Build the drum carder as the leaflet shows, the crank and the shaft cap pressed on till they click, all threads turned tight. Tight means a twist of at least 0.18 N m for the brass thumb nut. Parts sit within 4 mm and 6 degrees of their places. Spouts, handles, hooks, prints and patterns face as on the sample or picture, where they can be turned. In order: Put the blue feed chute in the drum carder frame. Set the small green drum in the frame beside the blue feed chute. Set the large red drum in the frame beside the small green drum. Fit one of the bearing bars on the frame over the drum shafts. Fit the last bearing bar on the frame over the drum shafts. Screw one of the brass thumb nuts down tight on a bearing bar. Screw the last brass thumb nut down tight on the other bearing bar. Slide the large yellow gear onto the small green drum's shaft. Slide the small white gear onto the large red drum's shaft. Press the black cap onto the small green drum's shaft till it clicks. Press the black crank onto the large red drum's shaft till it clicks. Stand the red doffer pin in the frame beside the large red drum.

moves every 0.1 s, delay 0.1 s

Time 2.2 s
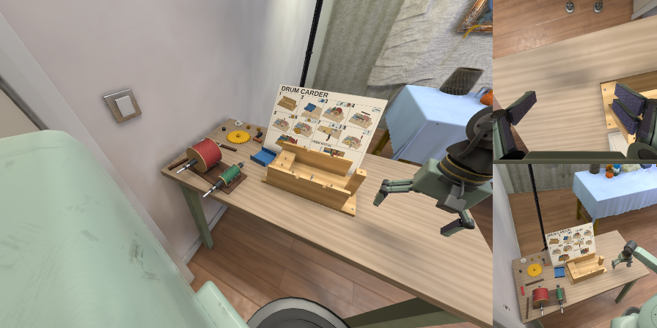C542 R600595308500600500426500567120e593552219

hold
R497499505
R491497513500501500500
R483495523500505500500
R475494532500510500486
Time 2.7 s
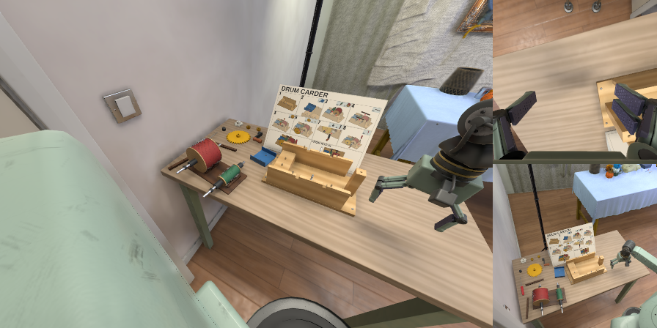C542 R597594311500600500427500568120e593552222

R467494538500515500500
R461494542500519500500e501488543
R458495544500522500500e501493547
R457496544501523500500e500498550
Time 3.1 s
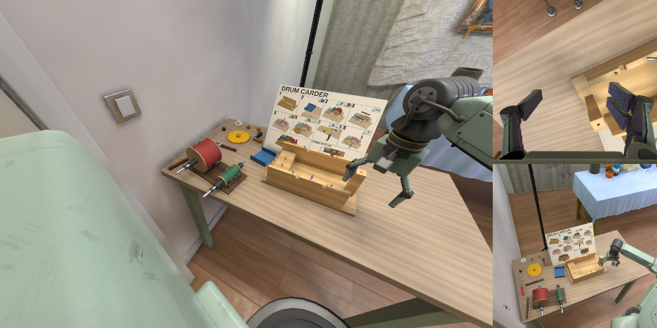C542 R582592328500600499445501584106e594546238

R457497543501523500500e497500551
R456498543501523500500e495503553
R456500543500523500500e491503553
R456501544501523501500e485498552
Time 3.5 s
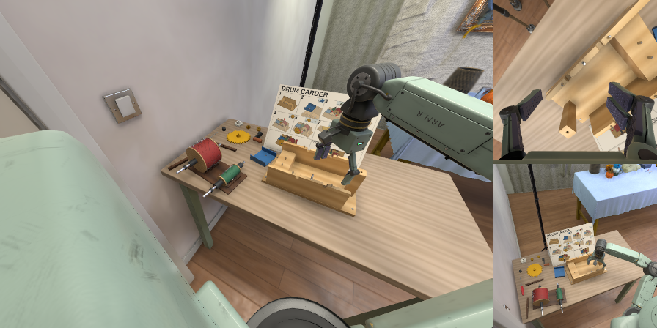C542 R563590347500600500477501597106e592545260

R457502543501523500500e483503551
R457502544501523500500e480506553
R459505545501522500500
R460507545501523500500
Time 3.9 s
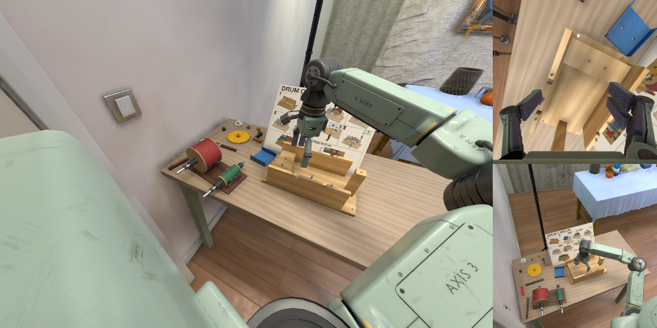C542 R544592366500600499511501599106e585546284

R462509545501523500500
R462512548501523500500
R467518547501522500500
R472525546501522500500
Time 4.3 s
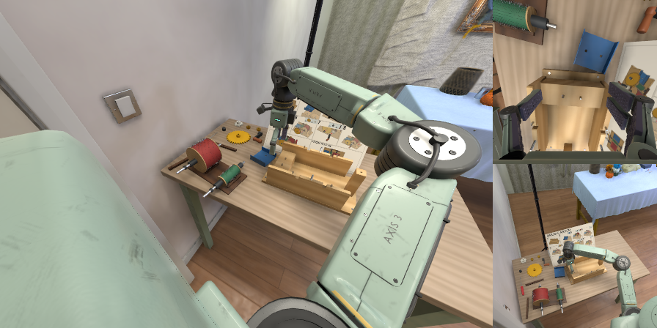C542 R527596386500600499544501590106e570547304

R482531538501519500500
R490534527502514500500
R497529515502508500500
R500521507501504500500
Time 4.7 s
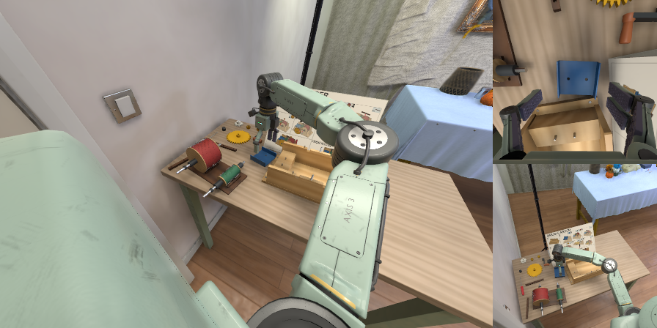C542 R520609401500600499565501576106e557554318

R501513502
R501508501
R501504500
hold
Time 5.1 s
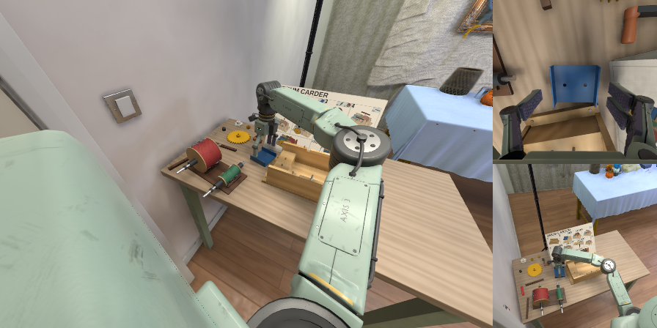C542 R520614402500600500566500575106e557557320

hold
hold
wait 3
R500507500500500500494
R501514499
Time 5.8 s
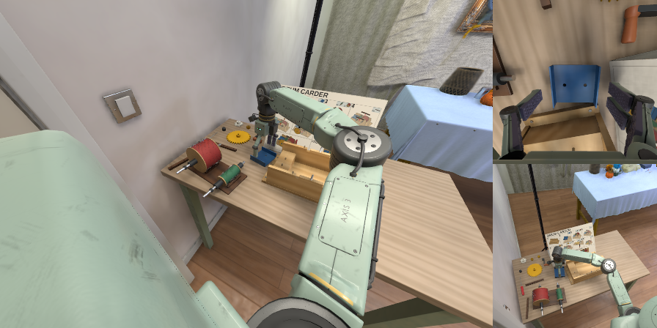C542 R520615402500600500566500575106e557557319

R501517499
R500516500
R500515500
R500512500
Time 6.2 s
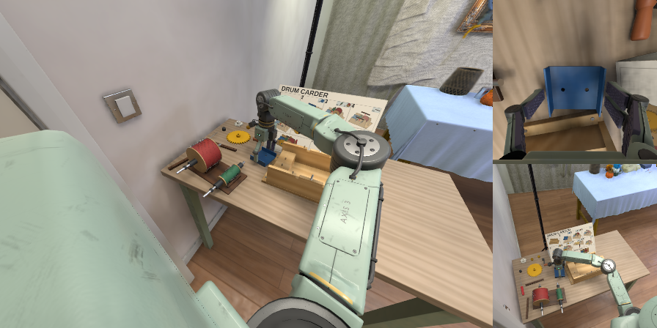C542 R520622402500600500566500575100e558560320

R500506500
R500501500
R500500500
R500500500500499500486
hold
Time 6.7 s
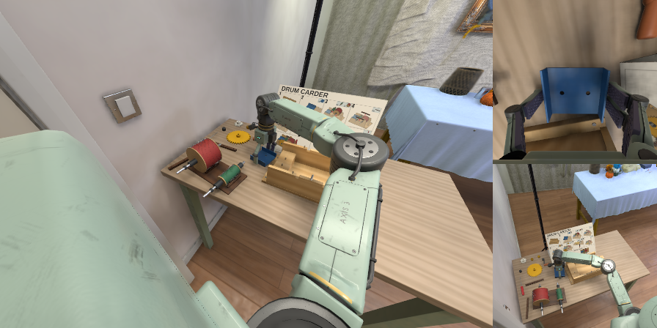C542 R520624402500600500566500575100e558562320

hold
hold
hold
hold
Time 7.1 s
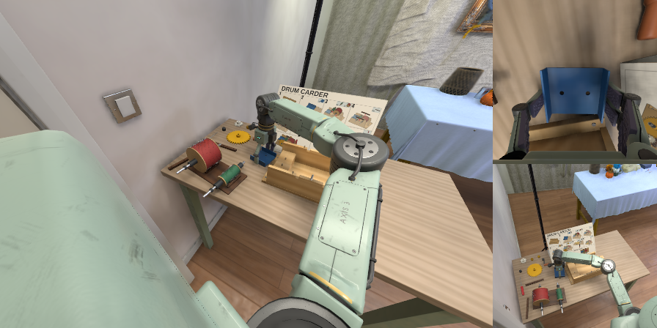C542 R520624402500600500566500575090e558562320

R500500500500501500495
hold
hold
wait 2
R500490500
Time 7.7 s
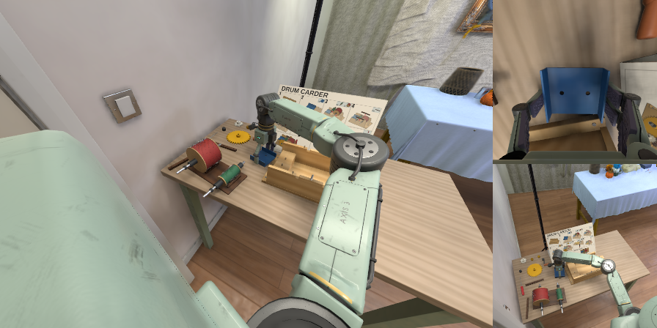C542 R520624402500600500566500575090e558562320

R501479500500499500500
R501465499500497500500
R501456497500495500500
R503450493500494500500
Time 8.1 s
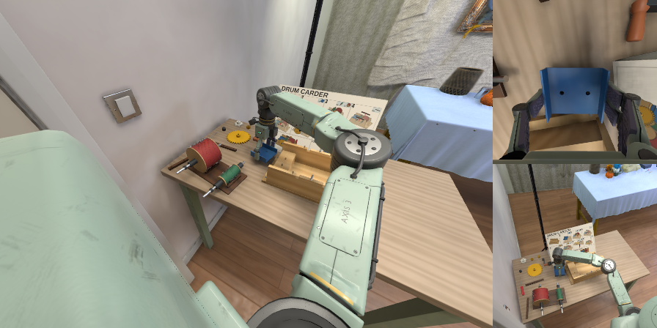C542 R520613401500600500564500577090e557556319

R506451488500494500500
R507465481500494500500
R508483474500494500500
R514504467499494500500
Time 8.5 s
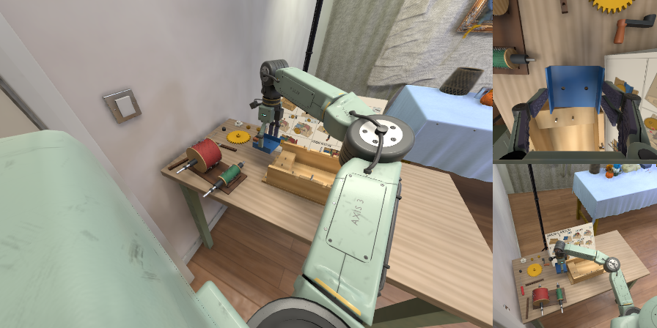C542 R522596396500600501558499582085e559549314

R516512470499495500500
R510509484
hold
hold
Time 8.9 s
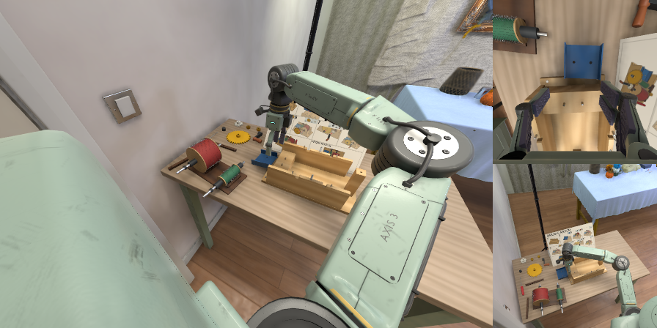C542 R528598385500600501552499585085e569548305

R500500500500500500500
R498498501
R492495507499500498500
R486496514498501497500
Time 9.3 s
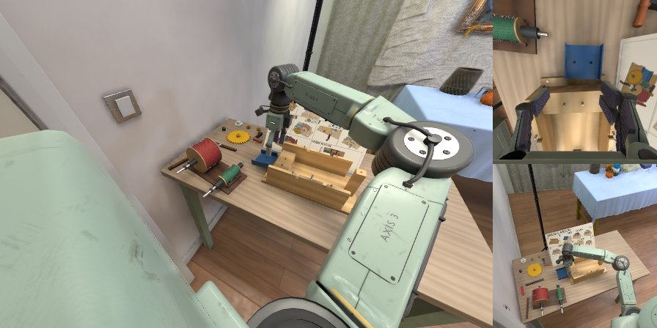C542 R527598385500600501552499585085e569548306

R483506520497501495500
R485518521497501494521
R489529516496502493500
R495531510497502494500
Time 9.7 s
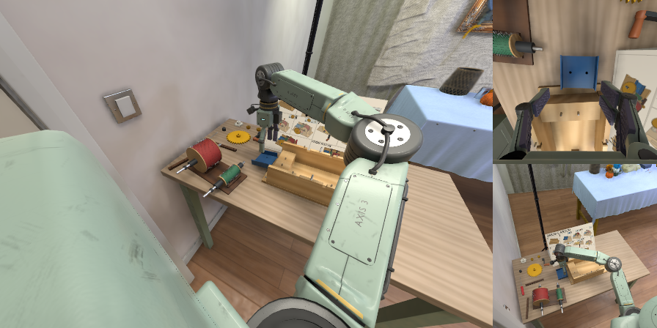C542 R521601393506600496553500585086e558549315

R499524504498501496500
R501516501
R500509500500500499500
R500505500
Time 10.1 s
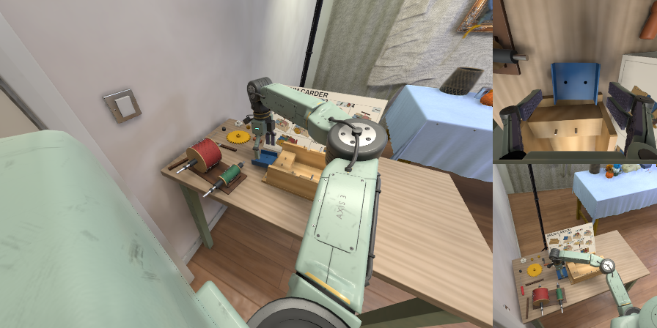C542 R520611395513599492555500584106e553554320

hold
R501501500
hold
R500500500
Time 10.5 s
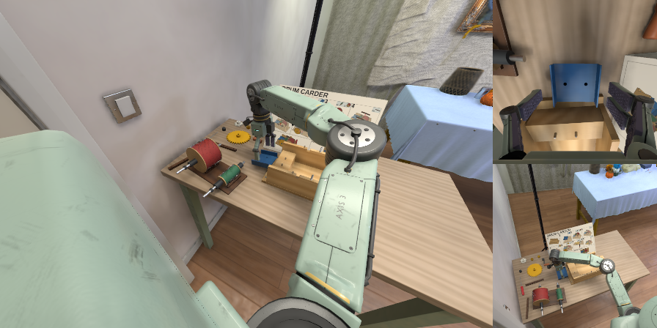C542 R520613395513599492555499584106e554554320

hold
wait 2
R500507501500500499494
R500513501499500498500
R501516500
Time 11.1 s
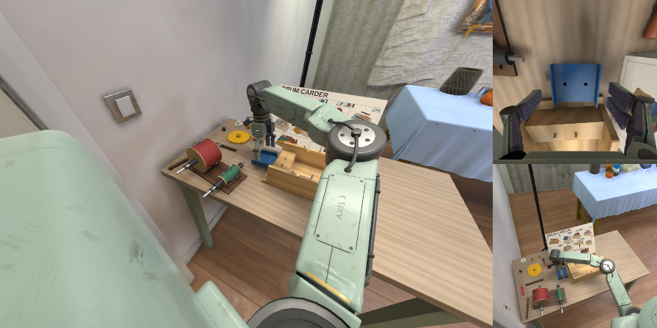C542 R520615396514599492555499584104e553556321

R502516499
R503514498
R502511499
R501507500
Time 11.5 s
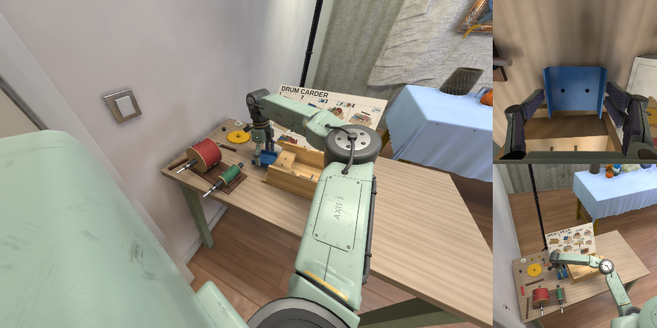C542 R521621395515598491555499584100e554558321

R500502500
hold
R500499500500500500485
hold
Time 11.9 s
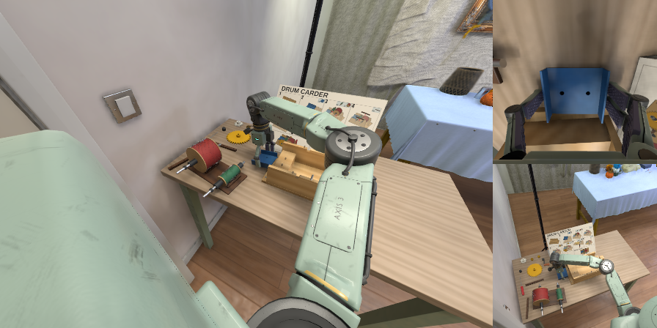C542 R521622395515598491555499584100e555558321

hold
hold
hold
hold
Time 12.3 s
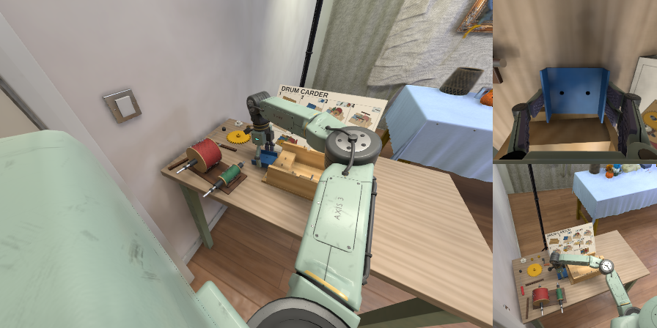C542 R521622395515598491555499584090e555558321

R500500500500500500494
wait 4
R500490500
R499478499501499500500
R498465496502499502500
R497458492502498504500
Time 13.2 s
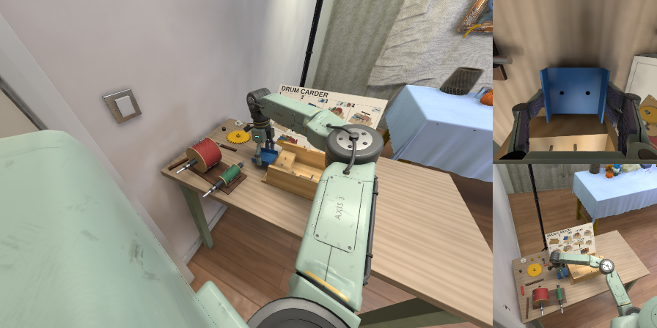C542 R521618395515599492554499584090e554556320

R499462486501498505500
R503472481501498505500
R517483479502497505500
R531490477502497505500
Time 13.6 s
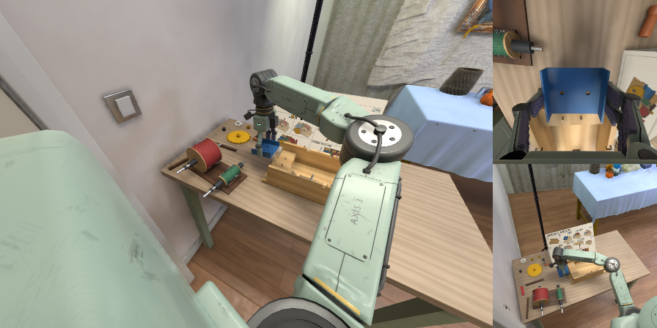C542 R521602390509599495552500586090e560549314

R538499477501498505500
R534505481501498505500
R524510487501498503500
R513511493501499502500
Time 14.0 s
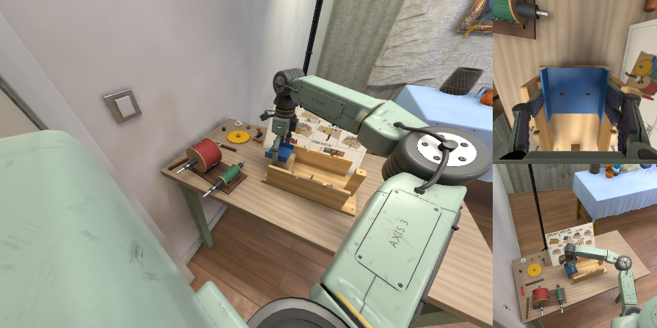C542 R535601380502600499548500588090e574549301

R505509497
R502505499
R500502500
R499501500
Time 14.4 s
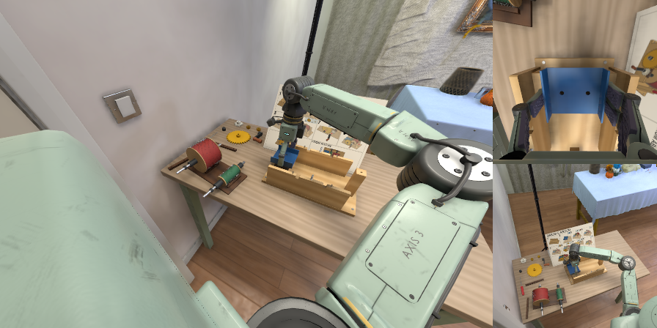C542 R538605378500600500548501588090e578551298

hold
hold
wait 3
R501504499
R501508499
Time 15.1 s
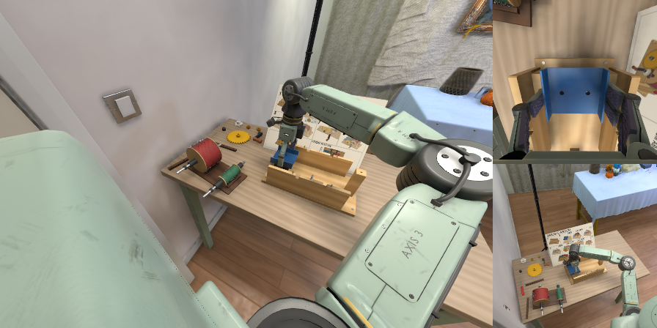C542 R538605378500600500548500588090e578551298

R500510499
R500509500
hold
R500502500
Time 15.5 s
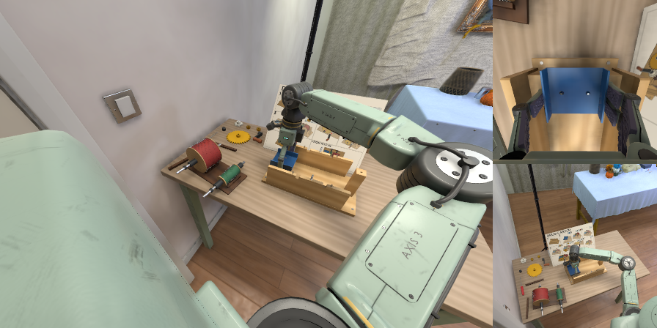C542 R538609378500600500548500588090e579553298

hold
hold
R500500500500500500512
hold
hold
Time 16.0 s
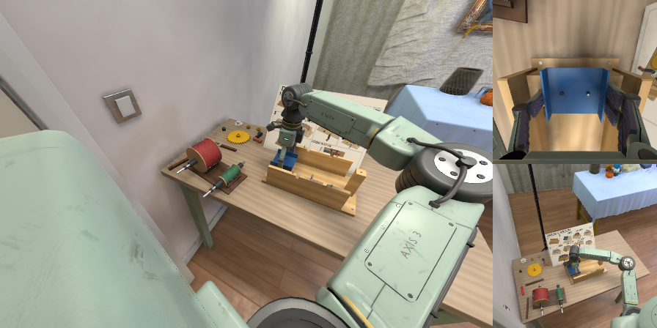C542 R538610378500600499547501588090e579553298

hold
hold
hold
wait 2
R500490500
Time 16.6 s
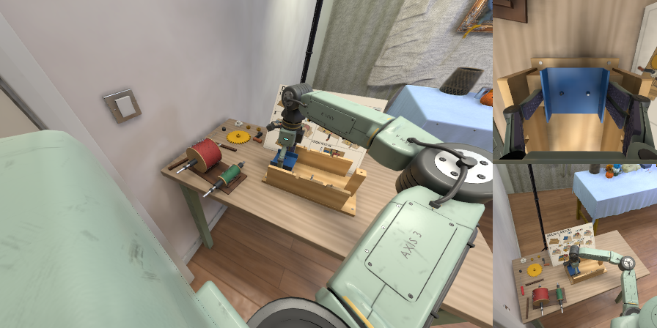C542 R538609378500600499548501588102e579553298

R499479500
R494474499
R486476498
R470483496500502500500e491498510
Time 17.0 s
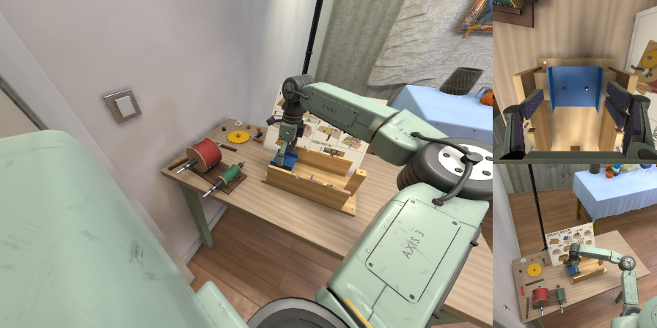C542 R537602378500600499548501588102e577550298

R454491493500504500508e488502515
R443501489500505500500
R440507486500506500500
R438511485500506500500e482507522
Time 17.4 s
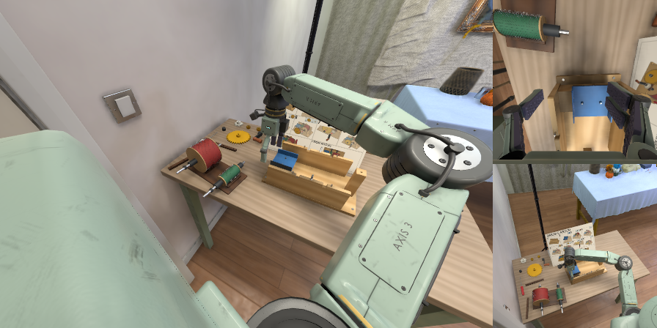C542 R519598375500600500552500586105e572548303

R440512485500505500500e480512525
R447512488500504500500e479507521
R456510491500504501500e480502516
R469508493500503501500
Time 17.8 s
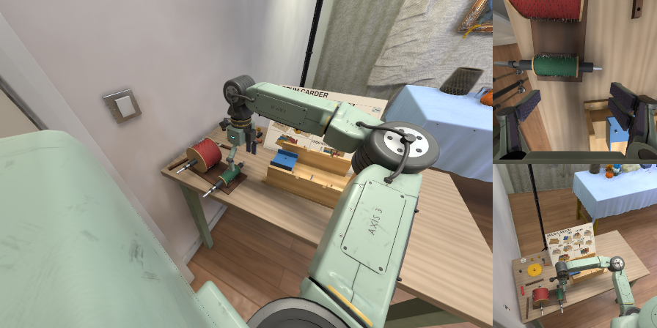C542 R494603369501600500558500581110e563551312

R481508496
R490506498
R495504499
R499502500
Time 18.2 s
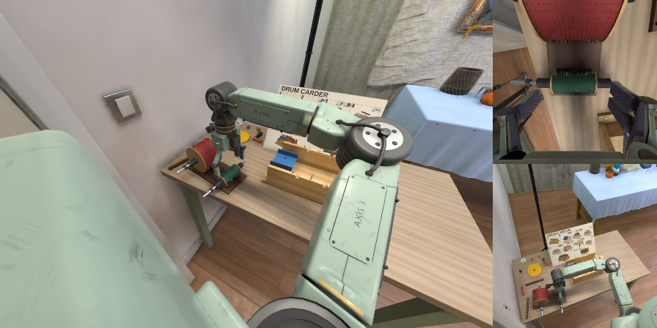C542 R484606367500600500561500580110e558551316

hold
hold
hold
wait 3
R500508500500500500490
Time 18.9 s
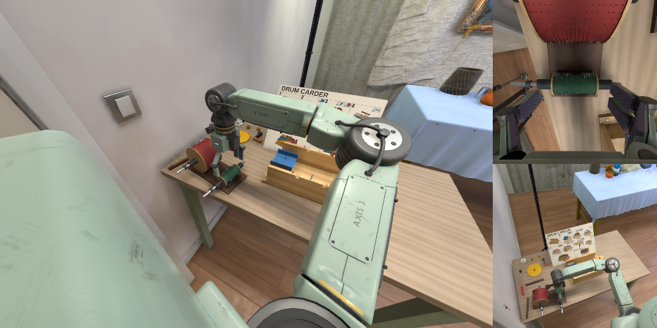C542 R484607367500600500560500580110e558551316

R500516500
R500517500
R500514500
R500508500
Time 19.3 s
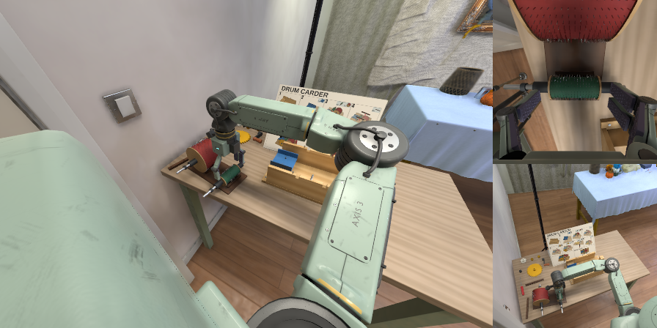C542 R484612367500600500560500580110e559554317

hold
R500500500
R500500500500500500481
hold
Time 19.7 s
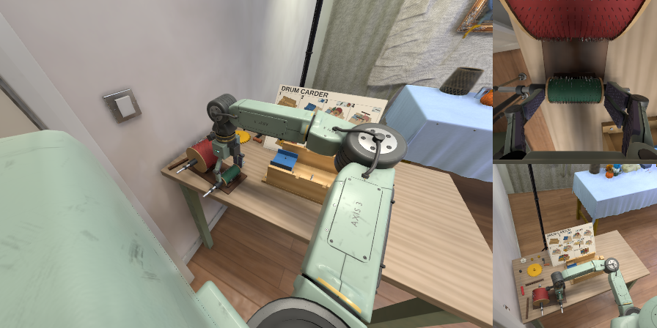C542 R484614367500600500561500580100e559554317

hold
R500500500
hold
hold
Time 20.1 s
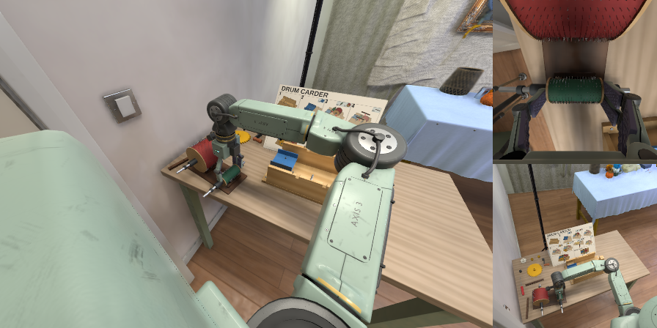C542 R484614367500600500560500580090e559555317

hold
hold
R501491500
R504482501
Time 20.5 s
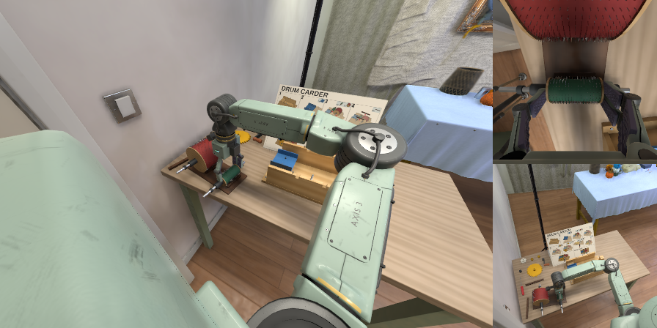C542 R484614367500600500560500580090e559554317

R514475503
R526473504500499500500
R540470506500497500500
R548468507500496500500
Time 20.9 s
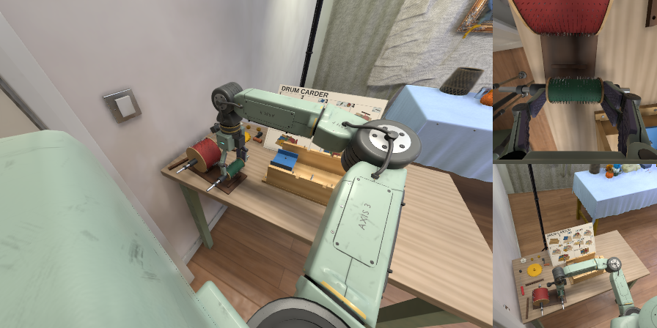C542 R490605368500600500560500580090e562551314

R553466506500496500500
R555467503500496500500
R557475499500496500500
R561485496500496499500
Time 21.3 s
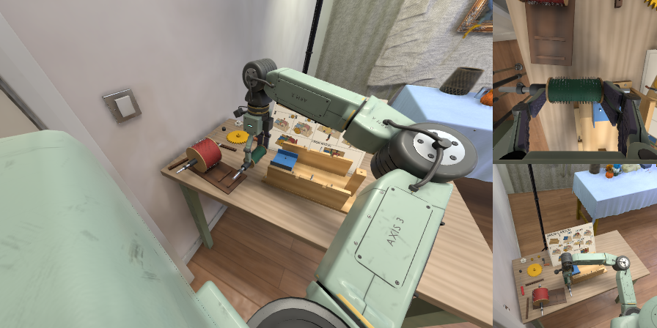C542 R515590370499600500554500584090e574548301

R561497496500496499500
R561504499500496500500
R554508500499497500500
R543509501499497499500
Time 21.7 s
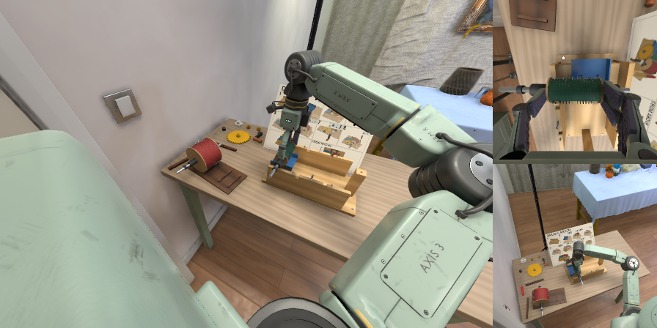C542 R539589369499600500550500587090e582550292

R531509502500498499500
R519507501
R509505501
R503503500
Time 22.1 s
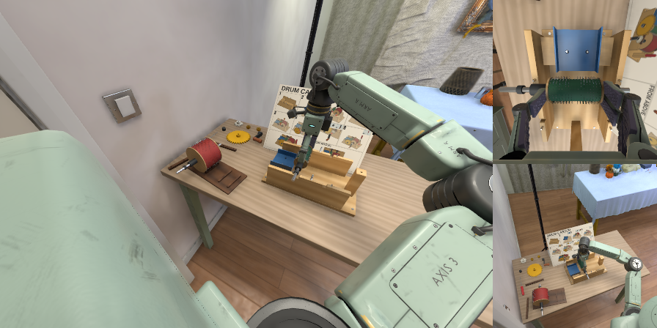C542 R553593369500600500547501588090e586554288

R501501500
hold
hold
hold
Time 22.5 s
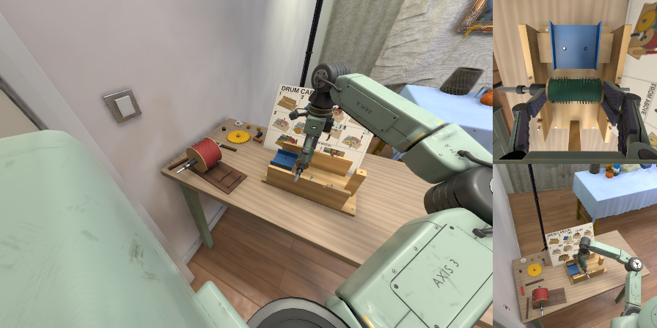C542 R554594369500600500547500588090e586554288

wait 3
R499503500
R499507500
R500508500
R500508500
R500507500
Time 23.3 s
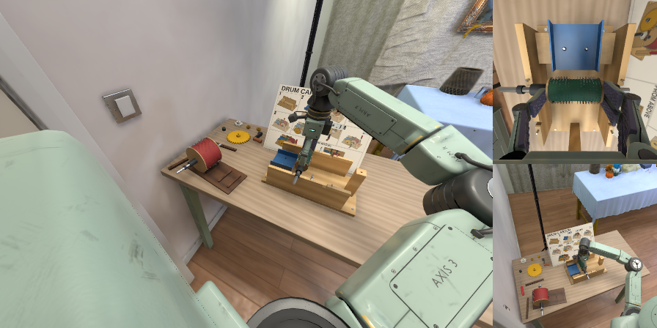C542 R554597369500600500547500588090e587556288

R500507500
hold
hold
R500501499500500500512
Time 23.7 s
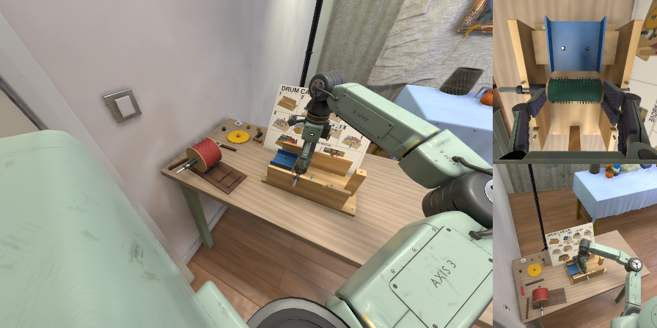C542 R554600369500600500547500588090e587557288

hold
R500501500
hold
hold
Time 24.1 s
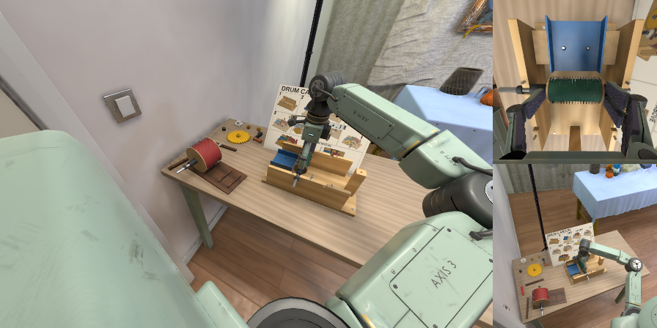C542 R554600369500600500547500588102e587557288

hold
hold
R500490500
R499481500
R496476501
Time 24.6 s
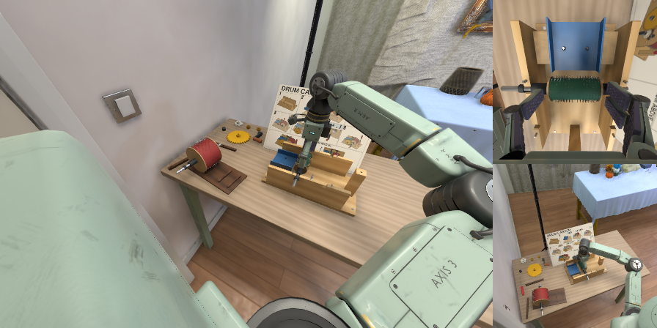C542 R554597369500600500547500588102e587556288

R490476502
R477480504500501500500
R463485507500502500508
R452492509500502500500
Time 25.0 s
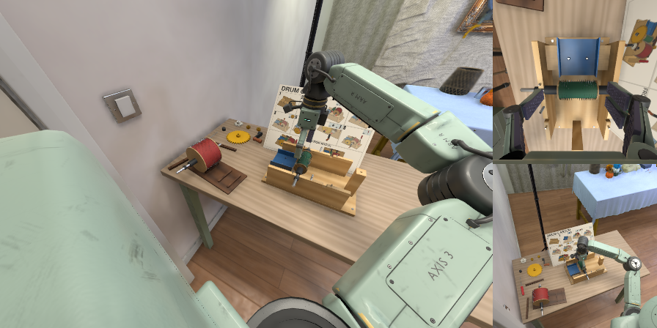C542 R547588371500600500548500588102e583551290

R445498510500502500500
R441502509500503500500
R442504509500503500500
R442505510500503500500
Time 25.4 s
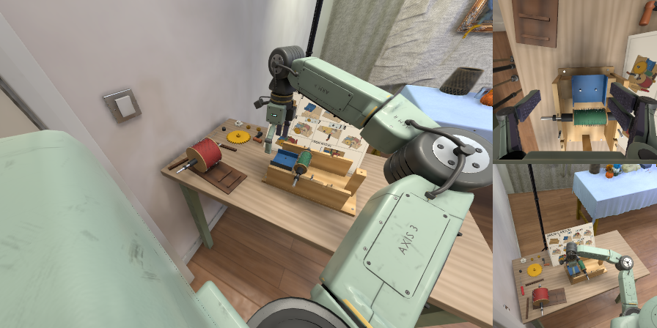C542 R522587375500600499551500586110e573548301

R443504510501503501500
R441503510501503501500
R441501511500503500500
R442499511500503500500
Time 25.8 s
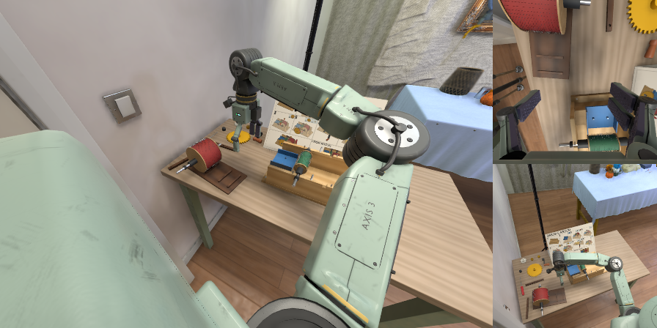C542 R494589380500600499556500583110e555546316

R441497511501503501500
R445497510501503500500
R446497510501503500500
R453499510
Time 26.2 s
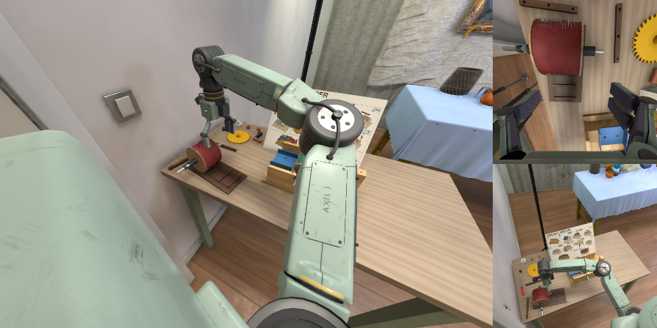C542 R472588384501600499559500581110e539546323

R463501508501501501500
R475503505
R485504503
R493504502
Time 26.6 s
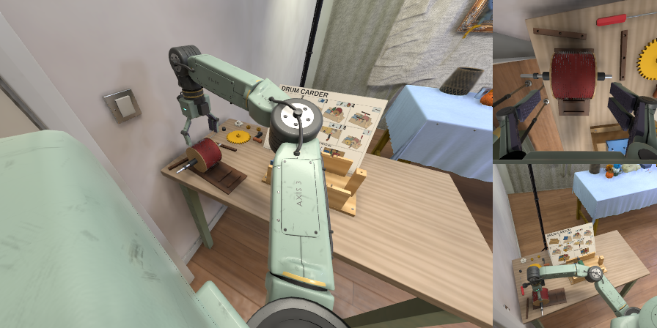C542 R458588387500600500560500580110e524547327

R498504501500500500500
hold
R500501500
hold
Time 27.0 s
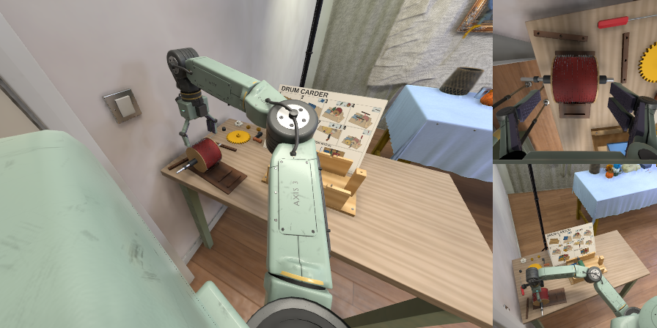C542 R457589387500600500560500580110e522548328

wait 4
R500507500500500500490
R500514500
R500518500
R500517500
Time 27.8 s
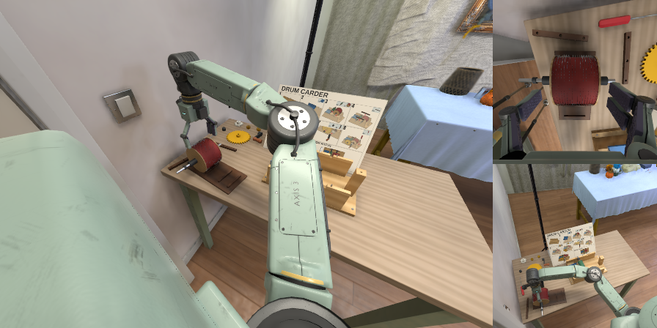C542 R457592387500600500560500580104e523549328

R500517500
R500517500
R500515500
R500512500
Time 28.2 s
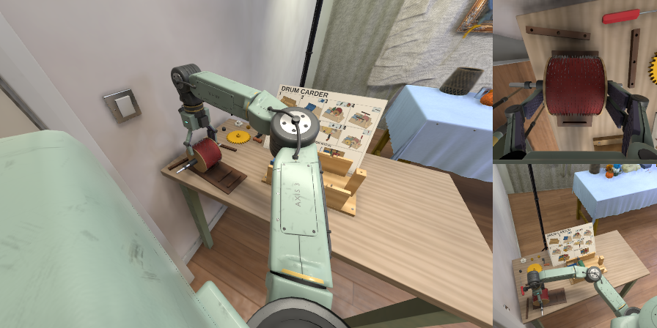C542 R457600387500600500561500580100e525552329

R500507500
hold
hold
R500500500500500500479
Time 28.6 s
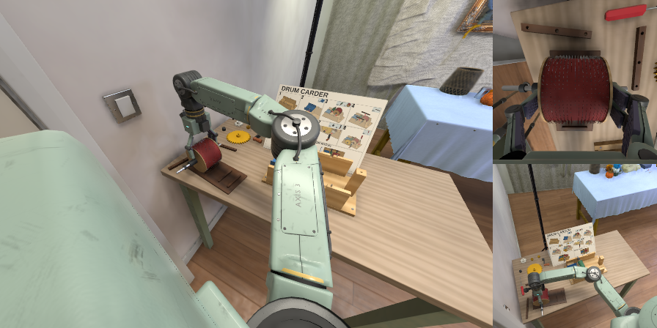C542 R457603387500600500560500580100e526554330

hold
hold
hold
hold
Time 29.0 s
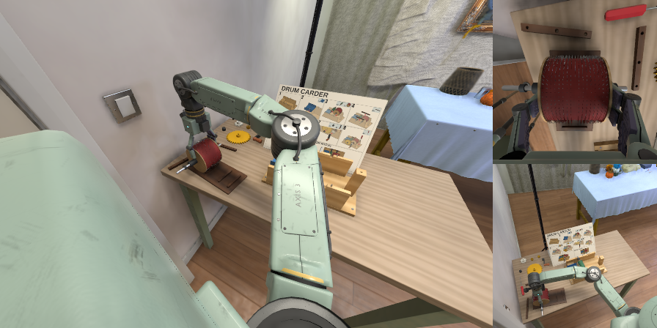C542 R457603387500600500560500580090e526554330

hold
hold
hold
hold
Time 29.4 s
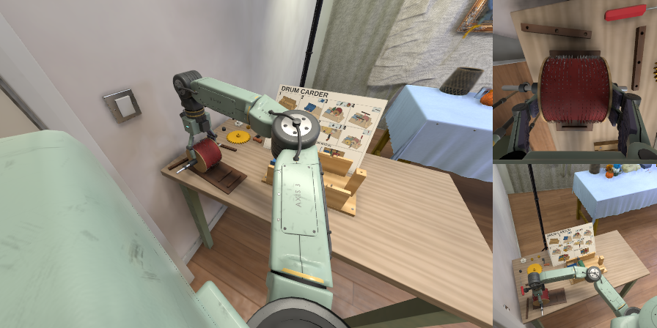C542 R457603387500600500560500580090e526554330

hold
R500491500
R503482499
R513473497
R526469495
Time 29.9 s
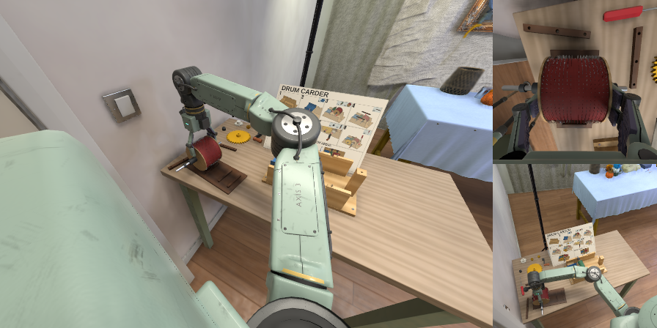C542 R459598386500600500560500580090e527551328

R538471494500499500500
R543476493
R545478493500498500500
R543480494
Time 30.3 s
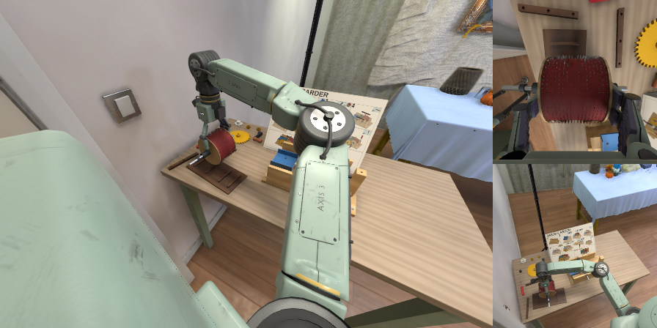C542 R477589384500600500559500581090e540546323

R544480495500498500500
R546481494
R545482494500499500500
R546482494500498500500
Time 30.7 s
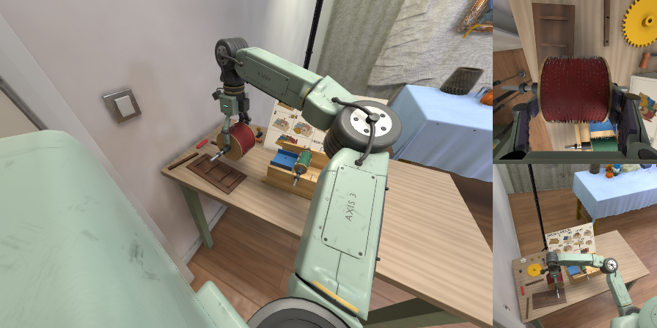C542 R494583382500600500557500582090e550544317

R545482494
R545482495500498500500
R545483494500498499500
R546484493
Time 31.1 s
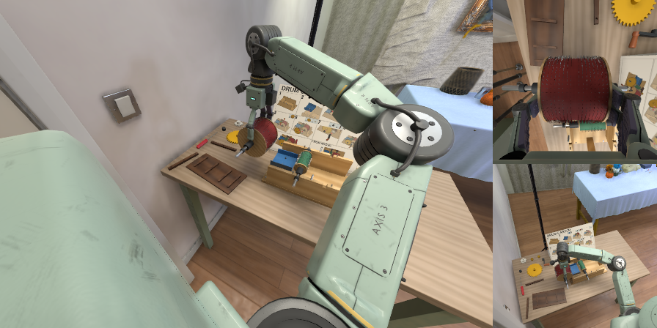C542 R514576379500600500554500584090e561542309

R545486492500499500500
R547488491500498500500
R546490489500498500500
R546493487
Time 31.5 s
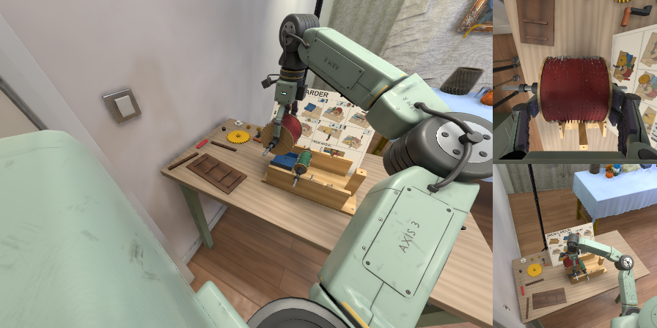C542 R534572376500600500552500585090e570542301

R544497486500498500500
R544501484
R543506482500498500500
R541510481
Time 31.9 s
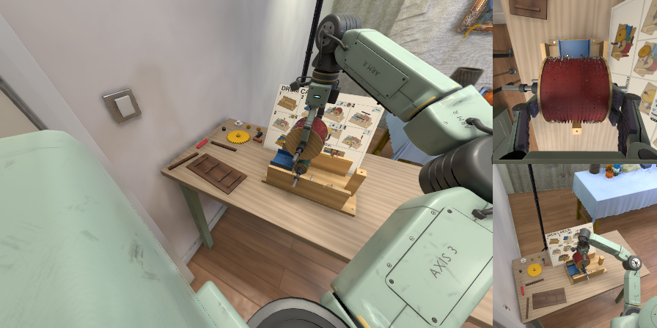C542 R553573369500600500550500587090e579544291

R537516481500499500500
R534522480499498500500
R527526483
R519525487
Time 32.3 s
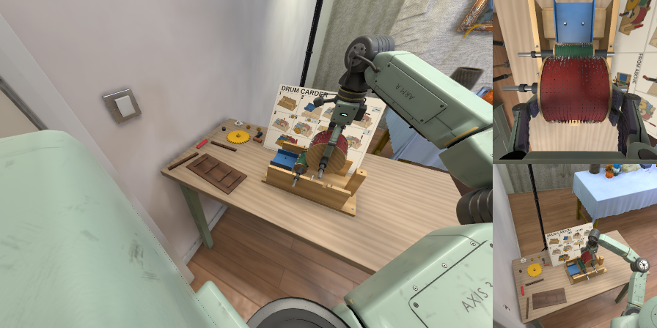C542 R569582361500600500548500588090e588549279

R510519493
R504513496
R500506499
R500501499
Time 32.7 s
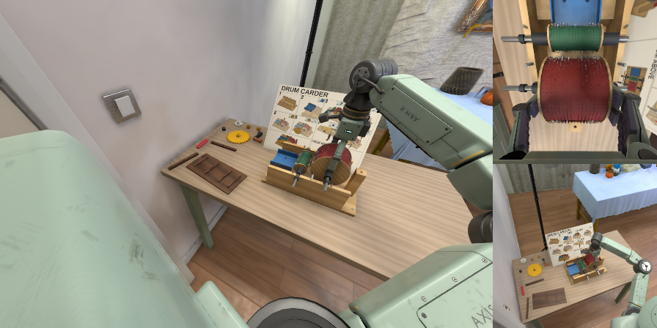C542 R573591359500600500548500588090e593555274

R500498499
hold
R499497500
hold
hold
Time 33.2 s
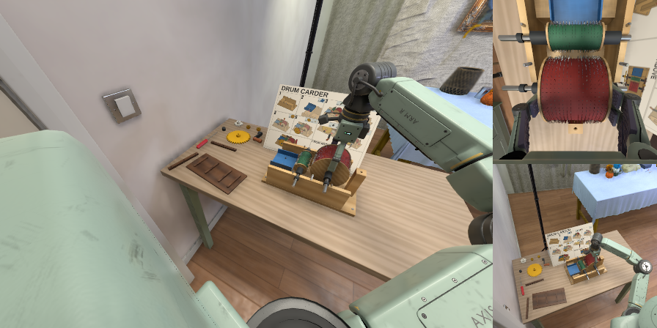C542 R573592358500600500548500588090e593556274

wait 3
R500500500500499499500
R501503500
R500505500
R500505500
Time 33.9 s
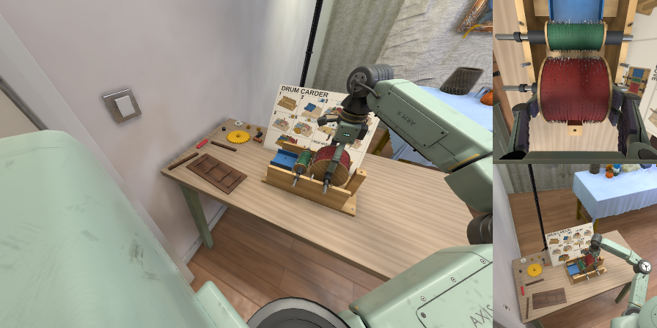C542 R573594359501600500547500588090e593556274

R500505500
R500503499
R500500499
hold
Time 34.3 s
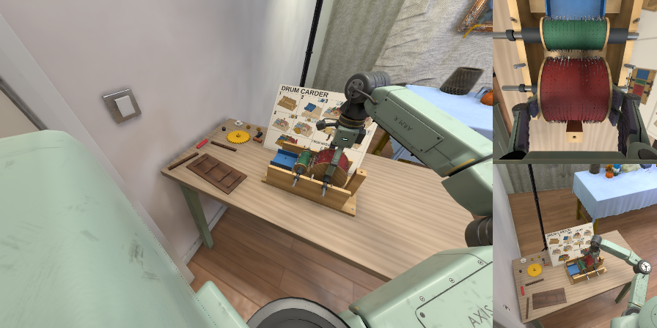C542 R573597359500600500547500588090e594558274

hold
R500500500500500500512
hold
hold
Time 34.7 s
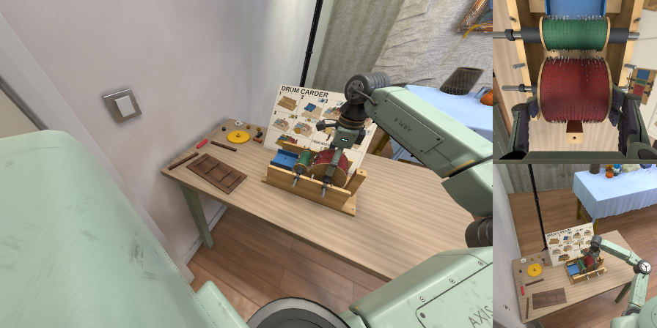C542 R574598359500600500547500588093e594558274

hold
hold
hold
hold
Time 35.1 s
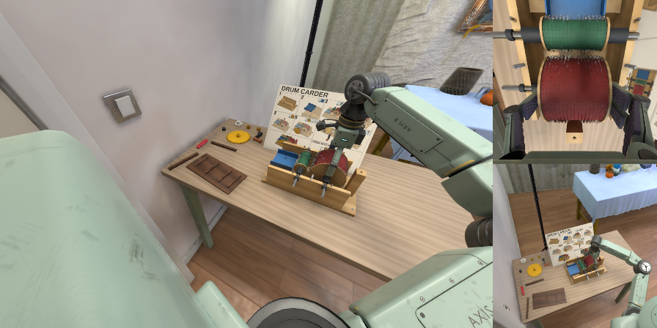C542 R574598359500600500547500588102e594558274

hold
R499490499
R499479499
R500471500
R498469501
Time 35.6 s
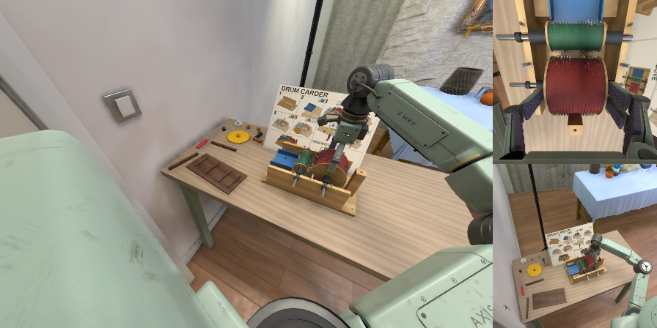C542 R573592359500600500547500588102e593556274

R489472504500499500500
R478478506500497500460
R463487511500493500460
R450496514500489500460
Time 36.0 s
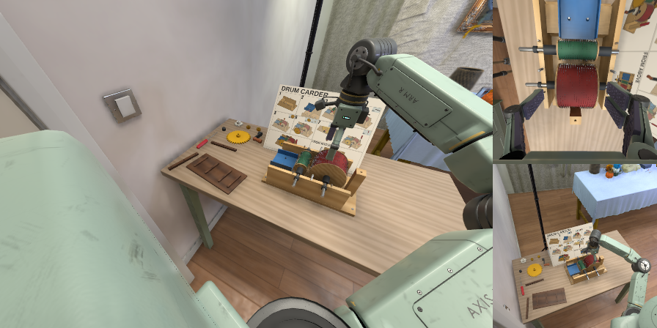C542 R564581362500600500542500591096e588549280

R442504516500485500460
R442510515500484500460
R440515514500483501460
R442516514501484501462
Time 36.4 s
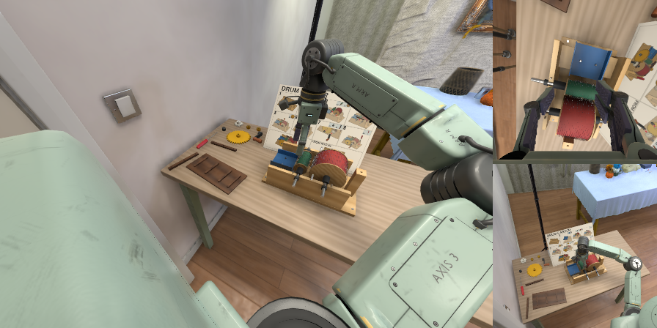C542 R542583367501600500523500597066e583549290

R442518513501483501500
R443520513500483500500
R442521513500483500500
R441519513501484501500
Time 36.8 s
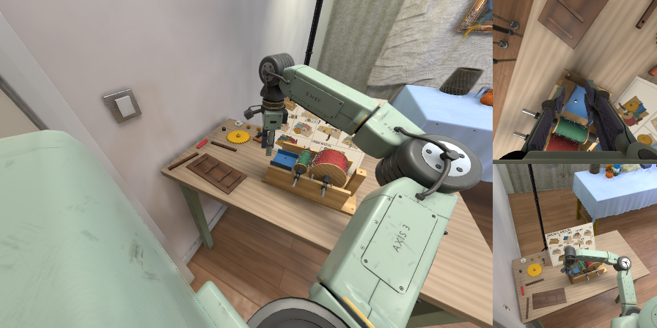C542 R517592373500600500498500600033e574552304

R442518512501484501500
R441518513501483501500
R441517513501483500500
R440515514501483500500
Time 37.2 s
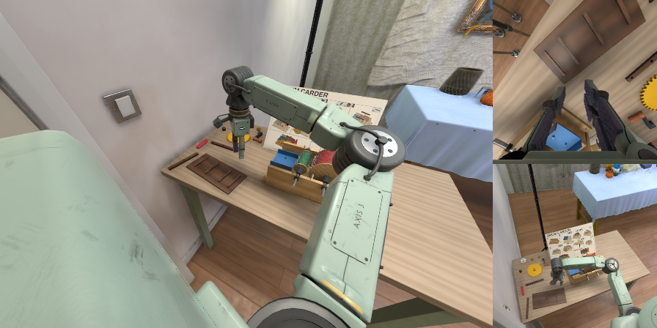C542 R491600379500600501473499596033e559556317

R440514514501483501500
R441513515501484501500
R442511515501484500500
R440510516501483500500
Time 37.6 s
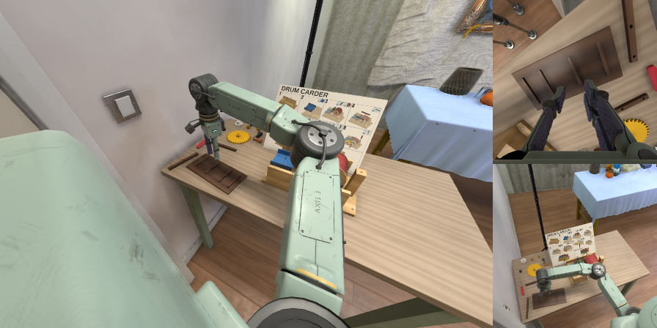C542 R465606385499600501450499587033e539559328

R440509516501483500500
R444509516501484500500
R451510514501488501500
R460511512501492501500
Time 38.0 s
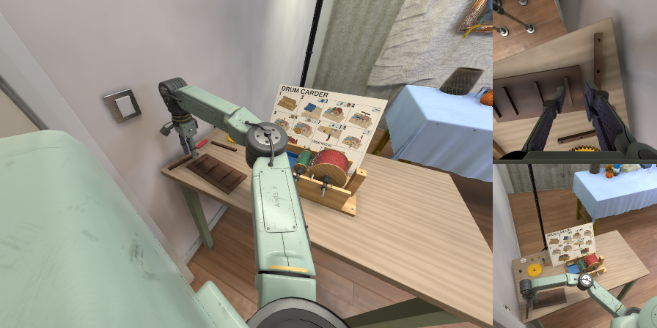C542 R440610392500600500430500572033e511563334

R474511509
R484510506
R494507504501500500500
R498504502
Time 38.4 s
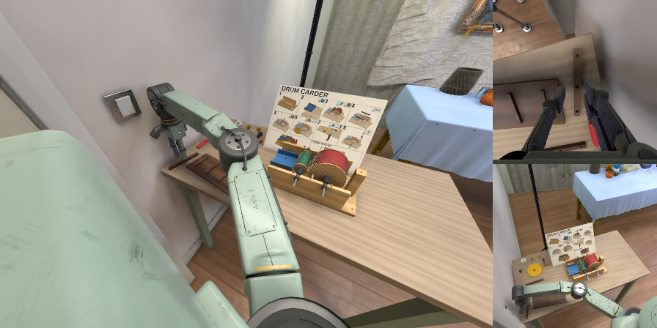C542 R429615395499600501427499568033e495566333

R500502501
hold
hold
hold
hold
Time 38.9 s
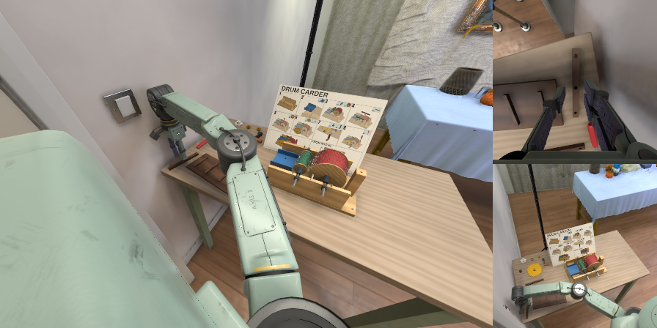C542 R429615395499600501427499568033e495567333

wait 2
R500509502500499501491
R500517503
R501519503
R500514501
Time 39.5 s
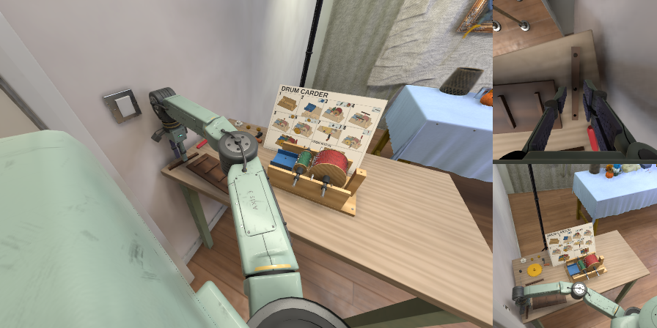C542 R429619396499600501426498568025e495569333

R500508500
R500503500
hold
R500500500500500500485
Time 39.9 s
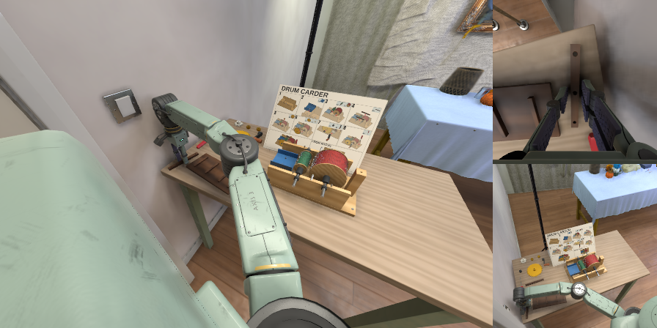C542 R429623396499600501426498567024e496571334

hold
hold
hold
hold
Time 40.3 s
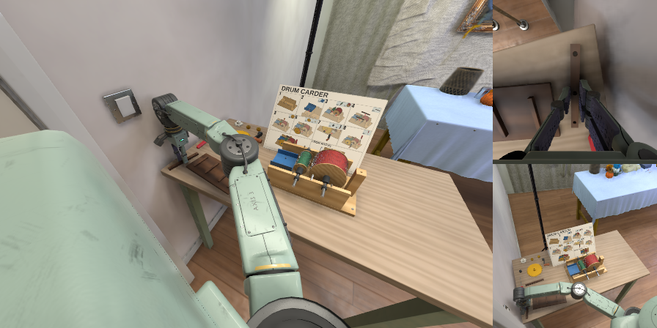C542 R429623396499600501426498567014e496571334

hold
hold
hold
R500490499
R503481499
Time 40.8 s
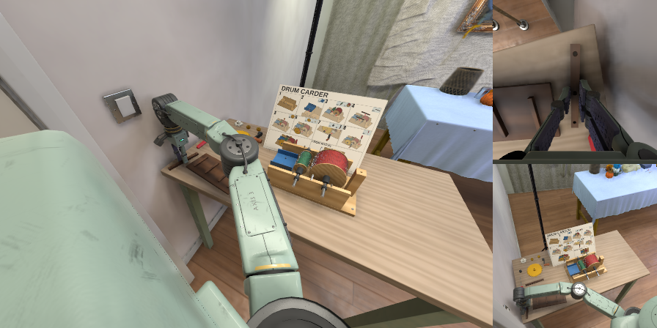C542 R429623396499600501426498567014e496571334

R514477496500502500500
R528478493500505500500
R542478489500510500500
R551479485499515500500
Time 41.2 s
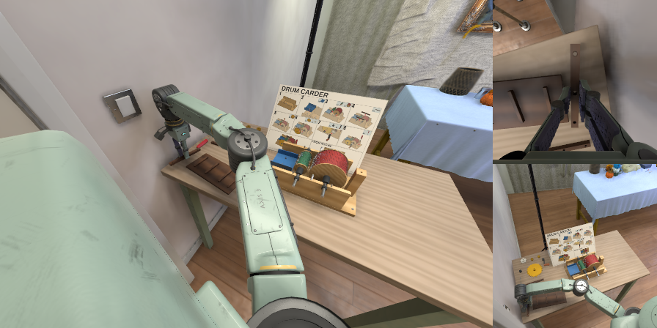C542 R438613394499600502430497571014e510564334

R554482481498517500500
R555484479498518500500
R556484477499519500500e558492486
R554485476499518500500
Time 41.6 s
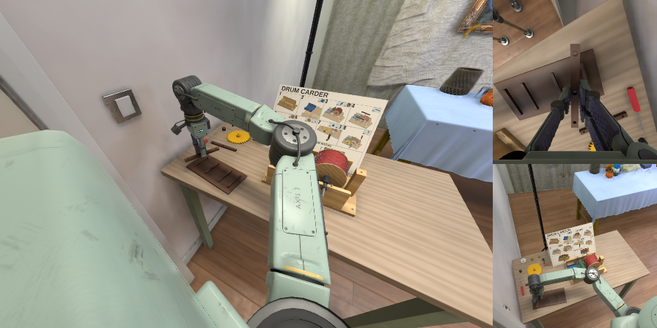C542 R461605385499600502450497587014e536559329

R554486474498518500500
R553486473498518500500
R553486472499518499500
R554486472499519499500
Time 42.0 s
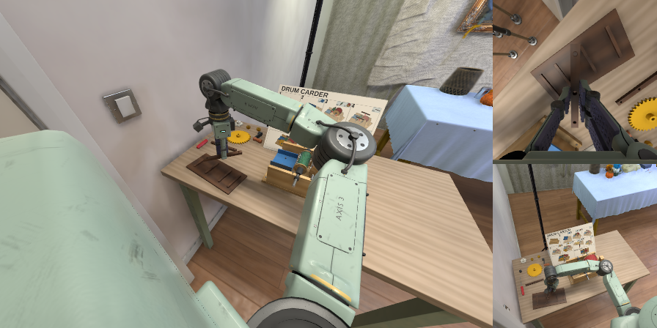C542 R481600376499600502472498596014e553557321

R555486472499519500500
R554488474498518500500
R556488475498519500500
R556489476499519500500
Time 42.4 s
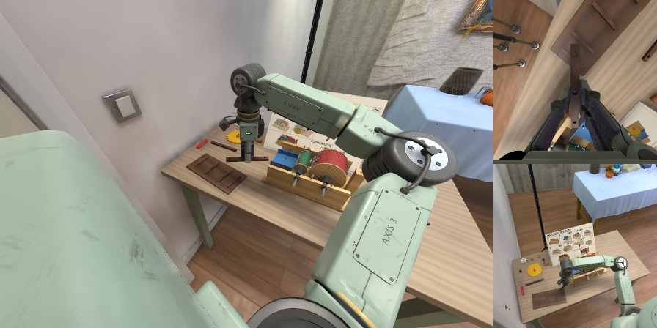C542 R504594364499600502499498600014e572553306

R557490477499518500500
R557491478499518500500
R557493480499518500500
R557496482500517499500
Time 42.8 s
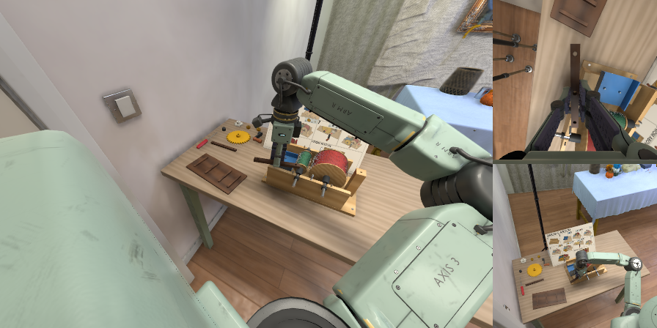C542 R531589352499600501530499595014e588552282

R549500485500513499500
R539503488499509499500
R527506493499505500500
R516507496
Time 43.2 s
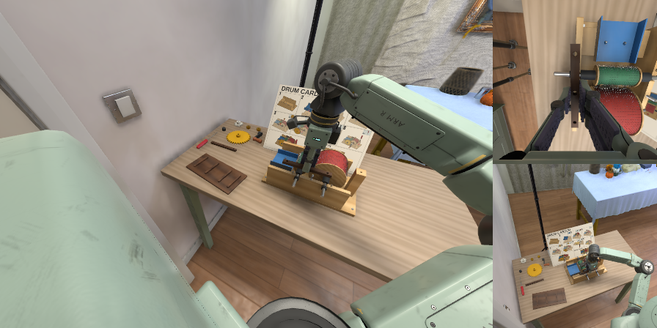C542 R549589347500600501545499589014e593553271

R508506498
R503504500
hold
R500501500
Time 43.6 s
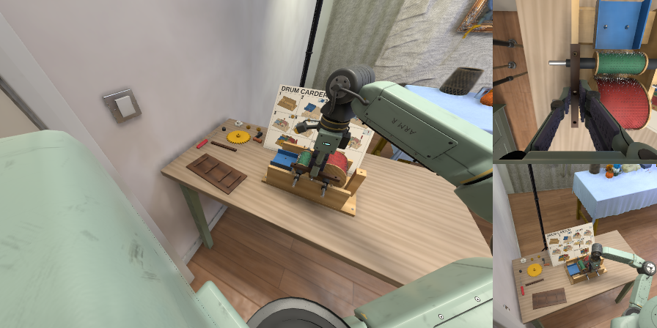C542 R554592346500600501546499589014e594555268

hold
hold
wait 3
R499503500500501499500
R498506499
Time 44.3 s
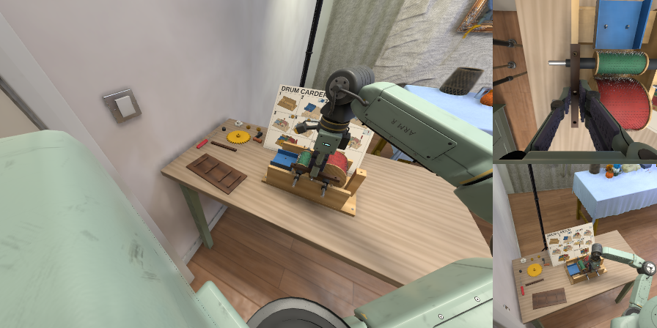C542 R554592346500600501546499589014e595555268

R499508499
R500510500
R500511500
R500510500
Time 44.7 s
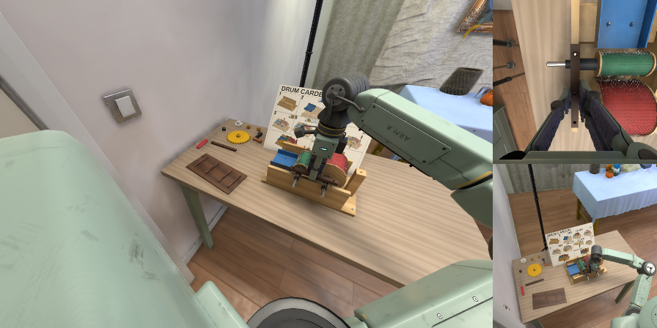C542 R553596346501600501547499588014e595556268

R500508500
R500507500
R500504500
hold
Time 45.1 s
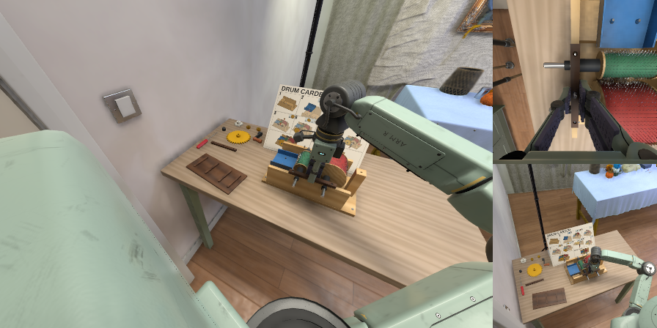C542 R554599345501600501547499588014e596558268

hold
R500501500500500500512
hold
hold
hold
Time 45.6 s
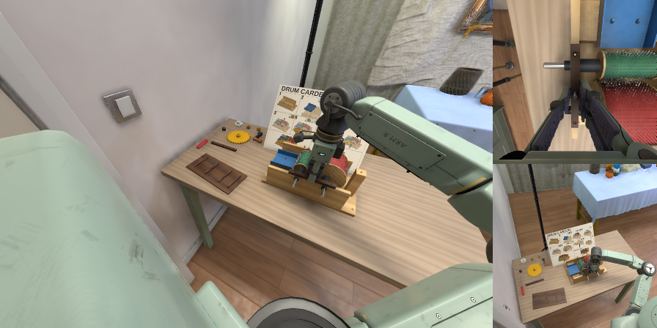C542 R554599345501600501547499588021e596558268

hold
hold
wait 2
R500491500
R499482500
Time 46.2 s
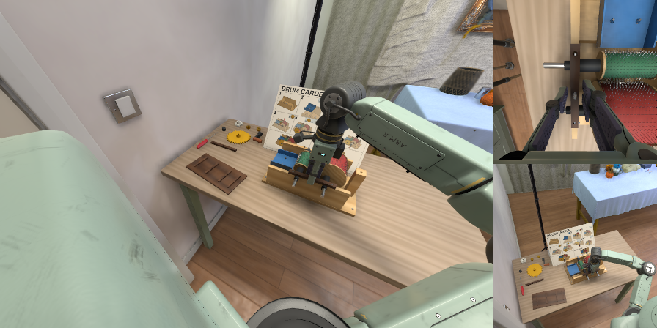C542 R554599345501600501547499588026e596558268

R495478501500501500500
R490479504500503500500
R484483510500504500500
R480488516500505500506e489491523
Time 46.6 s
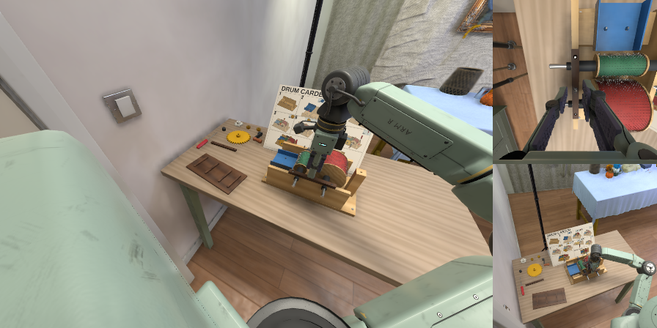C542 R552591346500600501549499587026e594554269

R482494523500506500500
R487496528500506500500
R491497523500504500500
R494498516500502500500
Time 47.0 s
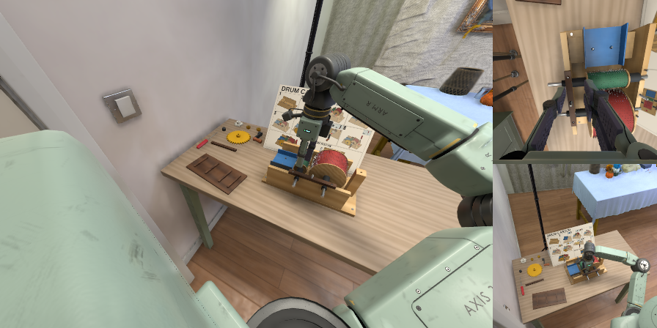C542 R544587355501600501556499583032e588550280

R497499508
hold
hold
hold
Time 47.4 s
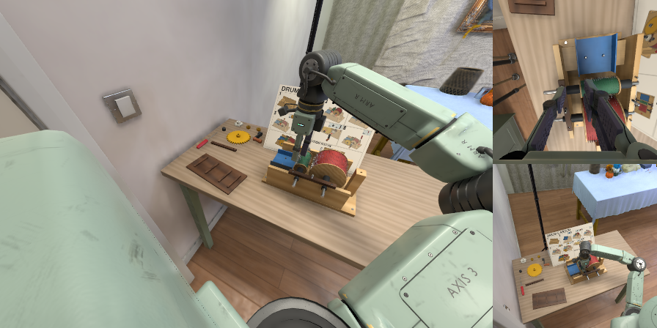C542 R543587360501600500557499582032e586549284

hold
B501502502
B505507506
B510515513
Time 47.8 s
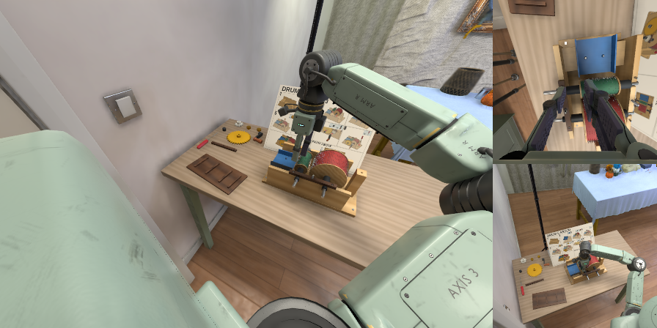C542 R543587360501600501557499582032e586550284

B515523519
B519530525
B522535529
B523538531
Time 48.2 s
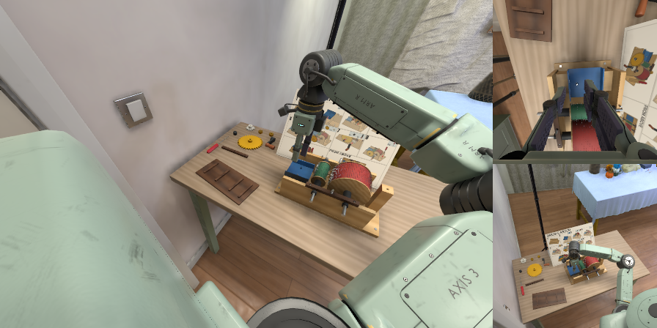C542 R543587360501600501557499582032e588550281

B524539532
B524539533
B523536531
B520532527
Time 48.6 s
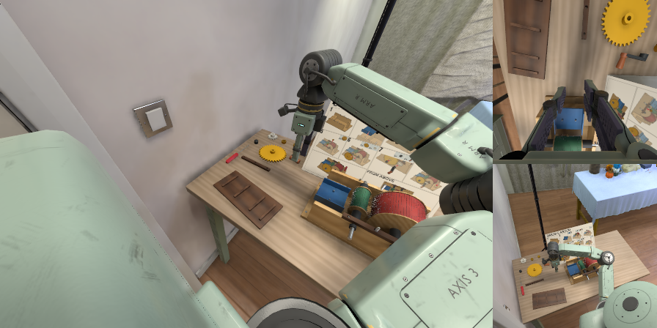C542 R543587360501600500557499582032e586549284

B517527523
B513520517
B509513512
hold
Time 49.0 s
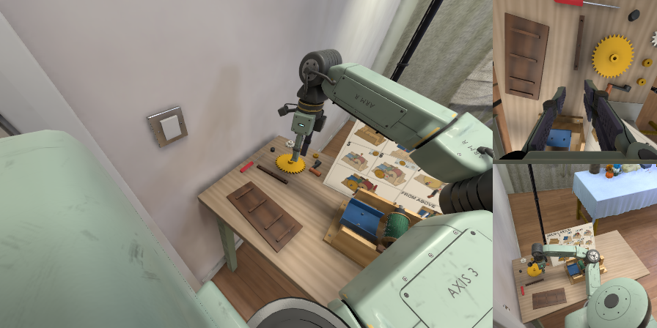C542 R543587360501600500557499582032e587549283

hold
hold
R496507504 B501501501
R491515509500501500500
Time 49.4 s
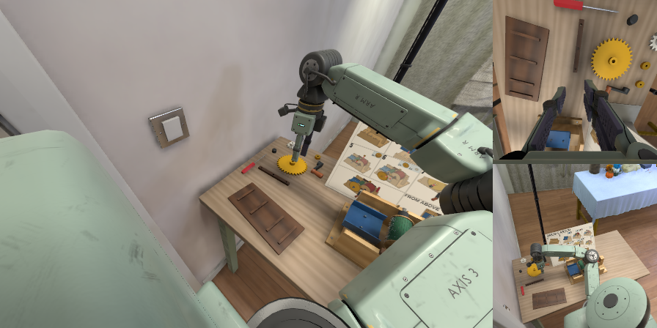C542 R543587360501600501557499582032e586550284

R486524513500503500500
R482530514500505500500
R480537517500505501500
R479539519500505501500
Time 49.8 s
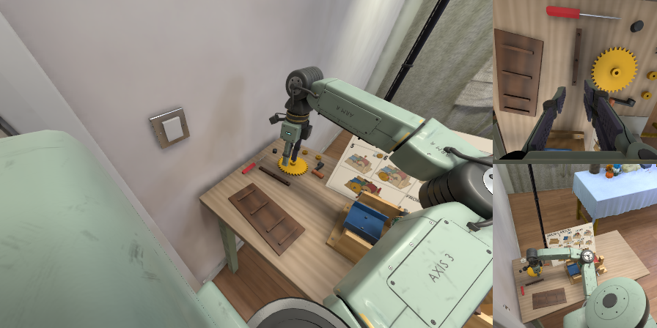C542 R536598366501600500561499579032e584553290

R483535515500505500500
R488526510501504500500
R492518506
R496512503500501501500
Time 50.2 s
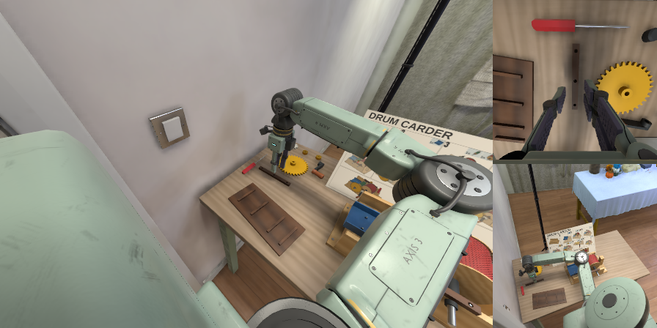C542 R529612371500600500566500575032e581559298

R499507502
R500504501
hold
hold
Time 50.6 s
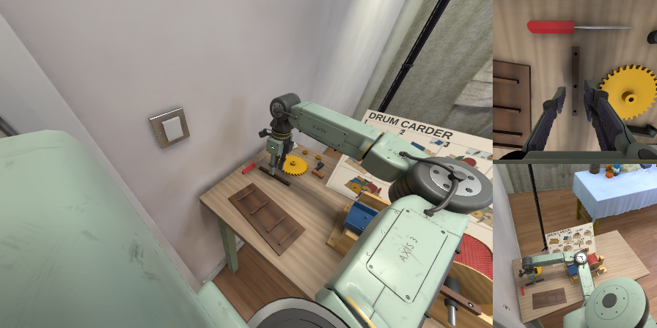C542 R529615372500600500567500574032e581561299

R500500500
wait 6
R500501499
hold
hold
hold
R501509500500500500492
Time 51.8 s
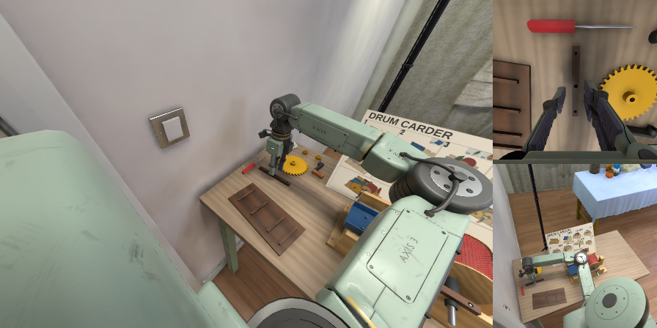C542 R529615372500600500567500575032e581561298

R501517500
R500519500
R500515500
R500509500
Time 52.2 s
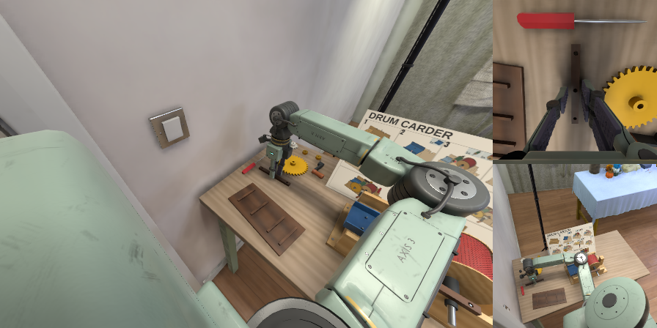C542 R529622372500600500567500574024e582563299

hold
hold
R500500500500501499485
hold
R500500500500500500500
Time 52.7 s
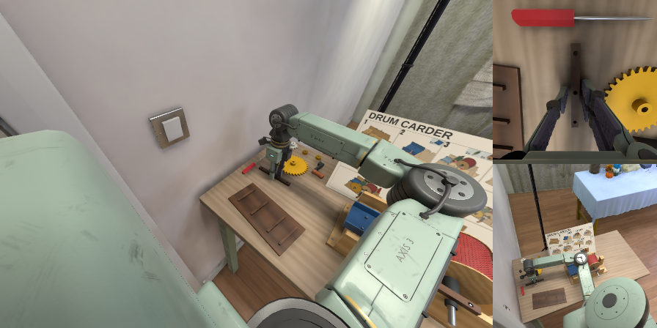C542 R529623372500600500567500574021e582564299

hold
hold
hold
hold
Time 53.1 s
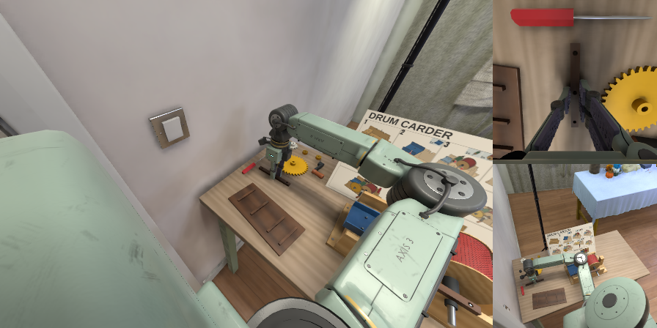C542 R529623372500600500567500574014e582564299

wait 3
R500490500
R502479498
R512469493
R524465487
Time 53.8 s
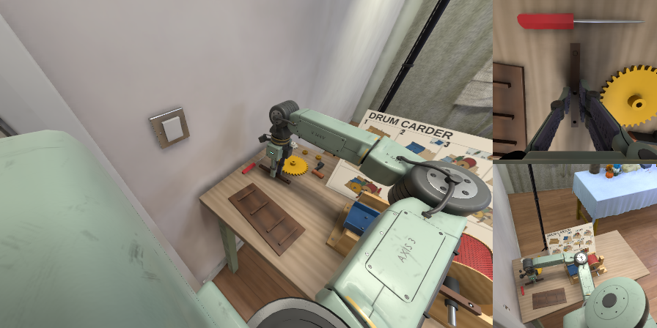C542 R529619371500600500567500574014e582562298

R536465480
R544468474
R547473471
R548478470
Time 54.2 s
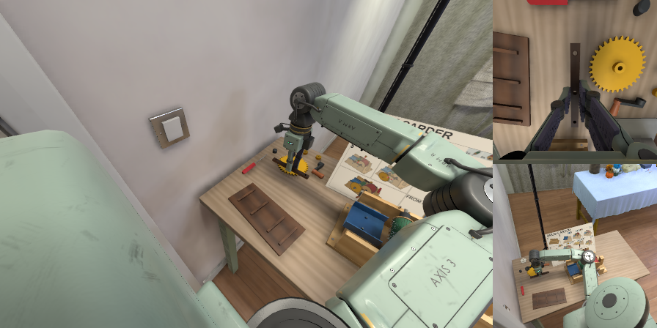C542 R544604363500600501567500574014e588556285

R550482468
R550486466
R550489465
R550491465
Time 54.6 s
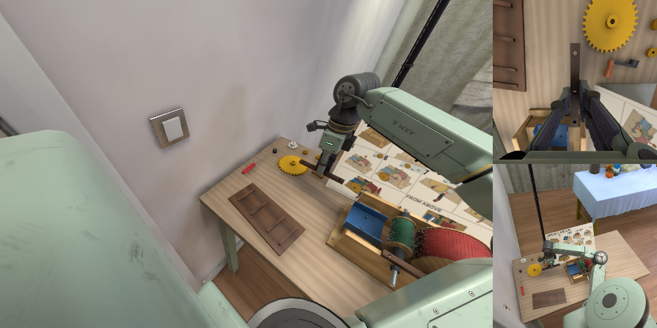C542 R565595349500600501567500574014e595555266

R550492464e504496455
R549493463e500492455
R548493463e499497459
R549493463500499500500
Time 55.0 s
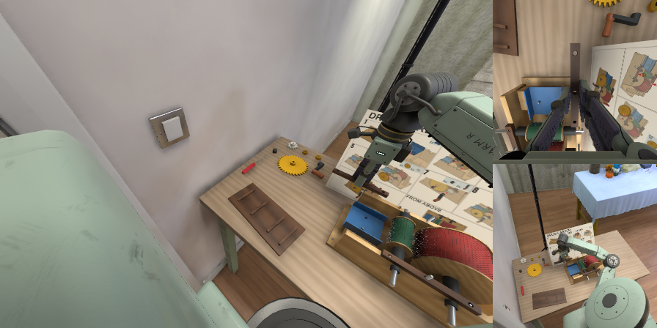C542 R589591331500600500567500574014e597554242

R548494463
R547495462e493492467
R540497468e491487473
R534499473e494494480
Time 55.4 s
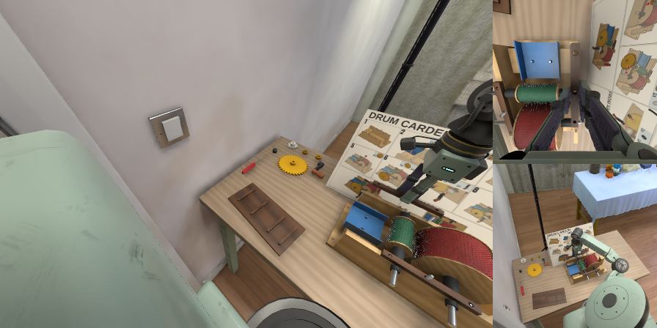C542 R607589317499600501566500575014e596554231

R522504482e499504488
R514506489
R506505495
R502504498
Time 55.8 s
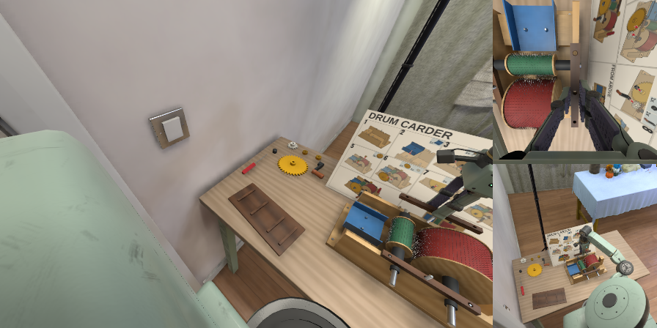C542 R618590308500600501566500575014e594554224

R501503500
hold
hold
R499500500
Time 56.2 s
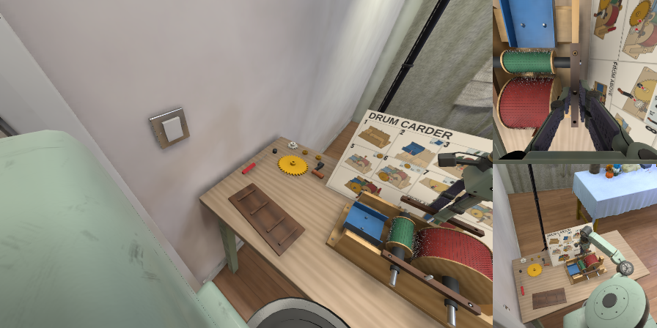C542 R619591308500600500566500575014e595554224

hold
R500500500
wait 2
R500503500
R500507500499500499500
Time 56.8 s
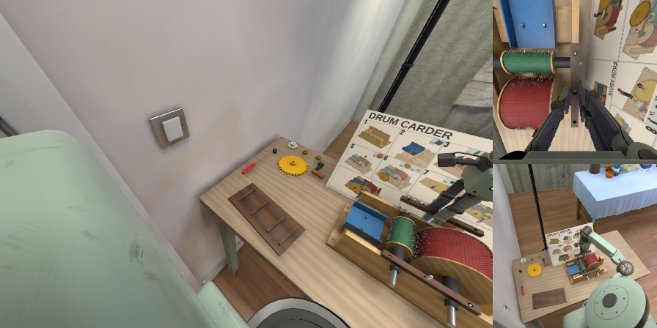C542 R619591308500600500566500575014e595554224

R500509500
R500510501
R500510500
R500510500
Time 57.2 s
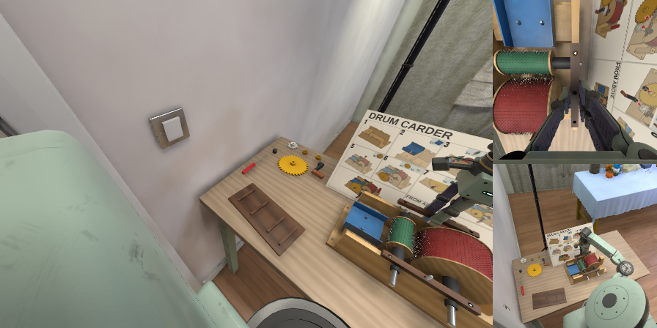C542 R619595308501600499566500575014e595556224

R500509500
R500508500
hold
R500501500
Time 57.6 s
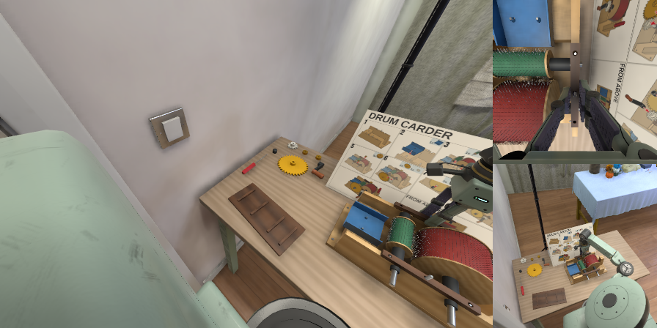C542 R619599308501600500566500575014e595558223

hold
hold
R500500500500500500512
hold
hold
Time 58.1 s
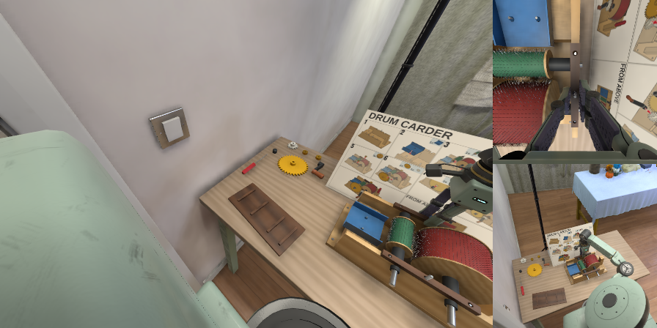C542 R619599308501600500566500575015e595558223

hold
hold
hold
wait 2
R500490500
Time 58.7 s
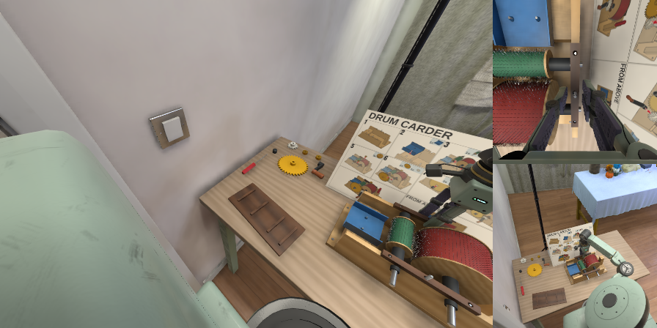C542 R619599308501600500566500575026e595558223

R499479501
R494471506500499500500
R487470514500496500500
R476472527500491500500
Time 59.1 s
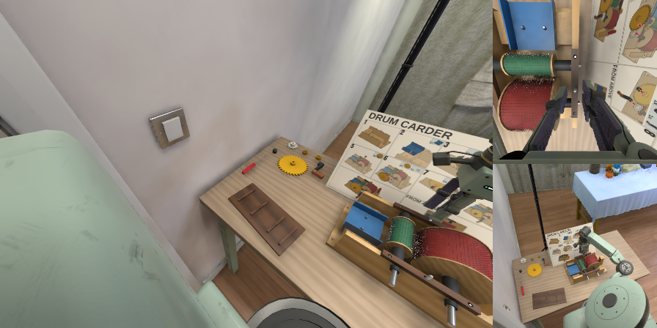C542 R617590310501600500565500576026e595554225

R467478537500486500518
R462486545500483500500
R461492548500482500500
R462498551500482500500
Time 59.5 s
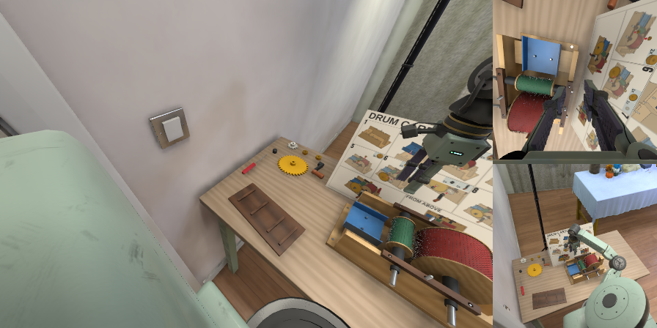C542 R603581327501600500548500588035e595549238

R465503550500483500500
R467507552500482501500
R469510554500481501500
R473513554501482500500
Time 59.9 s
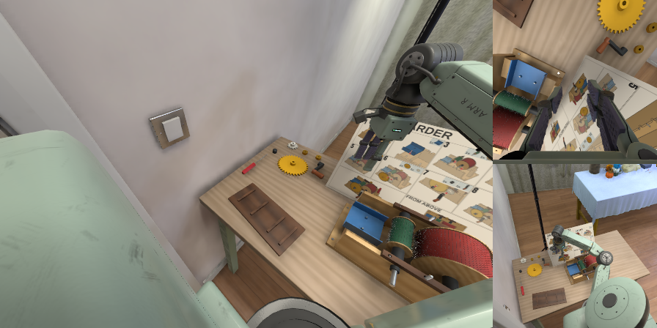C542 R588583349500600499522501597044e594548261

R474515555501482500500
R478517555501482500500
R481519556501482500500
R484522555501483500500
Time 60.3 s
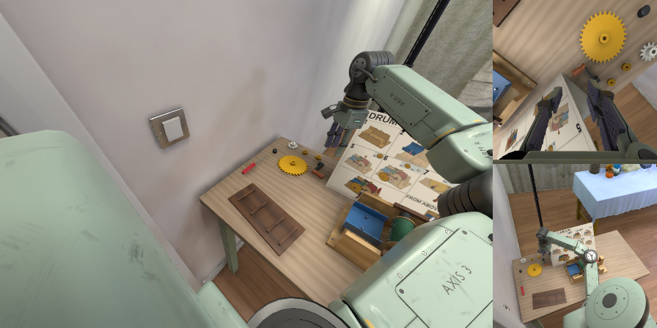C542 R577590373500600499495501600044e587552284

R487524556501482500500
R491527555501482499500
R494530553502483499500
R497532544502486499500
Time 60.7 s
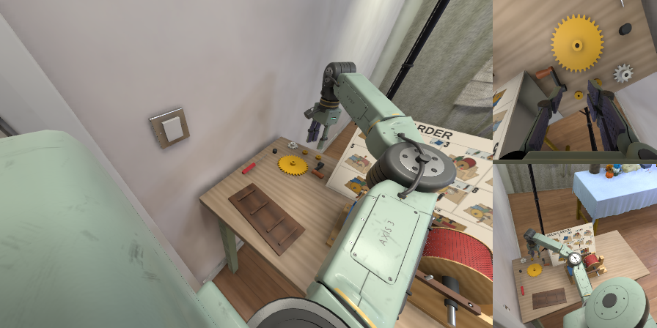C542 R571602400500600499466501594044e569560312

R500530532501490499500
R502524519501495499500
R503518509501498500500
R503511504
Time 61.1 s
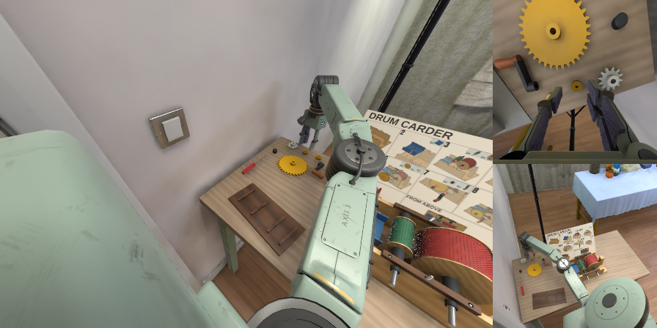C542 R570612409500600499457501590044e559565321

R502506502
R501503500
hold
hold
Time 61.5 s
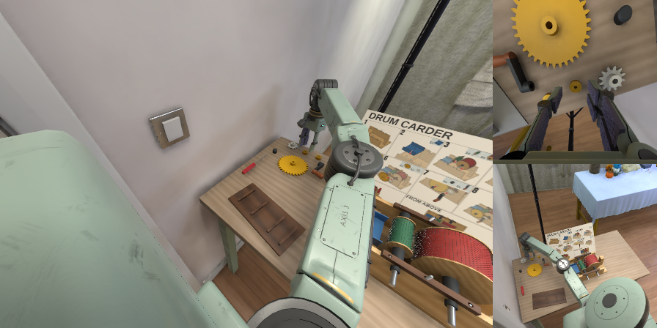C542 R571614409500600500456500590044e559567321

R500500500
hold
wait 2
R500504501500495500491
R500509502500491500500
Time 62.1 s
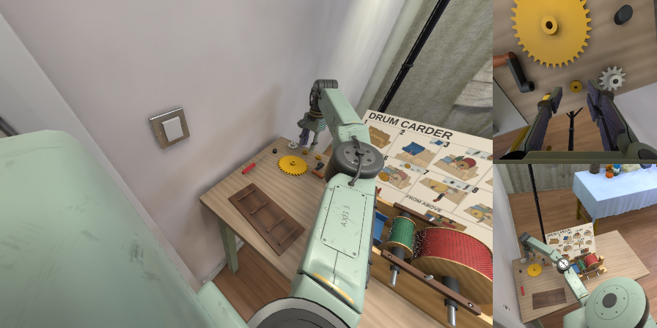C542 R571614409500600500456500590044e559567321

R500513502500490500500
R500514501500490499500
R500513500
R500511500500498500500
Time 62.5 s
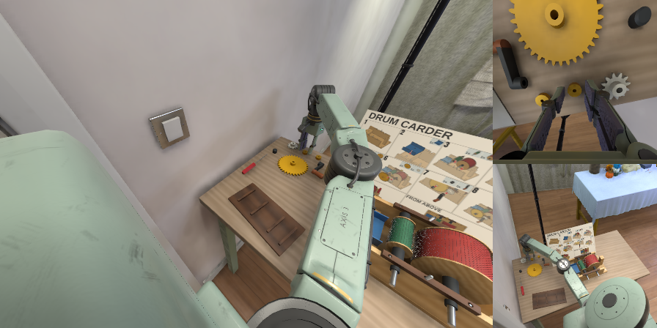C542 R571620410501600500443500582035e559570321

R500507500
hold
hold
R500499500500500500482
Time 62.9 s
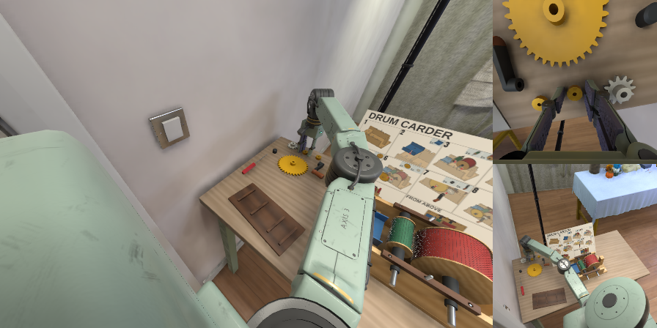C542 R571622410500600500443500582035e560571321

hold
hold
R500500500
hold
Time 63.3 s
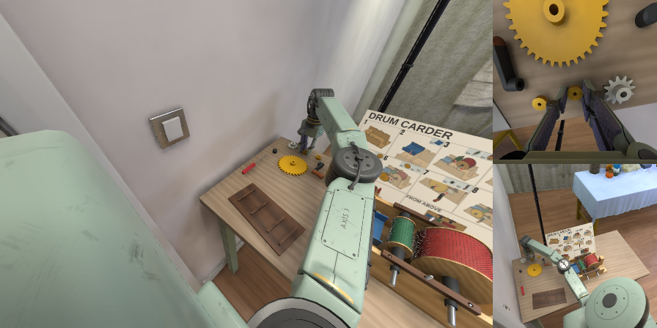C542 R571622410500600500443500582024e560571321

hold
hold
R500500500500500500490
hold
hold
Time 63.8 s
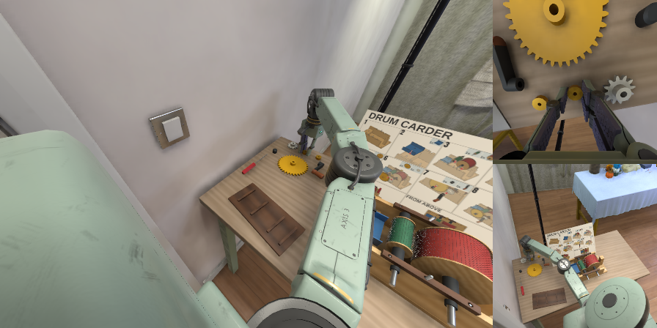C542 R571622410500600500443500582024e560571321

hold
hold
R500490499
R501478496
R503469484500499500500
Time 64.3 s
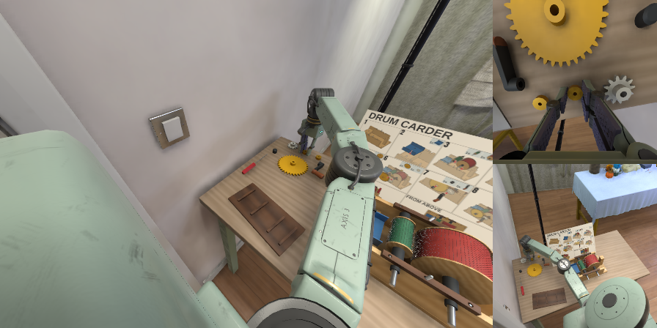C542 R571619410500600500443500582024e560569320

R505466470
R508465456500498501500
R508468448500496501500
R510472442499496501500
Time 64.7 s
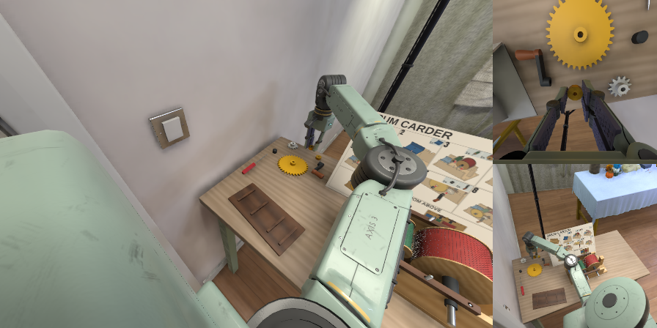C542 R573607398501600501441500581024e572563309

R511476439499496501500
R513481439499496501500
R516483438499496500500
R519487439498496501500
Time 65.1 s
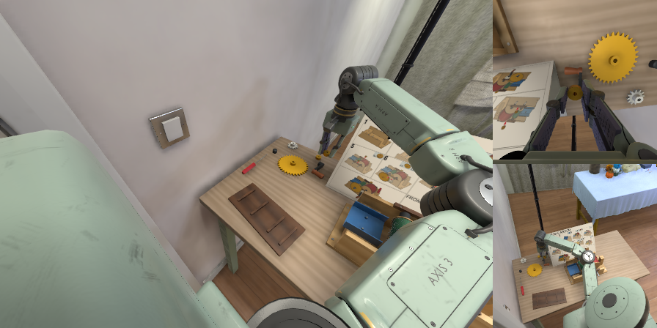C542 R578596373501600501436500577024e589557285

R522489441498496501500
R527490442499496500500
R530491442499496500500e506489441
R533492444499497501500e502489442
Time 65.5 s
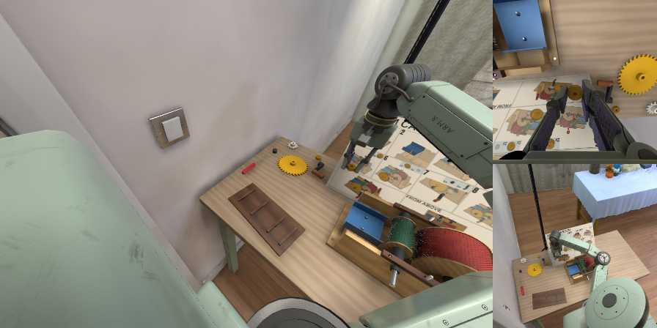C542 R587591348501600501432500573024e596556261

R537492446499497501500e500496447
R540494450499496500500
R541496453499496500500
R538498459500497500500e495499466
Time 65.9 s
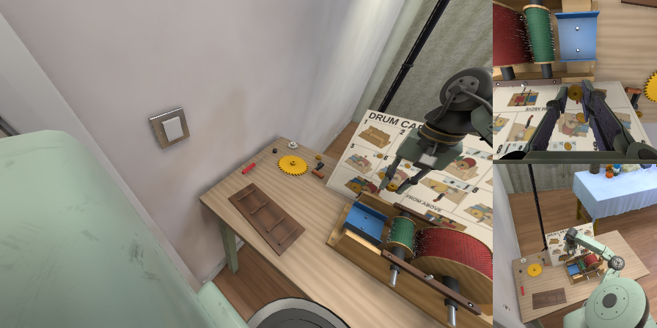C542 R602588324501600500428500569024e597553238

R534501467499498500500e492492472
R525504477e494494482
R515506487500499499500
R508507494
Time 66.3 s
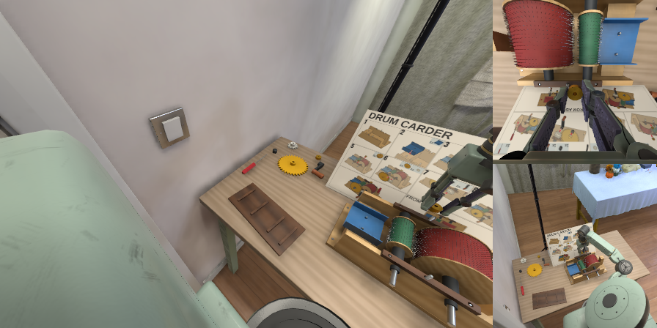C542 R617588310500600500426500567024e594553226

R503505498500500500500
hold
hold
R500500500
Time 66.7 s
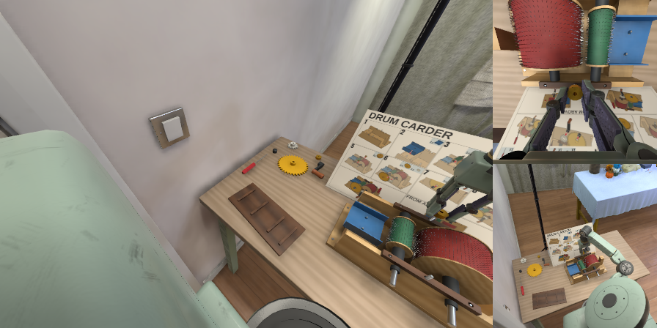C542 R619590308501600500425501566024e594554224

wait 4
R500503500
R500506500
R501507500
R501507500
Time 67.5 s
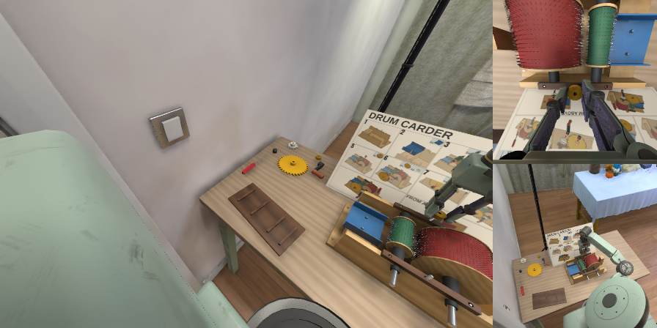C542 R619592308501600500425500566024e595555224

R500507500
R500507500
R500504500
hold
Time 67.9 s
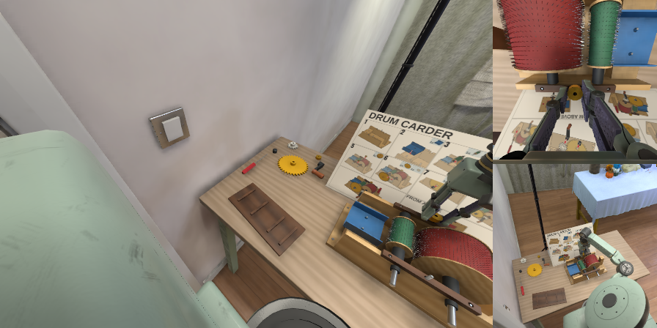C542 R619595308500600500425500566024e595556224

hold
R500501500500512500500
R500501500500525500500
R500501500501539500500
R500501500501550500500
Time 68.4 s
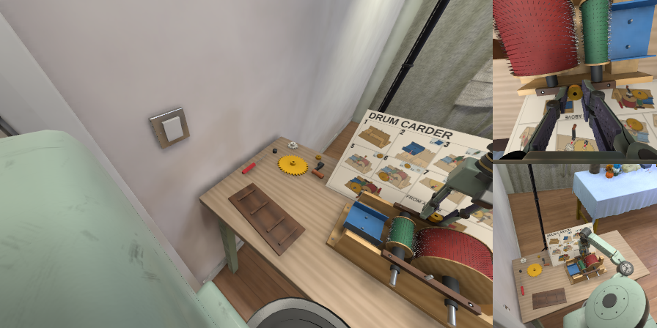C542 R619595308501600500438500579024e595555224

R500501500501555500500
R500501500501556500500
R500501500501557500500
R501502500501556500500e497494498
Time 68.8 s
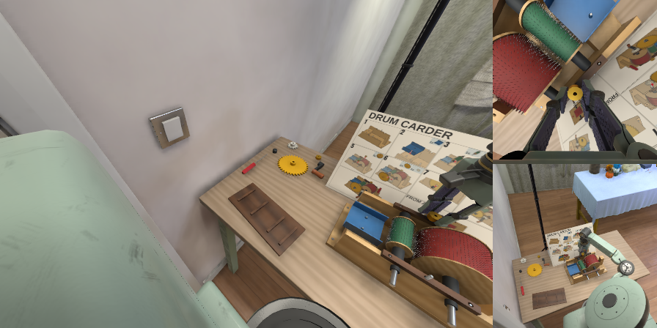C542 R619595308500600500522500598024e592548223

R501502500501557500500e498497498
R501502500501555499500e501504498
R501502500501556499500
R501502500501557499500e501503498
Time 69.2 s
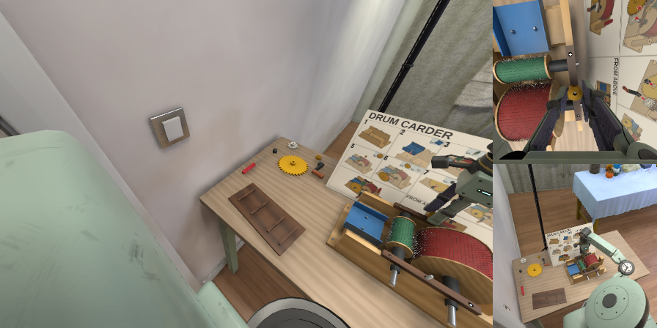C542 R619595308500600499581500558024e592547223

R501502500501555499500e501503498
R501502500501556499500e499499498
R501502500501557499500e500501498
R501502500501556499500
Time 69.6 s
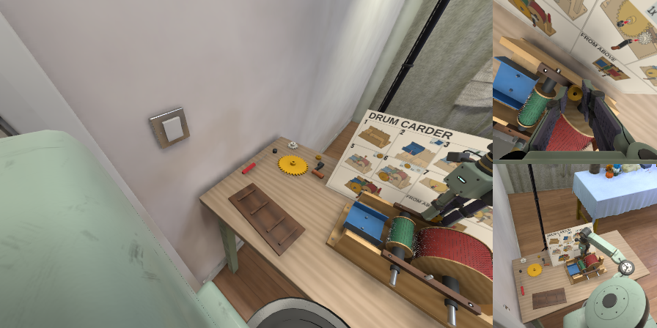C542 R619595308500600500597500477024e592547223

R501502500501556499500e500501498
R501502500500555499500e500501499
R501502500500555499500e502505499
R501502500500557499500e500501499
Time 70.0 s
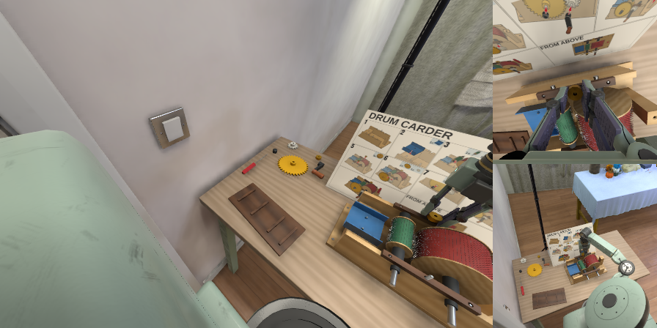C542 R619595308500600500549500413024e591547223

R501502500500556500500e500501499
R501502500500557500500e500501499
R501502500500556500500e499498499
R501502500500557500500e500501499
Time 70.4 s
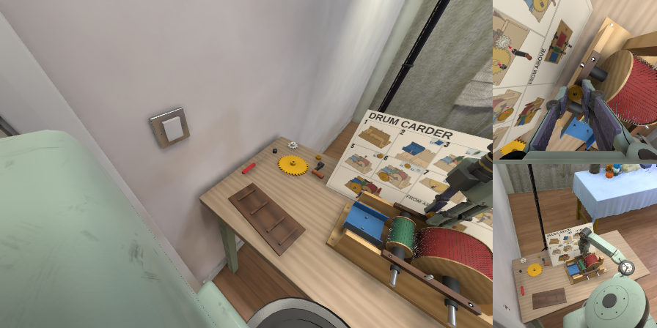C542 R619595308500600500468500405024e592548223

R501502500500557500500
R501502500500554500500e495491499
R501502499500545500500
R501502500500531500500e499498498
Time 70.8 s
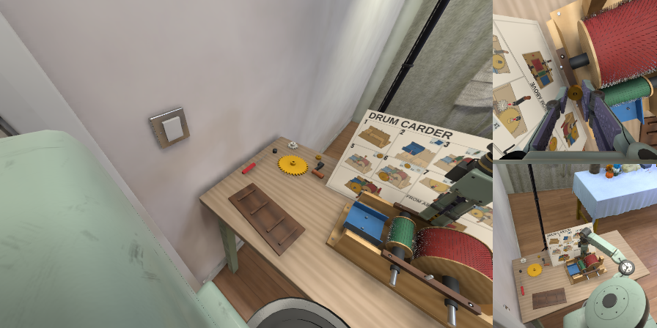C542 R619595308500600500405500468024e590544223

R500502500500518499500
hold
hold
hold
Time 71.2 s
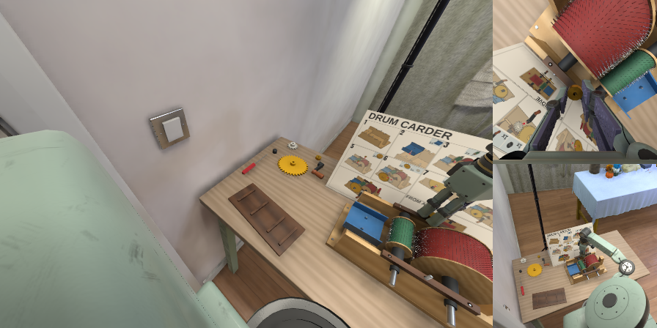C542 R619595308500600500400500490024e590544223

R500500500500500500500
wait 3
R500500499500501500510
R501501499500500500500
R501501499500489500500
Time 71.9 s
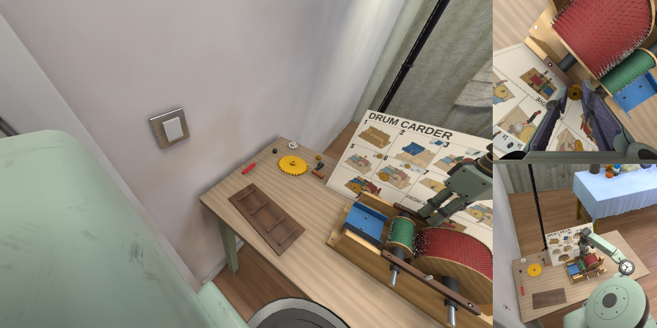C542 R619595308500600500400500491025e590544223

R500500500500475500500
R499500500500459500500
R500500500500447499500
R500500500500442500500
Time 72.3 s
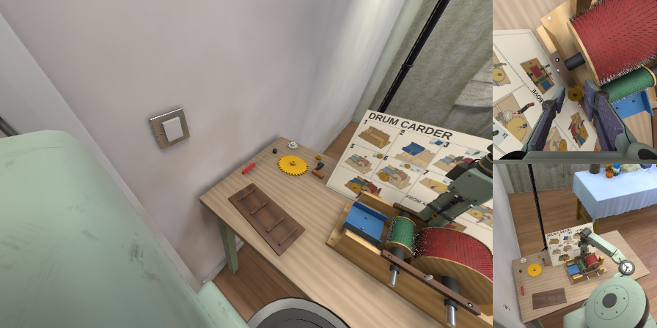C542 R619595308500600500409500457034e591547223

R500500500499441500500
R500500500500442500500
R500501500500441500500
R500500500500440500500
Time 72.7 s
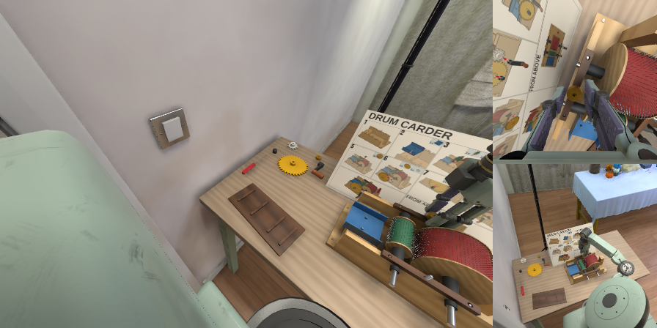C542 R619595308500600501485501401034e595555223

R500500500499441499500e501502501
R500500500499441499500
R500500500500441500500e499496500
R500501500500442501500
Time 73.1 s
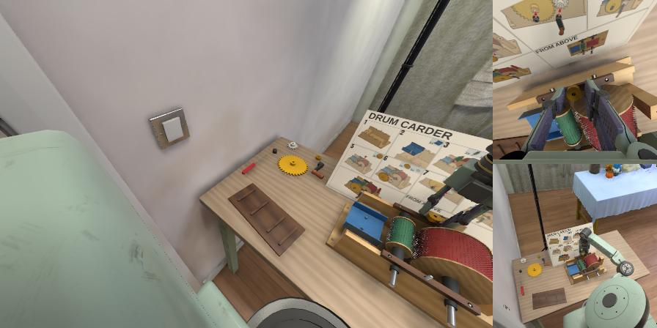C542 R619595308501600500559499419034e595557223

R500500500500441500500e500501500
R500500500500441500500e498496499
R500499500500441500500
R500499500500442500500e500499500
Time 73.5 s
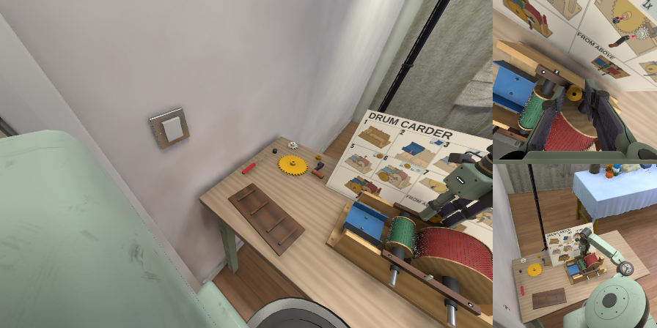C542 R619595308500600500600500494034e595556223

R500501500500441500500e499498499
R500500500499441499500
R500500500500441499500e500499500
R500500500500441500500
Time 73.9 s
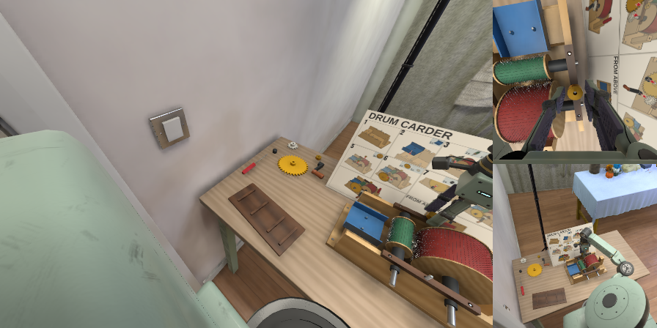C542 R619595308501600500560500580034e595556223

R500500499499442500500e501502501
R500501500499442500500e499497501
R500500501500443500500
R500499500500453500500e501504500
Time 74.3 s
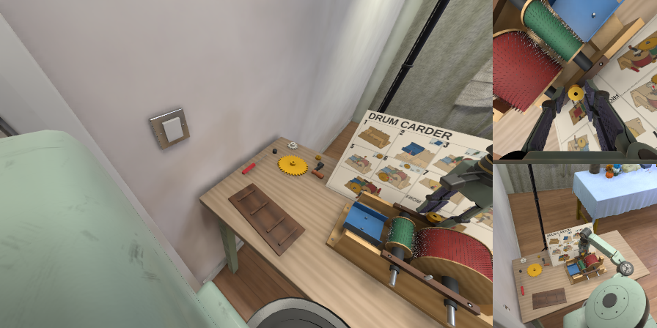C542 R619596308500600500488500599034e595556223

R500500500500466500483e497493498
R500500500500483500500
R500500500500499500500
R500501500500514500500
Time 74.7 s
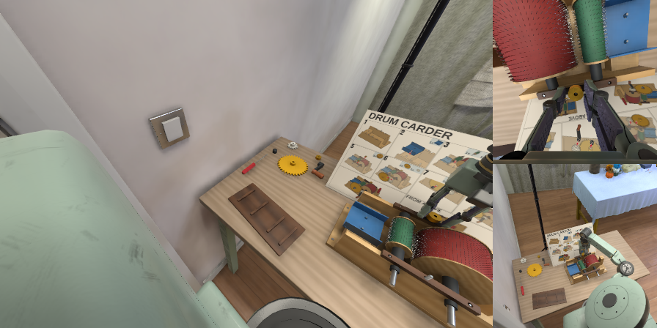C542 R619595308500600500440500580026e595555223

R501500499500526500500e496490499
R501500499500541500500
R501501499500554500500
R501501499500560500490
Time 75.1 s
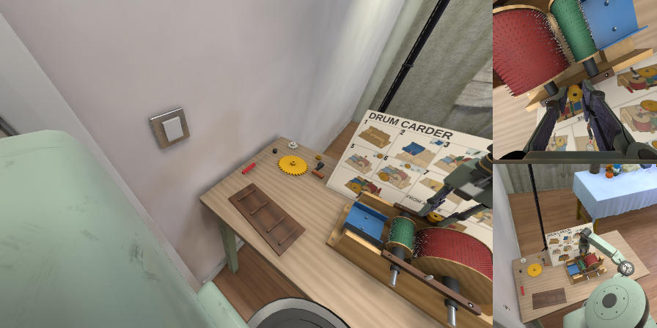C542 R619595308500600500472500596024e593552223

R501501499500560500500e496490500
R501501499500560500500e499496501
R501501499500560500500e501501501
R501501499500560500500e500501499
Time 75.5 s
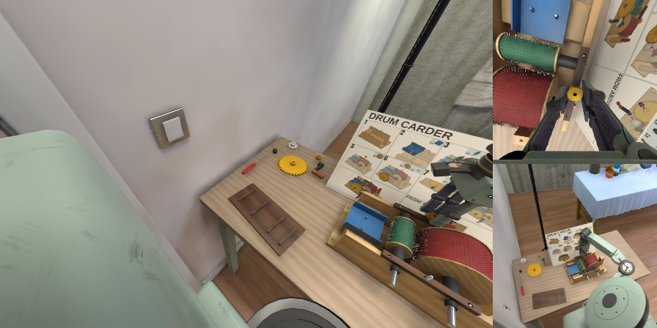C542 R619595308500600500565500576024e592548223

R501501499500560500500e501502499
R501501498500560500500e500501499
R501501498500559500500e498498498
R501501498500560500500e500500498
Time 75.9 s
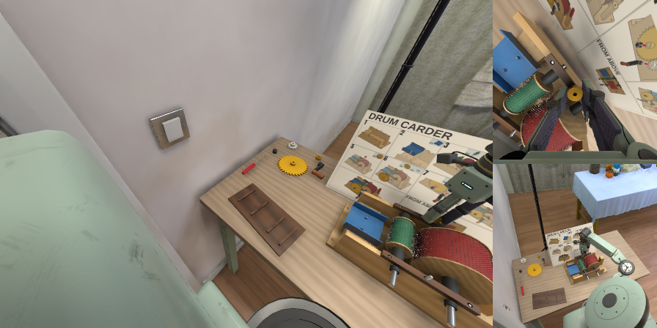C542 R619595308500600500600500509024e592548223

R501501498500559500500e500501498
R501501498500560500500e501503498
R501501498500560500500
R500501498500561500500e500501498
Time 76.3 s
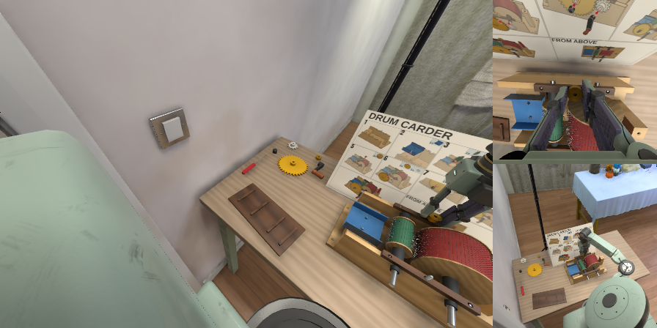C542 R619595308500600500571500429024e592548223

R500501498500560500500e499501498
R500501498500559500500e501504498
R500501499500559500500e499499498
R500501499500561500500e500501498
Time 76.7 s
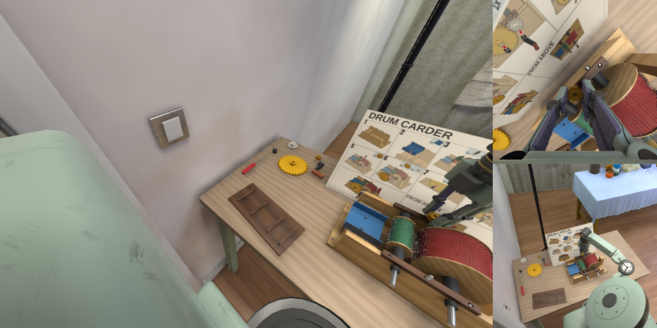C542 R619595308500600500490500400024e592547223

R500501499500559500500e500500498
R500501499500560500500e499500498
R500501499500558499500e500501498
R500501499500547500500
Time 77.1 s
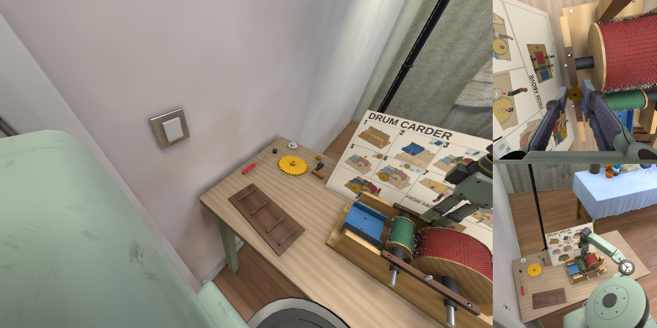C542 R619596308500600500416500445024e591547223

R500501499500534500500
R500501499500519499500
hold
hold
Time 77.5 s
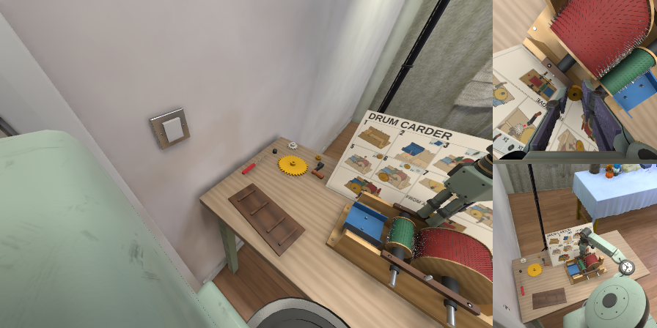C542 R619596308500600500400500494024e591545223

hold
R500500500500500500500
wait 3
R500500499500501500510
R501500499500500500500
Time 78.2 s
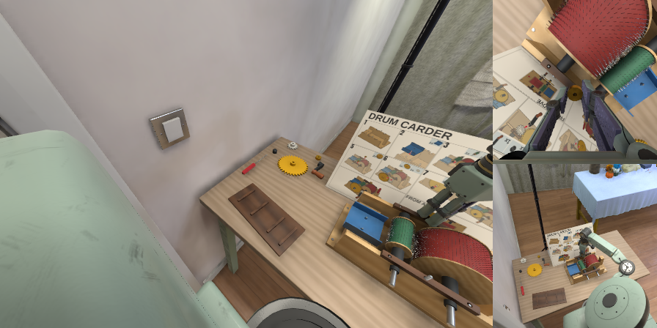C542 R619596308500600500400500496024e590545223

R500500499500490499500
R500500500500477499500
R500500501500462500500
R500500501500450500500
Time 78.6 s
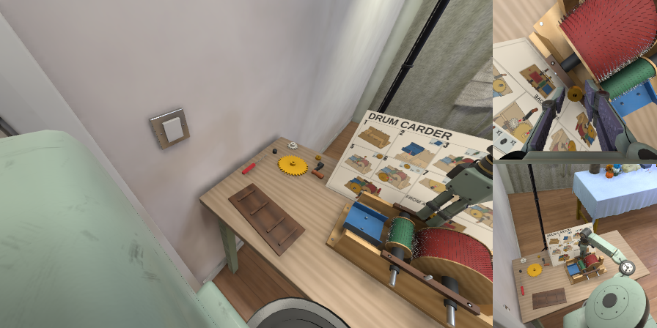C542 R619596308501600500404501473034e591546222

R500500500500445500500
R500500499499445500500
R500500500499444500500
R500501500500444500500e507517502
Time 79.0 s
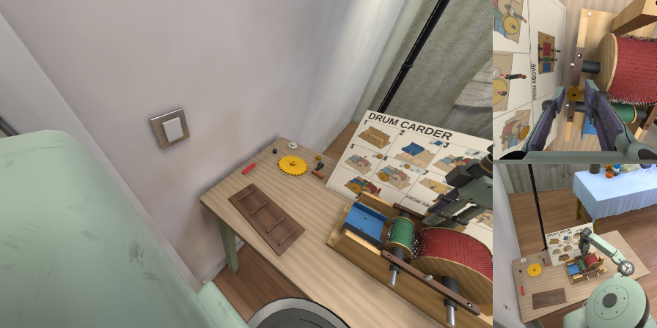C542 R619596308500600500454500411034e594552223

R500500500500446500500e503508501
R500500500500445500500e500500500
R500500500500445500500
R500500500500445500500e500501500
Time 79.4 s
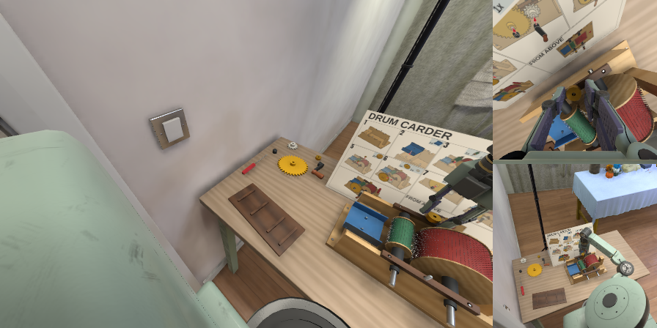C542 R619596308500600500543500410034e595557223

R500500501500444500500e499497500
R500500500500445500500
R500500500500445500500e499498499
R500501500500445500500
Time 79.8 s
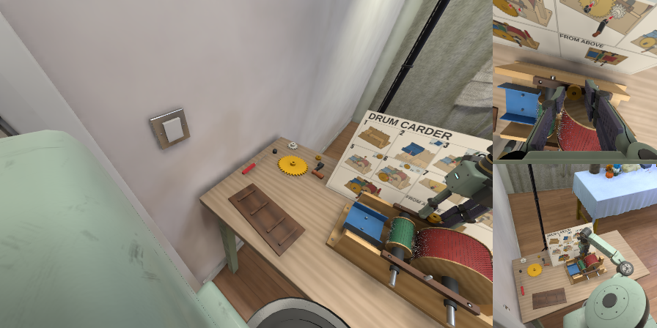C542 R619596308500600500596500471034e595556223

R500499500500445500500e500501499
R500500500500445500500e499496499
R500500500500444500500
R499500500500445500500e502505500
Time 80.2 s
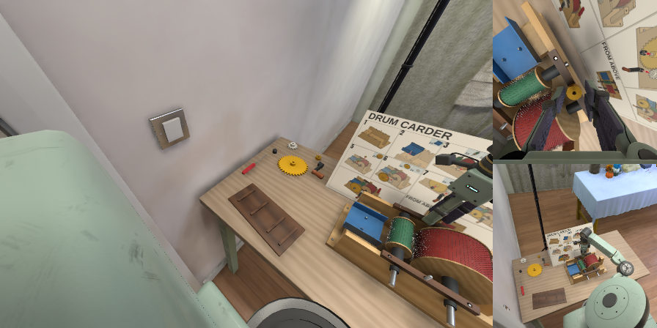C542 R619596308500600500591500542034e595556223

R500500500500445500500e499498499
R500500500500445499500
R500500500500445500500e500499500
R500501500500444500500e499496500
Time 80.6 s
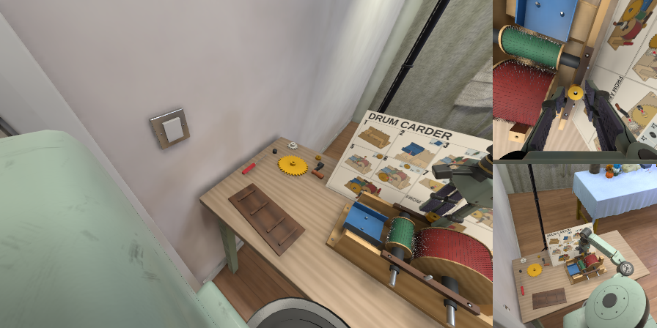C542 R619596308500600500530500595034e595557223

R501500500500445500500
R500500500500445500500e499498500
R500500500500446500500
R500499500500447499500e502504501
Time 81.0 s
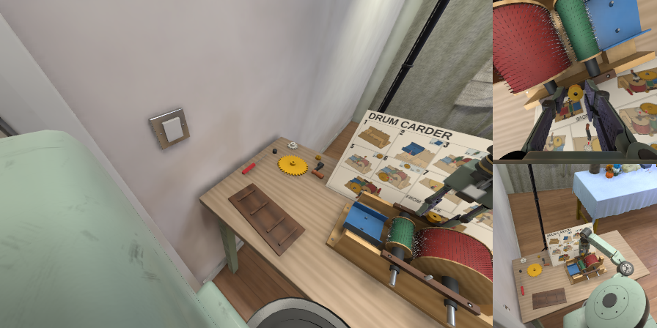C542 R619596308500600500450500587034e595556223

R500500500500456500500
R500500500499469500483
R500500500500485500500
R500500500500499500500
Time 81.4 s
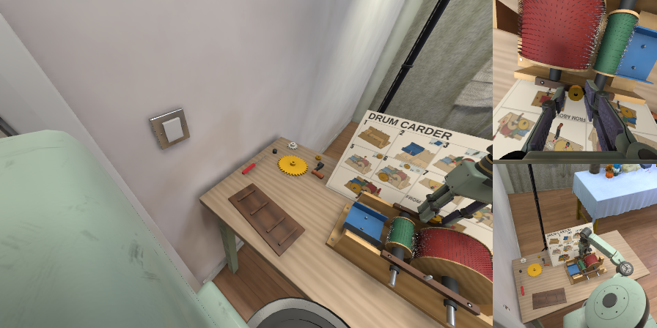C542 R619596308500600500411500545033e596559224

R500500500500514500500
R501500499500527499500
R501500499500542500500
R501500500500553500500
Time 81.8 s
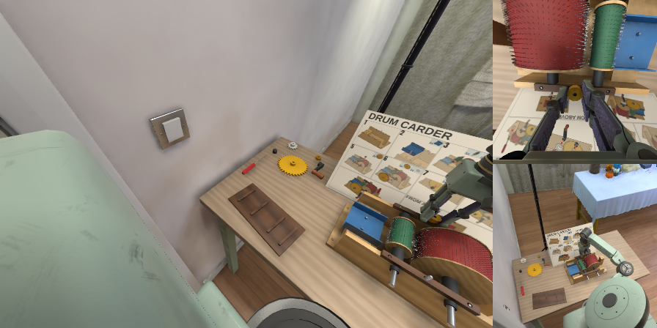C542 R619596308500600500426500567024e596558223

R501500500500559500490
R501500499500560500500
R501500499500561500500
R501500499500560500500e491479499
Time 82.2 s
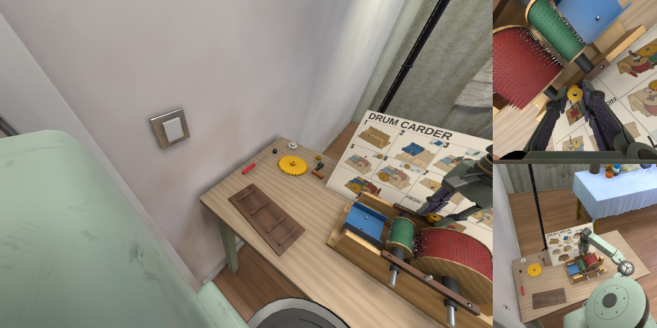C542 R619596308500600500503500600024e594552223

R502500499500560500500e495489500
R502500499500560500500e498496500
R502500499500561500500e501502500
R501500499500560500500e500500500
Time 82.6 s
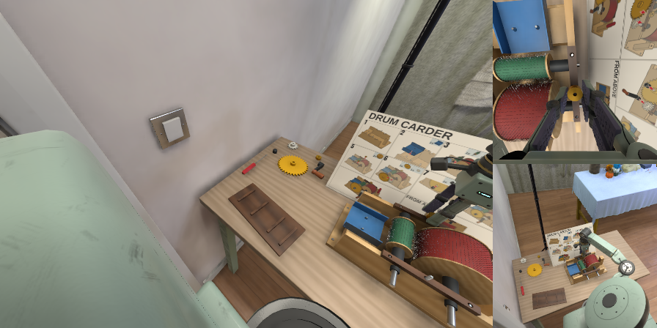C542 R619596308500600500579500562024e591547223

R501500498500561500500e501502499
R501500498500561500500e500500499
R501500498500561500500e499499499
R501500498500560500500e500500499
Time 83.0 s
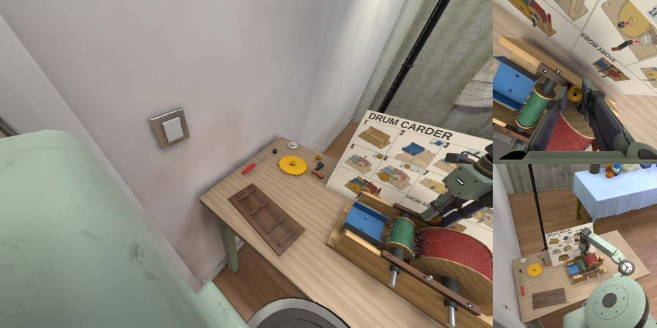C542 R619596308500600500595500468024e592548223

R501500498500561500500e500501499
R501500498500561500500e500501499
R501500498500560500500
R500500498500560500500e500500498
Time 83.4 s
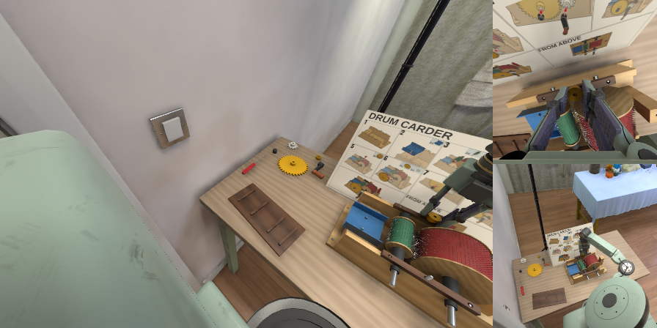C542 R619596308500600500544500410024e592548223

R500500498501560500500e501502498
R500500498501559500500e501503498
R500501499501560500500
R500501499501561500500e500501498
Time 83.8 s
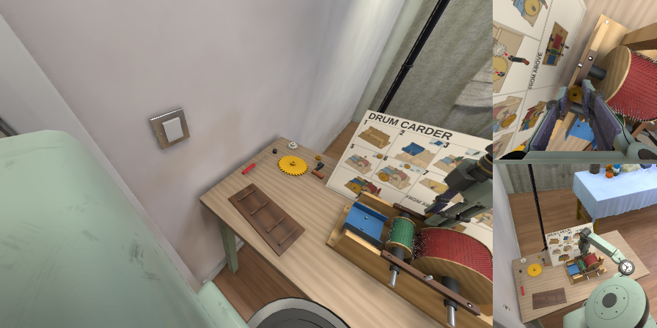C542 R619596308500600500458500409024e592548223

R500501499501559500500e500501498
R500501499501558500500
R500501499500547499500
R500500499500535499500
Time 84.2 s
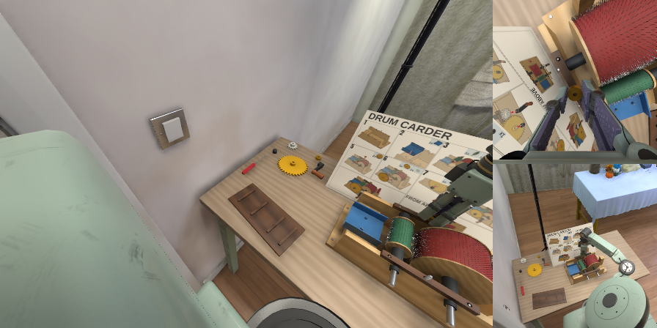C542 R619596308500600500402500479024e590544223

R501500499500519500500
hold
hold
R500500500500501499510
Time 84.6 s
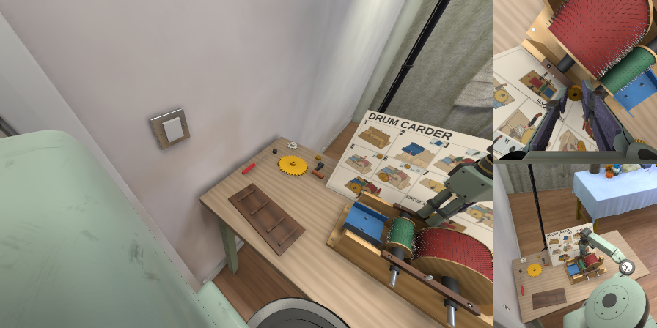C542 R619596308500600500400500495024e589542223

hold
R501500499500490500500e503506499
R500500500500477500500
R500501501500461500500
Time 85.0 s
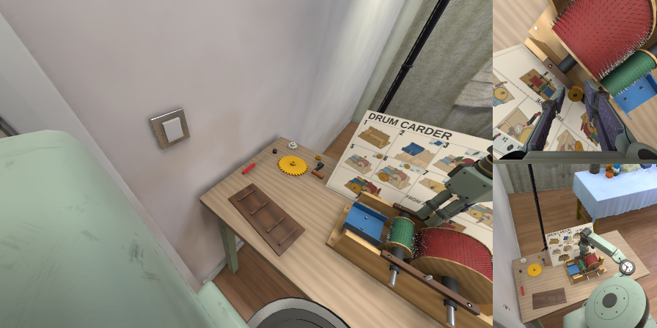C542 R619596308500600500401500486034e589543223

R500500500500450500500
R500500500500445500500
R500500500500445499500
R500500500500445499500
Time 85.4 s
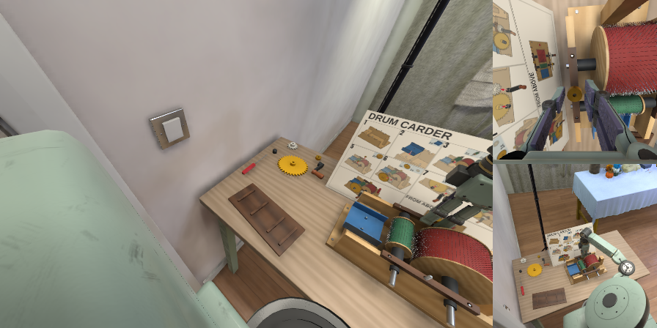C542 R619596308500600500445500416034e593551222

R500500500499446500500e507517502
R500501500499445500500
R500501500500444500500
R500500500500443500500e500500500
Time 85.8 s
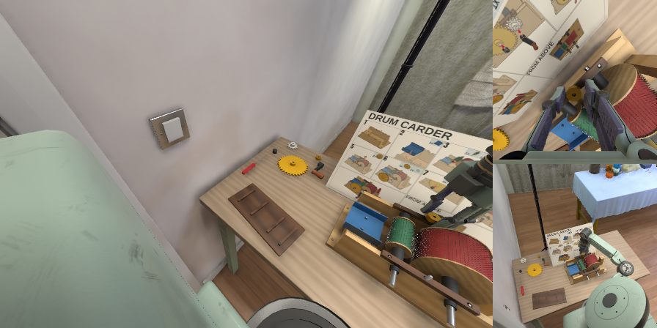C542 R619596308500600500513500401034e595556223

R500499500500444500500
R500499500500444500500e499497500
R500501500500445500500e499497500
R500500500500445500500
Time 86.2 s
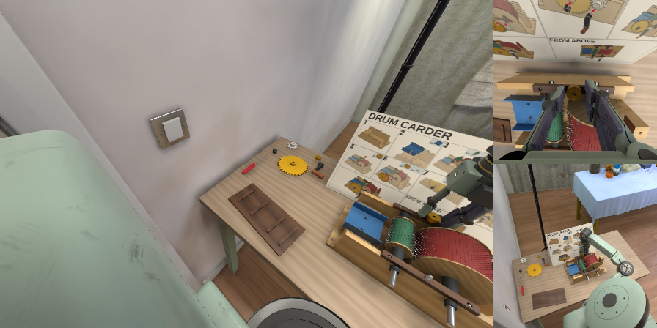C542 R619596308500600500582500443034e595557223

R499500500500445500500e501501500
R500500500500444500500e499497500
R500500500500444499500
R500500500500444500500e500498500
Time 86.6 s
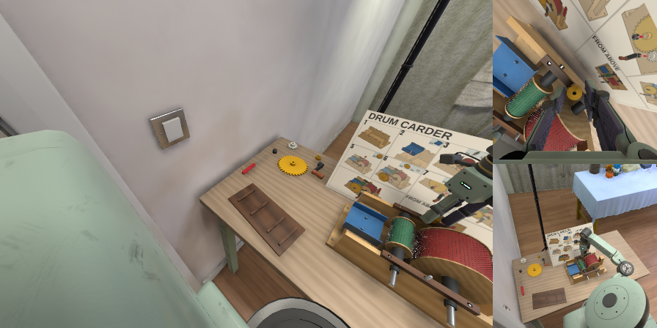C542 R619596308500600500598500522034e595556223

R500500500500444500500
R500499500500444500500e500500500
R500501500500444500500e499496500
R500500500500445499500
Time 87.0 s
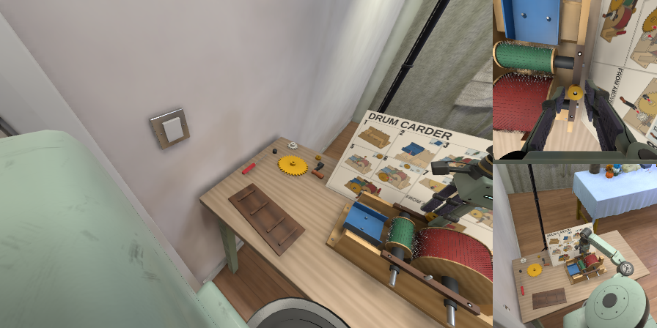C542 R619596308500600500550500587034e595557223

R500500500500444500500e501504500
R500500500499444500500e499497501
R500500500499446500500
R500500500500444500500
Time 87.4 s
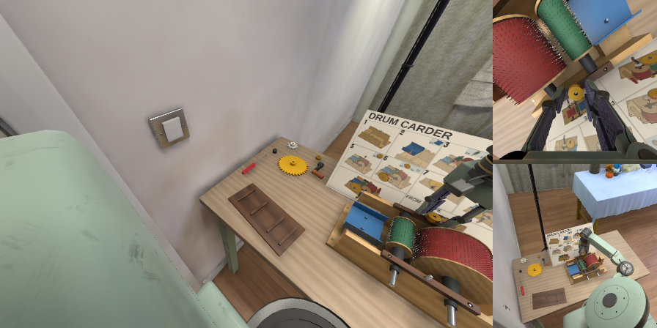C542 R619596308500600500469500595034e595556223

R500501500500446500500e502504500
R500500500500456500500e497492498
R500499500500468500483
R501500500500484500500
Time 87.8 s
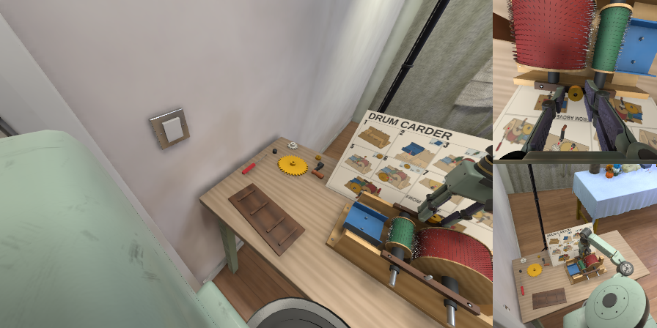C542 R619596308500600500415500552034e595557223

R500501500500499500500
R500500500500513499500
R501500499500525499500
R501500499500539500500
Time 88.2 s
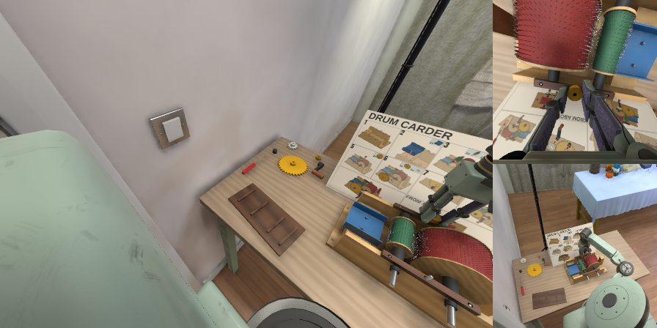C542 R619596308500600500417500555025e595557223

R501500499500550500500
R501500499500555500490e493482499
R501500499500556500500
R501500499500557500500
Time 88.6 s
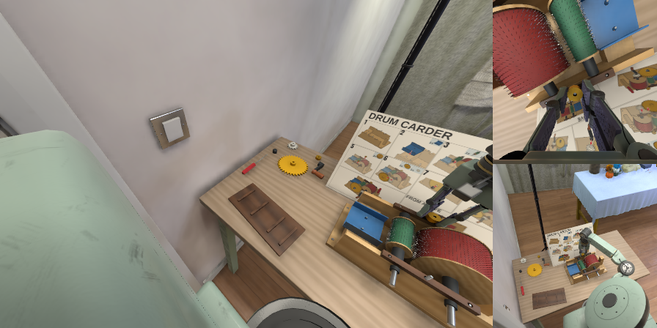C542 R619596308500600500475500597024e593552223

R501500499500556500500e497492500
R501500499500556500500e500498500
R501500499500556500500e501502500
R501500499500556500500e501502500
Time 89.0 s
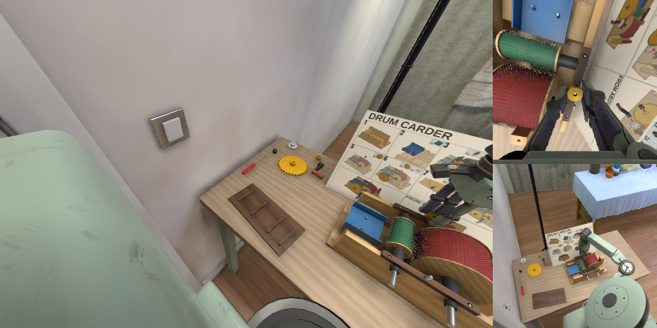C542 R619596308500600500554500584024e592548223

R501500499500555500500e499498500
R501500499500556500500e500501499
R501500498500556500500
R501500498500556500500e501502499
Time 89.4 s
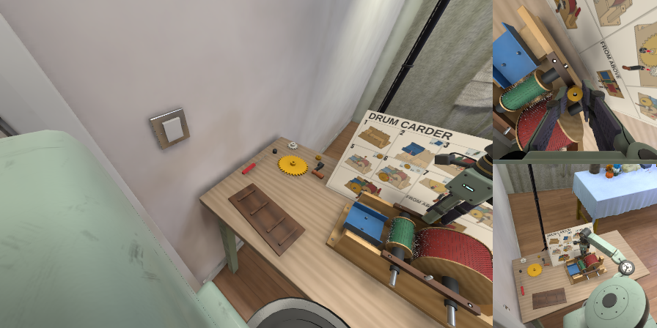C542 R619596308500600500598500517024e592548223

R501500498500556500500
R501500498500556500500e500501499
R501500498500556500500e501502499
R501500498500556500500e499499498
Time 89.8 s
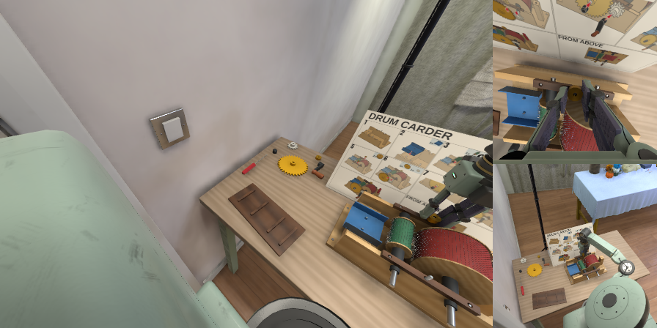C542 R619596308500600500580500439024e592548223

R501500498500556500500e500501498
R501500498501556500500
R500500498501556500500e500502498
R500500498501556500500e500501498
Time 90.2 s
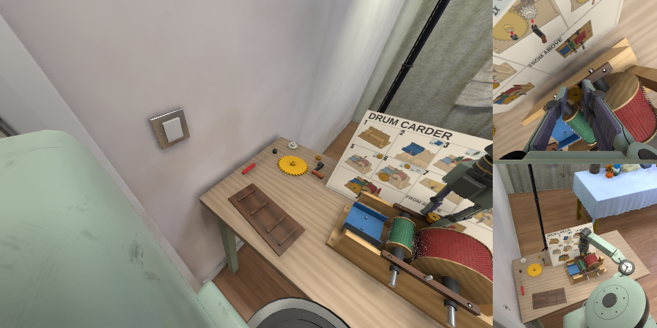C542 R619596308500600500509500400024e591547223

R500500499501556500500e500501498
R500500499501557500500e500501498
R500500499501555500500e499499498
R500500499501555500500e500501498
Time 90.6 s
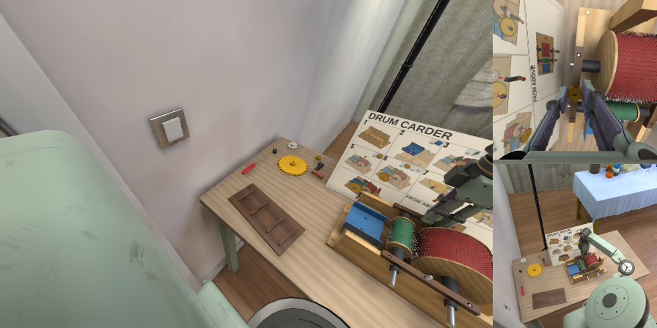C542 R619596308500600500433500426024e592548223

R500500499500554499500
R500500499500544499500e496493498
R501500499500532499500
R501500499500518499500
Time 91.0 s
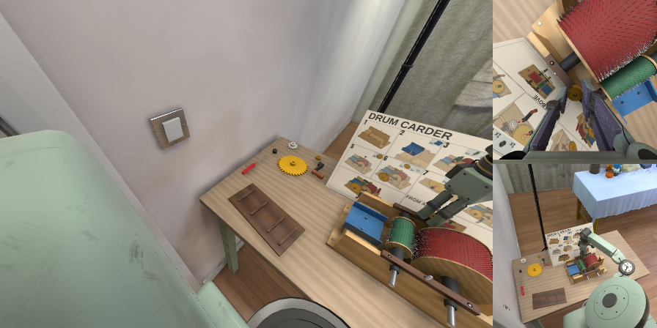C542 R619596308500600500401500487024e591546223

hold
hold
R501500499500501499510
R501500499500500499500
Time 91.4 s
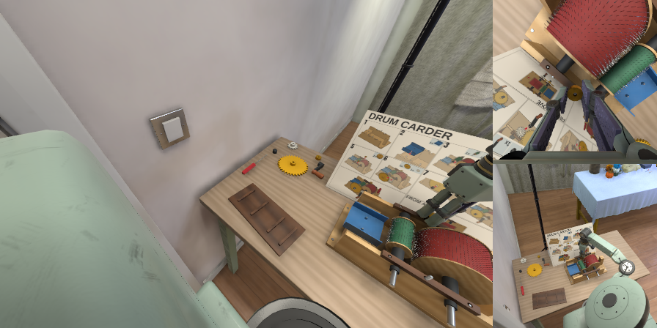C542 R619596308500600500400500498024e590545223

R500500499500490499500
R498500500500476500500
R498500501500460500500
R499500501500448500500
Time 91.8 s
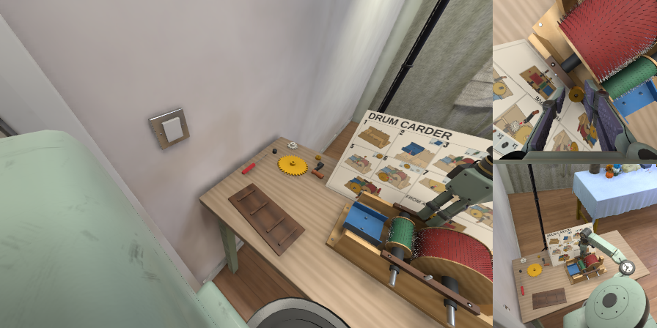C542 R619596308500600500403500476033e591546222

R499500499500442500500
R499499499500443500500
R499499499499442500500
R499499499499442500500e507517503
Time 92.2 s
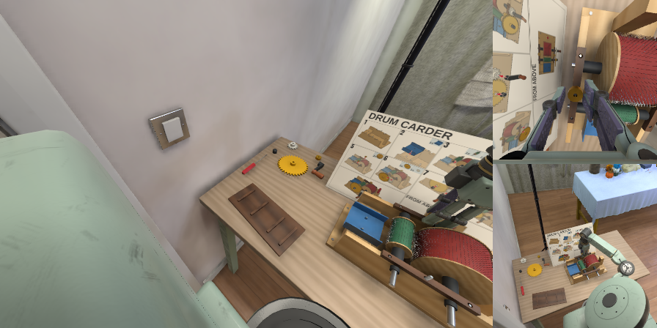C542 R619596308500600501452501412033e593552222

R499499499500442500500
R500500500500443500500e500501499
R500500500500444500500
R500499500500443500500e499497500
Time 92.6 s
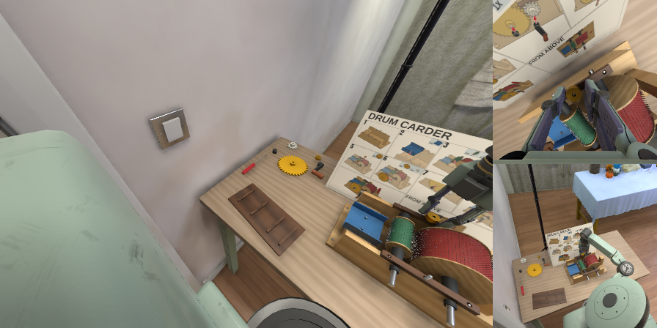C542 R619596308500600500535500406034e595557223

R500500500500443500500e499498499
R500500500500444499500
R500500500500443500500e500500500
R500500500499444500500e499497501
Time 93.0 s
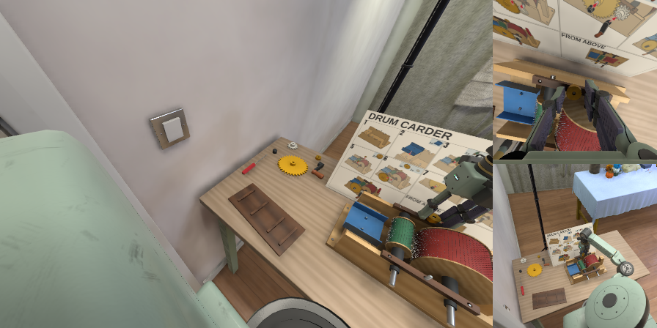C542 R619596308500600501594500465034e595557223

R500499500500444500500
R500500501500444500500e500498500
R500501500500443500500
R499500499500445500500e501503500
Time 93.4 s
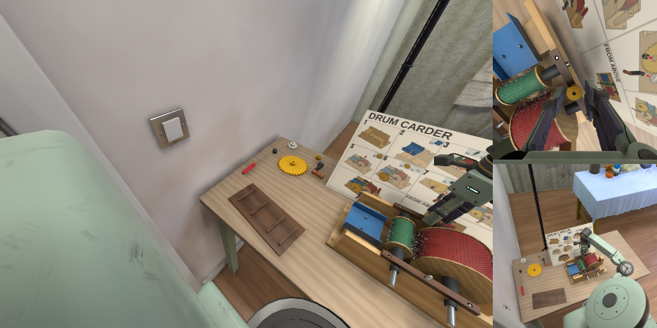C542 R619596308500600500588500547034e595557223

R500500500500455500500e498495499
R501499500500469500483
R500499500500484500500
R500501500500498500500
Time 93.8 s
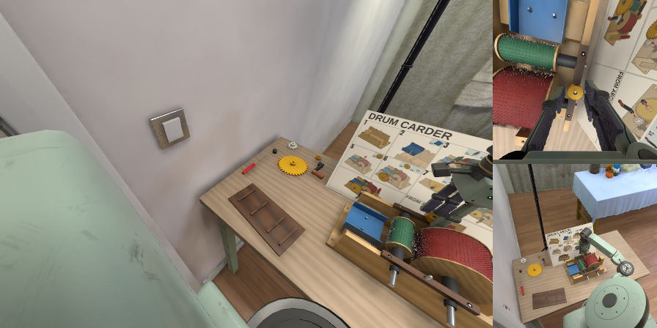C542 R619596308500600500547500588032e595556223

R500501500500511500500
R500500500500521500500
R500500500500533500500
R500500500500542500500
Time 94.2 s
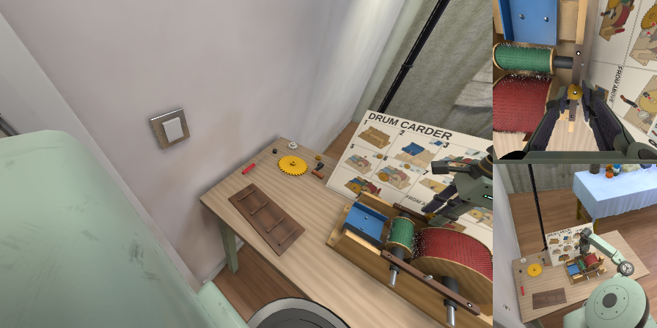C542 R619596308500600500565500576024e595555223

R500500500500546500490e494484499
R500501500500547500500
R501501500500548500500
R501501500500547500500e499498501
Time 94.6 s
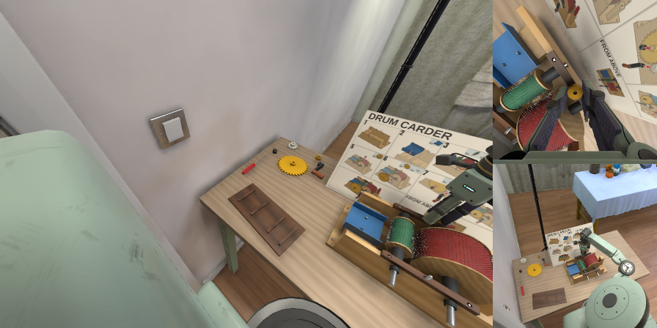C542 R619596308500600500599500517024e592549222

R501501501500546500500
R501501501500546500500e500498501
R502501500500547500500e502504500
R502501500500547500500
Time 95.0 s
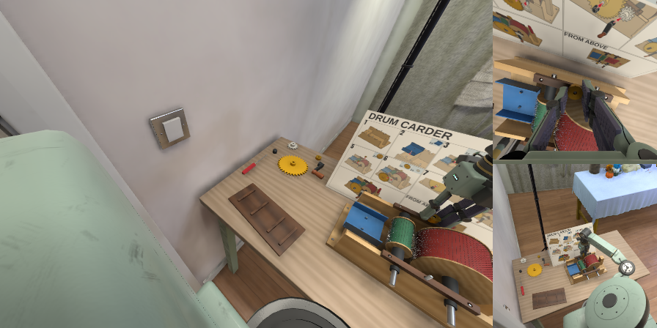C542 R619596308500600500586500450024e591547223

R502501500500540500500e499497500
R502501500500534500500e503506500
R502501500500530500500
R502501499500530500500
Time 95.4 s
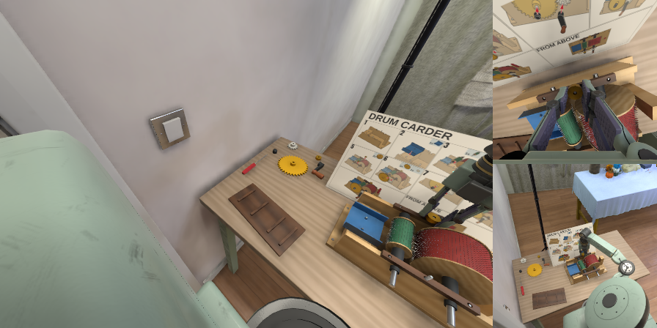C542 R618596308500600500545500411024e592548223

R503501499501530500500e498496499
R503501499501530500500e501503499
R503500499500530500500e503508499
R502500499500530500500
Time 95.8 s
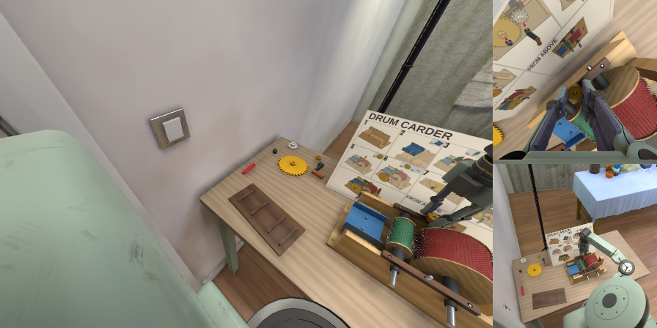C542 R619596308500600500503500400024e591547223

R502500498501530500500
R502500498500530500500e500501498
R502500498500530499500e504509498
R502500498500529499500
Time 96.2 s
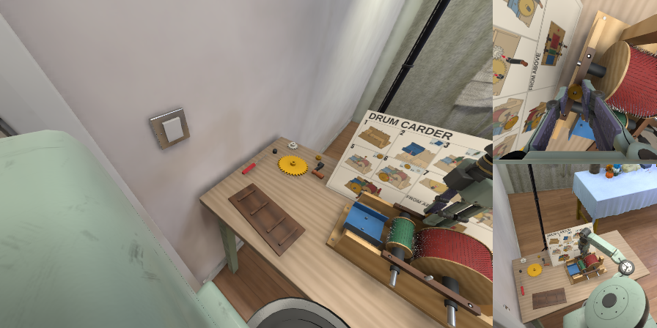C542 R619596308500600500459500409024e591547223

R502500498500530499500
R502500497500531499500
R502500497500530499500e502505499
R502500497500530499500
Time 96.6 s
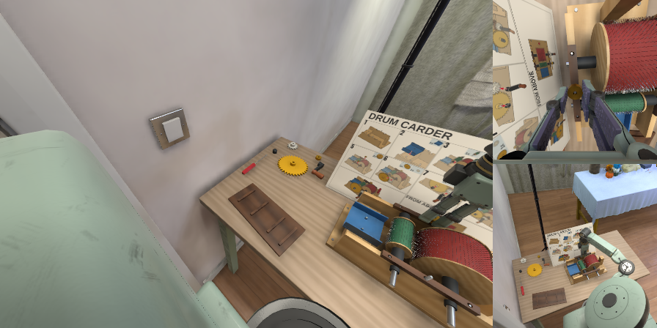C542 R619596308500600500423500436024e591546223

R502500497500530499500
R501500497500530499500
R501500497500530499500e497494498
R501500497500528499500
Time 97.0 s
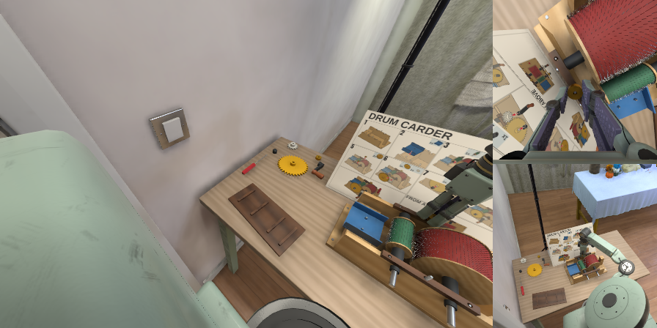C542 R619596308500600500403500475024e591546223

R501500497500518499500
R500500500500493500500
hold
R500500500
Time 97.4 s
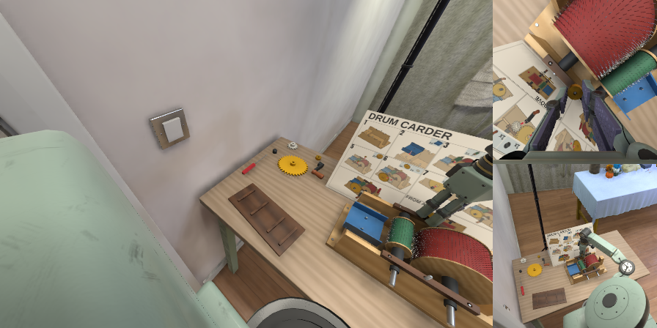C542 R619596309500600501401500485024e590545223

hold
hold
R500500500500498500513
hold
hold
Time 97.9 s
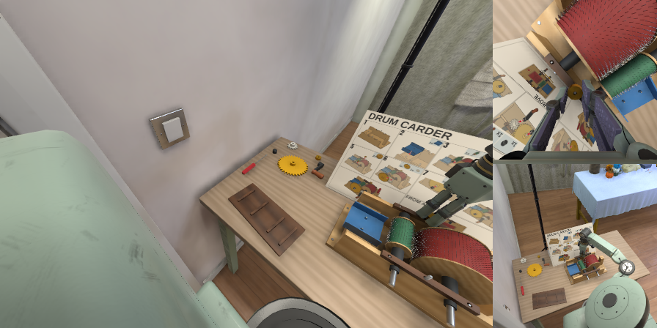C542 R619596308500600501401500483026e591545223

hold
hold
hold
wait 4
R500498500
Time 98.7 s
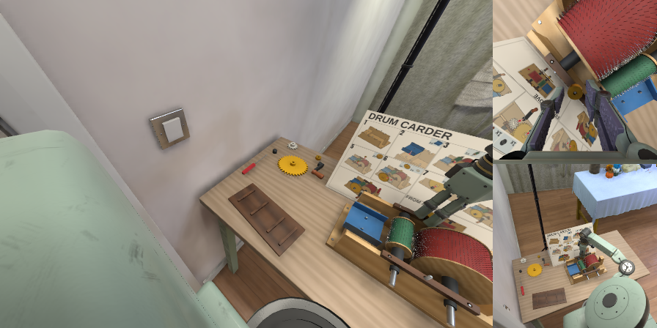C542 R619596308500600501402500482037e591546223

R500497501
hold
hold
hold
R499491499
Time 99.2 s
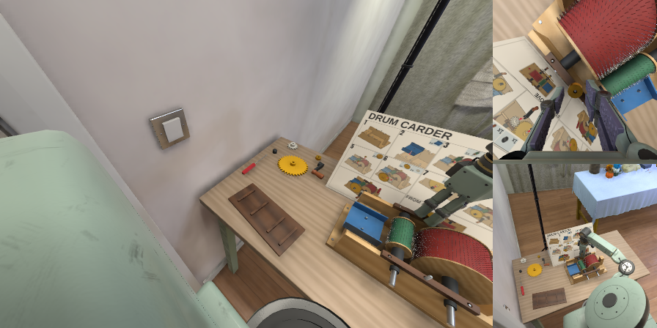C542 R619595309500600501402500482037e591545223

R498483500500499500500
R494484500500493500500
R489490500500485500507
R481493500500476500500
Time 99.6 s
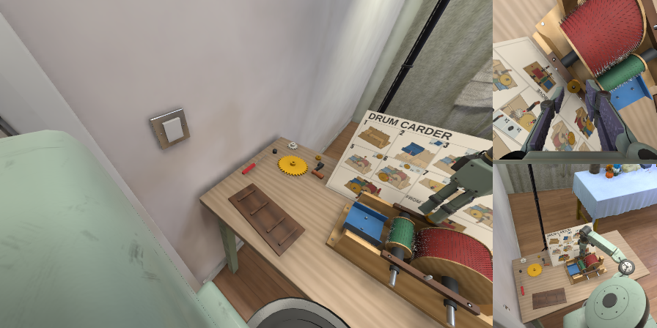C542 R618590309500600501402500478037e590543224

R476495500499470500500
R476496501499470500500
R478497501500474501500
R482499500500480501500
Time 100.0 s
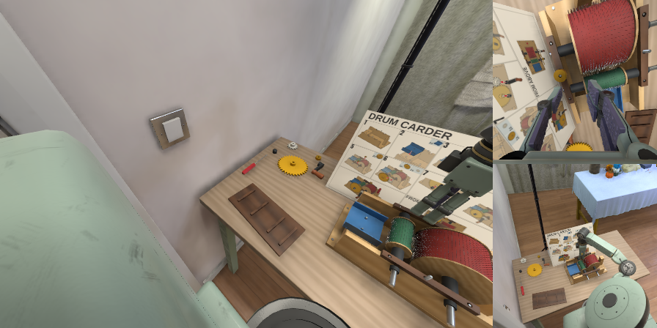C542 R607587309500600500422500438044e590545222

R487499500500488500500
R493499500500494500500
hold
hold
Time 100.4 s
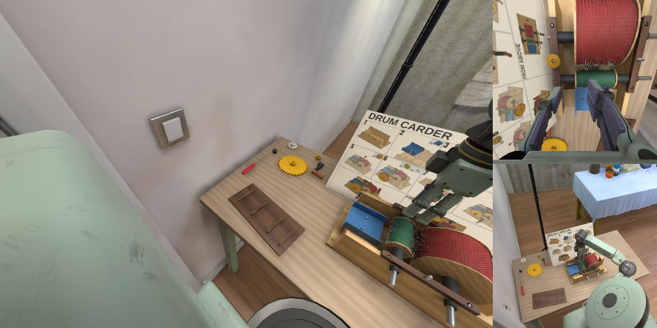C542 R603587309500600500433500426044e590545221

hold
hold
hold
R501502500
R501503500
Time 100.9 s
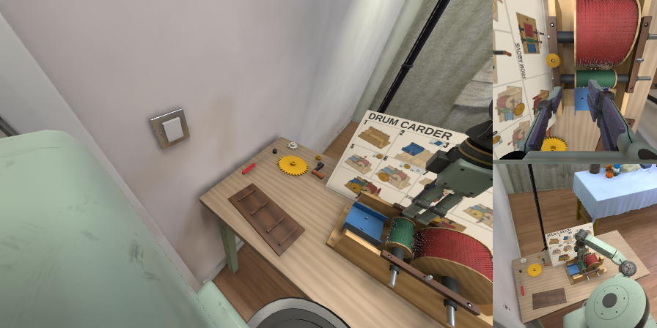C542 R603587309500600500433500426044e590545221

hold
hold
hold
B500498506
B500495521
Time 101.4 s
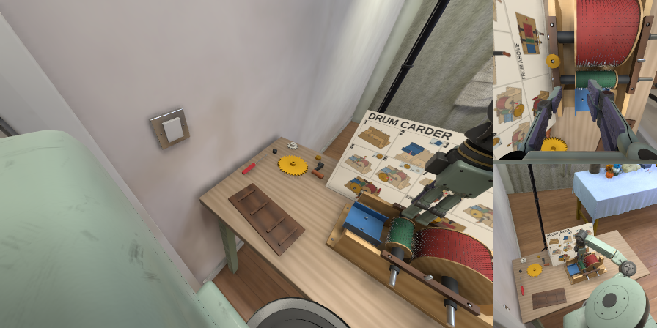C542 R603588309500600500433500426044e590545221

B499490539
R499500501 B499486552
B499484558
B499485558
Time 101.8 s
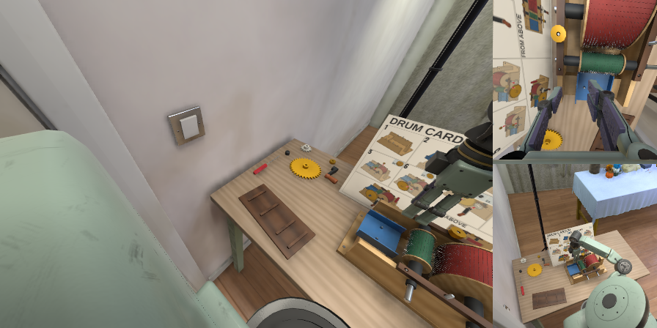C542 R603588309500600500433500426044e590545224

B499487551
B499491537
B500495518
hold
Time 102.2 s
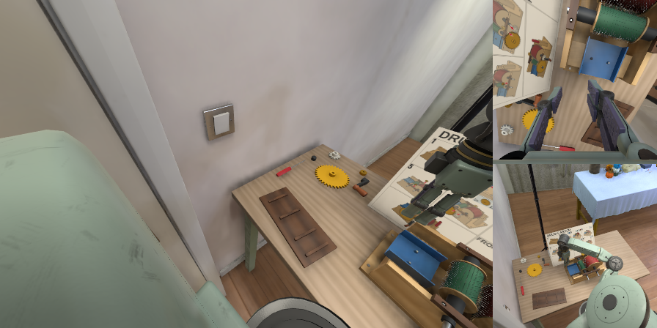C542 R603588309500600500433500426044e590545222

hold
hold
hold
hold
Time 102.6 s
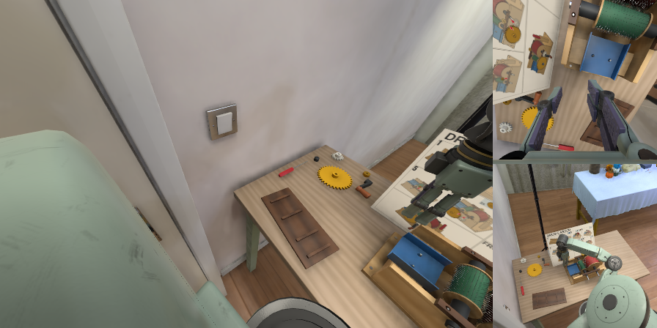C542 R603588309500600500433500426044e590545221

R501502510500497500500
R501506520500493500500
R500511531500483500500
R500514537500473500500
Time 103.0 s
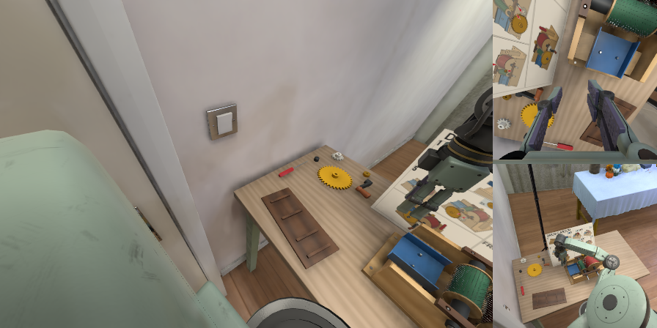C542 R603589315500600500439500421044e591546225

R499514543500466500500
R499513547500463499500
R501511548501461499500
R504510547501461500500
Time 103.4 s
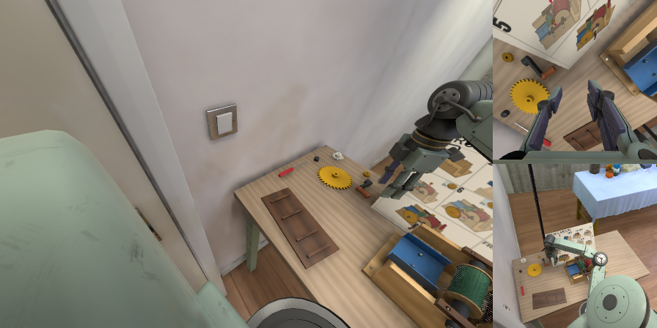C542 R603595334500600499486499401044e596552243

R510508547501461500500
R516507547501461499500
R522507544501461499500
R526508542501460499500
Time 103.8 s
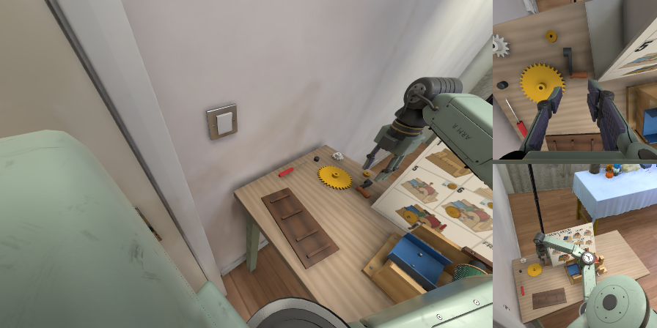C542 R608599354499600500542500409044e596557264

R529512537501461499500
R530516533501462499500
R527520525501467499500
R522523518501472499500
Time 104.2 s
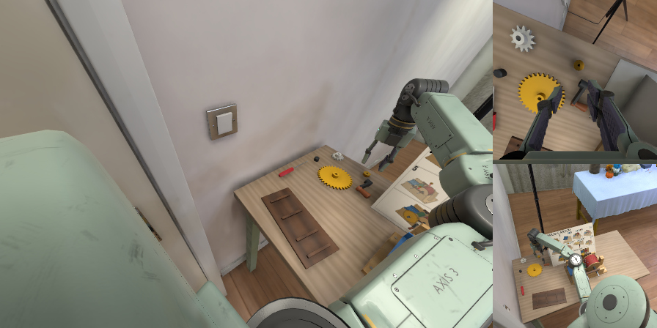C542 R621606370499600499587501451044e589563288

R514521510501483499500
R508516505501491499500
R504511502
R501507501
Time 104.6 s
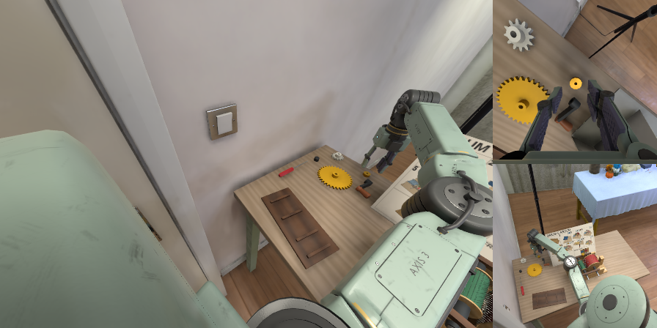C542 R625613373499600500595501467044e587567293

hold
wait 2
R500500500
hold
hold
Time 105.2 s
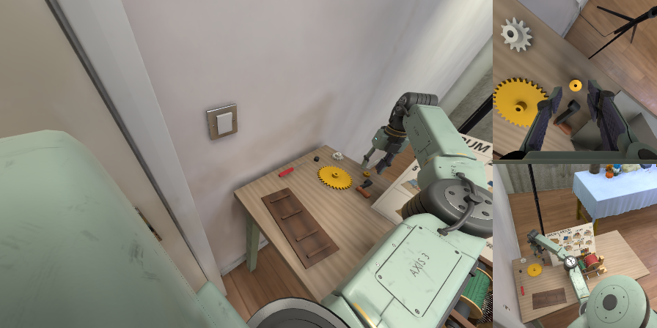C542 R625614373500600500594500467044e588568292

hold
R501505500500504500491
R501511500500507500500
R501515500500508500500
R501516500500508500500
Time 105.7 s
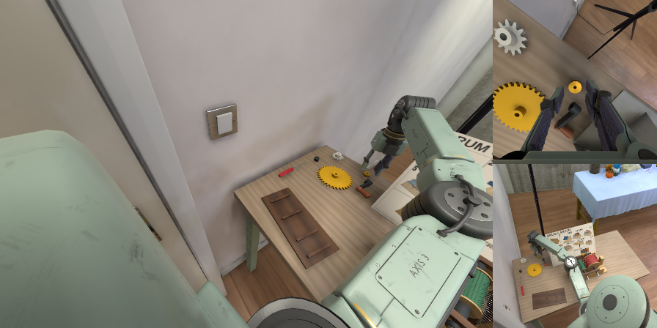C542 R625617373500600500592500461035e588569292

R500514500
R500511500
R500506500
hold
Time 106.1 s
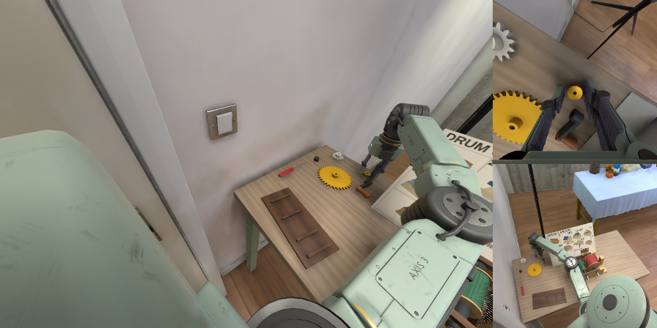C542 R625622373500600500590500456035e589571291

hold
R500500500500501500482
hold
hold
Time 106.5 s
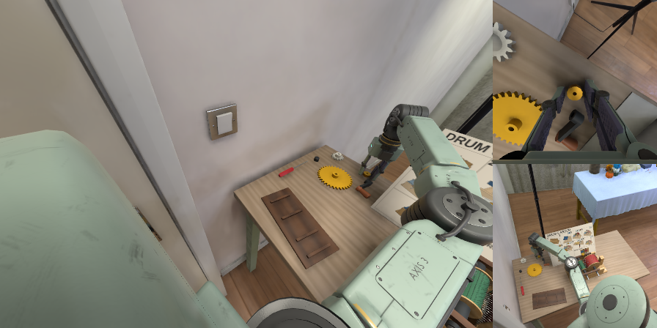C542 R625623373500600500589500455031e589572291

hold
hold
hold
hold
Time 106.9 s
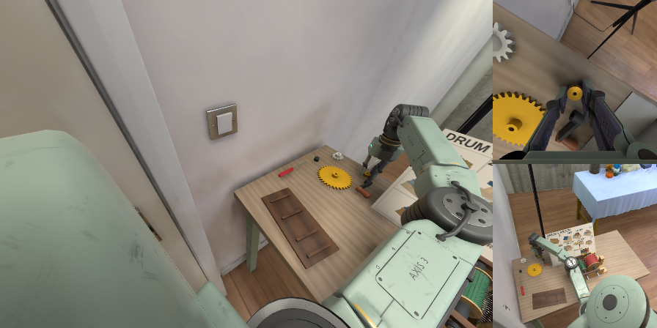C542 R625623373500600500589500455024e589572291

R500500500500500500490
hold
hold
hold
hold
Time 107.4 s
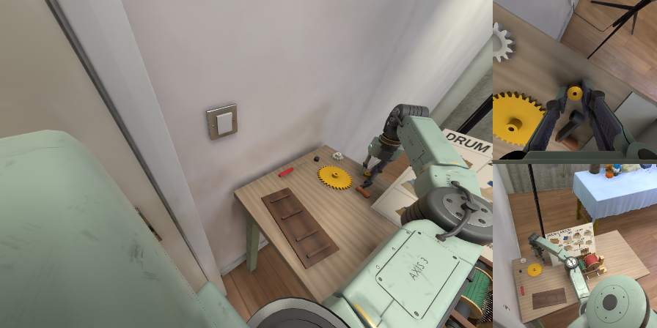C542 R625623373500600500589500455024e589572291

R500490500
R498480498500499500500
R490472491500494499500
R481468482500488500500
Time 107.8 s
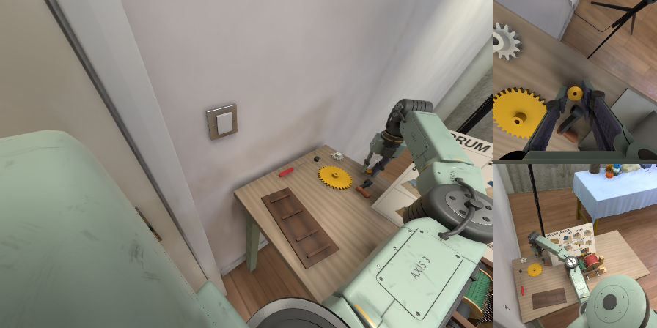C542 R624616372501600500591500458024e590568289

R473467472500479501500
R468469465499470501500
R467472460499465501500
R467474455499463501500e509483452
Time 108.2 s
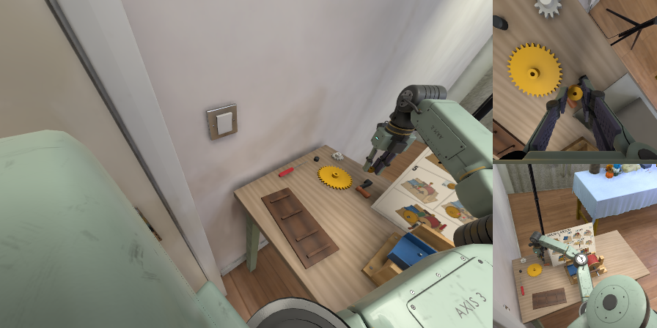C542 R612604360501600501600499490024e594563276

R470478450499463501500e507483449
R474482448499464501500
R478485444499463501500e503493447
R483488443499463501500e498490446
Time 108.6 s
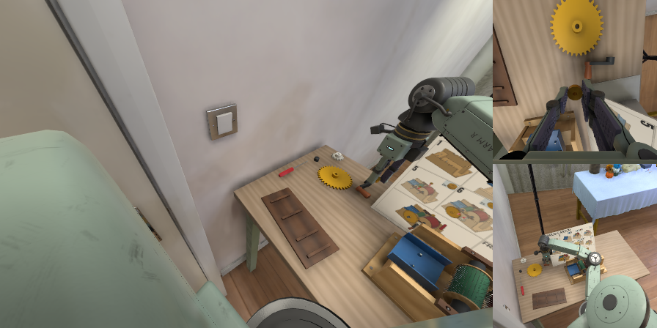C542 R600595339501600501590498544024e598557253

R488490442498464501500e495494446
R492491440498464501500e491494444
R496493439499463501500e488499443
R499494439499463501500e483499442
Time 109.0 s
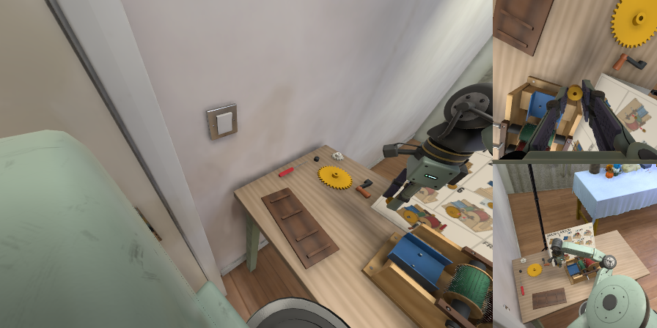C542 R595591313501600500555499584024e595554229

R501495439499463501500e479500443
R503495439499463501500e473498444
R505495438499463501500e468497445
R506496440499464501500e465497450
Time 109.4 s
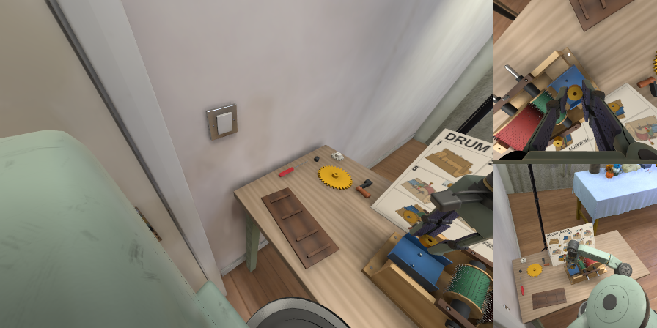C542 R596589287501600501503499600024e586554204

R507498441499465500500e462497454
R507499443499467500500e460498458
R506501450499474500500e465500467
R505504461499483500500e475506476
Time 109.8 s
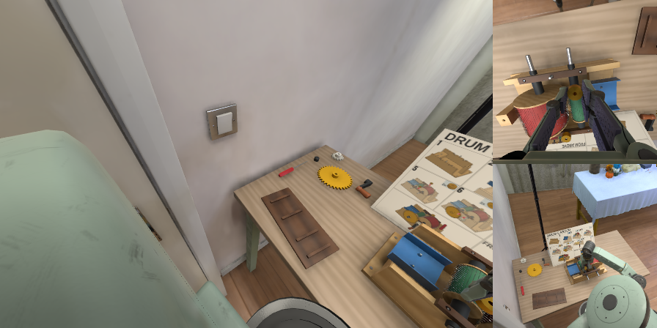C542 R599588262500600500455500589024e570553183

R504506474499491500500e484506485
R503507485e488501491
R501505493e491494496
R500503497e493492498
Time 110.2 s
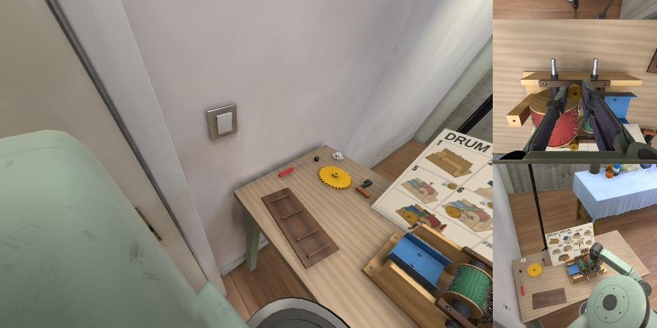C542 R600590252500600500445500583024e561555175

R500502500e496495499
Re499498500
hold
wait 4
R500503500
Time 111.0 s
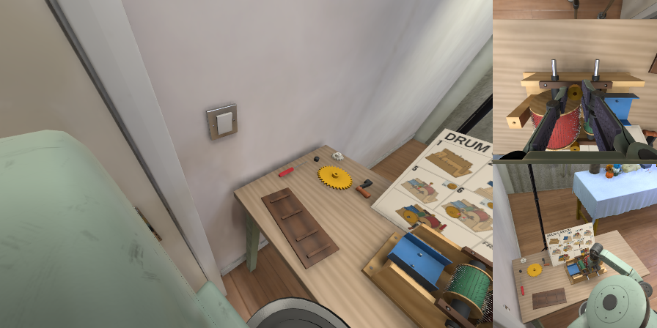C542 R600591252500600500445501584024e559553175

R500506500
R500507500
R500506500
R500506500
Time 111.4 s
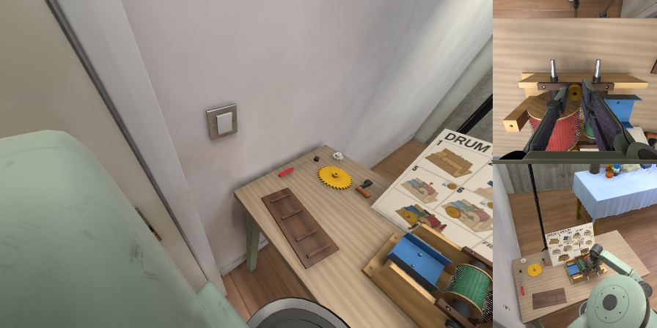C542 R600594252500600500445501584024e559554174

R500507500
hold
hold
R501501499500511500500
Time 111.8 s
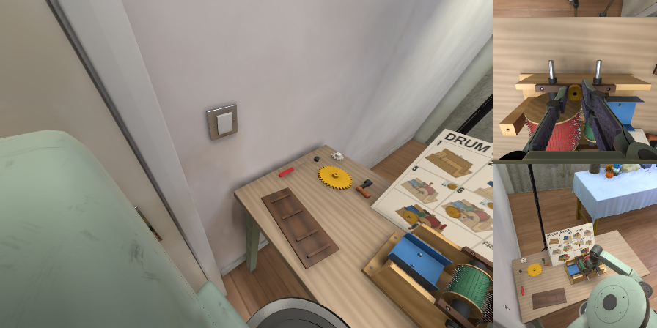C542 R600595252500600500445500584024e560555174

R501501499500525500500
R501501500500539500500e488480501
R501501500500550499500e491487500
R501501500500556499500e498499499
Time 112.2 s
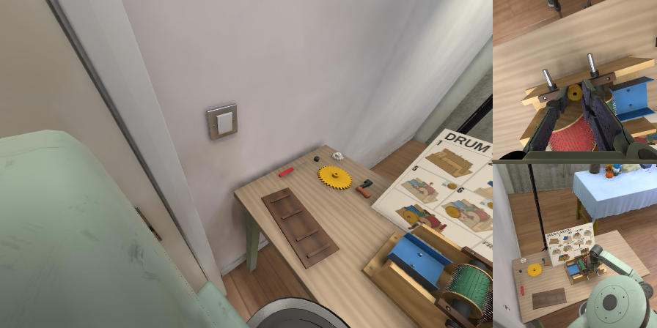C542 R600595252500600500485500599024e557550175

R501502500501555500500e499500499
R501502500501556499500e499501499
R501502500500557499500e498498499
R501502500501556500500e499500499
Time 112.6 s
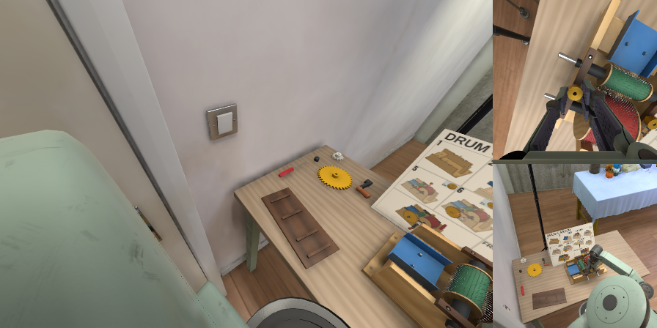C542 R600595252500600500563500578024e556549175

R501502500501556499500e502505499
R501502500500557499500e500502499
R501502500500557499500e499500499
R501502500500556499500e499500499
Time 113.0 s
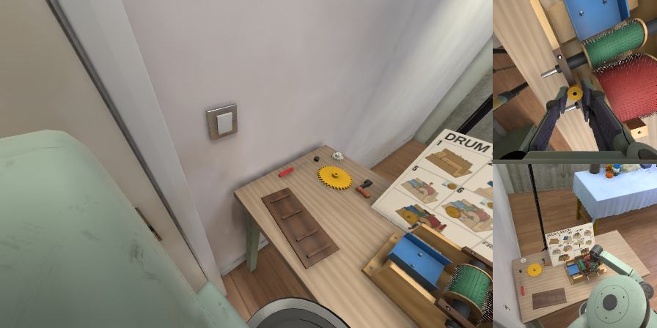C542 R600595252500600500600500506024e556550175

R502502500500555499500e500501499
R502502500500556499500e500501499
R502502500500557499500e500502499
R502502500500556499500e498497500
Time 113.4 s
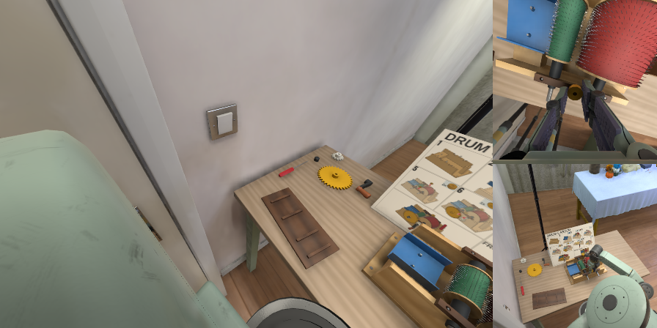C542 R600595252500600500572500430024e556550174

R502502500500556499500e499499500
R502502500500556499500e502504499
R502502500500556499500e500500500
R502502500500557499500e500500500
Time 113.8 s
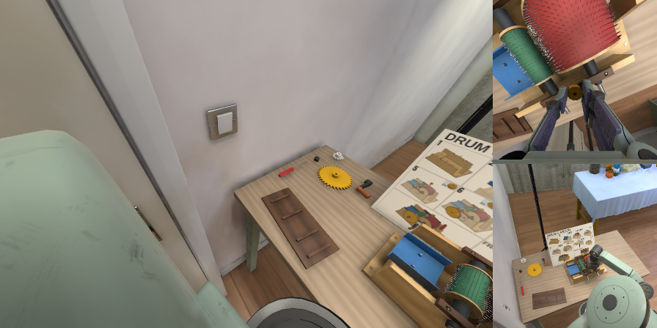C542 R600596252500600500497500400024e556550174

R502502500500555499500e502504500
R502502499500557499500e500500500
R502502499500556500500e500500500
R502502499500557500500e499497500
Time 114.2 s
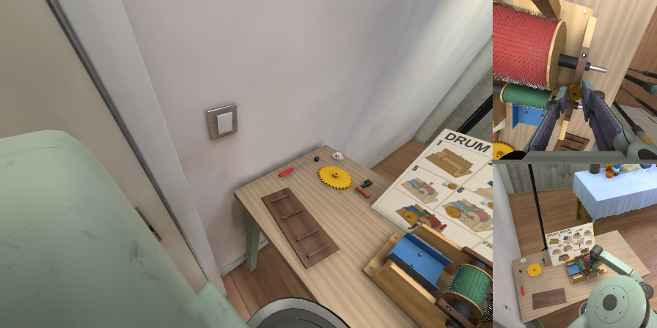C542 R600596252500600500424500435024e556550174

R502502499500554500500e499498500
R501502499500545500500e501501500
R501502499500533500500e501501500
R501502499500518500500
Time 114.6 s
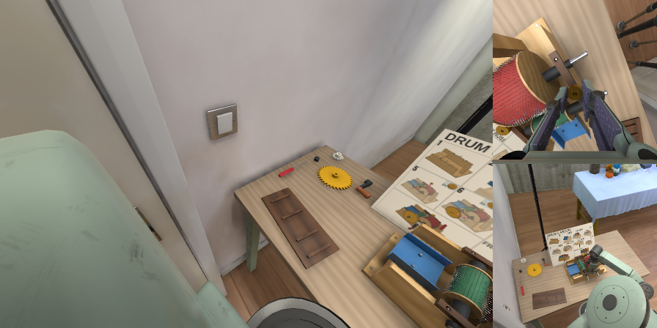C542 R600596252500600500400500500024e556549174

hold
hold
R500500500
hold
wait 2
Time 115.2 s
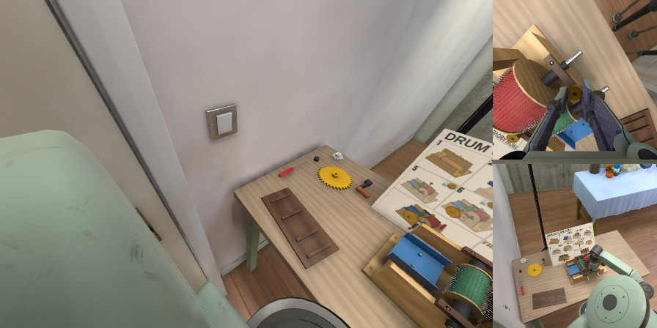C542 R600596252500600500401500510024e555549174

R501501499500502500510
R501502499500501500500
R501502499499490500500
R500501500499476500500
R500500501500459500500
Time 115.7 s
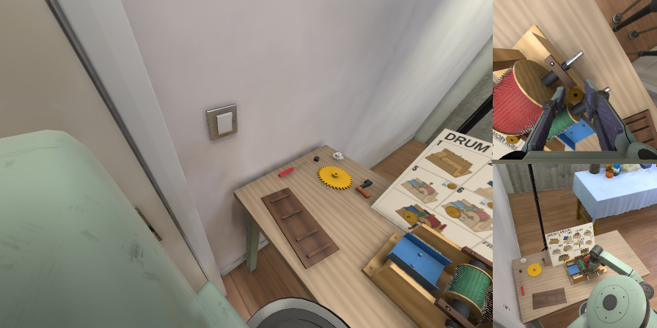C542 R600596252500600500400500506034e556549174

R500500500500447500500e509518498
R500500500500442500500e505510499
R500500500500441500500e501501500
R500500500500440500500e498496500
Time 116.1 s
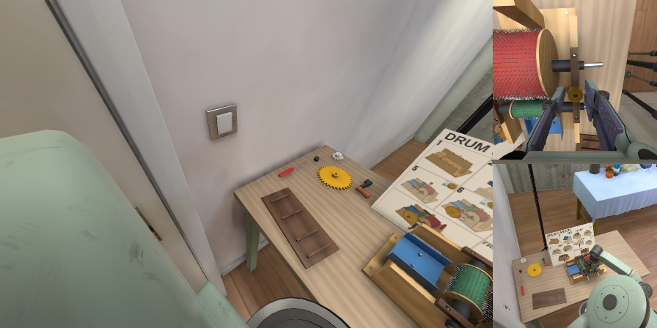C542 R600596252500600500421500439034e559556174

R500500500499441500500e502502500
R500500500499441500500e502502500
R500500500500440500500e499498500
R500500500500441500500e499499500
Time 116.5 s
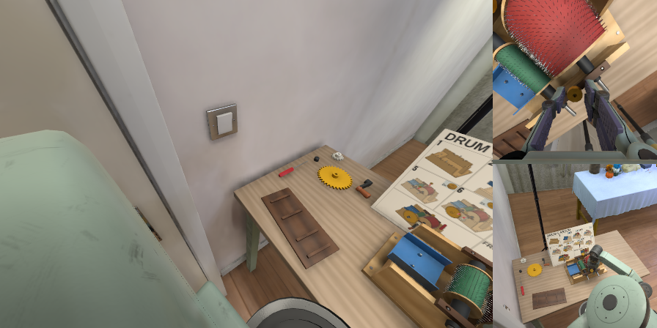C542 R600596252500600500497500400034e560556174

R500500500500442500500e500500500
R500500500500441500500e501501500
R500500500500441500500e501502500
R500500500500440500500e500499500
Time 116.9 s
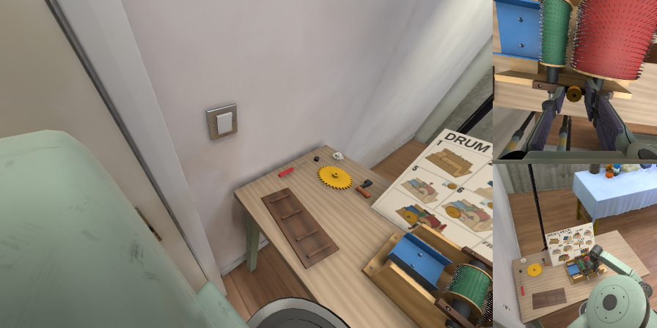C542 R600596252500600500582500443034e559556174

R500500500500441500500e498496500
R499500500499442500500e500499500
R500500500499441500500e500499500
R500500500500441500500e501501500
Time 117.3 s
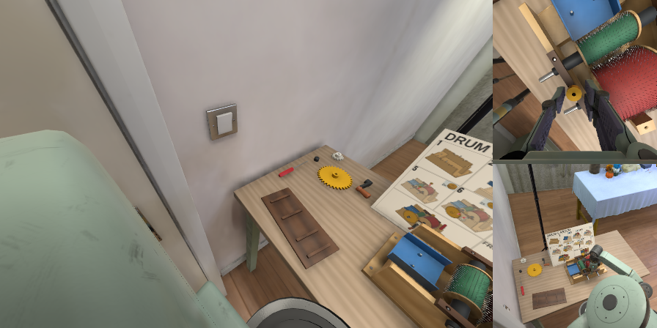C542 R600596252500600500599500516034e559555174

R500500500500442501500e502503500
R500500500500441500500e500499500
R500500500500442500500e498496500
R500500500500442500500e501502500
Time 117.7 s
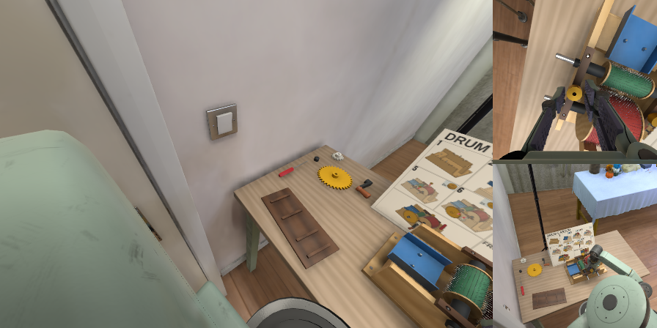C542 R600596252500600500550500587034e559556174

R500500500500443500500e500500500
R500500500500454500500e501501500
R500500500500466500483
R500500500500483500500
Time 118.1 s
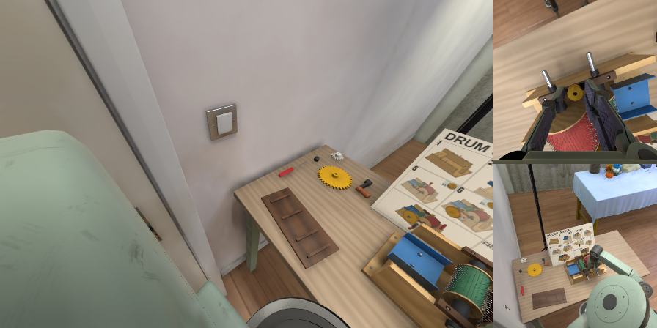C542 R600596252500600500472500596034e559556174

R500500500500499500500
R500500500500514500500
R500500499500527500500e492484500
R500500499500541500500
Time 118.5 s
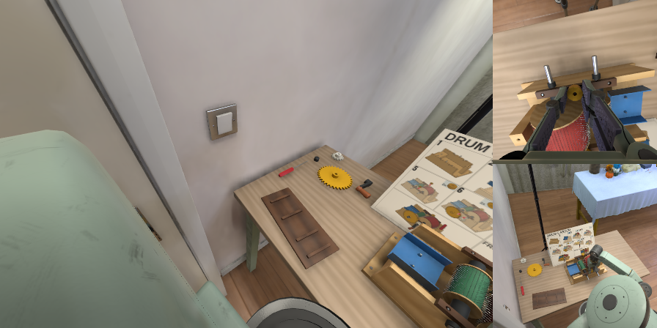C542 R600596252500600500471500596025e559555174

R500500500499553500500e491482502
R500500500500557500490e495490502
R500500500500560500500e498496500
R500500500500559500500e502501500
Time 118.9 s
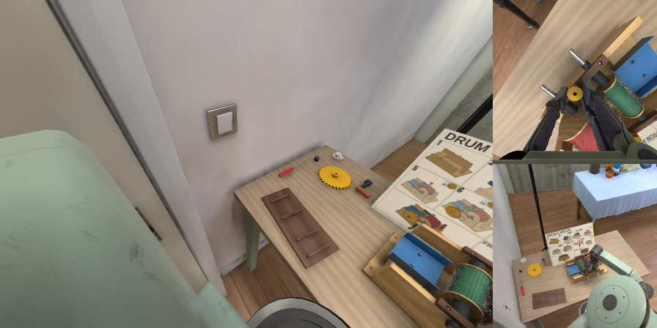C542 R600596252500600500536500593024e556550174

R500500500500560500500e501501500
R500500501500559500500e501500501
R501500501500559500500e500498501
R501500501500559500500e499496501
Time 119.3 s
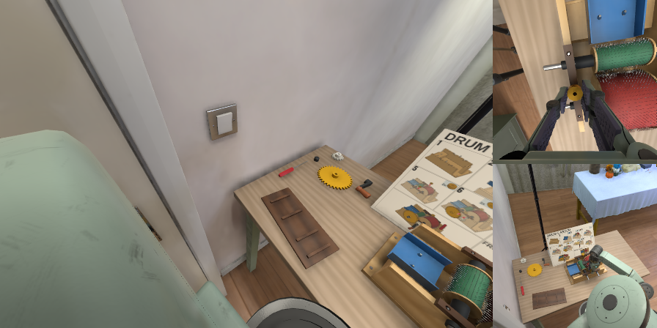C542 R600596252500600500595500531024e556550174

R501500501500560500500e500498501
R501500501500560500500e502502500
R502500501500559500500e501501500
R502500501500559500500e501499501
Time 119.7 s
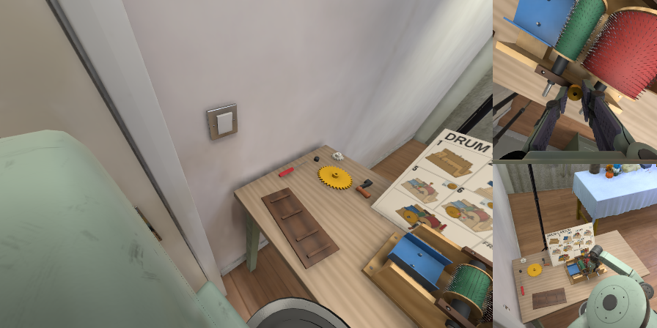C542 R600596252500600500585500447024e556550174

R502500501500558500500e502502500
R502500500500558500500e502502500
R502500500500560500500e500499500
R502500500500560499500e501501500
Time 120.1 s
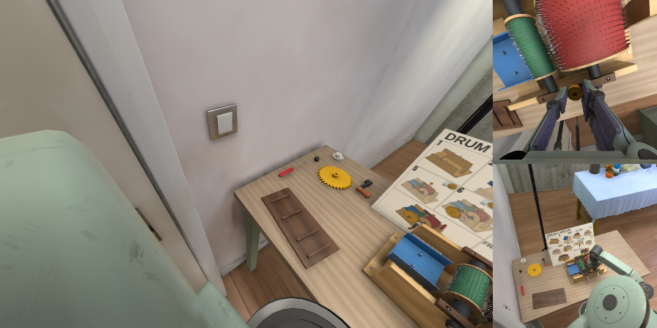C542 R600596252499600500501500400024e556550174

R502500500500559499500e502503500
R502500499500560500500e500500500
R502500499500560500500e500499500
R502500499500560499500e500500500
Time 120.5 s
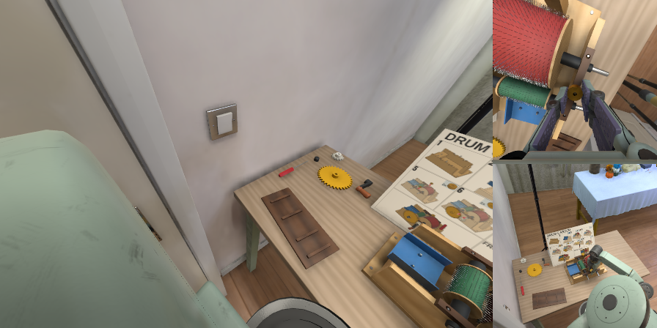C542 R600596252499600500432500427024e556550174

R502500499500558500500e498496500
R502500499500548500500e498496501
R501500499499535500500e498495501
R501500498499518500500
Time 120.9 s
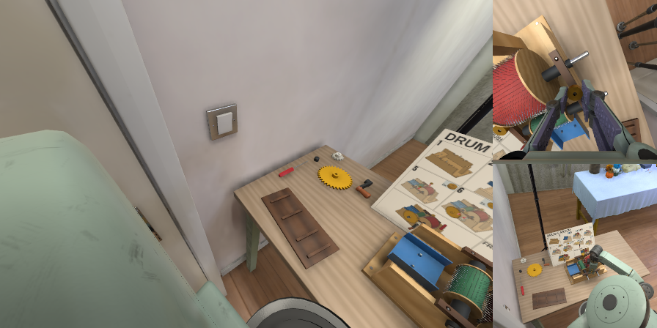C542 R600596252500600500400500506024e555549174

hold
hold
R500500500500500500500
hold
hold
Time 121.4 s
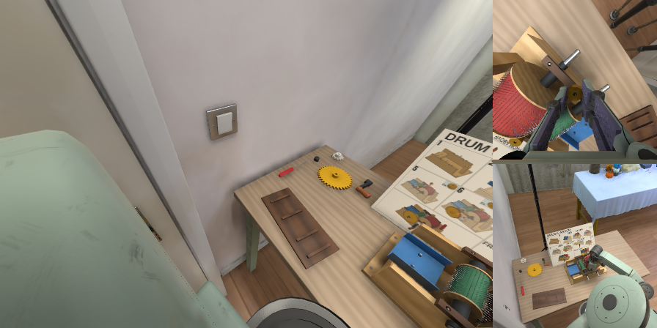C542 R600596252500600501401500516024e555548174

hold
R501500499500501500510e502504499
Re504508499
R501500498499490500500
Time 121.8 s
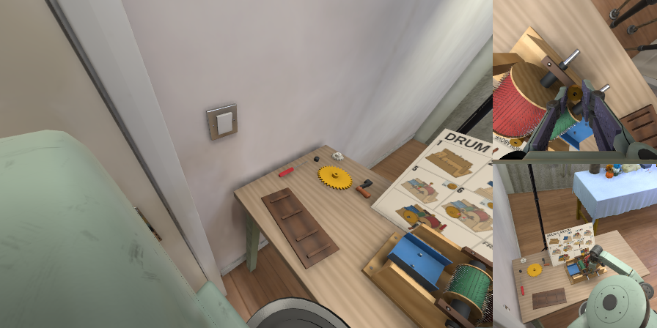C542 R600596252500600501401499517025e556550174

R501500499499477499500
R499500499500462500500
R498500499500450500500e507514498
R498500498499445500500e502504499
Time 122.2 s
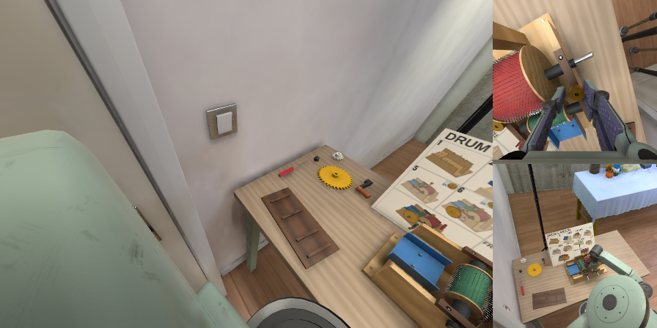C542 R600596252500600501403500476033e559554174

R498500498499443500500e499498500
R499500498499444500500e501501500
R500500498499444500500e499499499
R500500498500444499500e500501499
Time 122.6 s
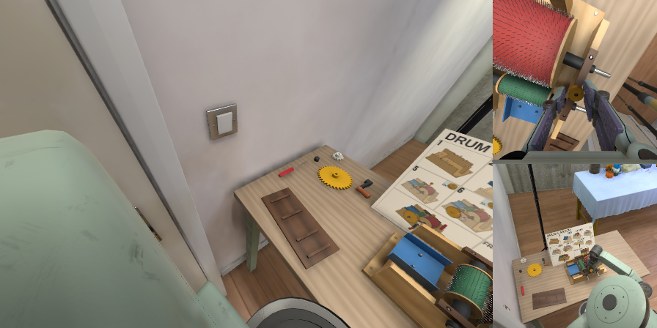C542 R600596252500600500452500412033e560556174

R501500498500444499500e499501499
R501500498500444500500e499499500
R501499498499443500500e501501500
R501499499500444499500e500499500
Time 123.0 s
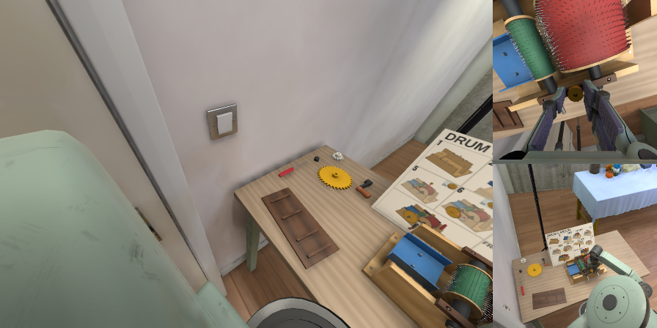C542 R600596252499600500533501406032e559556174

R502499499500444499500e497495500
R502499499500444499500e499498500
R502499500500445499500e499498500
R501499500500445500500e501500500
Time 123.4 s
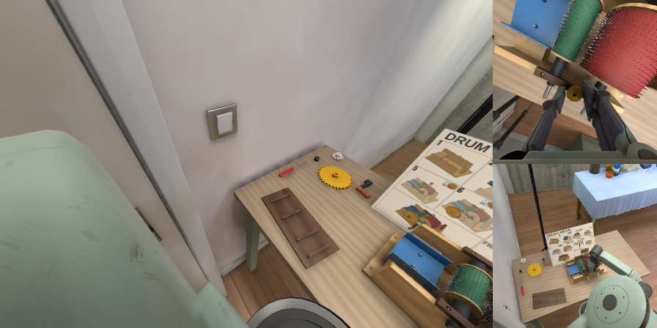C542 R600597252500600500592500461032e559556174

R501499500500445500500e501501500
R501499501500444499500e500499500
R501499501501444499500e501502500
R501499501501444500500e500500500
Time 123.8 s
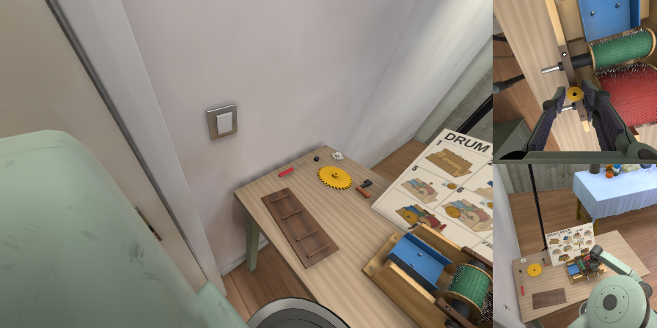C542 R600597252500600499591500540033e559556174

R501499501500443500500e501501500
R500499501500443500500e500499500
R500500501500444500500e497495500
R500500500500444500500e499499500
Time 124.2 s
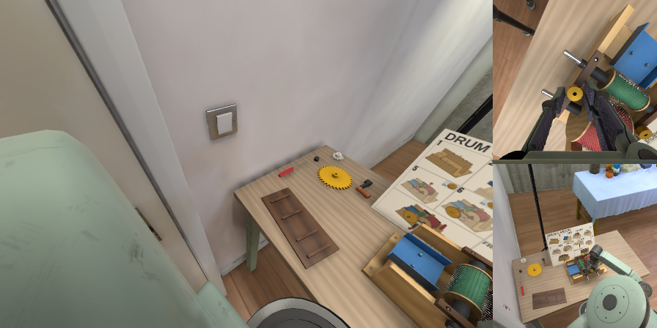C542 R600596252500600500530500595034e560556174

R499500500500444500500e500501499
R500500501500445500500e505509499
R500500500500446500500e503505500
R500501500500457500500e501503500
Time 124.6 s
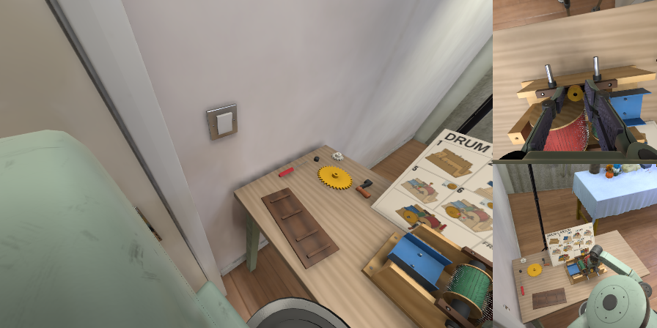C542 R600596252500600500450500587034e560557174

R500500499500469500483
R500500500500484500500
R501500500500498500500
R500500500500514500500
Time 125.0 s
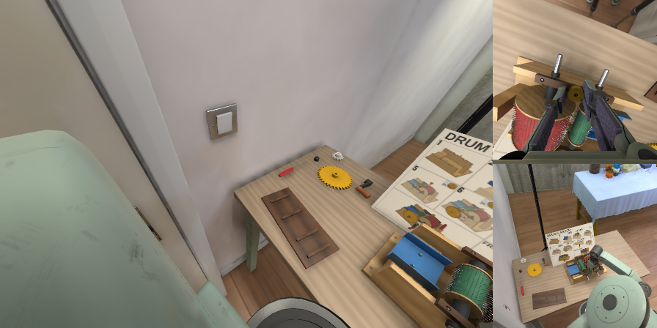C542 R600596252500600500422500562025e561559174

R501500500500527500500e492485500
R501500500500541500500
R501500500500553500500
R501500500500560500490e491483502
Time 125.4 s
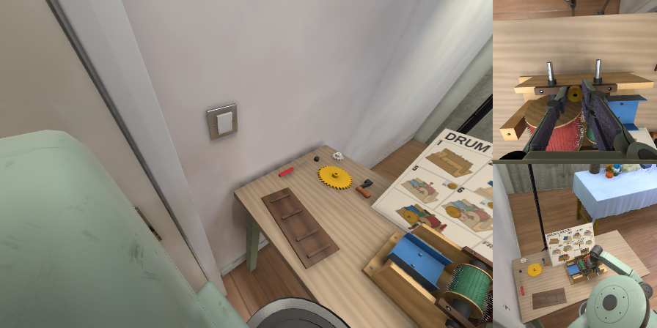C542 R600596252500600500458500591024e558554174

R501500500500561500500e497494501
R501500500500561500500e499497500
R501500500500560500500e500499500
R501500500500560500500e502503500
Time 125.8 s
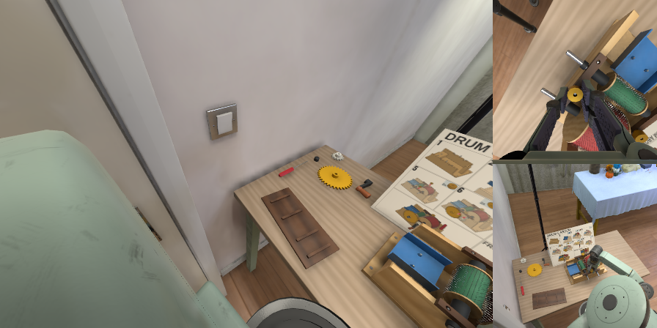C542 R600596252500600500544500590024e556550174

R501500500500561500500e501501500
R501500500500560500500e500498501
R502500500500560500500e502501500
R502500500500560500500e502502500
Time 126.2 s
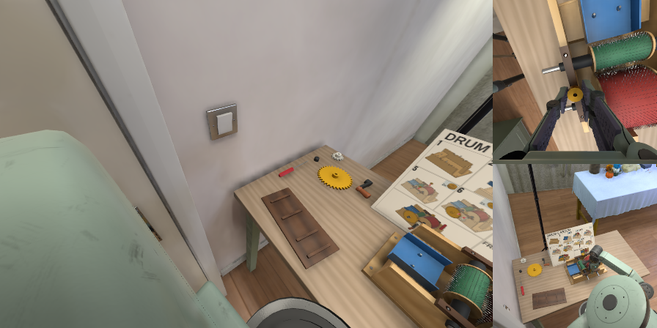C542 R600596252500600500597500523024e556550174

R502500500500560500500e499497501
R502500500500560500500e499498500
R502500500500561500500e499498500
R502500500500561500500e500498501
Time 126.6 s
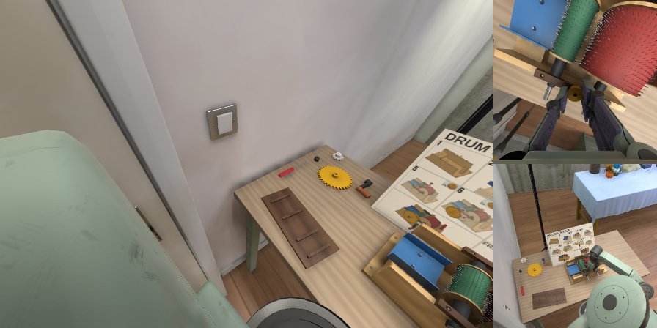C542 R600597252500600500580500439024e556550174

R502500500500561500500e501501500
R502500499500560500500e501502500
R502500499500561500500e500499500
R501500499500561500500e501501500
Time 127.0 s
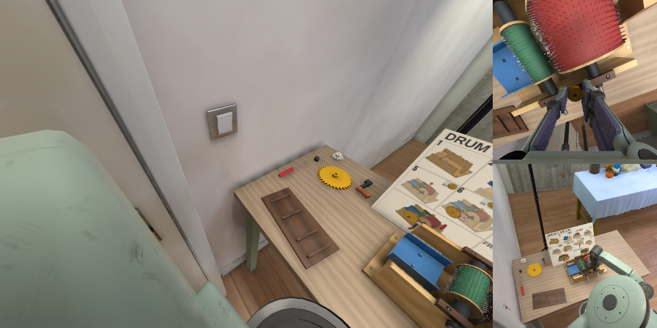C542 R600596252500600500503500400024e556549174

R501500499500560500500e502503500
R501500499500560500500e500499500
R501500499500561500500e500499500
R501500499500561500500e502502500
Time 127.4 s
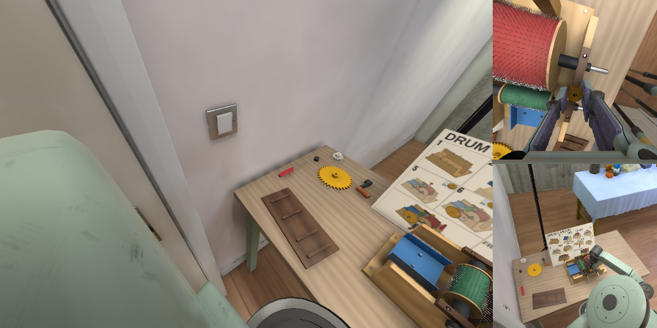C542 R600597252500600500418500443024e556550174

R501500499500559500500e500500500
R501500499500548500500e498496501
R501500499500534500500e500500500
R501500499500520500500
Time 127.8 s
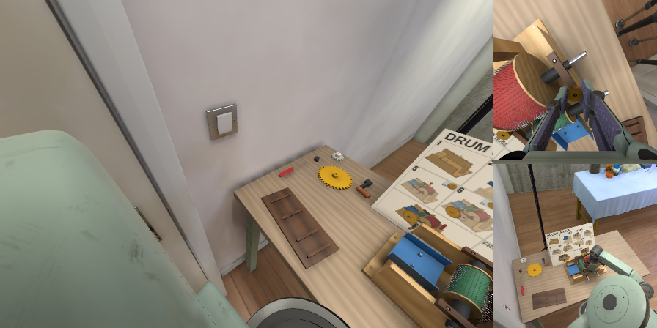C542 R600597252500600500400500505024e556549174

hold
hold
hold
R501500500500502500510
R501500500500501500500
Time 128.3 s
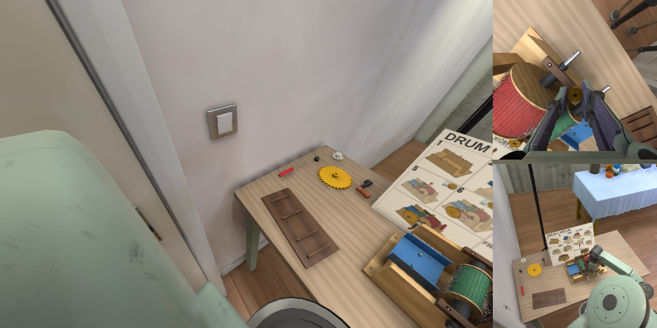C542 R600597252500600500401500516024e556549174

R501500500500491500500
R500500500500478500500e508515498
R499500500500463500500
R500500500500450500500e506512499
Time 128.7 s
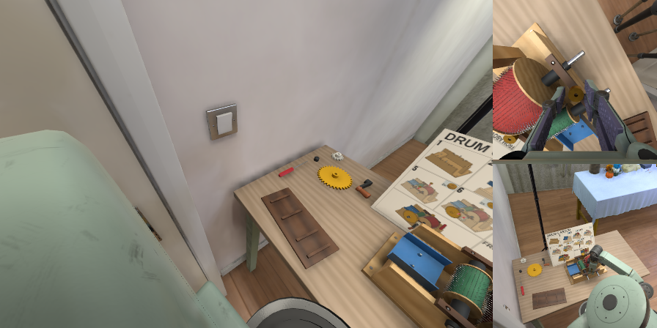C542 R600597252500600500400500501034e557552174

R500500500500445500500e503504500
R500500500500445500500e501501500
R500500500500444500500e500499500
R500500500500444500500e501502500
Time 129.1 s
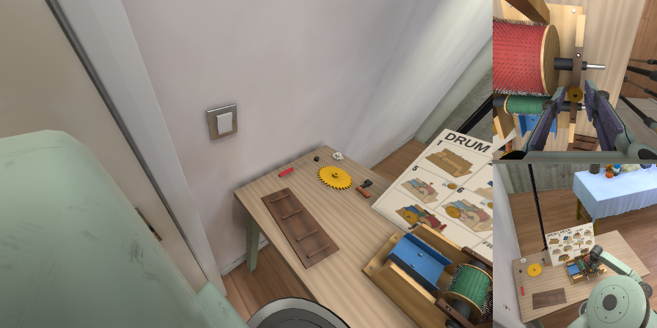C542 R600597252500600500427500431034e559556174

R500500500500445500500e500500500
R500500500500444500500e501501500
R500500500500445500500e500501499
R500500500500444500500e500500500
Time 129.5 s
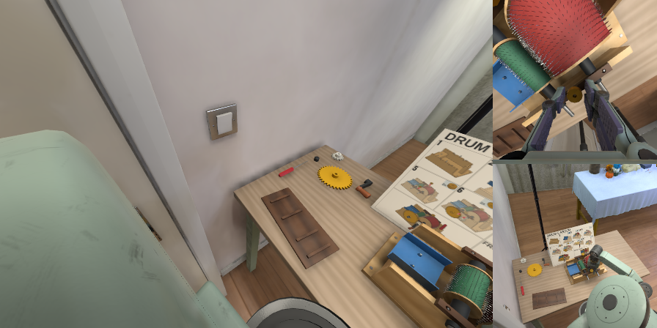C542 R600597252500600500513500401034e560556174

R500500500500444500500e501502500
R500500500500444500500e499499499
R500500500500445500500e498496500
R500500500500446500500e499499499
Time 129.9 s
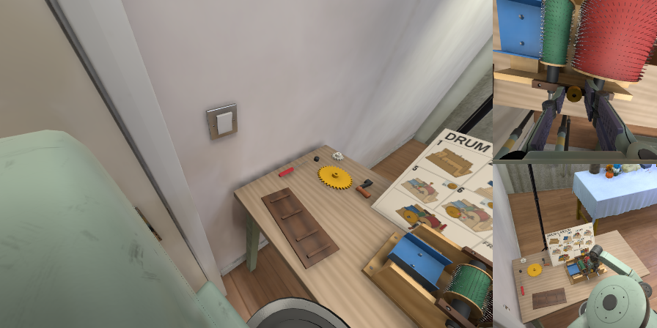C542 R600596252500600500576500435034e560556174

R500500500500445500500e499499500
R500500500500445500500e500500500
R500500500500444500500e500501499
R500500500500444500500e500500500
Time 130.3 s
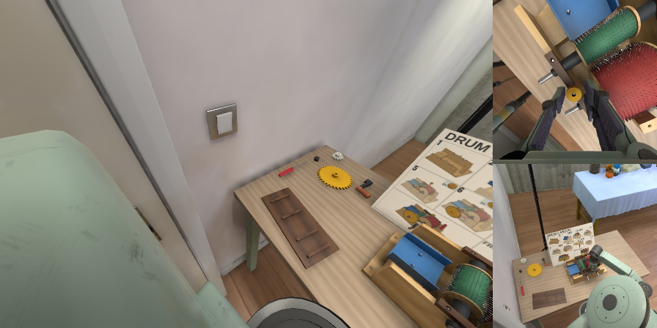C542 R600596252500600500598500521034e559556174

R500500500500444500500e501503499
R500500500500444500500e500500500
R500500500500444500500e501501500
R500500500500444500500e501502500
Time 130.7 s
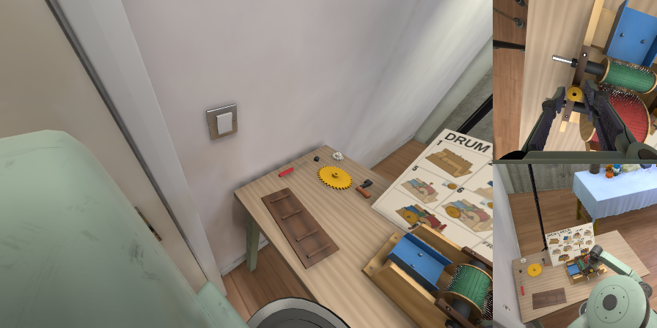C542 R600597252500600500550500586034e559556174

R500500500500444500500e500499500
R500500500500445500500e501501500
R500500500500444500500e500499500
R500500500500447500500e503504500
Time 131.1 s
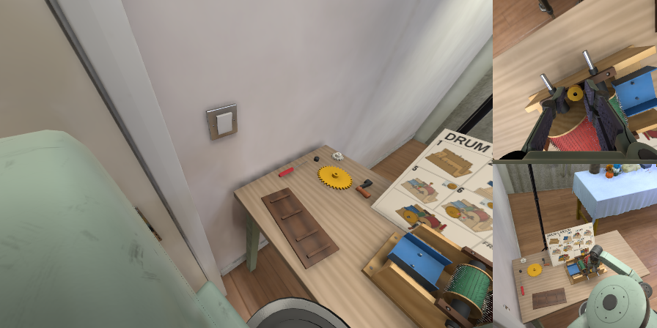C542 R600597252500600500479500598034e560557174

R500500500500456500500
R500500500500468500483
R500500500500484500500
R500500500500499500500
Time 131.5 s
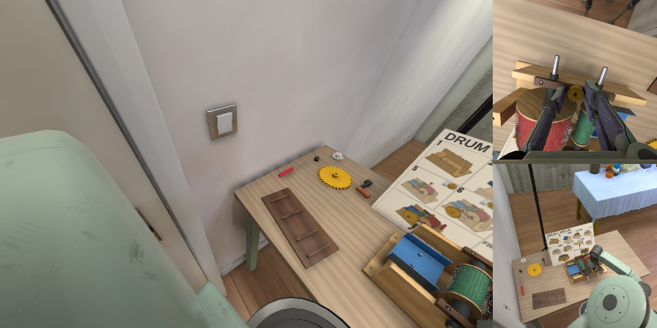C542 R600597252500600500422500563033e562561174

R500500500499514500500
R500500499499527500500e492484500
R500500500500542500500
R500500500500553500500e484471501
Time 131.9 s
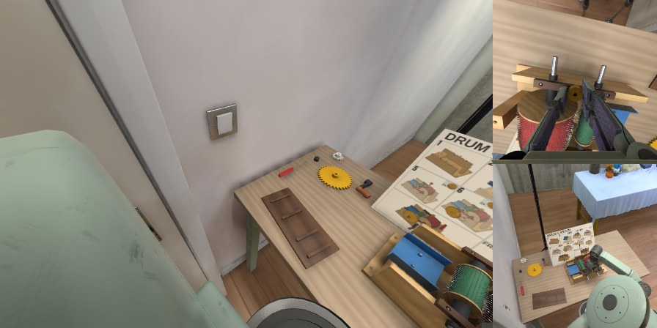C542 R600596252500600500436500576024e561558174

R500500500500559500490e487476501
R500500500500559500500e493488501
R501500500500559500500e499499500
R501500500500558500500e502503500
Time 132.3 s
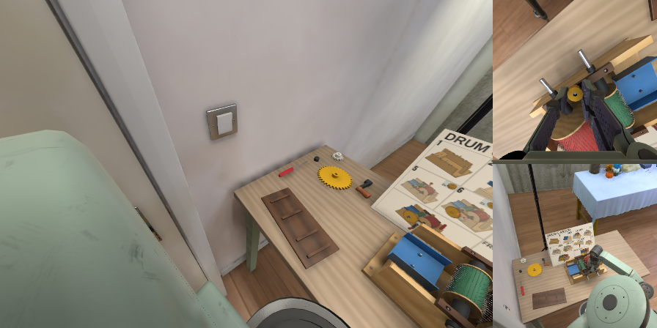C542 R600597252500600500514500599024e556550174

R501501500500559500500e501500500
R501501500500560500500e501499501
R501501500500560500500e502502500
R501501501500560500500e502501501
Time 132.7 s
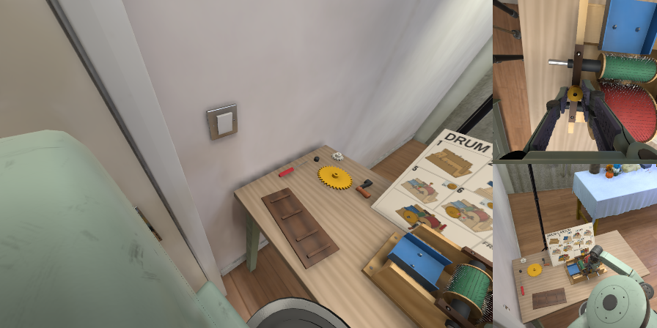C542 R600597252500600500585500553024e556550174

R501501501500559500500e501499501
R502501500500559500500e501499501
R502501500500559500500e500497501
R502501500500558500500e501498501
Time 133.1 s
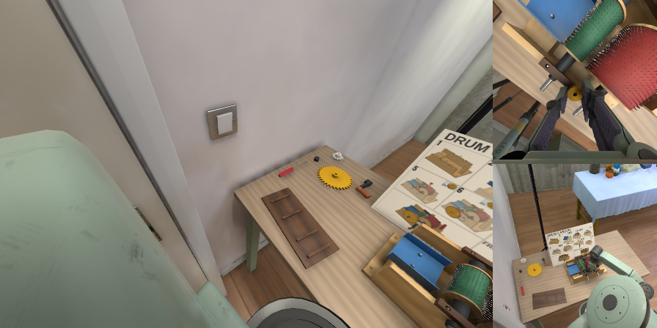C542 R600597252500600500590500457024e556549174

R502501500500558500500e503502501
R502501500500559500500e502501500
R502501500500561500500e501499501
R502501500500561500500e502503500
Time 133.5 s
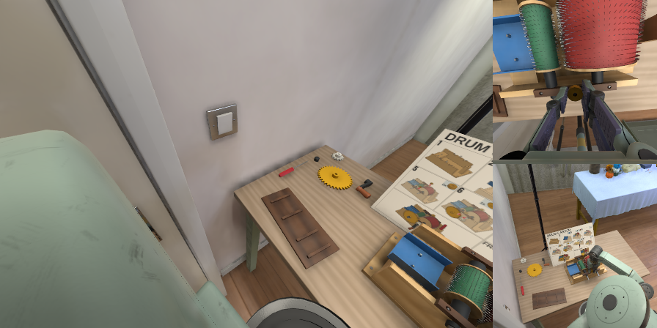C542 R600597252500600500536500407024e556550174

R502501499500560500500e502503500
R502501499500560500500e500500500
R502501499500559500500e501501499
R502501499500560500500e502504499
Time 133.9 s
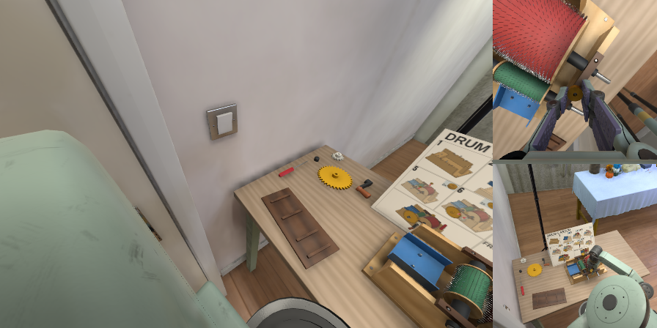C542 R600597252500600500450500414024e556549174

R502501499500559500500e500501499
R501501499500558500500e497496500
R501501499500547500500e497497499
R501501499500533500500e500502499
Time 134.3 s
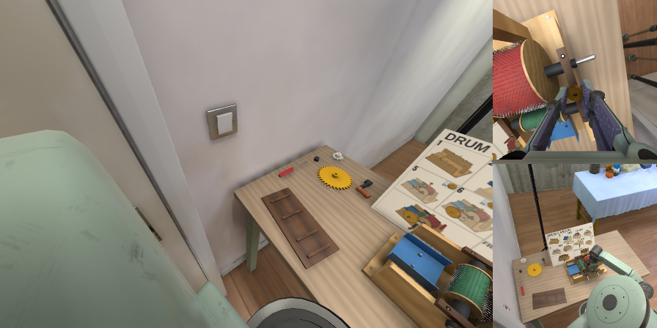C542 R600597252500600500401500484024e556549175

R501501499500518500500
hold
hold
R501501499500501500510
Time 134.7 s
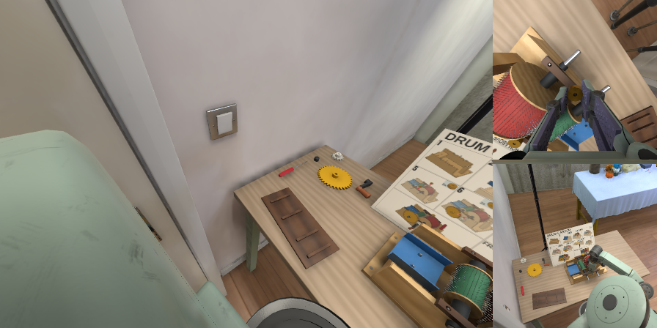C542 R600597252500600500401500516024e556549175

hold
R501501499500490500500e504509498
R500500500500476500500
R500499500500461500500
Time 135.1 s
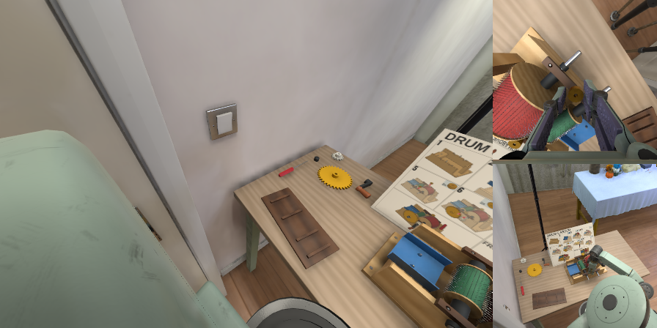C542 R600597252500600500401500511034e556550174

R500500500500449500500e506512498
R500500500500445500500e504508499
R500500500500444500500e501502500
R500500500500442500500e498497500
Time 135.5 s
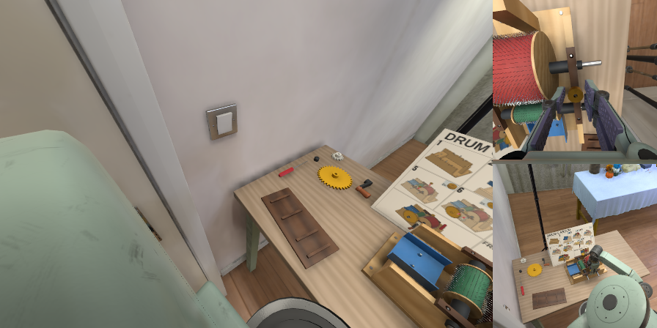C542 R600597252500600500416500446034e559556174

R500500500500442500500e500501499
R499500500500443500500e500500500
R500500500500444500500e501502500
R500500500500444500500e501502500
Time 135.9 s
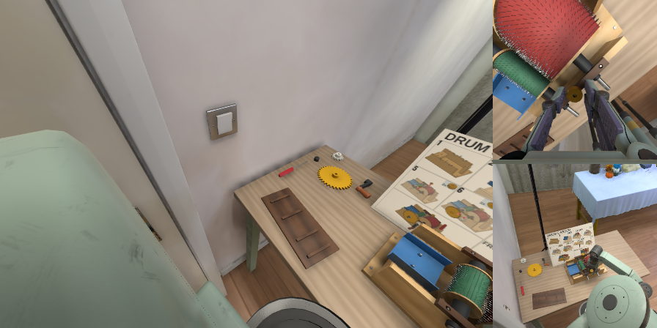C542 R600597252500600500487500401034e559556174

R500500500500444500500e499497500
R500500500500444500500e500500500
R500500500500444500500e501501500
R500500500500443500500e498497500
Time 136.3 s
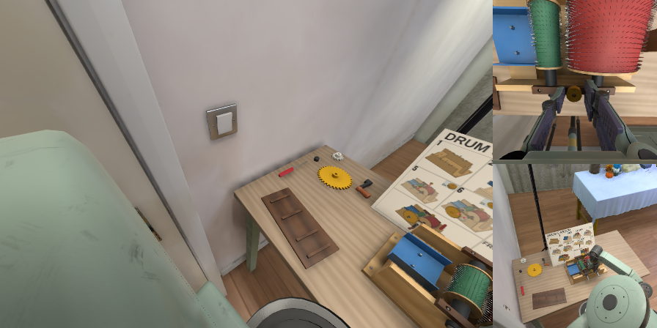C542 R600597252500600500565500424034e559556174

R500500500500443500500e500500500
R500500500500443500500e500501499
R500500500500443500500e499497500
R500500500500443500500e501501500
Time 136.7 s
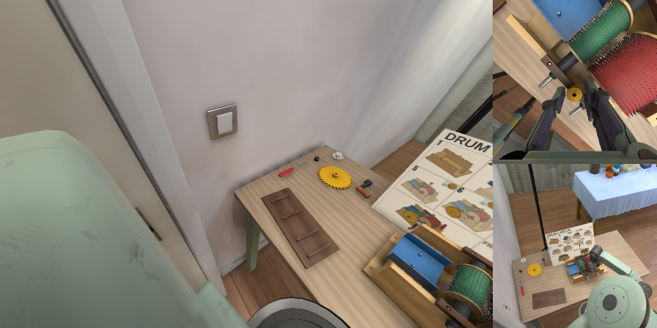C542 R600597252500600500600500498034e559556174

R500499500500446500500e500499500
R500500500500456500500e500500500
R500500500500468500483
R500500500500484500500
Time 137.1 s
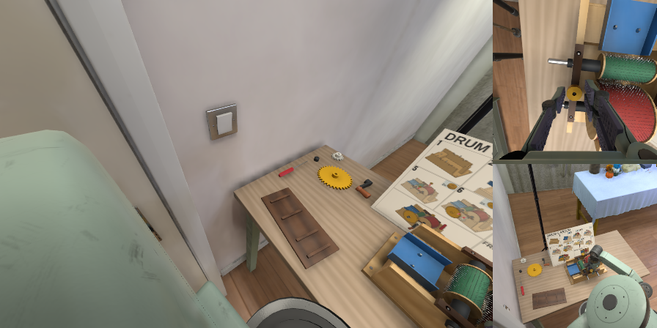C542 R600597252500600500572500569034e559556174

R501500500500499500500
R500500500500511500500
R500500501500522500500
R500500501500534500500
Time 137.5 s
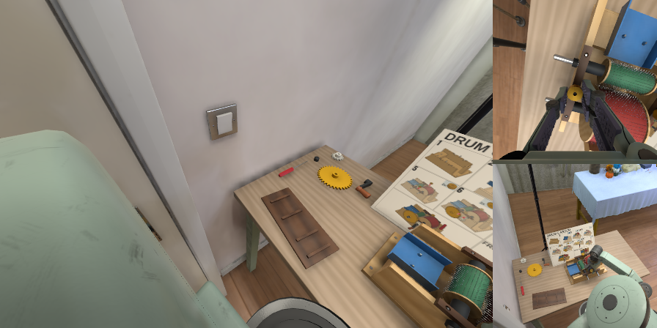C542 R600597252500600500570500571024e559555174

R500500501500544500500
R501500501500548500490e493487501
R501500501500549500500e497494501
R501500501500549500500e500499500
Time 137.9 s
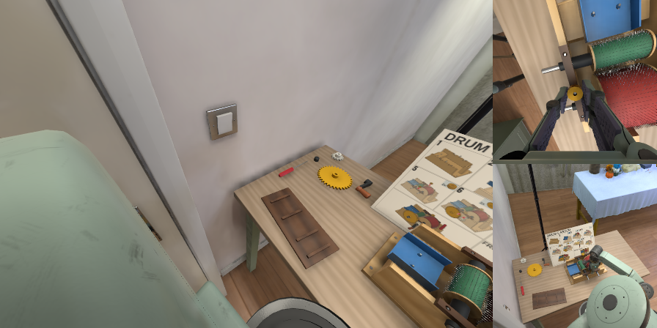C542 R600597252500600500599500516024e556550174

R501500501500550500500e502503500
R502500501500549500500e501499501
R502500501500550500500e501498501
R502500501500549500500e500497501
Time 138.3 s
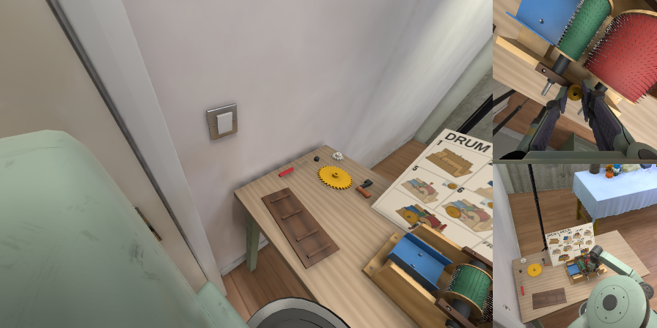C542 R600597252500600500588500453024e556550174

R502500501500549500500e503503500
R502500501500543500500e501500501
R503500500500537500500e502501501
R503500500500534500500e503503500
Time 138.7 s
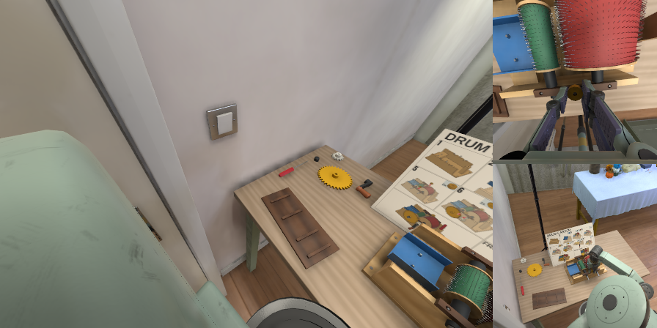C542 R599597252500600500533500405024e556550174

R503500500500533500500
R503500500500532499500e499497501
R503500500500533499500e501502500
R503500499500533500500e500499500
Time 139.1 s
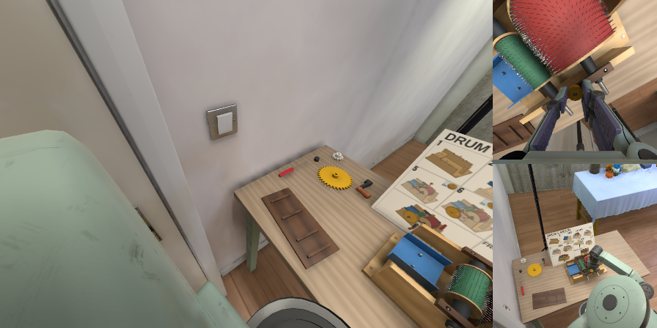C542 R600597252500600500490500400024e556549174

R503500499500534500500e502503500
R502500499499533499500e501500500
R502500499499533499500e501501500
R502500499499534500500e501501499
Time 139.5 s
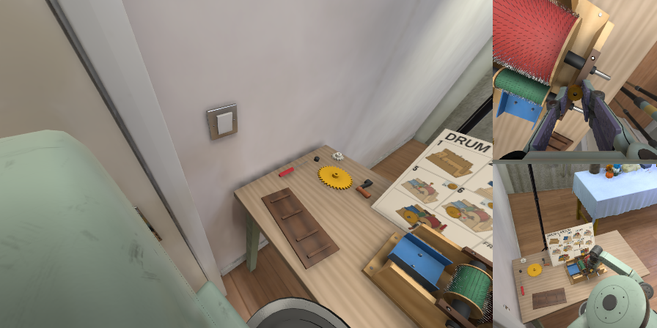C542 R600597252500600500446500416024e556550174

R502500499499533500500
R502500498499533500500e499497501
R502500498499533500500e502502500
R502500498499533500500e500499500
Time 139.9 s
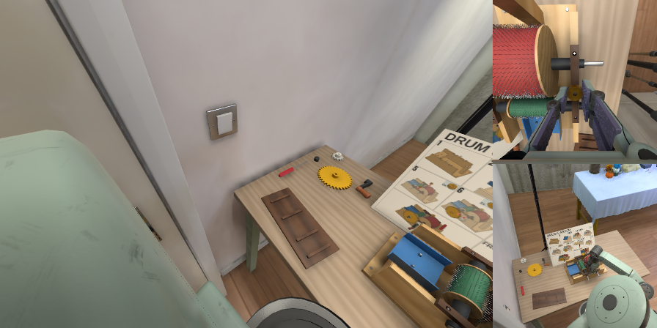C542 R600597252500600501412500452024e556549174

R501500498499533500500e498495501
R501500498499533500500e499497501
R501500498499530500500e502502500
R501500498499520500500
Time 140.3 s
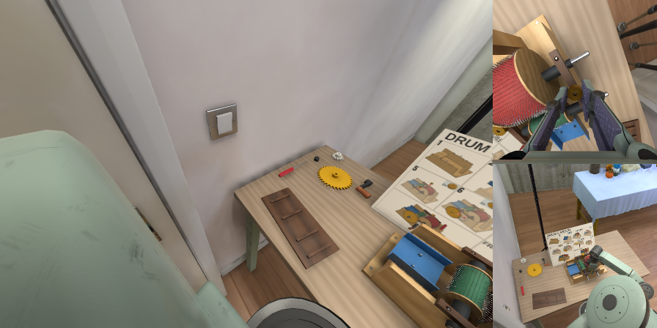C542 R600597252500600501400500498024e555549174

hold
hold
hold
R500500500500500500500
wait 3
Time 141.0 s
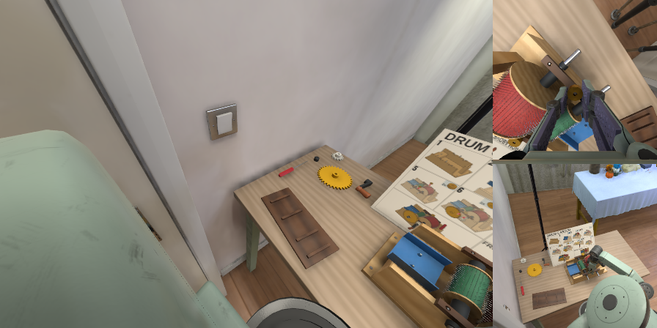C542 R600597252500600501401500515024e556549174

R501500499500502500510
R501500498499501500500
R501500498499491500500
R499500499500477500500
R499500500500462500500
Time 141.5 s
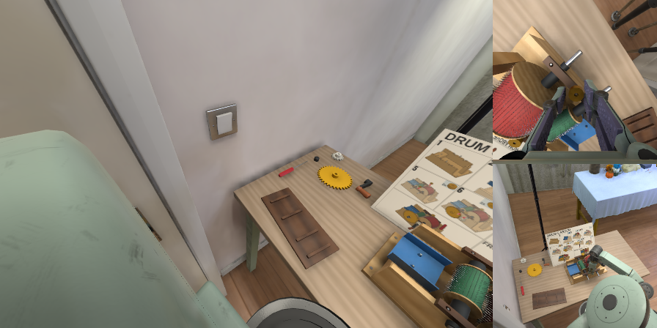C542 R600597252500600500401500511034e556550174

R500500500500450500500e509515500
R501500500500446500500e506510500
R500500500500445500500e502501501
R499500500500444500500e501501501
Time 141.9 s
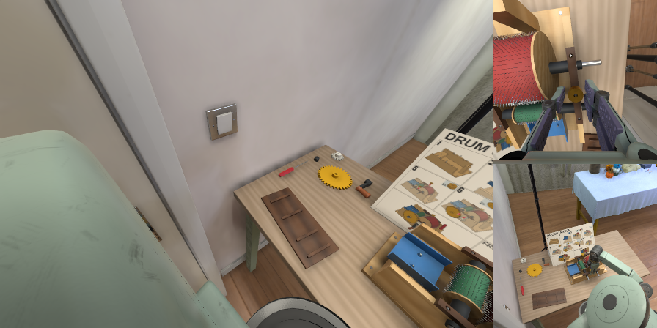C542 R600597252500600500422500438034e559556174

R500500500500445500500e501500500
R500500500500444500500e500499500
R500500500500445500500e502502500
R500500500500444500500e500500500
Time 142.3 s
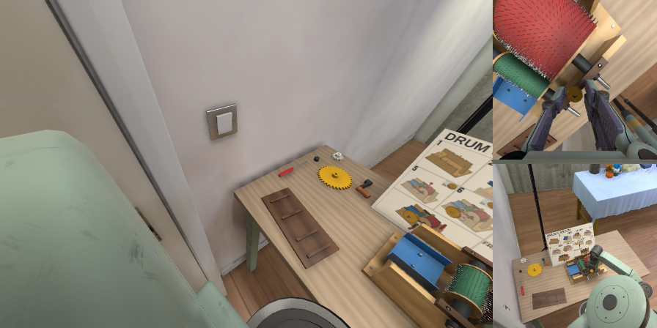C542 R600597252500600500483500402034e559556174

R500500500500445500500e501501500
R500500500500444500500e500500500
R500500500500445500500e497495500
R500500500500445500500e498497499
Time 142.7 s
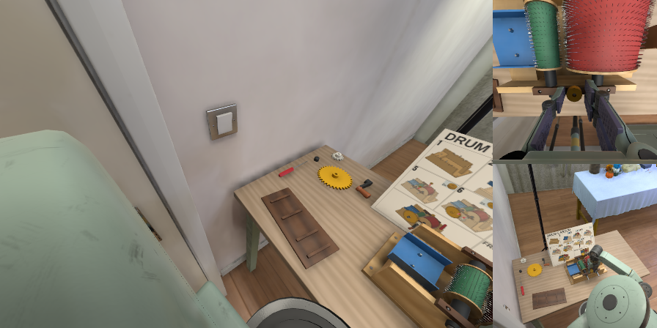C542 R600597252500600500562500421034e560556174

R500500500500445500500e501501500
R500500500500445500500e500500500
R500500500500444500500e501502500
R500500500500444500500e500500500
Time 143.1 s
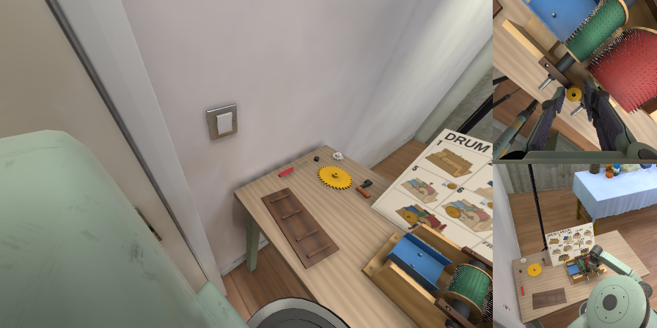C542 R600597252500600500600500503034e559556174

R500500500500445500500e500501499
R500500500500445500500e500500500
R500500500500446500500e499499500
R500500500500445500500e501502500
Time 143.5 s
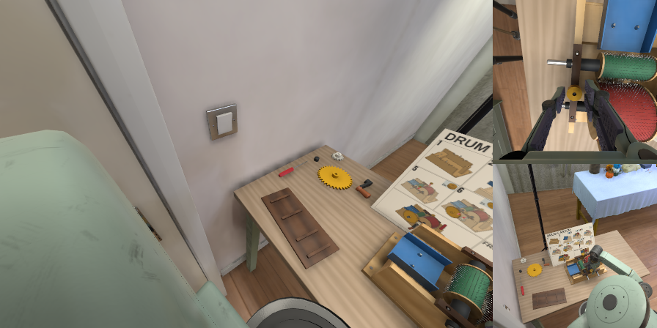C542 R600597252500600500573500569034e559556174

R500500500500445500500e500500500
R500500500500445500500e501501500
R500500500500445500500e501501500
R500500500500445500500e500499500
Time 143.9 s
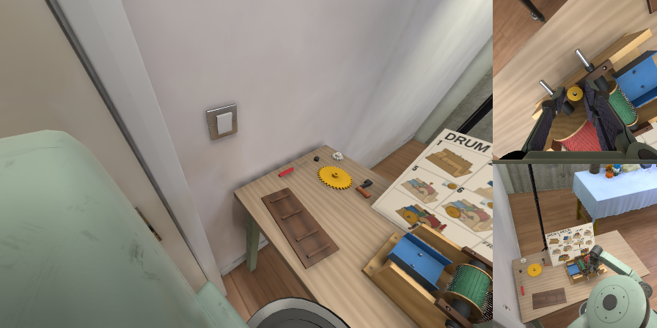C542 R600597252500600500499500600034e560556174

R500500500500446500500e501501500
R500500500500455500500
R500500500500469500483
R500500500500484500500
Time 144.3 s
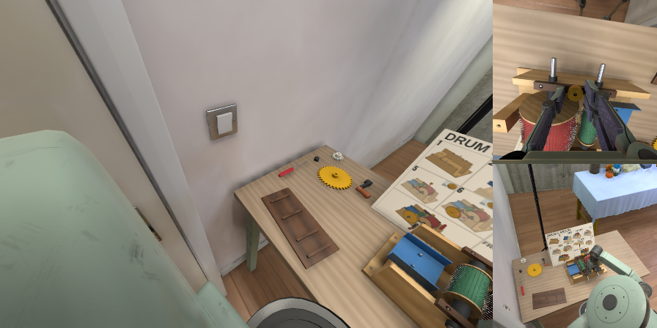C542 R600597252500600500431500572034e561558174

R500500500500499500500
R500500500500511500500
R501500499500520500500e493487500
R501500500500532500500
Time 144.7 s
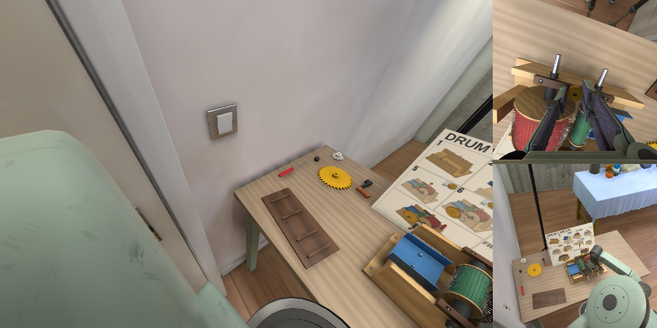C542 R600597252500600500428500569024e560558174

R501500500499542500500
R501500500500546500490
R501500500500546500500e492485501
R501500500500546500500e495491501
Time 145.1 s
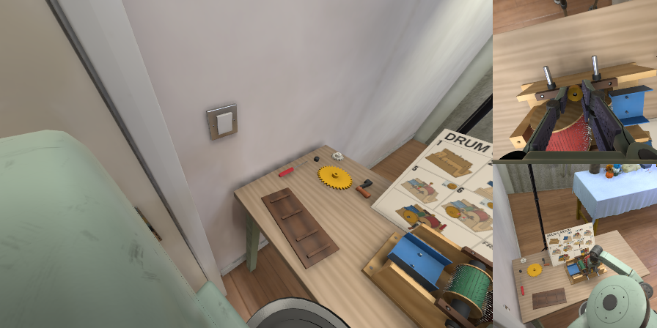C542 R600597252500600500471500596024e557552174

R501500500500547500500e499497500
R501500500500547500500e499498500
R501500500500546500500e500499500
R501500500500546500500e500499501
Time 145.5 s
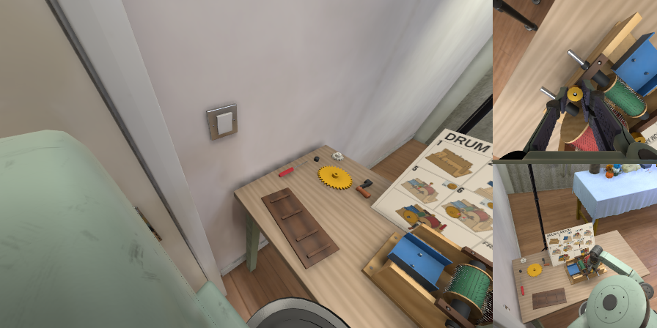C542 R600597252500600500538500593024e556550174

R501500500500546500500e503504500
R501500500500545500500e501500501
R501500500500545500500e502501501
R501500500500546500500e500497501
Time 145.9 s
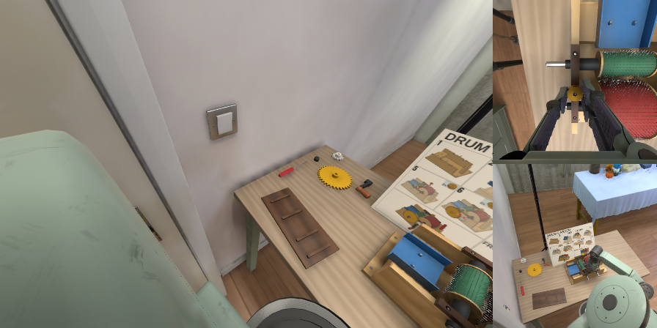C542 R600597252500600500588500548024e556550174

R501500500500547500500e501500501
R501500500500546500500e500497501
R502500500500545500500e502500501
R502500500500546500500e503502501
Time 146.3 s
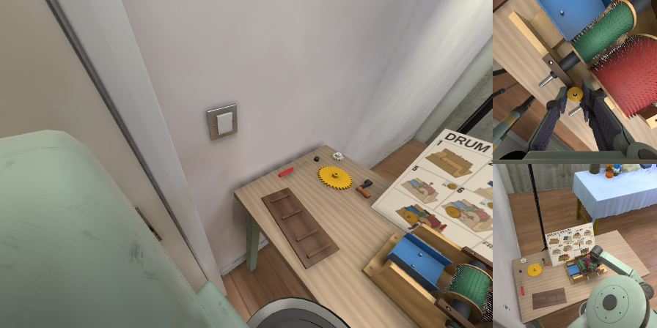C542 R600597252500600500599500483024e556550174

R502500500500545500500e503503500
R500500500500485500500e499499500
hold
hold
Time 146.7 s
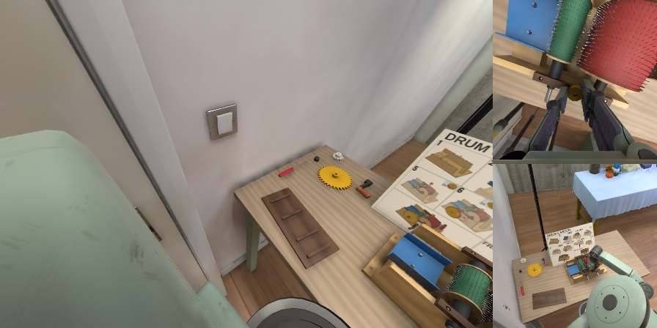C542 R600597252500600500588500452024e556550174

hold
hold
R501500500500499500513
hold
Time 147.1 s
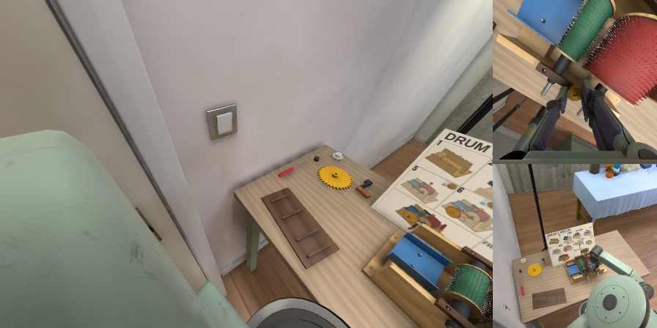C542 R600597252500600500593500464024e556550174

hold
hold
hold
hold
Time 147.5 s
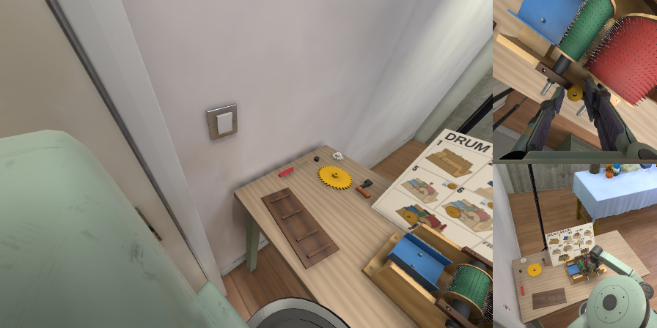C542 R600597252500600500594500465037e556550174

R499500500
hold
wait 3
R500499500
R500496500
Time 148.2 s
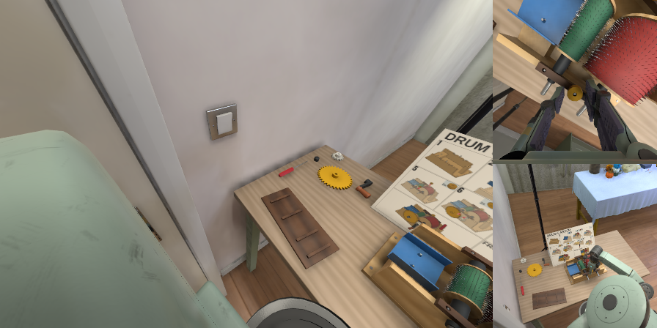C542 R600597252500600500594500465037e556550174

R500496500
hold
hold
R500491500
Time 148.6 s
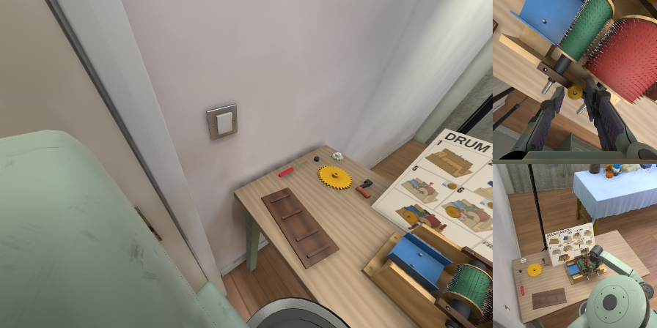C542 R600596252500600500594500465037e556549174

R500482502e505498504
R499479513500501500500e515500510
R498484526500502500507e522496517
R497491542500505500500e532495527
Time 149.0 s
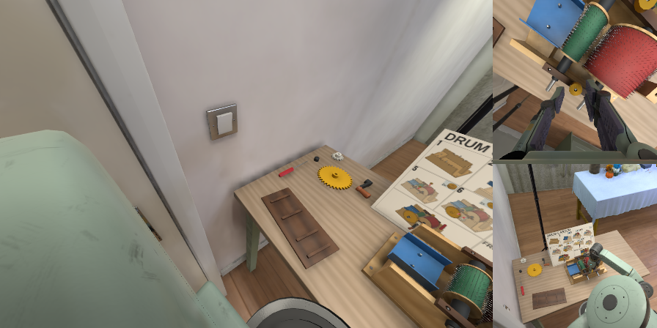C542 R600590254500600500593500464037e558549176

R497499553500507500500e538496535
R497506559500509500500e541498541
R497510559500510500500e540502545
R497513559500510500500e534499547
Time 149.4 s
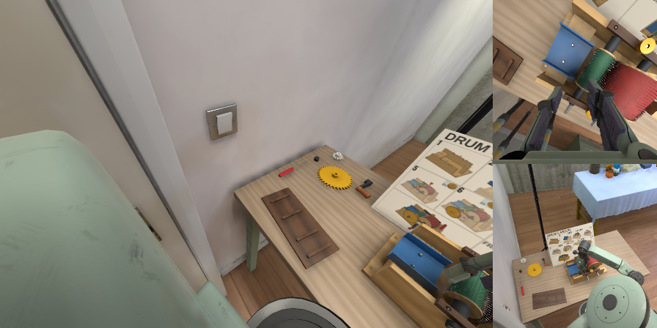C542 R598588275500600500589500455044e574547191

R498515558501509500500e526494547
R498515558501509499500e528505549
R497516558501510499500e528511552
R497517558501510500500
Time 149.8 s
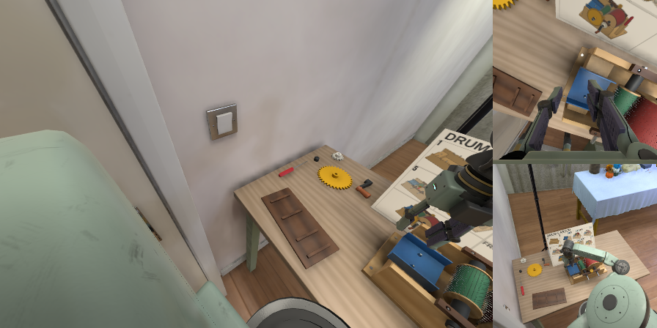C542 R597594301500600499582500443044e588547213

R497516560501510500500
R497514560501510499500
R497514559501510499500
R496513559501509500500
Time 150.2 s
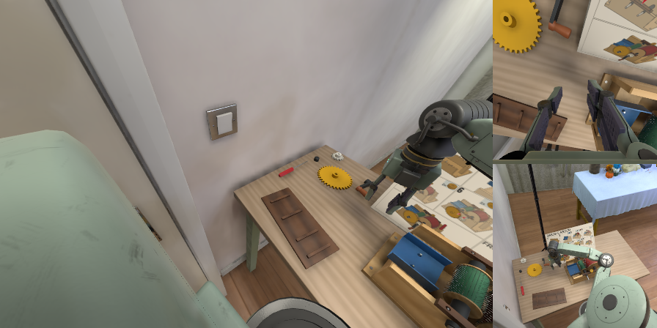C542 R596601326500600499572500431044e594548237

R495512558501509500500
R495511559501510499500
R495510556501509499500
R495511549501507499500
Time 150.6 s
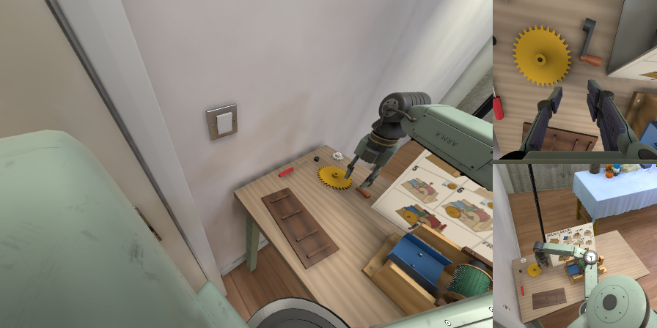C542 R593606352499600499562499421044e594550262

R496511537501505499500
R498510525
R499510515
R500508506
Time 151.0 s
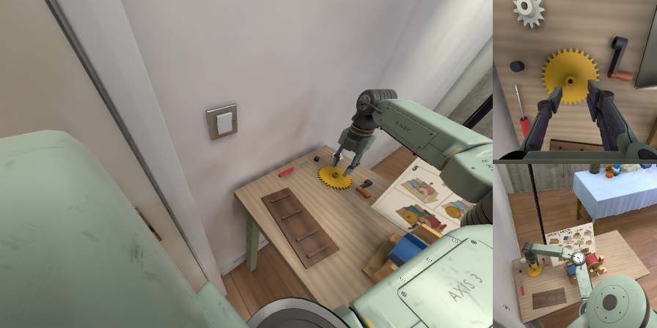C542 R591610369500600499556499417044e590554279

R501505502501501500500
hold
hold
R500500500
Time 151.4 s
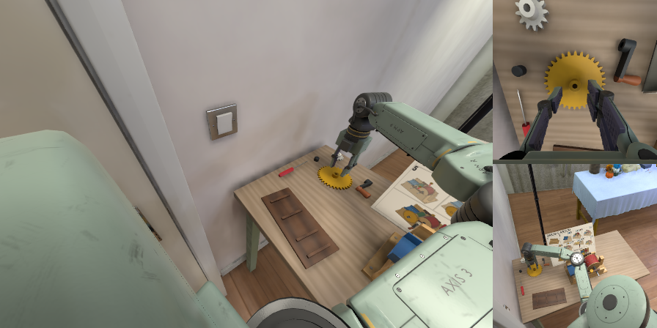C542 R591613371500600500555500416044e590555281

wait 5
R500501500
R500502500
R500502500
hold
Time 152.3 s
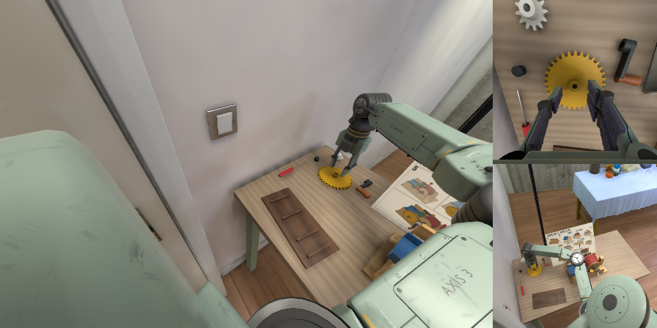C542 R591613371500600500555500416044e590555280

hold
R500506500500500500490
R501512500
R501516500
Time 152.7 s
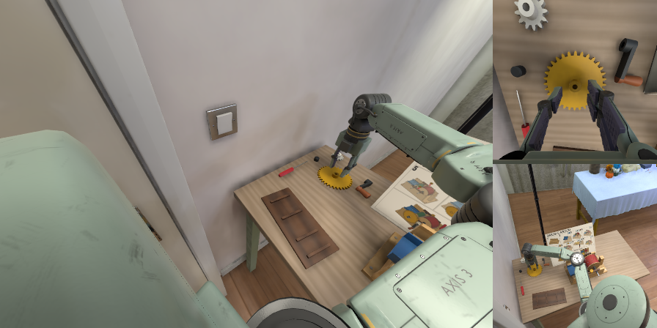C542 R591614371500600500555500416043e590555280

R500515500
R500513500
R500509500
R500505500
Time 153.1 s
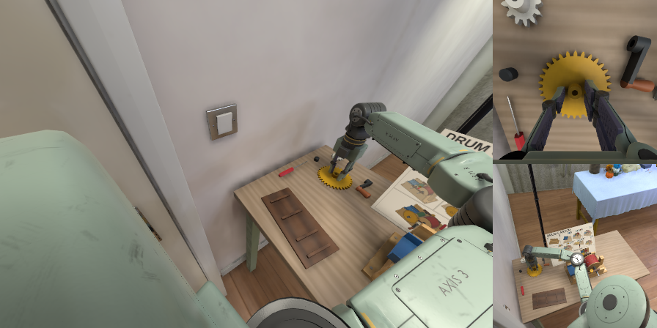C542 R591621371500600500555500416034e591558280

R500502500
R500502500500500500490
R500502500500500500490
R500502500500500500490
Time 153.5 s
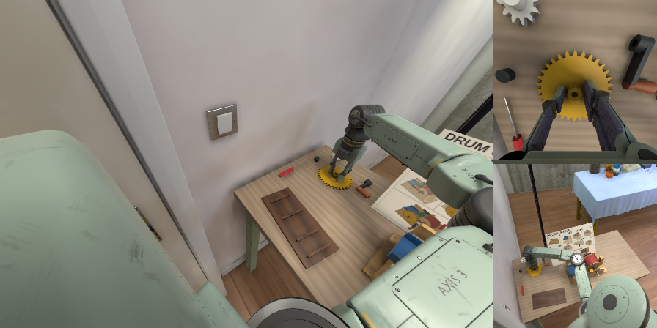C542 R591622371500600500555500416029e591559280

R500502500500500500485
hold
hold
hold
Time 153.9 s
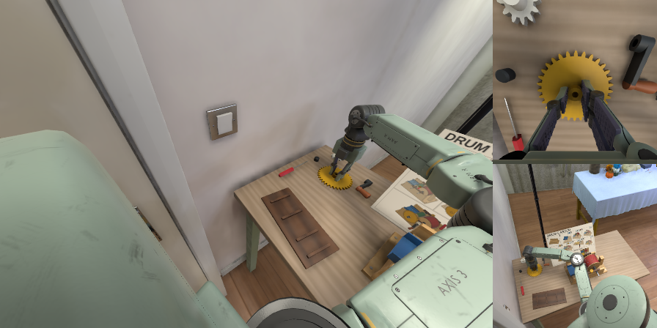C542 R591622371500600500555500416022e591559281

hold
hold
hold
R500493500
R498483499500499500500
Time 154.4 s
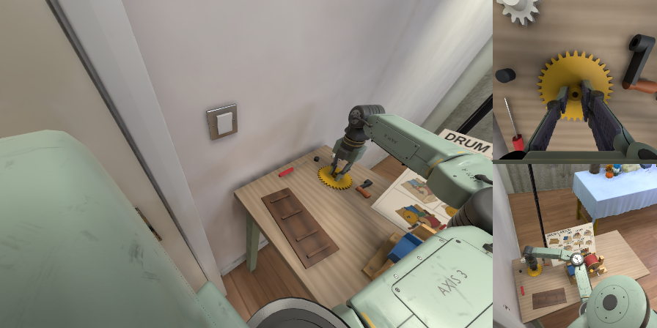C542 R591622371500600500555500416022e591559280

R490472495502498500500
R481466490505498499500
R471464486507497498500e505488475
R465464483508495498500e507495473
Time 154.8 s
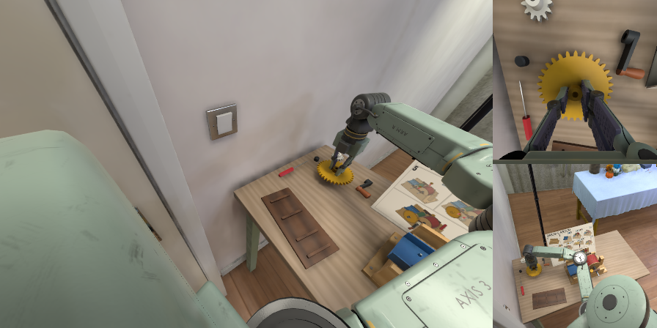C542 R586610368501600505557503418022e591553276

R461465481509495498500e508500473
R459465480510495498500e507501476
R458466479510495498500e503495478
R459468480509495497500e501491481
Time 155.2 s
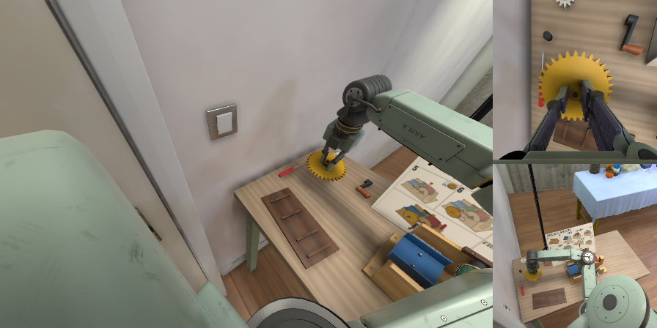C542 R567593358505598522564513424022e594551262

R458468480509495497500e502499489
R460470481508495497500e501500494
R465474483507496498500
R471477486506497499500
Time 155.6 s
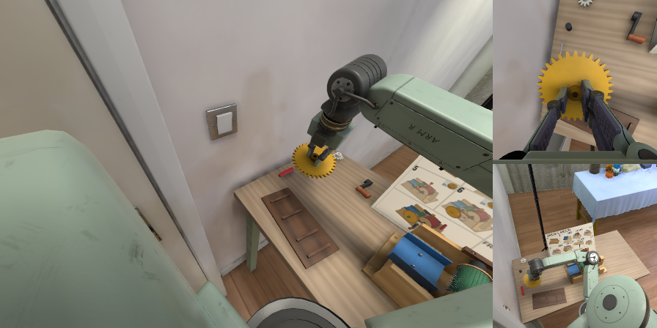C542 R551582351508594533569519431022e595550259

R480484491503498499500
R486489494501499500500
R493494497
R498498499
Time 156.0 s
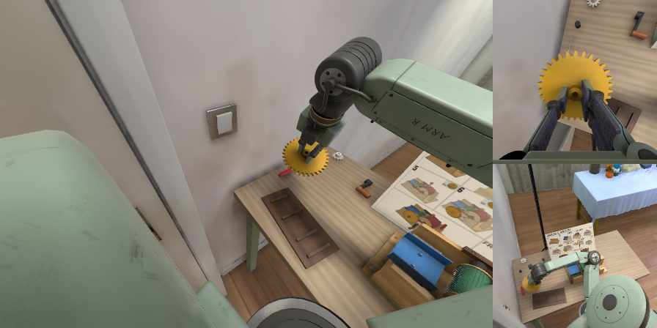C542 R543576347508593537571521433022e593545257

hold
hold
hold
B497498494
B491493485
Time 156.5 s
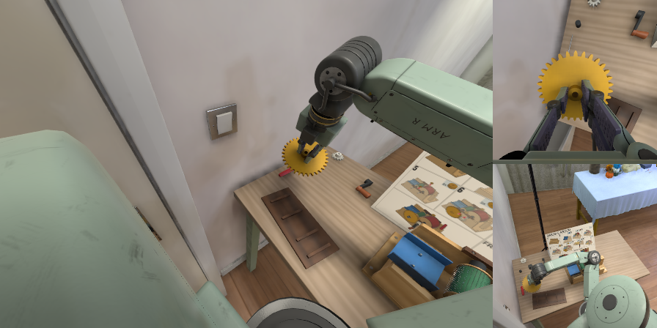C542 R543576347508593537571521433022e593546257

R500498499501500500500 B483488473
B477483463
R500498498 B471480452
B466477444
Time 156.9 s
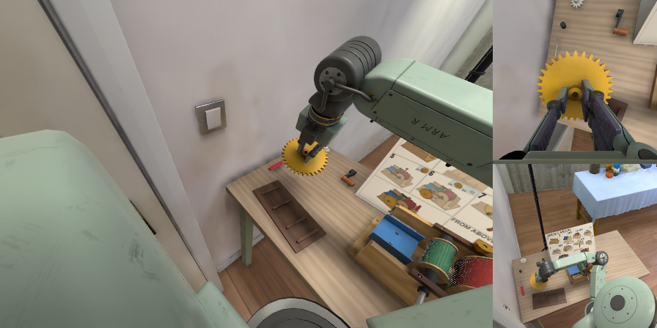C542 R543576347508592537571521433022e594545252

B461474438
B457471432
B455470428
B453470425
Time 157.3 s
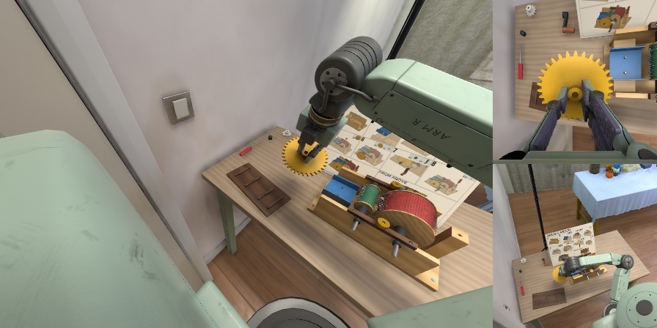C542 R543576347508592537571521433022e593546257

B452469423
B453469425
B455470428
B456472430
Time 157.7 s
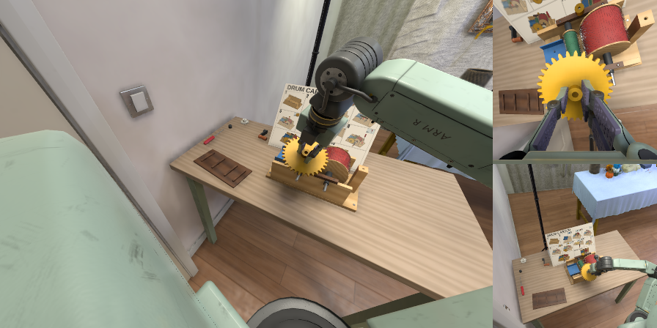C542 R543576347507592538571522433022e593546257

B460474436
B464476442
R500499500 B471480451
B477484460
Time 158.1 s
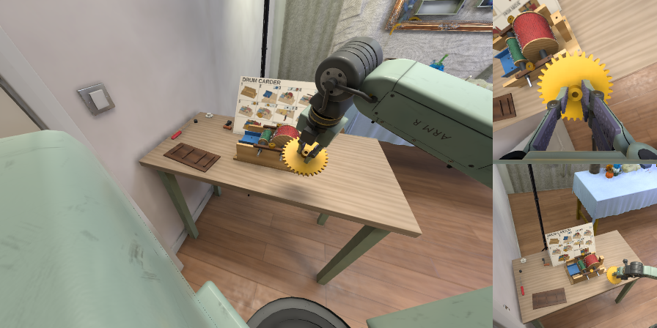C542 R543576347508592538571522433022e593546257

B483488471
B489492482
hold
hold
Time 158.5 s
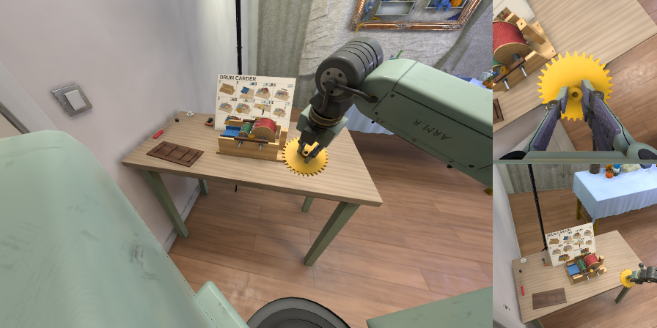C542 R543576347508592538571522433022e593546257

hold
hold
hold
hold
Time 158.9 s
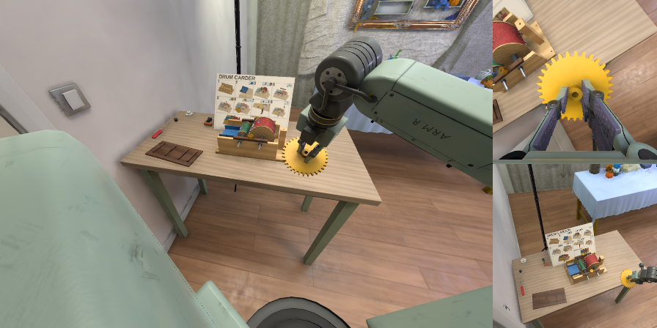C542 R543576347508592537571521433022e593546257

hold
R493499505502499499500e501506512
R485501512504498498500e501511522
R477507520510496495500e499508522
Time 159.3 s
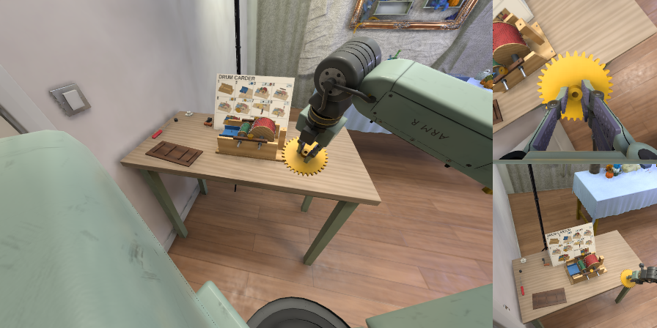C542 R542576348508592539572522434022e593547259

R471511525517492492500
R465516529522490489500
R461520531525489486500e496513532
R457524532527489484500e492516543
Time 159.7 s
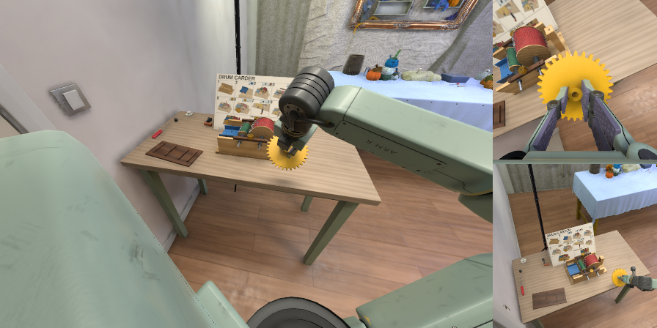C542 R530581359513580559580526446022e592548268

R456526530528490483500e483506547
R456526526527491482500
R456525523526492482500
R459523519523495483500
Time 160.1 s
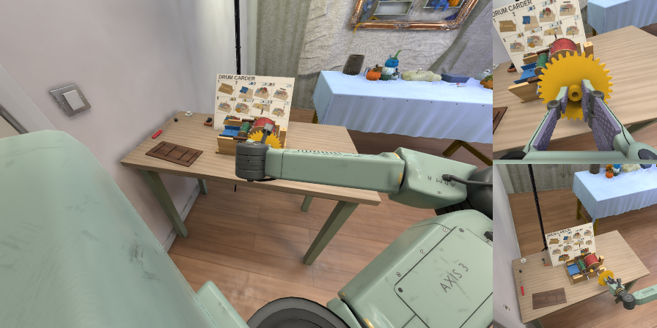C542 R512592372520546587593520468022e585552289

R461522516521496484500e440491559
R466518514518497486500e424467546
R471514513515499488500e416460535
R480508512509500492500e435474521
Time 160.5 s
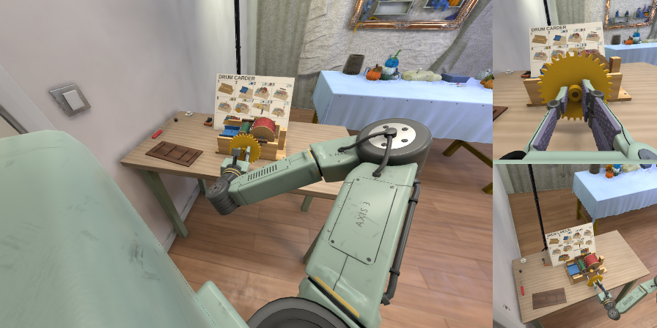C542 R494603380520507598598504480022e549543317

R489504510504500497500e466489509
R497502507502500499500e486497504
R499501504e495499502
R500500502e498500501
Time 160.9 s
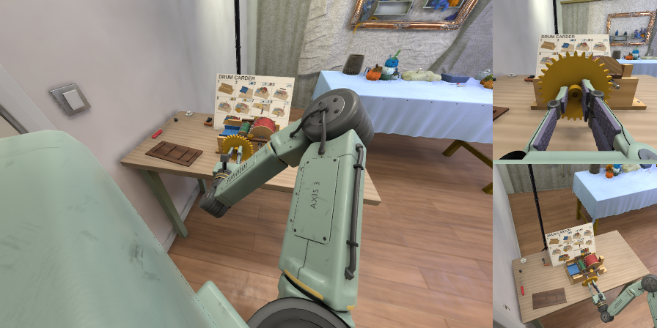C542 R490605384520500598598500480022e540540320

R500500501e499500500
hold
hold
hold
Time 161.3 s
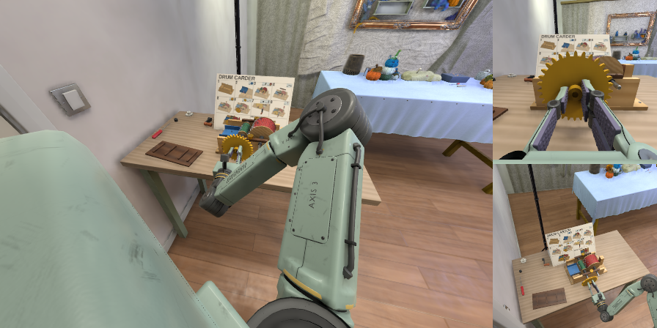C542 R489605385520500598598500480022e539540320

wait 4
R500499500
hold
hold
R501499503
R501500506
R501500508e498498500
R501500508e497497499
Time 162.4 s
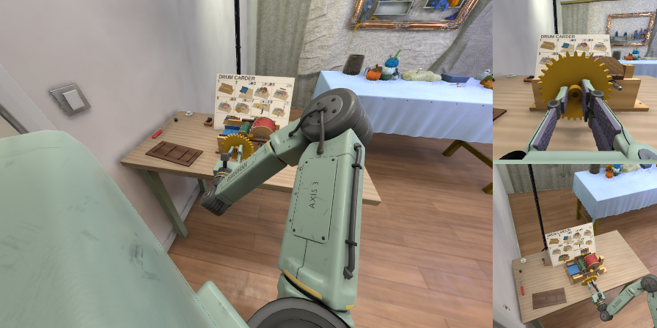C542 R490605386520500598598500480022e540540320

R502499510e497496499
R503499512e498497499
R503499514e497498500
R503499514e497498500
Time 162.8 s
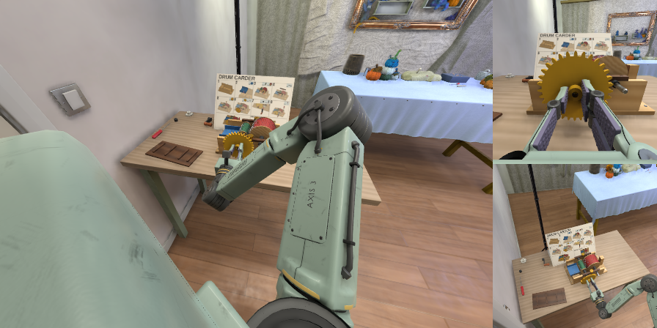C542 R491605390520500598598500480022e538539319

R502499511e498498500
R501499508e499499500
R501498504
hold
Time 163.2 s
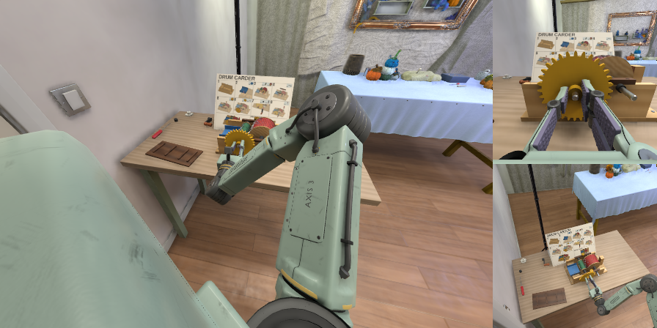C542 R492606396520500598598500480022e538538319

hold
R500499501
R500500501500500500514
hold
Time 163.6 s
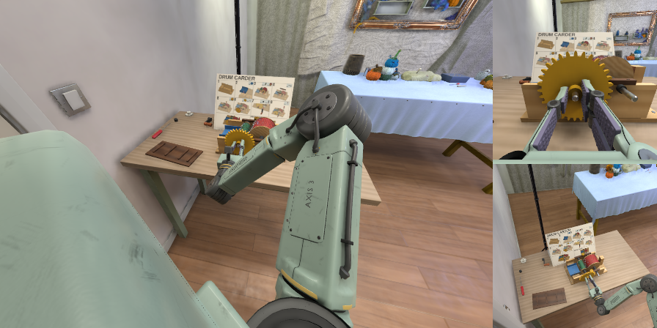C542 R492605396520500598598500480022e538538319

hold
hold
hold
hold
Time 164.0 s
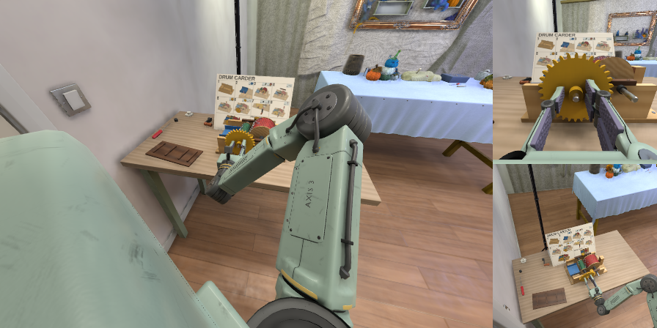C542 R492605396520500598598500480036e538538319

R499501492
R498500482
R500497475499500500500e509499496
R507494474497501502500e524501491
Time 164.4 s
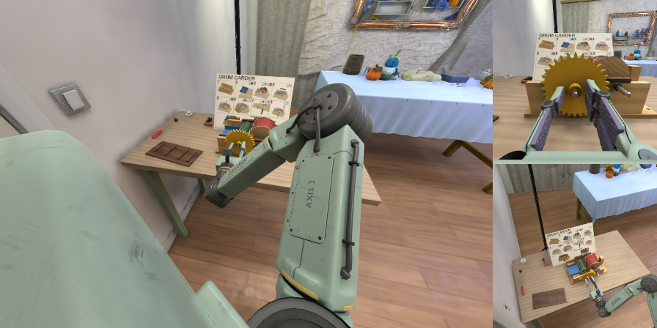C542 R491605391520500598598500480036e538538319

R524491476490501506500e550498474
R540488479484502509508e570493454
R549485484481502511500e573492438
R549485489480503511500e568501433
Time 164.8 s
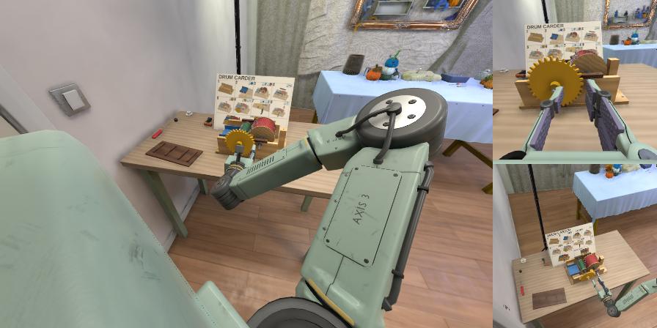C542 R505600380522523595597507476044e564536301

R553484492478504512500e566518431
R555482494478504512500e558535440
R558480495477505512500e547546454
R557480496477506512500e530538469
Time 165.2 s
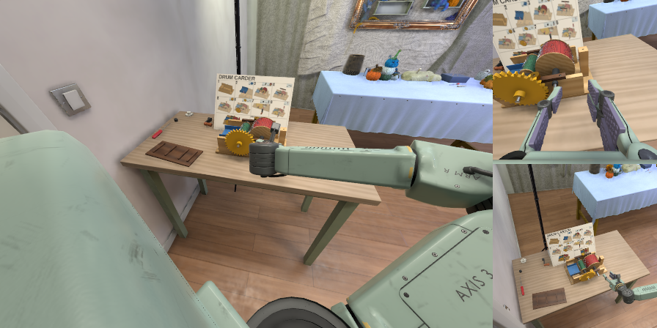C542 R526593377521553582593514467044e585543280

R556481496476507512500e513516480
R557481496475508511500e503499489
R555481497476508510500e497491500
R556481497475509509500e492488510
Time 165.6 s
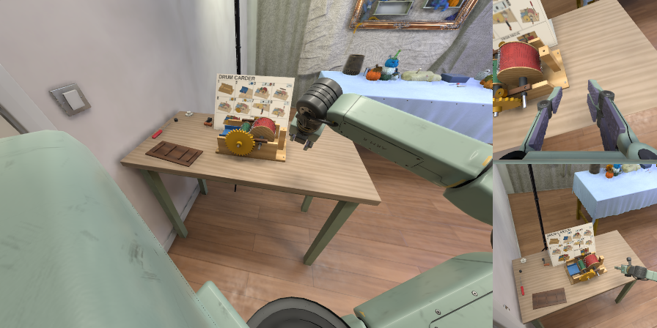C542 R551584376516582556586516452044e593552269

R556481497475509508500e488487520
R555482498476509507500
R551484499479508505500
R543487499484507503500
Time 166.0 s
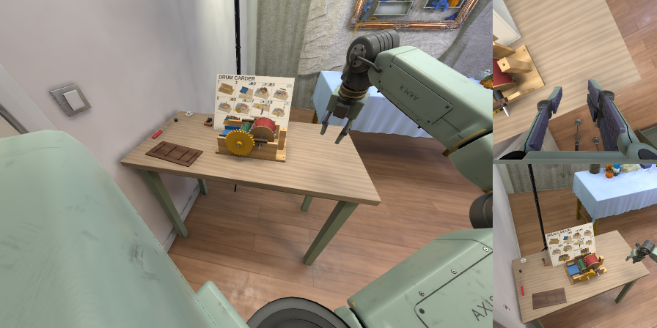C542 R576576374508597521578507437044e589548277

R533490499490505501500
R523494500495502500500
R513497501
hold
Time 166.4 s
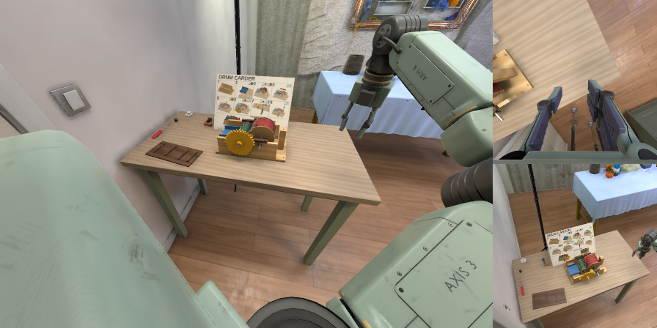C542 R588572374505600508574501433044e583545285

hold
hold
hold
B501501501
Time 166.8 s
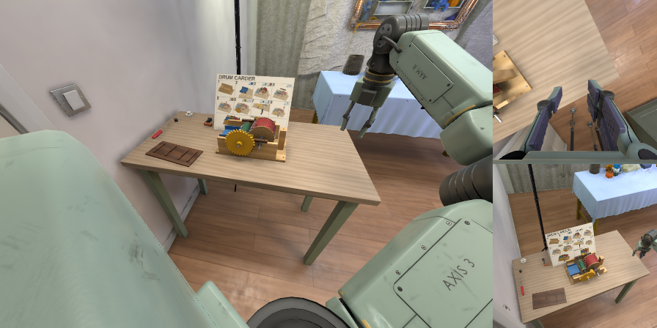C542 R589572374506599508574501433044e583545285

B505504507
B513508518
B521513530
B528519541
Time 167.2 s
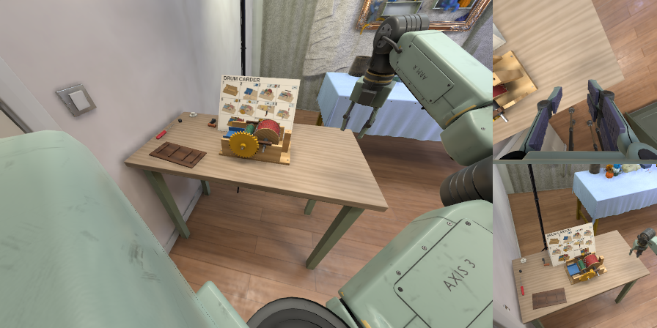C542 R589572374507599509574501433044e584545283

B534524550
B539528557
B544532565
B548535571
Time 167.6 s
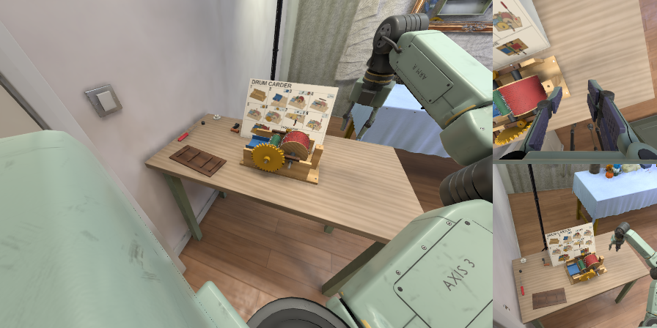C542 R589572374506599508574501433044e584545280

B550537575
B550537574
B550537574
B550537575
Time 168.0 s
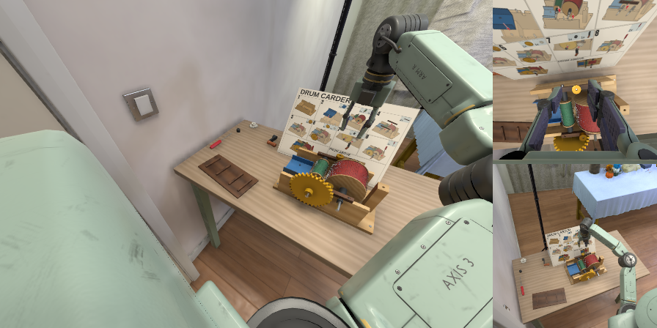C542 R589572374506599508574501433044e585545279

B547534570
B544532566
B540529560
B535525552
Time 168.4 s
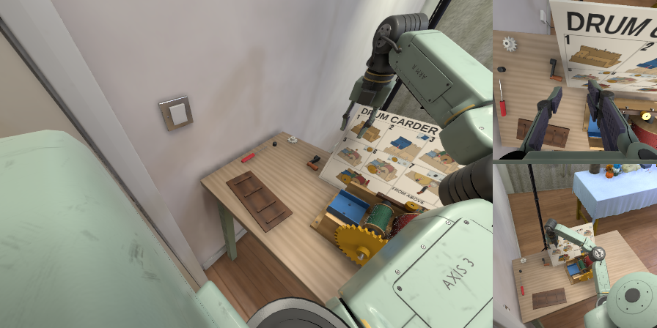C542 R589572374507599508574500433044e584545280

R500500499 B528520542
B522515532
B514509520
B507504510
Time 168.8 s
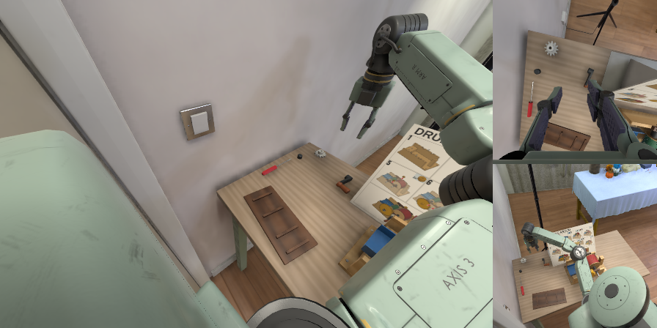C542 R589572374507599508574500433044e584545283

hold
hold
R500499500500500500500
hold
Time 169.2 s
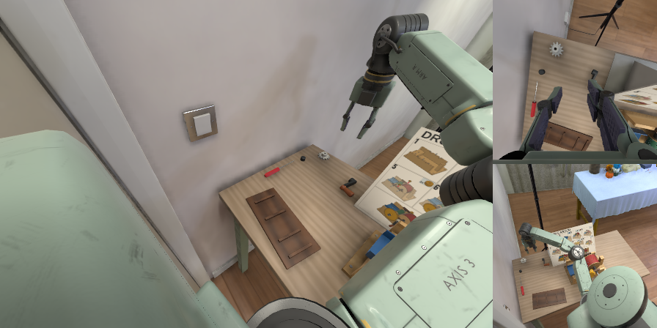C542 R589572374507599508574500433044e583545286

hold
hold
R501505506
R501513513
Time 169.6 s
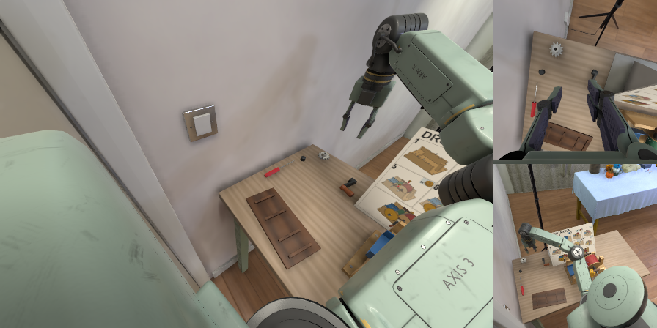C542 R589573375507599508574500433044e583545287

R502524521
R503532528500499500500
R503539534
R503542536501498500500
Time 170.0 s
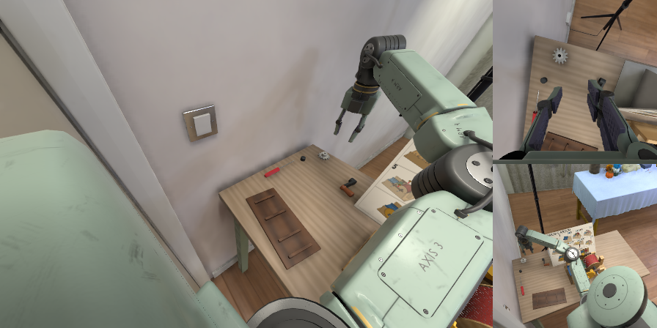C542 R590583385506600507575500434044e581550293

R503545536
R504544534501499499500
R503537528
R502531521500499499500
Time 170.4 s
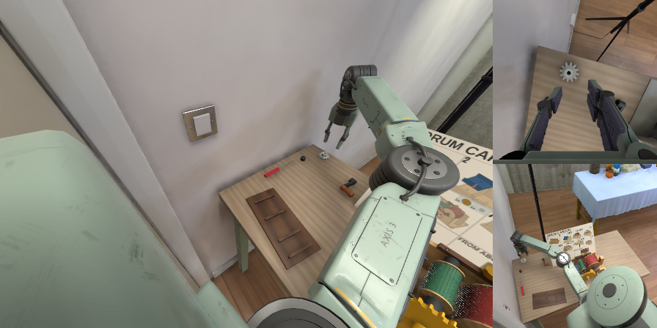C542 R591602399506600508576500435044e575559306

R501521513
R501515507
R501508503
R501504501501500500500
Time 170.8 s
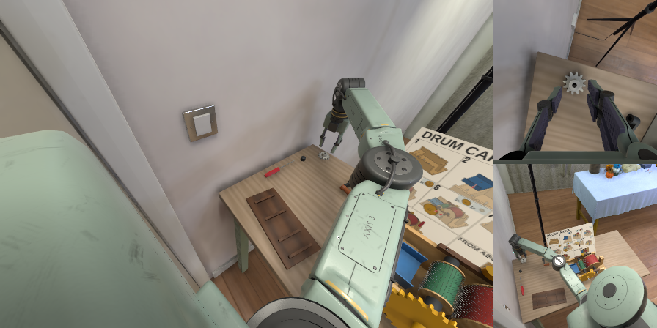C542 R592611404507600507577500436044e570565312

hold
R500501500
hold
hold
hold
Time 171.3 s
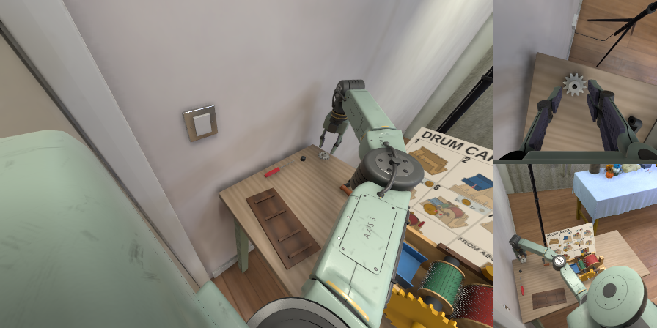C542 R592612404507599508577500436044e570566312

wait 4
R500501500
hold
hold
hold
R500506500500500500490
R500513500
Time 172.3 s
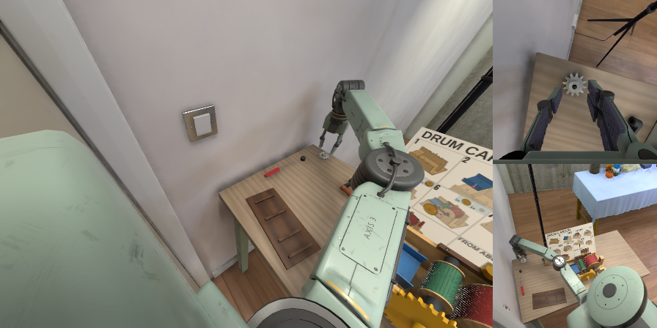C542 R592612404507599508577500436044e570566312

R500517500
R500516501
R500513500
R500510500
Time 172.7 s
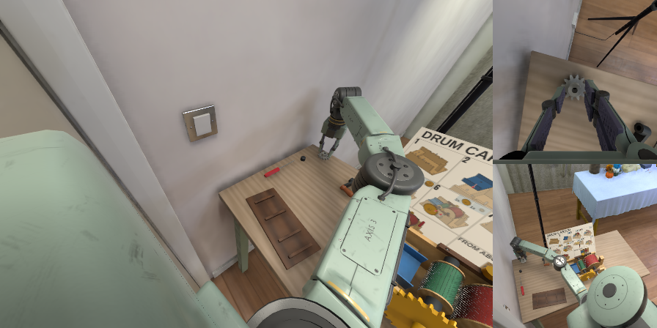C542 R592618405507599508577500436034e572569311

R500506500
hold
hold
R501500500500500500481
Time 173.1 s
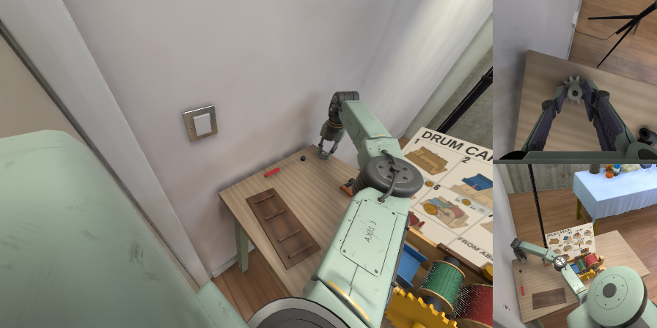C542 R592621405507599508577500436034e573570311

hold
hold
hold
hold
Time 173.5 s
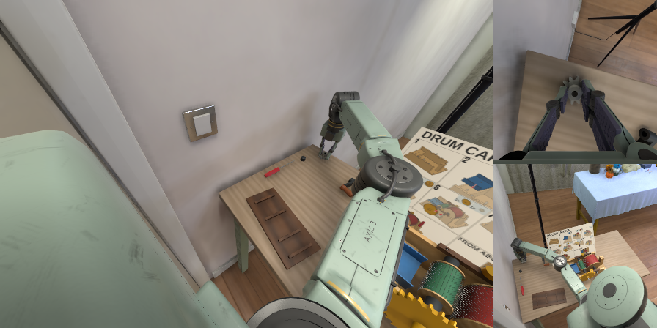C542 R592621405507599508577500436022e572570311

hold
hold
R500500500500500500490
hold
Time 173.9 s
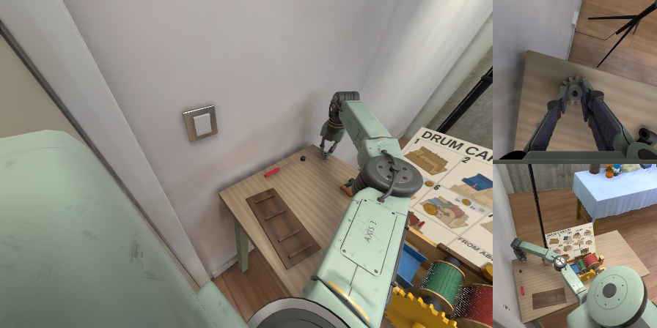C542 R592621405507599508577500436022e572570311

hold
hold
hold
R499490499
R497479498
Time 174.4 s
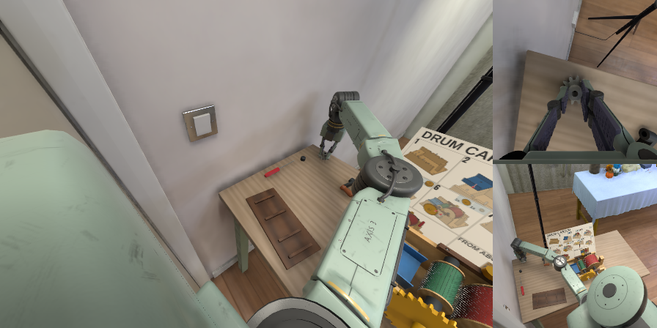C542 R592621405507599508577500436022e572570311

R487471493502499499500
R476467487505499499500
R465465481507498498500
R458464477509497498500
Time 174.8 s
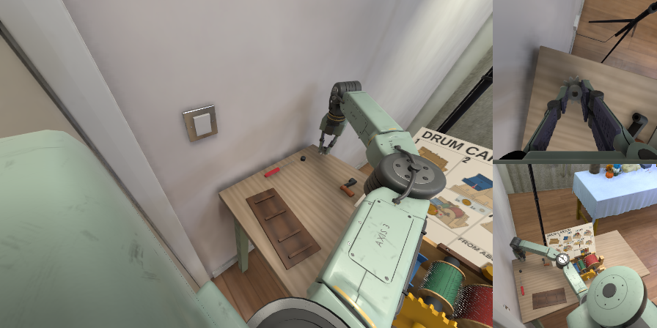C542 R587610402508599512577501436022e577564305

R454466476509497498500
R453468475509497499500
R452469475509497499500e510485475
R453469475508497498500
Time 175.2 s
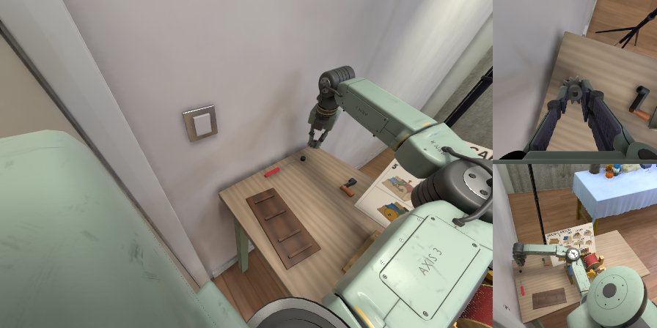C542 R568595392511596526580507440022e585554290

R453470475508496498500e504493488
R452470475509497498500e503497492
R458474478508498498500e500493494
R465479481505498498500e496487496
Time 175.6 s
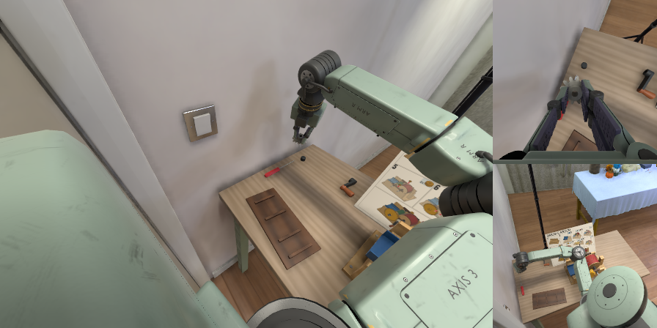C542 R545581379514590541583512446022e587549283

R475485487503498499500e496492500
R484490492e498501505
R492495496e499504505
hold
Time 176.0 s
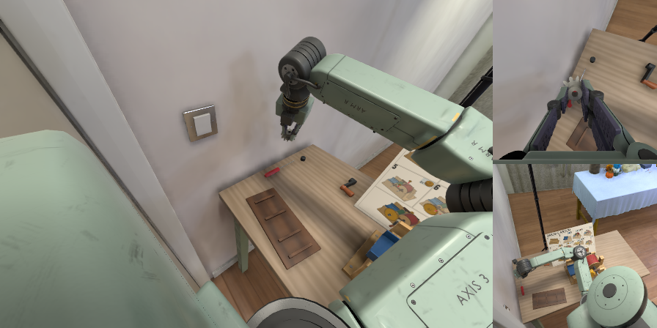C542 R536575375514588545584513448022e586547283

hold
hold
B499499499
B498496496
B496492491
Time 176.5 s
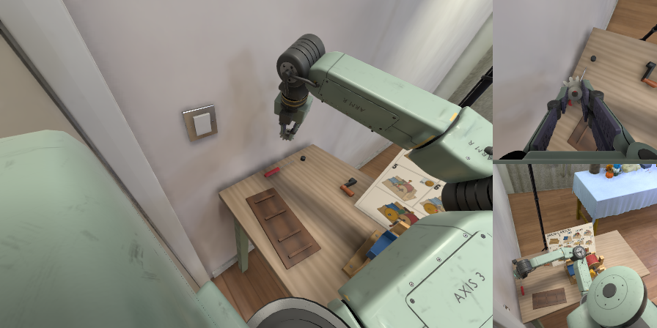C542 R535574374514588545584513448022e586548283

B493487486
B491483482
B489480478
B487476473
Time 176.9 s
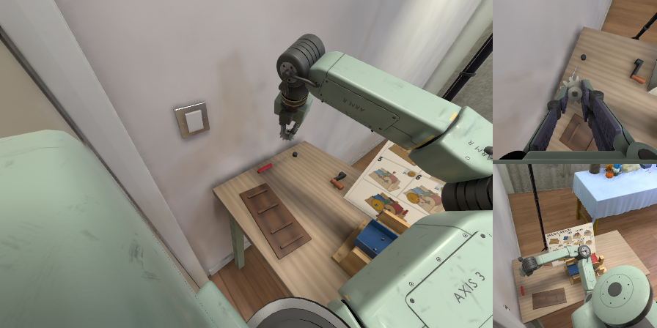C542 R535574374514588545584513448022e585548284

B485473469
B483469466
B481467464
B480464460
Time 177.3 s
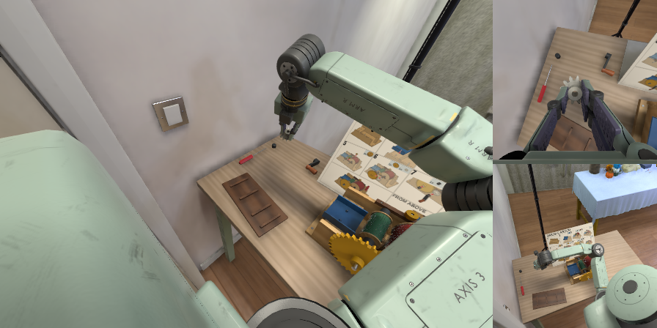C542 R535574374514588545584513448022e585548284

B478461457
B477459455
B477459454
B476459453
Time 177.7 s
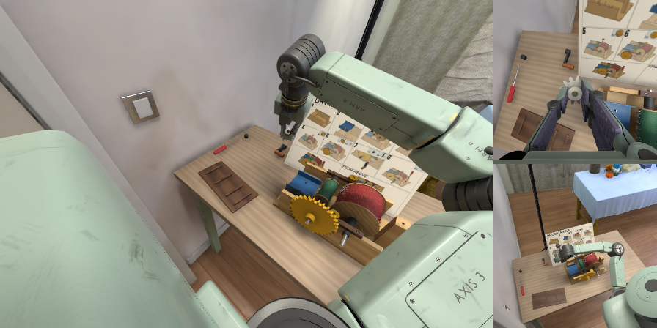C542 R535574374514588545584513448022e585548284

B476458452
B475457451
B476457453
B476457453
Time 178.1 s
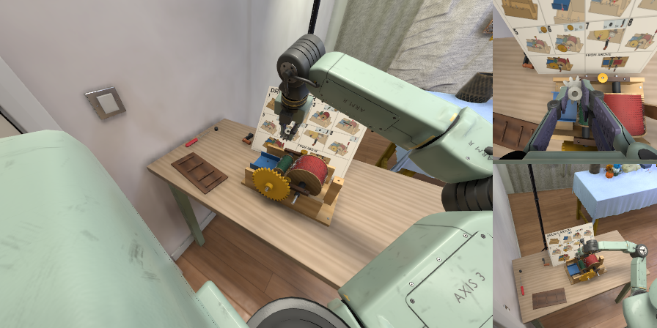C542 R535574374514588545584513448022e585548284

B477459454
B477461455
B478462458
B480464461
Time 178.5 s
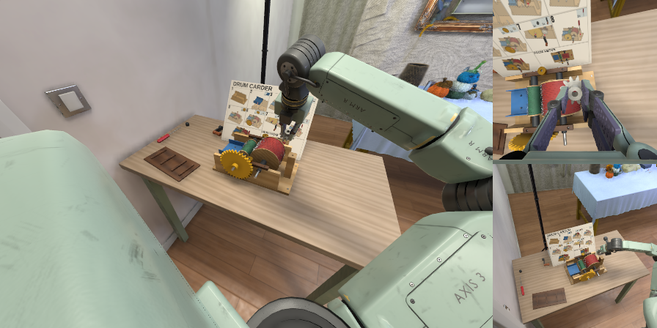C542 R535574374514588545584513448022e585548284

R500500500 B482467464
B484470466
B486474470
B487477474
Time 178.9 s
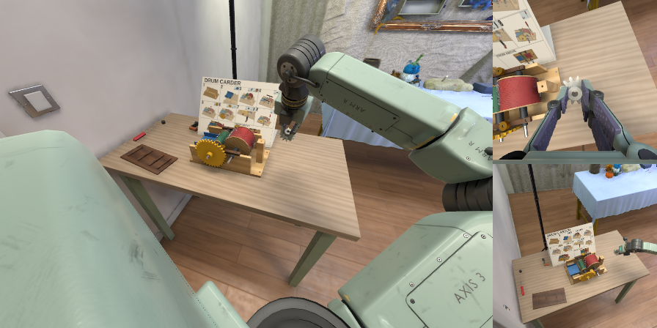C542 R535574374514588545584513448022e585548284

B489481479
B492485483
B494489488
B496492492
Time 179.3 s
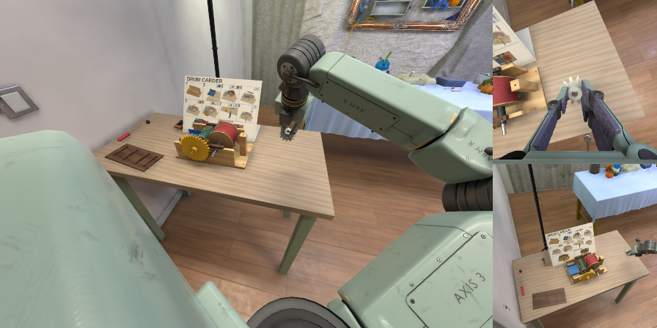C542 R535574374514588545584513448022e585548284

hold
hold
hold
hold
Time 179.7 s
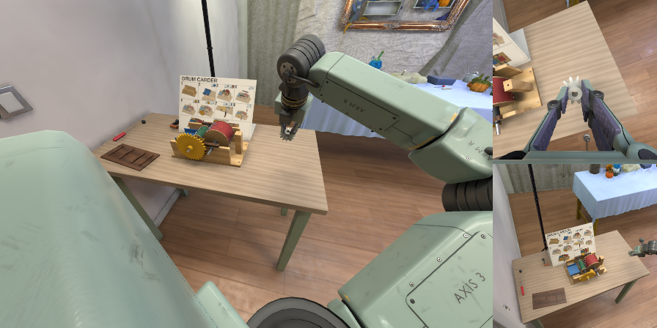C542 R535574374514588545584513448022e585548284

hold
hold
hold
R493506499501500500500
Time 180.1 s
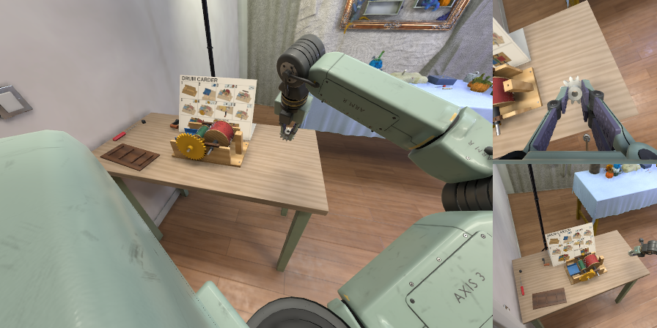C542 R535574374514588545584513448022e585548284

R484514498504499499500
R469518498511497496500e499504505
R457516497517495493500e497512515
R446512495522494491500e490507523
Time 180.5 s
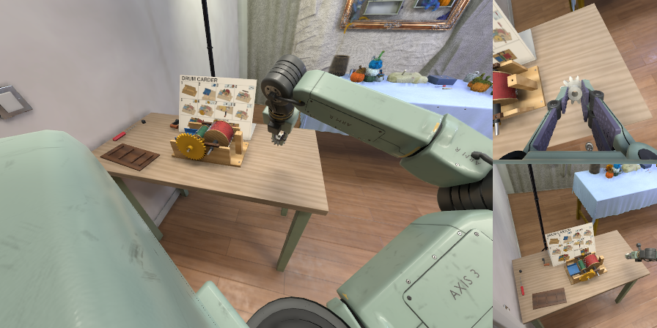C542 R523581373517580558587515453022e585550287

R440510495525494490500e480504533
R437508495526494489500e469500543
R437509495525495489500e455492547
R437512495526496488500
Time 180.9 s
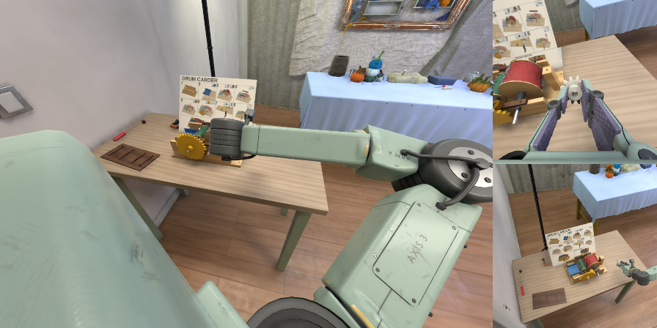C542 R500585371521553582593516466022e577551299

R440516495525496488500
R443520496524497488500e415490546
R447524497523498489500e410499540
R456526498520498490500e408490523
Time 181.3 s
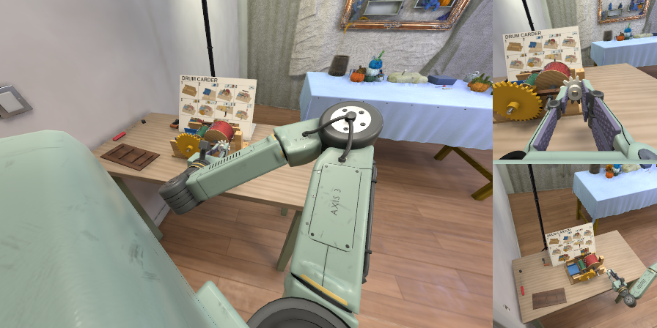C542 R472594370524511597596509475022e536546324

R467527500515498491500e407477503
R477522502511499493500e418478493
R486517505506500497500e448493495
R493514506502501499500e475503500
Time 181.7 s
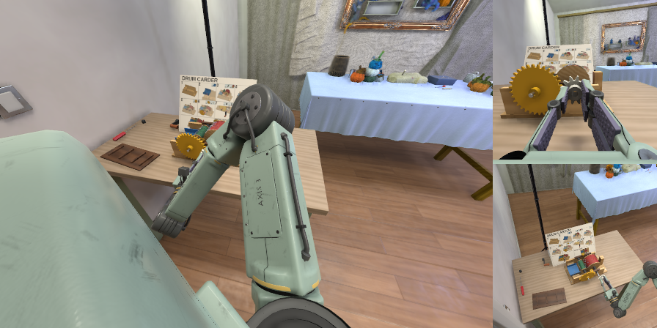C542 R461602370522490597598503479022e508540325

R498509505e493505502
R499504503e501503502
R500502502
hold
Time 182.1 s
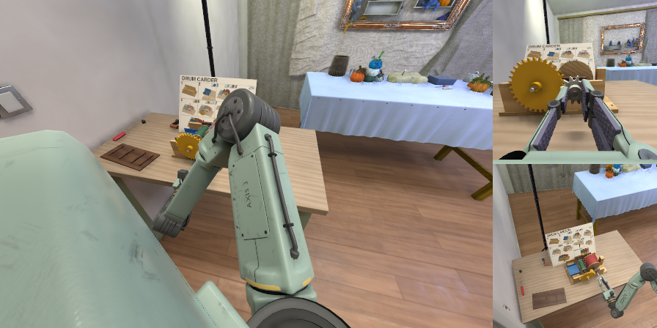C542 R460605372523490597597503478022e501541325

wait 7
R500499500
hold
hold
hold
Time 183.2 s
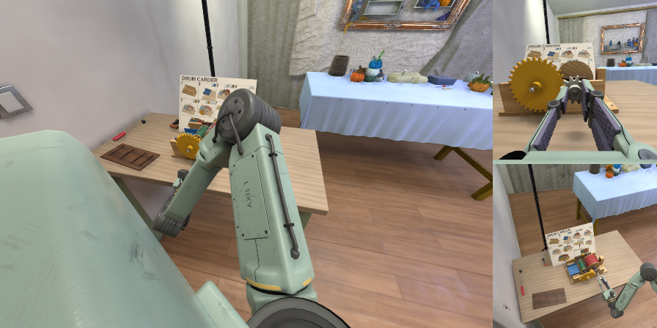C542 R460605372523490597597503478022e501541325

R500500504500499501500
R501500508e509504503
R502500509500500501500e512507505
R503501509e511507505
R503500512e513508505
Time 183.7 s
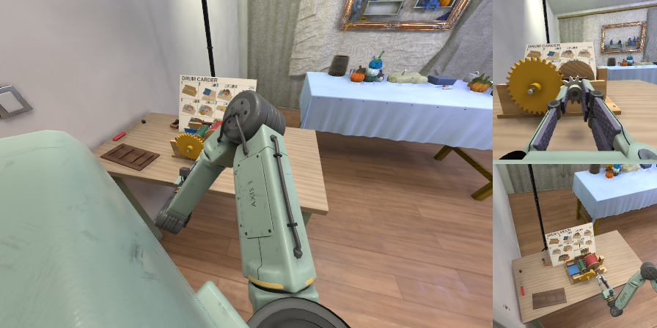C542 R460605375522490597597505478022e504543326

R504499516e516509505
R504499514e512506503
R503499510
R501499508
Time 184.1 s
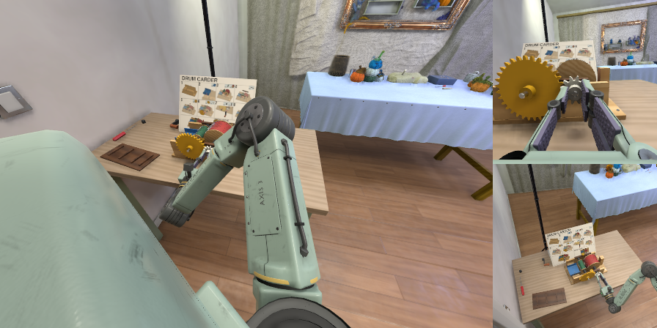C542 R462606380522490597597505478022e510546328

R501499508
hold
R501498502
hold
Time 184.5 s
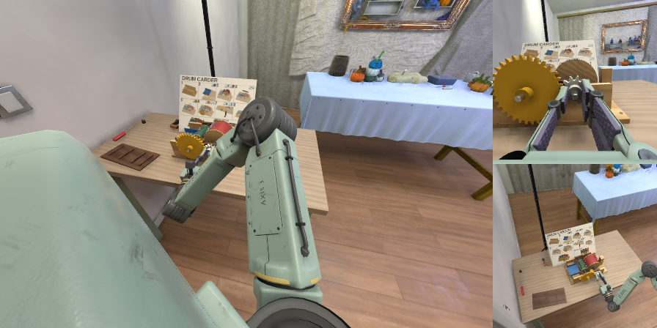C542 R462606383522490597597505478022e511546328

hold
R500499500
hold
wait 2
R500500500500500500514
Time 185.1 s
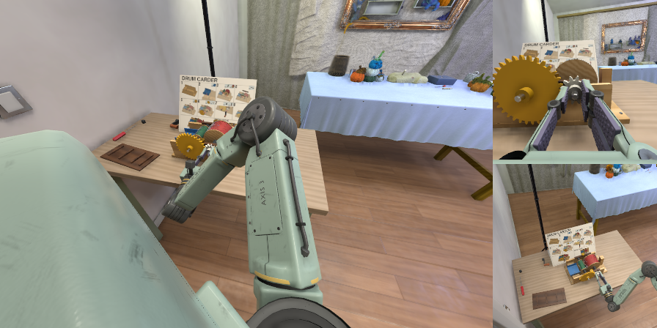C542 R462606383522490597597505478022e511546328

hold
hold
hold
hold
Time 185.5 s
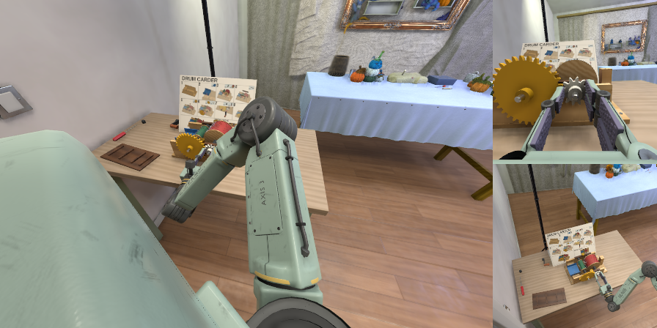C542 R462606383522490597597505478036e511546328

hold
R500500500
hold
R500498500
R500497500
hold
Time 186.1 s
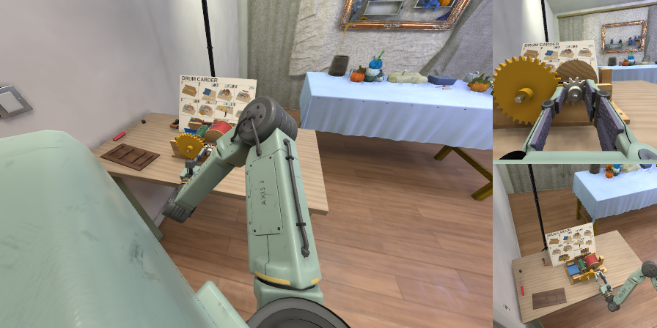C542 R462605383522490597597505478036e511546328

hold
hold
R498502492
R498502483
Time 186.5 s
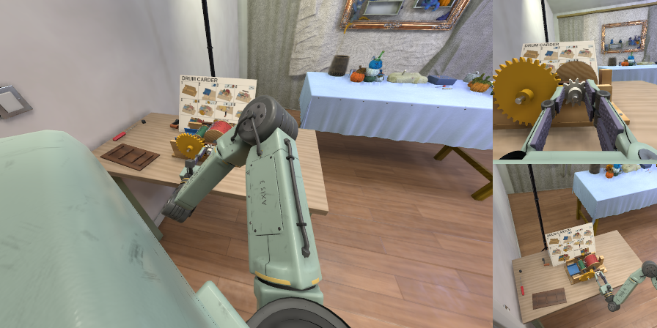C542 R462605382522490597597505478036e511546328

R501499479
R508495478498500502500e504490495
R523491481492500506500e535486492
R538487485486500510506e570490488
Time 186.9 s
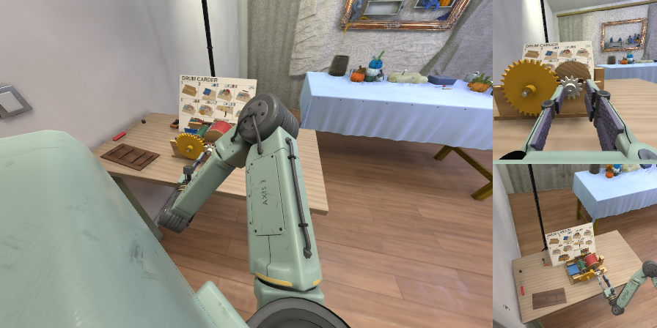C542 R464604373522494597597506479036e511544327

R548487493483501513500e583485476
R550488498481502514500e582478461
R548490500481502513500e579486454
R549491501480503514500e585511454
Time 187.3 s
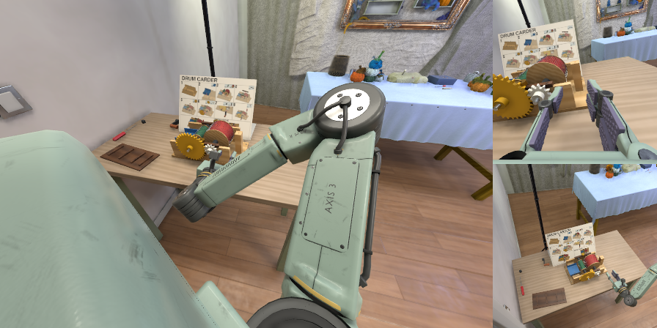C542 R484599370522524595595518473042e543537317

R551491504480504514500e586540457
R555490506479505515500e578562460
R559489507478506515500e560557460
R560490507477507515500e539535463
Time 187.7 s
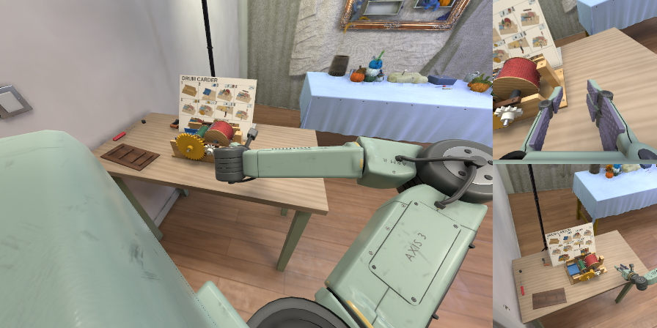C542 R507595372519557580587528460042e578551298

R558490507476508514500e522516471
R557490506476509513500e512506482
R559490506475510512500e505495488
R557490505475510511500e498488497
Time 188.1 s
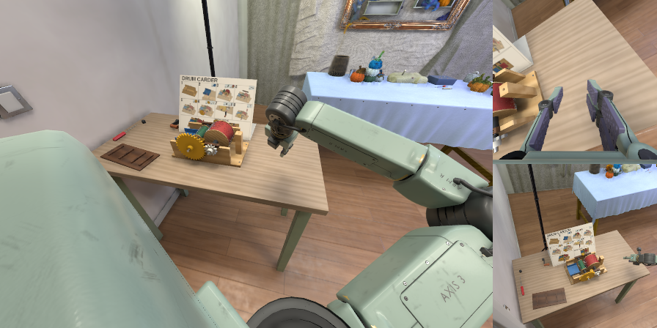C542 R532590375512584553575527440042e590562285

R558488504475511510500e493488506
R557487503475511508500e488489515
R554487502477511507500
R548488501481509504500
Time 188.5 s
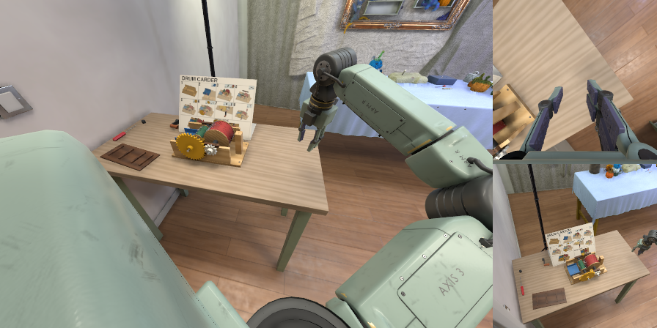C542 R557585376503599516561511422042e588557286

R538491500487506502500e486485512
R526493500494503500500e491484503
R517495500e496488500
R508497500e499495500
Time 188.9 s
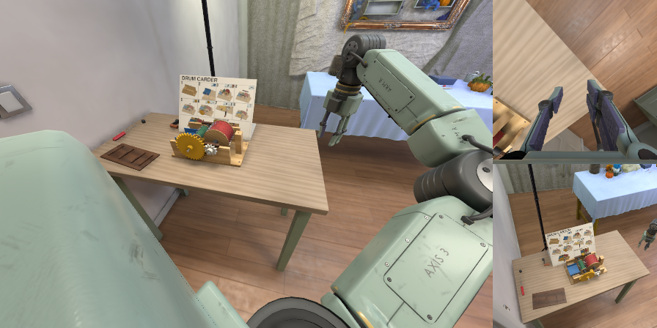C542 R572581376499600500555501416042e582551292

hold
hold
hold
hold
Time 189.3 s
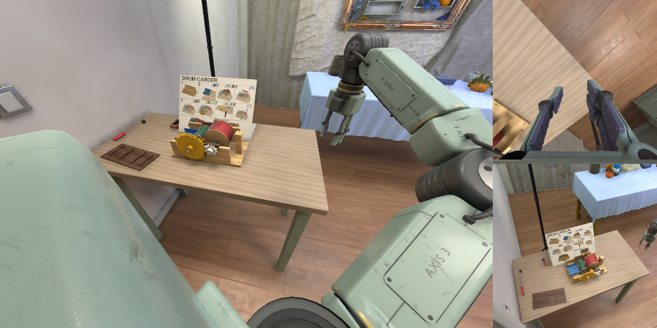C542 R573580376500600500555500416042e582550291

R500501500
R500502500
hold
hold
hold
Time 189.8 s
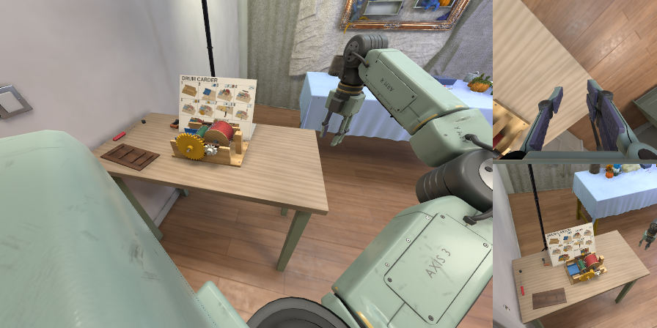C542 R573581376500600501555500416042e582550291

hold
B501503503
B503507508
R499500501499500500500 B505511513
B506515518
B507520522
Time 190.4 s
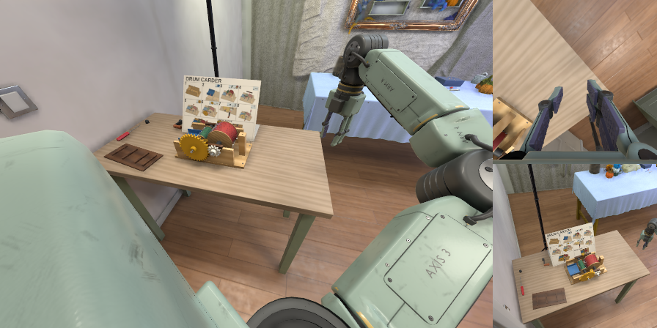C542 R573581376500600500555500416042e582550291

R500500500 B509524527
B510528531
B511530534
B512533537
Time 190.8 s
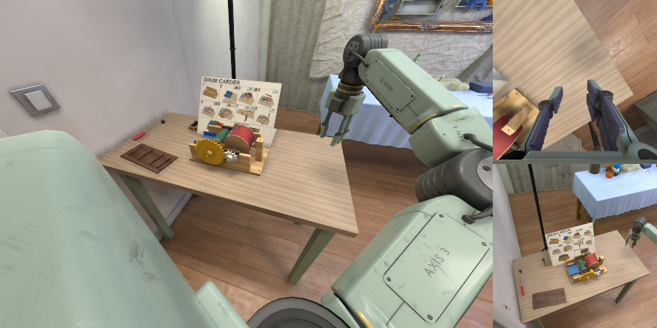C542 R573581376500600500555500416042e580550295

B514536541
B514539544
B515541546
B515542547
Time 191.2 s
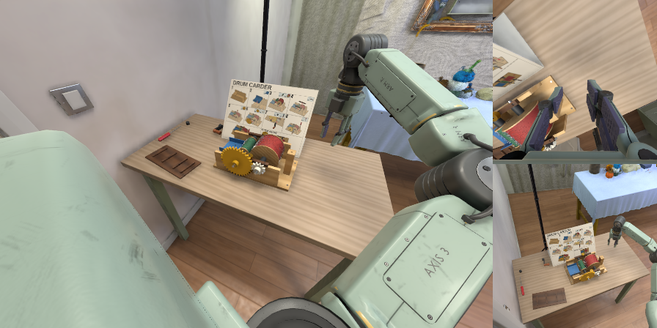C542 R573581376500600500555500416042e582550291

B515544549
B516545550
B516545551
B516545551
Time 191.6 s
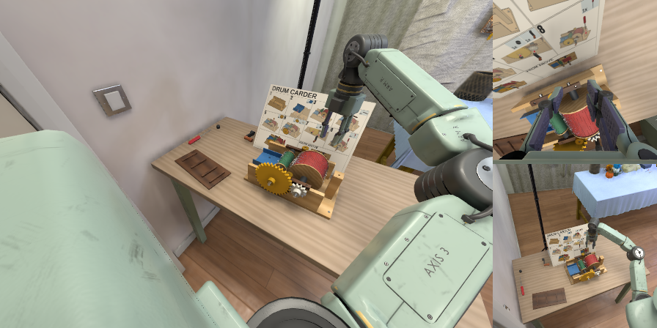C542 R573581376500600500555500416042e582550291

B515543549
B516543549
B515542548
B515541546
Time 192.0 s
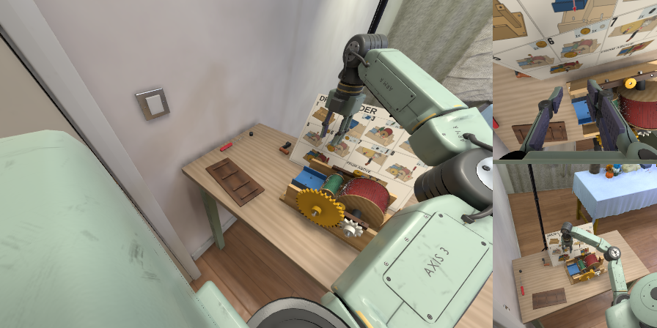C542 R573581376500600500555500416042e582550292

B514539543
B513535539
B512533537
B511529534
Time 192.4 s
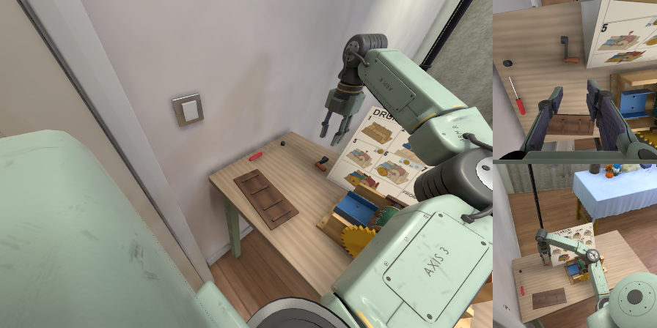C542 R573581376500600500555499416042e582550292

B509526530
B508522525
B507518521
B506515517
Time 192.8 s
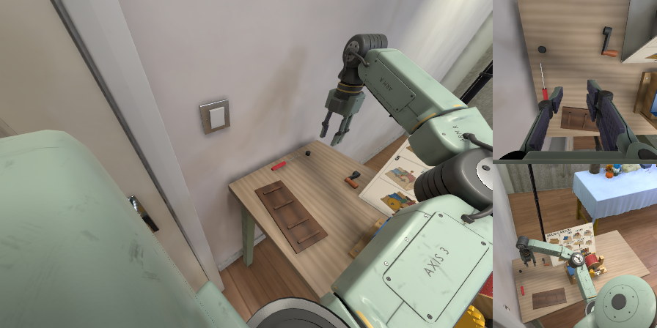C542 R573581376500600500555499416042e582550292

B504510511
B503506506
hold
hold
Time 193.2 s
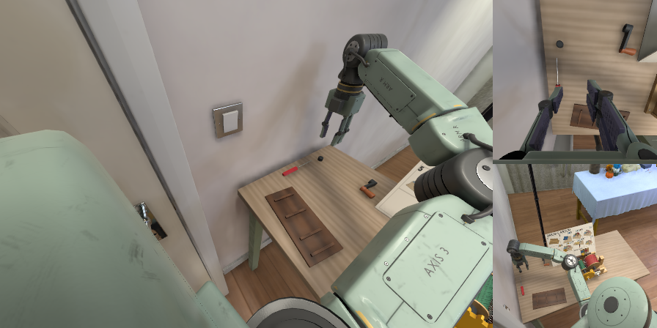C542 R573581376500600500555499416042e582550292

hold
hold
hold
R503506506
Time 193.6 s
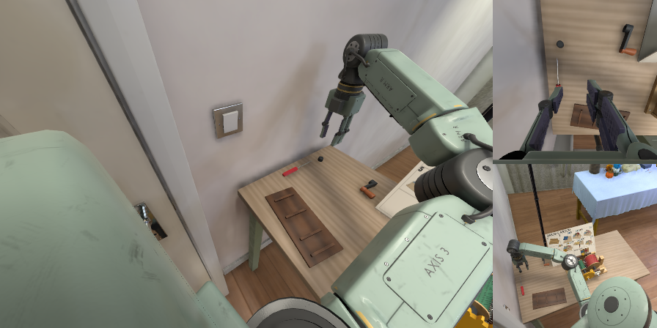C542 R573581376500600500555500416042e582550292

R507515513
R511526520
R514534526
R517540531
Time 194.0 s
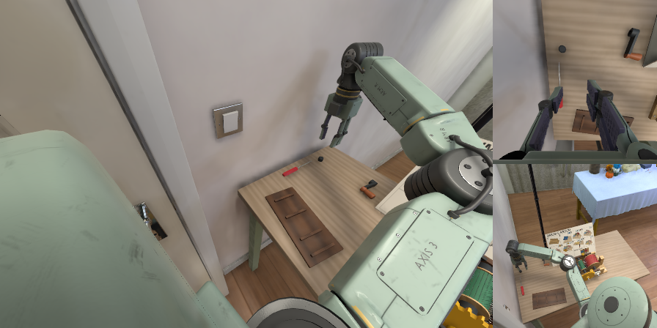C542 R576587381500600500555500416042e581553295

R518544532501501500500
R516540528
R513533522
R508524514
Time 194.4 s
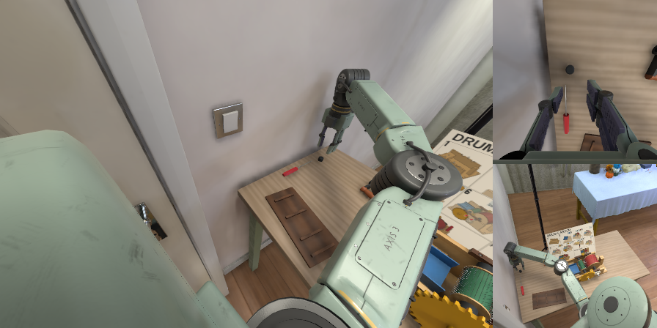C542 R583605394499600500554500416042e575562306

R504517508
R502510504
R501505502
R500502501
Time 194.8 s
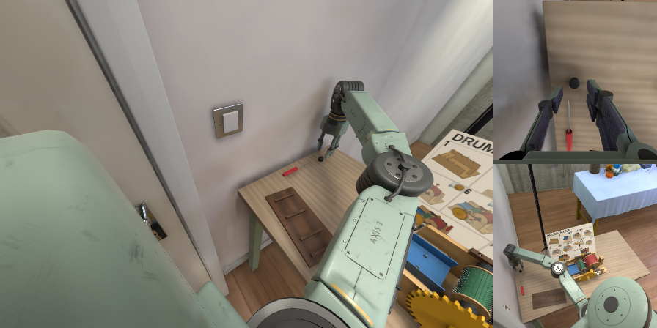C542 R586613398500600500554500416042e573567310

R500501500
hold
hold
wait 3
R500507500500500500490
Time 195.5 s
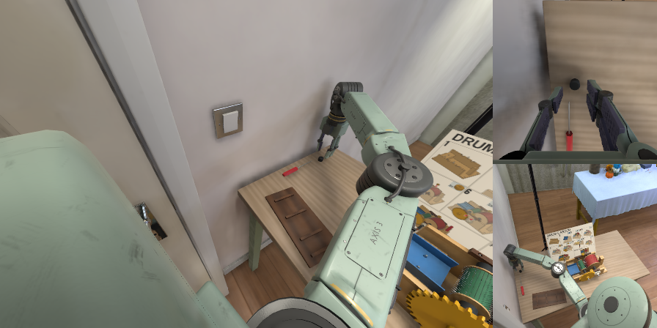C542 R586613398500600500554500416042e573567310

R500513500
R501516501499501500500
R500516501
R499515500
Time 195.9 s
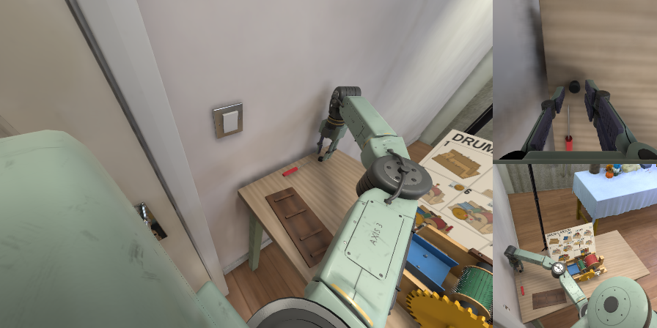C542 R586618398500600500554500416032e574569310

R500511499
R501505500
R501502500
hold
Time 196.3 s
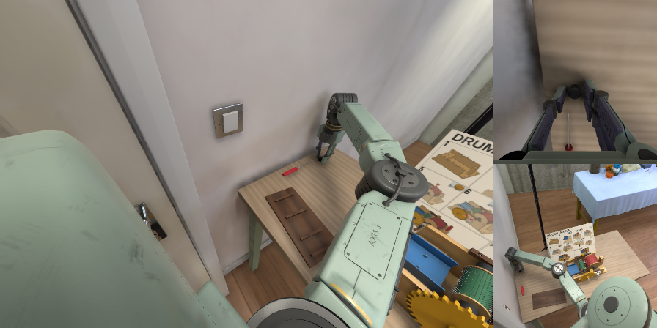C542 R586622398500600499553500415032e574571310

R500500500500500500478
hold
hold
hold
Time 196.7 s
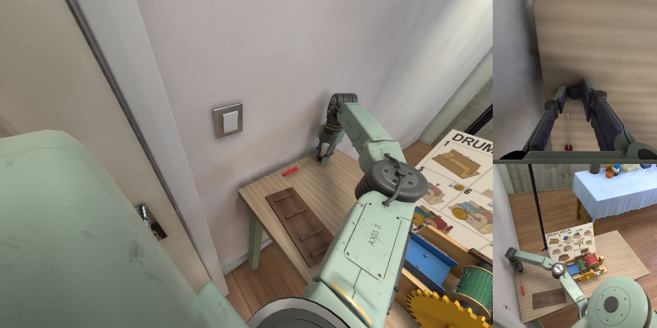C542 R586623398500600499553500415025e574571310

hold
hold
hold
hold
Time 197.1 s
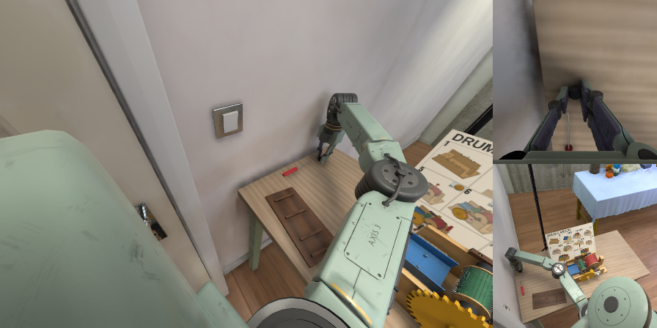C542 R586623398500600499553500415020e574571310

hold
hold
R500490500
R500477499
R498463497
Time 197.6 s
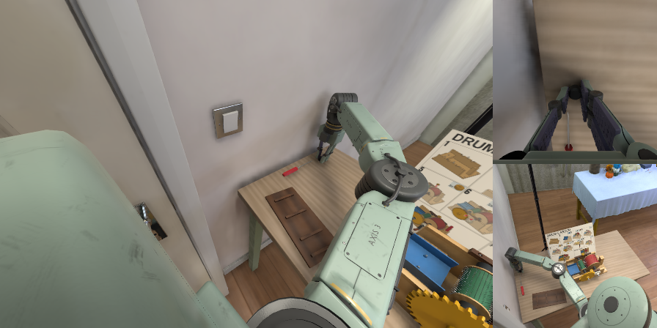C542 R586620398500600500553500415020e574569310

R496453494
R496445491
R496441490500500500500
R495445491
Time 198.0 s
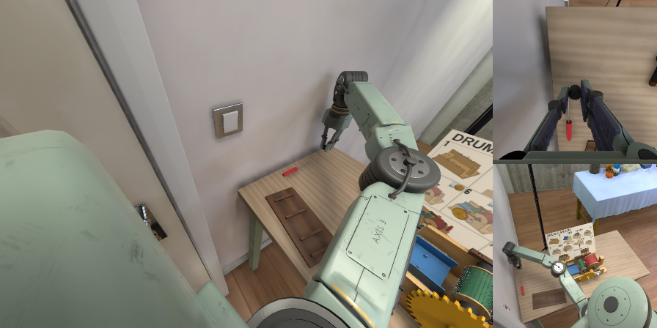C542 R585602396500600500553500415020e572561309

R495454492
R497468494
R498479496
R499490498
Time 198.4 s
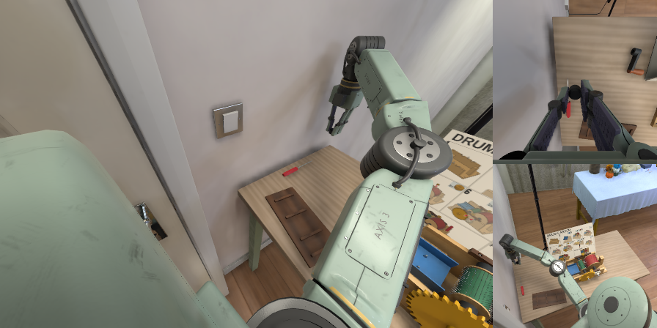C542 R583582393500600500553500415020e568551309

hold
hold
hold
R500500500
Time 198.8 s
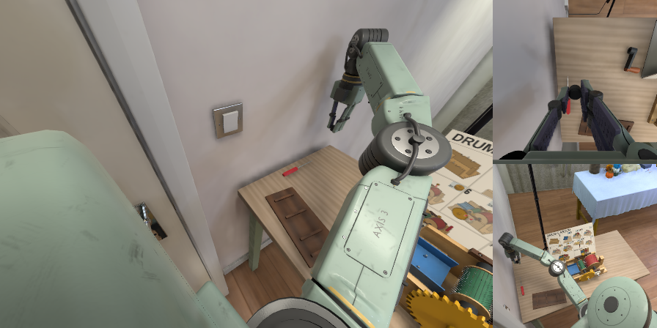C542 R583579392500600500553500415020e566550309

B499499497
B495495490
B490489479
B484484469
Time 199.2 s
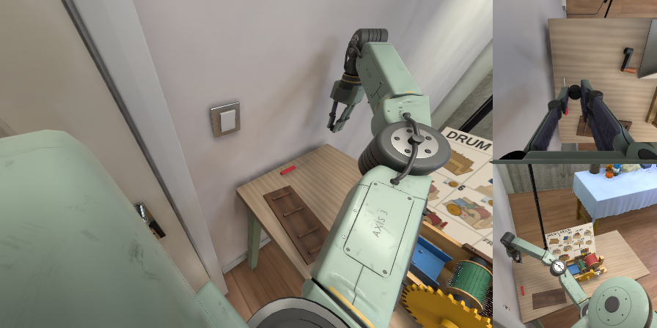C542 R583579392500600499553499415020e566550310

B479480459
B474476449
B470472440
B467469435
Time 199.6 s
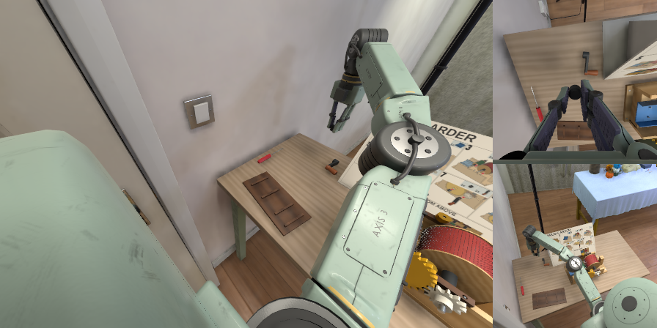C542 R583579392500600500553500415020e564550313

B464466430
B462465426
B461464423
B461465424
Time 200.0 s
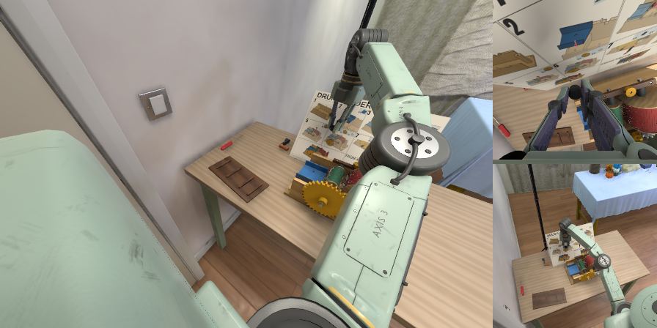C542 R583579392500600500553500415020e563550315

B462465425
B464467428
B466469433
B469471440
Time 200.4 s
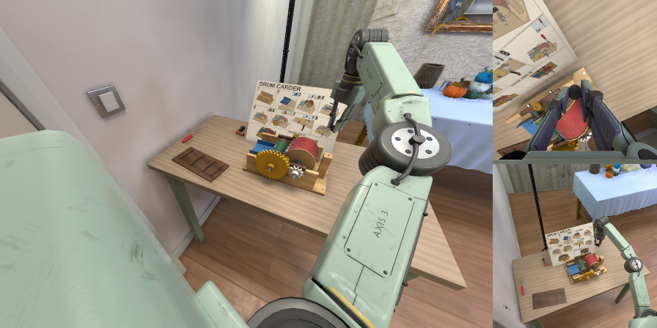C542 R583579392500600500553500415020e563550314

B473474446
B478479455
B482483464
B488488475
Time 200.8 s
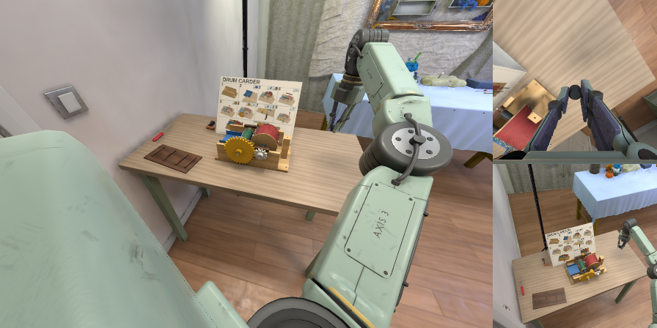C542 R583579392500600500553500415020e565550312

B493493486
R500501502
hold
hold
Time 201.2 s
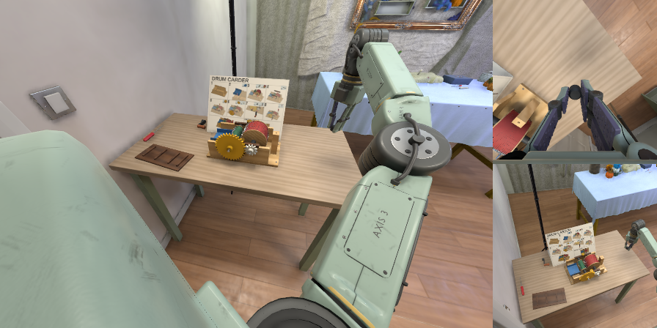C542 R583579392500600500553500415020e566550309

hold
hold
R490500498501499500500
R479502497503498499500
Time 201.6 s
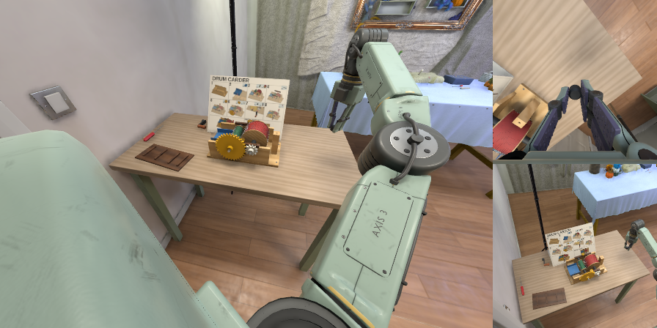C542 R581579392500600500554500416020e567550308

R472503495507497498500
R468504493511495498500
R463505491514493497500
R458506490517491495500
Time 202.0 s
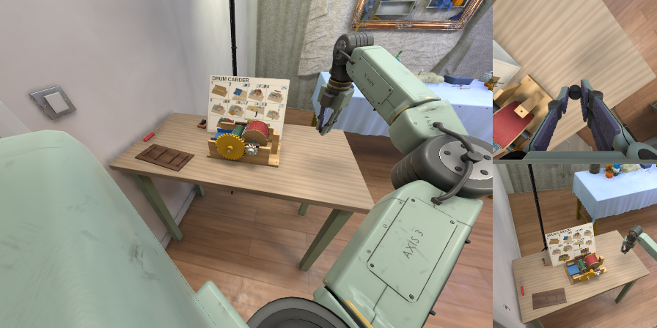C542 R570581390504599513559508419020e576550299

R454507490520489494500
R448508488523488492500
R444509486525487490500e517505472
R441511485525487488500e511505482
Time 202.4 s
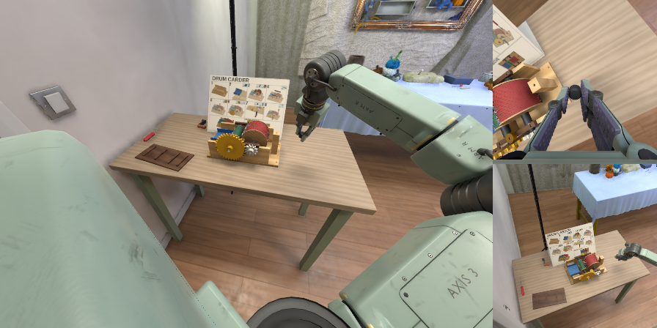C542 R549584385511589544572523435020e586550284

R440513485525488486500e506513498
R439513485525489485500e499512512
R440513486525490484500e489501523
R441514487524492483500e478500539
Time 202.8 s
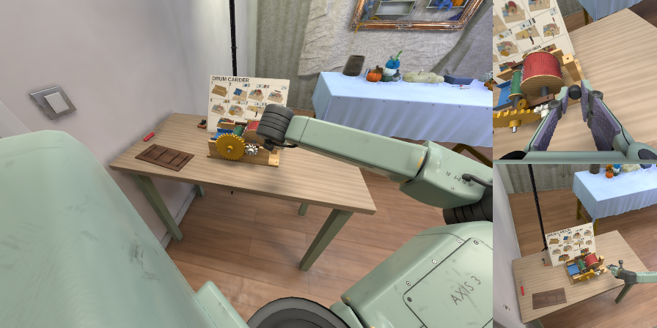C542 R523589378518563576587526458020e589554282

R439516488525493482500e466508557
R441517491524494481500e448499565
R441518493524495481500e428493569
R448516498521497483500e424498560
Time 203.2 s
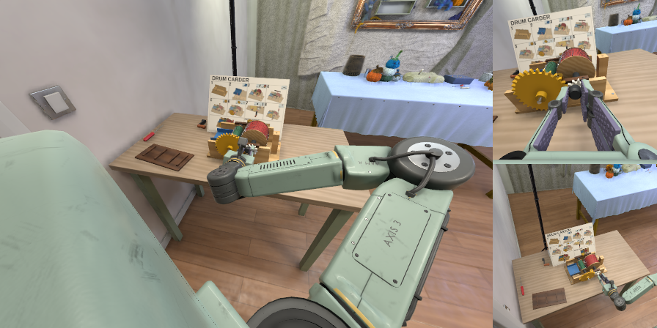C542 R497597374522526594596512475020e574554304

R457517504516499487500e424494544
R471515508510500492500e439490526
R484510510505500496500e465492512
R494506509e486496504
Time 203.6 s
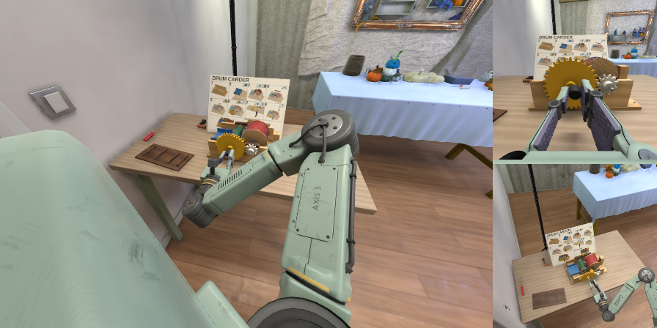C542 R482603376522501597597501478020e543551324

R499504506e496499501
R500502503e500497499
R500501501e500499499
R500500501
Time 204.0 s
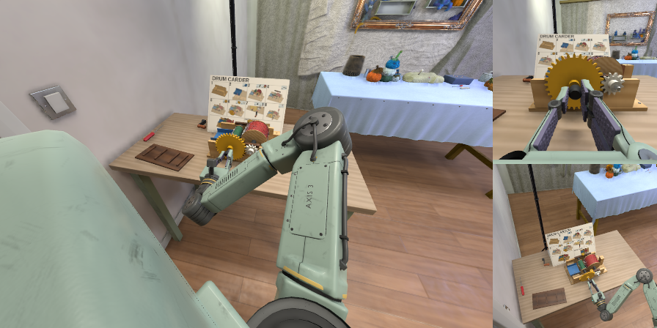C542 R481605378522501597597500478020e539550325

hold
hold
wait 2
R500501503
R500502506
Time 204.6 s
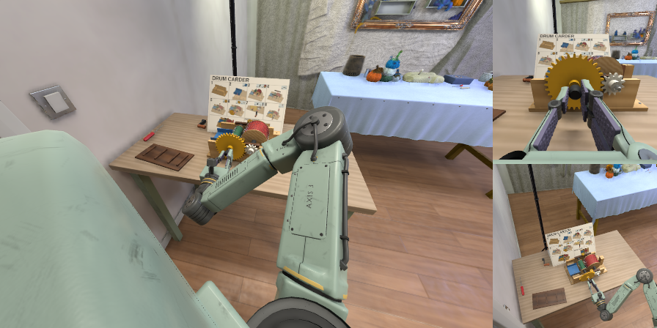C542 R481605378522501597597500478020e539550325

R501502508e498497500
R501501508
R501501507
R502500507
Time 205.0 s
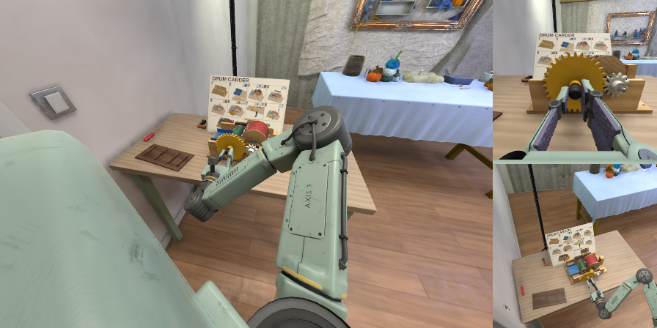C542 R481606382522501597597500478020e539550325

R502500508e500496498
R501500507e499494498
R501500507
R502500508
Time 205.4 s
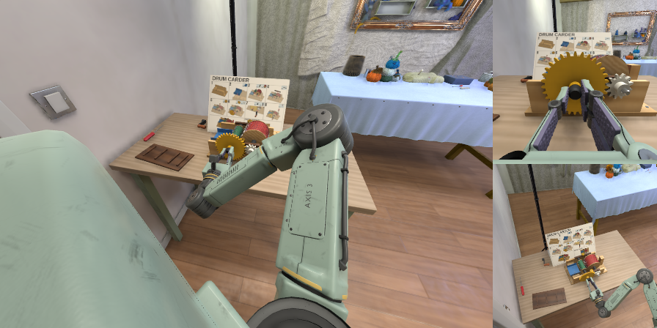C542 R481605384522501597597500478020e538548325

R503500509
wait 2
R501500504
R501500500
R501500499
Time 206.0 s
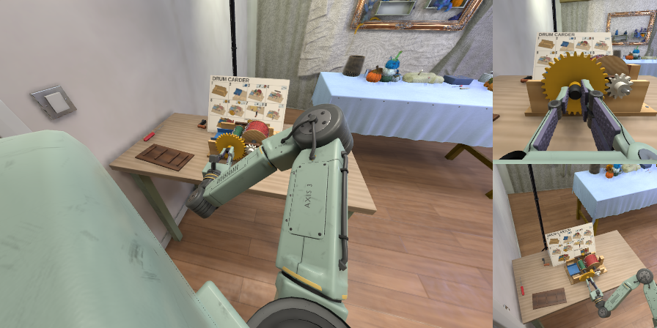C542 R481605384522501597597500478020e538548325

hold
hold
R500500500500500500514
hold
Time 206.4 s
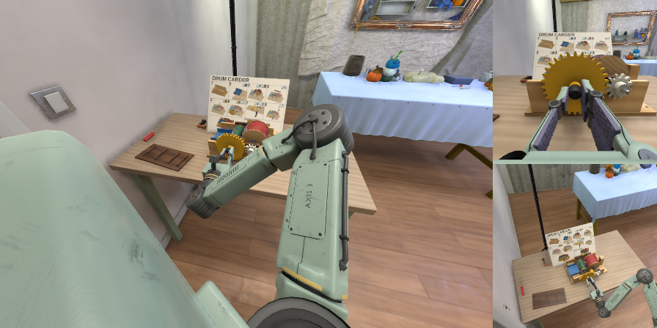C542 R482605383522501598598500478020e539548324

hold
hold
hold
hold
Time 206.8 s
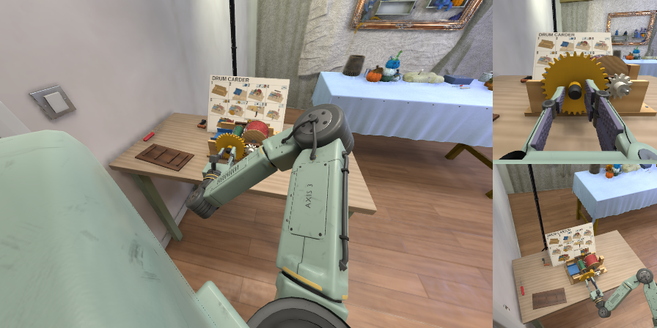C542 R482605383522501598598500478034e539548324

hold
R498500491
R497498484
R502491485498500501500
R510483491495500503500e517480484
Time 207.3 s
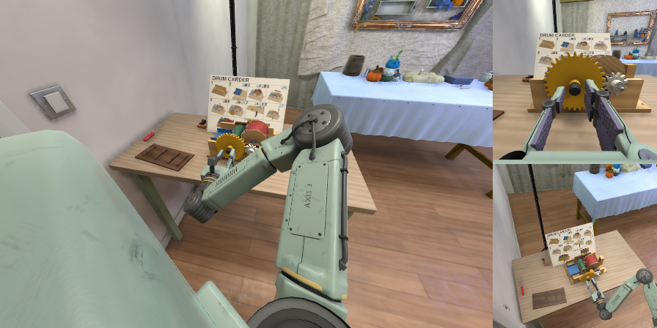C542 R481605379522501598598500478034e538548325

R521475497489501508500e542478471
R529468501483502512494e568495461
R537464505479502515500e581519456
R542462508478503516500e572532458
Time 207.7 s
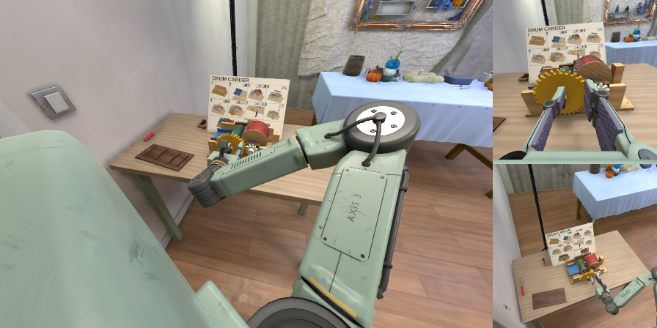C542 R493591378522529593596511474028e565546309

R545462513478504516500e550523463
R545464517477505516500e531510470
R539470520479505514500
R531478521483505511500
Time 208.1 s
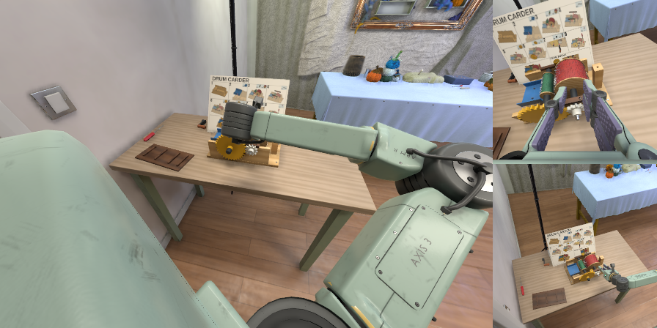C542 R510577384518559579591521463028e579552297

R522486518489504507500
R513491514495502503500
R506496508
hold
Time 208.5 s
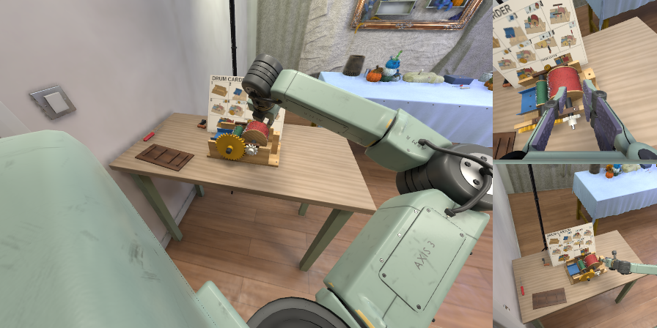C542 R518572391515571569587523456028e579552297

R500500500
R500500500500500500500
hold
hold
B501503503
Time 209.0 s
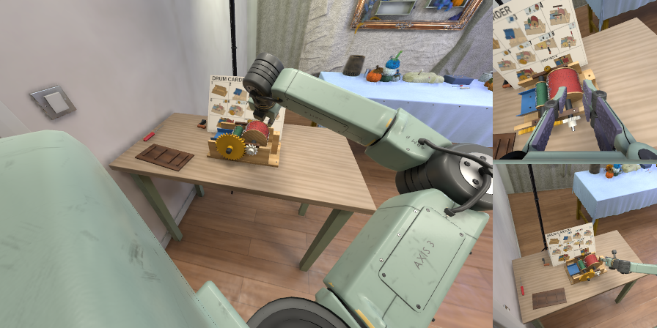C542 R519572391515571569587523456028e579552297

B503508508
B505513515
R499501501 B506519521
B508524526
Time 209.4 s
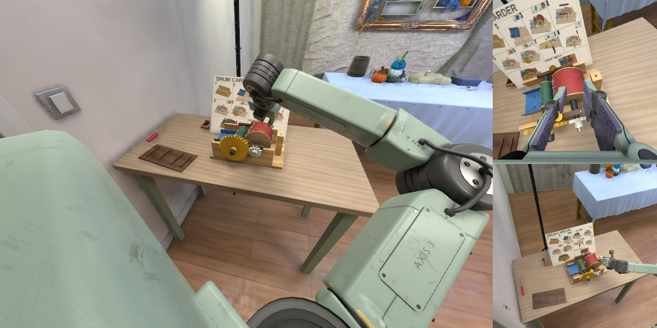C542 R519571391515571569587524456028e579552297

B510528531
B511533536
B512537540
B512539542
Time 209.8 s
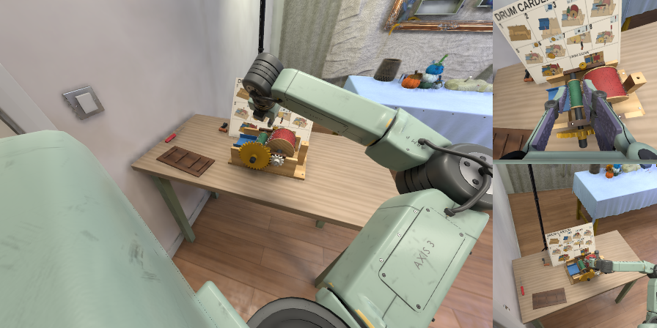C542 R518571391515571569587524456028e579552297

B513540544
B513542546
B513542546
B513543547
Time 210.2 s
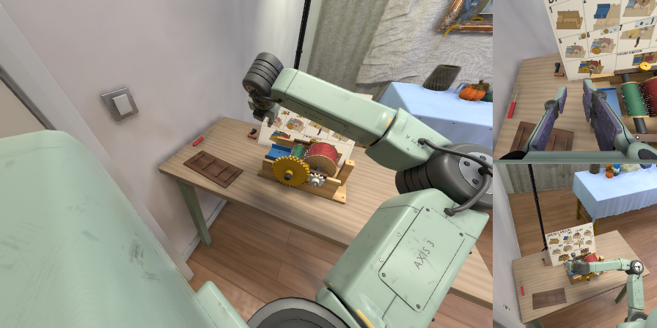C542 R519572391515571569587523456028e579552297

B513542545
B513539542
B512537541
B510532536
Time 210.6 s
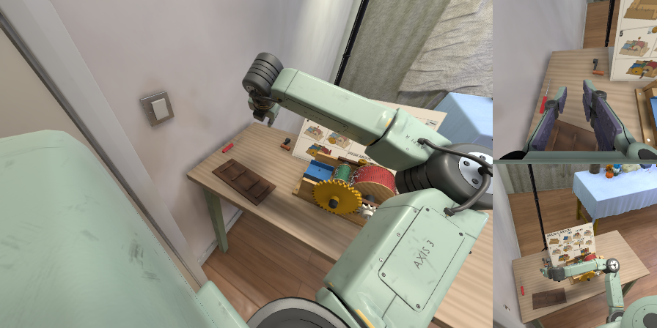C542 R519571391515571569587523456028e579552297

B509529532
B509525527
B507519522
B505514516
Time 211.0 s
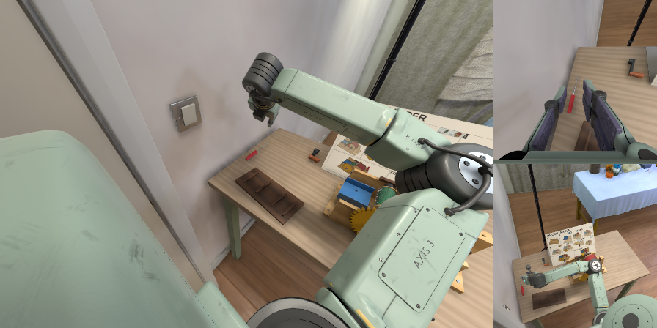C542 R519572391516571569587523456028e579552297

B503509509
R500499499
hold
hold
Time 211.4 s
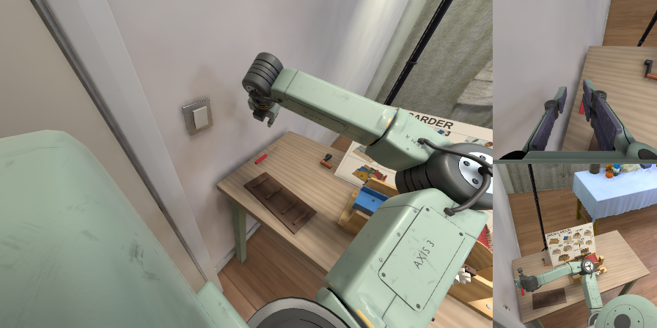C542 R519572391516571569587523456028e579552297

hold
hold
R510503501499500500500
R521508502498501501500
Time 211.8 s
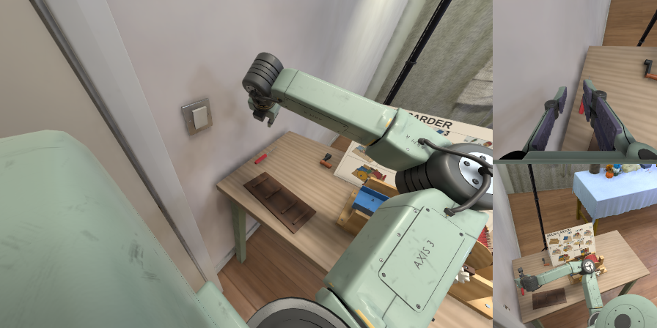C542 R518572391515571569587523456028e579552297

R534515503493503504500
R543520504489504506500
R551523505486505508500
R556526505483507508500
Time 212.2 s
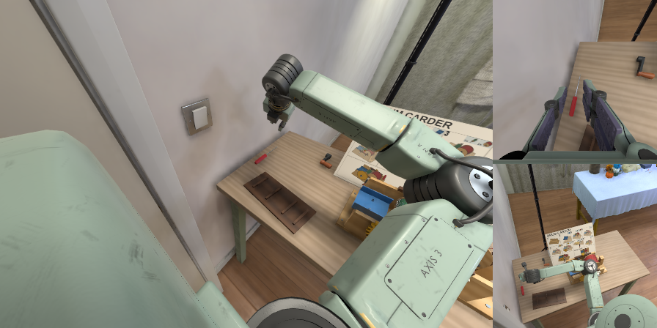C542 R532577393514578561584523451028e584556293

R557527505483507508500
R558527506483508507500
R558527505483508507500
R556527505483508506500
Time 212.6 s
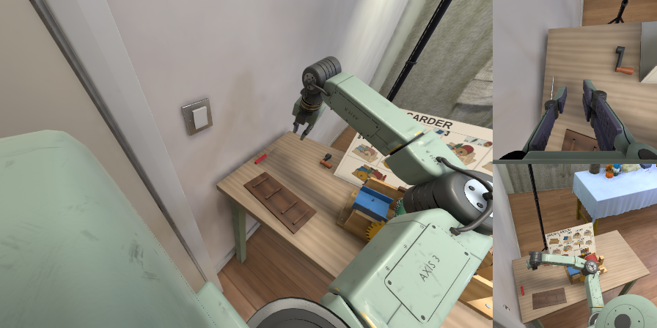C542 R556589395509592538576519437028e586562293

R554528505483508505500
R554530505483508505500
R547530504485507503500
R536526504488505502500
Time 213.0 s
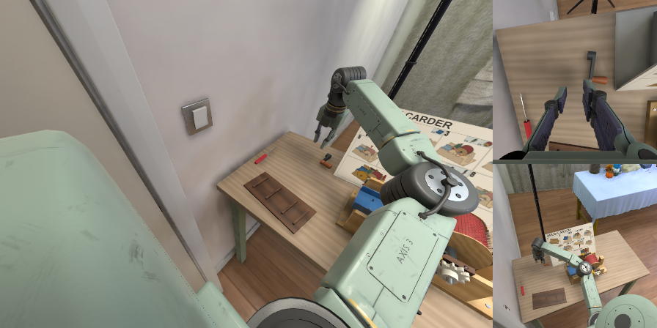C542 R581601397502599512566508426028e580565302

R523520503493503500500
R513516502497502499500
R506510501
R501505501
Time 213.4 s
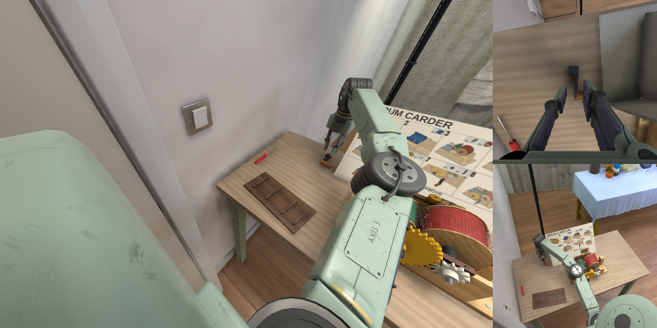C542 R592611398499600500562500422028e572568311

R500502501
R500501501
hold
hold
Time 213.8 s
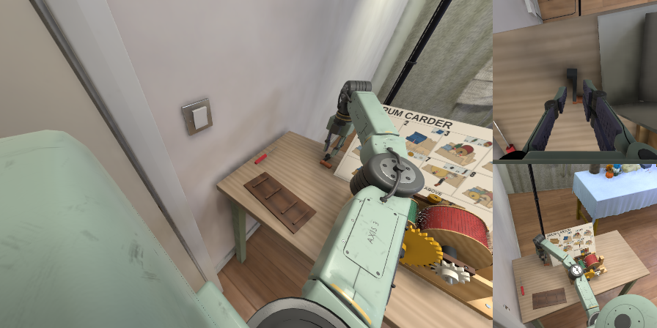C542 R592612398500600500562500421028e572569312

hold
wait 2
R500508500500501500490
R500516500
R500520500
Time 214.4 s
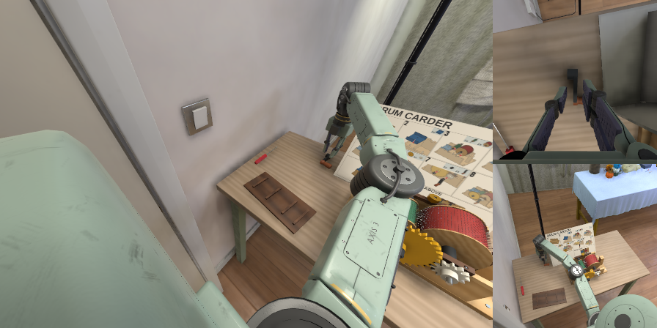C542 R592615398500600500561500421025e572569311

R501518500
R500516500
R500513500
R500507500
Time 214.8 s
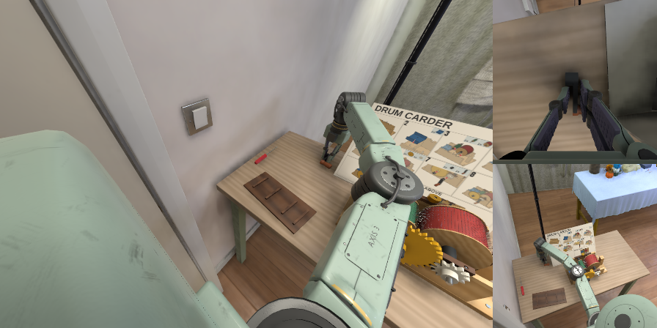C542 R592623398500600500561500421018e574574310

hold
hold
R500500500500500500482
hold
hold
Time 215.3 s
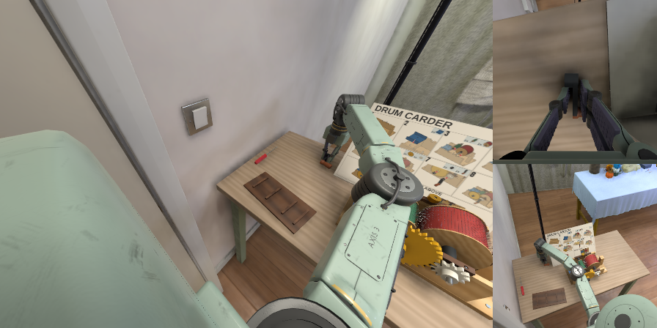C542 R592623398500600500561500421016e574574310

hold
hold
hold
hold
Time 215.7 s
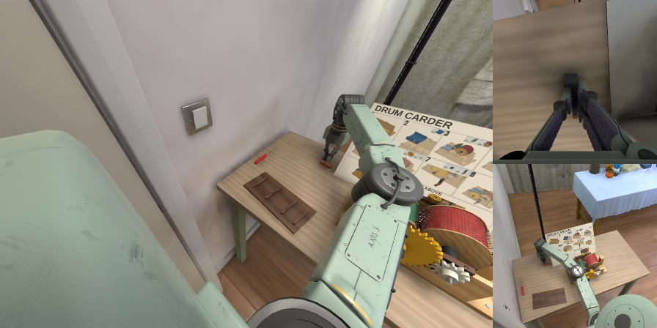C542 R592623398500600500561500421008e574574310

hold
hold
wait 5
R500489499
R499478498500501500500
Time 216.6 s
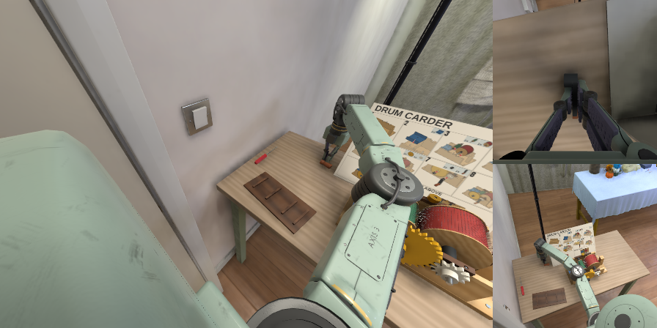C542 R592623398500600500561500421007e574574310

R492467491500503500500
R484462483500506500500
R477460471500510500500
R472462461500515501500e525477463
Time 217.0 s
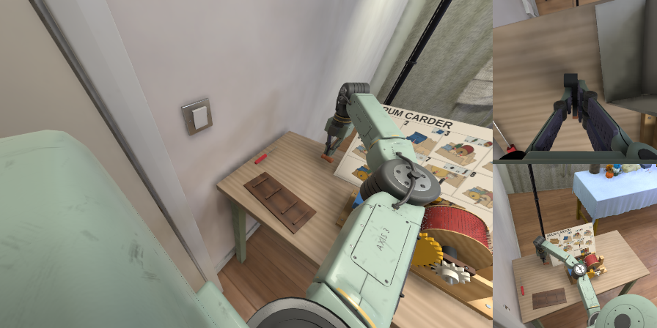C542 R588609393501600501556500417007e580566302

R472468453499517501500e523469456
R473474449498517502500e520472453
R475478445498518502500
R478482444499518501500
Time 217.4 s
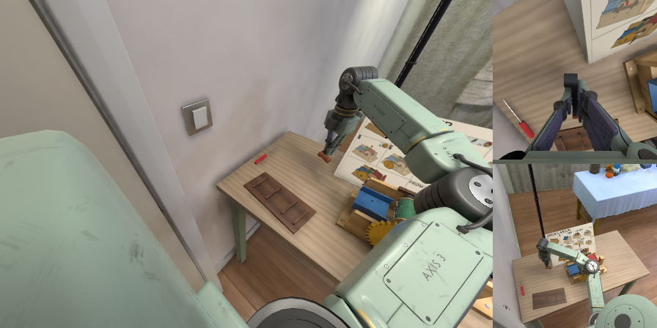C542 R577597376501600501537501407007e587557288

R481484441499518501500
R485487440499517502500
R489490440499517501500
R492493437498517501500
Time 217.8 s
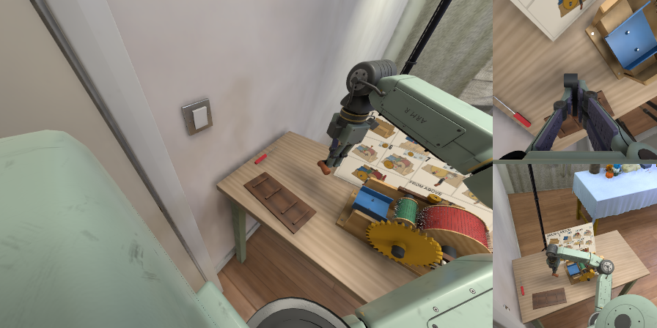C542 R568589347501600501508501400007e594549260

R495496438498517501500e504497444
R498498436499518501500e501501440
R502500437499517501500
R506502436499518501500
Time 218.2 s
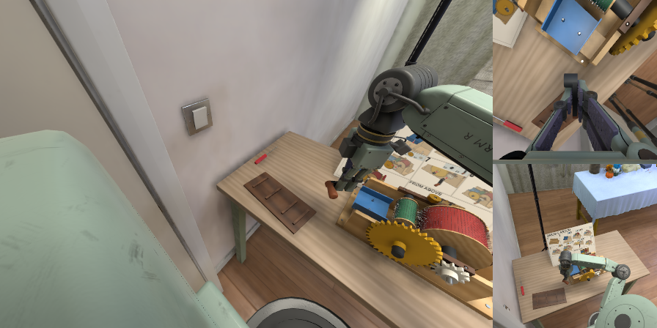C542 R566588324501600501486501401007e595549241

R510505439499517501500
R515508439499518501500
R519511440499518501500e472507431
R523513444499517501500e467507436
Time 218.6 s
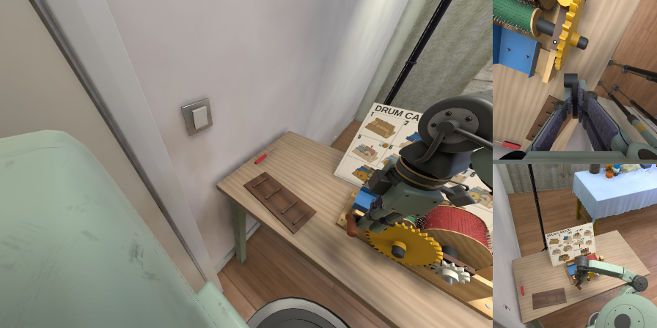C542 R571590297501600501461501408007e590552212

R530516447499517500500e464508442
R535519455499516500500e464502454
R536520471499512500500e477502473
R534518486500509499500
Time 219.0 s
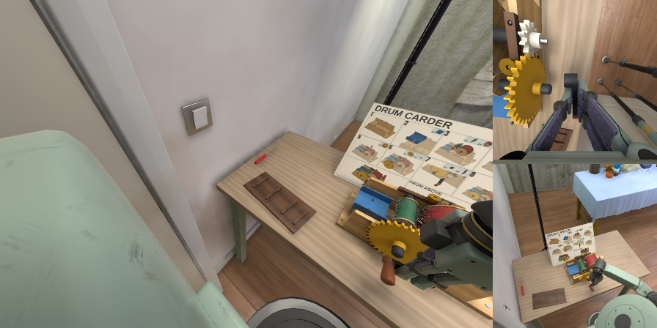C542 R582597275499600500440500420007e575555188

R525513499
R517507505500502499500
R509503506
R504502505500500500500
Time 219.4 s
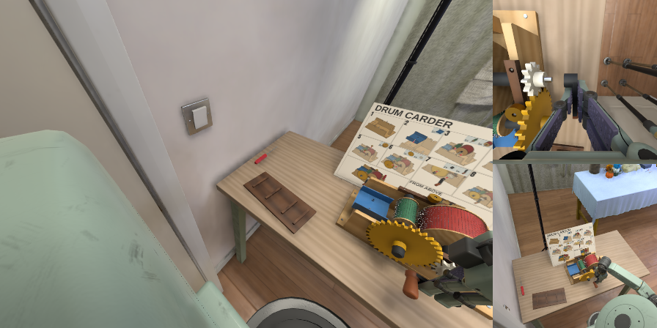C542 R594603272500600500433500426007e574557186

hold
R501500501
hold
hold
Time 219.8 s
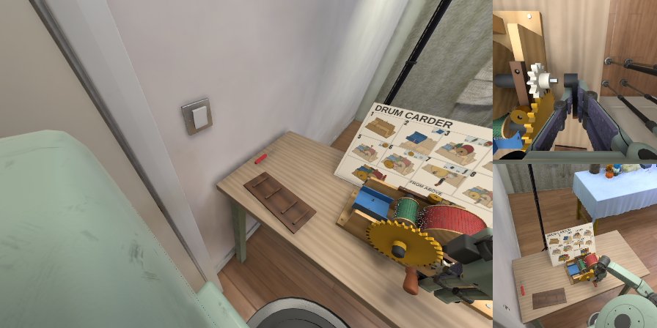C542 R595603274500600500433500426007e575557187

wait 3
R502500503
R505500507500501500500
R506500508
R506500507
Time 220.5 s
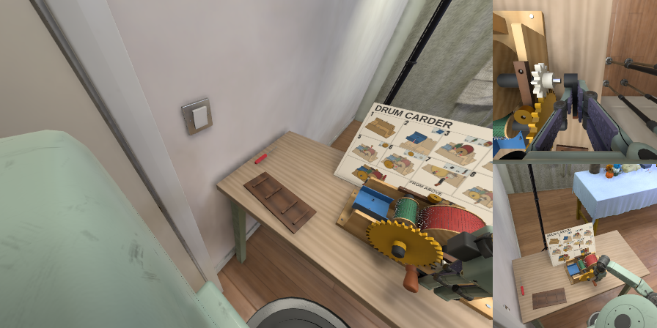C542 R596603275500600500433500426007e576556188

R506500506
R506500506
R506500506
R506499506
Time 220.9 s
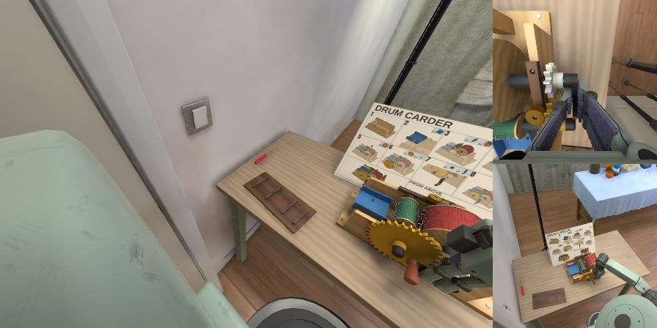C542 R598603278499600500433499426007e578556191

R506499506
R506499506
hold
hold
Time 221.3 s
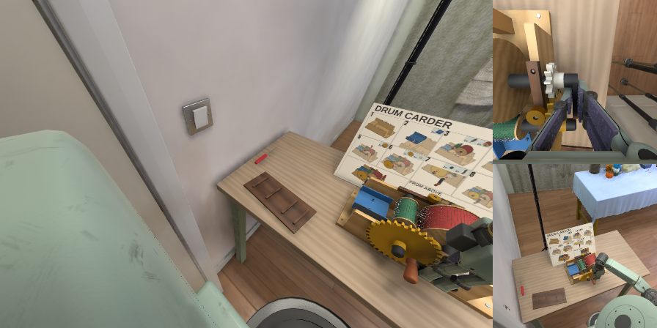C542 R599603278499600499433498426007e579556192

R503499502
R500499499
R499499499
hold
hold
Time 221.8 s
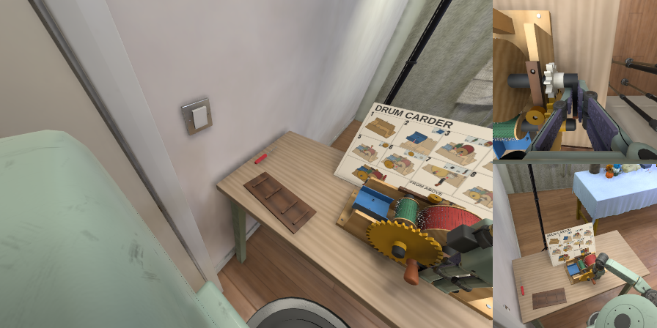C542 R598603278499600499433499426007e578556191

R500499500501500499510
hold
hold
R500501500500500500500
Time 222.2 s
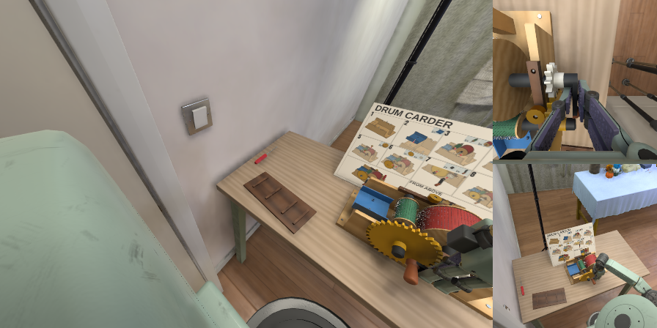C542 R598603278500600500433500426015e578556191

hold
hold
hold
hold
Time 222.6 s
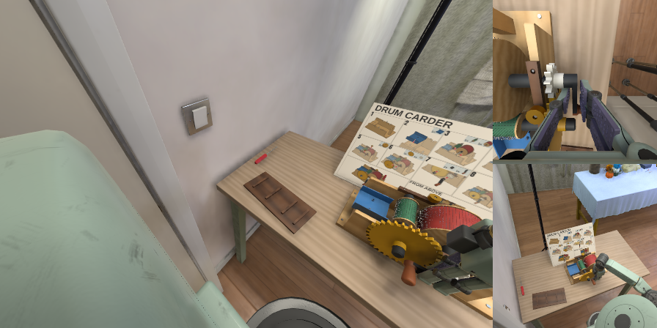C542 R598603278500600500433500426017e578556191

hold
hold
hold
hold
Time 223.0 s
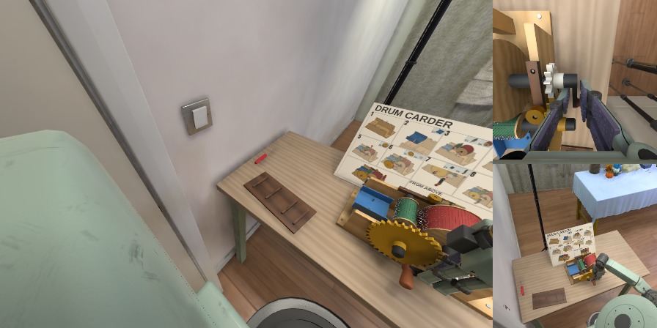C542 R598603278500600500433500426017e578556191

hold
hold
hold
hold
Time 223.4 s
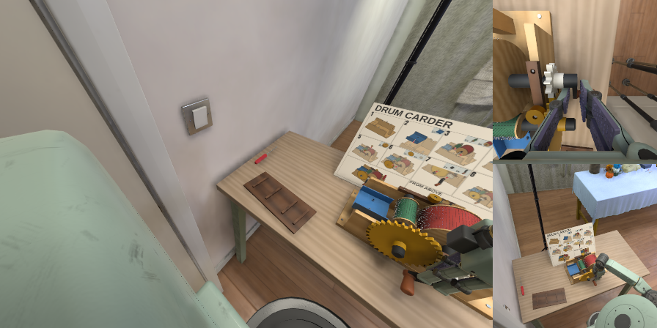C542 R598603278500600500433500426017e578556191

hold
R500490500
R499481500
R497478501
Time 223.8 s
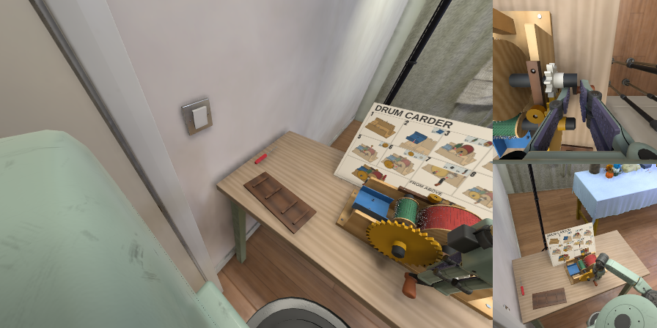C542 R598602278500600500433500426017e578555191

R492478502
R482485505e499492504
R472494507500500500491e500495503
R470502508
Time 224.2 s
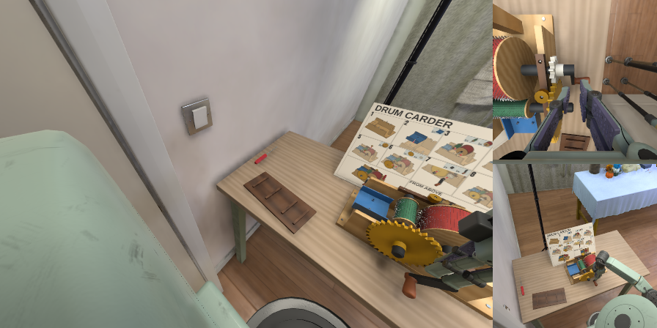C542 R594593279500600500433500426017e577551192

R475509507
R483516504
R493519502
R498520501
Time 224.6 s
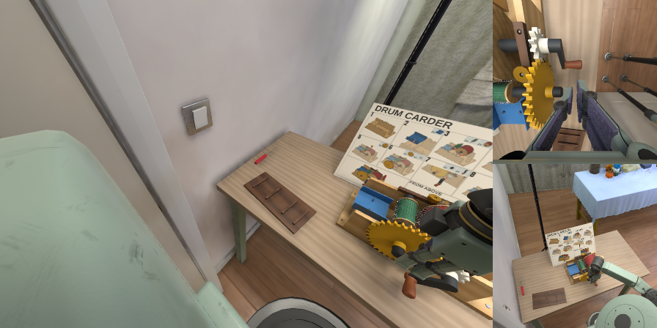C542 R584597282501600500433500426007e577550193

R499520501
R501520500
R503520498
R505520495
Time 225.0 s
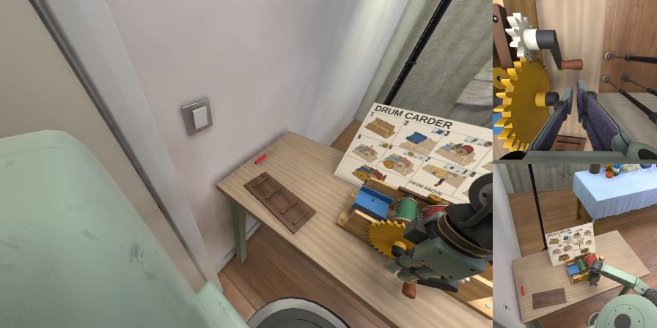C542 R583605282500600500433500426007e578553192

R507519494
R508517492
R509514491
R510511491
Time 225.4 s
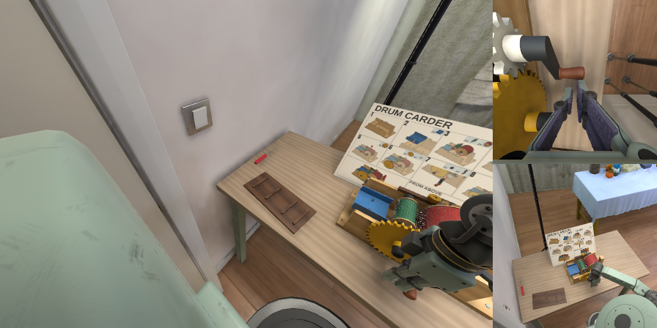C542 R586614279500600500433500426007e578558189

R509508492
R508506493
R507504494e499507497
R506503495
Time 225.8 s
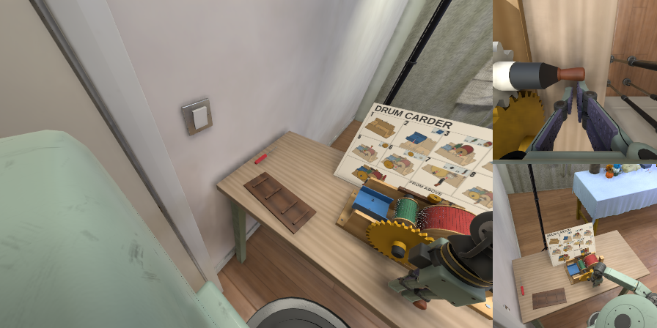C542 R590618276500600500433500426007e576560186

R505502496
R503501497
hold
hold
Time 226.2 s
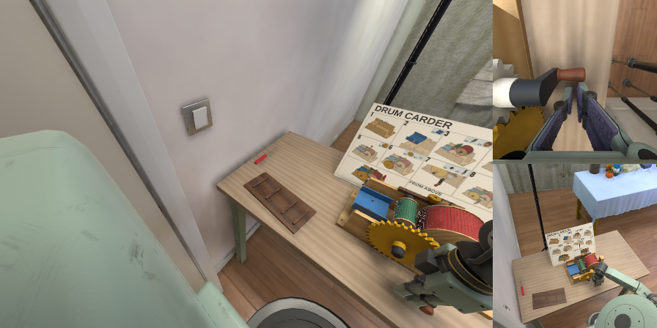C542 R592619274500600500433500426007e576562185

hold
R498490501
R496480503500499500500
R492473503500498500500
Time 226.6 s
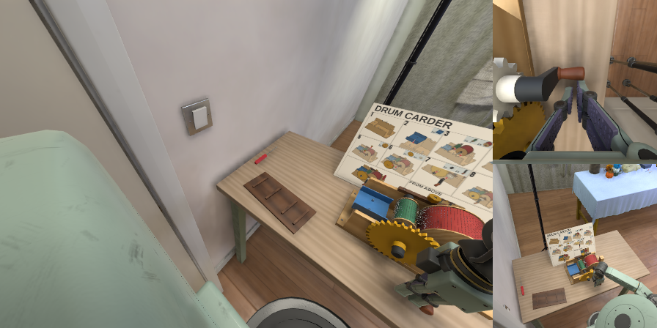C542 R591616274500600500433500426007e575562185

R486473504500495500500
R475479508500486500500
R466487514500476500529
R466494520500469501500
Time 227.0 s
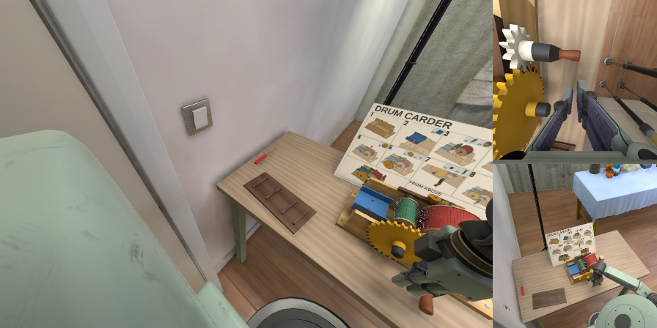C542 R583606277500600501445501417007e575556187

R470498524500464501500e524508527
R474501527500463501500e527509533
R476501529500463500500e527508538
R477501531500462500500
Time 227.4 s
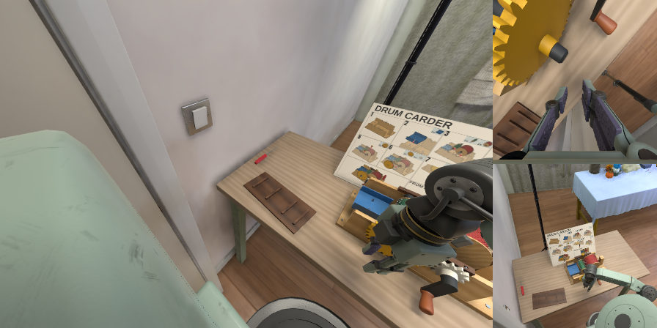C542 R570605288500600500495500400030e584558198

R479502533501462501500
R481503534501462501500
R482502534501462500500
R482502535501462500500e513502546
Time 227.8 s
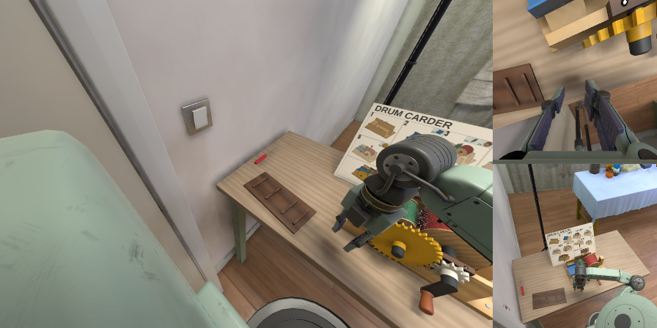C542 R561606302499600500550501414036e595561217

R483502535501462500500e506491542
R484502535501462500500
R485501535501462500500
R485501536501462500500
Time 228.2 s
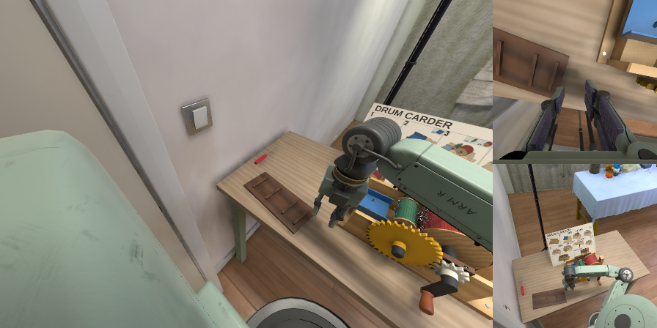C542 R554606318499600500589501455036e599559237

R486502536501462500500
R486502535502463500500e497504540
R486501535502463500500e493493536
R486501536501461500500e492495537
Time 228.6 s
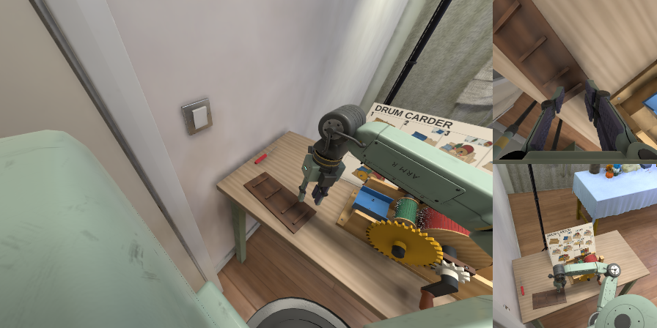C542 R548607333498600501600501510036e599562257

R486501537501461500500e492504539
R487501536502463500500e491510538
R487500536502462499500e489510538
R486501536502461499500e487506536
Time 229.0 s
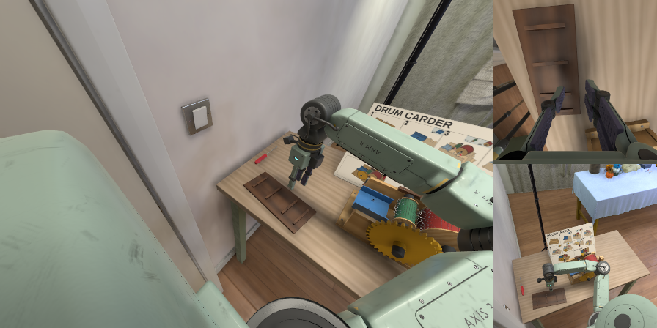C542 R542607349498600501578501562036e595563274

R486501536501461500500e484494532
R486501535501463500500e483492529
R486500535502462499500
R486500537502461499500
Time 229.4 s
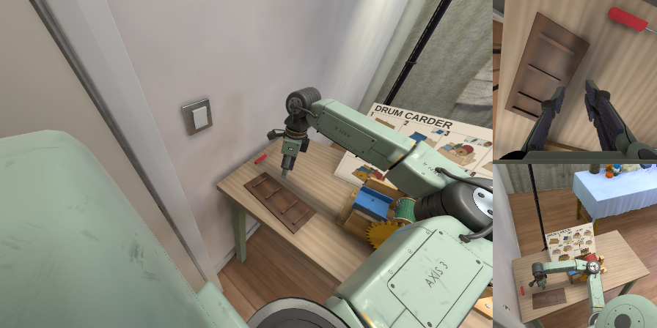C542 R536608365498600501532500595036e588562289

R486501536502462500500
R485501535502462500500
R485501535502462499500
R483501535502462499500
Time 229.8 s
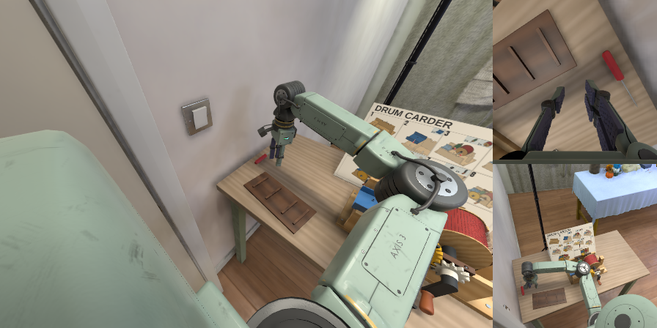C542 R529608380498600501474498597036e579565303

R483502534502464500500
R482505533502470500500
R482508530502477499500
R486509521501486499500
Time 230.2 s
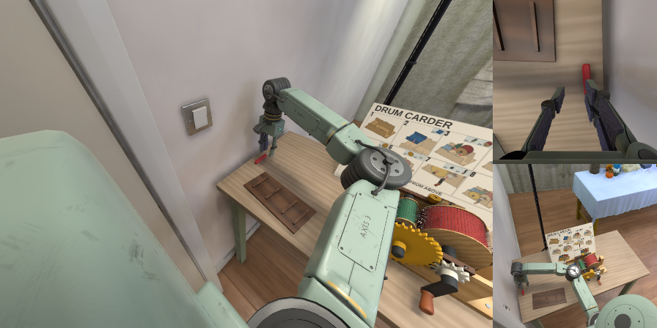C542 R522610395497600501432497573036e567567315

R492509512501494500500
R497508505
R499505502
R500502501
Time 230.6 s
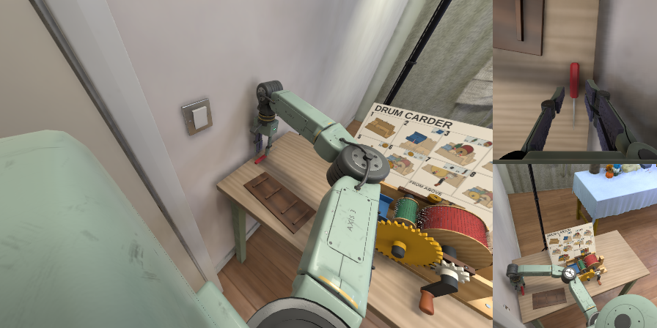C542 R518613400497600502425497567036e561569320

R500501500
hold
hold
hold
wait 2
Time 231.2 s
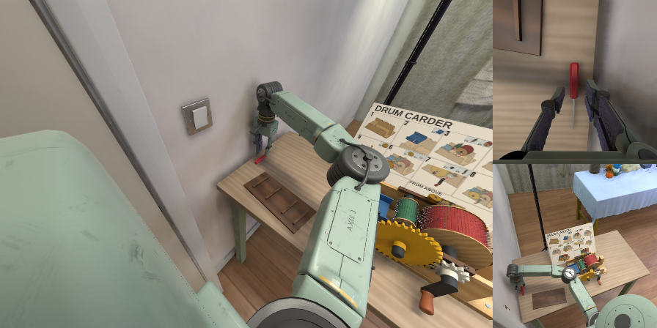C542 R518614400497600502426497567036e561569320

R501506500500500500493
R501513501500501500500
R501517501
R500516500
R500514499
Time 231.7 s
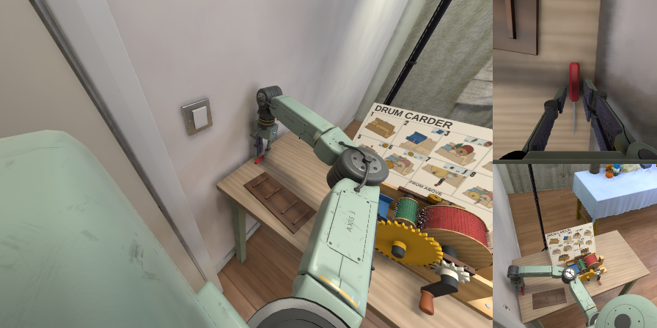C542 R519618400497600502426496567029e562571320

R500511500
hold
R499501500
R499500500500500500481
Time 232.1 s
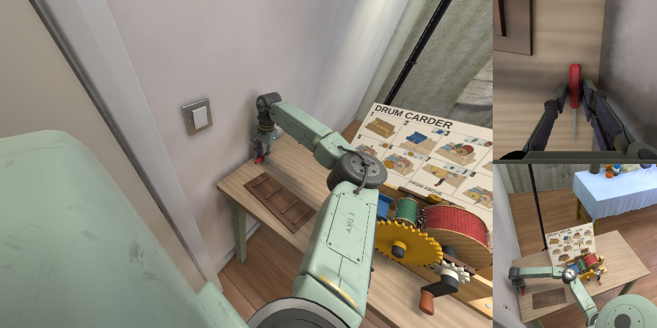C542 R519623400497600502426497567029e563573320

hold
hold
hold
hold
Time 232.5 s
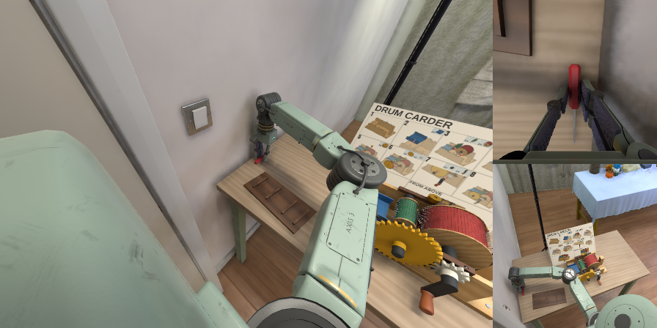C542 R519623400497600502426497567019e563573320

hold
hold
hold
hold
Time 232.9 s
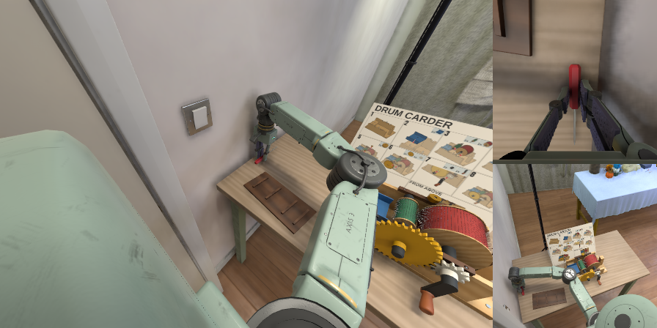C542 R519623400497600502426497567018e563573320

hold
R501490499
R504480498501501500500
R514472492502503500500
R525469485504507500500
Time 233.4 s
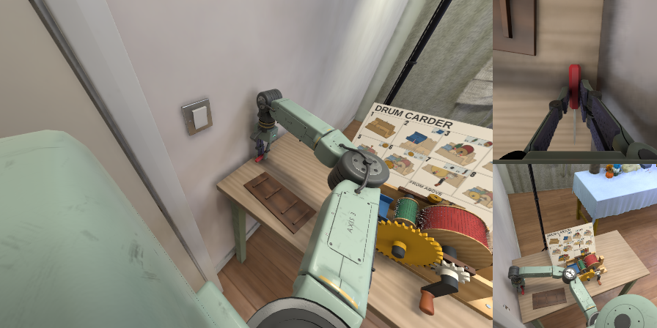C542 R519619400497600503427496568018e563571319

R536468478508514501500
R543469473511520502500
R545470470514523504500e545495447
R546470468515525505500e543500441
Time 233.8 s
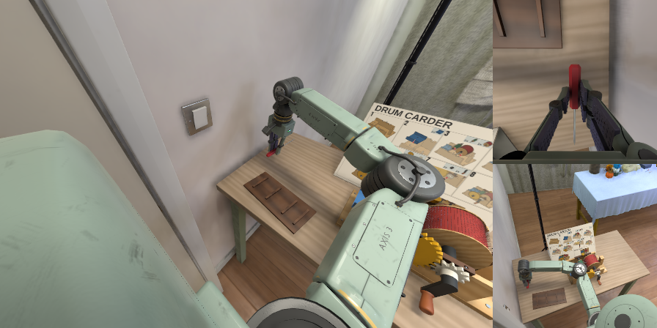C542 R533605391498599515441487580018e578565305

R546471467515525507500
R545472467515524508500
R544472465515523510500
R543473463516523511500
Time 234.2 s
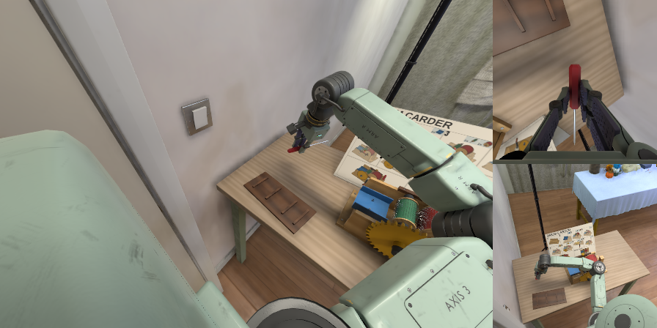C542 R553592376499592539476462589018e594566278

R541474462515522512500
R540474461515521514500
R540474460516520515500e505530441
R539474459516519516500
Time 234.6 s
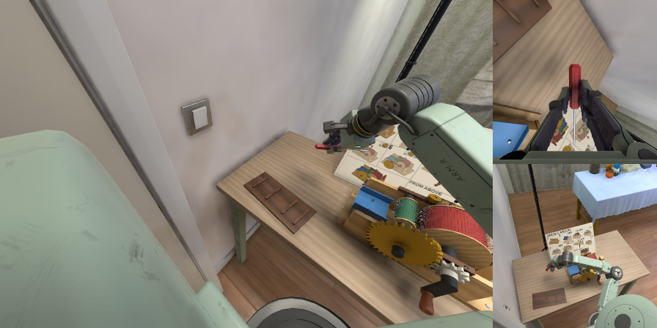C542 R572580360500580560514441579018e602573248

R538475457516518517500
R538476455516518518500
R537478455516516520500
R537479455516514521500
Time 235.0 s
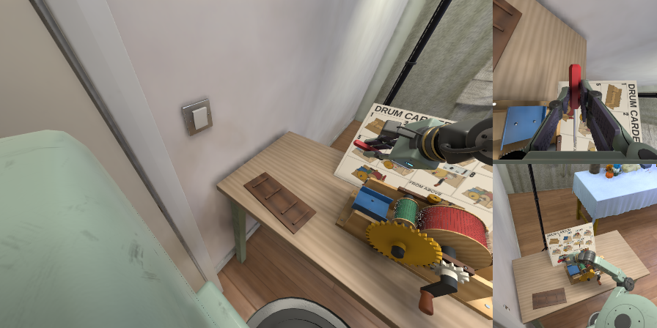C542 R588569341501563578550432554018e599589224

R539481454516513521500
R539483454516512521500
R539485454517511523500
R540488454517510523500
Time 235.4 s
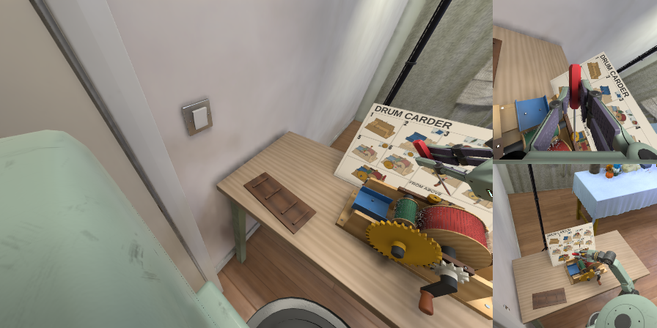C542 R605561320502542591578443525018e591605209

R542491455516508523500
R543493455516506524500
R545497455517505524500
R544502459516504522500
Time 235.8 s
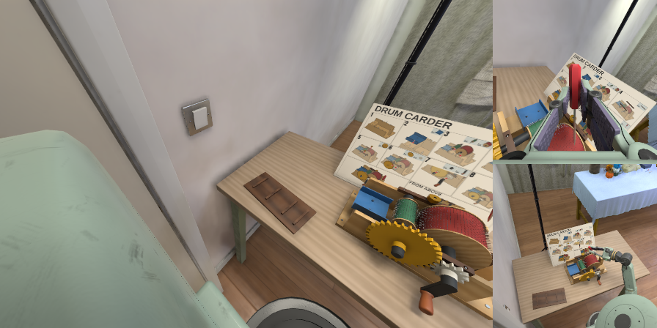C542 R623556300502519598596472503018e584619203

R541507464512502517500
R532511473507501511500
R521512484503501506500
R512512492501500502500
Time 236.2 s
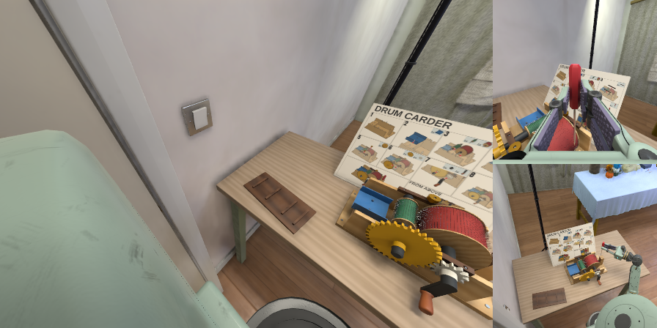C542 R640559284503501600600498497018e580625204

R506510497
R502506499500500500500
R500502500
R500501500
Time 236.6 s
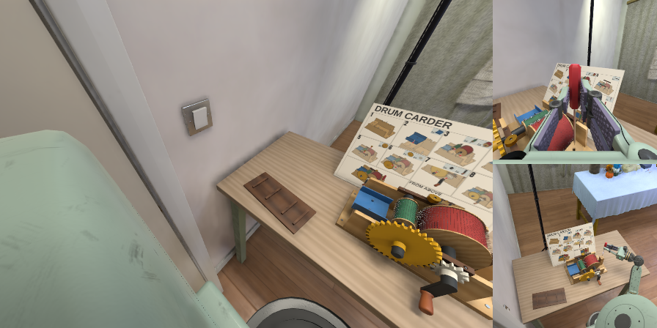C542 R643563282503500600600500497018e579627204

hold
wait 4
R499503500
R499507500
R500510500
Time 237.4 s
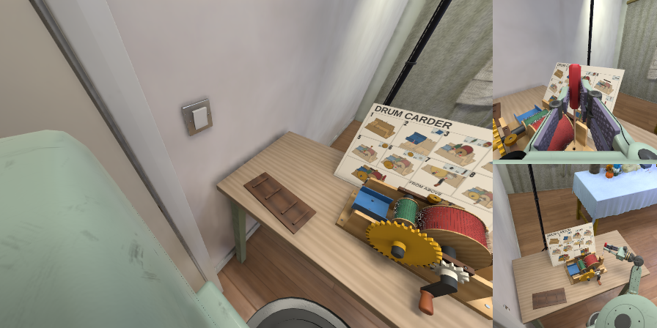C542 R643564282503500600600500497018e579628204

R500511500
R500512500
R500514500
R500521500
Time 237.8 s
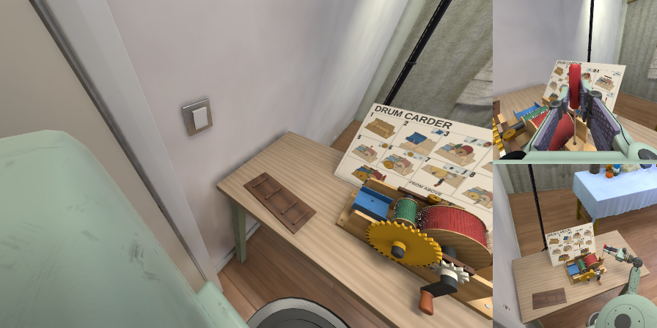C542 R643568282503500600600500497018e577631205

R500528500
R500532499
R500532500
R500529500
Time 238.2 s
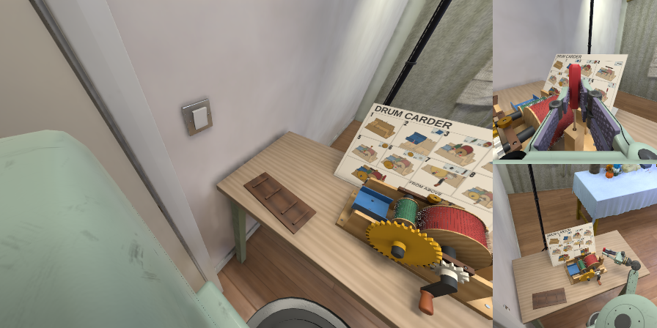C542 R643579281504499600600500496018e573638207

R500524500
R500517500
R500510500
R500505500
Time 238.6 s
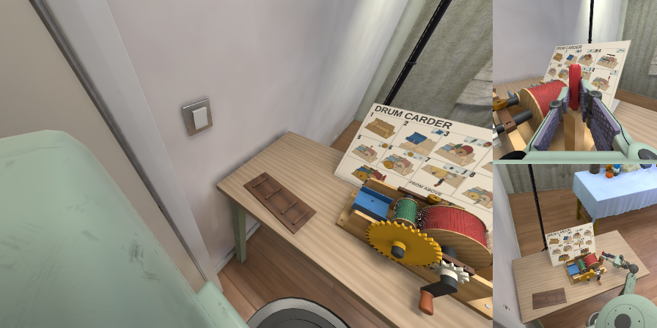C542 R643590282504499600600500496018e568643209

hold
hold
R500500500500500501513
hold
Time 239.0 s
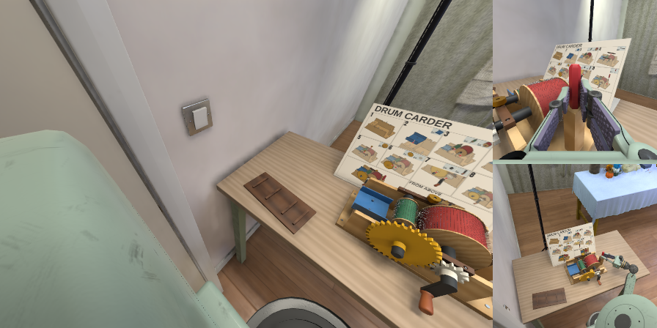C542 R643591281503500600600500497018e568644209

hold
hold
hold
hold
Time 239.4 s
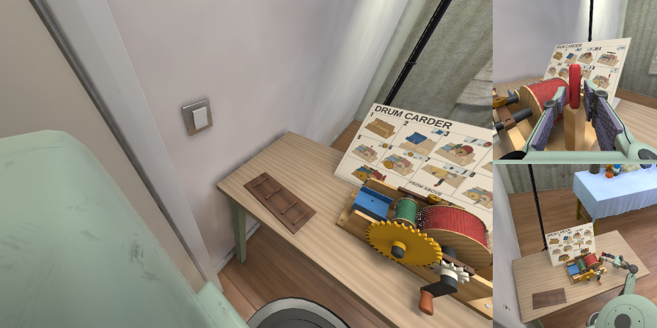C542 R643591281504500600600500496031e568644209

R500500491
R499500480500500500529
R499496470
R499491466
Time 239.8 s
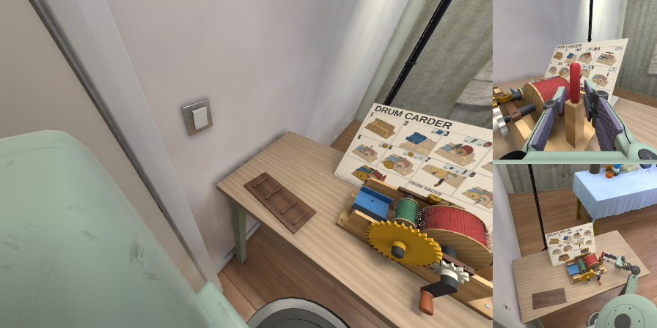C542 R643591274504499600600500496037e567643206

R499485467
R499480472
R500482481
R500488489
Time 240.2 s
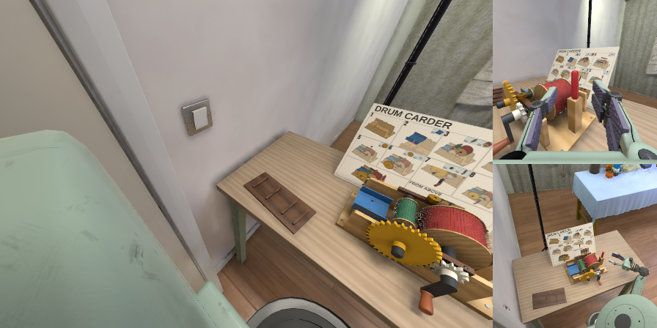C542 R643584262504500600600500496060e568638201

R500493495
R500496497
hold
R500499499
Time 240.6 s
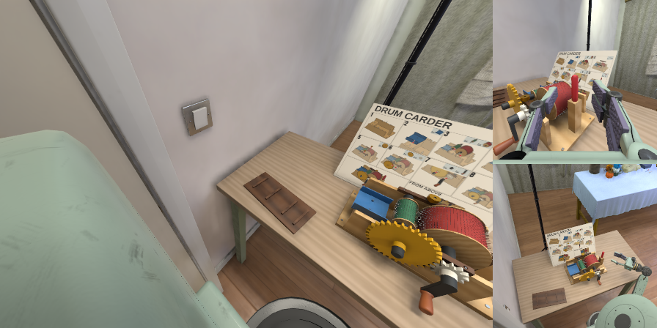C542 R642582260504500600600500496060e569637200

hold
hold
hold
hold
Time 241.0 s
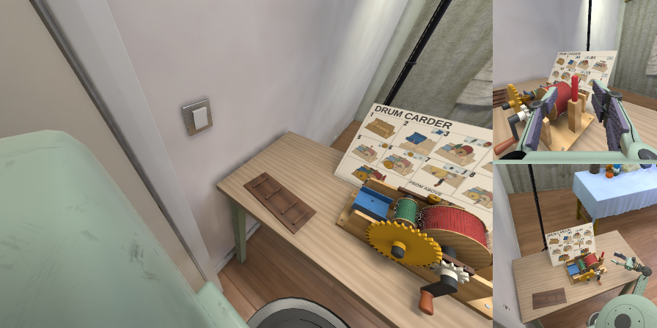C542 R642581260504500600600500496060e569637200

hold
hold
hold
hold
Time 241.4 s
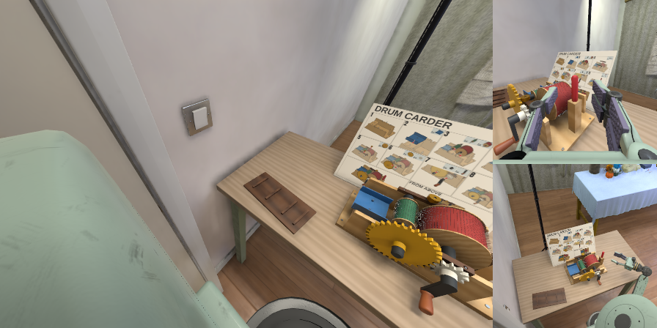C542 R642581260504500600600500496060e569637200

hold
hold
hold
hold
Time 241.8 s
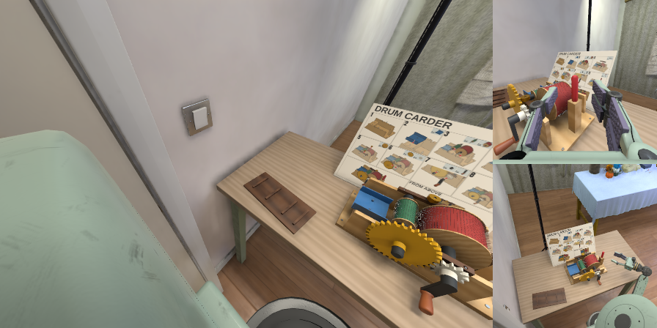C542 R642581260504500600600500496060e569637200

done
